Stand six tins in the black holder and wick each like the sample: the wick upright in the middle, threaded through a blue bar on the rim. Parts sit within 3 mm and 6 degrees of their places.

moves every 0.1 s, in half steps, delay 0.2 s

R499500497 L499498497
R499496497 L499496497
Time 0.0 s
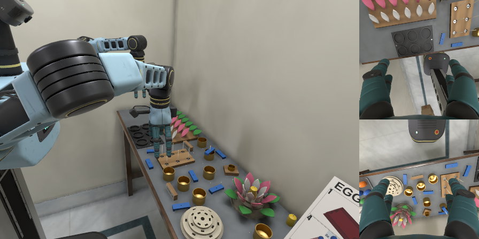C526 R489593394500600500474500597112t519434631i519566631m481566631r481434631e463522323 L456582489500600500526500403112t519566631i519434631m481434631r481566631e384540514

R499488497e501490503 L499488497e503488499
R496476498e501478503 L496476498e503476499
R496462498e502462501 L496460498e502462501
R496450498e502452501 L496448498e503450499
R499436497e500444500 L497436496e503442499
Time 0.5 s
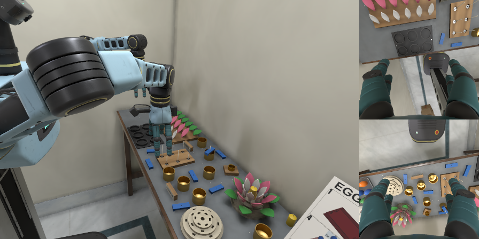C526 R490591394500600500474500597112t519434631i519566631m481566631r481434631e463521323 L456580489500600500526500403112t519566631i519434631m481434631r481566631e385538514

R499432497e499442502 L499432497e504438497
R499434497e499444502 L499434497e504440497
R499440497e499446502 L499440497e503444499
R498446499e502448501 L499446497e503446499
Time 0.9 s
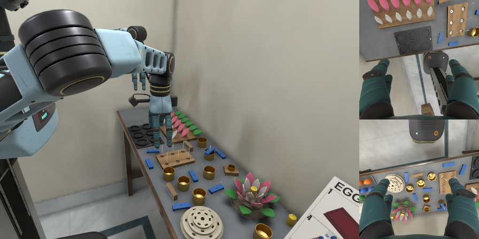C526 R489582394500600500474500597112t519434631i519566631m481566631r481434631e462512323 L456571489500600500526500403112t519566631i519434631m481434631r481566631e385530514

R498446499e502446501 L499446497e503446499
R496444498e502446501 L499444497e503444499
R497446496e502446501 L497444496e503444499
R497444496e502446501 L497442496e503444499
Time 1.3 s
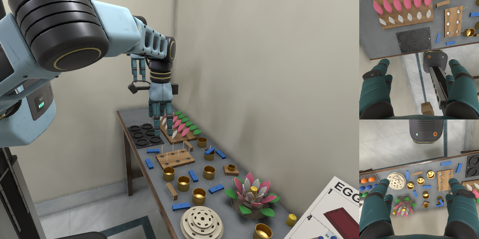C526 R489573394500600500474500597112t519434631i519566631m481566631r481434631e462503323 L456562489500600500526500403112t519566631i519434631m481434631r481566631e385521514

R499444497e502446501 L496442498e503444499
R499442497e501446503 L498442499e503444499
R499446497e501448503 L498446499e503446499
R497448496e501448503 L499448497e503446499
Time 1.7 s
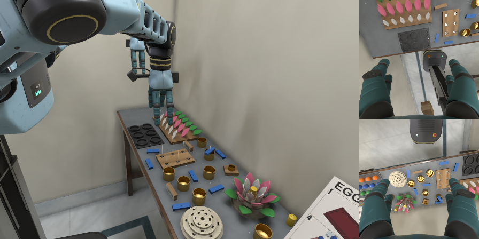C526 R489564394500600500474500597112t519434631i519566631m481566631r481434631e462494323 L456553489500600500526500403112t519566631i519434631m481434631r481566631e385512514

R496446498e502448501 L497446496e503446499
R496446498e502446501 L497444496e503444499
R499442497e502446501 L497442496e503444499
R499444497e501446503 L497444496e503444499
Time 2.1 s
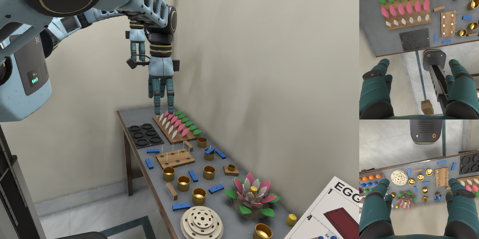C526 R489555394500600500474500597112t519434631i519566631m481566631r481434631e462486323 L456544489500600500526500403112t519566631i519434631m481434631r481566631e385503514

R499448497e502448501 L499448497e503446499
R497456496e504450502 L499456497e502448501
R497470496e504462502 L499468497e502460501
hold
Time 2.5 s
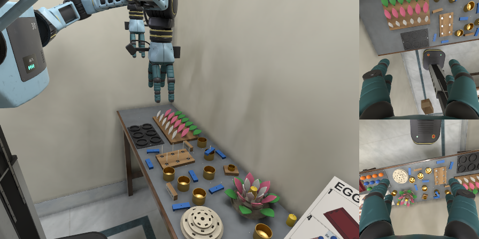C526 R489546394500600500474500597112t519434631i519566631m481566631r481434631e462477323 L456535489500600500526500403112t519566631i519434631m481434631r481566631e385494514

hold
R499496497
hold
hold
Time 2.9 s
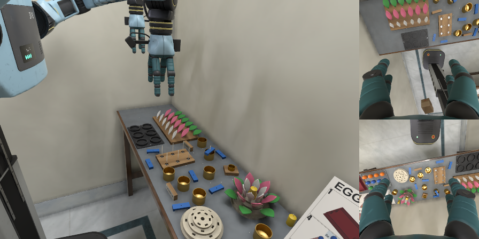C526 R489543394500600500474500597112t519434631i519566631m481566631r481434631e463472323 L456532489500600500526500403112t519566631i519434631m481434631r481566631e385490514

hold
R496498498
R496500500502498501500
R492506507505492504500
R486514515510484507500
R478524527516476512500
R469532538524466516500
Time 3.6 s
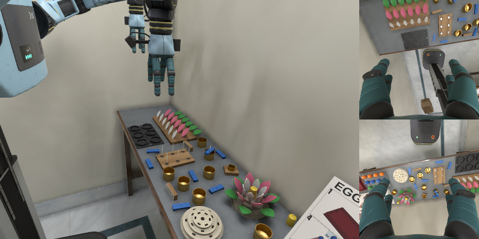C526 R489543394499600500473499596112t519434631i519566631m481566631r481434631e463472323 L456532489500600500526500403112t519566631i519434631m481434631r481566631e385490514

R461538550531458519500
R452542559541450522500
R446544567549446523500
R441542574559442521500
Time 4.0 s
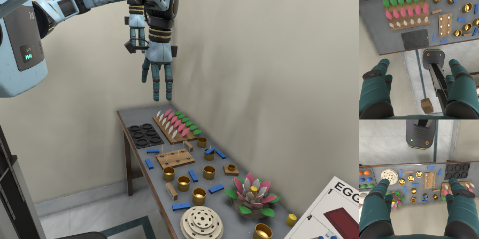C526 R485547400490599510458487590112t519434631i519566631m481566631r481434631e466477323 L456532489500600500526500403112t519566631i519434631m481434631r481566631e385490514

R441538578568442519500e526590492
R441532583579442516500e521598488
R445526582589448509500e516610481
R455520580597456502500e509618480
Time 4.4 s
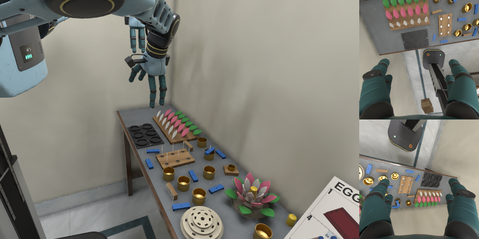C526 R475554413472591532436458564112t519434631i519566631m481566631r481434631e470490322 L456532489500600500526500403112t519566631i519434631m481434631r481566631e385490514

R469514574601468493500
R487514565603482483500
R508516553602496471500e474640466
R529526536597512460500e461636461
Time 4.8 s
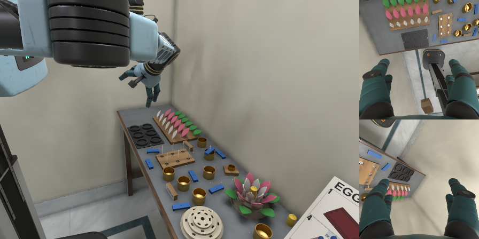C526 R467558427456566561427434517112t519434631i519566631m481566631r481434631e472507320 L456532489500600500526500403112t519566631i519434631m481434631r481566631e384489514

R544540519586528446500e448630455
R550554502572542428500e433626450
R545564484553554408500e422616445
R535558468534562388500e412604443
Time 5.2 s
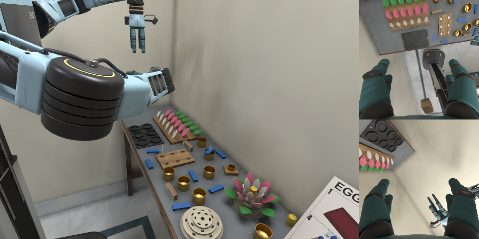C526 R470560436465532588415449485112t519434631i519566631m481566631r481434631e468528315 L456532489500600500526500403112t519566631i519434631m481434631r481566631e384489514

R530534452516574379500e406590442 L496498498
R541502437501588390500e405578453
R566484421490606429500e412572471
R603496401488622488500e421572498
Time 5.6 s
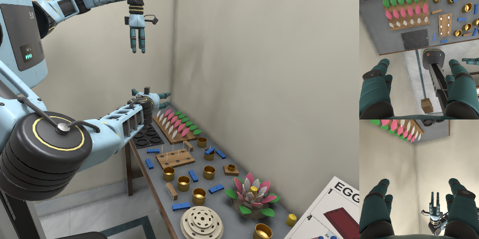C526 R478569433507515599400505507112t519434631i519566631m481566631r481434631e455545306 L456532489500600500526500403112t519566631i519434631m481434631r481566631e384490514

R627546381498634559500e433576528
R618612373514638620500e440576556
R570666376525634656500e445574574
R501692387525624671500e446566581
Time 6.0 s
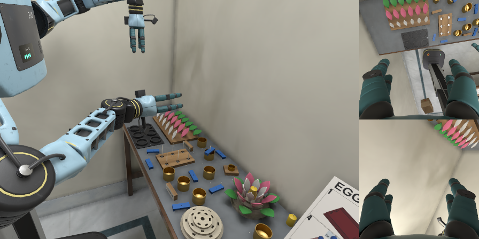C526 R494568419565514575425525561112t519434631i519566631m481566631r481434631e443556303 L456531489500600500526500403112t519566631i519434631m481434631r481566631e385489514

R434688393511604672500e441560574
R394658383492568656500e435550558
R392614364478522625500e430538531
R416572351473482585500e435524507
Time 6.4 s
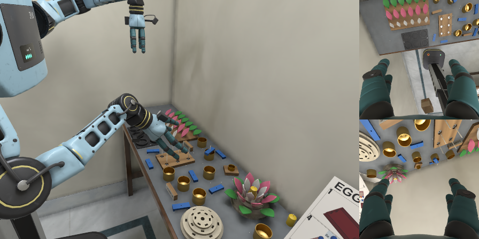C526 R501597399564571529487473595112t519434631i519566631m481566631r481434631e434567313 L456532489500600500526500403112t519566631i519434631m481434631r481566631e385489514

R446542348473456552500e445512489
R469526355475446530500e456506481
R481514363476444517500e464500478
R485508373478446509500e469498476
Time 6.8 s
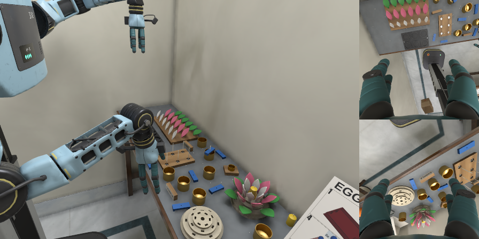C526 R486613376516597516502484599112t519434631i519566631m481566631r481434631e422572315 L456531489500600500526500403112t519566631i519434631m481434631r481566631e385489514

R486504385481452507500e472496475
R486500398484456506500e477496478
R487498412486462507500e482496482
R489498426488468506500e485496486
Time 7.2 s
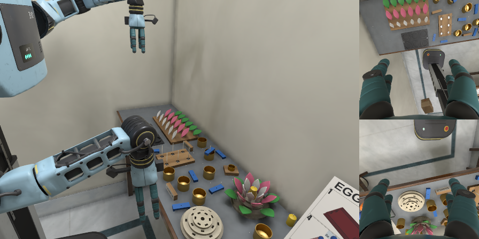C526 R484615355505600508473494596112t519434631i519566631m481566631r481434631e416571311 L456532489500600500526500403112t519566631i519434631m481434631r481566631e385489514

R488498441491474505500e488496488
R490498455494480504500e491498491
R492496470495486502500e496498494
hold
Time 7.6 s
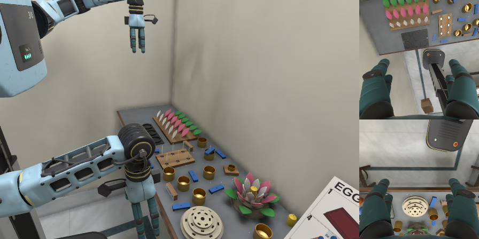C526 R482615342501600502453499588112t519434631i519566631m481566631r481434631e412571307 L456531489500600500526500403112t519566631i519434631m481434631r481566631e385489514

R497498492
hold
hold
hold
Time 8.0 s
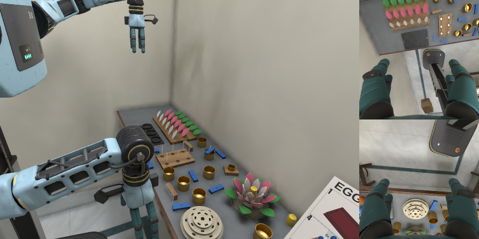C526 R481615339500600500449500586112t519434631i519566631m481566631r481434631e412571307 L456531489500600500526500403112t519566631i519434631m481434631r481566631e385489514

hold
hold
hold
R496498498
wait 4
L499500497500502500500
L502502496503508499500
L505508494504518500500
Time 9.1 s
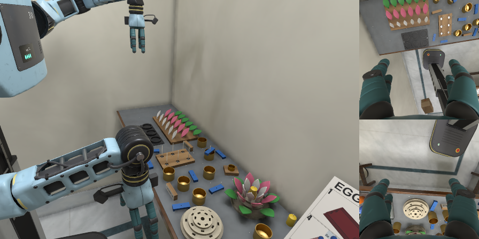C526 R481615339500600500449500586112t519434631i519566631m481566631r481434631e412570307 L456531489500600500526500403112t519566631i519434631m481434631r481566631e385489514

L511514490509532500500e523508498
L519520487511546501500e532514498
L526528482513560502500e542520496
L532536475513574502500e547526494
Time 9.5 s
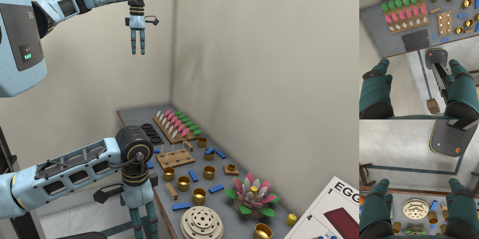C526 R481615339500600500449500586112t519434631i519566631m481566631r481434631e412570307 L457533488500600503515503401112t519566631i519434631m481434631r481566631e386489514

L538544467514586502500e552536494
L542550458514598502500e557548492
L544556450513608502500e561556487
L546562440510616502500e557572487
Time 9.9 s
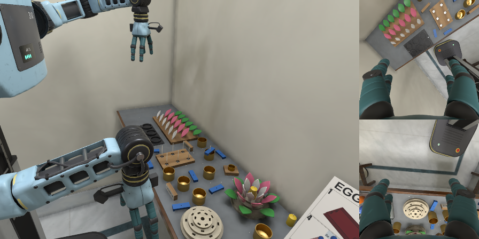C526 R481615339500600500449500586112t519434631i519566631m481566631r481434631e412571307 L463539485501599510474510404112t519566631i519434631m481434631r481566631e393493513

Re503500499 L545568433508620502500e555588482
R498500499 L543574428504624500500e548604479
L537578427503624499500e539616474
L532580429500622496500e526628468
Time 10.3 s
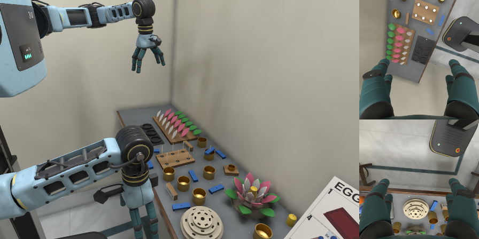C526 R481615339500600500449500586112t519434631i519566631m481566631r481434631e412570307 L471549475507599514421514440112t519566631i519434631m481434631r481566631e403504511

L524582436499616493500e511636463
L515584445497610492500e494642457
L506588461497600492500e475644450
L496592480498590490500e457642446
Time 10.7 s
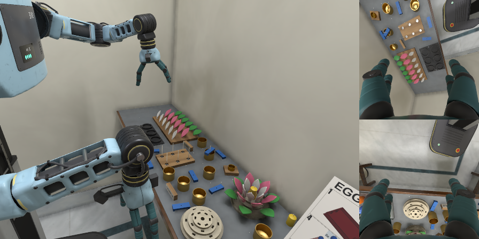C526 R481615338500600500449500586112t519434631i519566631m481566631r481434631e412570307 L477562464515599506401515503112t519566631i519434631m481434631r481566631e409523506

L484596501502580492500e439634442
L469602523503570495500e425622440
L452608539507560499500e414610439
L437612552509550504500e406594437
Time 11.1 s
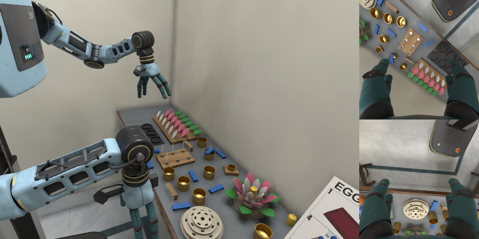C526 R481615338500600500449500586112t519434631i519566631m481566631r481434631e412570307 L477577460520598495416520551112t519566631i519434631m481434631r481566631e403546498

L422612561512542508500e403580438
L411608566512536512500e402564440
L401602568513532515500e406550446
L398590565514528518500e415536451
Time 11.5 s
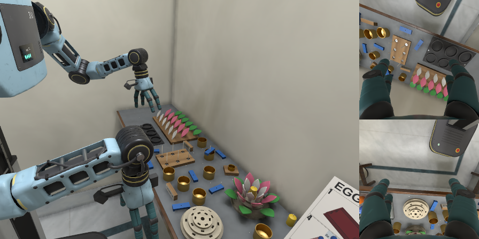C526 R481615339500600500449500586112t519434631i519566631m481566631r481434631e412570307 L467595469516598493434516573112t519566631i519434631m481434631r481566631e389562488

L401578559513522519500e425526458
L410564550511518519500e438516464
L424550539508514515500e449510471
L443534526506510512500e465506481
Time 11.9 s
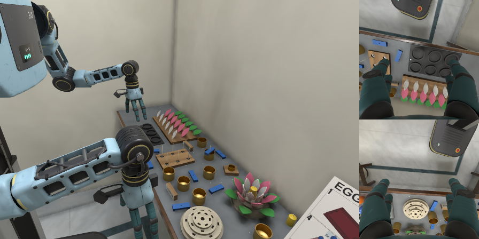C526 R481615339500600500449500586112t519434631i519566631m481566631r481434631e412570307 L451609479507600497445506583112t519566631i519434631m481434631r481566631e374569480

L466518515e481504489
L483508507
hold
hold
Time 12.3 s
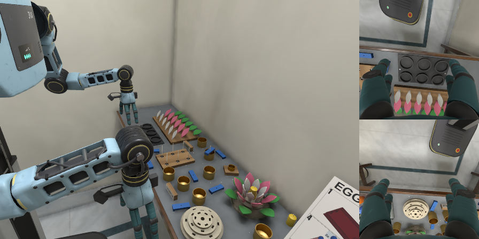C526 R481615339500600500449500586112t519434631i519566631m481566631r481434631e412570307 L443615483501600499449501586112t519566631i519434631m481434631r481566631e367570476

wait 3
L498498499
L496498498
hold
hold
L498498499
hold
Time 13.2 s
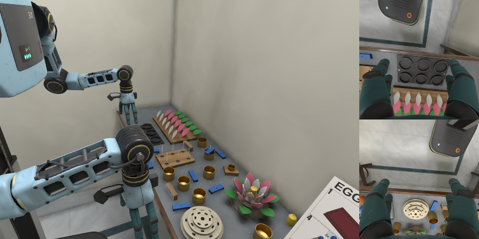C526 R481615339500600500449500586112t519434631i519566631m481566631r481434631e412570307 L442615483500600500449500586112t519566631i519434631m481434631r481566631e366570476

hold
B502500502
B509500509
B520500521
B531500532
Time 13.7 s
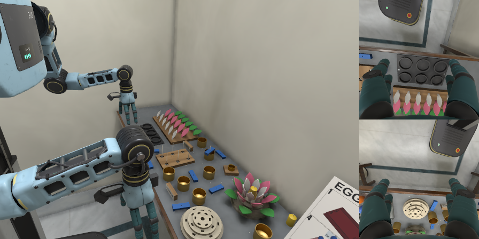C526 R481615339500600500449500586112t519434631i519566631m481566631r481434631e412570307 L442615484500600500449500586112t519566631i519434631m481434631r481566631e367570476

B541500542
B549500549
B554501555
B557502558
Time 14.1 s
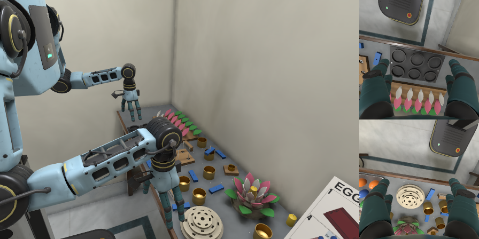C526 R499615354500600500441500580112t519434631i519566631m481566631r481434631e430570314 L445615494500600500440500580112t519566631i519434631m481434631r481566631e371570478

B557502559
B555501556
B550501552
B543501545
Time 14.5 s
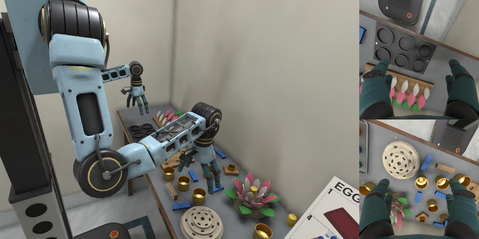C526 R526615384500600500428500569112t519434631i519566631m481566631r481434631e464570332 L449615512500600500428500569112t519566631i519434631m481434631r481566631e378570484

B534500535
B524500524
B513500513
hold
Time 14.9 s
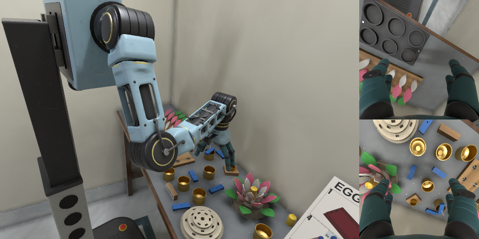C526 R541615407500600500420500560112t519434631i519566631m481566631r481434631e488570349 L450615526500600499420500560112t519566631i519434631m481434631r481566631e382570489

hold
hold
hold
hold
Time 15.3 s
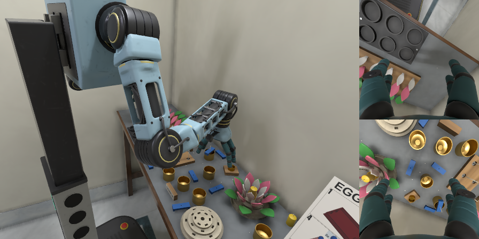C526 R542615409500600500419500559112t519434631i519566631m481566631r481434631e492570353 L449615527500600500419500559112t519566631i519434631m481434631r481566631e383570490

hold
hold
hold
R504498486500512500500t500507500i500493500m500493500r500507500 L519498489
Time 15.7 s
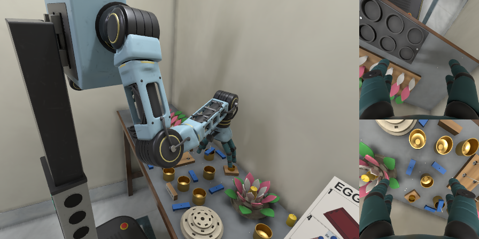C526 R543615410500600500419500559112t519434631i519566631m481566631r481434631e492570353 L450615527500600500419500559112t519566631i519434631m481434631r481566631e383570490

R513498473500528500500t500512500i500488500m500488500r500512500 L545498482
R523498453500548500500t500512500i500488500m500488500r500512500 L583498470
R531498438500564500500t500511500i500489500m500489500r500511500 L606496461
R535500424500576500500t500511500i500489500m500489500r500511500 L618496453
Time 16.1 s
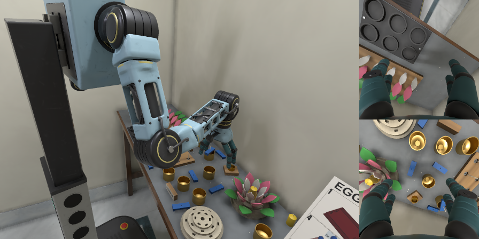C526 R544615407500600500424500566099t519443631i519558631m481558631r481442632e492570353 L453615526500600500419500559112t519566631i519434631m481434631r481566631e385571490

R538500416500584500500t500511500i500489500m500489500r500511500e476508505 L614496454
R540500412499588498500t500511500i500489500m500489500r500511500e479508513 L595498463
R540498412497590500500t500504500i500490500m500490500r500510500 L571498472
R540498412497590500500t500504500i500496500m500496500r500504500 L545500482
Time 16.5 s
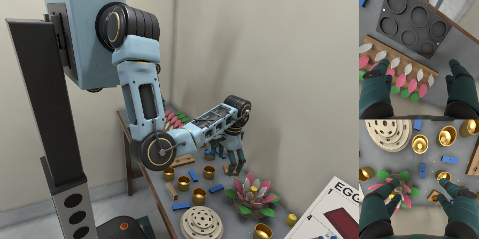C526 R550615396500600501458499591073t519456631i519546631m481546631r481455632e488571352 L472615519499600500419500559112t519566631i519434631m481434631r481566631e400573492

R540498412497590500500t500503500i500496500m500496500r500504500 L525500489
R543498412499592498500t500508499i500490499m500490499r500510499
R541498414499592498500t500502500i500498500m500498500r500502500
R543500412499592498500t500509499i500486498m500486498r500514498
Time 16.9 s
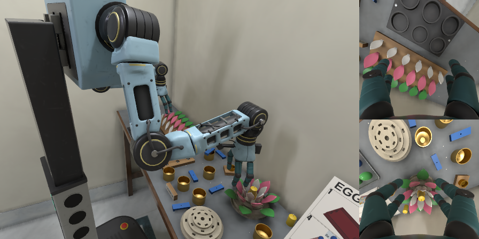C526 R557615382500600500507500600061t519462631i519539631m481539631r481461632e486572355 L480615516500600500419500559112t519566631i519434631m481434631r481566631e408572491

R541500414499590498500t500498500i500503500m500503500r500497500
R543504412497590500500
R541512414497590500500
R541528414497590500500
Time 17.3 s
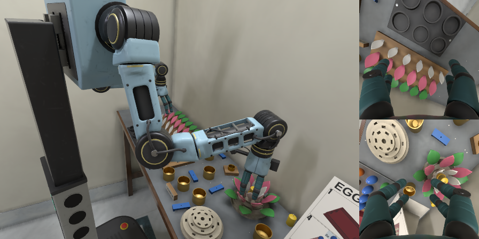C526 R564615368500600501555500583049t519467631i519532631m481532631r481468631e489572357 L480615516500600500419500559112t519566631i519434631m481434631r481566631e409572491

R538546419499584498500t500499500
R531566436499568498500
R522580455499548498500
R510576475497528497500
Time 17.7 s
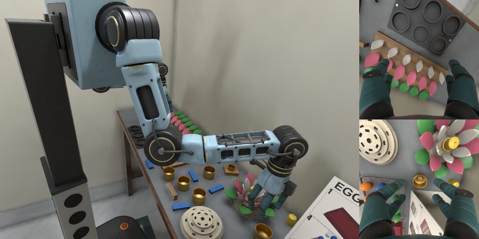C526 R571620354499600501588501547058t519463631i519537631m481537631r481463631e495572360 L480615516500600500419500559112t519566631i519434631m481434631r481566631e409572491

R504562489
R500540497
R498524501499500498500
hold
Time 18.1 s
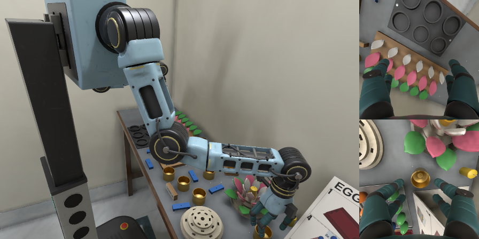C526 R574632350499600500595500532058t519463631i519537631m481537631r481463631e498571361 L480615516500600500419500559112t519566631i519434631m481434631r481566631e409572491

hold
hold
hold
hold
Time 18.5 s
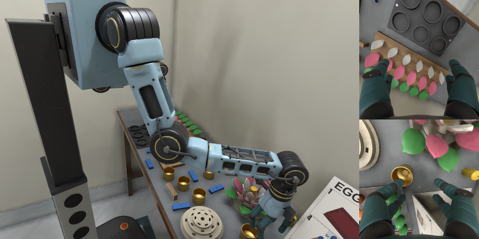C526 R574634350500600500595500532058t519463631i519537631m481537631r481463631e498571361 L480615516500600500419500559112t519566631i519434631m481434631r481566631e409572491

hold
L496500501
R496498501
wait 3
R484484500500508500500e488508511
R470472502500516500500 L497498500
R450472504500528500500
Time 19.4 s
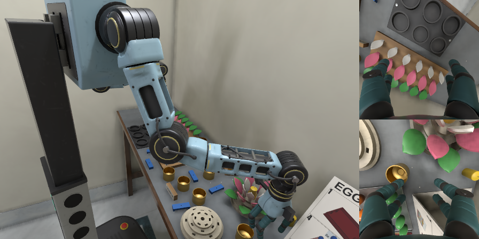C526 R573634350500600500595500532058t519463631i519537631m481537631r481463631e498571361 L480615516500600500419500559112t519566631i519434631m481434631r481566631e408572491

R436480506500538500500 L497500503
R430490505500542500500
R434500507500540500500
R451512505500530500500
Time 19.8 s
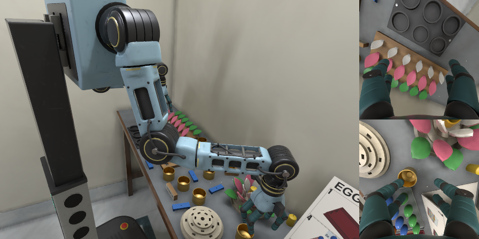C526 R566630350500600500599500517058t519463631i519537631m481537631r481463631e492573364 L480615516500600500419500559112t519566631i519434631m481434631r481566631e408572491

R473522502
R489522499
R497516500
hold
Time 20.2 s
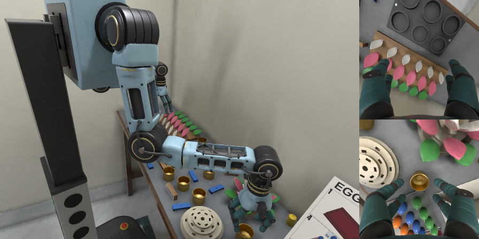C526 R559632351500600500600500502058t519463631i519537631m481537631r481463631e484576367 L480615516500600500419500559112t519566631i519434631m481434631r481566631e409572491

hold
R497500500
hold
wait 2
R498522501t500505500i500495500m500495500r500505500
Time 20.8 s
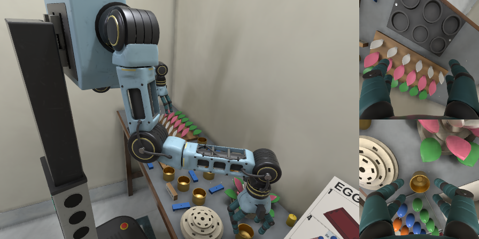C526 R559634351500600500600500501058t519463631i519537631m481537631r481463631e484576368 L480615516500600500419500559112t519566631i519434631m481434631r481566631e409572491

R500542500
R500552500t500505500i500495500m500495500r500505500
R499546498t500505500i500495500m500495500r500505500
R497530500t500505500i500495500m500495500r500505500
R497518500t500505500i500495500m500495500r500505500
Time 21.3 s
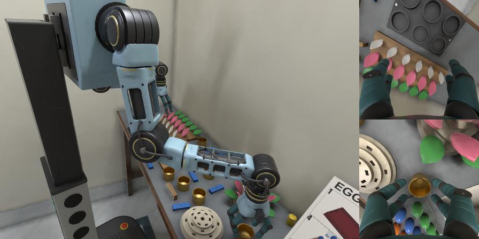C526 R559639351500600500600500501049t519468631i519533631m481533631r481467631e485575368 L480615516500600500419500559112t519566631i519434631m481434631r481566631e409572491

Rt500505500i500495500m500495500r500505500
Rt500505500i500495500m500495500r500505500
Rt500505500i500495500m500495500r500505500
Rt500499500i500498500m500499500r500506500
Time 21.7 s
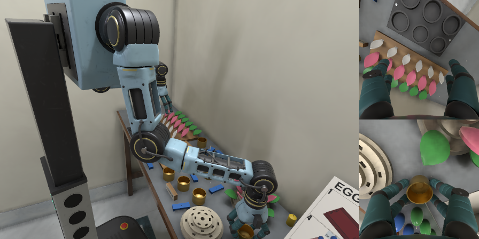C526 R559644351500600500600500501038t519474631i519528631m481528631r481472631e485575368 L480615516500600500419500559112t519566631i519434631m481434631r481566631e409572491

Rt500501499i500498499m500498499r500502499
Rt500505499i500492498m500492498r500506498
Rt500505499i500493498m500493498r500505498
Ri500494499m500494499
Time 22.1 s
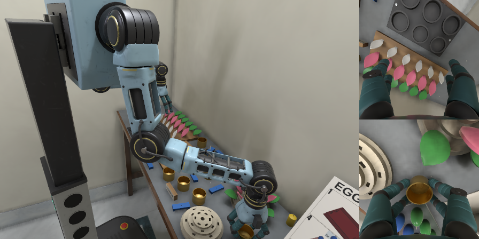C526 R559644351500600500600500501035t519475631i519526631m481526631r481476632e485575368 L480615516500600500419500559112t519566631i519434631m481434631r481566631e409572491

R497486500i500495499
R497464500
R497432500
R497400500
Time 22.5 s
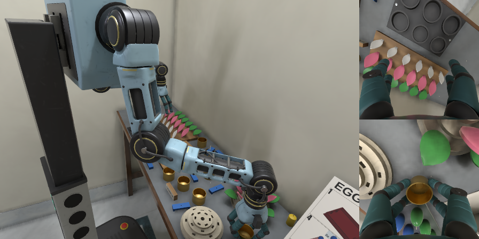C526 R559643351500600500600500501033t519476631i519525631m481525631r481476631e485575368 L480615516500600500419500559112t519566631i519434631m481434631r481566631e409572491

R497380500i500494499m500494499r500505499
R497374500t500504499i500493499m500493499r500506499
R497388500i500493498m500493498
R499410498
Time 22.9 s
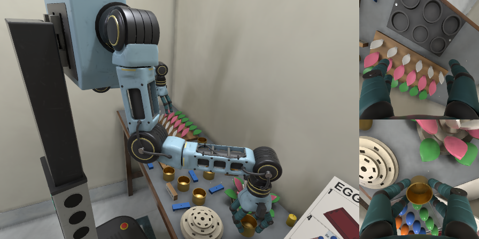C526 R559630351501600500600499501033t519476631i519525631m481525631r481476631e484576367 L480615516500600500419500559112t519566631i519434631m481434631r481566631e409572491

R499436498
R500460500
R498478501
hold
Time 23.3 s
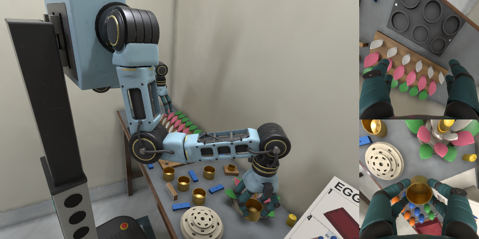C526 R559614351501600500600499501033t519476631i519525631m481525631r481476631e485575366 L480615516500600500419500559112t519566631i519434631m481434631r481566631e409572491

hold
hold
hold
B501504500
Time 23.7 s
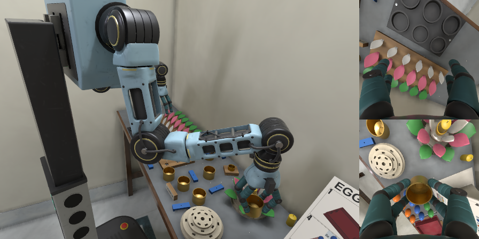C526 R559612351500600500600500501033t519476631i519525631m481525631r481476631e486575366 L480615516500600500419500559112t519566631i519434631m481434631r481566631e409572491

B502515500
B504529500
B506543499
B508553499
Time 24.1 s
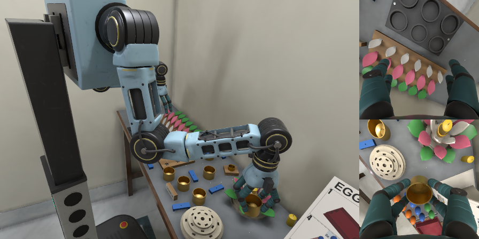C526 R558613353500600500600500501033t519476631i519525631m481525631r481476631e485575368 L479615519500600500419500559112t519566631i519434631m481434631r481566631e407572493

B509558500
B509556500
B508549499
B506537499
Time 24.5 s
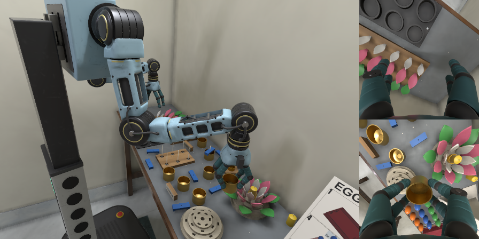C526 R545611375500600500600500501033t519476631i519525631m481525631r481476631e474575386 L466615540500600500419500559112t519566631i519434631m481434631r481566631e397572512

B503522500
hold
L502496490
hold
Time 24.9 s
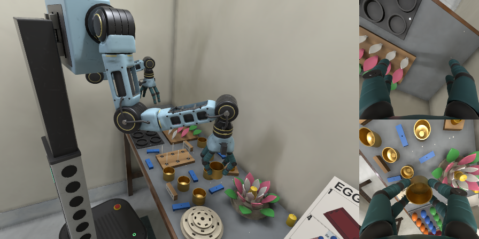C526 R538611387500600499600500501033t519476631i519525631m481525631r481476631e466575400 L460615552500600499419501559112t519566631i519434631m481434631r481566631e389572526

hold
hold
hold
hold
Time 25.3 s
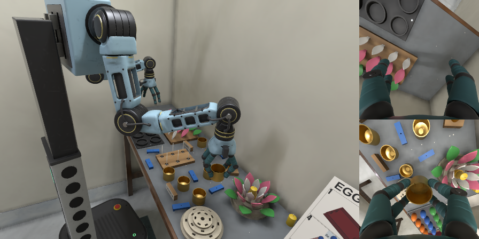C526 R539612385500600500600500501033t519476631i519525631m481525631r481476631e466575400 L461615550500600500419500559112t519566631i519434631m481434631r481566631e389572526

hold
hold
Re498498486
Re491492450
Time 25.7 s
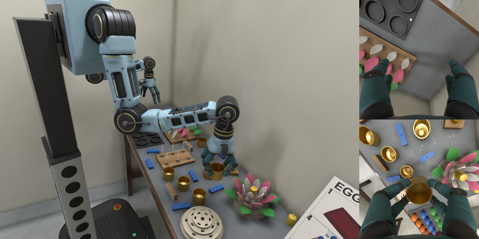C526 R539612385500600500600500501033t519476631i519525631m481525631r481476631e466575400 L460615551500600500419500559112t519566631i519434631m481434631r481566631e389572526

Re485482413
R497498500e485468388
Re490456379
Re495442376
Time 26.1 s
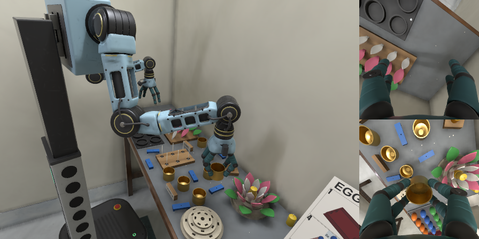C526 R539612385500600499600500501033t519476631i519525631m481525631r481476631e465574394 L460615551500600500419500559112t519566631i519434631m481434631r481566631e389572526

Re504432380
Re510420384
Re519408391
Re526398400
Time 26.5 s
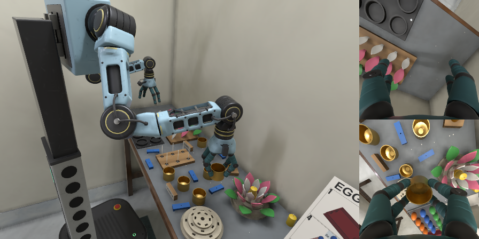C526 R539612385500600499600500501033t519476631i519525631m481525631r481476631e464566375 L460615551500600500419500559112t519566631i519434631m481434631r481566631e389572526

Re534390412
Re543384425
Re549380438
Re557378453
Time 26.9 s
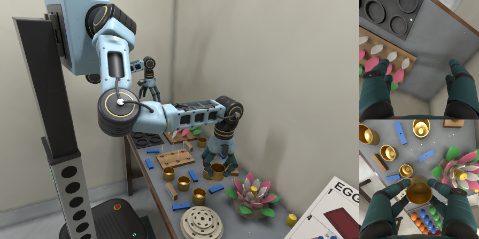C526 R539612385500600499600500501033t519476631i519525631m481525631r481476631e468551358 L460615551500600500419500559112t519566631i519434631m481434631r481566631e389572526

R491498508e549394468
R480498526503498500500e527442485
R463496549503496500500e500492497
R443496574501492502500e483528505
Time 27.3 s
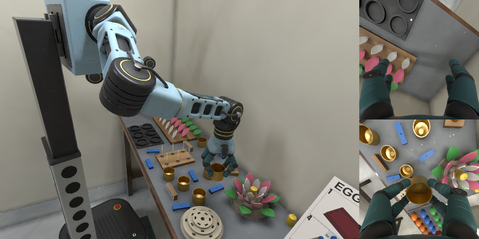C526 R539612385500600499600500501033t519476631i519525631m481525631r481476631e476532349 L460615551500600500419500559112t519566631i519434631m481434631r481566631e389572526

R427496596500490500500
R416496613500488500500
R408498623500488500500
R402498628501488502500i501494499m501494499r501507498e526524520
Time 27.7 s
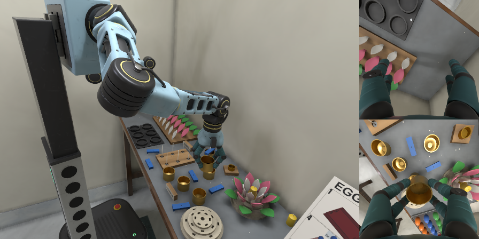C526 R530612397500600499600500505033t519476631i519525631m481525631r481476631e475532349 L460615551500600500419500559112t519566631i519434631m481434631r481566631e389572526

R401498629503488500500
R401498629503488500500
R401498629503488500500
R401498629501488502500
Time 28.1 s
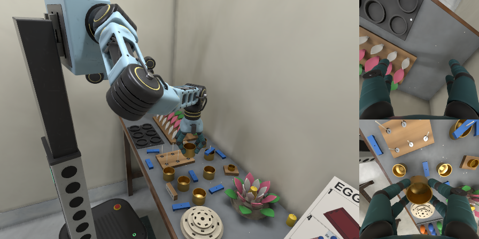C526 R515612418500600499599500512033t519476631i519525631m481525631r481476631e479536352 L460615551500600500419500559112t519566631i519434631m481434631r481566631e389572526

R401496632501488502500
R402496634503486500500
R402496634503486500500
R401496632503486500500
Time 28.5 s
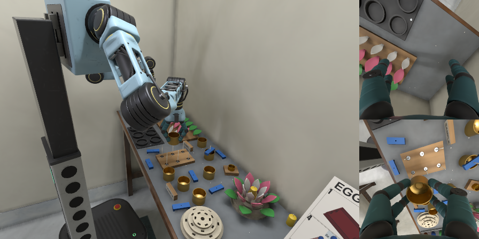C526 R499612438500600499598500518033t519476631i519525631m481525631r481476631e483548362 L460615551500600500419500559112t519566631i519434631m481434631r481566631e389572526

R401496632501488502500i501495499m501495499r501504499
R401496632501488502500i501495499m501495499r501505499
R402498631503488500500i501494499m501494499r501506499
R401498629503486500500i501493499m501493499r501506499e474544637
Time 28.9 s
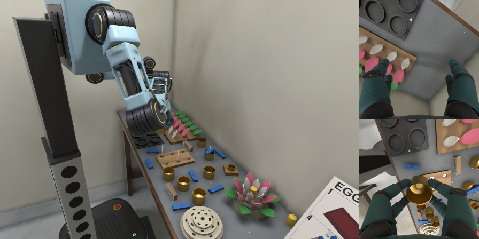C526 R483612459500600499597500525033t519476631i519525631m481525631r481476631e481565381 L460615551500600500419500559112t519566631i519434631m481434631r481566631e389572526

R402496628503486500500i501493499m501493499r501506499
R402496628501486502500i501493498m501493498r501506498
R402498628501488502500t499505499i501494498m501494498r501507498
R402504628503488500500
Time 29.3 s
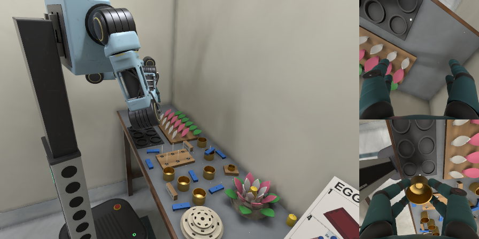C526 R468612480500600499595500532033t519476631i519525631m481525631r481476631e476573404 L460615551500600500419500559112t519566631i519434631m481434631r481566631e389572526

R405518623503488500500
R415546609503490500500e461480604
R438552578503492500500e477480574
Re492488539
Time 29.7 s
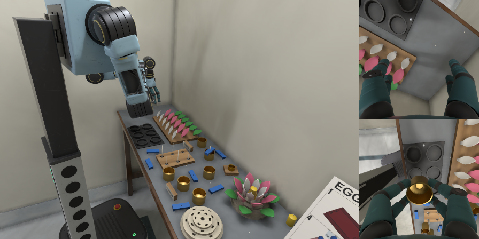C526 R452613501501600499592500538033t518476631i519525631m481525631r481476631e468574426 L460615551500600500419500559112t519566631i519434631m481434631r481566631e389572526

R488518513
hold
hold
hold
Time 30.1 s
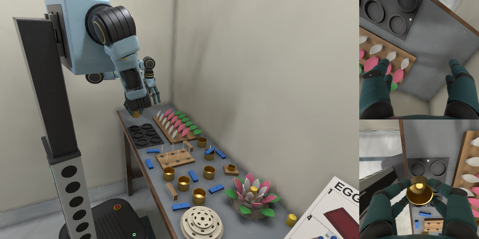C526 R446619509501600499591499541033t518476631i519525631m481525631r481476631e465571436 L460615551500600500419500559112t519566631i519434631m481434631r481566631e389572526

hold
hold
R500500497
R502500496
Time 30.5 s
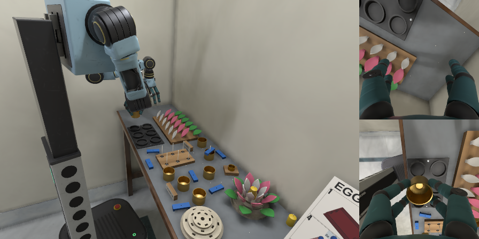C526 R446619509500600500591500541033t518476631i519525631m481525631r481476631e465571435 L460615551500600500419500559112t519566631i519434631m481434631r481566631e389572526

hold
R502500496
hold
hold
hold
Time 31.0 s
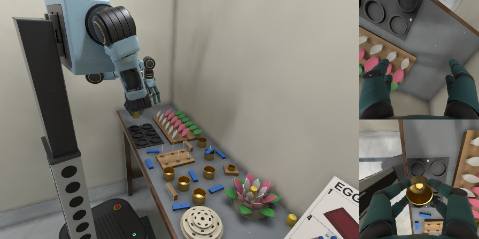C526 R446620509500600500591500541033t518476631i519525631m481525631r481476631e465571435 L460615551500600500419500559112t519566631i519434631m481434631r481566631e389572526

Re511496504
Re525492507
R497506500e535488512
R489542509e521488521
R482578521500498503500e511482533
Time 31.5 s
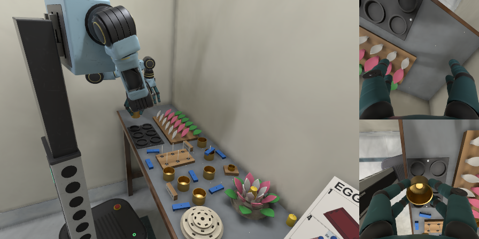C526 R446620509501600500591499541033t518476631i519525631m481525631r481476631e467571435 L460615551500600500419500559112t519566631i519434631m481434631r481566631e389572526

R483588520e506482534
R489574512e505486524
R495548504e506492513
R499526498e507496508
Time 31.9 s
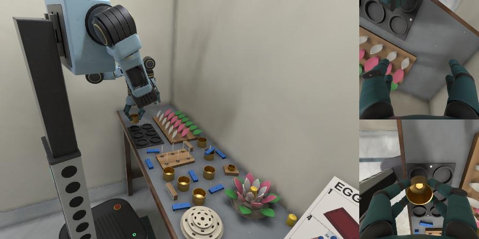C526 R444631512500600499591500542033t518476631i519525631m481525631r481476631e469568440 L460615551500600500419500559112t519566631i519434631m481434631r481566631e389572526

R500512497e505496503
R500506497e504498502
hold
hold
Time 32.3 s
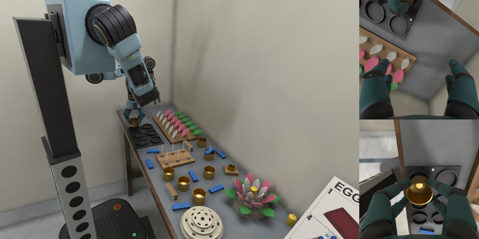C526 R444635512500600500591501542033t518476631i519525631m481525631r481476631e470567442 L460615551500600500419500559112t519566631i519434631m481434631r481566631e389572526

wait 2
R497506497
R496514498e501496507
R496522498e504494510
R497522497e506492513
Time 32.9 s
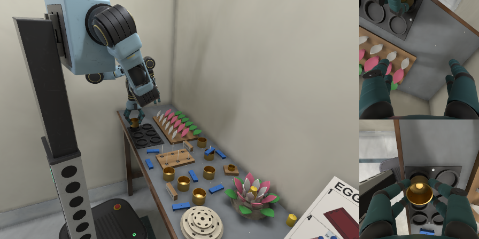C526 R444636512499600500591501542033t518476631i519525631m481525631r481476631e470567442 L460615551500600500419500559112t519566631i519434631m481434631r481566631e389572526

R497522497e506492510
R500520497e505492509
R500518497e502496509
R500514497
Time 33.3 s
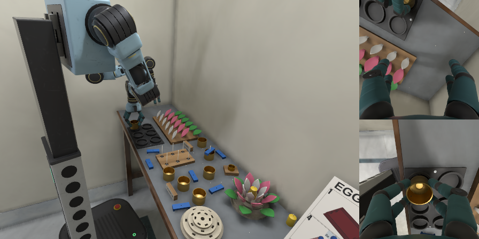C526 R443640512499600500591501542033t518476631i519525631m481525631r481476631e471566443 L460615551500600500419500559112t519566631i519434631m481434631r481566631e389572526

R500510497
R500504497
hold
hold
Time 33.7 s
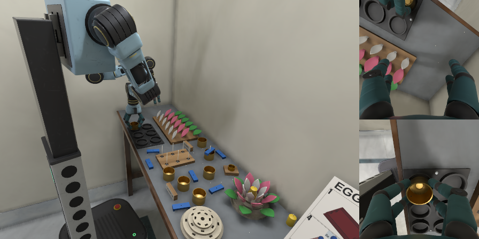C526 R443642512499600500591501542033t518476631i519525631m481526631r481476631e471566444 L460615551500600500419500559112t519566631i519434631m481434631r481566631e389572526

Rt500502500i500497500m500496500r500503500 L478498506
R500498497t500499500i500499500m500499500r500499500 L452496515
Rt500498500i500502500m500502500r500498500 L416496526
R499494498t500496500i500504500m500504500r500496500 L390496535
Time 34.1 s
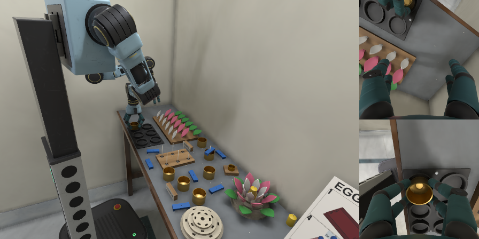C526 R443642512499600500591501542034t518476631i519525631m481526631r481476631e471566444 L459615551500600500419500559112t519566631i519434631m481434631r481566631e388572526

R499474498t500489500i500511500m500511500r500489500 L380498539
R503450497t500488500i500512500m500512500r500488500 L381498537
R519422491502496499500t500492500i500508500m500508500r500491500 L403498532
R544406483500490500500m500503500 L426498522
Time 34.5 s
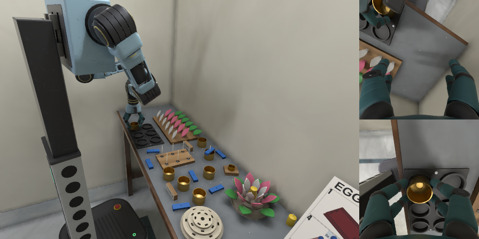C526 R443640512499600500591501542047t518468631i519532631m481532631r481469631e471566444 L442615557501600500419501559112t519566631i519434631m481434631r481566631e375572526

R580412470499480498500 L454500514
R612434458499472498500e591478455 L474500507
R635460451499466498500 L489500502
R648480447499464498500 L494500500501500502500
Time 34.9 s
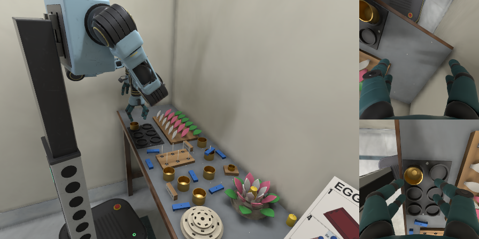C526 R451627510500600501588500548058t518463631i519537631m481537631r481463631e479565440 L430615561501600500419501559112t519566631i519434631m481434631r481566631e363570526

R652492446497464500500
R652496446498462501500
R651498445500462500500
R653498443500462500500
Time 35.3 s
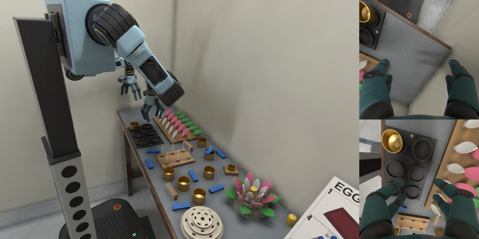C526 R474623502500600500577500564058t518463631i519537631m481537631r481463631e494561430 L429615562500600500419500559112t519566631i519434631m481434631r481566631e362569526

R653498443499462498500
R652498446499464498500e549456452
R652498446500462500500e544456459
R652500446500464500500e536458466
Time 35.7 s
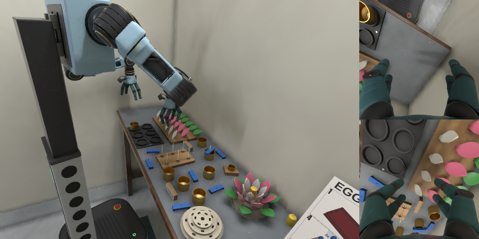C526 R499623494500600500561500579058t518463631i519537631m481537631r481463631e504555419 L429615561500600500419500559112t519566631i519434631m481434631r481566631e362569526

R650502446500464500500
R644510449502464499500
R626524453500468497500
R602540461500474497500
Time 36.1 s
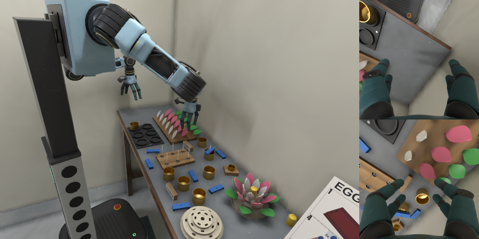C526 R523624485499600500544501590058t518463631i519537631m481537631r481463631e511548413 L429615561500600500419500559112t519566631i519434631m481434631r481566631e362569526

R565548475500484497500 L499498498
R533548487
R510538494
R500524497499498498500
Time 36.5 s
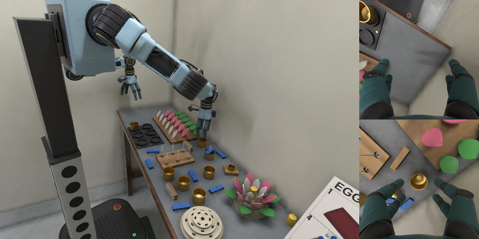C526 R540630480499600500531500595058t518463631i519537631m481537631r481463631e512547414 L429615561500600500419500559112t519566631i519434631m481434631r481566631e362569526

R497512500
hold
hold
hold
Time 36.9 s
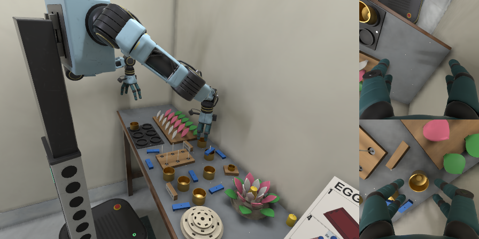C526 R540634480500600499530501595058t518463631i519537631m481537631r481463631e510548417 L429615561500600500419500559112t519566631i519434631m481434631r481566631e362569526

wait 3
R496498498 L499500496
hold
hold
L499498498
Le507504496
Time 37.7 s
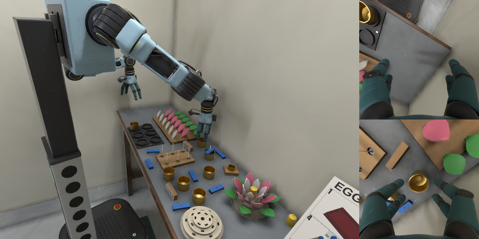C526 R540634480500600499530501595058t518463631i519537631m481537631r481463631e510548416 L429615561500600500419500559112t519566631i519434631m481434631r481566631e362569526

hold
R499502498t500505500i500495500m500495500r500505500
R496522498
R495542497t500505500i500495500m500495500r500505500
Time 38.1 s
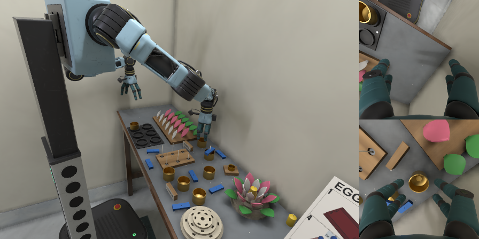C526 R540634480500600499530501595058t518463631i519537631m481537631r481463631e510548416 L429615561500600500419500559112t519566631i519434631m481434631r481566631e362570525

R493550498t500505500i500495500m500495500r500505500
R496544498t500505500i500495500m500495500r500505500
R497530500502500499500t500505500i500495500m500495500r500505500
R499518498t500505500i500495500m500495500r500505500
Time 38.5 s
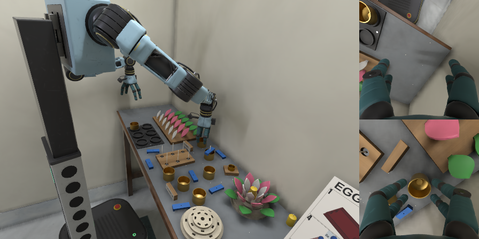C526 R539640480500600499530501595046t518470631i519531631m481531631r481469631e509550419 L429615561500600500419500559112t519566631i519434631m481434631r481566631e362570525

Rt500505500i500495500m500495500r500505500
Rt500505500i500495500m500495500r500505500
Rt501500500i500495500m500499500r500505500
Rt500502499i500496499m500496499r500504499
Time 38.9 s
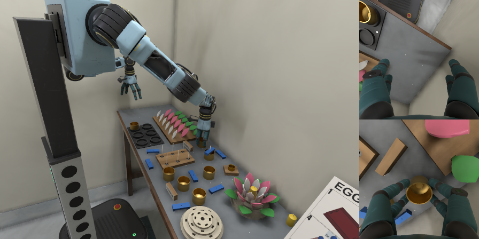C526 R539644480500600500530500595035t518475631i519526631m481526631r481474631e507552421 L429615561500600500419500559112t519566631i519434631m481434631r481566631e362570525

Rt500505499i500493498m500492498r500507498
hold
hold
R499476498t500504499
R496448498
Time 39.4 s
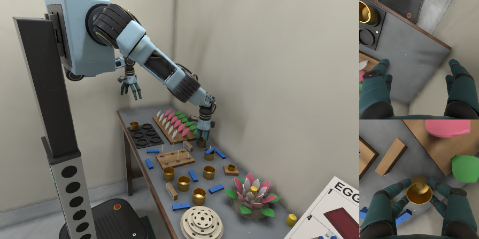C526 R539644480500600500530500595032t519476631i519525631m481525631r481475631e507552421 L429615561500600500419500559112t519566631i519434631m481434631r481566631e362570525

R486410505e530468458
R468386515
R437386531501498502500
R403402547500496503500
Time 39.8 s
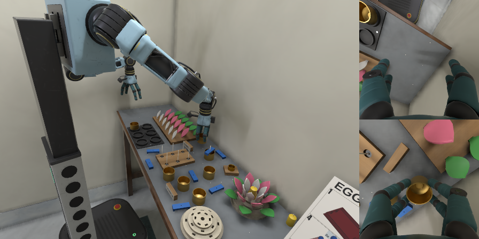C526 R539635480501600500530500595032t519477631i519525631m481525631r481475631e509550417 L429615561500600500419500559112t519566631i519434631m481434631r481566631e362570525

R377434563498494501500
R361462572498494501500
R352484577498494501500
R350494578500494500500e471524570
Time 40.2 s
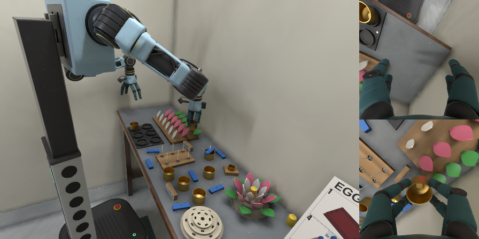C526 R521620489500600500527500596032t519477631i519525631m481525631r481475631e511547415 L429615561500600500419500559112t519566631i519434631m481434631r481566631e362570525

R347496578500494500500e465524578
R347496578501494502500e458522585
R349496576501494502500
R349500576501494502500
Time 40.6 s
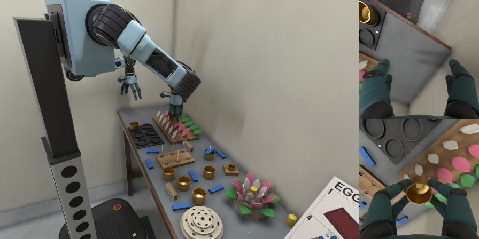C526 R500619500501600500525500597032t519477631i519525631m481525631r481475631e508550424 L429615561500600500419500559112t519566631i519434631m481434631r481566631e362570525

R350508575501494502500
R356522573
R378546559501496502500
R408568544
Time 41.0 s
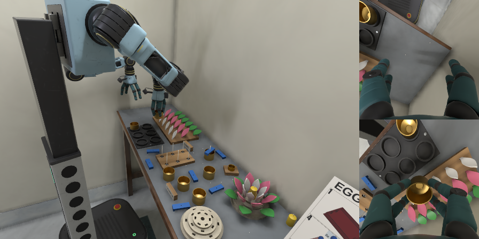C526 R475620513500600500522500598032t519477631i519525631m481525631r481475631e498553439 L429615561500600500419500559112t519566631i519434631m481434631r481566631e362570525

R445572525
R474566510503498500500
R493546501
R500530497
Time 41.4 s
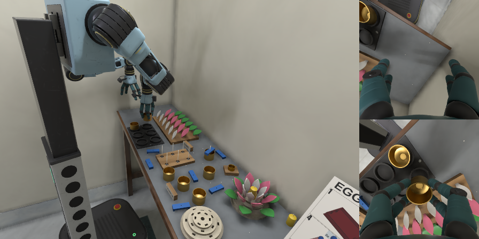C526 R461630520499600499520501598032t519477631i519525631m481525631r481475631e484556449 L429615561500600500419500559112t519566631i519434631m481434631r481566631e362570525

R500514497
R500506497
hold
hold
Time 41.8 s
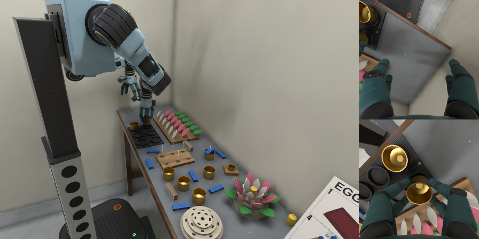C526 R460635521500600500520500598032t519477631i519525631m481525631r481475631e481557450 L429615561500600500419500559112t519566631i519434631m481434631r481566631e362570525

R500500497
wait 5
R502498496
hold
hold
hold
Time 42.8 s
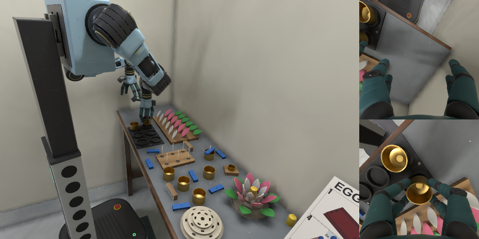C526 R460636521500600500520500598032t519477631i519525631m481525631r481475631e481557450 L429615561500600500419500559112t519566631i519434631m481434631r481566631e362570525

R500508494
R500514494
R500520494
R499522496
R499522496
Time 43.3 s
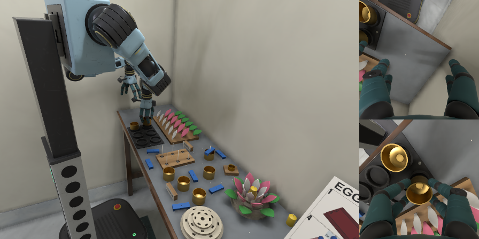C526 R461637520500600500520500598032t519477631i519525631m481525631r481475631e481558450 L429615561500600500419500559112t519566631i519434631m481434631r481566631e362570525

R500520497
R500516497
R500514497
R500510497
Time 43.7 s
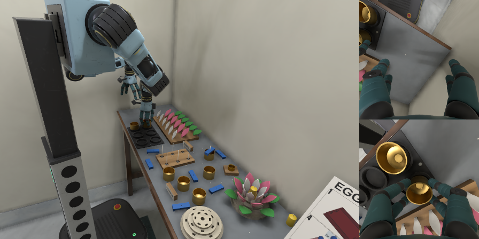C526 R460640520499600500520500598032t519477631i519525631m481525631r481476631e479558450 L429615561500600500419500559112t519566631i519434631m481434631r481566631e362570525

hold
hold
hold
R500498497t500503499i501495499m501495499r501504499
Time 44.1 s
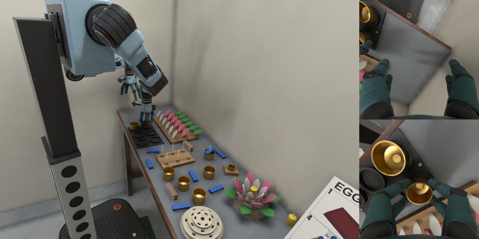C526 R461642520499600500520500598032t519477631i519525631m481525631r481476631e478558451 L429615561500600500419500559112t519566631i519434631m481434631r481566631e362570525

Rt500501500i500498500m500498500r500501500
R500496497t500499500i500501500m500501500r500499500
R500494497t500497500i500503500m500503500r500497500
R500480497t500495500i500505500m500505500r500495500
R500466497t500486500i500513500m500513500r500487500e520490498
R500458497t500489500i500510500m500509500r500490500e524490497
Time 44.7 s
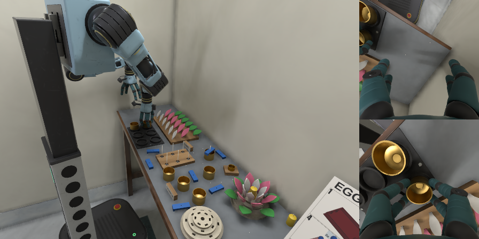C526 R461642520500600500520500598037t519475631i519527631m481528631r481473631e478558451 L429615561500600500419500559112t519566631i519434631m481434631r481566631e362570525

R500460497i500507500
R499470496i500502500
hold
R500492497
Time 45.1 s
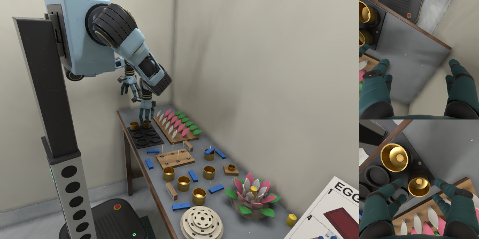C526 R461636520500600500520500598058t519463631i519537631m481537631r481463631e482557450 L429615561500600500419500559112t519566631i519434631m481434631r481566631e362570525

hold
hold
hold
R499498498e486510496
Re472524490
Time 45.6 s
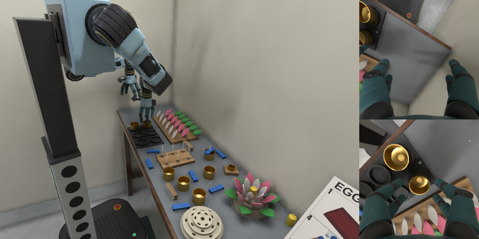C526 R461634520500600500520500598058t519463631i519537631m481537631r481463631e483557450 L429615561500600500419500559112t519566631i519434631m481434631r481566631e362570525

Re459532483
Re454534481
hold
hold
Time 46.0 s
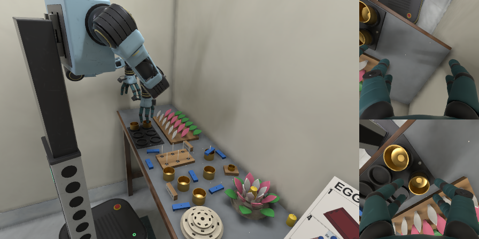C526 R460634520499600500520500598058t519463631i519537631m481537631r481463631e479560448 L429615561500600500419500559112t519566631i519434631m481434631r481566631e362570525

hold
hold
hold
R502478490500500497500
R507458478500504497500
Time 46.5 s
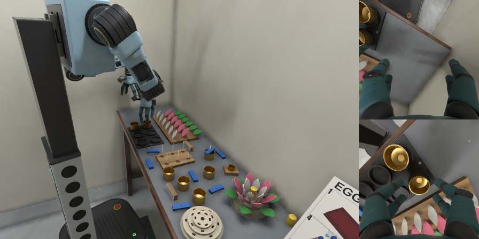C526 R461634520499600500520500598058t519463631i519537631m481537631r481463631e475563446 L429615561500600500419500559112t519566631i519434631m481434631r481566631e362570525

R518442447500510497500
R530442413499516498500
R541456379500524500500
R548472360498528501500
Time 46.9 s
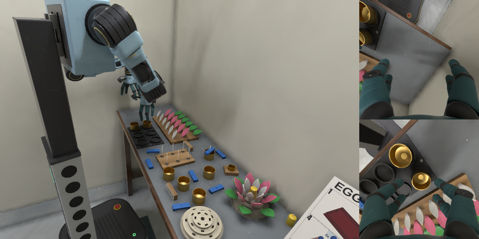C526 R461629518501600500521499598058t519463631i519537631m481537631r481463631e478564443 L429615561500600500419500559112t519566631i519434631m481434631r481566631e362570525

R550488347497530500500
R551496343497530500500
R553500342497530500500
R553500342497532500500
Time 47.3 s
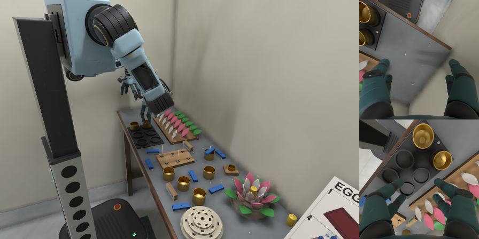C526 R470623495501600501537499593058t519463631i519537631m481537631r481463631e488568416 L429615561500600500419500559112t519566631i519434631m481434631r481566631e362570525

R553500342497532500500
R553500342497532500500
R553500342497532500500
R553500342497530500500
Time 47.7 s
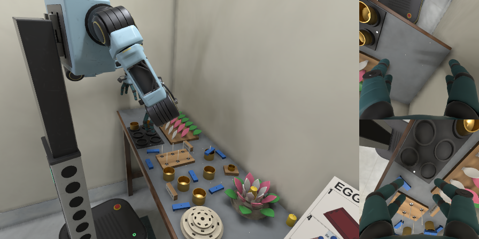C526 R477623473501600501550499586058t519463631i519537631m481537631r481463631e491565397 L429615561500600500419500559112t519566631i519434631m481434631r481566631e362570525

R553500342497530500500
R553500345499530498500
R551504346499530498500
R549508353500530500500
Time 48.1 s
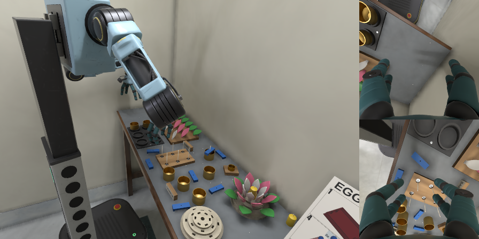C526 R486623448500600500565500576058t519463631i519537631m481537631r481463631e494551374 L429615561500600500419500559112t519566631i519434631m481434631r481566631e362570525

R543524370498526501500
R534538393498522501500
R522548431
R511548461
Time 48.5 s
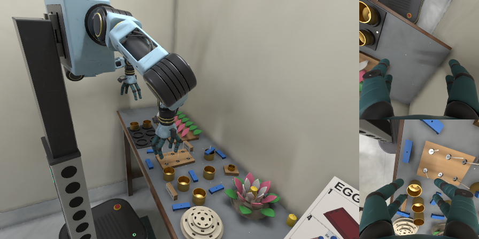C526 R495625424501600500576500565058t519463631i519537631m481537631r481463631e497528360 L429615561500600500419500559112t519566631i519434631m481434631r481566631e363570525

R502538485
R499524496
R499512498
hold
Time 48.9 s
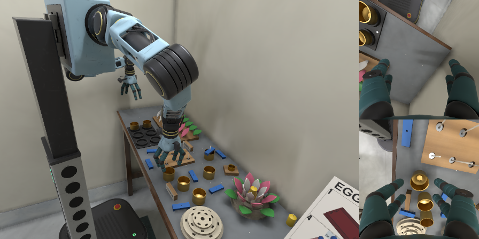C526 R498633415500600500580500560058t519463631i519537631m481537631r481463631e497526359 L429615561500600500419500559112t519566631i519434631m481434631r481566631e363570525

hold
hold
hold
hold
R497500500
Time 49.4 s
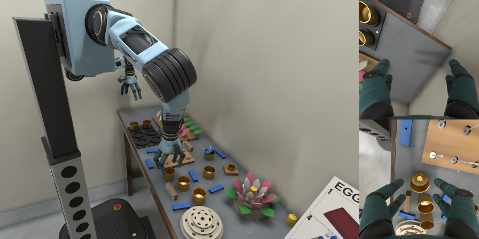C526 R498634415500600499580500560058t519463631i519537631m481537631r481463631e497528359 L429615561500600500419500559112t519566631i519434631m481434631r481566631e363570525

R496500501
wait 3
R498522501t500505500i500495500m500495500r500505500
R497542503
R497552503t500505500r500505500
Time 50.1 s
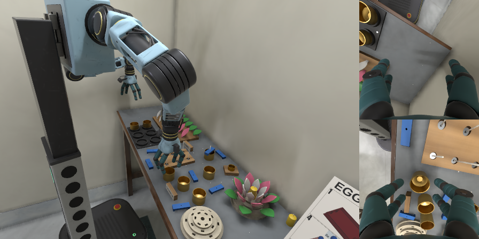C526 R498634415500600499580500560058t519463631i519537631m481537631r481463631e497528359 L429615561500600500419500559112t519566631i519434631m481434631r481566631e363570525

R498544501502500499500t500505500i500495500m500495500r500505500
R500530500t500505500i500495500m500495500r500505500
R499518498t500505500i500494500m500495500r500505500
Rt500505500i500494500m500494500r500505500
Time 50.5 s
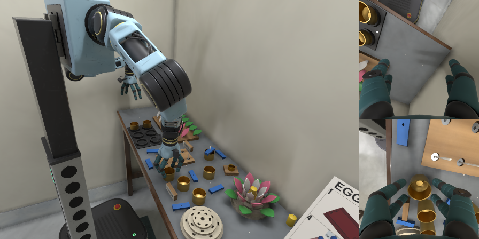C526 R498641416500600499580500560048t519469631i519532631m481532631r481468631e494534360 L429615561500600500419500559112t519566631i519434631m481434631r481566631e363570525

Rt500505500i500494500m500494500r500505500
Rt500505500i500494500m500494500r500505500
Rt500501500i500498500m500498500r500501500
Rt500503499i500494498m500494498r500506499
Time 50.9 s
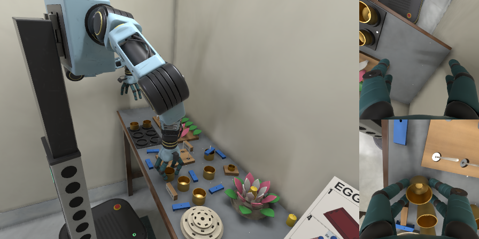C526 R498644416500600500580500560034t519475631i519525632m481526632r481474631e494536361 L429615561500600500419500559112t519566631i519434631m481434631r481566631e363570525

Rt500504499i500492498m500492498r500507498
hold
Ri500494498m500494498r500507498
hold
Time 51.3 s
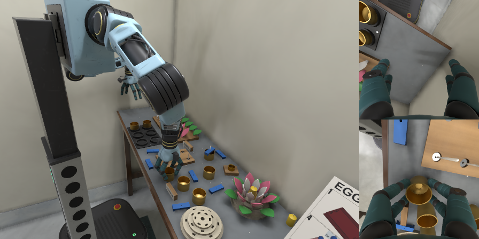C526 R498644416500600500580500560033t519476631i519524631m481525631r481474631e494536361 L429615561500600500419500559112t519566631i519434631m481434631r481566631e363570525

R498498501e476514491
Re454526484
Re433538479
R499500498e418544479
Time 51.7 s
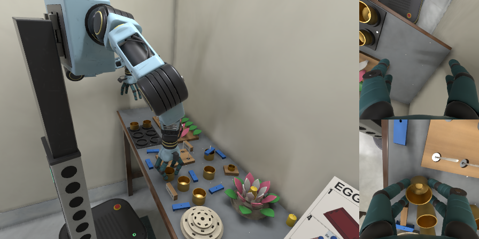C526 R498644416500600500580500560033t519476631i519524631m481525631r481474631e493536360 L429615561500600500419500559112t519566631i519434631m481434631r481566631e363570525

Re405552485
Re390558493
Re378562503
Re370566518
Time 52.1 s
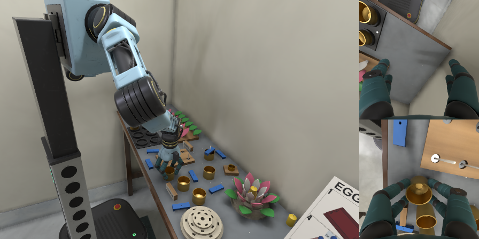C526 R498644416500600500580500560033t519476631i519524631m481525631r481475631e481543357 L429615561500600500419500559112t519566631i519434631m481434631r481566631e363570525

Re366566535
R497500497e368566552
Re371562571
Re377558587
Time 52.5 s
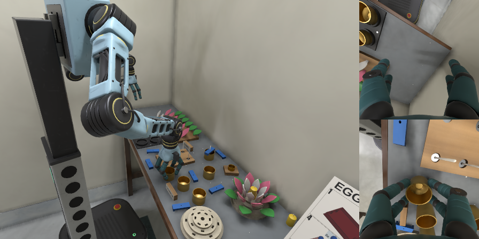C526 R498644416500600501580500560033t519476631i519524631m481525631r481475631e462553359 L429615561500600500419500559112t519566631i519434631m481434631r481566631e363570525

R497500500e392550595
Re426534573
hold
hold
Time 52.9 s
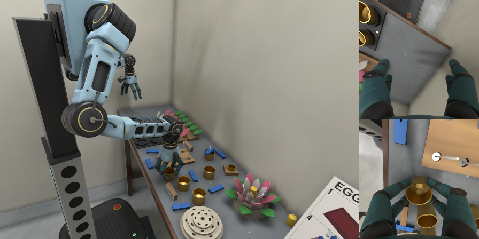C526 R498644415500600501580500560033t519476631i519524631m481525631r481475631e442562370 L429615561500600500419500559112t519566631i519434631m481434631r481566631e363570525

hold
hold
hold
R498476501
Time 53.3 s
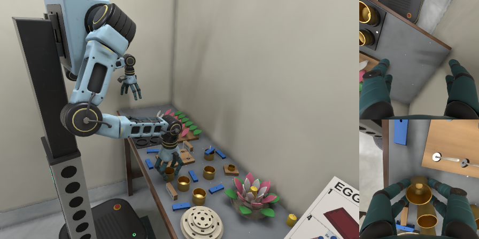C526 R498644416500600500580500560033t519476631i519524631m481525631r481475631e437565376 L429615561500600500419500559112t519566631i519434631m481434631r481566631e363570525

R497452503500502500500
R494418511
R486398523
R471392549
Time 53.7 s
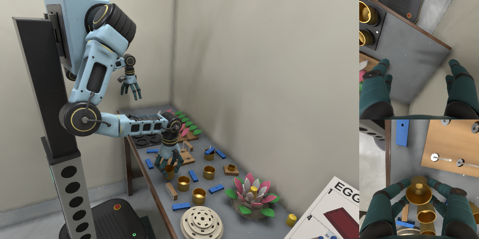C526 R498639416501600500580500560033t519476631i519524631m481525631r481475631e437564375 L429615561500600500419500559112t519566631i519434631m481434631r481566631e363570525

R455402576
R439428604
R430456620
R423478631
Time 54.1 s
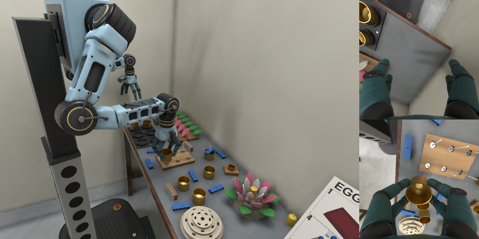C526 R493623424501600500580499559033t519476631i519524631m481525631r481475631e434563375 L429615561500600500419500559112t519566631i519434631m481434631r481566631e363570525

R422490635
R422496635
R422498635
R420498634
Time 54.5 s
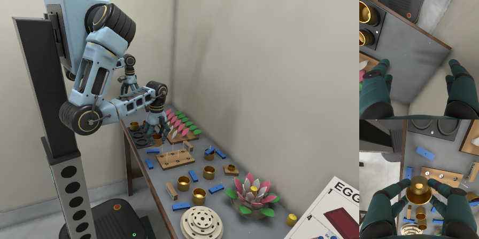C526 R481619445501600499581500559032t519476631i519524631m481525631r481475631e433568384 L429615561500600500419500559112t519566631i519434631m481434631r481566631e363570525

R420498636
R420498636
R422500635e525518590
R423512631e551520580
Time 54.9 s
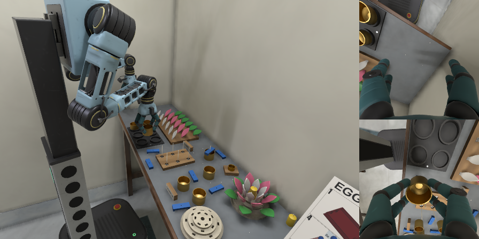C526 R468619467501600499581500559032t519476631i519524631m481525631r481475631e432572398 L429615561500600500419500559112t519566631i519434631m481434631r481566631e363570525

R428530619e572520573
R444554591e564512558
R460570564e554508543
R478570535e545506521
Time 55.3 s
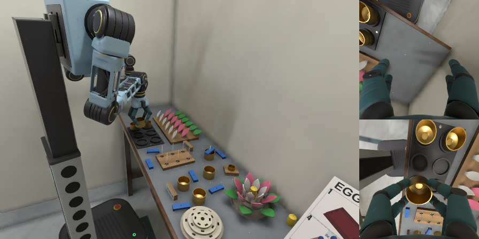C526 R456622488501600499580500559032t519476631i519524631m481525631r481475631e438574413 L429615561500600500419500559112t519566631i519434631m481434631r481566631e363570525

R489562515e533504508
R497544500
R502528496
R500514494
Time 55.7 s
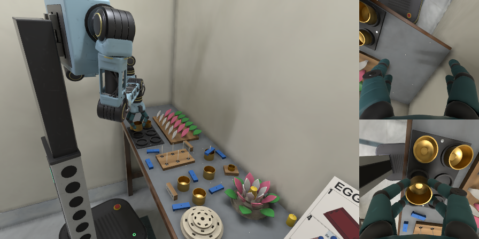C526 R452633495501600499580499559032t519476631i519524631m481525631r481475631e445575419 L429615561500600500419500559112t519566631i519434631m481434631r481566631e362570525

R500506497
hold
hold
hold
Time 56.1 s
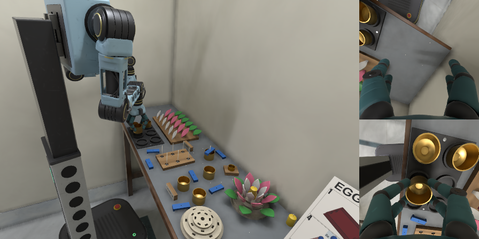C526 R452635495501600500581500559032t519476631i519524631m481525631r481475631e447576419 L429615561500600500419500559112t519566631i519434631m481434631r481566631e362570525

hold
hold
R500500497
R500500494
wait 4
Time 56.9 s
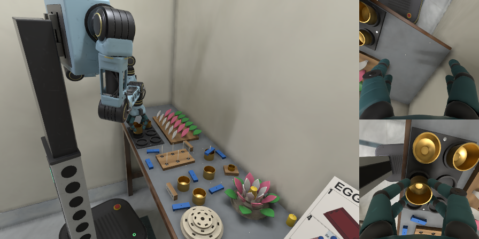C526 R452636494500600500581500559032t519476631i519524631m481525631r481475631e447576418 L429615561500600500419500559112t519566631i519434631m481434631r481566631e362570525

R499508498
R500516500
R499522498
R499522498
R499520498
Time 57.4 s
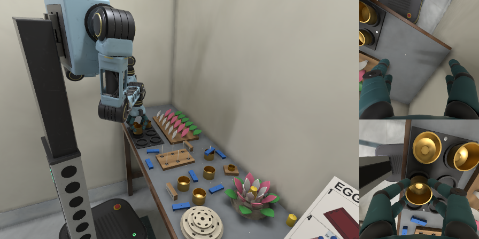C526 R452637495500600500581500559032t519476631i519524631m481525631r481475631e447576418 L429615561500600500419500559112t519566631i519434631m481434631r481566631e363570525

R500520497
R500518497
R500516497
hold
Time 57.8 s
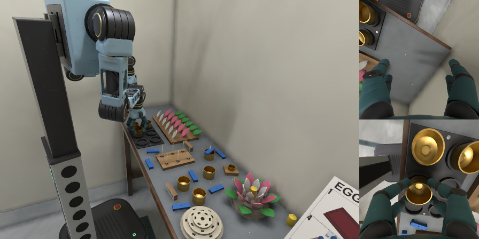C526 R452640495500600500581500559032t519476631i519524631m481525631r481475631e447576419 L429615561500600500419500559112t519566631i519434631m481434631r481566631e362570525

hold
hold
hold
Ri500496500m500497500r500505499
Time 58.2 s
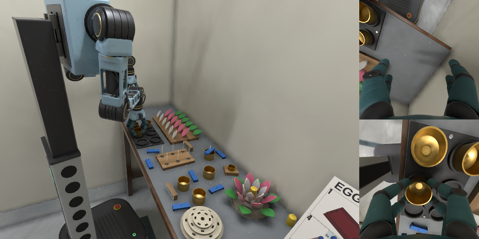C526 R452642495500600500581500559033t519476631i519524631m481524630r481475631e447576419 L429615561500600500419500559112t519566631i519434631m481434631r481566631e363570525

R500498497t500501500i500499500m500499500r500502500
Rt500499500i500501500m500501500r500499500
R500494497t500496500i500503500m500503500r500497500
R500474497t500495500i500505500m500505500r500495500
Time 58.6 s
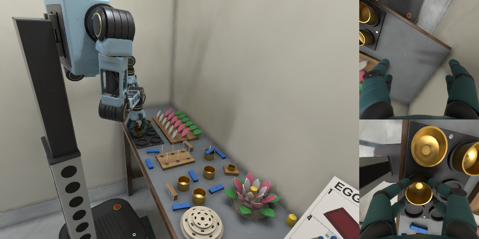C526 R452642495500600500581500559034t519475631i519525631m481525631r481474631e447576419 L429615561500600500419500559112t519566631i519434631m481434631r481566631e363570525

R503450495t500487500i500512500m500512500r500487500
R515422484500496500500t499490500i500510500m500510500r500491500
R533406468500490500500
R563414442500482500500t500499500
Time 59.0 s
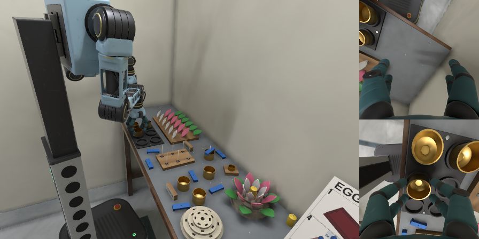C526 R452638494500600500581500559050t519466631i519532631m481532631r481467631e447576419 L429615561500600500419500559112t519566631i519434631m481434631r481566631e363570525

R590434421498474501500i500501500
R610462404498470501500
R619480396497468500500
R623492392499466498500
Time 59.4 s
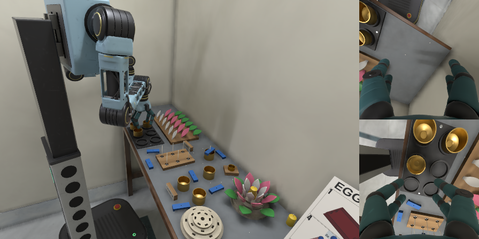C526 R462625486500600501574500567058t519463631i519537631m481537631r481463631e450576411 L429615561500600500419500559112t519566631i519434631m481434631r481566631e363570525

R625498391499466498500
R623498392499466498500
R625498393499466498500
R623498395500466500500
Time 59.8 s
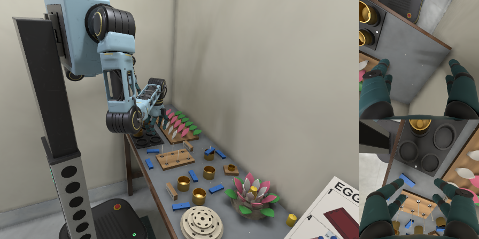C526 R482623469500600501560500580058t519463631i519537631m481537631r481463631e461575397 L429615561500600500419500559112t519566631i519434631m481434631r481566631e362570525

R623498392500466500500
R623498392500466500500
R622498393499466498500
R623498395499468498500
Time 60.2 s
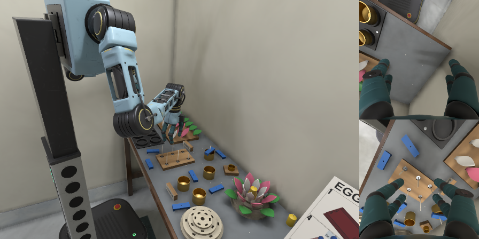C526 R502623452499600501544500590058t519463631i519537631m481537631r481463631e471569383 L429615561500600500419500559112t519566631i519434631m481434631r481566631e362570525

R623498395499468498500
R622502396499468498500
R616508399499468498500
R602524410500472497500
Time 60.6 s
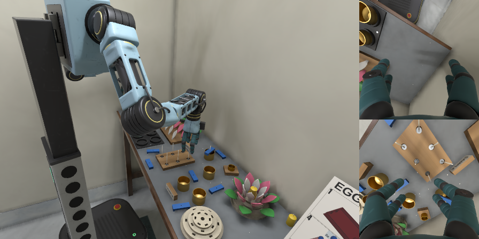C526 R522624435499600500527500596058t519463631i519537631m481537631r481463631e480560373 L429615561500600500419500559112t519566631i519434631m481434631r481566631e362570525

R584538426502478499500
R554548453502486499500
R526548475499492498500
R506538492
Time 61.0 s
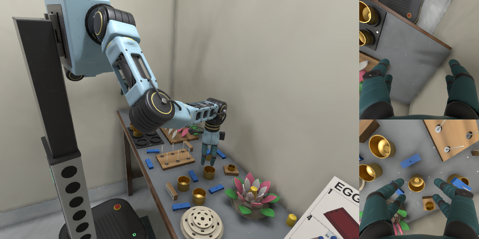C526 R539628422499600501512500599058t519463631i519537631m481537631r481463631e486554369 L429615561500600500419500559112t519566631i519434631m481434631r481566631e362570525

R499524498
R497512500
hold
hold
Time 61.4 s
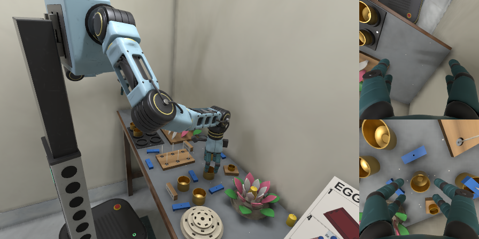C526 R541634420500600500509500600058t519463631i519537631m481537631r481463631e487555371 L429615561500600500419500559112t519566631i519434631m481434631r481566631e362570525

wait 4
R496498501
hold
R497498503
hold
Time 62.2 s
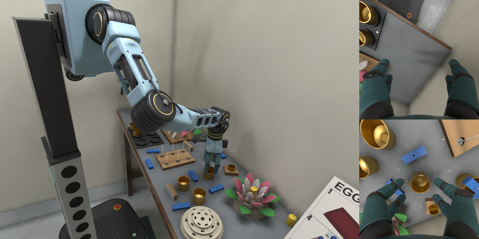C526 R541634420500600500509500600058t519463631i519537631m481537631r481463631e487555372 L429615561500600500419500559112t519566631i519434631m481434631r481566631e362570525

hold
hold
R498522501t500505500i500495500m500495500r500505500
R500542503
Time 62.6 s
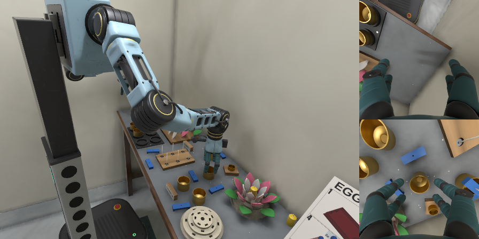C526 R541634420500600500509500600058t519463631i519537631m481537631r481463631e487555372 L429615561500600500419500559112t519566631i519434631m481434631r481566631e362570525

R500552503t500505500i500495500m500495500r500505500
R498546501t500505500i500495500m500495500r500505500
R497530500t500505500i500495500m500495500r500505500
R497518500t500506500i500495500m500495500r500505500
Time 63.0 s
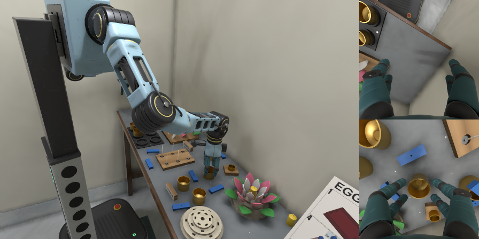C526 R541640421500600500509500600048t519468631i519532631m481532631r481468631e486557374 L429615561500600500419500559112t519566631i519434631m481434631r481566631e362570525

Rt500506500i500495500m500495500r500505500
Rt500506500i500495500m500495500r500505500
Rt500506500i500494500m500495500r500505500
Rt500501500i500494500m500501500r500505500
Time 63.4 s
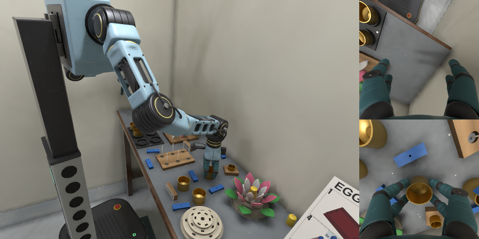C526 R541644421500600500509500600036t519475631i519527631m481527631r481473631e486559376 L429615561500600500419500559112t519566631i519434631m481434631r481566631e362570525

Rt499503499i500496499m500496499r500503499
Rt499506498i500493498m500492498r500507498
Rr500506498
hold
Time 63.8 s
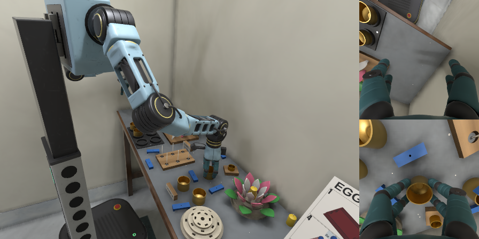C526 R541644421500600500509500600033t519477632i519525632m481526631r481475631e486559376 L429615561500600500419500559112t519566631i519434631m481434631r481566631e362570525

R497486500i500493498
R497464500
R494434505t500505499
R485402513500498500500
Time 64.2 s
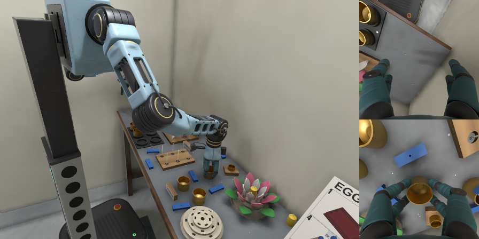C526 R541643421500600500509500600032t518477631i519525631m481526631r481476631e486559376 L429615561500600500419500559112t519566631i519434631m481434631r481566631e362570525

R468390533500494500500
R444392560501488502500
R423414586501484502500e500504503
R405446604500480503500
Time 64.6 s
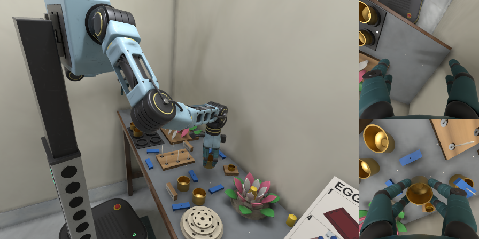C526 R539628424501600500508500600032t519477631i519525631m481526631r481476631e487554371 L429615561500600500419500559112t519566631i519434631m481434631r481566631e362570525

R397472617500478503500
R394488622500478500500
R393494623500478500500
R391496622501478502500
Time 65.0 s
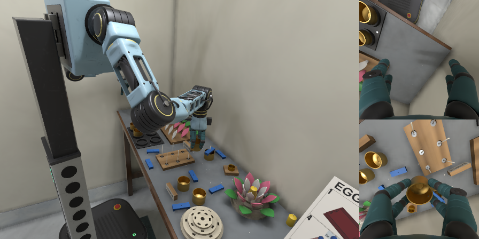C526 R524620440500600500497500600032t519477631i519525631m481526631r481476631e486556373 L429615561500600500419500559112t519566631i519434631m481434631r481566631e362570525

R391498622501478502500
R391498622501478502500
R391498622501476502500
R391498622503476500500
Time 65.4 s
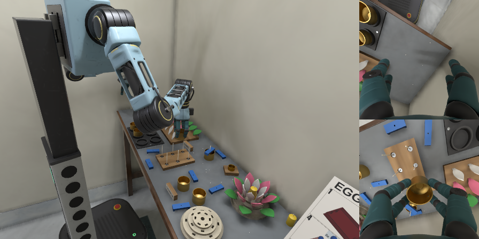C526 R507619460500600499485501599032t519477631i519525631m481526631r481476631e485564385 L429615561500600500419500559112t519566631i519434631m481434631r481566631e362570525

R391498622503476500500
R391498622503478500500
R393504620501478502500
R395516616501478502500e457510615
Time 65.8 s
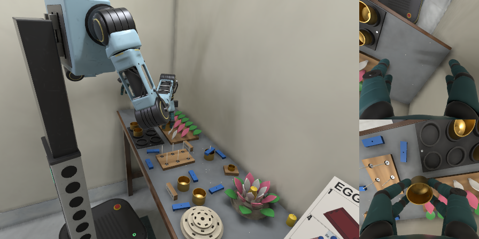C526 R489620479500600500472500596032t519477631i519525631m481526631r481476631e482571401 L429615561500600500419500559112t519566631i519434631m481434631r481566631e362570525

R408536602501482502500
R428560579503486500500
R453570549502490499500
R476568524
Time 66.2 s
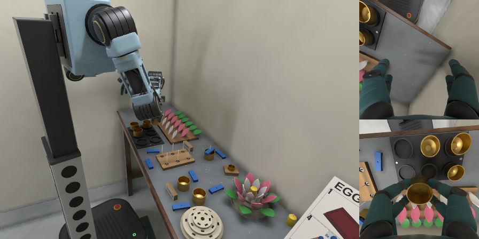C526 R473623498500600499461501592032t519477631i519525631m481526631r481476631e476573420 L429615561500600500419500559112t519566631i519434631m481434631r481566631e362570525

R490554506
R497536500
R500520497
R500510497
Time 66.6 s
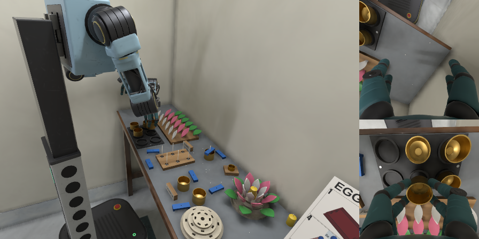C526 R468633503500600499458501591032t519477631i519525631m481526631r481476631e472572427 L429615561500600500419500559112t519566631i519434631m481434631r481566631e362570525

R500506497
hold
hold
hold
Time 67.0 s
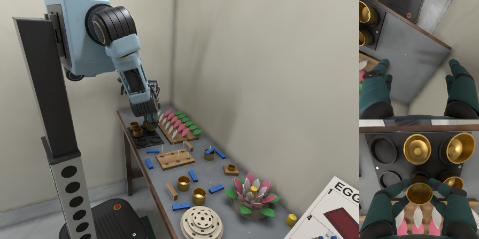C526 R468635503500600500458500591032t519477631i519525631m481526631r481476631e472573427 L429615561500600500419500559112t519566631i519434631m481434631r481566631e362570525

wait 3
R502498496
hold
hold
R499500496
R499500496
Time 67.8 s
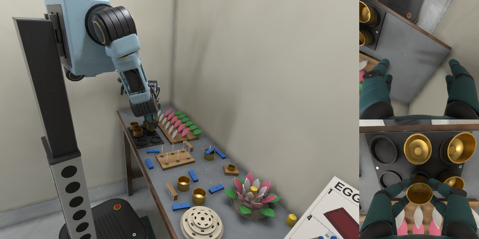C526 R469636503500600500458500591032t519477631i519525631m481526631r481476631e472573427 L429615561500600500419500559112t519566631i519434631m481434631r481566631e362570525

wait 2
R500506497
R499514496
R499520496
R499522496
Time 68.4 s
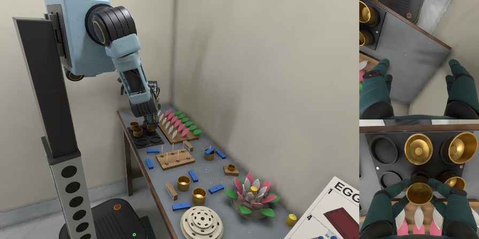C526 R469636502500600500458500591032t519477631i519525631m481526631r481476631e472573427 L429615561500600500419500559112t519566631i519434631m481434631r481566631e362570525

R500522497
R500520497
R500518497
R500514497
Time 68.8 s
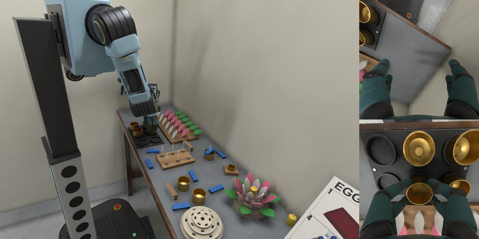C526 R469640502500600499458501591032t519477631i519525631m481526631r481476631e471573427 L429615561500600500419500559112t519566631i519434631m481434631r481566631e362570525

R500510497
Ri499493498m499493498r499505499
Ri499493498m499493498r499505499
Ri499493499m499493499r499505499
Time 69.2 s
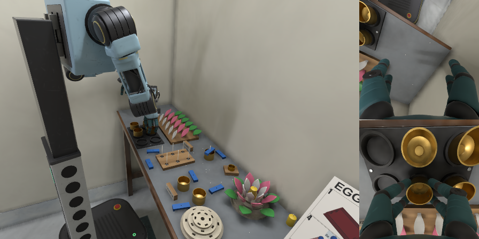C526 R469642502500600499458501591032t519477631i519525631m481526631r481476631e471573427 L429615561500600500419500559112t519566631i519434631m481434631r481566631e362570525

Ri499493499m499493499r499505499
Ri499493499m499493499r499505499
Rt500502499i499496499m499496499r499503499
R499498498t500501500i500500499m500500499r500501500
Rt500498500i500502500m500502500r500498500
R499496498t500496500i500504500m500504500r500496500
R500488497t500488500i500510500m500510500r500489500
R500474497t500486500i500512500m500513500r500487500
R499462496t500490500i500508500m500508500r500491500
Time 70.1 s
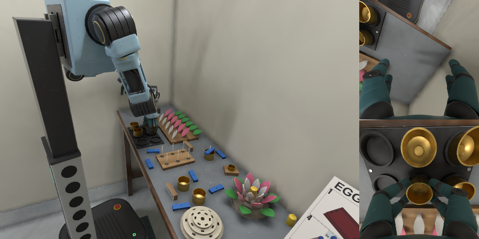C526 R469642502500600500458500591038t519474631i519528631m481528631r481473631e471573427 L429615561500600500419500559112t519566631i519434631m481434631r481566631e362570525

R499456496t500496500m500503500r500496500
R500464497
R499476498
Rt500501500
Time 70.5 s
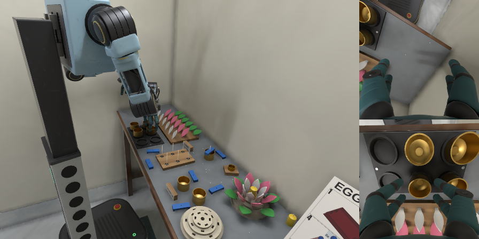C526 R469636502500600500458500591058t519462631i519537631m481538631r481463631e472573426 L429615561500600500419500559112t519566631i519434631m481434631r481566631e362570525

hold
hold
R500498497
hold
hold
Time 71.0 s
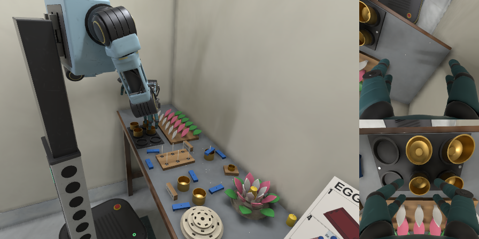C526 R469634502500600500458500591058t519463631i519537631m481537631r481463631e472573426 L429615561500600500419500559112t519566631i519434631m481434631r481566631e362570525

hold
Re483504499
hold
hold
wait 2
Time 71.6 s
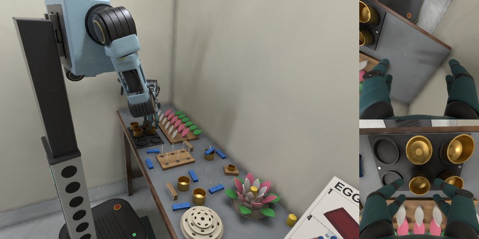C526 R469634502500600500458500591058t519463631i519537631m481537631r481463631e470573426 L429615561500600500419500559112t519566631i519434631m481434631r481566631e362570525

R503478492
R508458482501498502500
R522442452503496500500
R534442420500492500500
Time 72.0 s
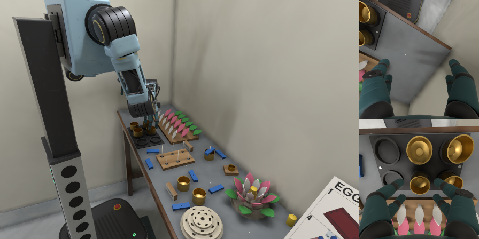C526 R469633502500600500458500591058t519463631i519537631m481537631r481463631e470573426 L429615561500600500419500559112t519566631i519434631m481434631r481566631e362570525

R547456387500490500500
R556472366500488500500
R562486355500488500500
R564494351497486500500e531468359
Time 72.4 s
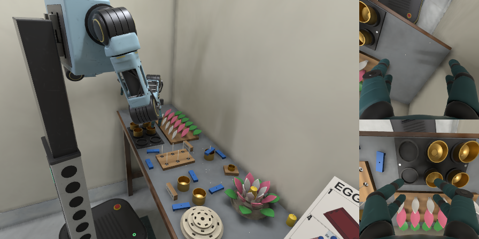C526 R474624490500600501455499589058t519463631i519537631m481537631r481463631e474574415 L429615561500600500419500559112t519566631i519434631m481434631r481566631e362570525

R565498350497486500500
R564500348497486500500
R562500350499486498500
R564498351499486498500
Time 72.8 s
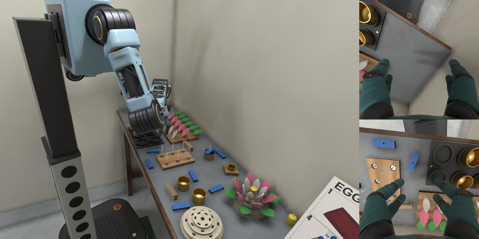C526 R485623466500600501448499586058t519463631i519537631m481537631r481463631e480570392 L429615561500600500419500559112t519566631i519434631m481434631r481566631e362570525

R564498351497486500500
R564498351498486501500
R564498351498486501500
R562498352500486500500
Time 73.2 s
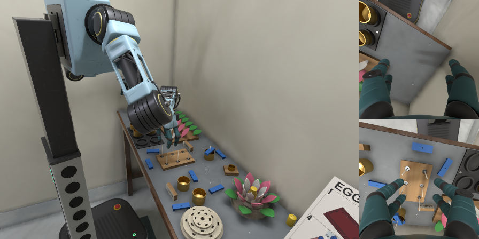C526 R496623442500600501442499582058t519463631i519537631m481537631r481463631e485555370 L429615561500600500419500559112t519566631i519434631m481434631r481566631e362570525

R562502355499486498500
R559508364499488498500
R553522382500488500500
R542536405500490500500
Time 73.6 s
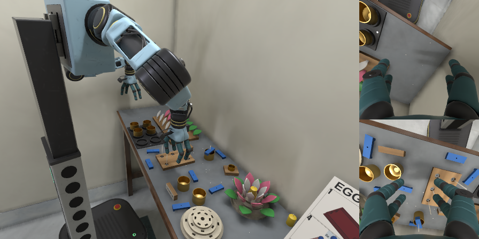C526 R506624418500600501436499577058t519463631i519537631m481537631r481463631e494528357 L429615561500600500419500559112t519566631i519434631m481434631r481566631e363570525

R528546438
R514548464
R502538485
R498524494
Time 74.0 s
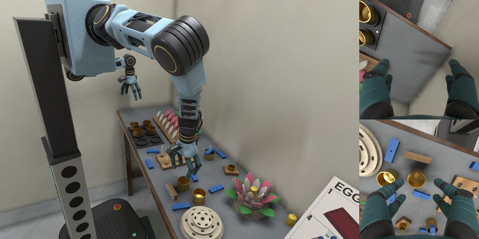C526 R513630404499600501432499574058t519463631i519537631m481537631r481463631e501512360 L430615561500600500419500559112t519566631i519434631m481434631r481566631e363570525

hold
hold
hold
hold
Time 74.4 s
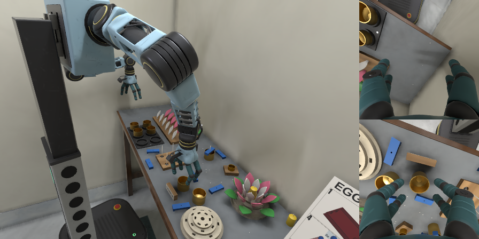C526 R513634402499600501432499573058t519463631i519537631m481537631r481463631e497520357 L429615561500600500419500559112t519566631i519434631m481434631r481566631e362570525

hold
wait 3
R497498503
hold
hold
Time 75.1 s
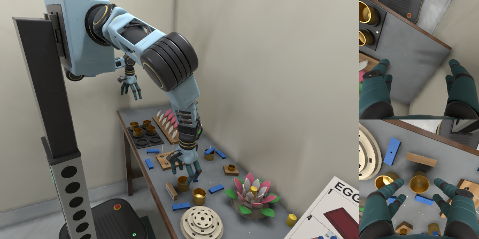C526 R513634402500600501432499574058t519463631i519537631m481537631r481463631e496520357 L429615561500600500419500559112t519566631i519434631m481434631r481566631e363570525

hold
hold
R499522498t500505500i500495500m500495500r500505500e471542491
R499544498
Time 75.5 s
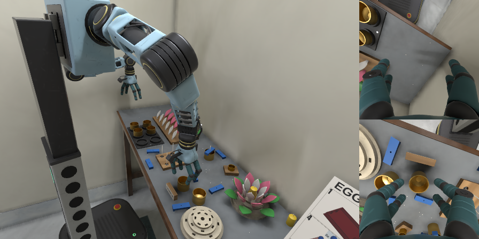C526 R513634403500600501432499574058t519463631i519537631m481537631r481463631e496520357 L429615561500600500419500559112t519566631i519434631m481434631r481566631e363570525

R497554500t500505500i500495500m500495500r500505500
R496546501t500505500i500495500m500495500r500505500
R496532501t500506500i500495500m500495500r500505500
R497518500t500506500i500495500m500495500r500505500
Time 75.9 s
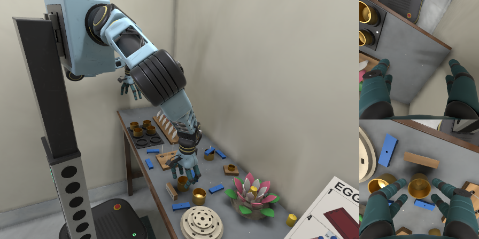C526 R513640403499600501432499574048t519468631i519532631m481533631r481468631e491528355 L429615561500600500419500559112t519566631i519434631m481434631r481566631e362570525

R497508500t500506500i500495500m500495500r500505500
Rt500506500i500495500m500495500r500505500
Rt500506500i500494500m500495500r500505500
Rt500501500i500499500m500501500r500502500
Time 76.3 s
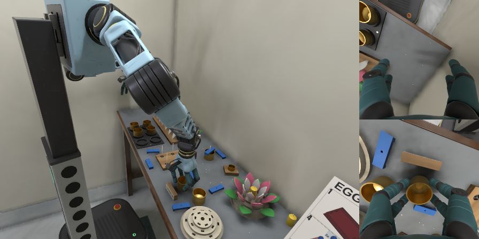C526 R513644403500600500432499574036t519475632i519527631m481528631r481473631e488533356 L429615561500600500419500559112t519566631i519434631m481434631r481566631e363570525

Rt500504499i500494499m500494499r500505499
Rt500505498i500492498m500492498r500507498
hold
Ri500493498
Re485512498
R498500501e457532493
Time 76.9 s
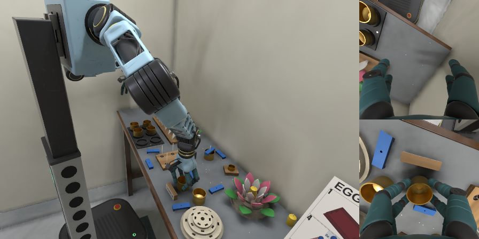C526 R513644403500600500432499574031t519478631i519525631m481526631r481475631e488534356 L429615561500600500419500559112t519566631i519434631m481434631r481566631e363570525

Re425554491
Re404570496
R497498497499500498500e390580508
Re384584522
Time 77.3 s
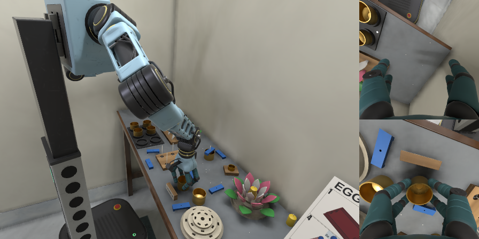C526 R513644403499600501432499573031t519478631i519525631m481526631r481475631e483537355 L429615561500600500419500559112t519566631i519434631m481434631r481566631e363570525

Re384586540
Re386586558
R499500498e393584575
Re401580590
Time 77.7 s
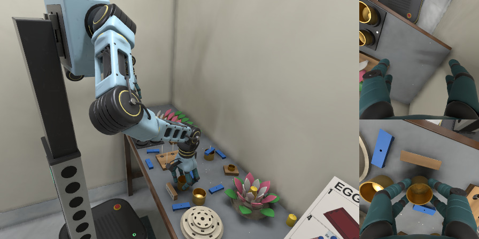C526 R513644403500600501432499573031t519478631i519525631m481526631r481475631e466550357 L429615561500600500419500559112t519566631i519434631m481434631r481566631e363570525

Re412574603
Re423566615
Re440554614
R496500501
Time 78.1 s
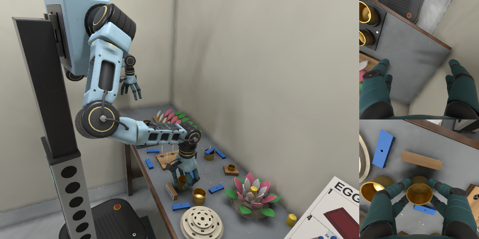C526 R513644403500600501432499573031t519478631i519525631m481526631r481475631e449563370 L429615561500600500419500559112t519566631i519434631m481434631r481566631e363570525

hold
hold
R500500500
hold
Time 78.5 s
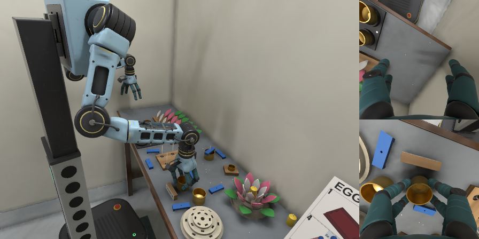C526 R513644403500600501432499573031t519478631i519525631m481526631r481475631e442570383 L429615561500600500419500559112t519566631i519434631m481434631r481566631e363570525

hold
R500478500e495500504
R500452503e492498499
R494418511500498500500e485494495
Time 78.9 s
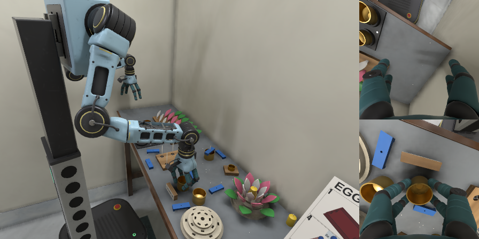C526 R513644403500600500432500573031t519478631i519525631m481526631r481475631e441570384 L429615561500600500419500559112t519566631i519434631m481434631r481566631e363570525

R484396522500496500500e482492492
R466392546500490500500
R447402570500486500500
R430430596498480501500
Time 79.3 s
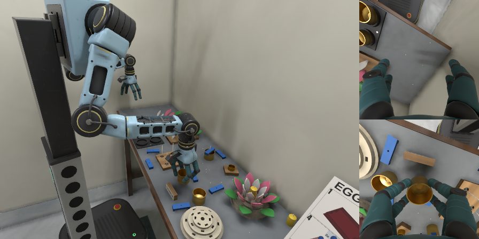C526 R513633404500600500431500573031t519478631i519525631m481526631r481475631e439569383 L429615561500600500419500559112t519566631i519434631m481434631r481566631e363570525

R416456613500478503500e468496518
R411480623501476502500e470500524
R407492627501474502500e471502528
R408496629501474502500e480504528
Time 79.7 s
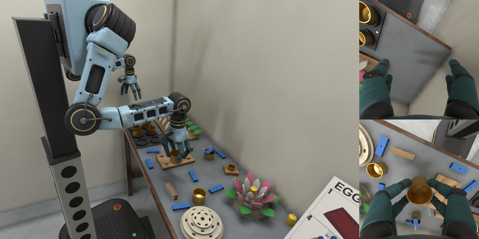C526 R503620417501600499425501566031t519478631i519525631m481526631r481475631e434568383 L429615561500600500419500559112t519566631i519434631m481434631r481566631e363570525

R406498630501474502500e485506534
R408498629503474503500e492510539
R408500629503474503500e493512546
R407500627503474503500e496514554
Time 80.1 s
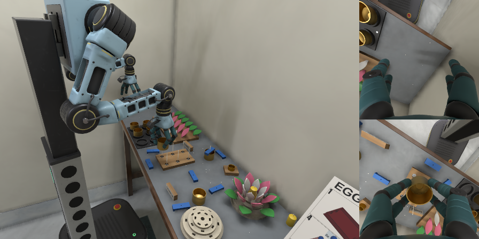C526 R488619438501600499416501555031t519478631i519525631m481526631r481475631e430568388 L429615561500600500419500559112t519566631i519434631m481434631r481566631e363570525

R407502627503474500500e496514559
R411514623503474500500e499512562
R416530614503476500500e500510561
R433552591501480502500e504508550
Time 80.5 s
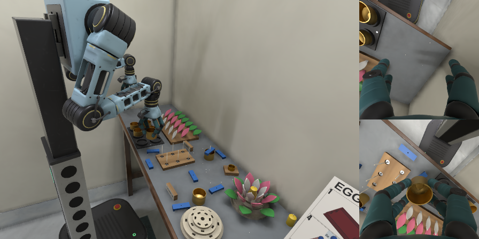C526 R473620459500600499409501542031t519478631i519525631m481526631r481475631e430570396 L429615561500600500419500559112t519566631i519434631m481434631r481566631e363570525

R452568566501486502500e506506537
R471570536e507504520
R486562515503496500500e507502508
R494542502
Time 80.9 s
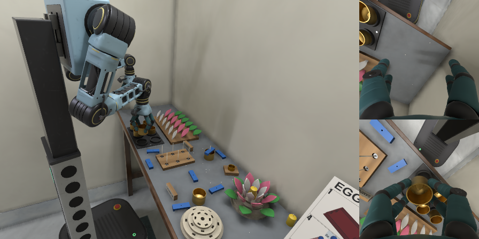C526 R461626475500600499405501531031t519478631i519525631m481526631r481475631e430572406 L429615561500600500419500559112t519566631i519434631m481434631r481566631e363570525

R499526498
R500514497
hold
R500504497
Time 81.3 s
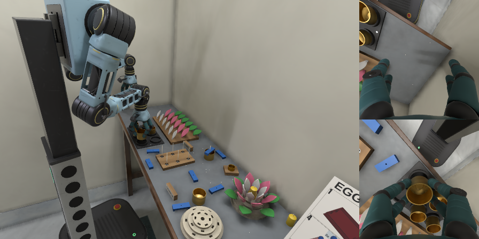C526 R460635477500600499405501530031t519478631i519525631m481526631r481475631e431572407 L429615561500600500419500559112t519566631i519434631m481434631r481566631e363570525

hold
hold
hold
hold
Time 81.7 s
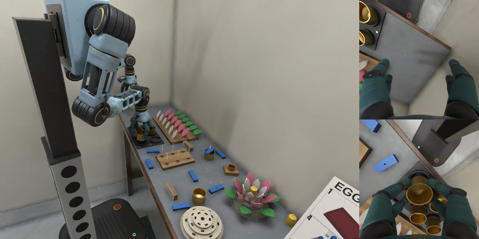C526 R460636477500600500405500530031t519478631i519525631m481526631r481475631e431572407 L429615561500600500419500559112t519566631i519434631m481434631r481566631e363570525

hold
hold
R502500496
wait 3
R502508496
R502516493
R502522493
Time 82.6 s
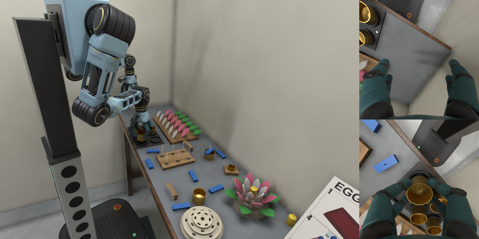C526 R460636477500600500405500530031t519478631i519525631m481526631r481475631e431572406 L429615561500600500419500559112t519566631i519434631m481434631r481566631e363570525

R502522496
R500520497
R499520498
R499518498
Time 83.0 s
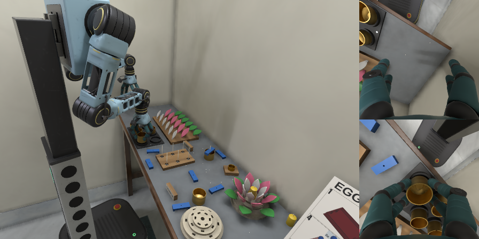C526 R460639476500600500405500530031t519478631i519525631m481526631r481475631e432573406 L429615561500600500419500559112t519566631i519434631m481434631r481566631e363570525

R500516497
R503512497
hold
hold
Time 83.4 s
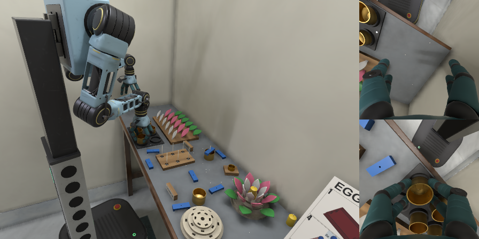C526 R460642477500600500405500530031t519478631i519525631m481527631r481476631e433573406 L429615561500600500419500559112t519566631i519434631m481434631r481566631e363570525

hold
Rt500501499i500496499m500496499r500503499
R502498496t500501500i500501500m500501500r500501500
Rt500498500i500502500m500502500r500498500
R500494497t500496500i500504500m500504500r500495500
R500476497t500487500i500510500m500510500r500489500
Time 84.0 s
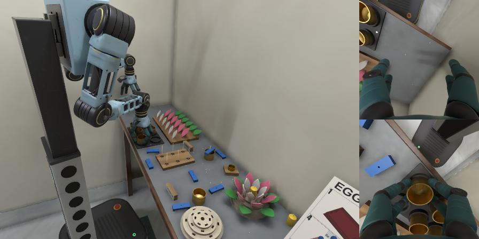C526 R460642477500600500405500530032t519478631i519526631m481528631r481475631e433573407 L429615561500600500419500559112t519566631i519434631m481434631r481566631e363570525

R502452496t500486500i500513500m500513500r500489500
R510424484500506500500t500490500i500508500m500508500e484494490
R523406466500514500500m500501500e480492483
R547414435500526500500e479490467
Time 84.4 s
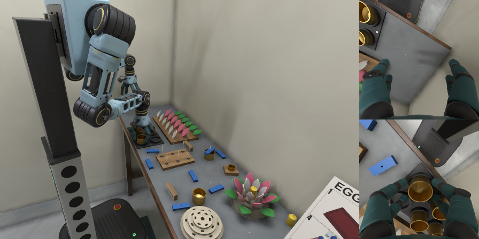C526 R461639476500600500405500530051t519467631i519534631m481536631r481467631e432573406 L429615561500600500419500559112t519566631i519434631m481434631r481566631e363570525

R567434407500536500500i500499500e484488458
R583462385498544501500e488486452
R589480374498548501500e489486454
R592492371497550500500e491488460
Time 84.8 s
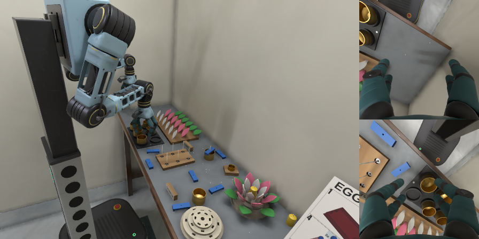C526 R467626469500600501409500541058t519463631i519538631m481538631r481463631e429571401 L429615561500600500419500559112t519566631i519434631m481434631r481566631e363570525

R594498370499552498500e494490468
R594500370499552498500e500494476
R595500369499552498500e507498483
R595500369499552498500e515502490
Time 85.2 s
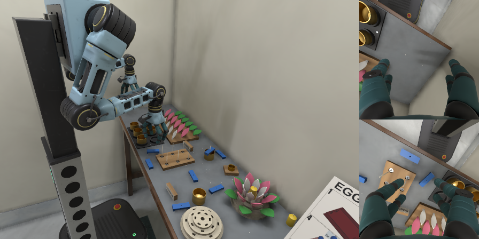C526 R481623449499600501423499563058t519463631i519537631m481537631r481463631e428569394 L429615561500600500419500559112t519566631i519434631m481434631r481566631e363570525

R595498369499552498500e524508495
R594498370499552498500e533512495
R592498369497552500500e544516496
R592500369497552500500e554516495
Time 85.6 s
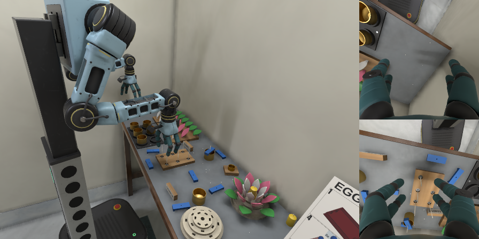C526 R497623429499600501444499583058t519463631i519537631m481537631r481463631e430569392 L429615561500600500419500559112t519566631i519434631m481434631r481566631e363570525

R594500370499552498500e563516493
R592504374497550497500e570514492
R587510378499548498500e571512491
R575526394499542498500
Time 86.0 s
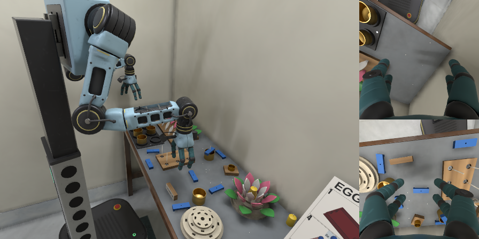C526 R512623408499600501470499595058t519463631i519537631m481537631r481463631e438572391 L429615561500600500419500559112t519566631i519434631m481434631r481566631e362570525

R560540413499534498500
R538550443499524498500
R519548470
R506538489
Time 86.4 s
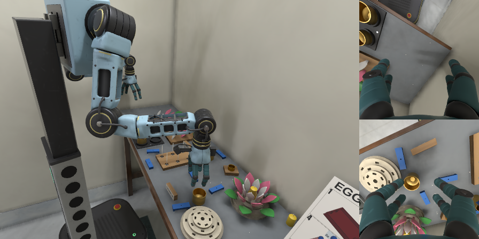C526 R525627391499600501493499600058t519463631i519537631m481537631r481463631e449573390 L429615561500600500419500559112t519566631i519434631m481434631r481566631e362570525

R500524497
R499512498
R499506498499500498500
hold
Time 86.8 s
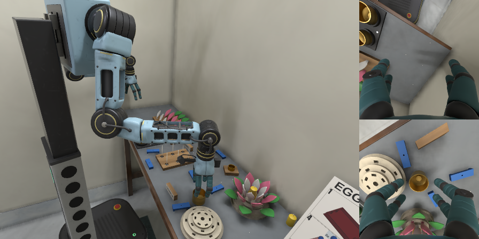C526 R528634387500600501499499600058t519463631i519537631m481537631r481463631e452574390 L429615561500600500419500559112t519566631i519434631m481434631r481566631e363570525

hold
hold
R497498500
hold
R497512500t500505500i500495500m500495500r500505500
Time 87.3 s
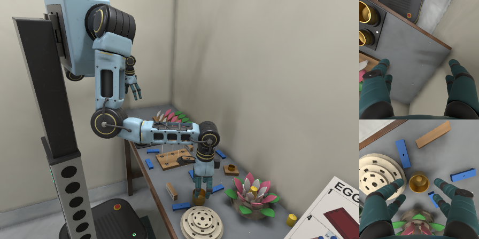C526 R528634387500600500499500600058t519463631i519537631m481537631r481463631e451574390 L429615561500600500419500559112t519566631i519434631m481434631r481566631e363570525

R497534497
R497548497t500505500i500495500m500495500r500505500
R499548498t500505500i500495500m500495500r500505500
R499538498t500505500i500495500m500495500r500505500
R500524500t500505500i500495500m500495500r500505500
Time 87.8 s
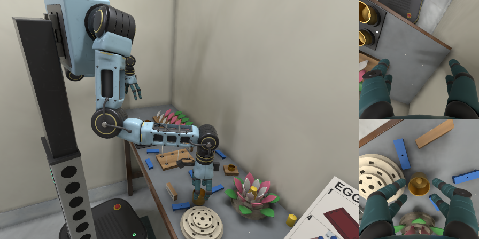C526 R528638387500600500499500600049t519468631i519533631m481533631r481467631e452574390 L429615561500600500419500559112t519566631i519434631m481434631r481566631e363570525

R499512498t500505500i500494500m500495500r500505500
Rt500505500i500494500m500495500r500505500
Rt500505500i500494500m500495500r500505500
Rt499500500i500499500m500498500r500505500
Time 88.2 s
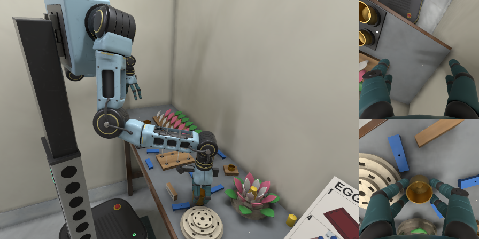C526 R528644387500600500499500600038t519474631i519528631m481528631r481472631e453574391 L429615561500600500419500559112t519566631i519434631m481434631r481566631e363570525

Rt500502500i500495499m500496499r500503500
Rt500504499i500492498m500492498r500506499
Rt500504499i500493498m500493498r500505498
Rt500503499i500495498m500495498
Rm500495499
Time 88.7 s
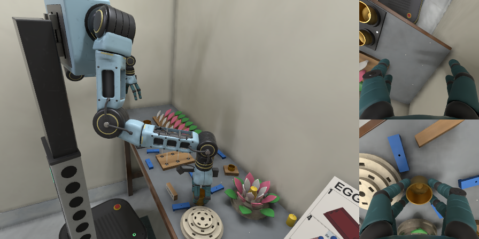C526 R528644387500600500499500600032t519476631i519524631m481525631r481475631e453574391 L429615561500600500419500559112t519566631i519434631m481434631r481566631e363570525

Ri500495499
R498498501r500504499
hold
hold
hold
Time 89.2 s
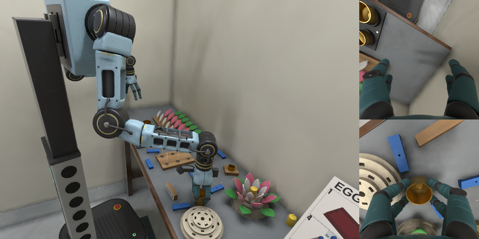C526 R528644387500600500499500600033t519476631i519524631m481525631r481475631e453574391 L429615561500600500419500559112t519566631i519434631m481434631r481566631e363570525

R497476500
R497450503e490500501
R492416512500498500500e484500500
R484394527500496500500i500494499r500505499e480500502
R469390556500492500500t500504499m500494499r500506499e470500508
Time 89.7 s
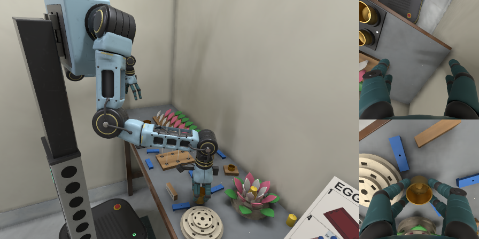C526 R528641387500600500499500600033t519476631i519524631m481525631r481475631e452574391 L429615561500600500419500559112t519566631i519434631m481434631r481566631e363570525

R455400585498490501500i500493498e463500519
R440432614500486503500
R430460630500484503500
R427482641501482502500
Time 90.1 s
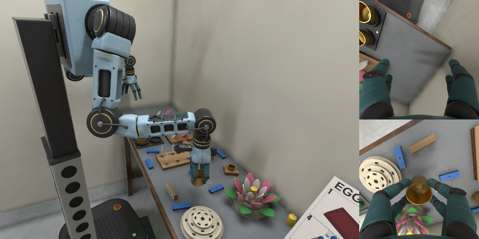C526 R524624395501600500496500600032t519476631i519524631m481525631r481475631e447574392 L429615561500600500419500559112t519566631i519434631m481434631r481566631e363570525

R425494645501482502500e450498543
R425498645503482500500e456498547
R424500647504482502500e461496547
R425498645503482500500e469496543
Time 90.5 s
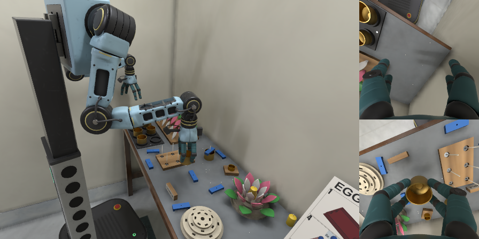C526 R513619416501600499486501599032t519476631i519524631m481525631r481475631e439574397 L429615561500600500419500559112t519566631i519434631m481434631r481566631e363570525

R425498645501482502500e479496540
R425498645501482502500e497502527
R425498645501482502500e507504529
R425500645503482500500e522508526
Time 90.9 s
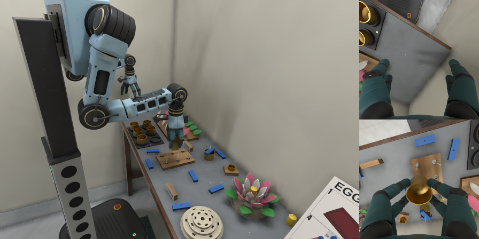C526 R501619440501600499477501597032t519476631i519524631m481525631r481475631e433573404 L429615561500600500419500559112t519566631i519434631m481434631r481566631e363570525

R425502642503482500500e530510535
R427512638503482500500e542510535
R432526632503482503500e548510540
R443550608503486503500e547508533
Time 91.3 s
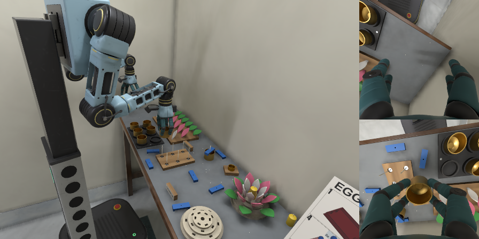C526 R489619463501600499467501594032t519476631i519524631m481525631r481475631e436574409 L429615561500600500419500559112t519566631i519434631m481434631r481566631e363570525

R457570578503490503500
R474574544503494500500
R487564519
R495544504
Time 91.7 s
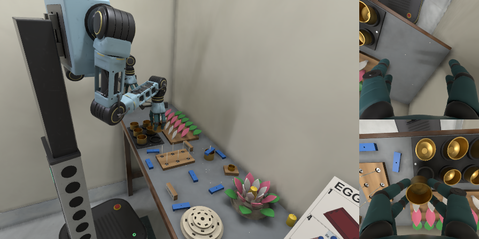C526 R479626482500600499459501591032t519476631i519524631m481525631r481475631e443575416 L429615561500600500419500559112t519566631i519434631m481434631r481566631e363570525

R499528498
R500514497
R500508497
hold
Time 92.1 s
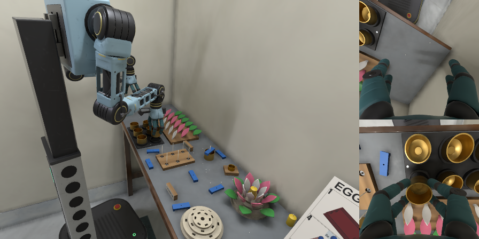C526 R477634485501600499458501591032t519476631i519524631m481525631r481475631e444576416 L429615561500600500419500559112t519566631i519434631m481434631r481566631e362570525

hold
hold
hold
hold
R500500497
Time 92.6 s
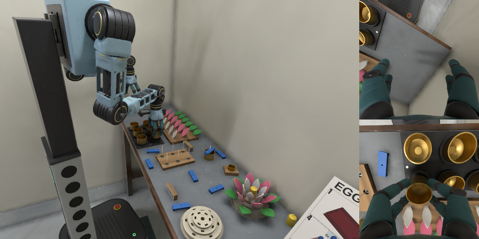C526 R477636485500600500458500591032t519476631i519524631m481525631r481475631e444576416 L429615561500600500419500559112t519566631i519434631m481434631r481566631e362570525

R502500496
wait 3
R497506497
R497514497
R497520497
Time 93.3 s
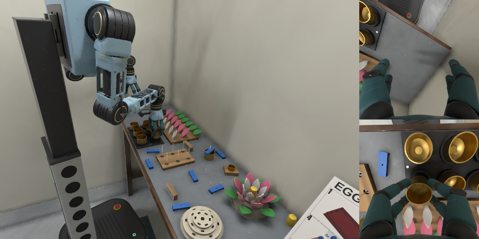C526 R477636485500600500458500591032t519476631i519524631m481525631r481475631e444576416 L429615561500600500419500559112t519566631i519434631m481434631r481566631e362570525

R497522497
R499522498
R500522497
R500518497
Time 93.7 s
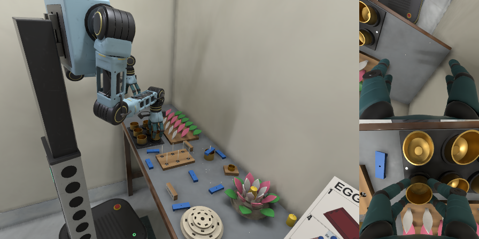C526 R477639485500600500458500591032t519476631i519524631m481525631r481475631e444576416 L429615561500600500419500559112t519566631i519434631m481434631r481566631e362570525

R500516497
hold
hold
hold
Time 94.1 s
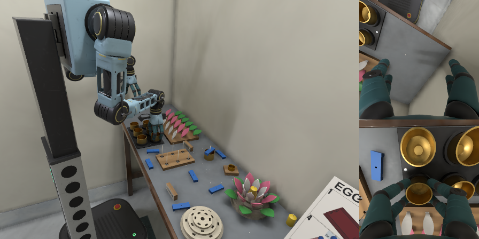C526 R477642485500600500458500591032t519476631i519524631m481525631r481475631e445576416 L429615561500600500419500559112t519566631i519434631m481434631r481566631e362570525

hold
Rt500502499i500497499m500497499r500503499
R499498498t500499500i500501500m500499500r500501500
R499496498t500498500i500502500m500502500r500498500
R499494498t500496500i500504500m500504500r500496500
R500480497t500489500i500511500m500511500r500489500
R500466497t500488500i500512500m500511500r500488500
R500458497t500492500i500509500m500508500r500492500
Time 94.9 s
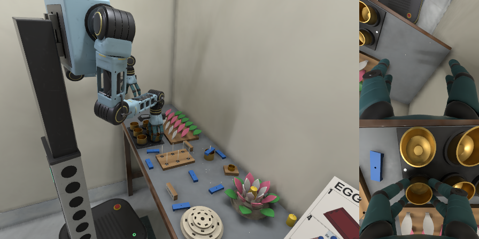C526 R477642485500600500458500591036t519474631i519526631m481527631r481473631e445576416 L429615561500600500419500559112t519566631i519434631m481434631r481566631e362570525

R500458497i500504500
R500470497
hold
hold
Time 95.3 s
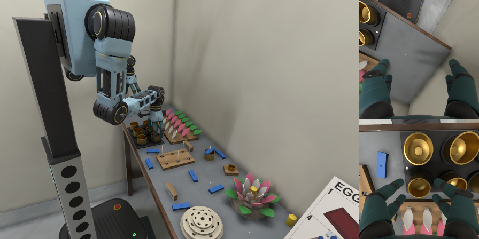C526 R477636485501600500458500591058t519463631i519537631m481536631r481463631e444576416 L429615561500600500419500559112t519566631i519434631m481434631r481566631e362570525

hold
R499498498
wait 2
R502480493t499512500i500488500m500488500r500512500
R509460486
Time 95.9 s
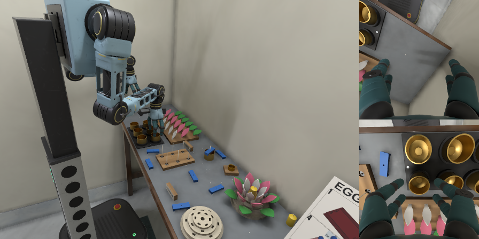C526 R477634485500600500458500591058t519463631i519537631m481537631r481463631e444576416 L429615561500600500419500559112t519566631i519434631m481434631r481566631e362570525

R528444468t500512500i500488500m500488500r500512500
R549440447t500501500i500498500m500498500r500502500
R570452422t500504499i500493498m500493498r500507498
R583468406t500504500i500495500m500495500r500505500e523504453
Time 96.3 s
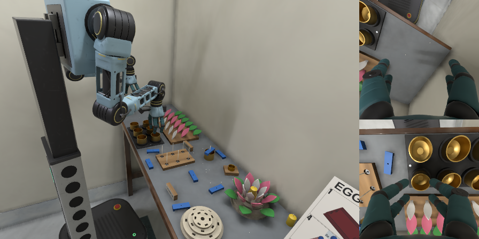C526 R478629483500600500458500591036t518474631i519527631m481527631r481473631e444576414 L429615561500600500419500559112t519566631i519434631m481434631r481566631e362570525

R592484398m500495500e526502451
R592492398t500499500i500500501m500500501r500499500
R587496405t500503500i500494499m500494499r500505499
R575500416t500499500i500499500m500499500r500500501
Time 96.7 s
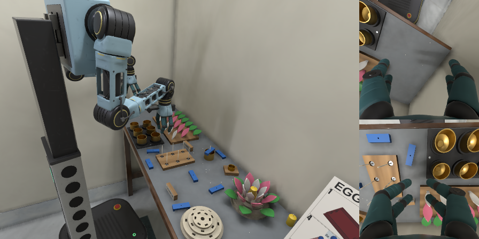C526 R491623470500600500458500591027t519479631i519521631m481521631r481479631e448576407 L429615561500600500419500559112t519566631i519434631m481434631r481566631e362570525

R552512441t500503499i500495498m500495498r500505499
R531522465500500500500t500499500i500501500m500501500r500499500
R512524484t500501500
R505518493t500500501r500499501
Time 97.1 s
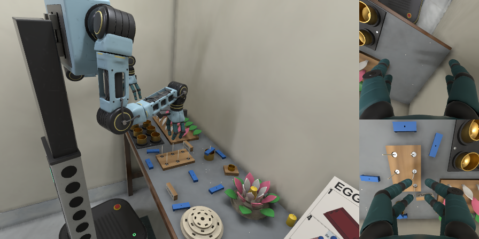C526 R504623457500600500458500591023t519479630i519519631m481519631r481480631e452576400 L429615561500600500419500559112t519566631i519434631m481434631r481566631e362570525

hold
R499504498
hold
hold
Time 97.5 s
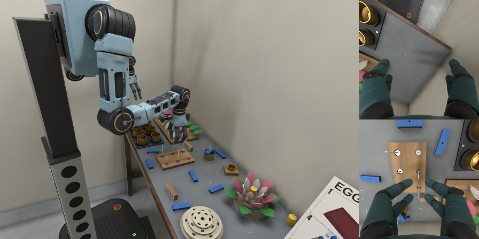C526 R505627455500600500458500591024t519480631i519519631m481519631r481480631e453576399 L429615561500600500419500559112t519566631i519434631m481434631r481566631e362570525

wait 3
R497498500
hold
hold
R499500498
hold
hold
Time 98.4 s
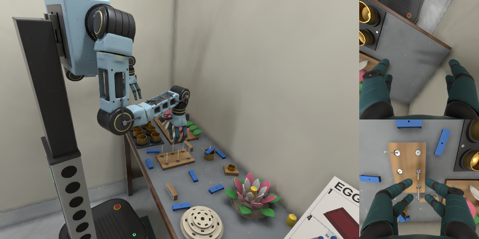C526 R505627455500600500458500591024t519480631i519519631m481519631r481480631e453576399 L429615561500600500419500559112t519566631i519434631m481434631r481566631e362570525

R502514496t500505500i500496501m500496501r500505500
R500526494
R500534494t500505500i500496500m500496500
R499530496t500504499i500495498m500494498r500506498
R500520497t500501499i500498499m500498499r500502499
R500512497t500500501i500499500r500501500
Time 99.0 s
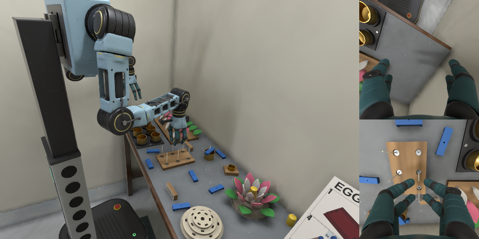C526 R505630455500600500458500591016t519484631i519516631m481516631r481484631e453576399 L429615561500600500419500559112t519566631i519434631m481434631r481566631e362570525

R499506498t500499501m500501501r500499501
hold
hold
hold
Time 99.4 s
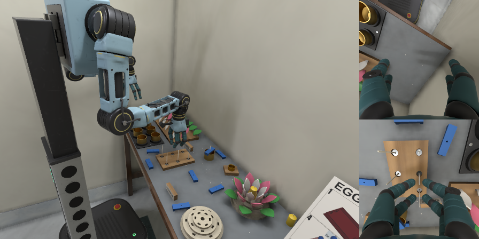C526 R505633455500600500458500591013t519485631i519514631m481514630r481486631e453576399 L429615561500600500419500559112t519566631i519434631m481434631r481566631e362570525

Rt500506500i500495500m500495500r500505500
hold
Rt500506500m500495500r500506500
Rt500506500i500495500m500495500r500506500
Rt500505500i500495500m500495500r500505500
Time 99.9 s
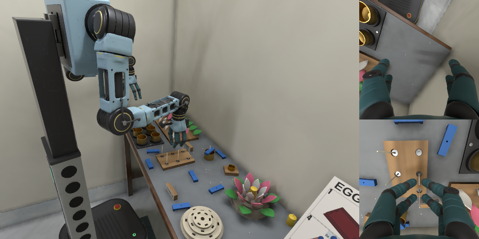C526 R505633455500600500458500591006t519489632i519511631m481512631r481489631e453576399 L429615561500600500419500559112t519566631i519434631m481434631r481566631e362570525

Rt500502500i500498500m500495500r500504500
Rt500503498i500497498m500497498r500503498
hold
Ri500496498
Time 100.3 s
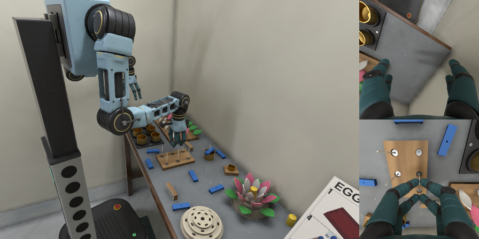C526 R505633455500600500458500591000t518493632i519509632m481507632r481493632e453576399 L429615561500600500419500559112t519566631i519434631m481434631r481566631e362570525

Rt500502499i500497499
hold
hold
R500498500e515498490
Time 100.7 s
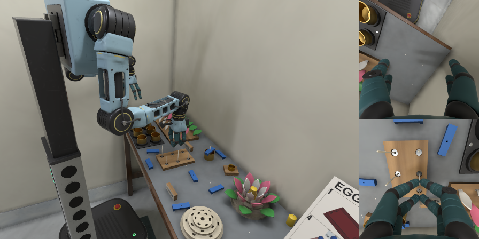C526 R505633455500600500458500591000t519494631i519509631m481507630r481494631e453576399 L429615561500600500419500559112t519566631i519434631m481434631r481566631e362570525

Re548492463
Re582482439
Re605470429
Re617458430
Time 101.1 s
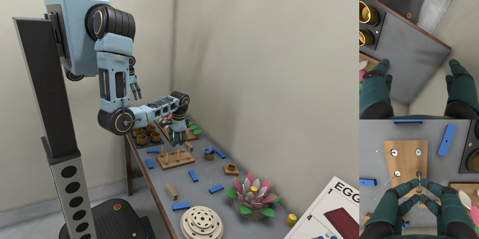C526 R505633455500600500458500591000t519494631i519510631m481507630r481494630e455575397 L429615561500600500419500559112t519566631i519434631m481434631r481566631e362570525

Re620450440
Ri500496498e621442453
Re617436467
R498500494e611432478
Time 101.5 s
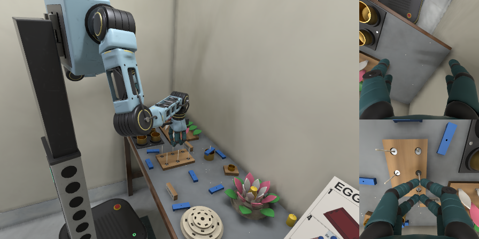C526 R506633455501600500458500591000t519494631i519509631m481507630r481494630e472570386 L429615561500600500419500559112t519566631i519434631m481434631r481566631e362570525

Re603430490
Re595430499
R499494496e582432505
R499474496e561444503
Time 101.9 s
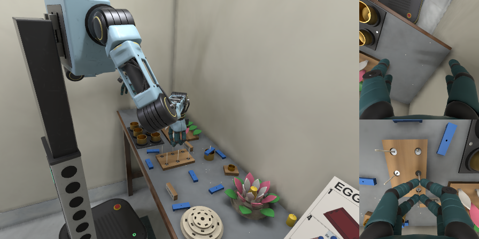C526 R505633455501600500458500591000t519494631i519509631m481507630r481494630e490560382 L429615561500600500419500559112t519566631i519434631m481434631r481566631e362570525

R491450502
R470432526
R444426554
R418442582498500501500
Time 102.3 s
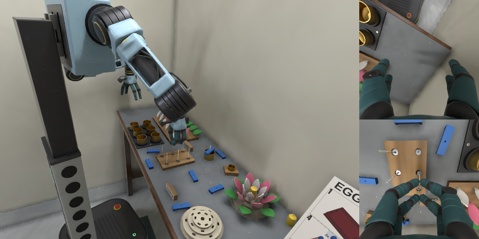C526 R505630455501600500458500591000t519494631i519509631m481507630r481494630e501551382 L429615561500600500419500559112t519566631i519434631m481434631r481566631e362570525

R400462604
R390482615e482558619 L498500501
R386492619e474554629
R384496620
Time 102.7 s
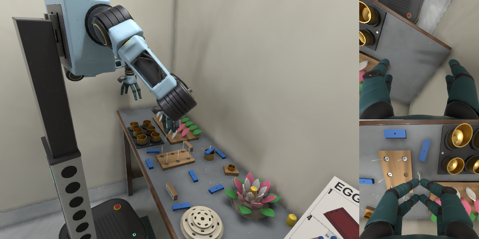C526 R494620466500600500458500591000t519494631i519509631m481507630r481494630e501555391 L429615561500600500419500559112t519566631i519434631m481434631r481566631e362570525

R383496618
R382496617
R383498618
R385500617
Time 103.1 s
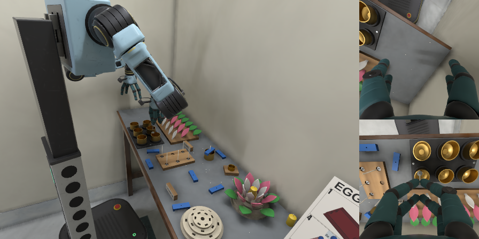C526 R476620485500600499458501591000t519494631i519509631m481507630r481494630e496563412 L429615561500600500419500559112t519566631i519434631m481434631r481566631e362570525

R389504613
R404518594
R424532572
R455544542
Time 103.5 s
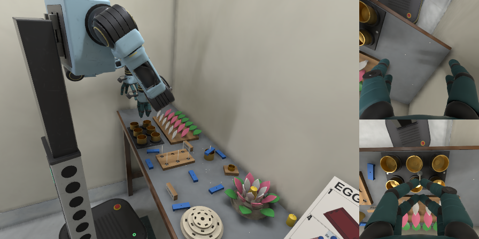C526 R457620505500600499458501591000t519494631i519509631m481507630r481494630e484566433 L429615561500600500419500559112t519566631i519434631m481434631r481566631e362570525

R479548518
R495538504
R499526498
R500514497
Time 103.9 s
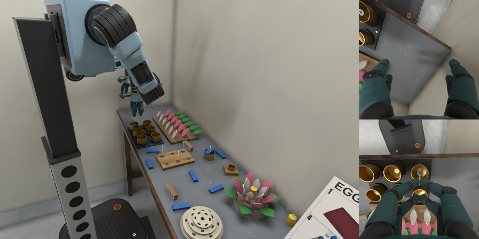C526 R448626514500600499458501591000t519494631i519509631m481507630r481494630e475565443 L429615561500600500419500559112t519566631i519434631m481434631r481566631e362570525

hold
R500504497
hold
hold
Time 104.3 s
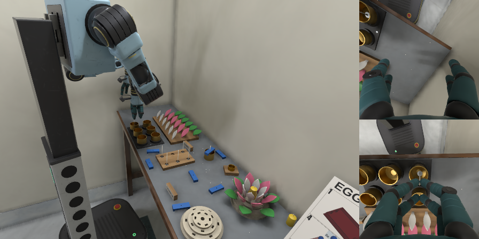C526 R447629514500600500458500591000t519494631i519509631m481507630r481494630e474565443 L429615561500600500419500559112t519566631i519434631m481434631r481566631e362570525

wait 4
R500498497
hold
hold
R502504493
R502510490
R502516490
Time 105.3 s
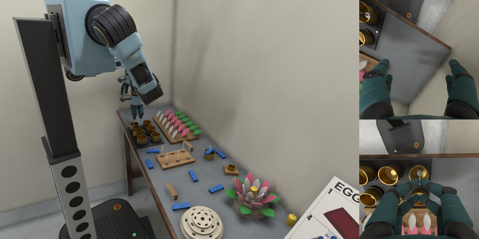C526 R448629514500600500458500591000t519494631i519509631m481507630r481494630e474565443 L429615561500600500419500559112t519566631i519434631m481434631r481566631e362570525

R499516493
R499512496
R499508498
hold
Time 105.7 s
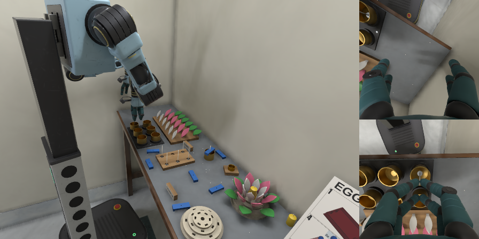C526 R448632513500600500458500591000t519494631i519509631m481507630r481494630e474566442 L429615561500600500419500559112t519566631i519434631m481434631r481566631e362570525

R500502497
hold
hold
hold
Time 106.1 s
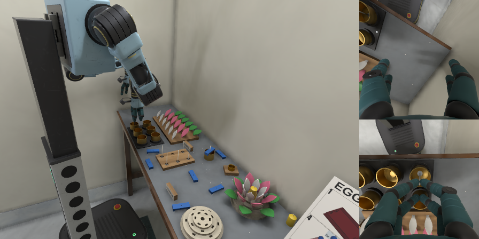C526 R448633514500600500458500591000t519494631i519509631m481507630r481494630e474566442 L429615561500600500419500559112t519566631i519434631m481434631r481566631e362570525

R500498497t500501500i500497499m500498500r500502500
R500496497i500499500m500499500r500501500
Rt500499500i500501500m500501500r500499500
R500492497t500497500i500503500m500503500r500497500
R500474497t500495500i500505500m500505500r500495500
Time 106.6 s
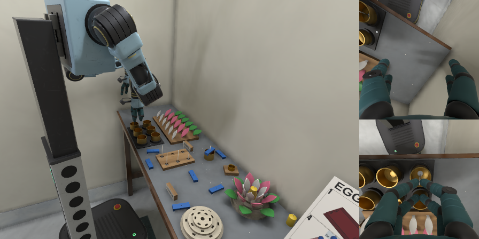C526 R448633513500600500458500591000t519493632i519509631m481508631r481493631e474566442 L429615561500600500419500559112t519566631i519434631m481434631r481566631e362570525

R506454492t500487500i500512500m500511500r500488500
R533446471i500508500
R567450446t500493499
R599466421r500496500
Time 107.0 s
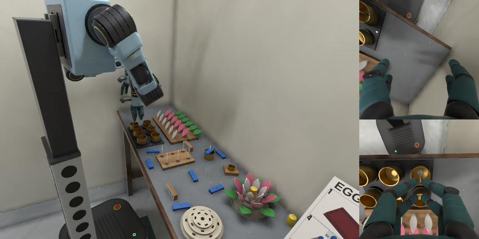C526 R448629513500600500458500591011t519487632i519514631m481512631r481488631e475566442 L429615561500600500419500559112t519566631i519434631m481434631r481566631e362570525

R618482407i500501500m500502500
R627492399e582486393
R630498397
R630498397
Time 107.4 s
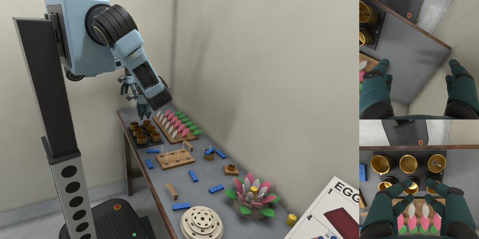C526 R461623504500600501458499591023t519480631i519520631m481519631r481481631e485566430 L429615561500600500419500559112t519566631i519434631m481434631r481566631e362570525

R630500397
R630500397
R630500397
R629498398
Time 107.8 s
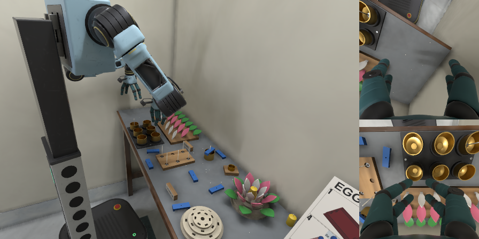C526 R482623488499600500458499591024t519480631i519520631m481520631r481480631e497562412 L429615561500600500419500559112t519566631i519434631m481434631r481566631e362570525

R626498401
R617498409
R602502419
R572512442
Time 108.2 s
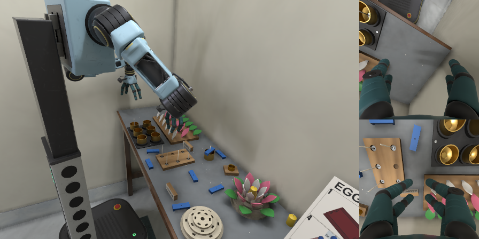C526 R503623472499600500458499591024t519480631i519520631m481520631r481480631e504555396 L429615561500600500419500559112t519566631i519434631m481434631r481566631e362570525

R543520465
R520522483
R506518492
hold
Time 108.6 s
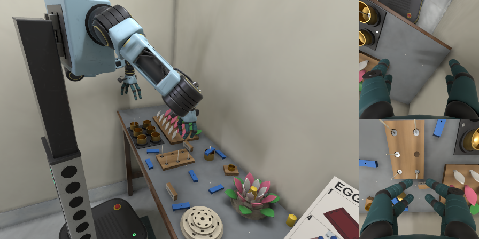C526 R518625461499600500458500591024t519480631i519520631m481520631r481480631e505549388 L429615561500600500419500559112t519566631i519434631m481434631r481566631e362570525

hold
hold
hold
hold
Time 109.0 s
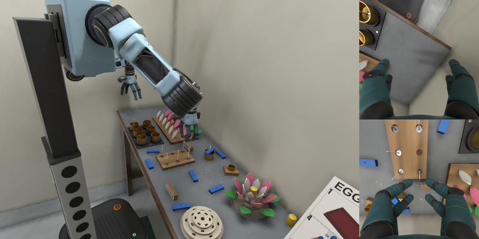C526 R518627460500600500458500591024t519480631i519520631m481520631r481480631e505550388 L429615561500600500419500559112t519566631i519434631m481434631r481566631e362570525

hold
R498498501
hold
hold
R497500500
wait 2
R497514500t500504500i500495500m500495500r500505500
R497526500
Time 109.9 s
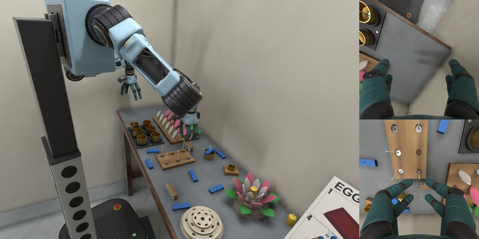C526 R518627461500600500458500591024t519480631i519520631m481520631r481480631e505550388 L429615561500600500419500559112t519566631i519434631m481434631r481566631e362570525

R497532500t500504500i500495500
R499530498t500501500i500497499m500497499r500503499
R497520500t500501500i500497499m500497499r500503499
R499512498
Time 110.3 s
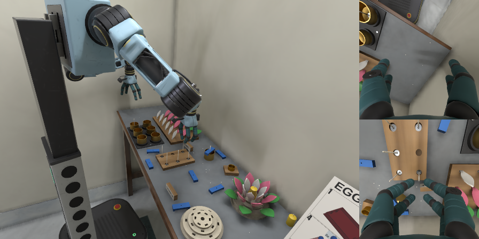C526 R518630461500600500458500591016t519484631i519516631m481516631r481484631e504551389 L429615561500600500419500559112t519566631i519434631m481434631r481566631e362570525

Rt500501500i500498500r500502500
Ri500498500r500502500
Rt500501500m500499500
hold
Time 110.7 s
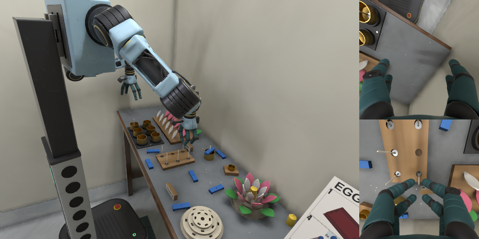C526 R518633461500600500458500591012t519485631i519513630m481514630r481487630e504552390 L429615561500600500419500559112t519566631i519434631m481434631r481566631e362570525

Ri500502501m500501501r500498501
Rr500497501
R499500498t500504501i500497501m500497501r500503501
hold
Rt500504500i500495500m500495500r500505500
Rt500506500i500494500m500495500r500506500
Rt500506500i500494500m500495500r500506500
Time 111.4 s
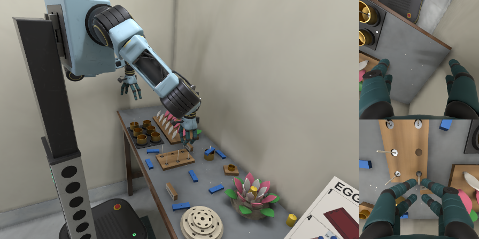C526 R518633461500600500458500591007t519488631i519511631m481512631r481489631e504552390 L429615561500600500419500559112t519566631i519434631m481434631r481566631e362570525

Rt500505500m500495500
Rt500502498i500496497m500497498r500503498
Rt500501498i500496497m500498498
hold
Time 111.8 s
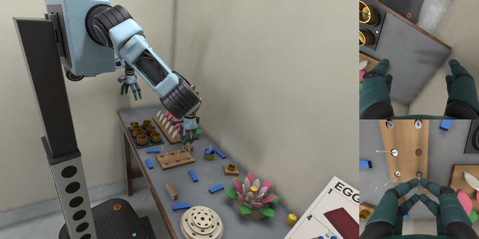C526 R518633461500600500458500591000t519493632i519508632m481508632r481494632e504552390 L429615561500600500419500559112t519566631i519434631m481434631r481566631e362570525

hold
hold
hold
R498476501
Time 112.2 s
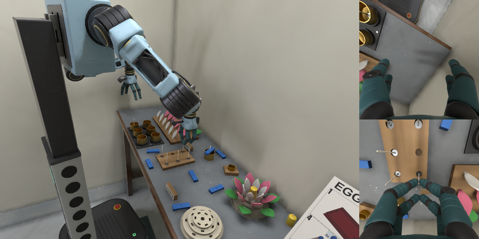C526 R518633461500600500458500591000t519492631i519507631m481508630r481494631e504552390 L429615561500600500419500559112t519566631i519434631m481434631r481566631e362570525

R494452505
R476430527
R451426553
R426440583
R409460606
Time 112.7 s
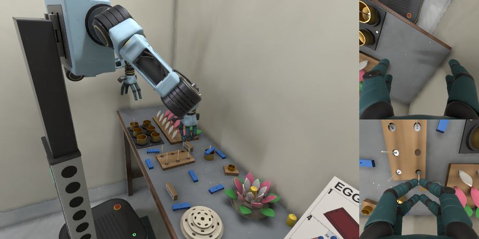C526 R517627462500600500458500591000t519492631i519507631m481508630r481494631e505551389 L429615561500600500419500559112t519566631i519434631m481434631r481566631e362570525

R399480618
R395490623
R391496625
R393498623
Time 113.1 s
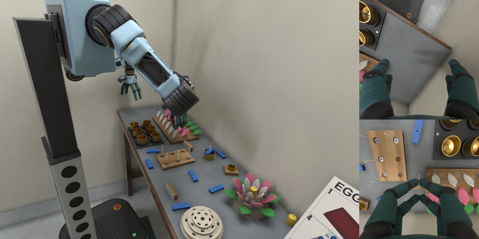C526 R504620477500600500458500591000t519492631i519507631m481508630r481494631e504555401 L429615561500600500419500559112t519566631i519434631m481434631r481566631e362570525

R390498623
R391498622
R391498622
R397502617
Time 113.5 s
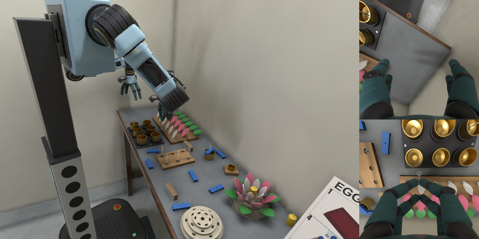C526 R487620497500600499458501591000t519492631i519507631m481508630r481494631e497561422 L429615561500600500419500559112t519566631i519434631m481434631r481566631e362570525

R411516599
R432532578
R457544545
R479548521
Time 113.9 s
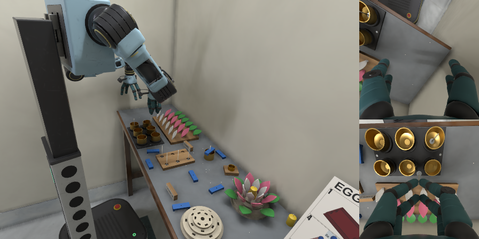C526 R470620516500600499458501591000t519492631i519507631m481508630r481494630e486561442 L429615561500600500419500559112t519566631i519434631m481434631r481566631e362570525

R493540504
R500528497
hold
R500506497
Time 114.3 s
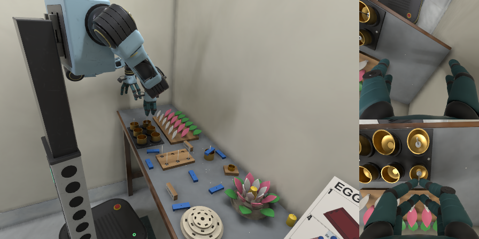C526 R465627522500600499458501591000t519492631i519507631m481508630r481494631e479560448 L429615561500600500419500559112t519566631i519434631m481434631r481566631e362570525

hold
R500502497502500499500
hold
hold
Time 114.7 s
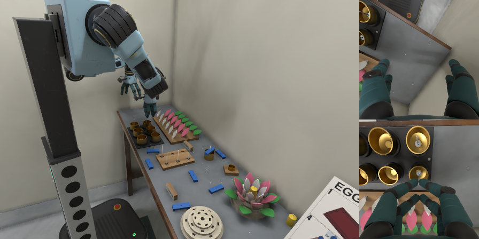C526 R465629522500600500458500591000t519492631i519507631m481508630r481494631e479560448 L429615561500600500419500559112t519566631i519434631m481434631r481566631e362570525

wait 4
R502498496
hold
hold
hold
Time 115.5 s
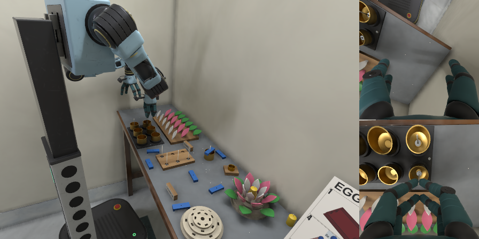C526 R465629522500600500458500591000t519492631i519507631m481508630r481494631e479560448 L429615561500600500419500559112t519566631i519434631m481434631r481566631e362570525

R499504496
R498510494
R498514494
R499516496
R500512497
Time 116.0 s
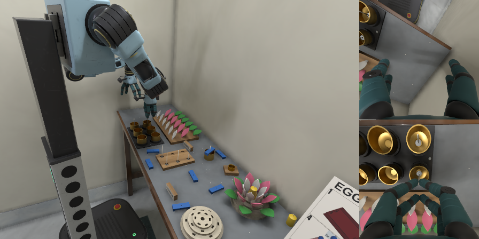C526 R465630522500600500458500591000t519492631i519507631m481508630r481494631e479561448 L429615561500600500419500559112t519566631i519434631m481434631r481566631e362570525

R500508497
R500504497
hold
hold
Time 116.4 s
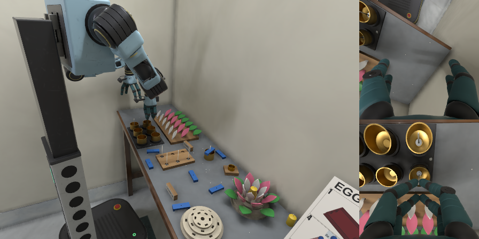C526 R465632522500600500458500591000t519492631i519507631m481508630r481494631e478561448 L429615561500600500419500559112t519566631i519434631m481434631r481566631e362570525

hold
Rt500501500i500499500m500499500r500501500
R499496498t500499500i500499500m500499500r500499500
Rt500498500i500502500m500502500r500498500
R500492497t500496500i500504500m500504500r500496500
R499474496t500489500i500512500m500511500r500489500e514492498
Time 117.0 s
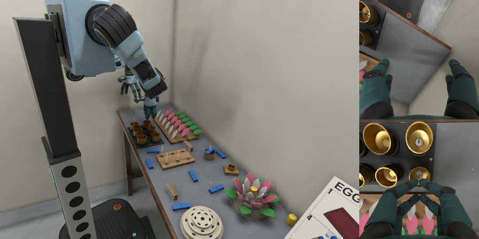C526 R465633522500600500458500591000t519491631i519508631m481508631r481493631e478561448 L429615561500600500419500559112t519566631i519434631m481434631r481566631e362570525

R502454487r500489500
R516446454500496500500t500493500m500508500r500491500
R533450413498492501500r500495500
R547466374498490501500
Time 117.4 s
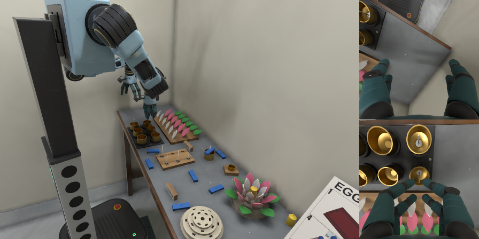C526 R465629522500600500458500591018t519482631i519516631m481516631r481485631e480560447 L429615561500600500419500559112t519566631i519434631m481434631r481566631e362570525

R555482353498488501500
R557494344497488500500
R557498341497486500500
R557500338497486500500
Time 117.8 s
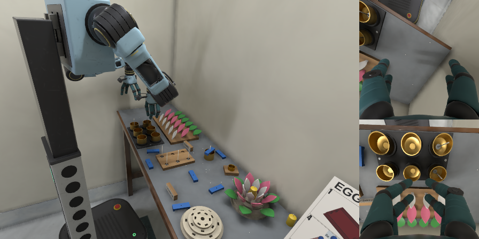C526 R471623506500600501454499589024t519480631i519520631m481519631r481480631e490563431 L429615561500600500419500559112t519566631i519434631m481434631r481566631e362570525

R557500338497486500500
R557500338497486500500
R557500341498488501500
R554500352498488501500
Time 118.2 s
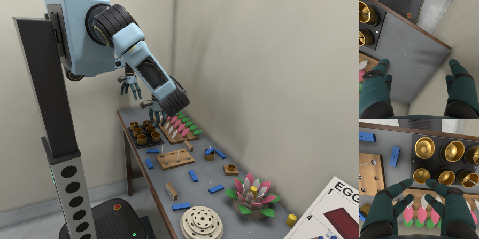C526 R481623481500600501448499585024t519480631i519520631m481520631r481480631e499560406 L429615561500600500419500559112t519566631i519434631m481434631r481566631e362570525

R547502371498490501500
R533512407497492500500
R519522443
R508524472
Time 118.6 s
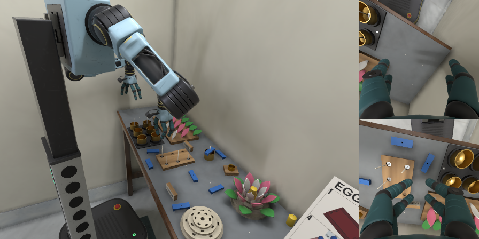C526 R490623457500600501442499581024t519480631i519520631m481520631r481480631e503549384 L429615561500600500419500559112t519566631i519434631m481434631r481566631e362570525

R502518487
hold
hold
R499500498
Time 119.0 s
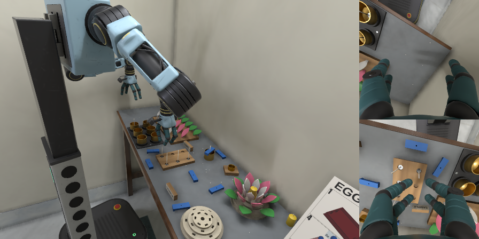C526 R493626450500600500440500580024t519480631i519520631m481520631r481480631e503546379 L429615561500600500419500559112t519566631i519434631m481434631r481566631e362570525

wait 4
R497500500
R497500503
hold
hold
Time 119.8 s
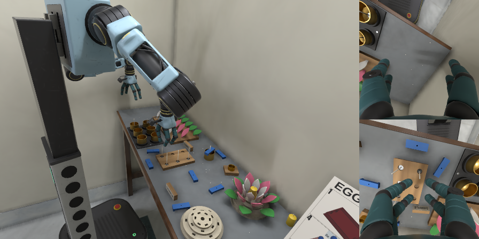C526 R493627450500600500440500580024t519480631i519520631m481520631r481480631e503546379 L429615561500600500419500559112t519566631i519434631m481434631r481566631e362570525

hold
hold
R496514498t500505500i500495500m500496500r500505500
R496526498
R496532498t500505500m500496500
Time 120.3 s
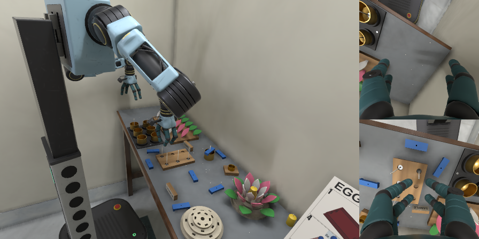C526 R493627450500600500440500580024t519480631i519520631m481520631r481480631e503546379 L429615561500600500419500559112t519566631i519434631m481434631r481566631e362570525

R499530498t500503499i500496499m500497499r500503499
R499520498t500503499i500496499m500497499r500503499
R499514498t500501500i500499500m500499500r500501500
Rt500499501m500500501r500500501
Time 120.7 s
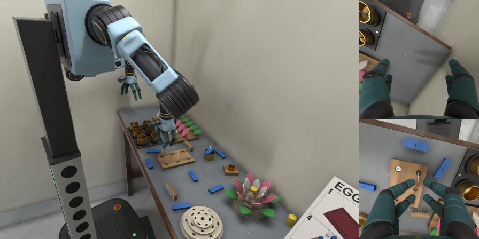C526 R492631450500600500440500580014t519485631i519515631m481516631r481485631e502548380 L429615561500600500419500559112t519566631i519434631m481434631r481566631e362570525

hold
Ri500501500
hold
hold
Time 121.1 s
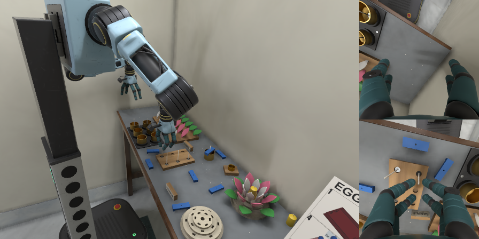C526 R492633450500600500440500580013t519485631i519514631m481515631r481486631e502549380 L429615561500600500419500559112t519566631i519434631m481434631r481566631e362570525

Rt500506500i500495500m500495500r500506500
hold
Rt500506500m500495500r500506500
Rt500506500i500495500m500495500r500506500
Rt500505500i500495500m500495500r500505500
Rt500502500i500498500m500495500
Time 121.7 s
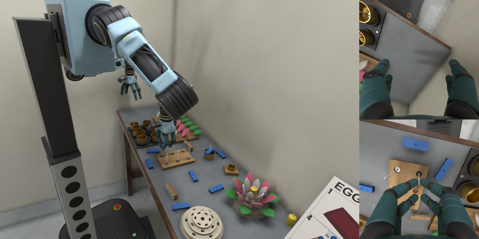C526 R492633450500600500440500580003t519491632i519510631m481510631r481491631e502549380 L429615561500600500419500559112t519566631i519434631m481434631r481566631e362570525

Rt500503498i500496498m500497498r500503498
hold
Rm500498498
hold
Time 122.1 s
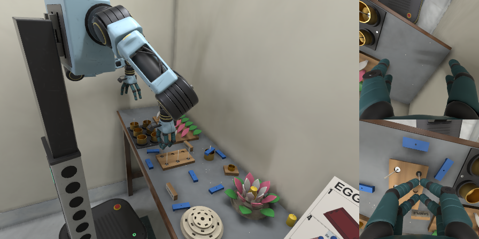C526 R492633450500600500440500580000t518493632i519509631m481507631r481494631e502549380 L429615561500600500419500559112t519566631i519434631m481434631r481566631e362570525

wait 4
R499478498
R495456504
R480434523
R461428547
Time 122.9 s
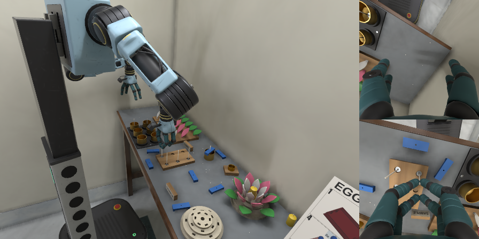C526 R492632450500600500440500580000t519493631i519509631m481508631r481494631e502548380 L429615561500600500419500559112t519566631i519434631m481434631r481566631e362570525

R440440574
R424458596e497556590
R415476609500498500500
R410488616
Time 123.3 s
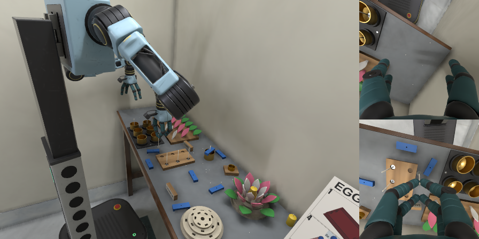C526 R486621458500600500440500580000t519493631i519509631m481508631r481494631e503549383 L429615561500600500419500559112t519566631i519434631m481434631r481566631e362570525

R409494617
R407498616
R409500614
R411504610
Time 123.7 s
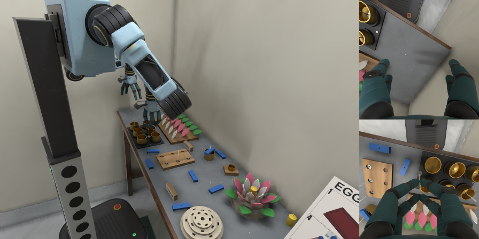C526 R472619476500600499440501580000t519494631i519509631m481508631r481494631e499560402 L429615561500600500419500559112t519566631i519434631m481434631r481566631e362570525

R424518593
R443534571
R466546543
R483548517
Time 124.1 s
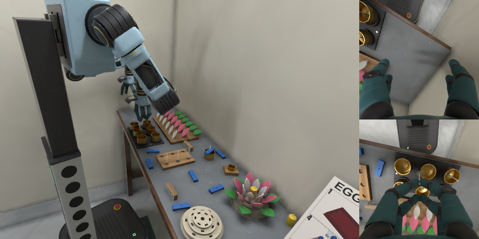C526 R458621494500600499440501580000t519494631i519509631m481508631r481494631e490566423 L429615561500600500419500559112t519566631i519434631m481434631r481566631e362570525

R494538502
R500524497
hold
R500506497
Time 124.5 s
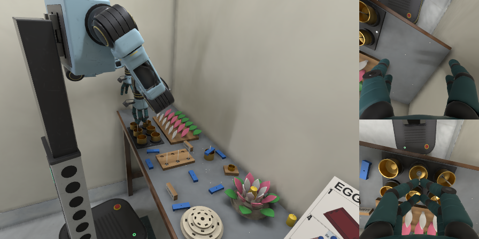C526 R455628498500600499440501580000t519494631i519509631m481508631r481494631e485567428 L429615561500600500419500559112t519566631i519434631m481434631r481566631e362570525

hold
hold
hold
hold
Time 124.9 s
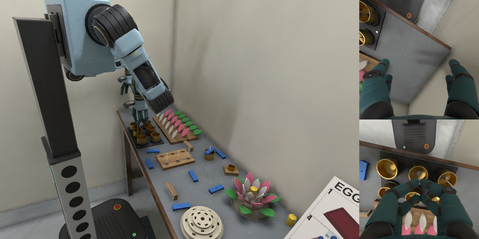C526 R455629498500600500440500580000t519494631i519509631m481508631r481494631e485567428 L429615561500600500419500559112t519566631i519434631m481434631r481566631e362570525

hold
hold
R499500496
R500500494
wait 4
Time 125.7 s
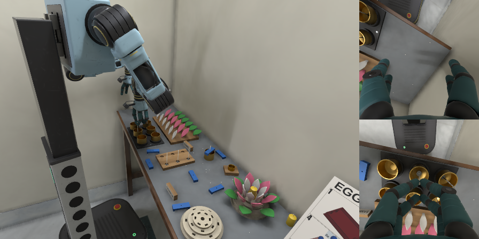C526 R455629497500600500440500580000t519494631i519509631m481508631r481494631e485567427 L429615561500600500419500559112t519566631i519434631m481434631r481566631e362570525

R500504497
R500510497
R500516497
R500516497
R500514497
hold
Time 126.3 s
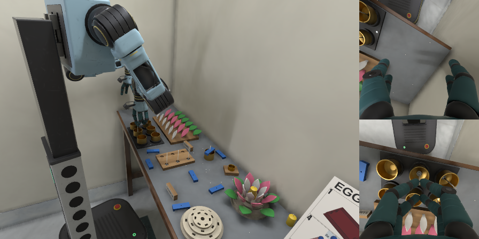C526 R455631497500600500440500580000t519494631i519509631m481508631r481494631e485567427 L429615561500600500419500559112t519566631i519434631m481434631r481566631e362570525

R500504497
hold
hold
hold
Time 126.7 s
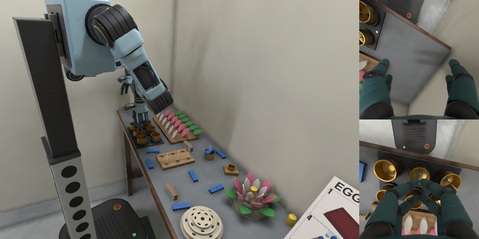C526 R455633497500600500440500580000t519494631i519509631m481508631r481494631e485568427 L429615561500600500419500559112t519566631i519434631m481434631r481566631e362570525

Rt500501500i500498499m500499500r500501500
R500498500t500499500i500499500m500499500r500499500
R500496500t500498500i500502500m500502500r500498500
R499492498t500496500i500505500m500504500r500496500
R500474497t500489500i500511500m500511500r500490500
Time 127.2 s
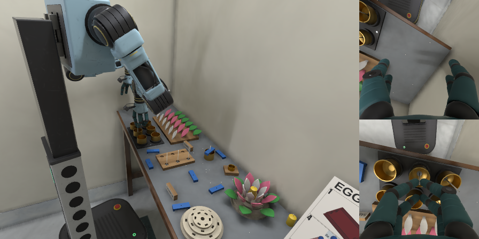C526 R455633497500600500440500580001t519492632i519509631m481508631r481493631e485568427 L429615561500600500419500559112t519566631i519434631m481434631r481566631e362570525

R506456492t500488500r500488500
R533446474m500508500
R564452449t500497500
R596466427
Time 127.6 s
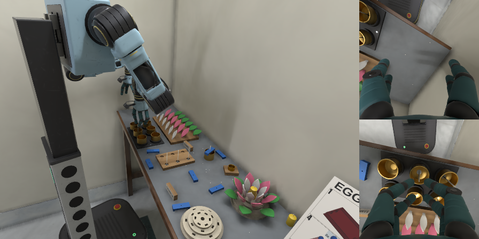C526 R456628497500600500440500580021t519482631i519518631m481517631r481484631e485567427 L429615561500600500419500559112t519566631i519434631m481434631r481566631e362570525

R615480413m500501500
R624490405
R627496402
R627500402
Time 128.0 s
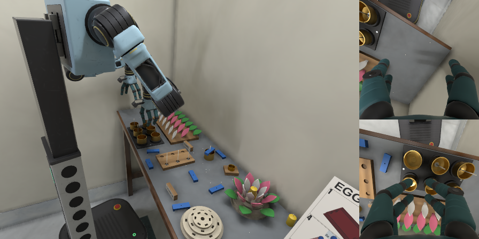C526 R471623486500600500440500580024t519480631i519520631m481520631r481480631e494564416 L429615561500600500419500559112t519566631i519434631m481434631r481566631e362570525

R628500404
R628500404
R628498404
R625498403
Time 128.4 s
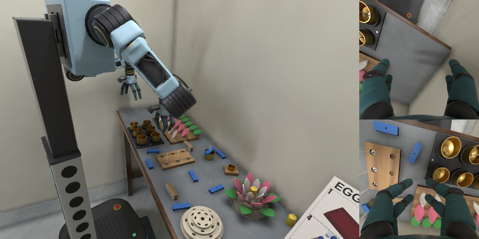C526 R492623471500600500440500580024t519480631i519520631m481520631r481480631e502556398 L429615561500600500419500559112t519566631i519434631m481434631r481566631e362570525

R622498406
R612498415
R598502427
R569512448
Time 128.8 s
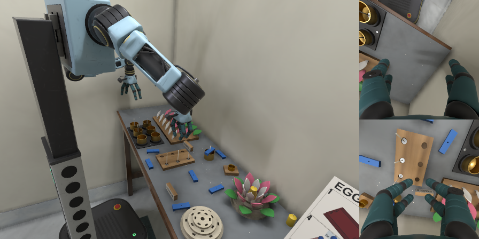C526 R512623456499600500440500580024t519480631i519520631m481520631r481480631e506546385 L429615561500600500419500559112t519566631i519434631m481434631r481566631e362570525

R540520467
R518522484
R505516493
R499510498
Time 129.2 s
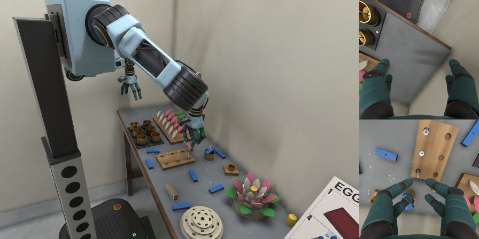C526 R523625448500600500440500580024t519480631i519520631m481520631r481480631e507541379 L429615561500600500419500559112t519566631i519434631m481434631r481566631e362570525

hold
hold
hold
hold
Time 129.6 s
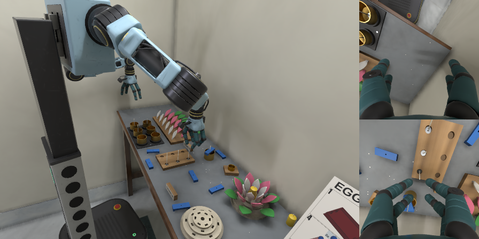C526 R524627448500600500440500580024t519480631i519520631m481520631r481480631e507542379 L429615561500600500419500559112t519566631i519434631m481434631r481566631e362570525

hold
hold
R497498503
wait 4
R497514500t500505500i500494500m500495500r500505500
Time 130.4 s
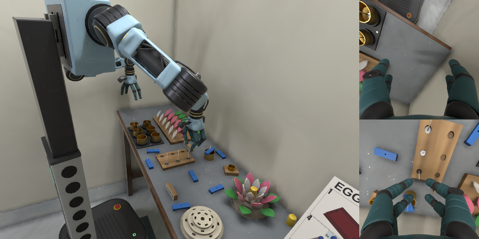C526 R524627448500600500440500580024t519480631i519520631m481520631r481480631e507542380 L429615561500600500419500559112t519566631i519434631m481434631r481566631e362570525

R497526500502502499500
R497534500
R497528500t500503499i500496499m500497499r500503499
R499520498500500500500t500501500i500499500m500499500r500501500
R499512498
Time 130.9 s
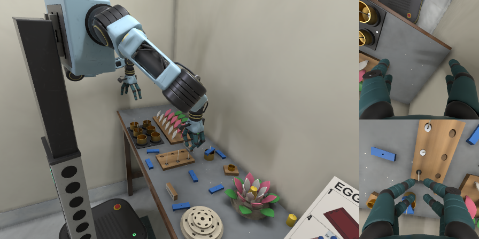C526 R524630448500600500440500580015t519485631i519515631m481516631r481484631e506543381 L429615561500600500419500559112t519566631i519434631m481434631r481566631e362570525

hold
hold
R497500500
hold
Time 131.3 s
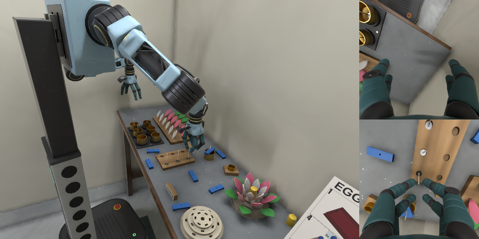C526 R524633448500600500440500580013t519486631i519514631m481515631r481485631e506544381 L429615561500600500419500559112t519566631i519434631m481434631r481566631e362570525

hold
Rt500506500i500494500m500495500r500504500
R499498498
Rt500506499r500504500
Rt500506499i500494499m500495500r500504500
Ri500494500m500495500r500504500
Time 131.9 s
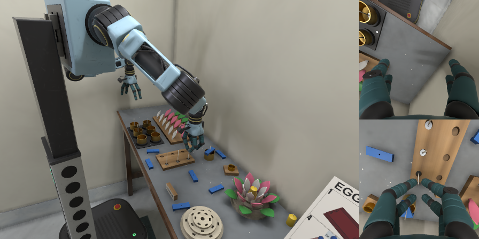C526 R523633448500600500440500580005t519490632i519511631m481512631r481487631e506545381 L429615561500600500419500559112t519566631i519434631m481434631r481566631e362570525

Rt500499500i500499500m500495500r500504500
Rt500499500m500496500r500504500
R499500498t500502499i500496498m500499499r500501499
Rt500505499i500494498m500497499r500502499
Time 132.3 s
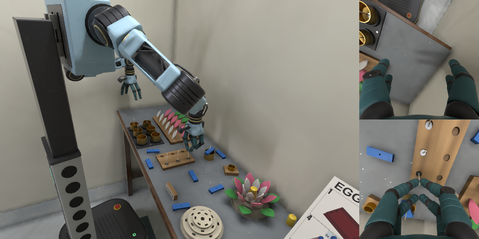C526 R524633448500600500440500580000t519493631i519509632m481507631r481492631e506544381 L429615561500600500419500559112t519566631i519434631m481434631r481566631e362570525

hold
hold
Rm500498499
hold
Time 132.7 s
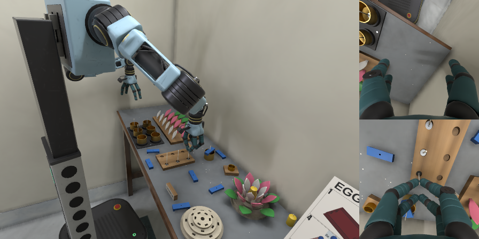C526 R524633448500600500440500580000t518493632i519508632m481506631r481492631e506544381 L429615561500600500419500559112t519566631i519434631m481434631r481566631e362570525

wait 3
R497476500e509484495
R493454504
R476432524
R454426548
R430440578
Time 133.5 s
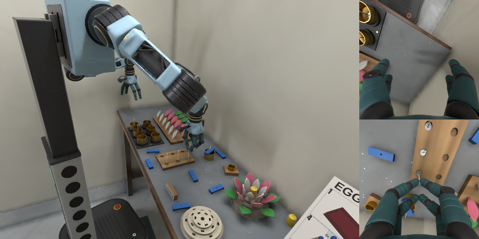C526 R523630448500600500440500580000t519493632i519508632m481506631r481492631e506543381 L429615561500600500419500559112t519566631i519434631m481434631r481566631e362570525

R413460601
R402480613
R396490618
R394494619
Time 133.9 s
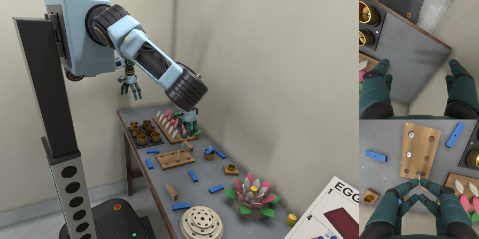C526 R514620458500600500440500580000t519493632i519508632m481506631r481492631e508544385 L429615561500600500419500559112t519566631i519434631m481434631r481566631e362570525

R394496619
R394498619
R394498619
R395500616
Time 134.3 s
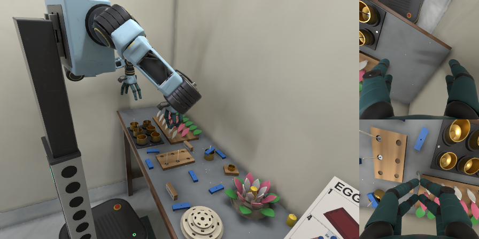C526 R498619477500600500440500580000t519493632i519508632m481506631r481492631e505554402 L429615561500600500419500559112t519566631i519434631m481434631r481566631e362570525

R401504611
R416518592
R436534569
R461544540
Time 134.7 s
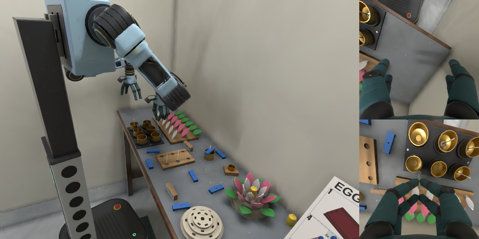C526 R481620497500600499440501580000t519493632i519508632m481506631r481492631e498560422 L429615561500600500419500559112t519566631i519434631m481434631r481566631e362570525

R480546517
R494538502
R500526497
R502514496
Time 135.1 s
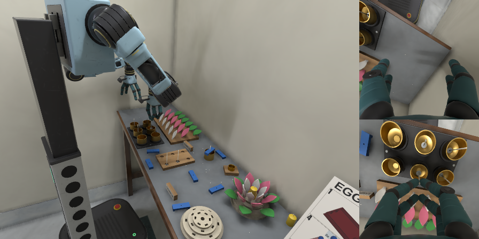C526 R472626506500600499440501580000t519493632i519508632m481506631r481492631e491562432 L429615561500600500419500559112t519566631i519434631m481434631r481566631e362570525

hold
hold
R500502497
R500500497
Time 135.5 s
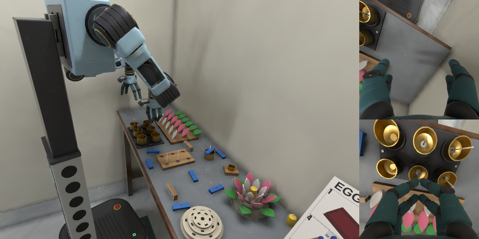C526 R472629506500600500440500580000t519493632i519508632m481506631r481492631e490563432 L429615561500600500419500559112t519566631i519434631m481434631r481566631e362570525

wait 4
R502500496
hold
hold
hold
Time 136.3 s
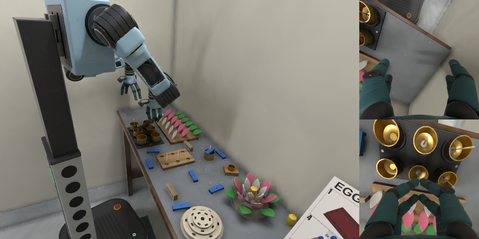C526 R473629506500600500440500580000t519493632i519508632m481506631r481492631e490563432 L429615561500600500419500559112t519566631i519434631m481434631r481566631e362570525

R499504496
R499510496
R499514496
R500516497
R499512498
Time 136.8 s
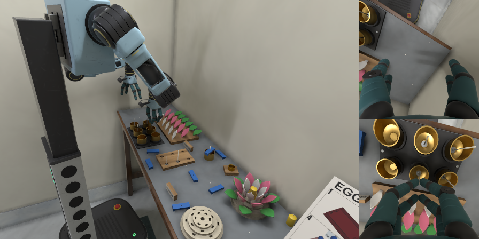C526 R473630506500600500440500580000t519493632i519508632m481506631r481492631e490563432 L429615561500600500419500559112t519566631i519434631m481434631r481566631e362570525

R499508498
R499504498
hold
hold
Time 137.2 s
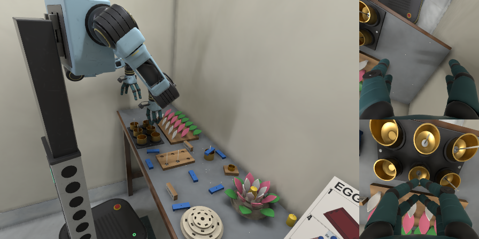C526 R473632506500600500440500580000t519493632i519508632m481506631r481492631e490563432 L429615561500600500419500559112t519566631i519434631m481434631r481566631e362570525

hold
Rt500502499i500497499m500499499r500501499
R500498497t500501500i500501500m500500501r500499500
Rt500498500i500502500m500502500r500498500
R500492497t500495500i500504500m500504500r500496500
R499474496t500488499i500510499m500510499r500490500
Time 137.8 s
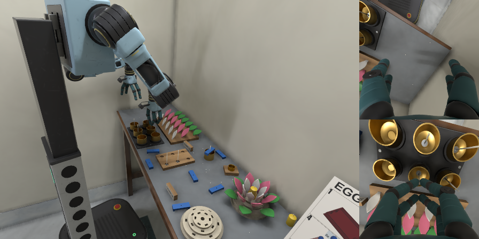C526 R473633506500600500440500580000t519493632i519509632m481506631r481492631e490563432 L429615561500600500419500559112t519566631i519434631m481434631r481566631e362570525

R504454489t500487499i500511499m500512500r500490500
R514446456500504500500t500491499i500508499m500510500
R531450417500506500500t500497500
R543466380500510500500e550486384
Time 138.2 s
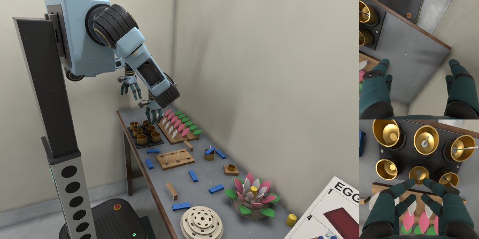C526 R473629505500600500440500580018t519483631i519517632m481514631r481484631e491563431 L429615561500600500419500559112t519566631i519434631m481434631r481566631e362570525

R552482356500512500500
R554492346498514501500
R556498342498514501500
R556500342497514500500
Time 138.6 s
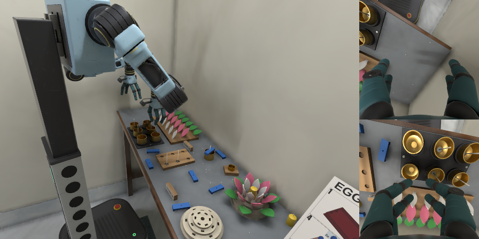C526 R479623490500600501444499583025t519480631i519521631m481520631r481480631e498561416 L429615561500600500419500559112t519566631i519434631m481434631r481566631e362570525

R556500342497512500500
R554500343497512500500
R554500346498512501500
R551500357500512500500
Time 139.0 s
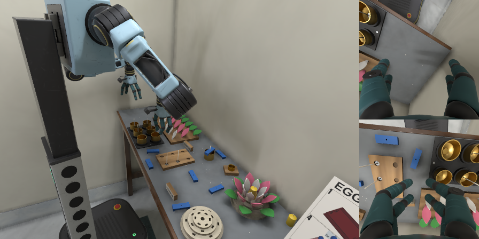C526 R488623465500600501450499587025t519480631i519521631m481520631r481480631e503553391 L429615561500600500419500559112t519566631i519434631m481434631r481566631e362570525

R542502375500510500500i500499500
R529510411499508498500
R516520446
R507522475
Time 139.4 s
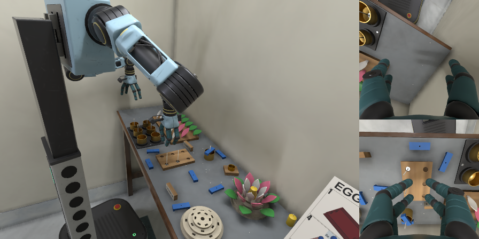C526 R497623442500600501456499590025t519480631i519521631m481520631r481480631e503538371 L429615561500600500419500559112t519566631i519434631m481434631r481566631e362570525

R504518489
hold
R499504498
hold
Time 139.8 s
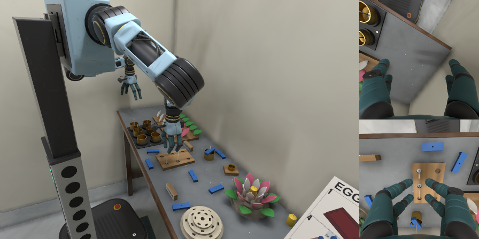C526 R499626435500600500458500591024t519480631i519520631m481520631r481480631e502534368 L429615561500600500419500559112t519566631i519434631m481434631r481566631e363570525

hold
hold
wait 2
R496500501
hold
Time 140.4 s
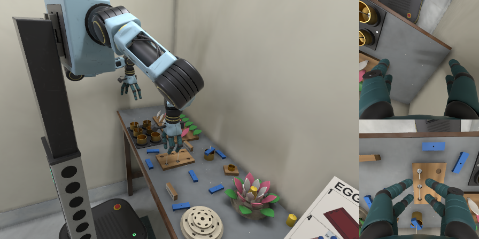C526 R499627435500600500458500591024t519480631i519520631m481520631r481480631e502535368 L429615561500600500419500559112t519566631i519434631m481434631r481566631e362570525

hold
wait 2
R497514500t500505500i500495500m500495500r500505500
R497526500
R497532500
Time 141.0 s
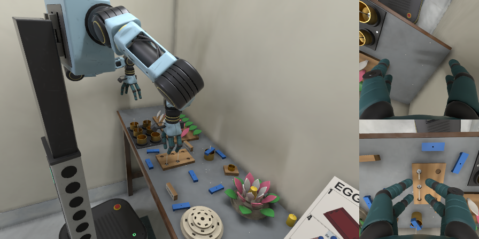C526 R499627435500600500458500591024t519480631i519520631m481520631r481480631e502535368 L429615561500600500419500559112t519566631i519434631m481434631r481566631e362570525

R497528500t500502499i500496499m500497499r500503499
R497520500t500501500i500499500m500499500r500500501
R497514500r500501500
R500506500
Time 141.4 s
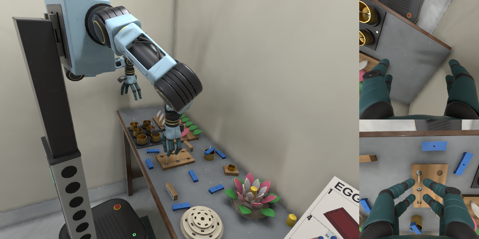C526 R499631435500600500458500591014t519485631i519515631m481515631r481485631e502537369 L429615561500600500419500559112t519566631i519434631m481434631r481566631e362570525

hold
hold
hold
hold
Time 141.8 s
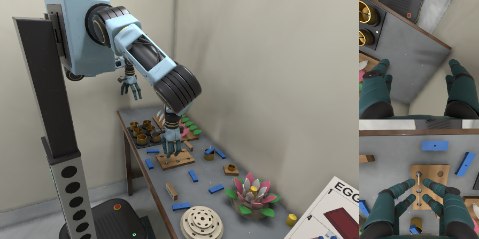C526 R499633436500600500458500591013t519485631i519515631m481515631r481485631e501539370 L429615561500600500419500559112t519566631i519434631m481434631r481566631e362570525

Rt500505500i500495500m500495500r500505500
R500500497
Rt500505500i500495500
Rt500505500i500495500m500495500r500505500
Rt500505500i500495500m500495500r500505500
Rt500505500i500495500m500495500
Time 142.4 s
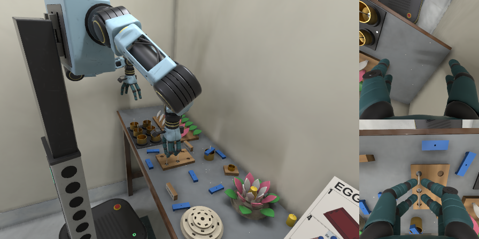C526 R499633435500600500458500591004t519490631i519510631m481511631r481490631e501538370 L429615561500600500419500559112t519566631i519434631m481434631r481566631e362570525

Rt500502499i500497499m500499499r500501499
Ri500496498m500498499r500502499
hold
Rt500502499m500498499r500502499
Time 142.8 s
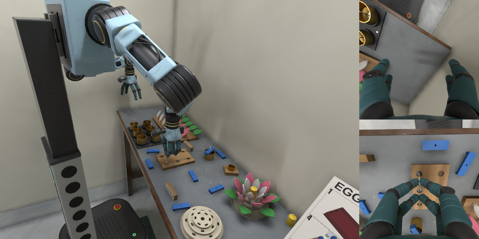C526 R499633435500600500458500591000t518493632i519509632m481507631r481493631e501538370 L429615561500600500419500559112t519566631i519434631m481434631r481566631e362570525

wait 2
R498476501
R494452505
R475430530
R452426558
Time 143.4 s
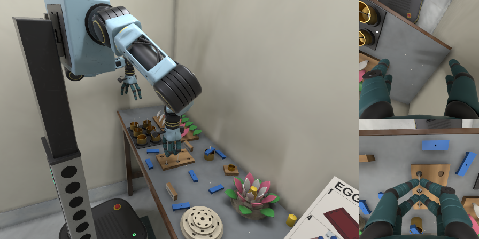C526 R499632435500600500458500591000t519492631i519508631m481507631r481493631e502538370 L429615561500600500419500559112t519566631i519434631m481434631r481566631e362570525

R426440589
R410460610e502586584
R398480624
R395490629
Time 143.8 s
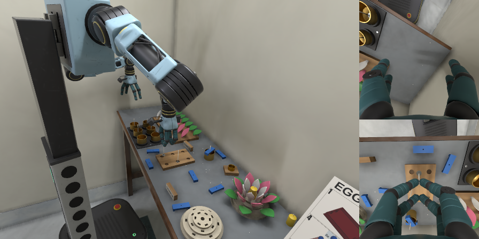C526 R494622443501600500458500591000t519492631i519508631m481507631r481493631e503539372 L429615561500600500419500559112t519566631i519434631m481434631r481566631e362570525

R395496629
R398502624
R412516606
R428532585501500502500
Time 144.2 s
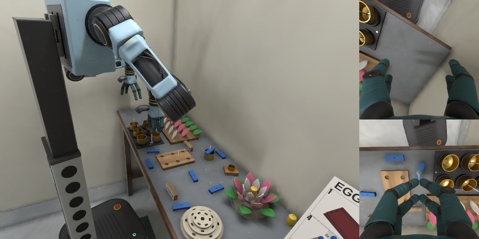C526 R477620463500600500458500591000t519492631i519508631m481507631r481493631e500556390 L429615561500600500419500559112t519566631i519434631m481434631r481566631e363570525

R455544552
R479548524
R492538507
R499526498
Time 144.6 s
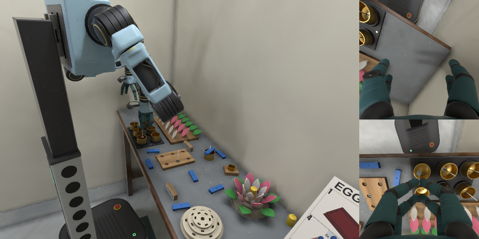C526 R464625479500600499458501591000t519492631i519508631m481507631r481493631e492566408 L429615561500600500419500559112t519566631i519434631m481434631r481566631e362570525

R500514497
R500508497
hold
hold
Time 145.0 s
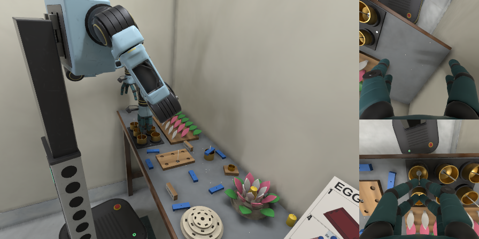C526 R464629479500600500458500591000t519492631i519508631m481507631r481493631e492566408 L429615561500600500419500559112t519566631i519434631m481434631r481566631e362570525

hold
hold
hold
R499500496
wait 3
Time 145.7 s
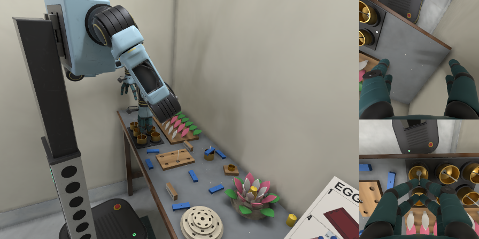C526 R464629479500600500458500591000t519492631i519508631m481507631r481493631e491566408 L429615561500600500419500559112t519566631i519434631m481434631r481566631e362570525

R500504497
R500510497
R500516497
R500516497
R500512497
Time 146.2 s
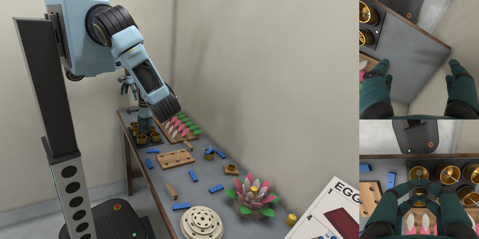C526 R464630479500600500458500591000t519492631i519508631m481507631r481493631e491566408 L429615561500600500419500559112t519566631i519434631m481434631r481566631e362570525

R500508497
hold
R499502498
hold
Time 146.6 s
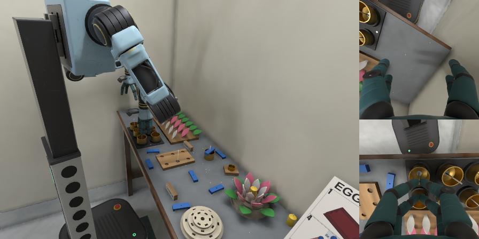C526 R464632479500600500458500591000t519492631i519508631m481507631r481493631e491567408 L429615561500600500419500559112t519566631i519434631m481434631r481566631e362570525

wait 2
Rt500501499i500498499m500499499r500501499
R500498497t500501500i500501500m500501500r500501500
R500496497t500498500i500502500m500502500r500498500
R500492497t500495500i500504500m500504500r500495500
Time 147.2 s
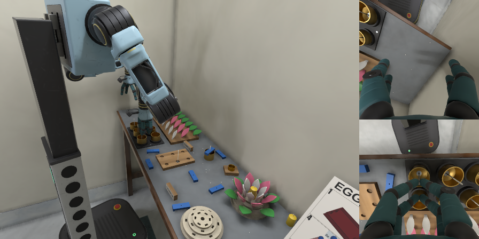C526 R464633479500600500458500591000t519492631i519508631m481507631r481493631e491567408 L429615561500600500419500559112t519566631i519434631m481434631r481566631e362570525

R500474497t500488499i500510499m500510500r500489500
R505454493t500489500i500510500m500511501r500489501
R532446472
R565452446i500504500m500505500
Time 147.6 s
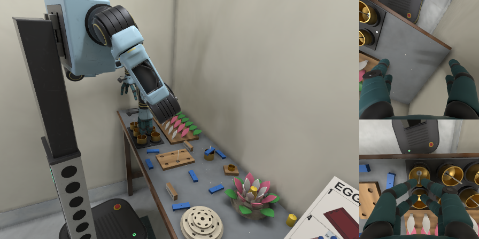C526 R464632479500600500458500591009t519487631i519512631m481511631r481489631e491566407 L429615561500600500419500559112t519566631i519434631m481434631r481566631e362570525

R597468420r500498500
R614482405
R623492398
R625496396
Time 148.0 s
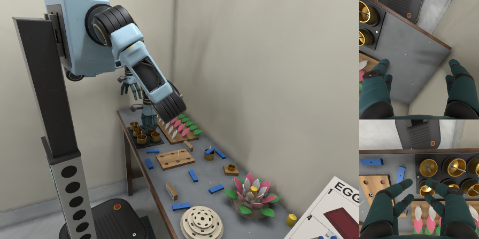C526 R475623471500600501458499591024t519480631i519520631m481520631r481481631e499559395 L429615561500600500419500559112t519566631i519434631m481434631r481566631e362570525

R625498396
R621498399
R612498407
R599500419
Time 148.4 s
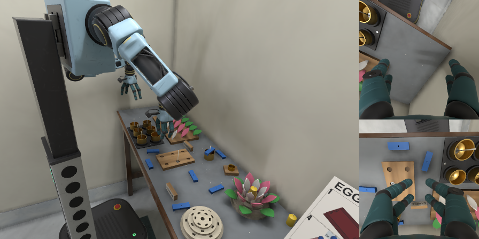C526 R492623456499600501458499591025t519480631i519520631m481520631r481480631e503549383 L429615561500600500419500559112t519566631i519434631m481434631r481566631e362570525

R571510441
R541522464
R518522481
R506518495
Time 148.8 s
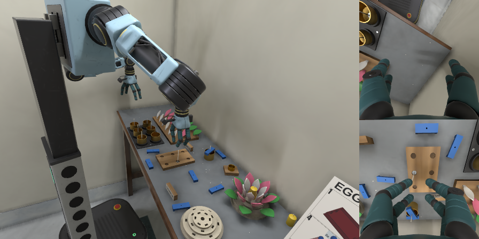C526 R509623443499600501458499591025t519480631i519520631m481520631r481480631e504538373 L429615561500600500419500559112t519566631i519434631m481434631r481566631e362570525

hold
hold
hold
hold
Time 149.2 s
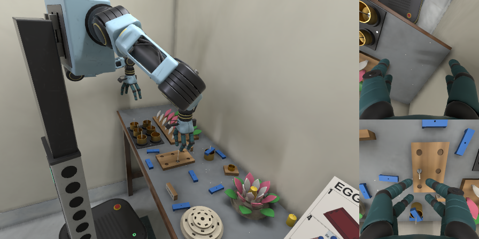C526 R512627441500600500458500591025t519480631i519520631m481520631r481480631e504538373 L429615561500600500419500559112t519566631i519434631m481434631r481566631e362570525

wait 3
R497500500
hold
hold
R497512500t500505500i500495500m500495500r500505500
R497526500
R497532500t500505500i500495500e501512513
R497530500t500503499i500496499m500497499r500504499
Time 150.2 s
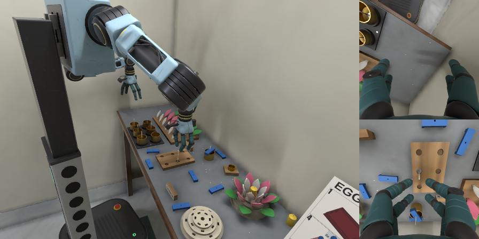C526 R512627441500600500458500591023t519480631i519520631m481519631r481481631e504538373 L429615561500600500419500559112t519566631i519434631m481434631r481566631e362570525

R497520500t500503499i500496499m500497499r500504499
R497514500t500501500i500499500m500499500r500501500
Rt500500501r500499501
hold
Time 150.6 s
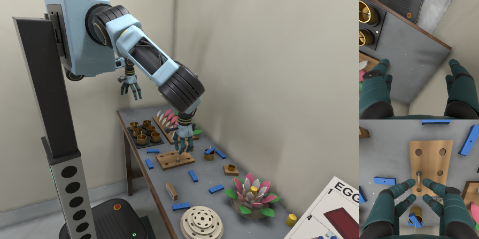C526 R512632441500600500458500591012t519486631i519514631m481515630r481486631e504540375 L429615561500600500419500559112t519566631i519434631m481434631r481566631e362570525

Rt500499500i500501500r500499500
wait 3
R499498498t500505500i500496500m500496500r500505500
hold
Rt500505500i500496500m500496500r500505500
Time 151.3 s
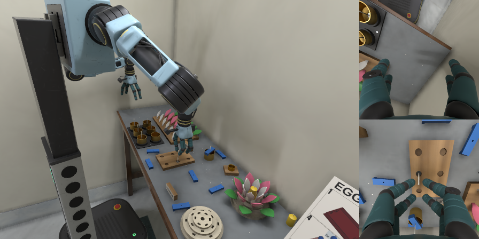C526 R512633441500600500458500591013t519485631i519515631m481515631r481486631e504541375 L429615561500600500419500559112t519566631i519434631m481434631r481566631e362570525

Rt500505500i500496500m500496500r500505500
Rt500505500i500496500m500496500r500505500
Rt500505500i500496500m500496500r500505500
Rt500500499i500501500m500496500
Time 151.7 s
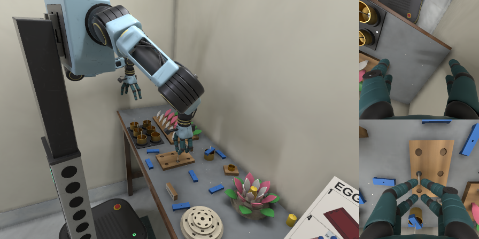C526 R512633441500600500458500591003t519491631i519510631m481510631r481491631e504541375 L429615561500600500419500559112t519566631i519434631m481434631r481566631e362570525

R499500498t500502499i500497499m500499499r500502499
Rt500503499i500495498m500497499r500503498
Rt500503499i500495498
hold
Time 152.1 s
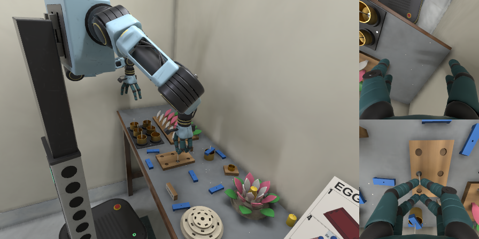C526 R512633441500600500458500591001t519493631i519510631m481508631r481494632e504541375 L429615561500600500419500559112t519566631i519434631m481434631r481566631e362570525

hold
R497476500m500498499
R494452505
R478430530
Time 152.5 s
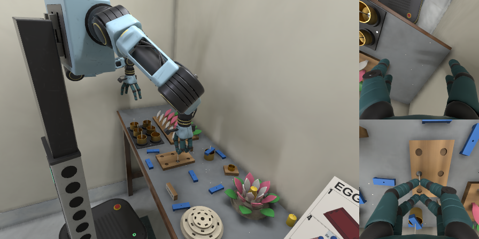C526 R512633441500600500458500591000t519494631i519509631m481508631r481494631e504541375 L429615561500600500419500559112t519566631i519434631m481434631r481566631e362570525

R459426560
R439440594
R423460618
R413480632
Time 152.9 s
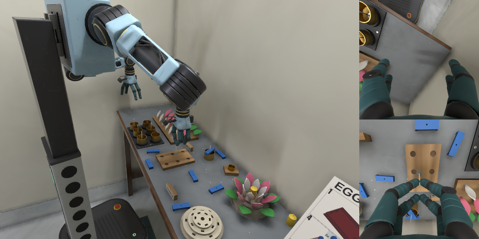C526 R508623447500600500458500591000t519494631i519509631m481508631r481494631e505539375 L429615561500600500419500559112t519566631i519434631m481434631r481566631e362570525

R410490637
R409496636
R412502633
R423516613
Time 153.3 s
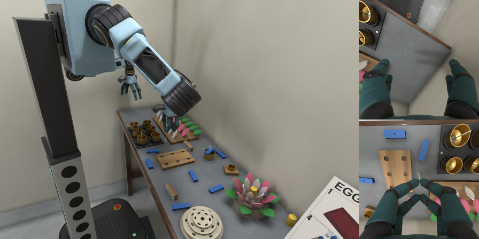C526 R495620467500600500458500591000t519494631i519509631m481508631r481494631e505551390 L429615561500600500419500559112t519566631i519434631m481434631r481566631e362570525

R439532588
R461544553502500499500
R480548526
R494540505
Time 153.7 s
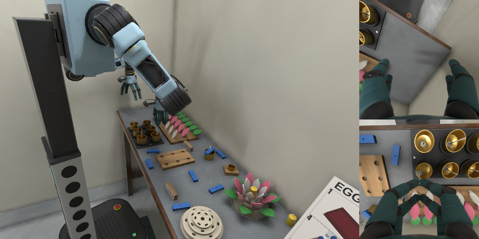C526 R483623485500600499458500591000t519494631i519509631m481508631r481494631e500560410 L429615561500600500419500559112t519566631i519434631m481434631r481566631e362570525

R499526498
R499514496
R500508497
hold
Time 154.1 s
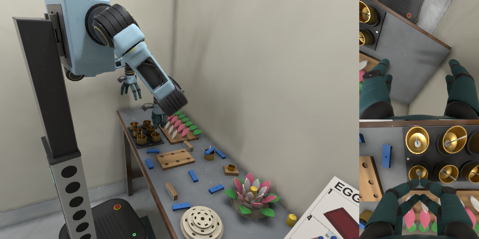C526 R481629487500600500458500591000t519494631i519509631m481508631r481494631e497562413 L429615561500600500419500559112t519566631i519434631m481434631r481566631e362570525

hold
hold
hold
hold
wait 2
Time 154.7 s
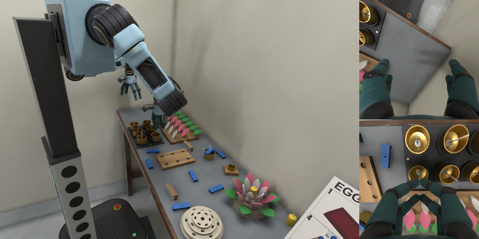C526 R481629487500600500458500591000t519494631i519509631m481508631r481494631e497562413 L429615561500600500419500559112t519566631i519434631m481434631r481566631e362570525

R500498497
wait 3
R499506496
R499512493
R499516493
R499516496
R500512497
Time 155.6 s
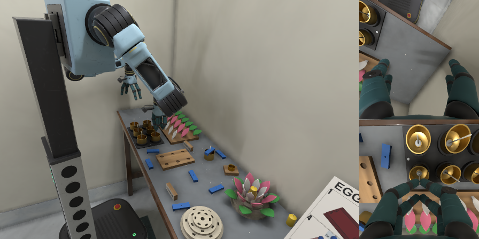C526 R481631487500600500458500591000t519494631i519509631m481508631r481494631e497563413 L429615561500600500419500559112t519566631i519434631m481434631r481566631e362570525

R499508498
R499504498
hold
hold
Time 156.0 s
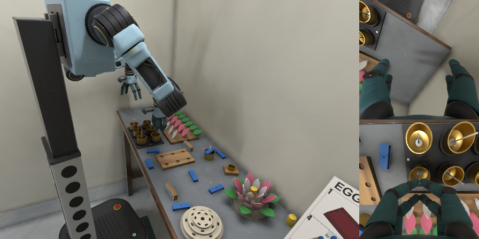C526 R481633487500600500458500591000t519494631i519509631m481508631r481494631e496563413 L429615561500600500419500559112t519566631i519434631m481434631r481566631e362570525

hold
Rt500501499i500498499m500499499r500501499
R499498498t500499500i500501500m500499500r500499500
R499496498t500498500i500502500m500502500r500498500
R499492498t500496500i500504500m500505500r500496500 L499498498
R500474497t500489500i500510500m500511500r500489500
R499454490500502500500t500486500i500512500m500513500r500485500
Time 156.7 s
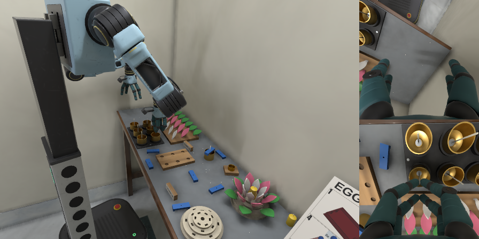C526 R481633487500600500458500591002t519492631i519510631m481508631r481493631e496563413 L429615561500600500419500559112t519566631i519434631m481434631r481566631e362570525

R492446457500512500500m500511500
R484452418500524500500t500494500e515484426
R477476382500534500500
R473500366498540501500t500499500
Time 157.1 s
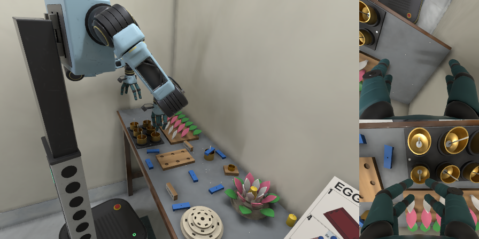C526 R481627485500600500460500591025t519479631i519521631m481520631r481481631e497562411 L429615561500600500419500559112t519566631i519434631m481434631r481566631e362570525

R475534381498534501500
R481560408498526501500
R488570444497516500500
R493562471
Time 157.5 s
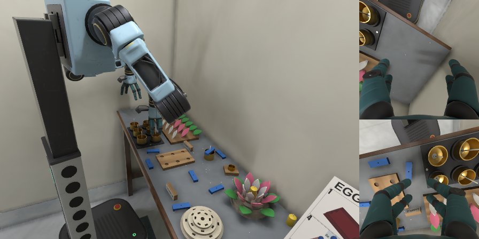C526 R478625466500600501478499598030t519477631i519523631m481523631r481477631e498559393 L429615561500600500419500559112t519566631i519434631m481434631r481566631e362570525

R496544490
R497526497
hold
hold
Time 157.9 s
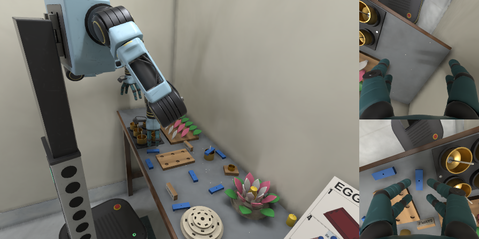C526 R477636460500600500485500599030t519477631i519523631m481523631r481477631e495559389 L429615561500600500419500559112t519566631i519434631m481434631r481566631e363570525

hold
hold
R502524499t500502499i500496499m500497499r500503499
R502546499
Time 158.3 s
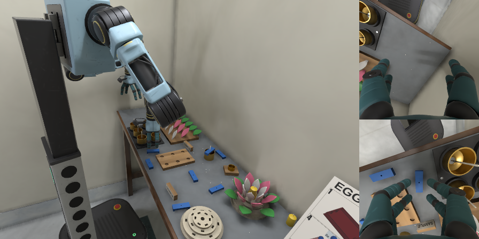C526 R476637460500600500485500599030t519477631i519523631m481523631r481477631e494560389 L429615561500600500419500559112t519566631i519434631m481434631r481566631e362570525

R502556499t500501500r500502500
R500548497t500501500r500502500
R500532497m500499500
R500518497503502500500t500499501i500501501m500502501r500499501
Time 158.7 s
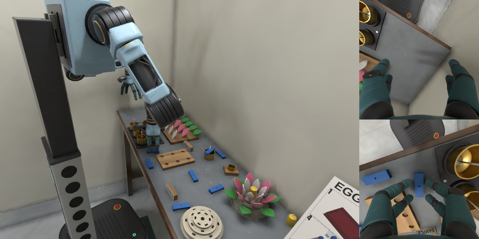C526 R477644460500600499485501599025t519479630i519520630m481521630r481480630e493561390 L429615561500600500419500559112t519566631i519434631m481434631r481566631e362570525

R499508498t500501500i500498500m500499500r500502500
Rm500498500
Rt500501500i500502500m500500501r500499500
R500500500
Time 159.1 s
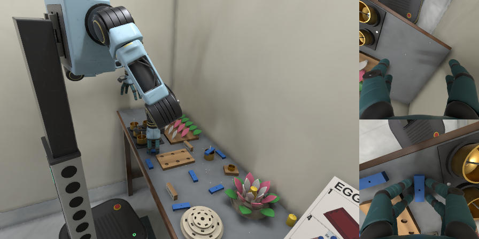C526 R477647459500600500486500599024t519479631i519519631m481521630r481480631e492562391 L429615561500600500419500559112t519566631i519434631m481434631r481566631e362570525

hold
hold
Rt500505500i500496500m500494500r500504500
hold
Rt500505500
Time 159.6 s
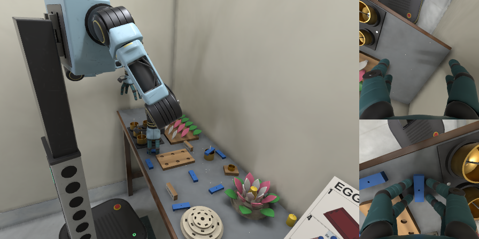C526 R477647460500600500486500599026t519479631i519521631m481521631r481479631e492562391 L429615561500600500419500559112t519566631i519434631m481434631r481566631e362570525

Rt500505500i500496500m500494499r500504500
Rt500501500i500499500m500497499r500501500
Rt500503498i500493498m500492497r500507498
Rt500504498i500491497m500491497r500508497
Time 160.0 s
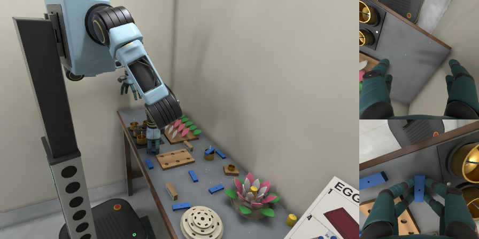C526 R477647460500600500486500599017t519485631i519518631m481516632r481483631e492562391 L429615561500600500419500559112t519566631i519434631m481434631r481566631e362570525

Ri500492497
hold
hold
Ri500494498e512494508
Re527486516
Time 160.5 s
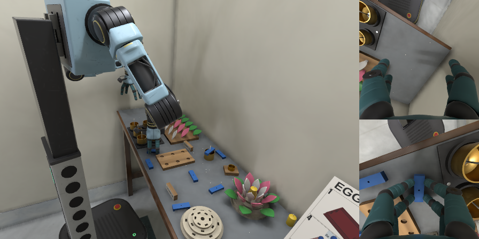C526 R477647460500600500486500599016t519484631i519516631m481515631r481483631e492562391 L429615561500600500419500559112t519566631i519434631m481434631r481566631e362570525

Re542478524
Re546472529
R500484497
R499460498e532474506
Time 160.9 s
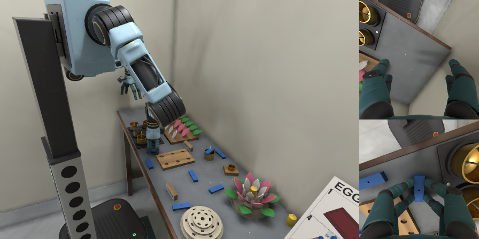C526 R477647460500600500486500599016t519484631i519517631m481515631r481483631e495561393 L429615561500600500419500559112t519566631i519434631m481434631r481566631e362570525

R494428505500504500500e526476499
R488398516500512500500
R473388539498528501500
R454392566498546501500
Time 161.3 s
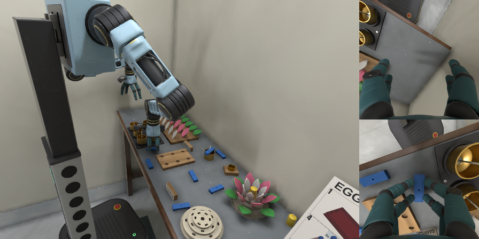C526 R477642460500600501486499599016t519484631i519517631m481515631r481483631e501556394 L429615561500600500419500559112t519566631i519434631m481434631r481566631e362570525

R438418597497566500500
R427448617499580498500e455554616
R419472629499590498500e439556631
R415486633500592500500
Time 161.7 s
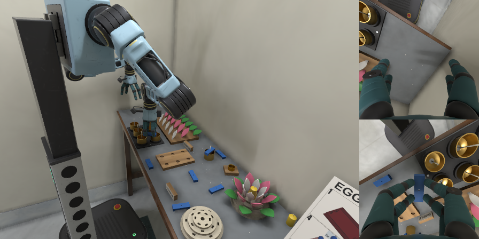C526 R471626469500600500508500600016t519484631i519517631m481515631r481483631e501558400 L429615561500600500419500559112t519566631i519434631m481434631r481566631e362570525

R413492632502592499500
R414496629503592500500
R418498619503586500500
R428498609503578500500
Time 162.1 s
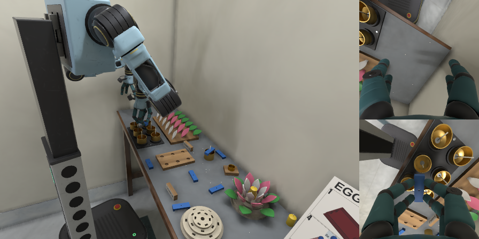C526 R458622490500600499555501584016t519484631i519517631m481515631r481483631e490566421 L429615561500600500419500559112t519566631i519434631m481434631r481566631e362570525

R445504583502560499500
R462510557502542499500
R478514530503524500500
R489514512
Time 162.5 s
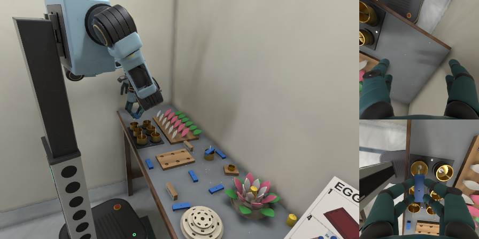C526 R446622508500600498586501552016t519484631i519517631m481515631r481483631e474568438 L429615562500600500419500559112t519566631i519434631m481434631r481566631e362570525

R497510503
R499508498
hold
R499502498502500499500
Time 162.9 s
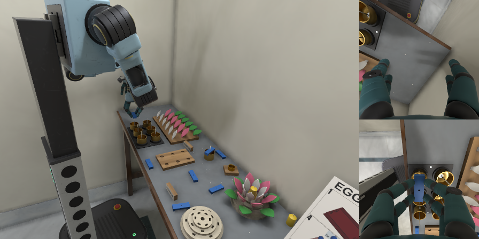C526 R443625512500600499591501542016t519484631i519517631m481515631r481483631e469568441 L429615561500600500419500559112t519566631i519434631m481434631r481566631e362570525

hold
hold
R502502496500498500500
R505508493
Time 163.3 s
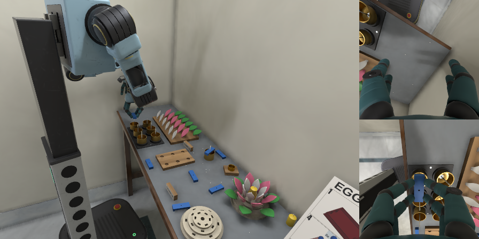C526 R443625513500600500591500542016t519484631i519517631m481515631r481483631e469568441 L429615561500600500419500559112t519566631i519434631m481434631r481566631e362570525

R505514493500496500500
R503520495
R500526497e504498502
R499532498e508494506
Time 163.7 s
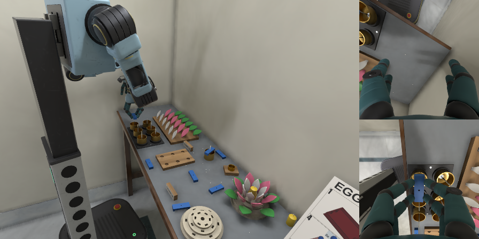C526 R444626512500600500590500543016t519484631i519517631m481515631r481483631e469568440 L429615561500600500419500559112t519566631i519434631m481434631r481566631e362570525

R499536498e507494508
R500538497e507494508
R500532497e504496507
R500524497e501496504
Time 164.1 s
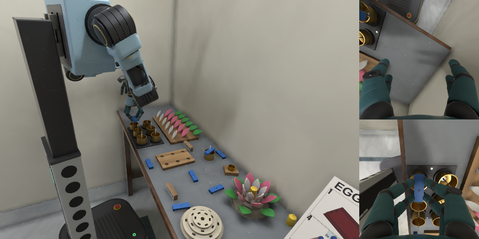C526 R444631512500600499590500544016t519484631i519517631m481515631r481483631e470568441 L429615561500600500419500559112t519566631i519434631m481434631r481566631e362570525

R500514497
R499508498
hold
hold
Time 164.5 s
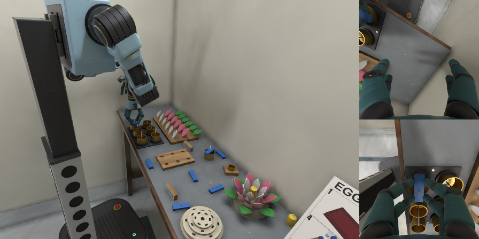C526 R444636512500600499590500544016t519484631i519517631m481515631r481483631e470567442 L429615561500600500419500559112t519566631i519434631m481434631r481566631e362570525

hold
R499498496t500503499i500495499m500494498r500506498
Rt500501499i500498499m500498499r500502499
R500496497t500499500i500501500m500501500r500499500
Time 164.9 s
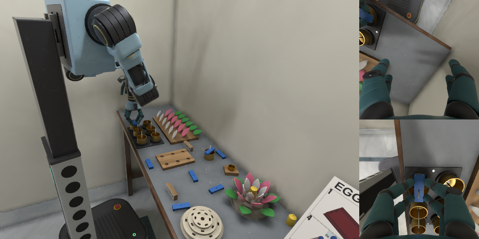C526 R444637512500600500590500544016t519484631i519517631m481515631r481483631e470567442 L429615561500600500419500559112t519566631i519434631m481434631r481566631e362570525

R500492497t500497500i500503500m500503500r500497500
R500472497t500495500i500505500m500505500r500495500
R503450495t500483500i500517500m500518499r500483500
R519420489500494500500t500473500i500527500m500528499r500473500
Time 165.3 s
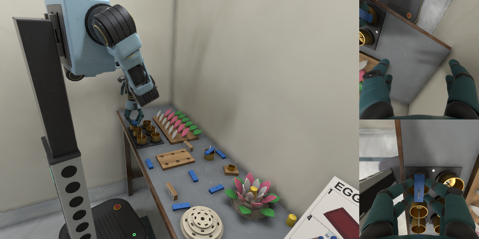C526 R444636512500600500590500544021t519482631i519519631m481517631r481481631e470567442 L429615561500600500419500559112t519566631i519434631m481434631r481566631e362570525

R543404476500484500500t500477500i500523500m500524500r500477500
R579412460500468500500
R612434442499456498500e597482444
R634462431499446498500e605474429
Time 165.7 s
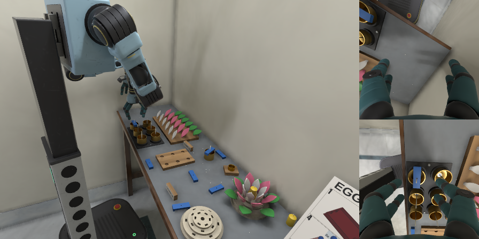C526 R447624511500600500588500548069t519457631i519542631m481542631r481458631e474567440 L429615561500600500419500559112t519566631i519434631m481434631r481566631e362570525

R645480426499442498500e605466419
R648492423499440498500e595460414
R650498425499440498500e587456414
R648498423499442498500e578450413
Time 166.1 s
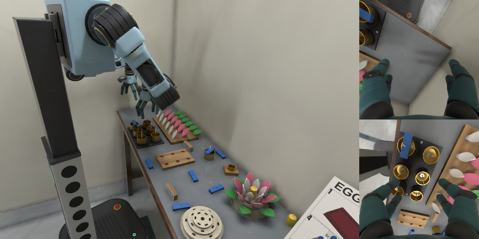C526 R468617500500600501570499571075t519454631i519546631m481545631r481454631e490564429 L429615561500600500419500559112t519566631i519434631m481434631r481566631e362570525

R648498423499442498500
R648498423500442497500
R648498423500440497500
R650498425499440496500
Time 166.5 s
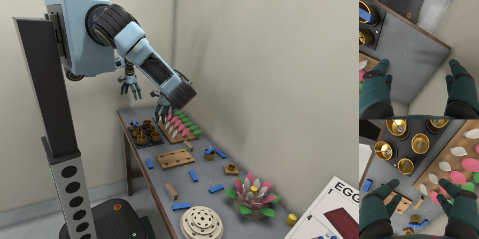C526 R492617489501600501543499590075t519454631i519546631m481545631r481454631e504556415 L429615561500600500419500559112t519566631i519434631m481434631r481566631e362570525

R648498423497440497500
R647498425497442497500
R647500425499442498500
R647500425500442497500
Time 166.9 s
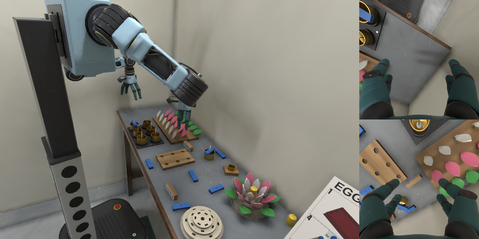C526 R516617477502600501511499599075t519454631i519546631m481545631r481454631e511547403 L429615561500600500419500559112t519566631i519434631m481434631r481566631e362570525

R647504425500442497500
R639522428499444496500
R628546433499448496500
R597574450499460496500 L497500500
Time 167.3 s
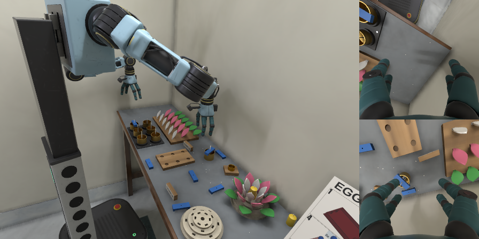C526 R540618465502600502479499598075t519454631i519546631m481545631r481454631e514541396 L429615561500600500419500559112t519566631i519434631m481434631r481566631e362570525

R566590466499472496500
R532586482
R512572492500492497500
R500548497
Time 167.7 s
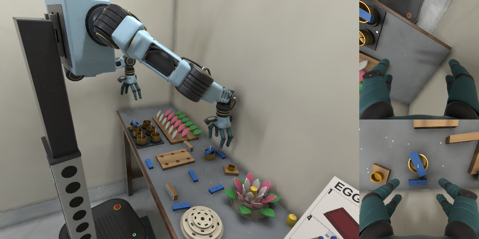C526 R557629458502600502458499591075t519454631i519546631m481545631r481454631e514542399 L429615561500600500419500559112t519566631i519434631m481434631r481566631e362570525

R496530498
R496514498499500498500
hold
hold
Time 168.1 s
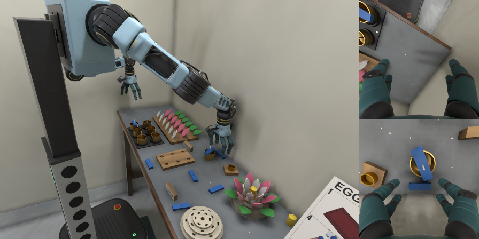C526 R558637457503600502456499590075t519454631i519546631m481545631r481454631e512546404 L429615561500600500419500559112t519566631i519434631m481434631r481566631e362570525

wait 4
R497498500
hold
hold
R496522501
R494544502
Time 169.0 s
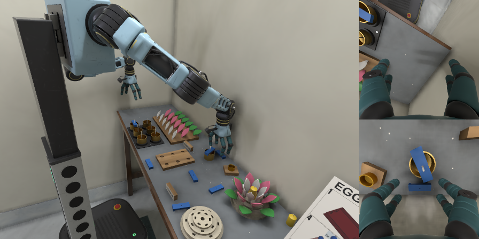C526 R557638457503600501456500590075t519454631i519546631m481545631r481454631e512546405 L429615561500600500419500559112t519566631i519434631m481434631r481566631e362570525

R494554502
R496548501
R497532500
R497518500
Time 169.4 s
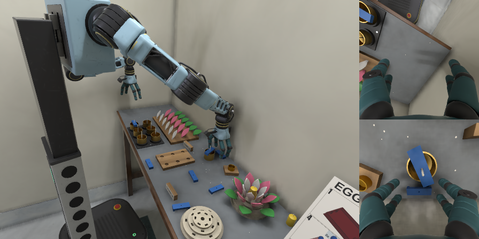C526 R557644458503600501456500590075t519454631i519546631m481545631r481454631e510549410 L429615561500600500419500559112t519566631i519434631m481434631r481566631e362570525

R499508498
hold
hold
hold
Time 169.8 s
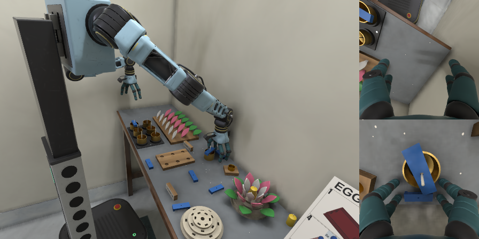C526 R557647458503600501456500590075t519454631i519546631m481545631r481454631e509550412 L429615561500600500419500559112t519566631i519434631m481434631r481566631e362570525

Rm500493500r500507500
R497498500
Rm500493500r500507500
Rm500493500r500507500
Rm500493500r500507500
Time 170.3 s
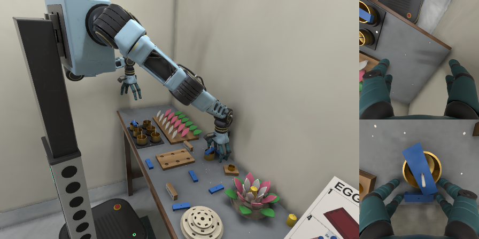C526 R557648458503600501456500590075t519454631i519546631m481541631r481458631e509551412 L429615561500600500419500559112t519566631i519434631m481434631r481566631e362570525

Rm500493500r500507500
hold
Rm500493499r500507499
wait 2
R497476500
R496448501r500506500e519474464
R487412506
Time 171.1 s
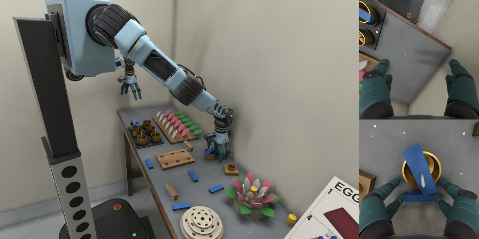C526 R557648458503600501456500590075t519454631i519546631m481537631r481463631e509551412 L429615561500600500419500559112t519566631i519434631m481434631r481566631e362570525

R472390514
R444386530
R416396547
R389426565
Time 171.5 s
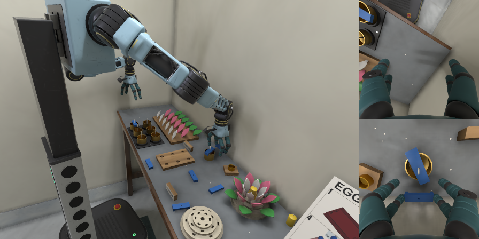C526 R556637459504600501456500590075t519454631i519546631m481537631r481462631e512545404 L429615561500600500419500559112t519566631i519434631m481434631r481566631e362570525

R373456577
R363480583
R360492586
R358496584501502502500e488528556
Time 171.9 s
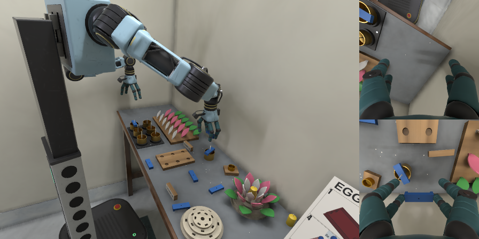C526 R540623467504600501456500590075t519454631i519546631m481537631r481462631e513542399 L429615561500600500419500559112t519566631i519434631m481434631r481566631e362570525

R358498584
R358498584
R358498584
R358498584
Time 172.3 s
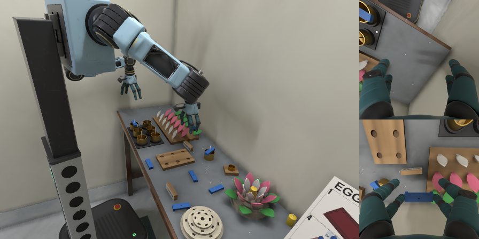C526 R518623481504600501457500590075t519454631i519546631m481537631r481462631e512547407 L429615561500600500419500559112t519566631i519434631m481434631r481566631e362570525

R358498584
R358498584500502500500
R360498583
R361498582
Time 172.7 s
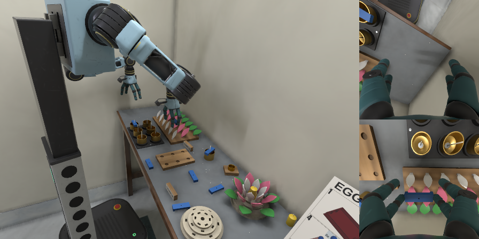C526 R495623495503600501457500590075t519454631i519546631m481537631r481462631e506553420 L429615561500600500419500559112t519566631i519434631m481434631r481566631e362570525

R363498580e431512600
R373498574
R389500565
R419504547
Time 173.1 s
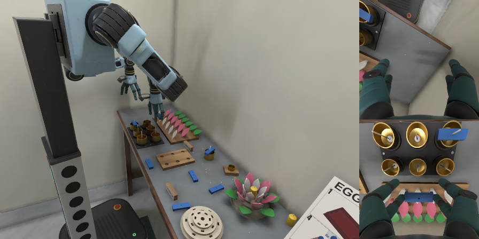C526 R473623508503600501458501591075t519454631i519546631m481537631r481462631e495557436 L429615561500600500419500559112t519566631i519434631m481434631r481566631e362570525

R444510530
R471512515
R487512503
R497508500
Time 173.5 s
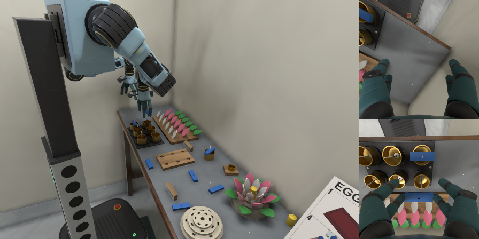C526 R457623518504600501458501591075t519454631i519546631m481537631r481462631e485557447 L429615562500600500419500559112t519566631i519434631m481434631r481566631e362570525

R500506497
hold
hold
hold
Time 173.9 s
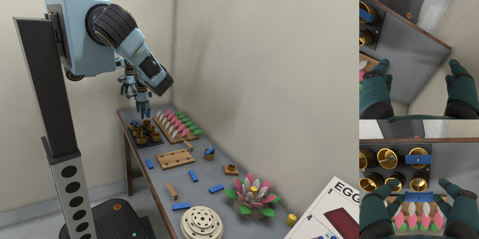C526 R456625519503600501458500591075t519454631i519546631m481537631r481462631e484557448 L429615561500600500419500559112t519566631i519434631m481434631r481566631e362570525

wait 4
R502500496
hold
hold
hold
R500502494
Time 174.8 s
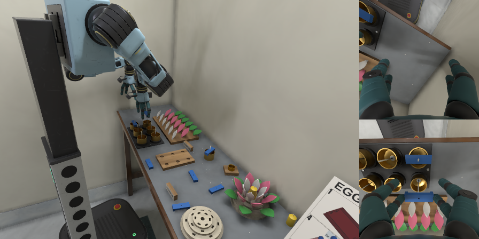C526 R456626518503600501458500591075t519454631i519546631m481537631r481462631e484558448 L429615562500600500419500559112t519566631i519434631m481434631r481566631e362570525

R502506493500498500500
R503514495
R502520496
R500526497
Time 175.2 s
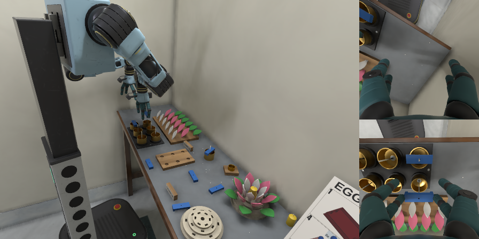C526 R456626518503600501457500590075t519454631i519546631m481537631r481462631e484558448 L429615562500600500419500559112t519566631i519434631m481434631r481566631e362570525

R499532498
R499538498
R499542498
R500536497
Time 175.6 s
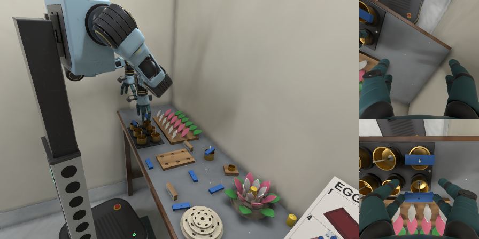C526 R456631518503600501457501590075t519454631i519546631m481537631r481462631e482558448 L429615562500600500419500559112t519566631i519434631m481434631r481566631e362570525

R500526497
R499516496
R499510496
hold
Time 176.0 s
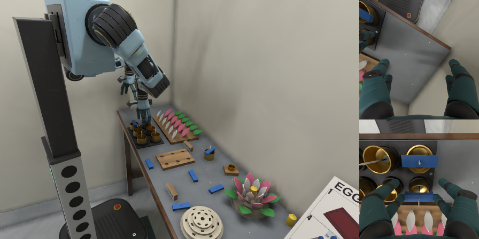C526 R457637518503600501457501590075t519454631i519546631m481537631r481462631e480559449 L429615562500600500419500559112t519566631i519434631m481434631r481566631e362570525

R500502497
hold
hold
R500498497m500495500r500505500
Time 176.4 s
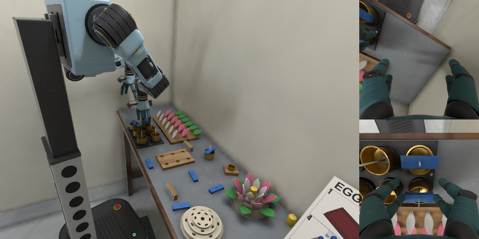C526 R456638518503600501457500590075t519454631i519546631m481537631r481462631e479560448 L429615562500600500419500559112t519566631i519434631m481434631r481566631e362570525

R500496497m500498500r500502500
Rt500499500i500501500m500501500r500499500
R500496497t500496500i500504500m500503500r500497500
R500496497t500497500i500503500m500504500r500496500
R499494498t500499500i500501500
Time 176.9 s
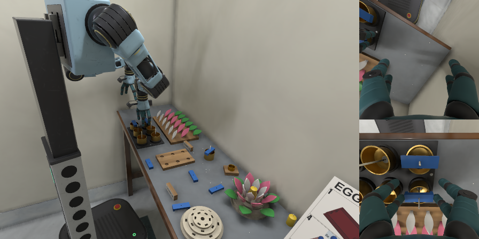C526 R456637518503600501457500590076t519454631i519546631m481538631r481461631e479560448 L429615562500600500419500559112t519566631i519434631m481434631r481566631e362570525

R499482498t500501500m500508500r500493500
R499466498i500499500
R500454497
R500448497
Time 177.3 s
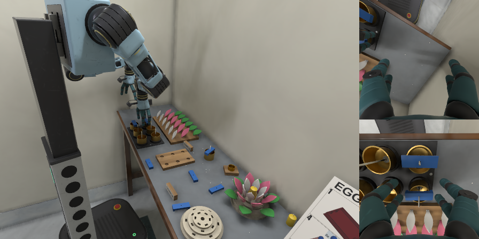C526 R456636518503600501457500590080t519452631i519548631m481543631r481456631e480560448 L429615562500600500419500559112t519566631i519434631m481434631r481566631e362570525

R500452497
R500458497
R500472497
hold
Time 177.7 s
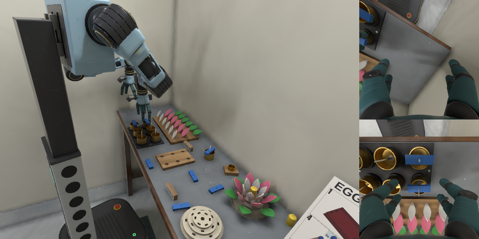C526 R456628518503600501457500590079t519452631i519548631m481547631r481453631e483559448 L429615561500600500419500559112t519566631i519434631m481434631r481566631e362570525

hold
hold
hold
hold
R499498498e485514492
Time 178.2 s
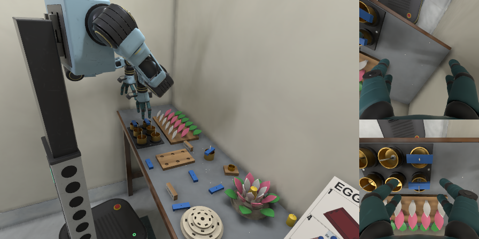C526 R456626518503600501457500590079t519452631i519548631m481547631r481453631e484558448 L429615562500600500419500559112t519566631i519434631m481434631r481566631e362570525

Re464530483
Re445542477
Re432544474
Re432538477
R500500494
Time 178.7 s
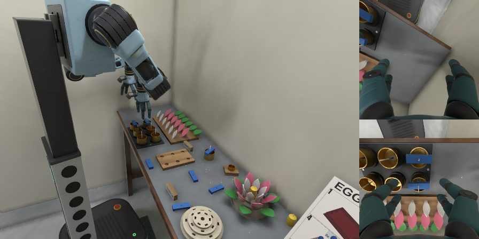C526 R456625518503600501457500590079t519452631i519548631m481547631r481453631e480562446 L429615562500600500419500559112t519566631i519434631m481434631r481566631e362570525

hold
hold
R500500497
hold
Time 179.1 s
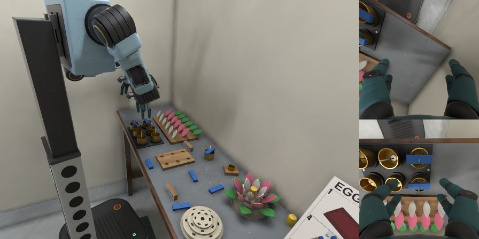C526 R456625518503600501457500590079t519452631i519548631m481547631r481453631e471566443 L429615561500600500419500559112t519566631i519434631m481434631r481566631e362570525

hold
R506492476501508502500t500501500i500499500m500499500r500501500
R517486453501516502500t500505500i500493500m500494500r500506500
R531486417501530502500t500501500i500499500m500500499r500500499
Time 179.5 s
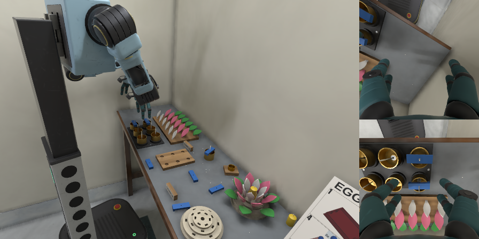C526 R456625518503600501457500590079t519452631i519548631m481547631r481453631e471566443 L429615562500600500419500559112t519566631i519434631m481434631r481566631e362570525

R544490387501542502500m500501500
R552494362501552502500i500502500m500502500r500498500
R558498348500556500500
R559500342498558501500
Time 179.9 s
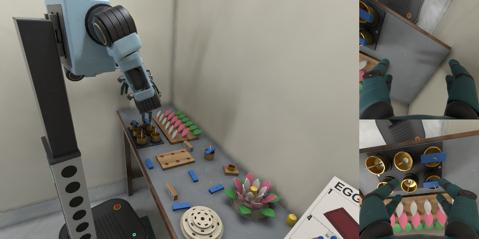C526 R461623505502600502473498596075t519454631i519545631m481546631r481454631e474570432 L429615562500600500419500559112t519566631i519434631m481434631r481566631e362570525

R560500341498560501500
R562500340498560501500
R562500340498560501500
R560500338497560500500
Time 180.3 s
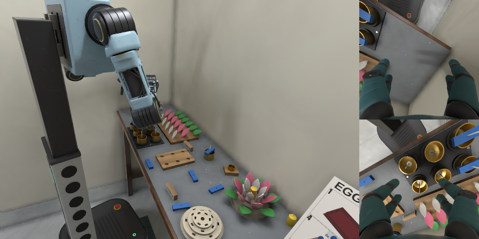C526 R471623481502600502505498600076t519454631i519546631m481546631r481454631e477573407 L429615561500600500419500559112t519566631i519434631m481434631r481566631e362570525

R560500338497560500500
R560500338497560500500
R562498340498560501500e496400362
R560498341500560500500
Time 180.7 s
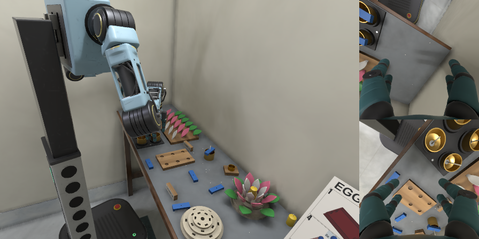C526 R481623455501600502538498593076t519454631i519546631m481546631r481454631e478566381 L429615561500600500419500559112t519566631i519434631m481434631r481566631e362570525

R560498341499560498500
R559498342497558500500
R558498345497558500500e498364422
R560498349498558501500e445406437
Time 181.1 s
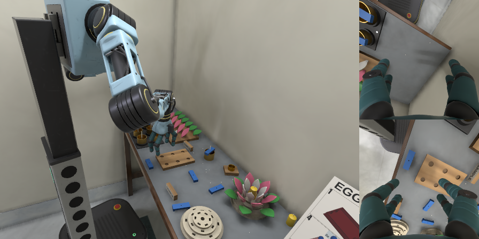C526 R491623430501600501567498574076t519454631i519546631m481546631r481454631e477548359 L429615561500600500419500559112t519566631i519434631m481434631r481566631e362570525

R561500348499558498500e383462454
R560506341497558500500e344514477
R556516339496558498500e342550505
R543540358494550500500e370578534
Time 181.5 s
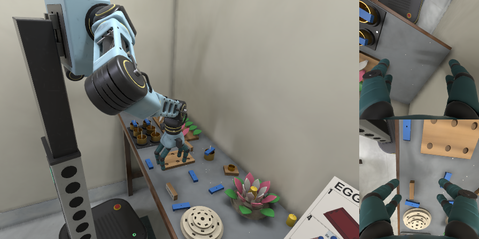C526 R502623406500600502587499549076t519454631i519546631m481546631r481454631e471531348 L429615561500600500419500559112t519566631i519434631m481434631r481566631e362570525

R531562393497540500500e415582545
R516572436497524500500e458568540
R505566469
R498548491497504500500
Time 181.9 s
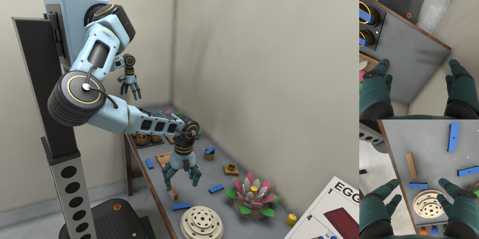C526 R510629384500600501597499524076t519454631i519546631m481546631r481454631e450540350 L429614561500600500419500559112t519566631i519434631m481434631r481566631e362570525

R496530498
hold
hold
R498502501
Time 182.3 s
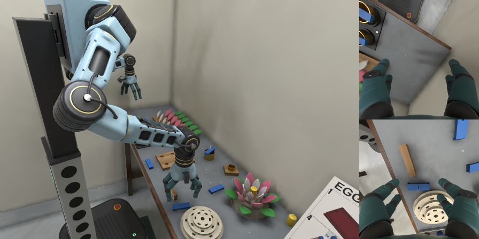C526 R510637382500600500598500521076t519454631i519546631m481546631r481454631e449546353 L429615561500600500419500559112t519566631i519434631m481434631r481566631e362570525

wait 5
R497500503
hold
hold
R498498501
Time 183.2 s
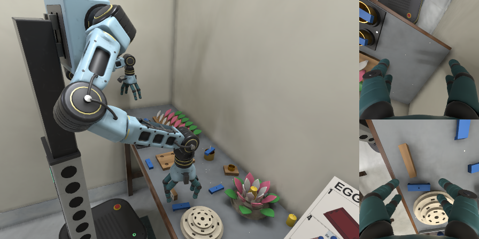C526 R510638382500600500598500521076t519454631i519546631m481546631r481454631e449547354 L429615561500600500419500559112t519566631i519434631m481434631r481566631e362570525

hold
hold
R498524501
R498546501
R498556501
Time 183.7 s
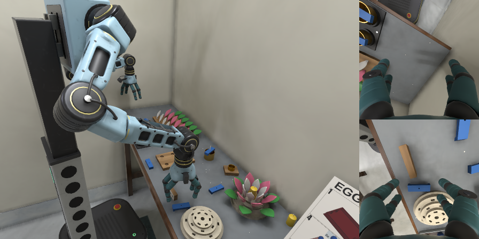C526 R510638382500600500598500521076t519454631i519546631m481546631r481454631e449547354 L429615561500600500419500559112t519566631i519434631m481434631r481566631e362570525

R498548501
R499532498500500500500
R497518500
hold
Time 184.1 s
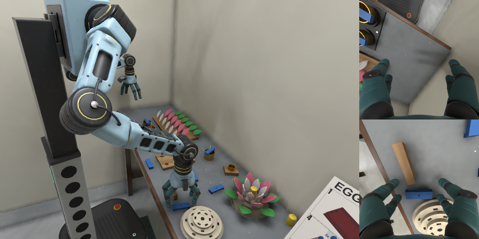C526 R510646383500600500598500521076t519454631i519546631m481546631r481454631e450550356 L429615561500600500419500559112t519566631i519434631m481434631r481566631e362570525

hold
hold
R500500500m500493500r500506500
Rr500507500
Rm500493500r500507500
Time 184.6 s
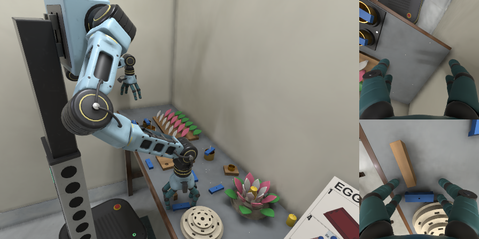C526 R510647383500600500598500521076t519454631i519546631m481546631r481454631e451551357 L429615561500600500419500559112t519566631i519434631m481434631r481566631e362570525

Rm500493500r500507500
Rm500493500r500507500
Rm500493500r500507500
Rm500493500r500507500
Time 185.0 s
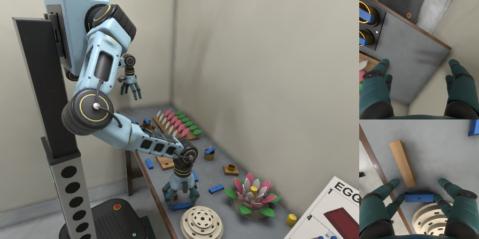C526 R510647383500600500598500521076t519454631i519546631m481538631r481462631e451551357 L429615561500600500419500559112t519566631i519434631m481434631r481566631e362570525

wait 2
R498476501
R497450503
R492412512500494500500
R481390527500484500500e467462478
R465386557500468500500e449482497
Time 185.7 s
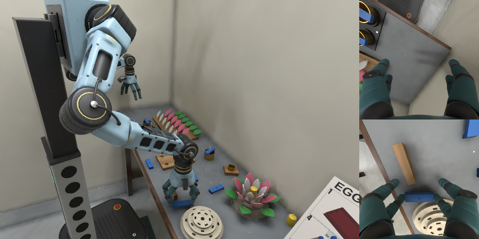C526 R510643383500600500598500521076t519454631i519546631m481537632r481463632e450550356 L429615561500600500419500559112t519566631i519434631m481434631r481566631e362570525

R448398586500452500500e453496507
R433430612500438500500
R423460628498428501500
R420482639500422503500
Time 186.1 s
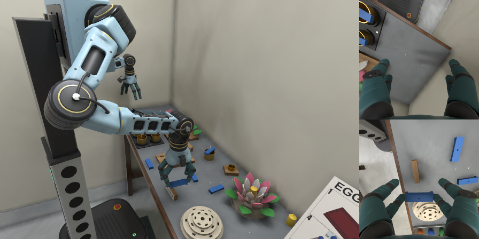C526 R504626392501600500592499538076t519454631i519546631m481537632r481463632e443546354 L429615561500600500419500559112t519566631i519434631m481434631r481566631e362570525

R418492643501420502500
R415496643501418502500e574534518
R414498645501418502500
R413498643501418502500
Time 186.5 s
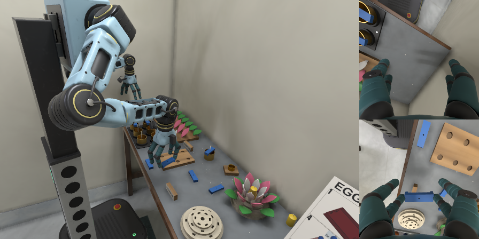C526 R492623414501600499568500573076t519454631i519546631m481537632r481463632e447547354 L429615561500600500419500559112t519566631i519434631m481434631r481566631e362570525

R413498643501420502500
R414498645503420503500
R414498645503418503500
R417498645501418502500
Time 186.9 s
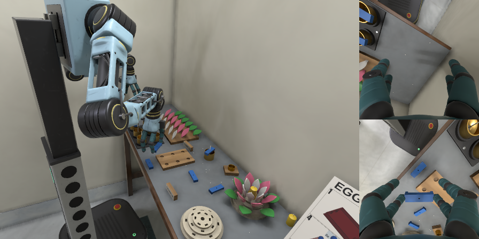C526 R478623437500600499530501595076t519454631i519546631m481537632r481463632e458557362 L429615561500600500419500559112t519566631i519434631m481434631r481566631e362570525

R417498642501420502500
R423498631503426500500
R431498616503434500500
R449504587503450500500
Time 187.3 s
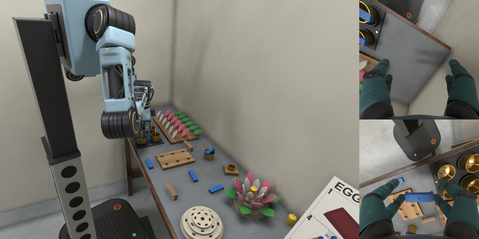C526 R464623460500600499486501599076t519454631i519546631m481537632r481463632e462570382 L429615561500600500419500559112t519566631i519434631m481434631r481566631e362570525

R465510560501464502500
R480514531
R491512514
R497510503
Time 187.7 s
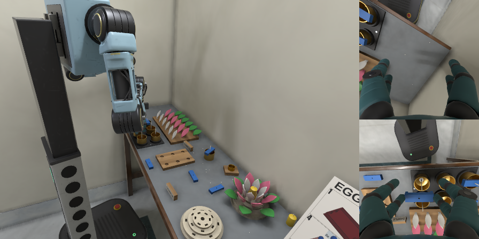C526 R456624474500600499460501592076t519454631i519546631m481537632r481463632e464575398 L429615562500600500419500559112t519566631i519434631m481434631r481566631e362570525

R499506498
hold
hold
hold
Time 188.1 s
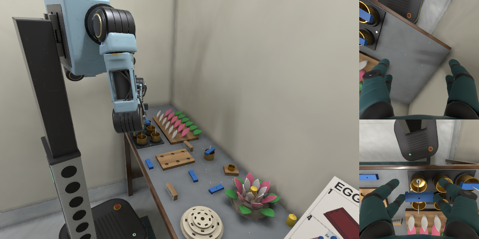C526 R455625475500600500458500591076t519454631i519546631m481537632r481463632e464575400 L429615561500600500419500559112t519566631i519434631m481434631r481566631e362570525

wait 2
R499498496
hold
R500500494
hold
R500500497
hold
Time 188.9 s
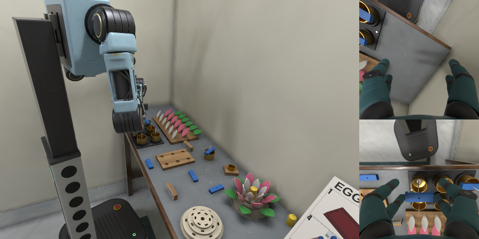C526 R455625475500600500458500591076t519454631i519546631m481537632r481463632e464575399 L429615561500600500419500559112t519566631i519434631m481434631r481566631e362570525

hold
R500502497
R500508497502502499500
R502514496
R499520496
R499526496
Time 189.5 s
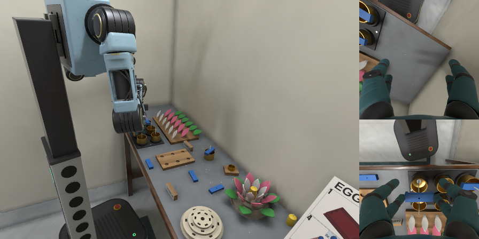C526 R456626475500600500458500591076t519454631i519546631m481537632r481463632e464575399 L429615561500600500419500559112t519566631i519434631m481434631r481566631e362570525

R499534498
R499540498
R500542500
R500536497
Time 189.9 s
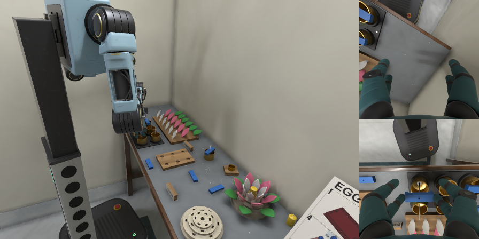C526 R456631475500600500459500591076t519454631i519546631m481537632r481463632e463575399 L429615561500600500419500559112t519566631i519434631m481434631r481566631e362570525

R500526497
R499516498
R499510498
hold
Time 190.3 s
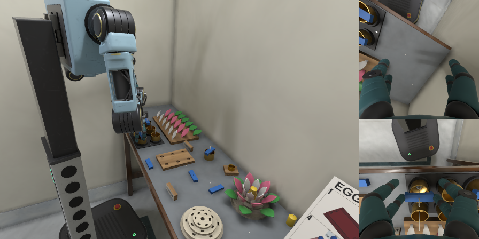C526 R456636475500600500459500591076t519454631i519546631m481537632r481463632e463575399 L429615561500600500419500559112t519566631i519434631m481434631r481566631e362570525

hold
hold
R500498497m500495500r500505500
Rm500498500r500502500
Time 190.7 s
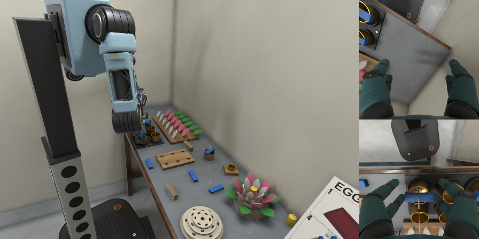C526 R456637475500600500459500591076t519454631i519546631m481537632r481463632e463575399 L429615561500600500419500559112t519566631i519434631m481434631r481566631e362570525

R500496497t500499500i500501500m500501500r500499500
Rt500496500i500504500m500503500r500497500
R499496498t500498500i500502500m500503500r500497500
R499494498t500499500i500501500
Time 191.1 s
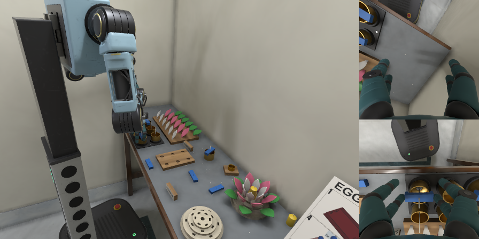C526 R456637475500600500459500591077t519453631i519546631m481538632r481462632e463575399 L429615561500600500419500559112t519566631i519434631m481434631r481566631e362570525

R499482498t500501500i500499500m500508500r500493500
R499468498
R500456497t500501500
R500450497t500501500
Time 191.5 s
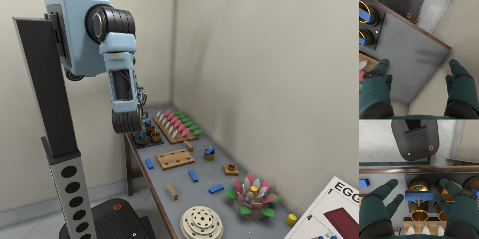C526 R456636475500600500459500591080t519452631i519548631m481543632r481457632e463575399 L429615561500600500419500559112t519566631i519434631m481434631r481566631e362570525

R499454496e494500500
R499460496
R499474498
R499484498
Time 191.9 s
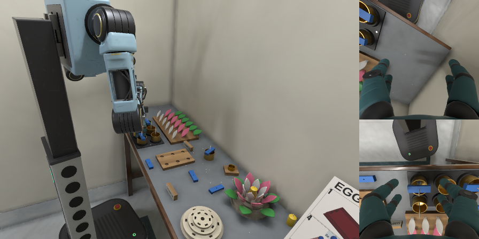C526 R456628475500600500458500591079t519452631i519547631m481547632r481454632e463575399 L429615561500600500419500559112t519566631i519434631m481434631r481566631e362570525

hold
hold
hold
R505494488500488500500t500507500i500494500m500496499r500504499
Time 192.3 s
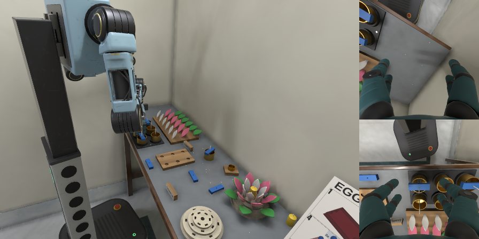C526 R456625475500600500459500591079t519453631i519547631m481547632r481454632e463575399 L429615561500600500419500559112t519566631i519434631m481434631r481566631e362570525

R512488474500472500500t500513500i500488500m500490499r500510499
R520488453500450500500t500512500i500488500m500489499r500511499
R528490438500434500500t500512500i500488500m500488500r500512500
R535494424498420501500t500505500i500490500m500488500r500511500
R537496417498412501500t500505500i500495500m500495500r500505500
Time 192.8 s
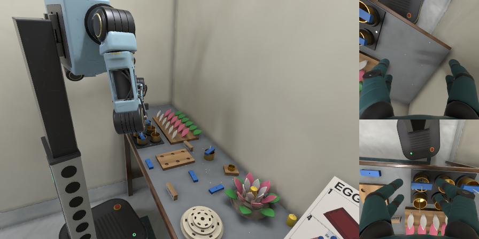C526 R457624472500600500448500585059t519463631i519539631m481540631r481461631e466574396 L429615562500600500419500559112t519566631i519434631m481434631r481566631e362570525

R540498415498408501500t500503500i500495500m500495500r500505500
R538498413500406500500i500496499m500497499r500504499
R538500413500406500500t500506499i500490498m500490498r500510498
R538504413500406500500t500502500i500497500m500497500r500503500
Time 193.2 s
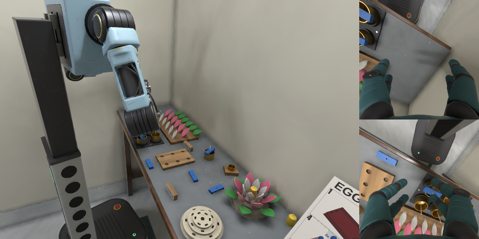C526 R463623460500600500415500552044t519470631i519530631m481531631r481470631e478567385 L429615561500600500419500559112t519566631i519434631m481434631r481566631e362570525

R538512413498406501500t500500501i500501501m500500501r500499501
R538522416497408500500t500498501i500504501m500503501
R533538426499418498500t500499500
R527554437500432500500
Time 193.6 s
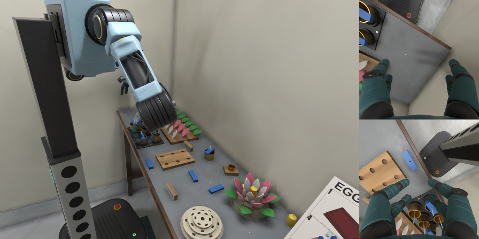C526 R470624446500600501400500502036t519473631i519525631m481526630r481475630e490554373 L429615561500600500419500559112t519566631i519434631m481434631r481566631e362570525

R517560459500456500500r500499500
R509556476500476500500
R502542490
R499526496
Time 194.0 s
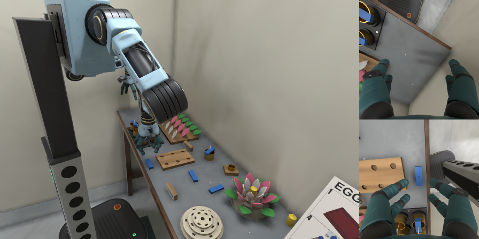C526 R475632436500600500407500462040t519472631i519528631m481528631r481473631e494546368 L429615561500600500419500559112t519566631i519434631m481434631r481566631e362570525

R499512498
hold
hold
hold
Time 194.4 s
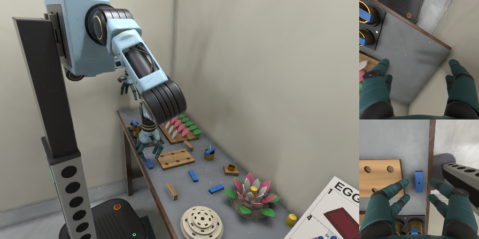C526 R475637434500600500409500458040t519472631i519528631m481528631r481472631e493547369 L429615561500600500419500559112t519566631i519434631m481434631r481566631e362570525

R497524503t500505500i500495500m500495500r500505500
R495546507
R495556507t500505500i500495500r500505500
R495548504t500505500i500495500m500495500r500505500
R498532501t500505500i500495500m500496500r500505500
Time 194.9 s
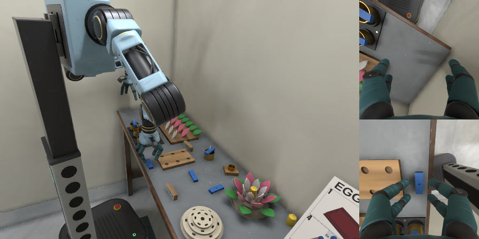C526 R475640435500600500409500458033t519476631i519525631m481525631r481475631e493549370 L429615561500600500419500559112t519566631i519434631m481434631r481566631e362570525

R497518500t500505500i500495500m500496500r500505500
Rt500505500i500495500m500496500r500505500
Rt500505500i500495500m500496500r500505500
Rt500505500i500495500m500496500r500505500
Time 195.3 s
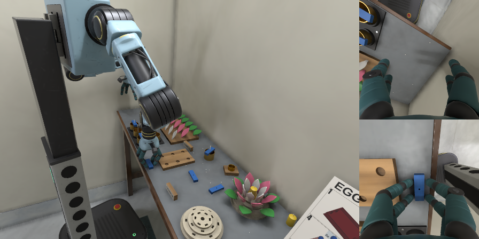C526 R475647436500600500409500458022t519481631i519520631m481520631r481480631e491552372 L429615561500600500419500559112t519566631i519434631m481434631r481566631e362570525

R499500498t500499500i500499500m500495500r500505500
Rt500503499i500494498m500496499r500504498
Rt500506497i500490496m500492497r500508496
hold
Rt500506498r500508497
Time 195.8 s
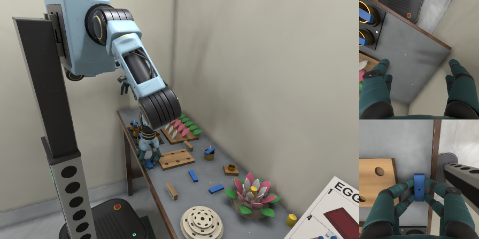C526 R475647436500600500409500458017t519484631i519517631m481517631r481484631e491553372 L429615561500600500419500559112t519566631i519434631m481434631r481566631e362570525

R499488498
R500466500
R497434505
R492404518
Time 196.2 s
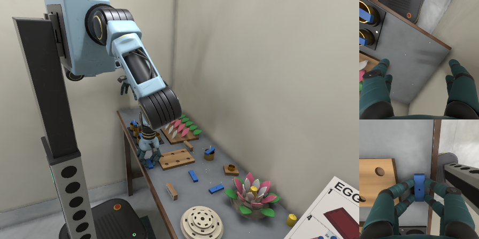C526 R475646435500600500409500458016t519485631i519516631m481517631r481485631e491552372 L429615561500600500419500559112t519566631i519434631m481434631r481566631e362570525

R482390540
R471390570
R459412599
R451442626e475590602
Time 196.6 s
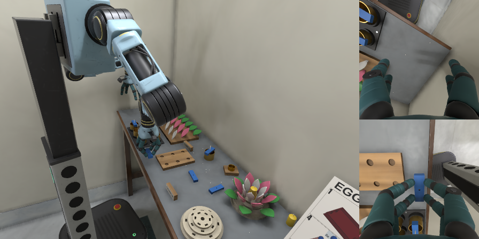C526 R474632439500600500409500458016t519485631i519516631m481517631r481485631e493549371 L429615561500600500419500559112t519566631i519434631m481434631r481566631e362570525

R444468642
R441486648
R439492649
R441496648
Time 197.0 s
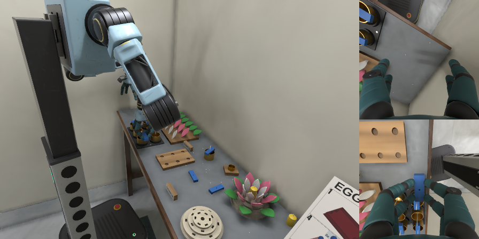C526 R466623459500600500409500458016t519485631i519516631m481517631r481485631e491560384 L429615561500600500419500559112t519566631i519434631m481434631r481566631e362570525

R443496638
R448496626
R458500601
R471508570
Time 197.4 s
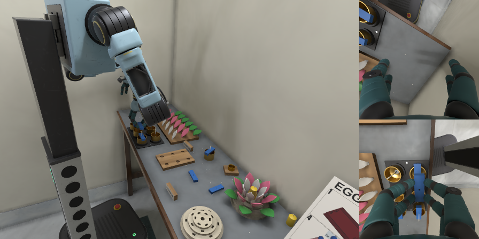C526 R457623482500600499409500458016t519485631i519516631m481517631r481485631e483571408 L429615561500600500419500559112t519566631i519434631m481434631r481566631e362570525

R483514541
R492514518
R498512504
hold
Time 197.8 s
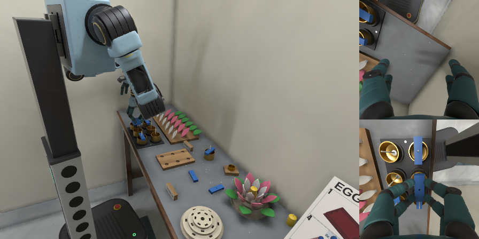C526 R452624494500600499409500458016t519485631i519516631m481517631r481485631e478572422 L429615562500600500419500559112t519566631i519434631m481434631r481566631e362570525

R500504497
hold
hold
hold
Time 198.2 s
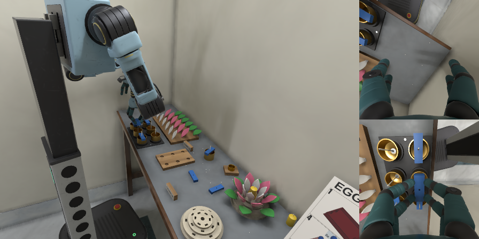C526 R452625495500600500409500458016t519485631i519516631m481517631r481485631e478572423 L429615561500600500419500559112t519566631i519434631m481434631r481566631e362570525

R499504498500496500500
R497508500500494500500
R497514500
R499520498
R500526497
R500532497
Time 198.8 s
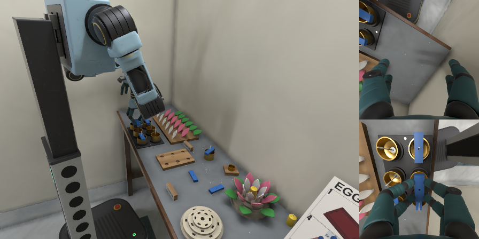C526 R451626495500600500410500456016t519485631i519516631m481517631r481485631e478572423 L429615561500600500419500559112t519566631i519434631m481434631r481566631e362570525

R500536497
R500538497
R500532497
R500524497
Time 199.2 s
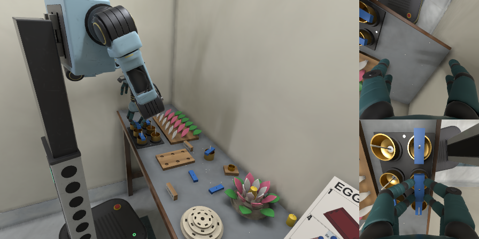C526 R451631495500600500410500456016t519485631i519516631m481517631r481485631e477572423 L429615561500600500419500559112t519566631i519434631m481434631r481566631e362570525

R499516498
hold
hold
hold
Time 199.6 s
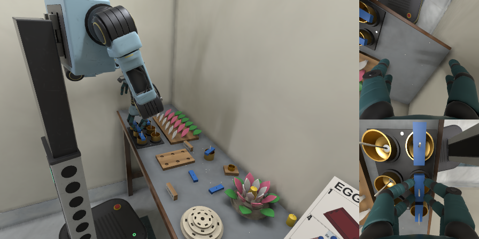C526 R451636495500600500410500456016t519485631i519516631m481517631r481485631e476572424 L429615562500600500419500559112t519566631i519434631m481434631r481566631e362570525

R500500497m500492497r500507498
hold
hold
Rt500503499i500496499m500496499r500504499
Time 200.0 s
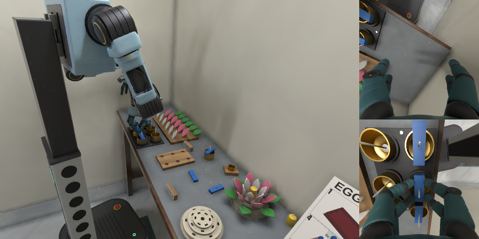C526 R451637495500600500410500456016t519485631i519516631m481516631r481485631e476572424 L429615562500600500419500559112t519566631i519434631m481434631r481566631e362570525

R500498497t500501500i500501500m500501500r500501500
R500496497t500498500i500502500m500503500r500498500
R500492497t500496500i500504500m500504500r500496500
R500472497t500488500i500510500m500510500r500489500e499500496
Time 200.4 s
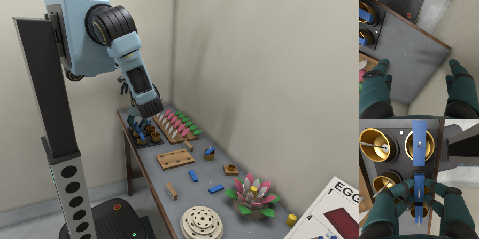C526 R451637495500600500410500456017t519484631i519517631m481517631r481484631e476572423 L429615562500600500419500559112t519566631i519434631m481434631r481566631e362570525

R503450495500504500500t500478500i500521500m500521500r500478500
R521428476500522500500t500474500i500525500m500525500r500474500
R544420453500544500500
R570432428500568500500
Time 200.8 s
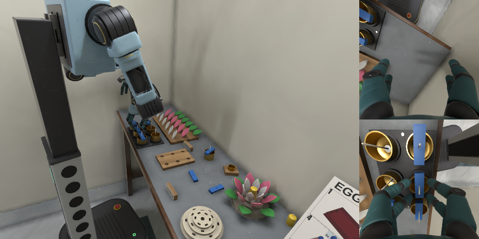C526 R452633495500600500410500456038t519473631i519527632m481527631r481474631e476572423 L429615562500600500419500559112t519566631i519434631m481434631r481566631e362570525

R588456409500584500500
R599478400499594498500
R603490396497598500500e500490388
R603496396497598500500
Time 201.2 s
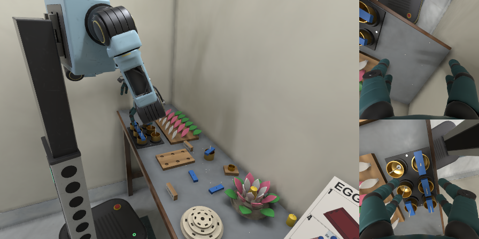C526 R461622486499600501401500486075t519454631i519545631m481545631r481455631e480572412 L429615562500600500419500559112t519566631i519434631m481434631r481566631e362570525

R602500395497600500500
R602500395497600497500
R605500395497600497500
R603500396499598498500
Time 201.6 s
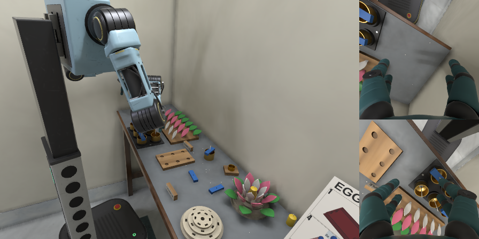C526 R477621470499600500408499539076t519454631i519546631m481546631r481454631e480570394 L429615561500600500419500559112t519566631i519434631m481434631r481566631e362570525

R603500396499598498500e481468424
R602500395499598498500e476472433
R600500396499598498500e473476444
R600500396497598497500e475480456
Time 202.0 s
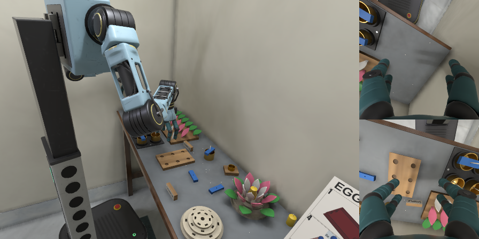C526 R494621454499600500442499582076t519454631i519546631m481546631r481454631e478564379 L429615561500600500419500559112t519566631i519434631m481434631r481566631e362570525

R602500398499600498500e475486469
R602500398499600498500e477492480
R602500398499600498500e479500492
R600500396499598498500
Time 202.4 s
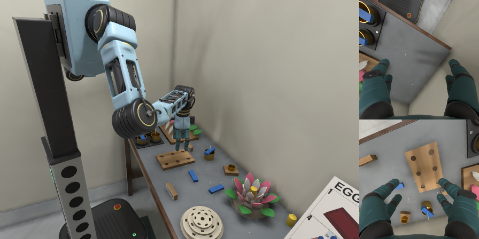C526 R511621438499600501494499600076t519454631i519546631m481546631r481454631e474561371 L429615561500600500419500559112t519566631i519434631m481434631r481566631e362570525

R600502396497598500500
R599512397497598500500
R597526402499596498500
R581552416499582498500
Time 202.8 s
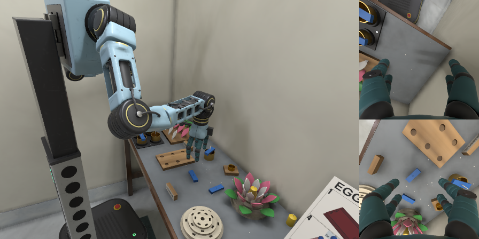C526 R528621421499600501547500588076t519454631i519546631m481546631r481454631e471561370 L429615561500600500419500559112t519566631i519434631m481434631r481566631e362570525

R562572435499564498500
R537578460499540498500
R517568480
R503548495
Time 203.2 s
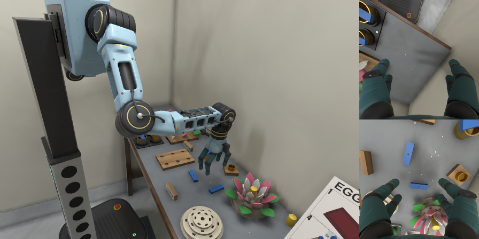C526 R542628407499600501583500556076t519454631i519546631m481546631r481454631e474563374 L429615561500600500419500559112t519566631i519434631m481434631r481566631e362570525

R497528500
hold
hold
R498502501
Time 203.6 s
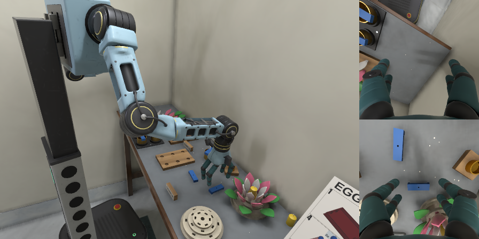C526 R545637405499600501587500549076t519454631i519546631m481546631r481454631e475565377 L429615561500600500419500559112t519566631i519434631m481434631r481566631e362570525

hold
hold
hold
hold
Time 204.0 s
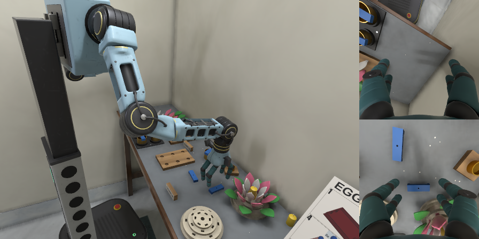C526 R545638405500600500587500549076t519454631i519546631m481546631r481454631e475565378 L429615561500600500419500559112t519566631i519434631m481434631r481566631e362570525

hold
R497498503
hold
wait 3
R496522498
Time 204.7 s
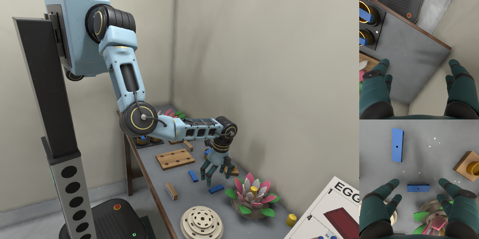C526 R544638405500600500587500549076t519454631i519546631m481546631r481454631e475565378 L429615561500600500419500559112t519566631i519434631m481434631r481566631e362570525

R495546497
R495556497
R495548497
R496532498499500498500
R496518498
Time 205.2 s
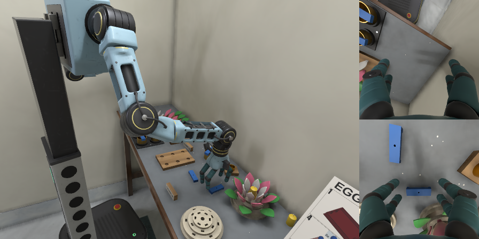C526 R544643405499600501587500549076t519454631i519546631m481546631r481454631e476566380 L429615561500600500419500559112t519566631i519434631m481434631r481566631e362570525

R497508500
hold
hold
hold
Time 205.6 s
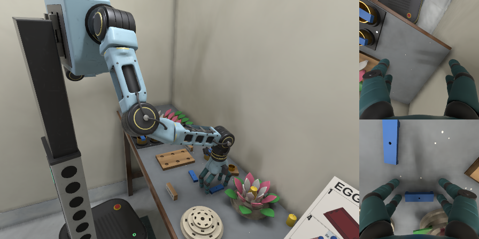C526 R544647405500600500587500549076t519454631i519546631m481546631r481454631e476567381 L429615561500600500419500559112t519566631i519434631m481434631r481566631e362570525

Rm500493500r500507500
hold
Rm500493500r500507500
Rm500493500r500507500
Rm500493500r500507500
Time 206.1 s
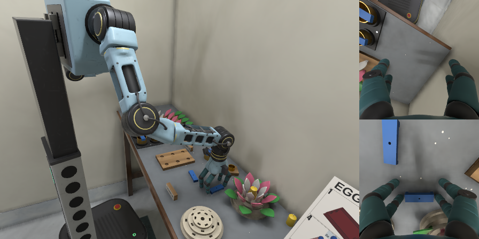C526 R544648405500600500587500549076t519454631i519546631m481541631r481459631e476567381 L429615561500600500419500559112t519566631i519434631m481434631r481566631e362570525

Rm500494500r500507500
Rm500493500r500507500
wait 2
R497476500
R496450501500498500500
R489414509500494500500
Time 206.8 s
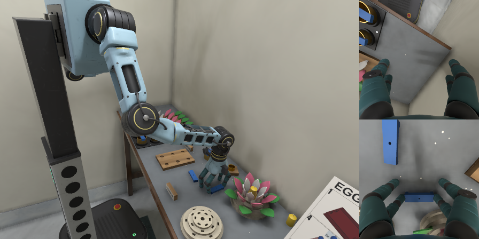C526 R544647405500600500587500549076t519454631i519546631m481537631r481463632e476567381 L429615561500600500419500559112t519566631i519434631m481434631r481566631e362570525

R479390521500488500500
R457384545500474500500
R433398572500462500500
R413428595500448503500
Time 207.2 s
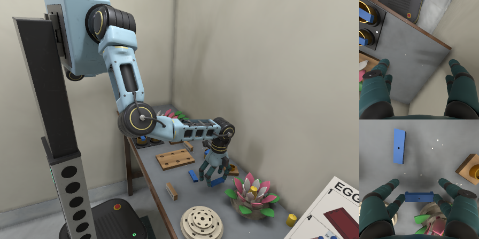C526 R543637406500600500586500551076t519454631i519546631m481537631r481463632e474565377 L429615561500600500419500559112t519566631i519434631m481434631r481566631e362570525

R399458610500440503500
R391482619500434503500
R388492622501434502500
R387496623501432502500e498518528
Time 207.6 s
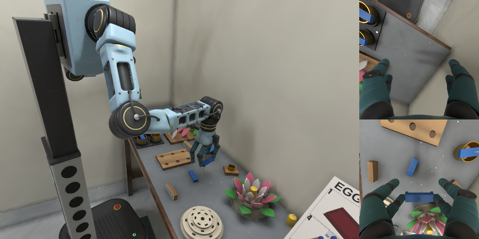C526 R531623419501600499571500571076t519454631i519546631m481537631r481463632e470564373 L429615561500600500419500559112t519566631i519434631m481434631r481566631e362570525

R387498623501432502500
R385498624501432502500
R388498624501432502500
R387498623501432502500
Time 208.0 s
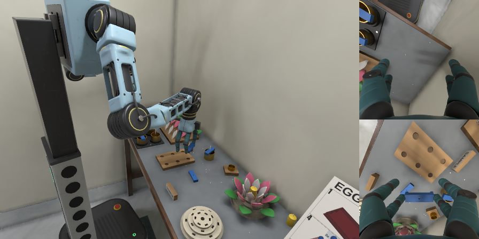C526 R513623439501600499540501592076t519454631i519546631m481537631r481463632e470566376 L429615561500600500419500559112t519566631i519434631m481434631r481566631e362570525

R387498623501432502500
R388498622501432502500
R391498619503434500500
R399498610503440500500
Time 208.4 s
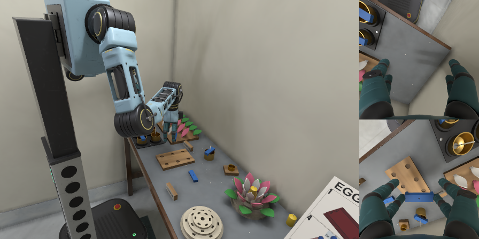C526 R495623459500600499503501600076t519454631i519546631m481537631r481463632e472570386 L429615561500600500419500559112t519566631i519434631m481434631r481566631e362570525

R411500596503446500500
R433506572501460502500
R454512548501472502500
R476514524
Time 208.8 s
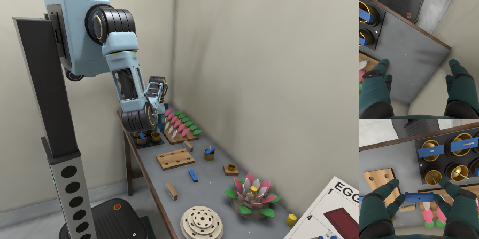C526 R479623477501600499469501595076t519454631i519546631m481537631r481463632e472574401 L429615561500600500419500559112t519566631i519434631m481434631r481566631e362570525

R489512509
R496508501
R499506498
hold
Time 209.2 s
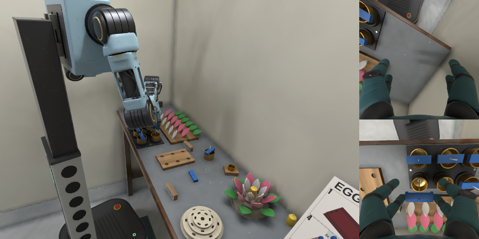C526 R473625483500600499458501591076t519454631i519546631m481537631r481463632e472575407 L429615562500600500419500559112t519566631i519434631m481434631r481566631e362570525

hold
hold
hold
hold
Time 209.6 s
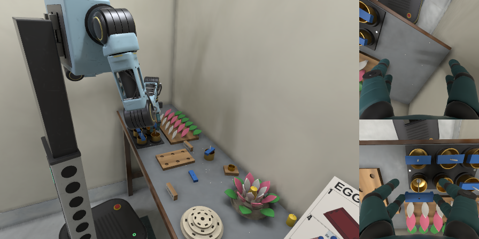C526 R473625483500600500458500591076t519454631i519546631m481537631r481463632e472575407 L429615561500600500419500559112t519566631i519434631m481434631r481566631e362570525

hold
R500500497
R502500496
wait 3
R499502496500498500500
R499508496
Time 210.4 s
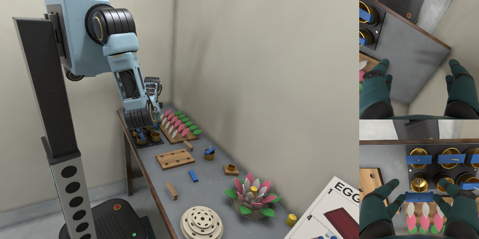C526 R473626483500600500458500591076t519454631i519546631m481537631r481463632e472575407 L429615561500600500419500559112t519566631i519434631m481434631r481566631e362570525

R499514496
R499520496501498502500
R499526498
R499532498
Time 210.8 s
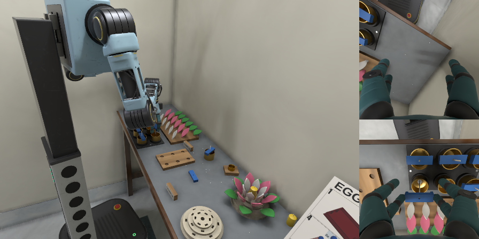C526 R473627482500600499457501590076t519454631i519546631m481537631r481463632e472575406 L429615561500600500419500559112t519566631i519434631m481434631r481566631e362570525

R499540498
R499542498
R499536498
R499526498
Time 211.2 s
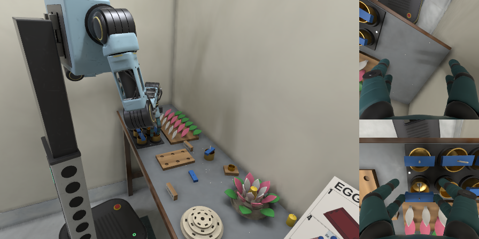C526 R473633483499600500457500590076t519454631i519546631m481537631r481463632e471575406 L429615561500600500419500559112t519566631i519434631m481434631r481566631e362570525

R499516498
R500510497
hold
hold
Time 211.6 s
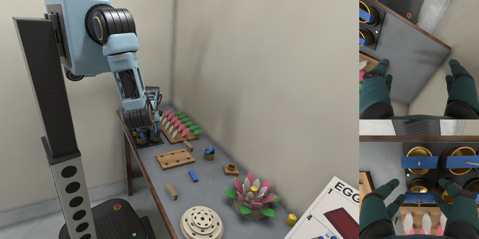C526 R473637483499600500457500590076t519454631i519546631m481537631r481463632e471575406 L429615561500600500419500559112t519566631i519434631m481434631r481566631e362570525

hold
R499498498m500495500r500505500
Rm500498500r500502500
R499496498t500499500i500501500m500501500r500499500
Rt500496500i500504500m500503500r500497500
Rt500499500i500501500m500503500r500497500
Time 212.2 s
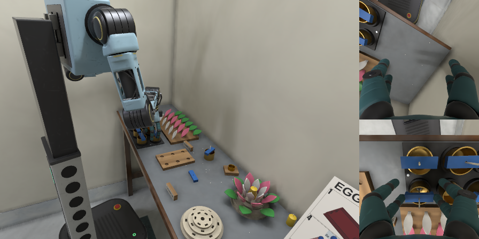C526 R473637483500600500457500590076t519454631i519546631m481538632r481463632e471575406 L429615561500600500419500559112t519566631i519434631m481434631r481566631e362570525

R500494497i500499500
R500482497i500499500m500507500r500492500
R500468497
R499456498
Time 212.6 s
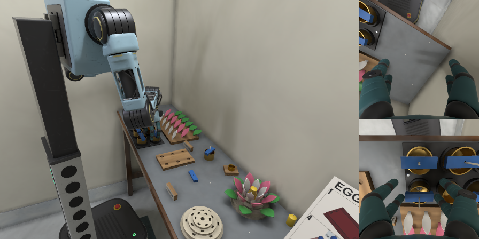C526 R473637483500600500457500590079t519452631i519547631m481540632r481460632e471575406 L429615561500600500419500559112t519566631i519434631m481434631r481566631e362570525

R499450498e498500501
R499452498r500499499
R499460498
R499472498
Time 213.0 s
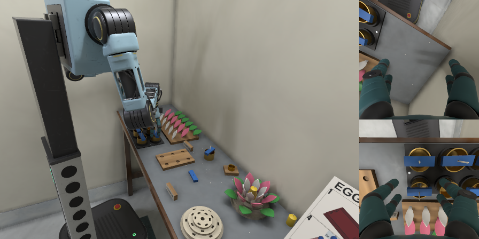C526 R473631483500600500457500590078t519452631i519547631m481546632r481453632e471575406 L429615561500600500419500559112t519566631i519434631m481434631r481566631e362570525

hold
hold
hold
hold
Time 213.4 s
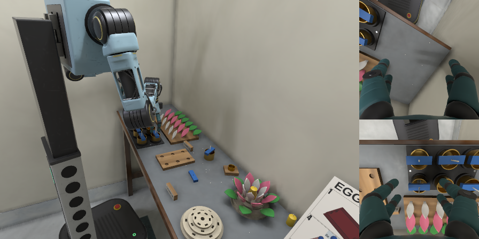C526 R473626483500600500457500590078t519452631i519547631m481546632r481453631e471575406 L429615561500600500419500559112t519566631i519434631m481434631r481566631e362570525

R513492481499512498500t500506500i500495500m500495500r500506500
R527486463499526498500t500512500i500489500m500489500r500513500
R550486435500546500500t500512500i500489500
R565490414500562500500t500512500i500489500m500489500r500512500
R581494395500576500500t500505500i500489499m500490499r500505500
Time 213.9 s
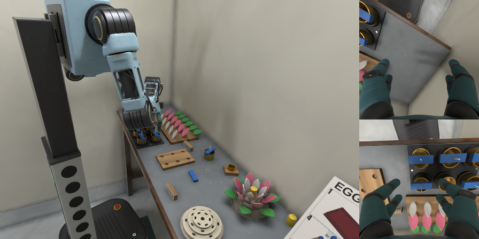C526 R474625481500600500461500592069t519458631i519543631m481543632r481458631e471574404 L429615562500600500419500559112t519566631i519434631m481434631r481566631e362570525

R587496384499584498500t500505500i500495500m500495500r500505500
R593498379499588498500t500504500i500495500m500495500r500505500
R593500376499590498500t500504499i500496499m500496499r500505499e467478426
R596500376499592498500t500502500i500497500m500498500r500503500
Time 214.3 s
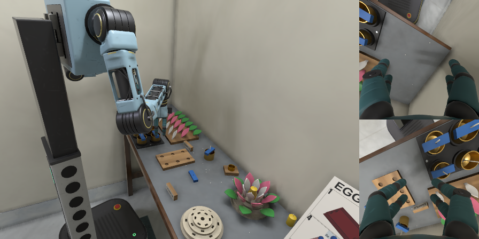C526 R486623466499600500499500600047t519468631i519531631m481531631r481468631e470572391 L429615561500600500419500559112t519566631i519434631m481434631r481566631e362570525

R595500374499592498500t500504499i500493499m500493499r500506499
R595500374499592498500t500500501i500500501m500499500r500500501
R593502376499592498500i500501500m500501500
R592510377497590500500t500499500
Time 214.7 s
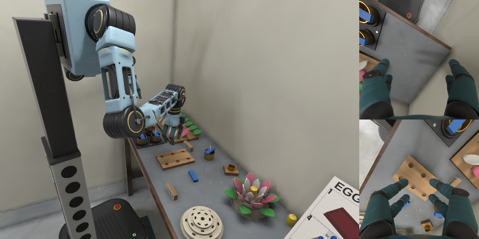C526 R504623444499600501553500585037t519473631i519526631m481526631r481473631e463568378 L429615561500600500419500559112t519566631i519434631m481434631r481566631e362570525

R587522384497586500500m500502500r500499500
R572544403496572498500
R553560427497554497500
R530566455499532498500
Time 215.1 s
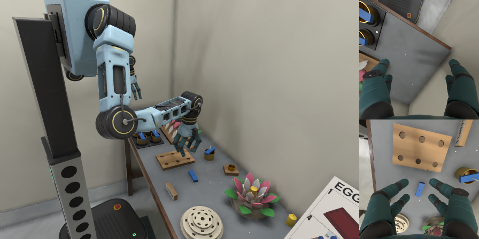C526 R517624427499600501584500554040t519472631i519528631m481528631r481472631e461567376 L429615561500600500419500559112t519566631i519434631m481434631r481566631e362570525

R513558478
R503542492499506498500
R499526498
hold
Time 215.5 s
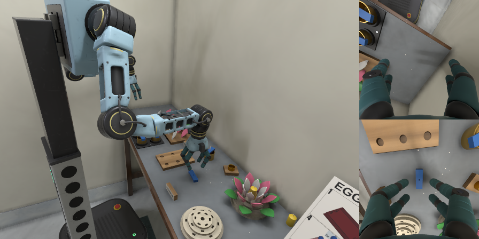C526 R524634418499600500595501532040t519472631i519528631m481528631r481472631e460568378 L429615561500600500419500559112t519566631i519434631m481434631r481566631e362570525

hold
hold
hold
hold
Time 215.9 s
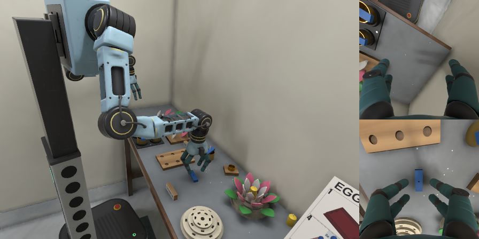C526 R524637418500600500595500532040t519472631i519528631m481528631r481472631e460569379 L429615561500600500419500559112t519566631i519434631m481434631r481566631e362570525

hold
R497500500
R496500501
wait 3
R499522498t500504500i500495500m500495500r500505500
R499546498
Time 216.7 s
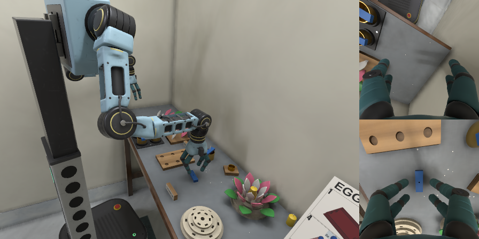C526 R524637418500600500595500532040t519472631i519528631m481528631r481472631e460569379 L429615561500600500419500559112t519566631i519434631m481434631r481566631e362570525

R497556497t500504500r500505500
R499548496t500504500i500495500m500495500r500505500
R497532497t500504500i500495500m500496500r500505500
R499518498t500504500m500496500r500505500
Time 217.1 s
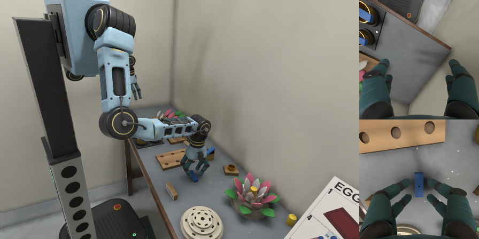C526 R524644418500600500595501532031t519476631i519524631m481524631r481476631e460570380 L429615561500600500419500559112t519566631i519434631m481434631r481566631e362570525

Rt500504500i500495500m500496500r500505500
Rt500504500i500496500m500496500r500505500
Rt500504500i500496500m500496500r500505500
Rt500504500i500495500m500496500r500505500
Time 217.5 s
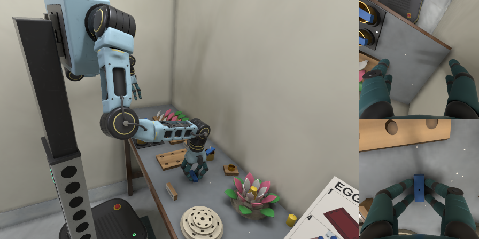C526 R524647418500600500595500532021t519481631i519518631m481519631r481482631e461570381 L429615561500600500419500559112t519566631i519434631m481434631r481566631e362570525

Rt500501500i500498499m500498499r500503499
Rt500503498i500493497m500493497r500507497
Rt500504498i500492497m500492497r500508496
Rr500508497
Re509492486
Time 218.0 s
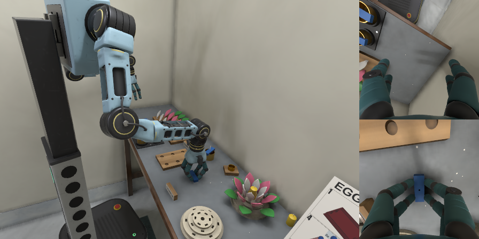C526 R524647418500600500595500532017t519483631i519517631m481517631r481484631e461570381 L429615561500600500419500559112t519566631i519434631m481434631r481566631e362570525

Re532476461
Re556458440
R499500498e575444431
Re585434436
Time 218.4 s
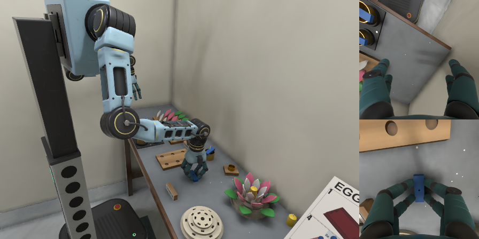C526 R524647418500600499595500532016t519484630i519516631m481517631r481485631e462569380 L429615561500600500419500559112t519566631i519434631m481434631r481566631e362570525

Re589430446
R497498497e589426459
R497494497501500502500e583428470
R496474495e563434472
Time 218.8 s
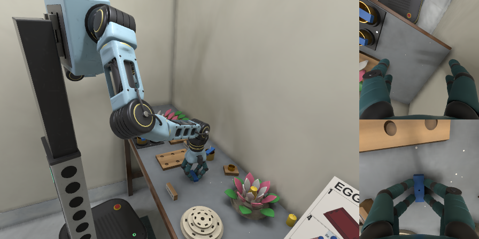C526 R524647418501600499595500532016t519484630i519516631m481517631r481485631e475560370 L429615561500600500419500559112t519566631i519434631m481434631r481566631e362570525

R496448498
R490414506
R481392524
R464388553501498502500
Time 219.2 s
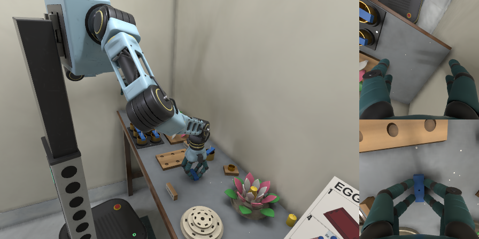C526 R524644418500600500595500532016t519484630i519516631m481517631r481485631e486549365 L429615561500600500419500559112t519566631i519434631m481434631r481566631e362570525

R447400579501496502500
R431428603
R421458620498496501500
R416478632500494500500
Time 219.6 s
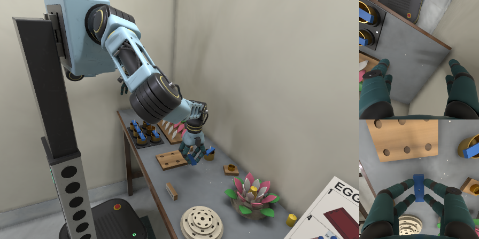C526 R520628424500600500595500533016t519484630i519516631m481517631r481485631e489542361 L429615561500600500419500559112t519566631i519434631m481434631r481566631e362570525

R414490636500494500500
R413494637501494502500e492584603
R412496636501494502500e491574611
R412496636
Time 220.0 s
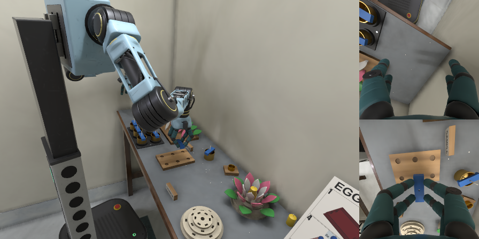C526 R507623444500600499594500535016t519484630i519516631m481517631r481485631e488554372 L429615561500600500419500559112t519566631i519434631m481434631r481566631e362570525

R410498634502494499500
R412498636502494499500
R412496633502494499500
R413496632503494500500
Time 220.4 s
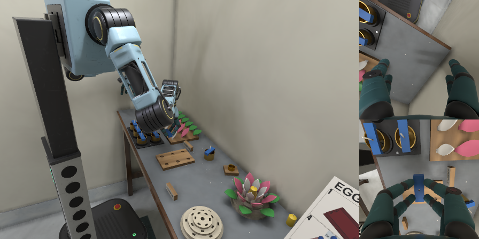C526 R493622466499600499593501538016t519484630i519516631m481517631r481485631e485566390 L429615561500600500419500559112t519566631i519434631m481434631r481566631e362570525

R417496626
R423498615503496500500
R434500601503496500500
R450506573
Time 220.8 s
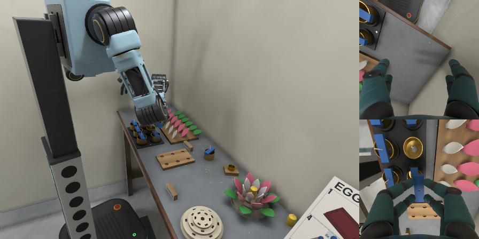C526 R479622488500600499591500540016t519484630i519516631m481517631r481485631e480572412 L429615561500600500419500559112t519566631i519434631m481434631r481566631e362570525

R469512546
R484514522
R492512507
R497508500
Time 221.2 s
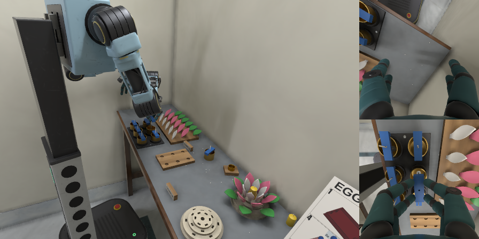C526 R470623502500600499591500542016t519484630i519516631m481517631r481485631e475572426 L429615562500600500419500559112t519566631i519434631m481434631r481566631e362570525

R500506497
hold
R500502497
hold
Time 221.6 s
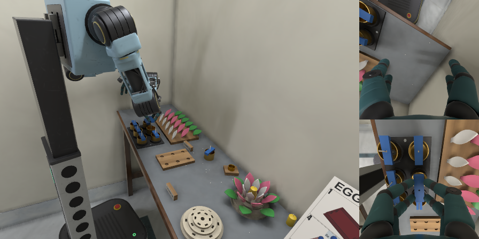C526 R469625503500600500591500542016t519484630i519516631m481517631r481485631e474572427 L429615561500600500419500559112t519566631i519434631m481434631r481566631e362570525

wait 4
R500498494
hold
hold
hold
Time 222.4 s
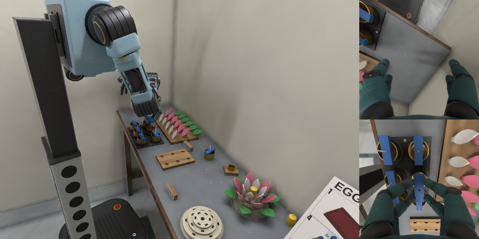C526 R469625503500600500591500542016t519484630i519516631m481517631r481485631e474572426 L429615562500600500419500559112t519566631i519434631m481434631r481566631e362570525

hold
R500500494500502500500
R502500493500504500500
R503502492
R502508493
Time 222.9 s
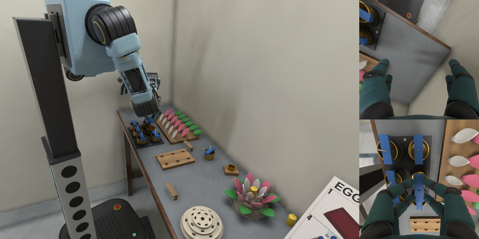C526 R469625503500600500591500542016t519484630i519516631m481517631r481485631e474572426 L429615562500600500419500559112t519566631i519434631m481434631r481566631e362570525

R500514494500502500500
R500520497
R499526498
R499532498
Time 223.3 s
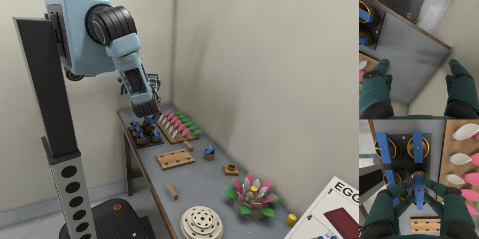C526 R469627502500600500592500540016t519484630i519516631m481517631r481485631e474572425 L429615561500600500419500559112t519566631i519434631m481434631r481566631e362570525

R499536498e501498504
R499538498e501498504
R499532498
R499524498
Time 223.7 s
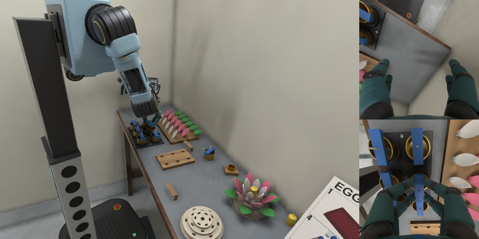C526 R469632502500600500592500540016t519484630i519516631m481517631r481485631e473572426 L429615562500600500419500559112t519566631i519434631m481434631r481566631e362570525

R499514498
R500508497
R500504497
hold
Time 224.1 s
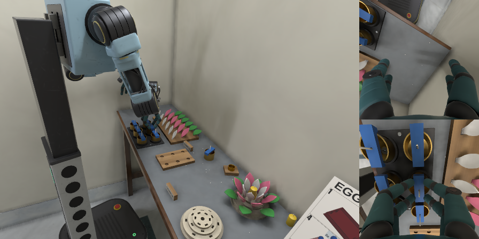C526 R469636502500600500592500540016t519484630i519516631m481517631r481485631e473572426 L429615562500600500419500559112t519566631i519434631m481434631r481566631e362570525

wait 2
Rt500502500i500496499m500496499r500504499
R500496497t500501500i500501500m500501500r500501500
Rt500498500i500502500m500502500r500498500
R500492497t500496500i500504500m500504500r500496500
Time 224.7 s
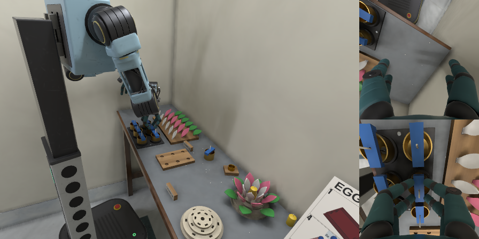C526 R469637502500600500592500540017t519483630i519516631m481517631r481485631e473572426 L429615562500600500419500559112t519566631i519434631m481434631r481566631e362570525

R499478498t500488500i500511500m500510500r500487500
R499458498t500478500i500522500m500522500r500476500
R496430498t500469500i500532500m500531500r500467500
R493410501m500526500
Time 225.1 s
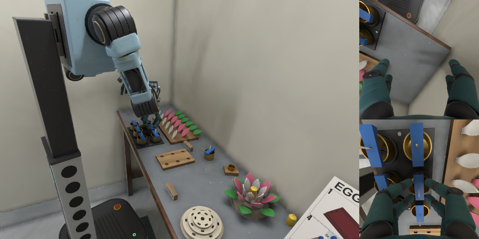C526 R469635502500600500592500540026t519478631i519521631m481521631r481480631e473572426 L429615562500600500419500559112t519566631i519434631m481434631r481566631e362570525

R481398509
R466400516499498498500t500495500
R449424526499496498500i500503500
R438454533
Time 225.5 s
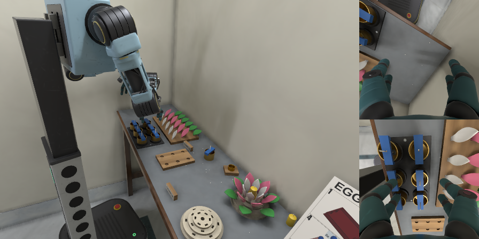C526 R468623503500600501592500540085t519449631i519550631m481550631r481450632e474572426 L429615561500600500419500559112t519566631i519434631m481434631r481566631e362570525

R440480531498496501500
R450492525
R466498516
hold
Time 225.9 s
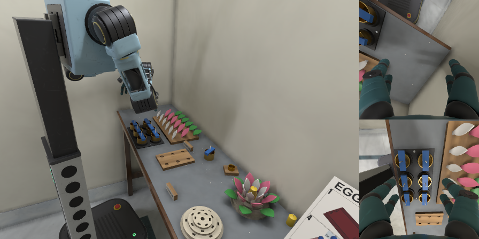C526 R459613508501600500591500542090t518447631i519553631m481553631r481448631e471571433 L429615562500600500419500559112t519566631i519434631m481434631r481566631e362570525

R491500502
hold
hold
hold
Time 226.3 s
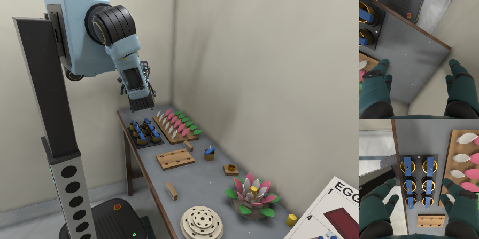C526 R455613510500600500591500542090t518447631i519553631m481553631r481448631e468570435 L429615561500600500419500559112t519566631i519434631m481434631r481566631e362570525

R515498481500498500500
R534496463e529506466
R559498437500496500500
R579498417500494500500
R596500400500492500500
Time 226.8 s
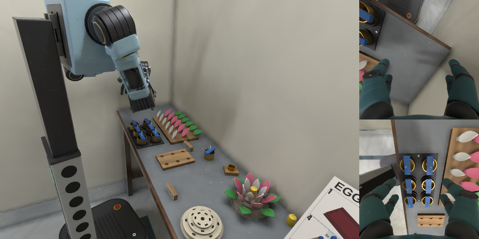C526 R457613508500600500590500543090t518447631i519553631m481553631r481448631e470571434 L429615562500600500419500559112t519566631i519434631m481434631r481566631e362570525

R605500392500492500500
R609500388499490498500
R612498386499490498500
R614498384499490498500
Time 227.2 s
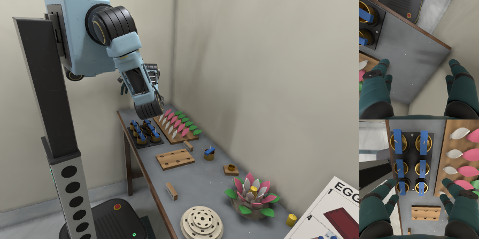C526 R471613494499600501589500546090t518447631i519553631m481553631r481447631e478572419 L429615561500600500419500559112t519566631i519434631m481434631r481566631e362570525

R614500384499492498500
R614500384499492498500e547450390
R611500384499492498500
R611498387499492498500
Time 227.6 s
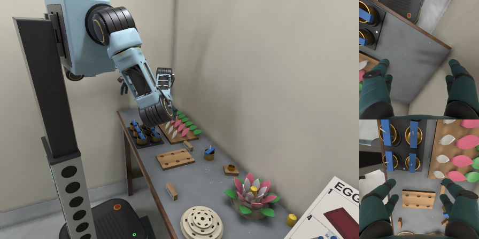C526 R489613476500600501586500551090t518447631i519553631m481553631r481447631e486568400 L429615561500600500419500559112t519566631i519434631m481434631r481566631e362570525

R606498391499492498500
R599500400499492498500
R587502411500492500500
R568504429
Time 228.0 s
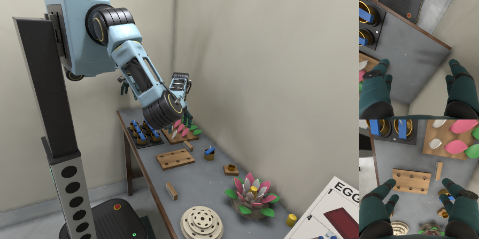C526 R508613458500600501584500555090t518447631i519553631m481553631r481447631e493558383 L429615561500600500419500559112t519566631i519434631m481434631r481566631e362570525

R550506448
R529506466499498498500
R515506481
hold
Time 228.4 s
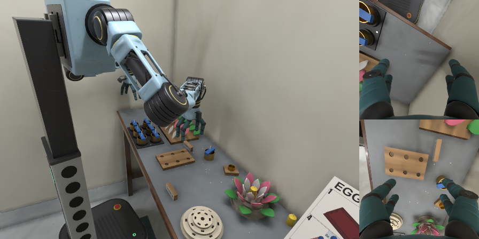C526 R520614446500600501582500558090t518447631i519553631m481553631r481447631e495550374 L429615561500600500419500559112t519566631i519434631m481434631r481566631e362570525

hold
hold
hold
hold
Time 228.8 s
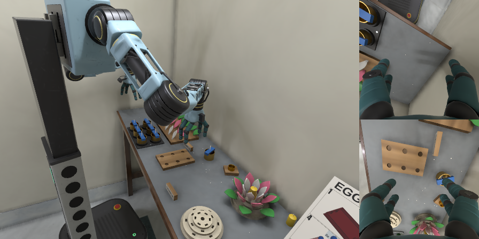C526 R523615444500600500581500558090t518447631i519553631m481553631r481447631e495549373 L429615561500600500419500559112t519566631i519434631m481434631r481566631e362570525

hold
R496498501
hold
hold
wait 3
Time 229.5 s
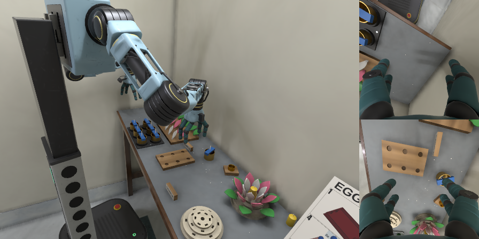C526 R522615444500600500581500558090t518447631i519553631m481553631r481447631e495549373 L429615561500600500419500559112t519566631i519434631m481434631r481566631e362570525

hold
hold
hold
hold
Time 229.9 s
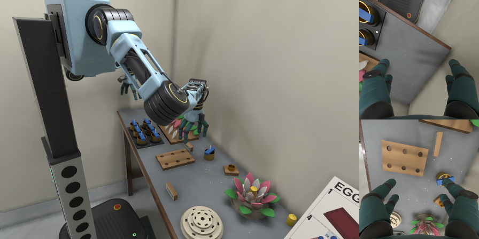C526 R522615444500600500581500558090t518447631i519553631m481553631r481447631e495549373 L429615561500600500419500559112t519566631i519434631m481434631r481566631e362570525

hold
hold
hold
hold
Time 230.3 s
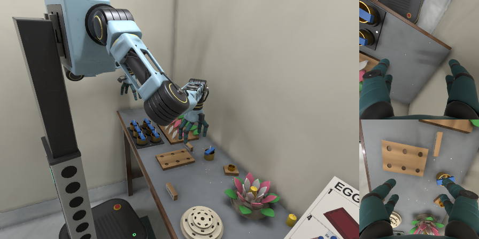C526 R522615444500600500581500558090t518447631i519553631m481553631r481447631e495549373 L429615561500600500419500559112t519566631i519434631m481434631r481566631e362570525

done
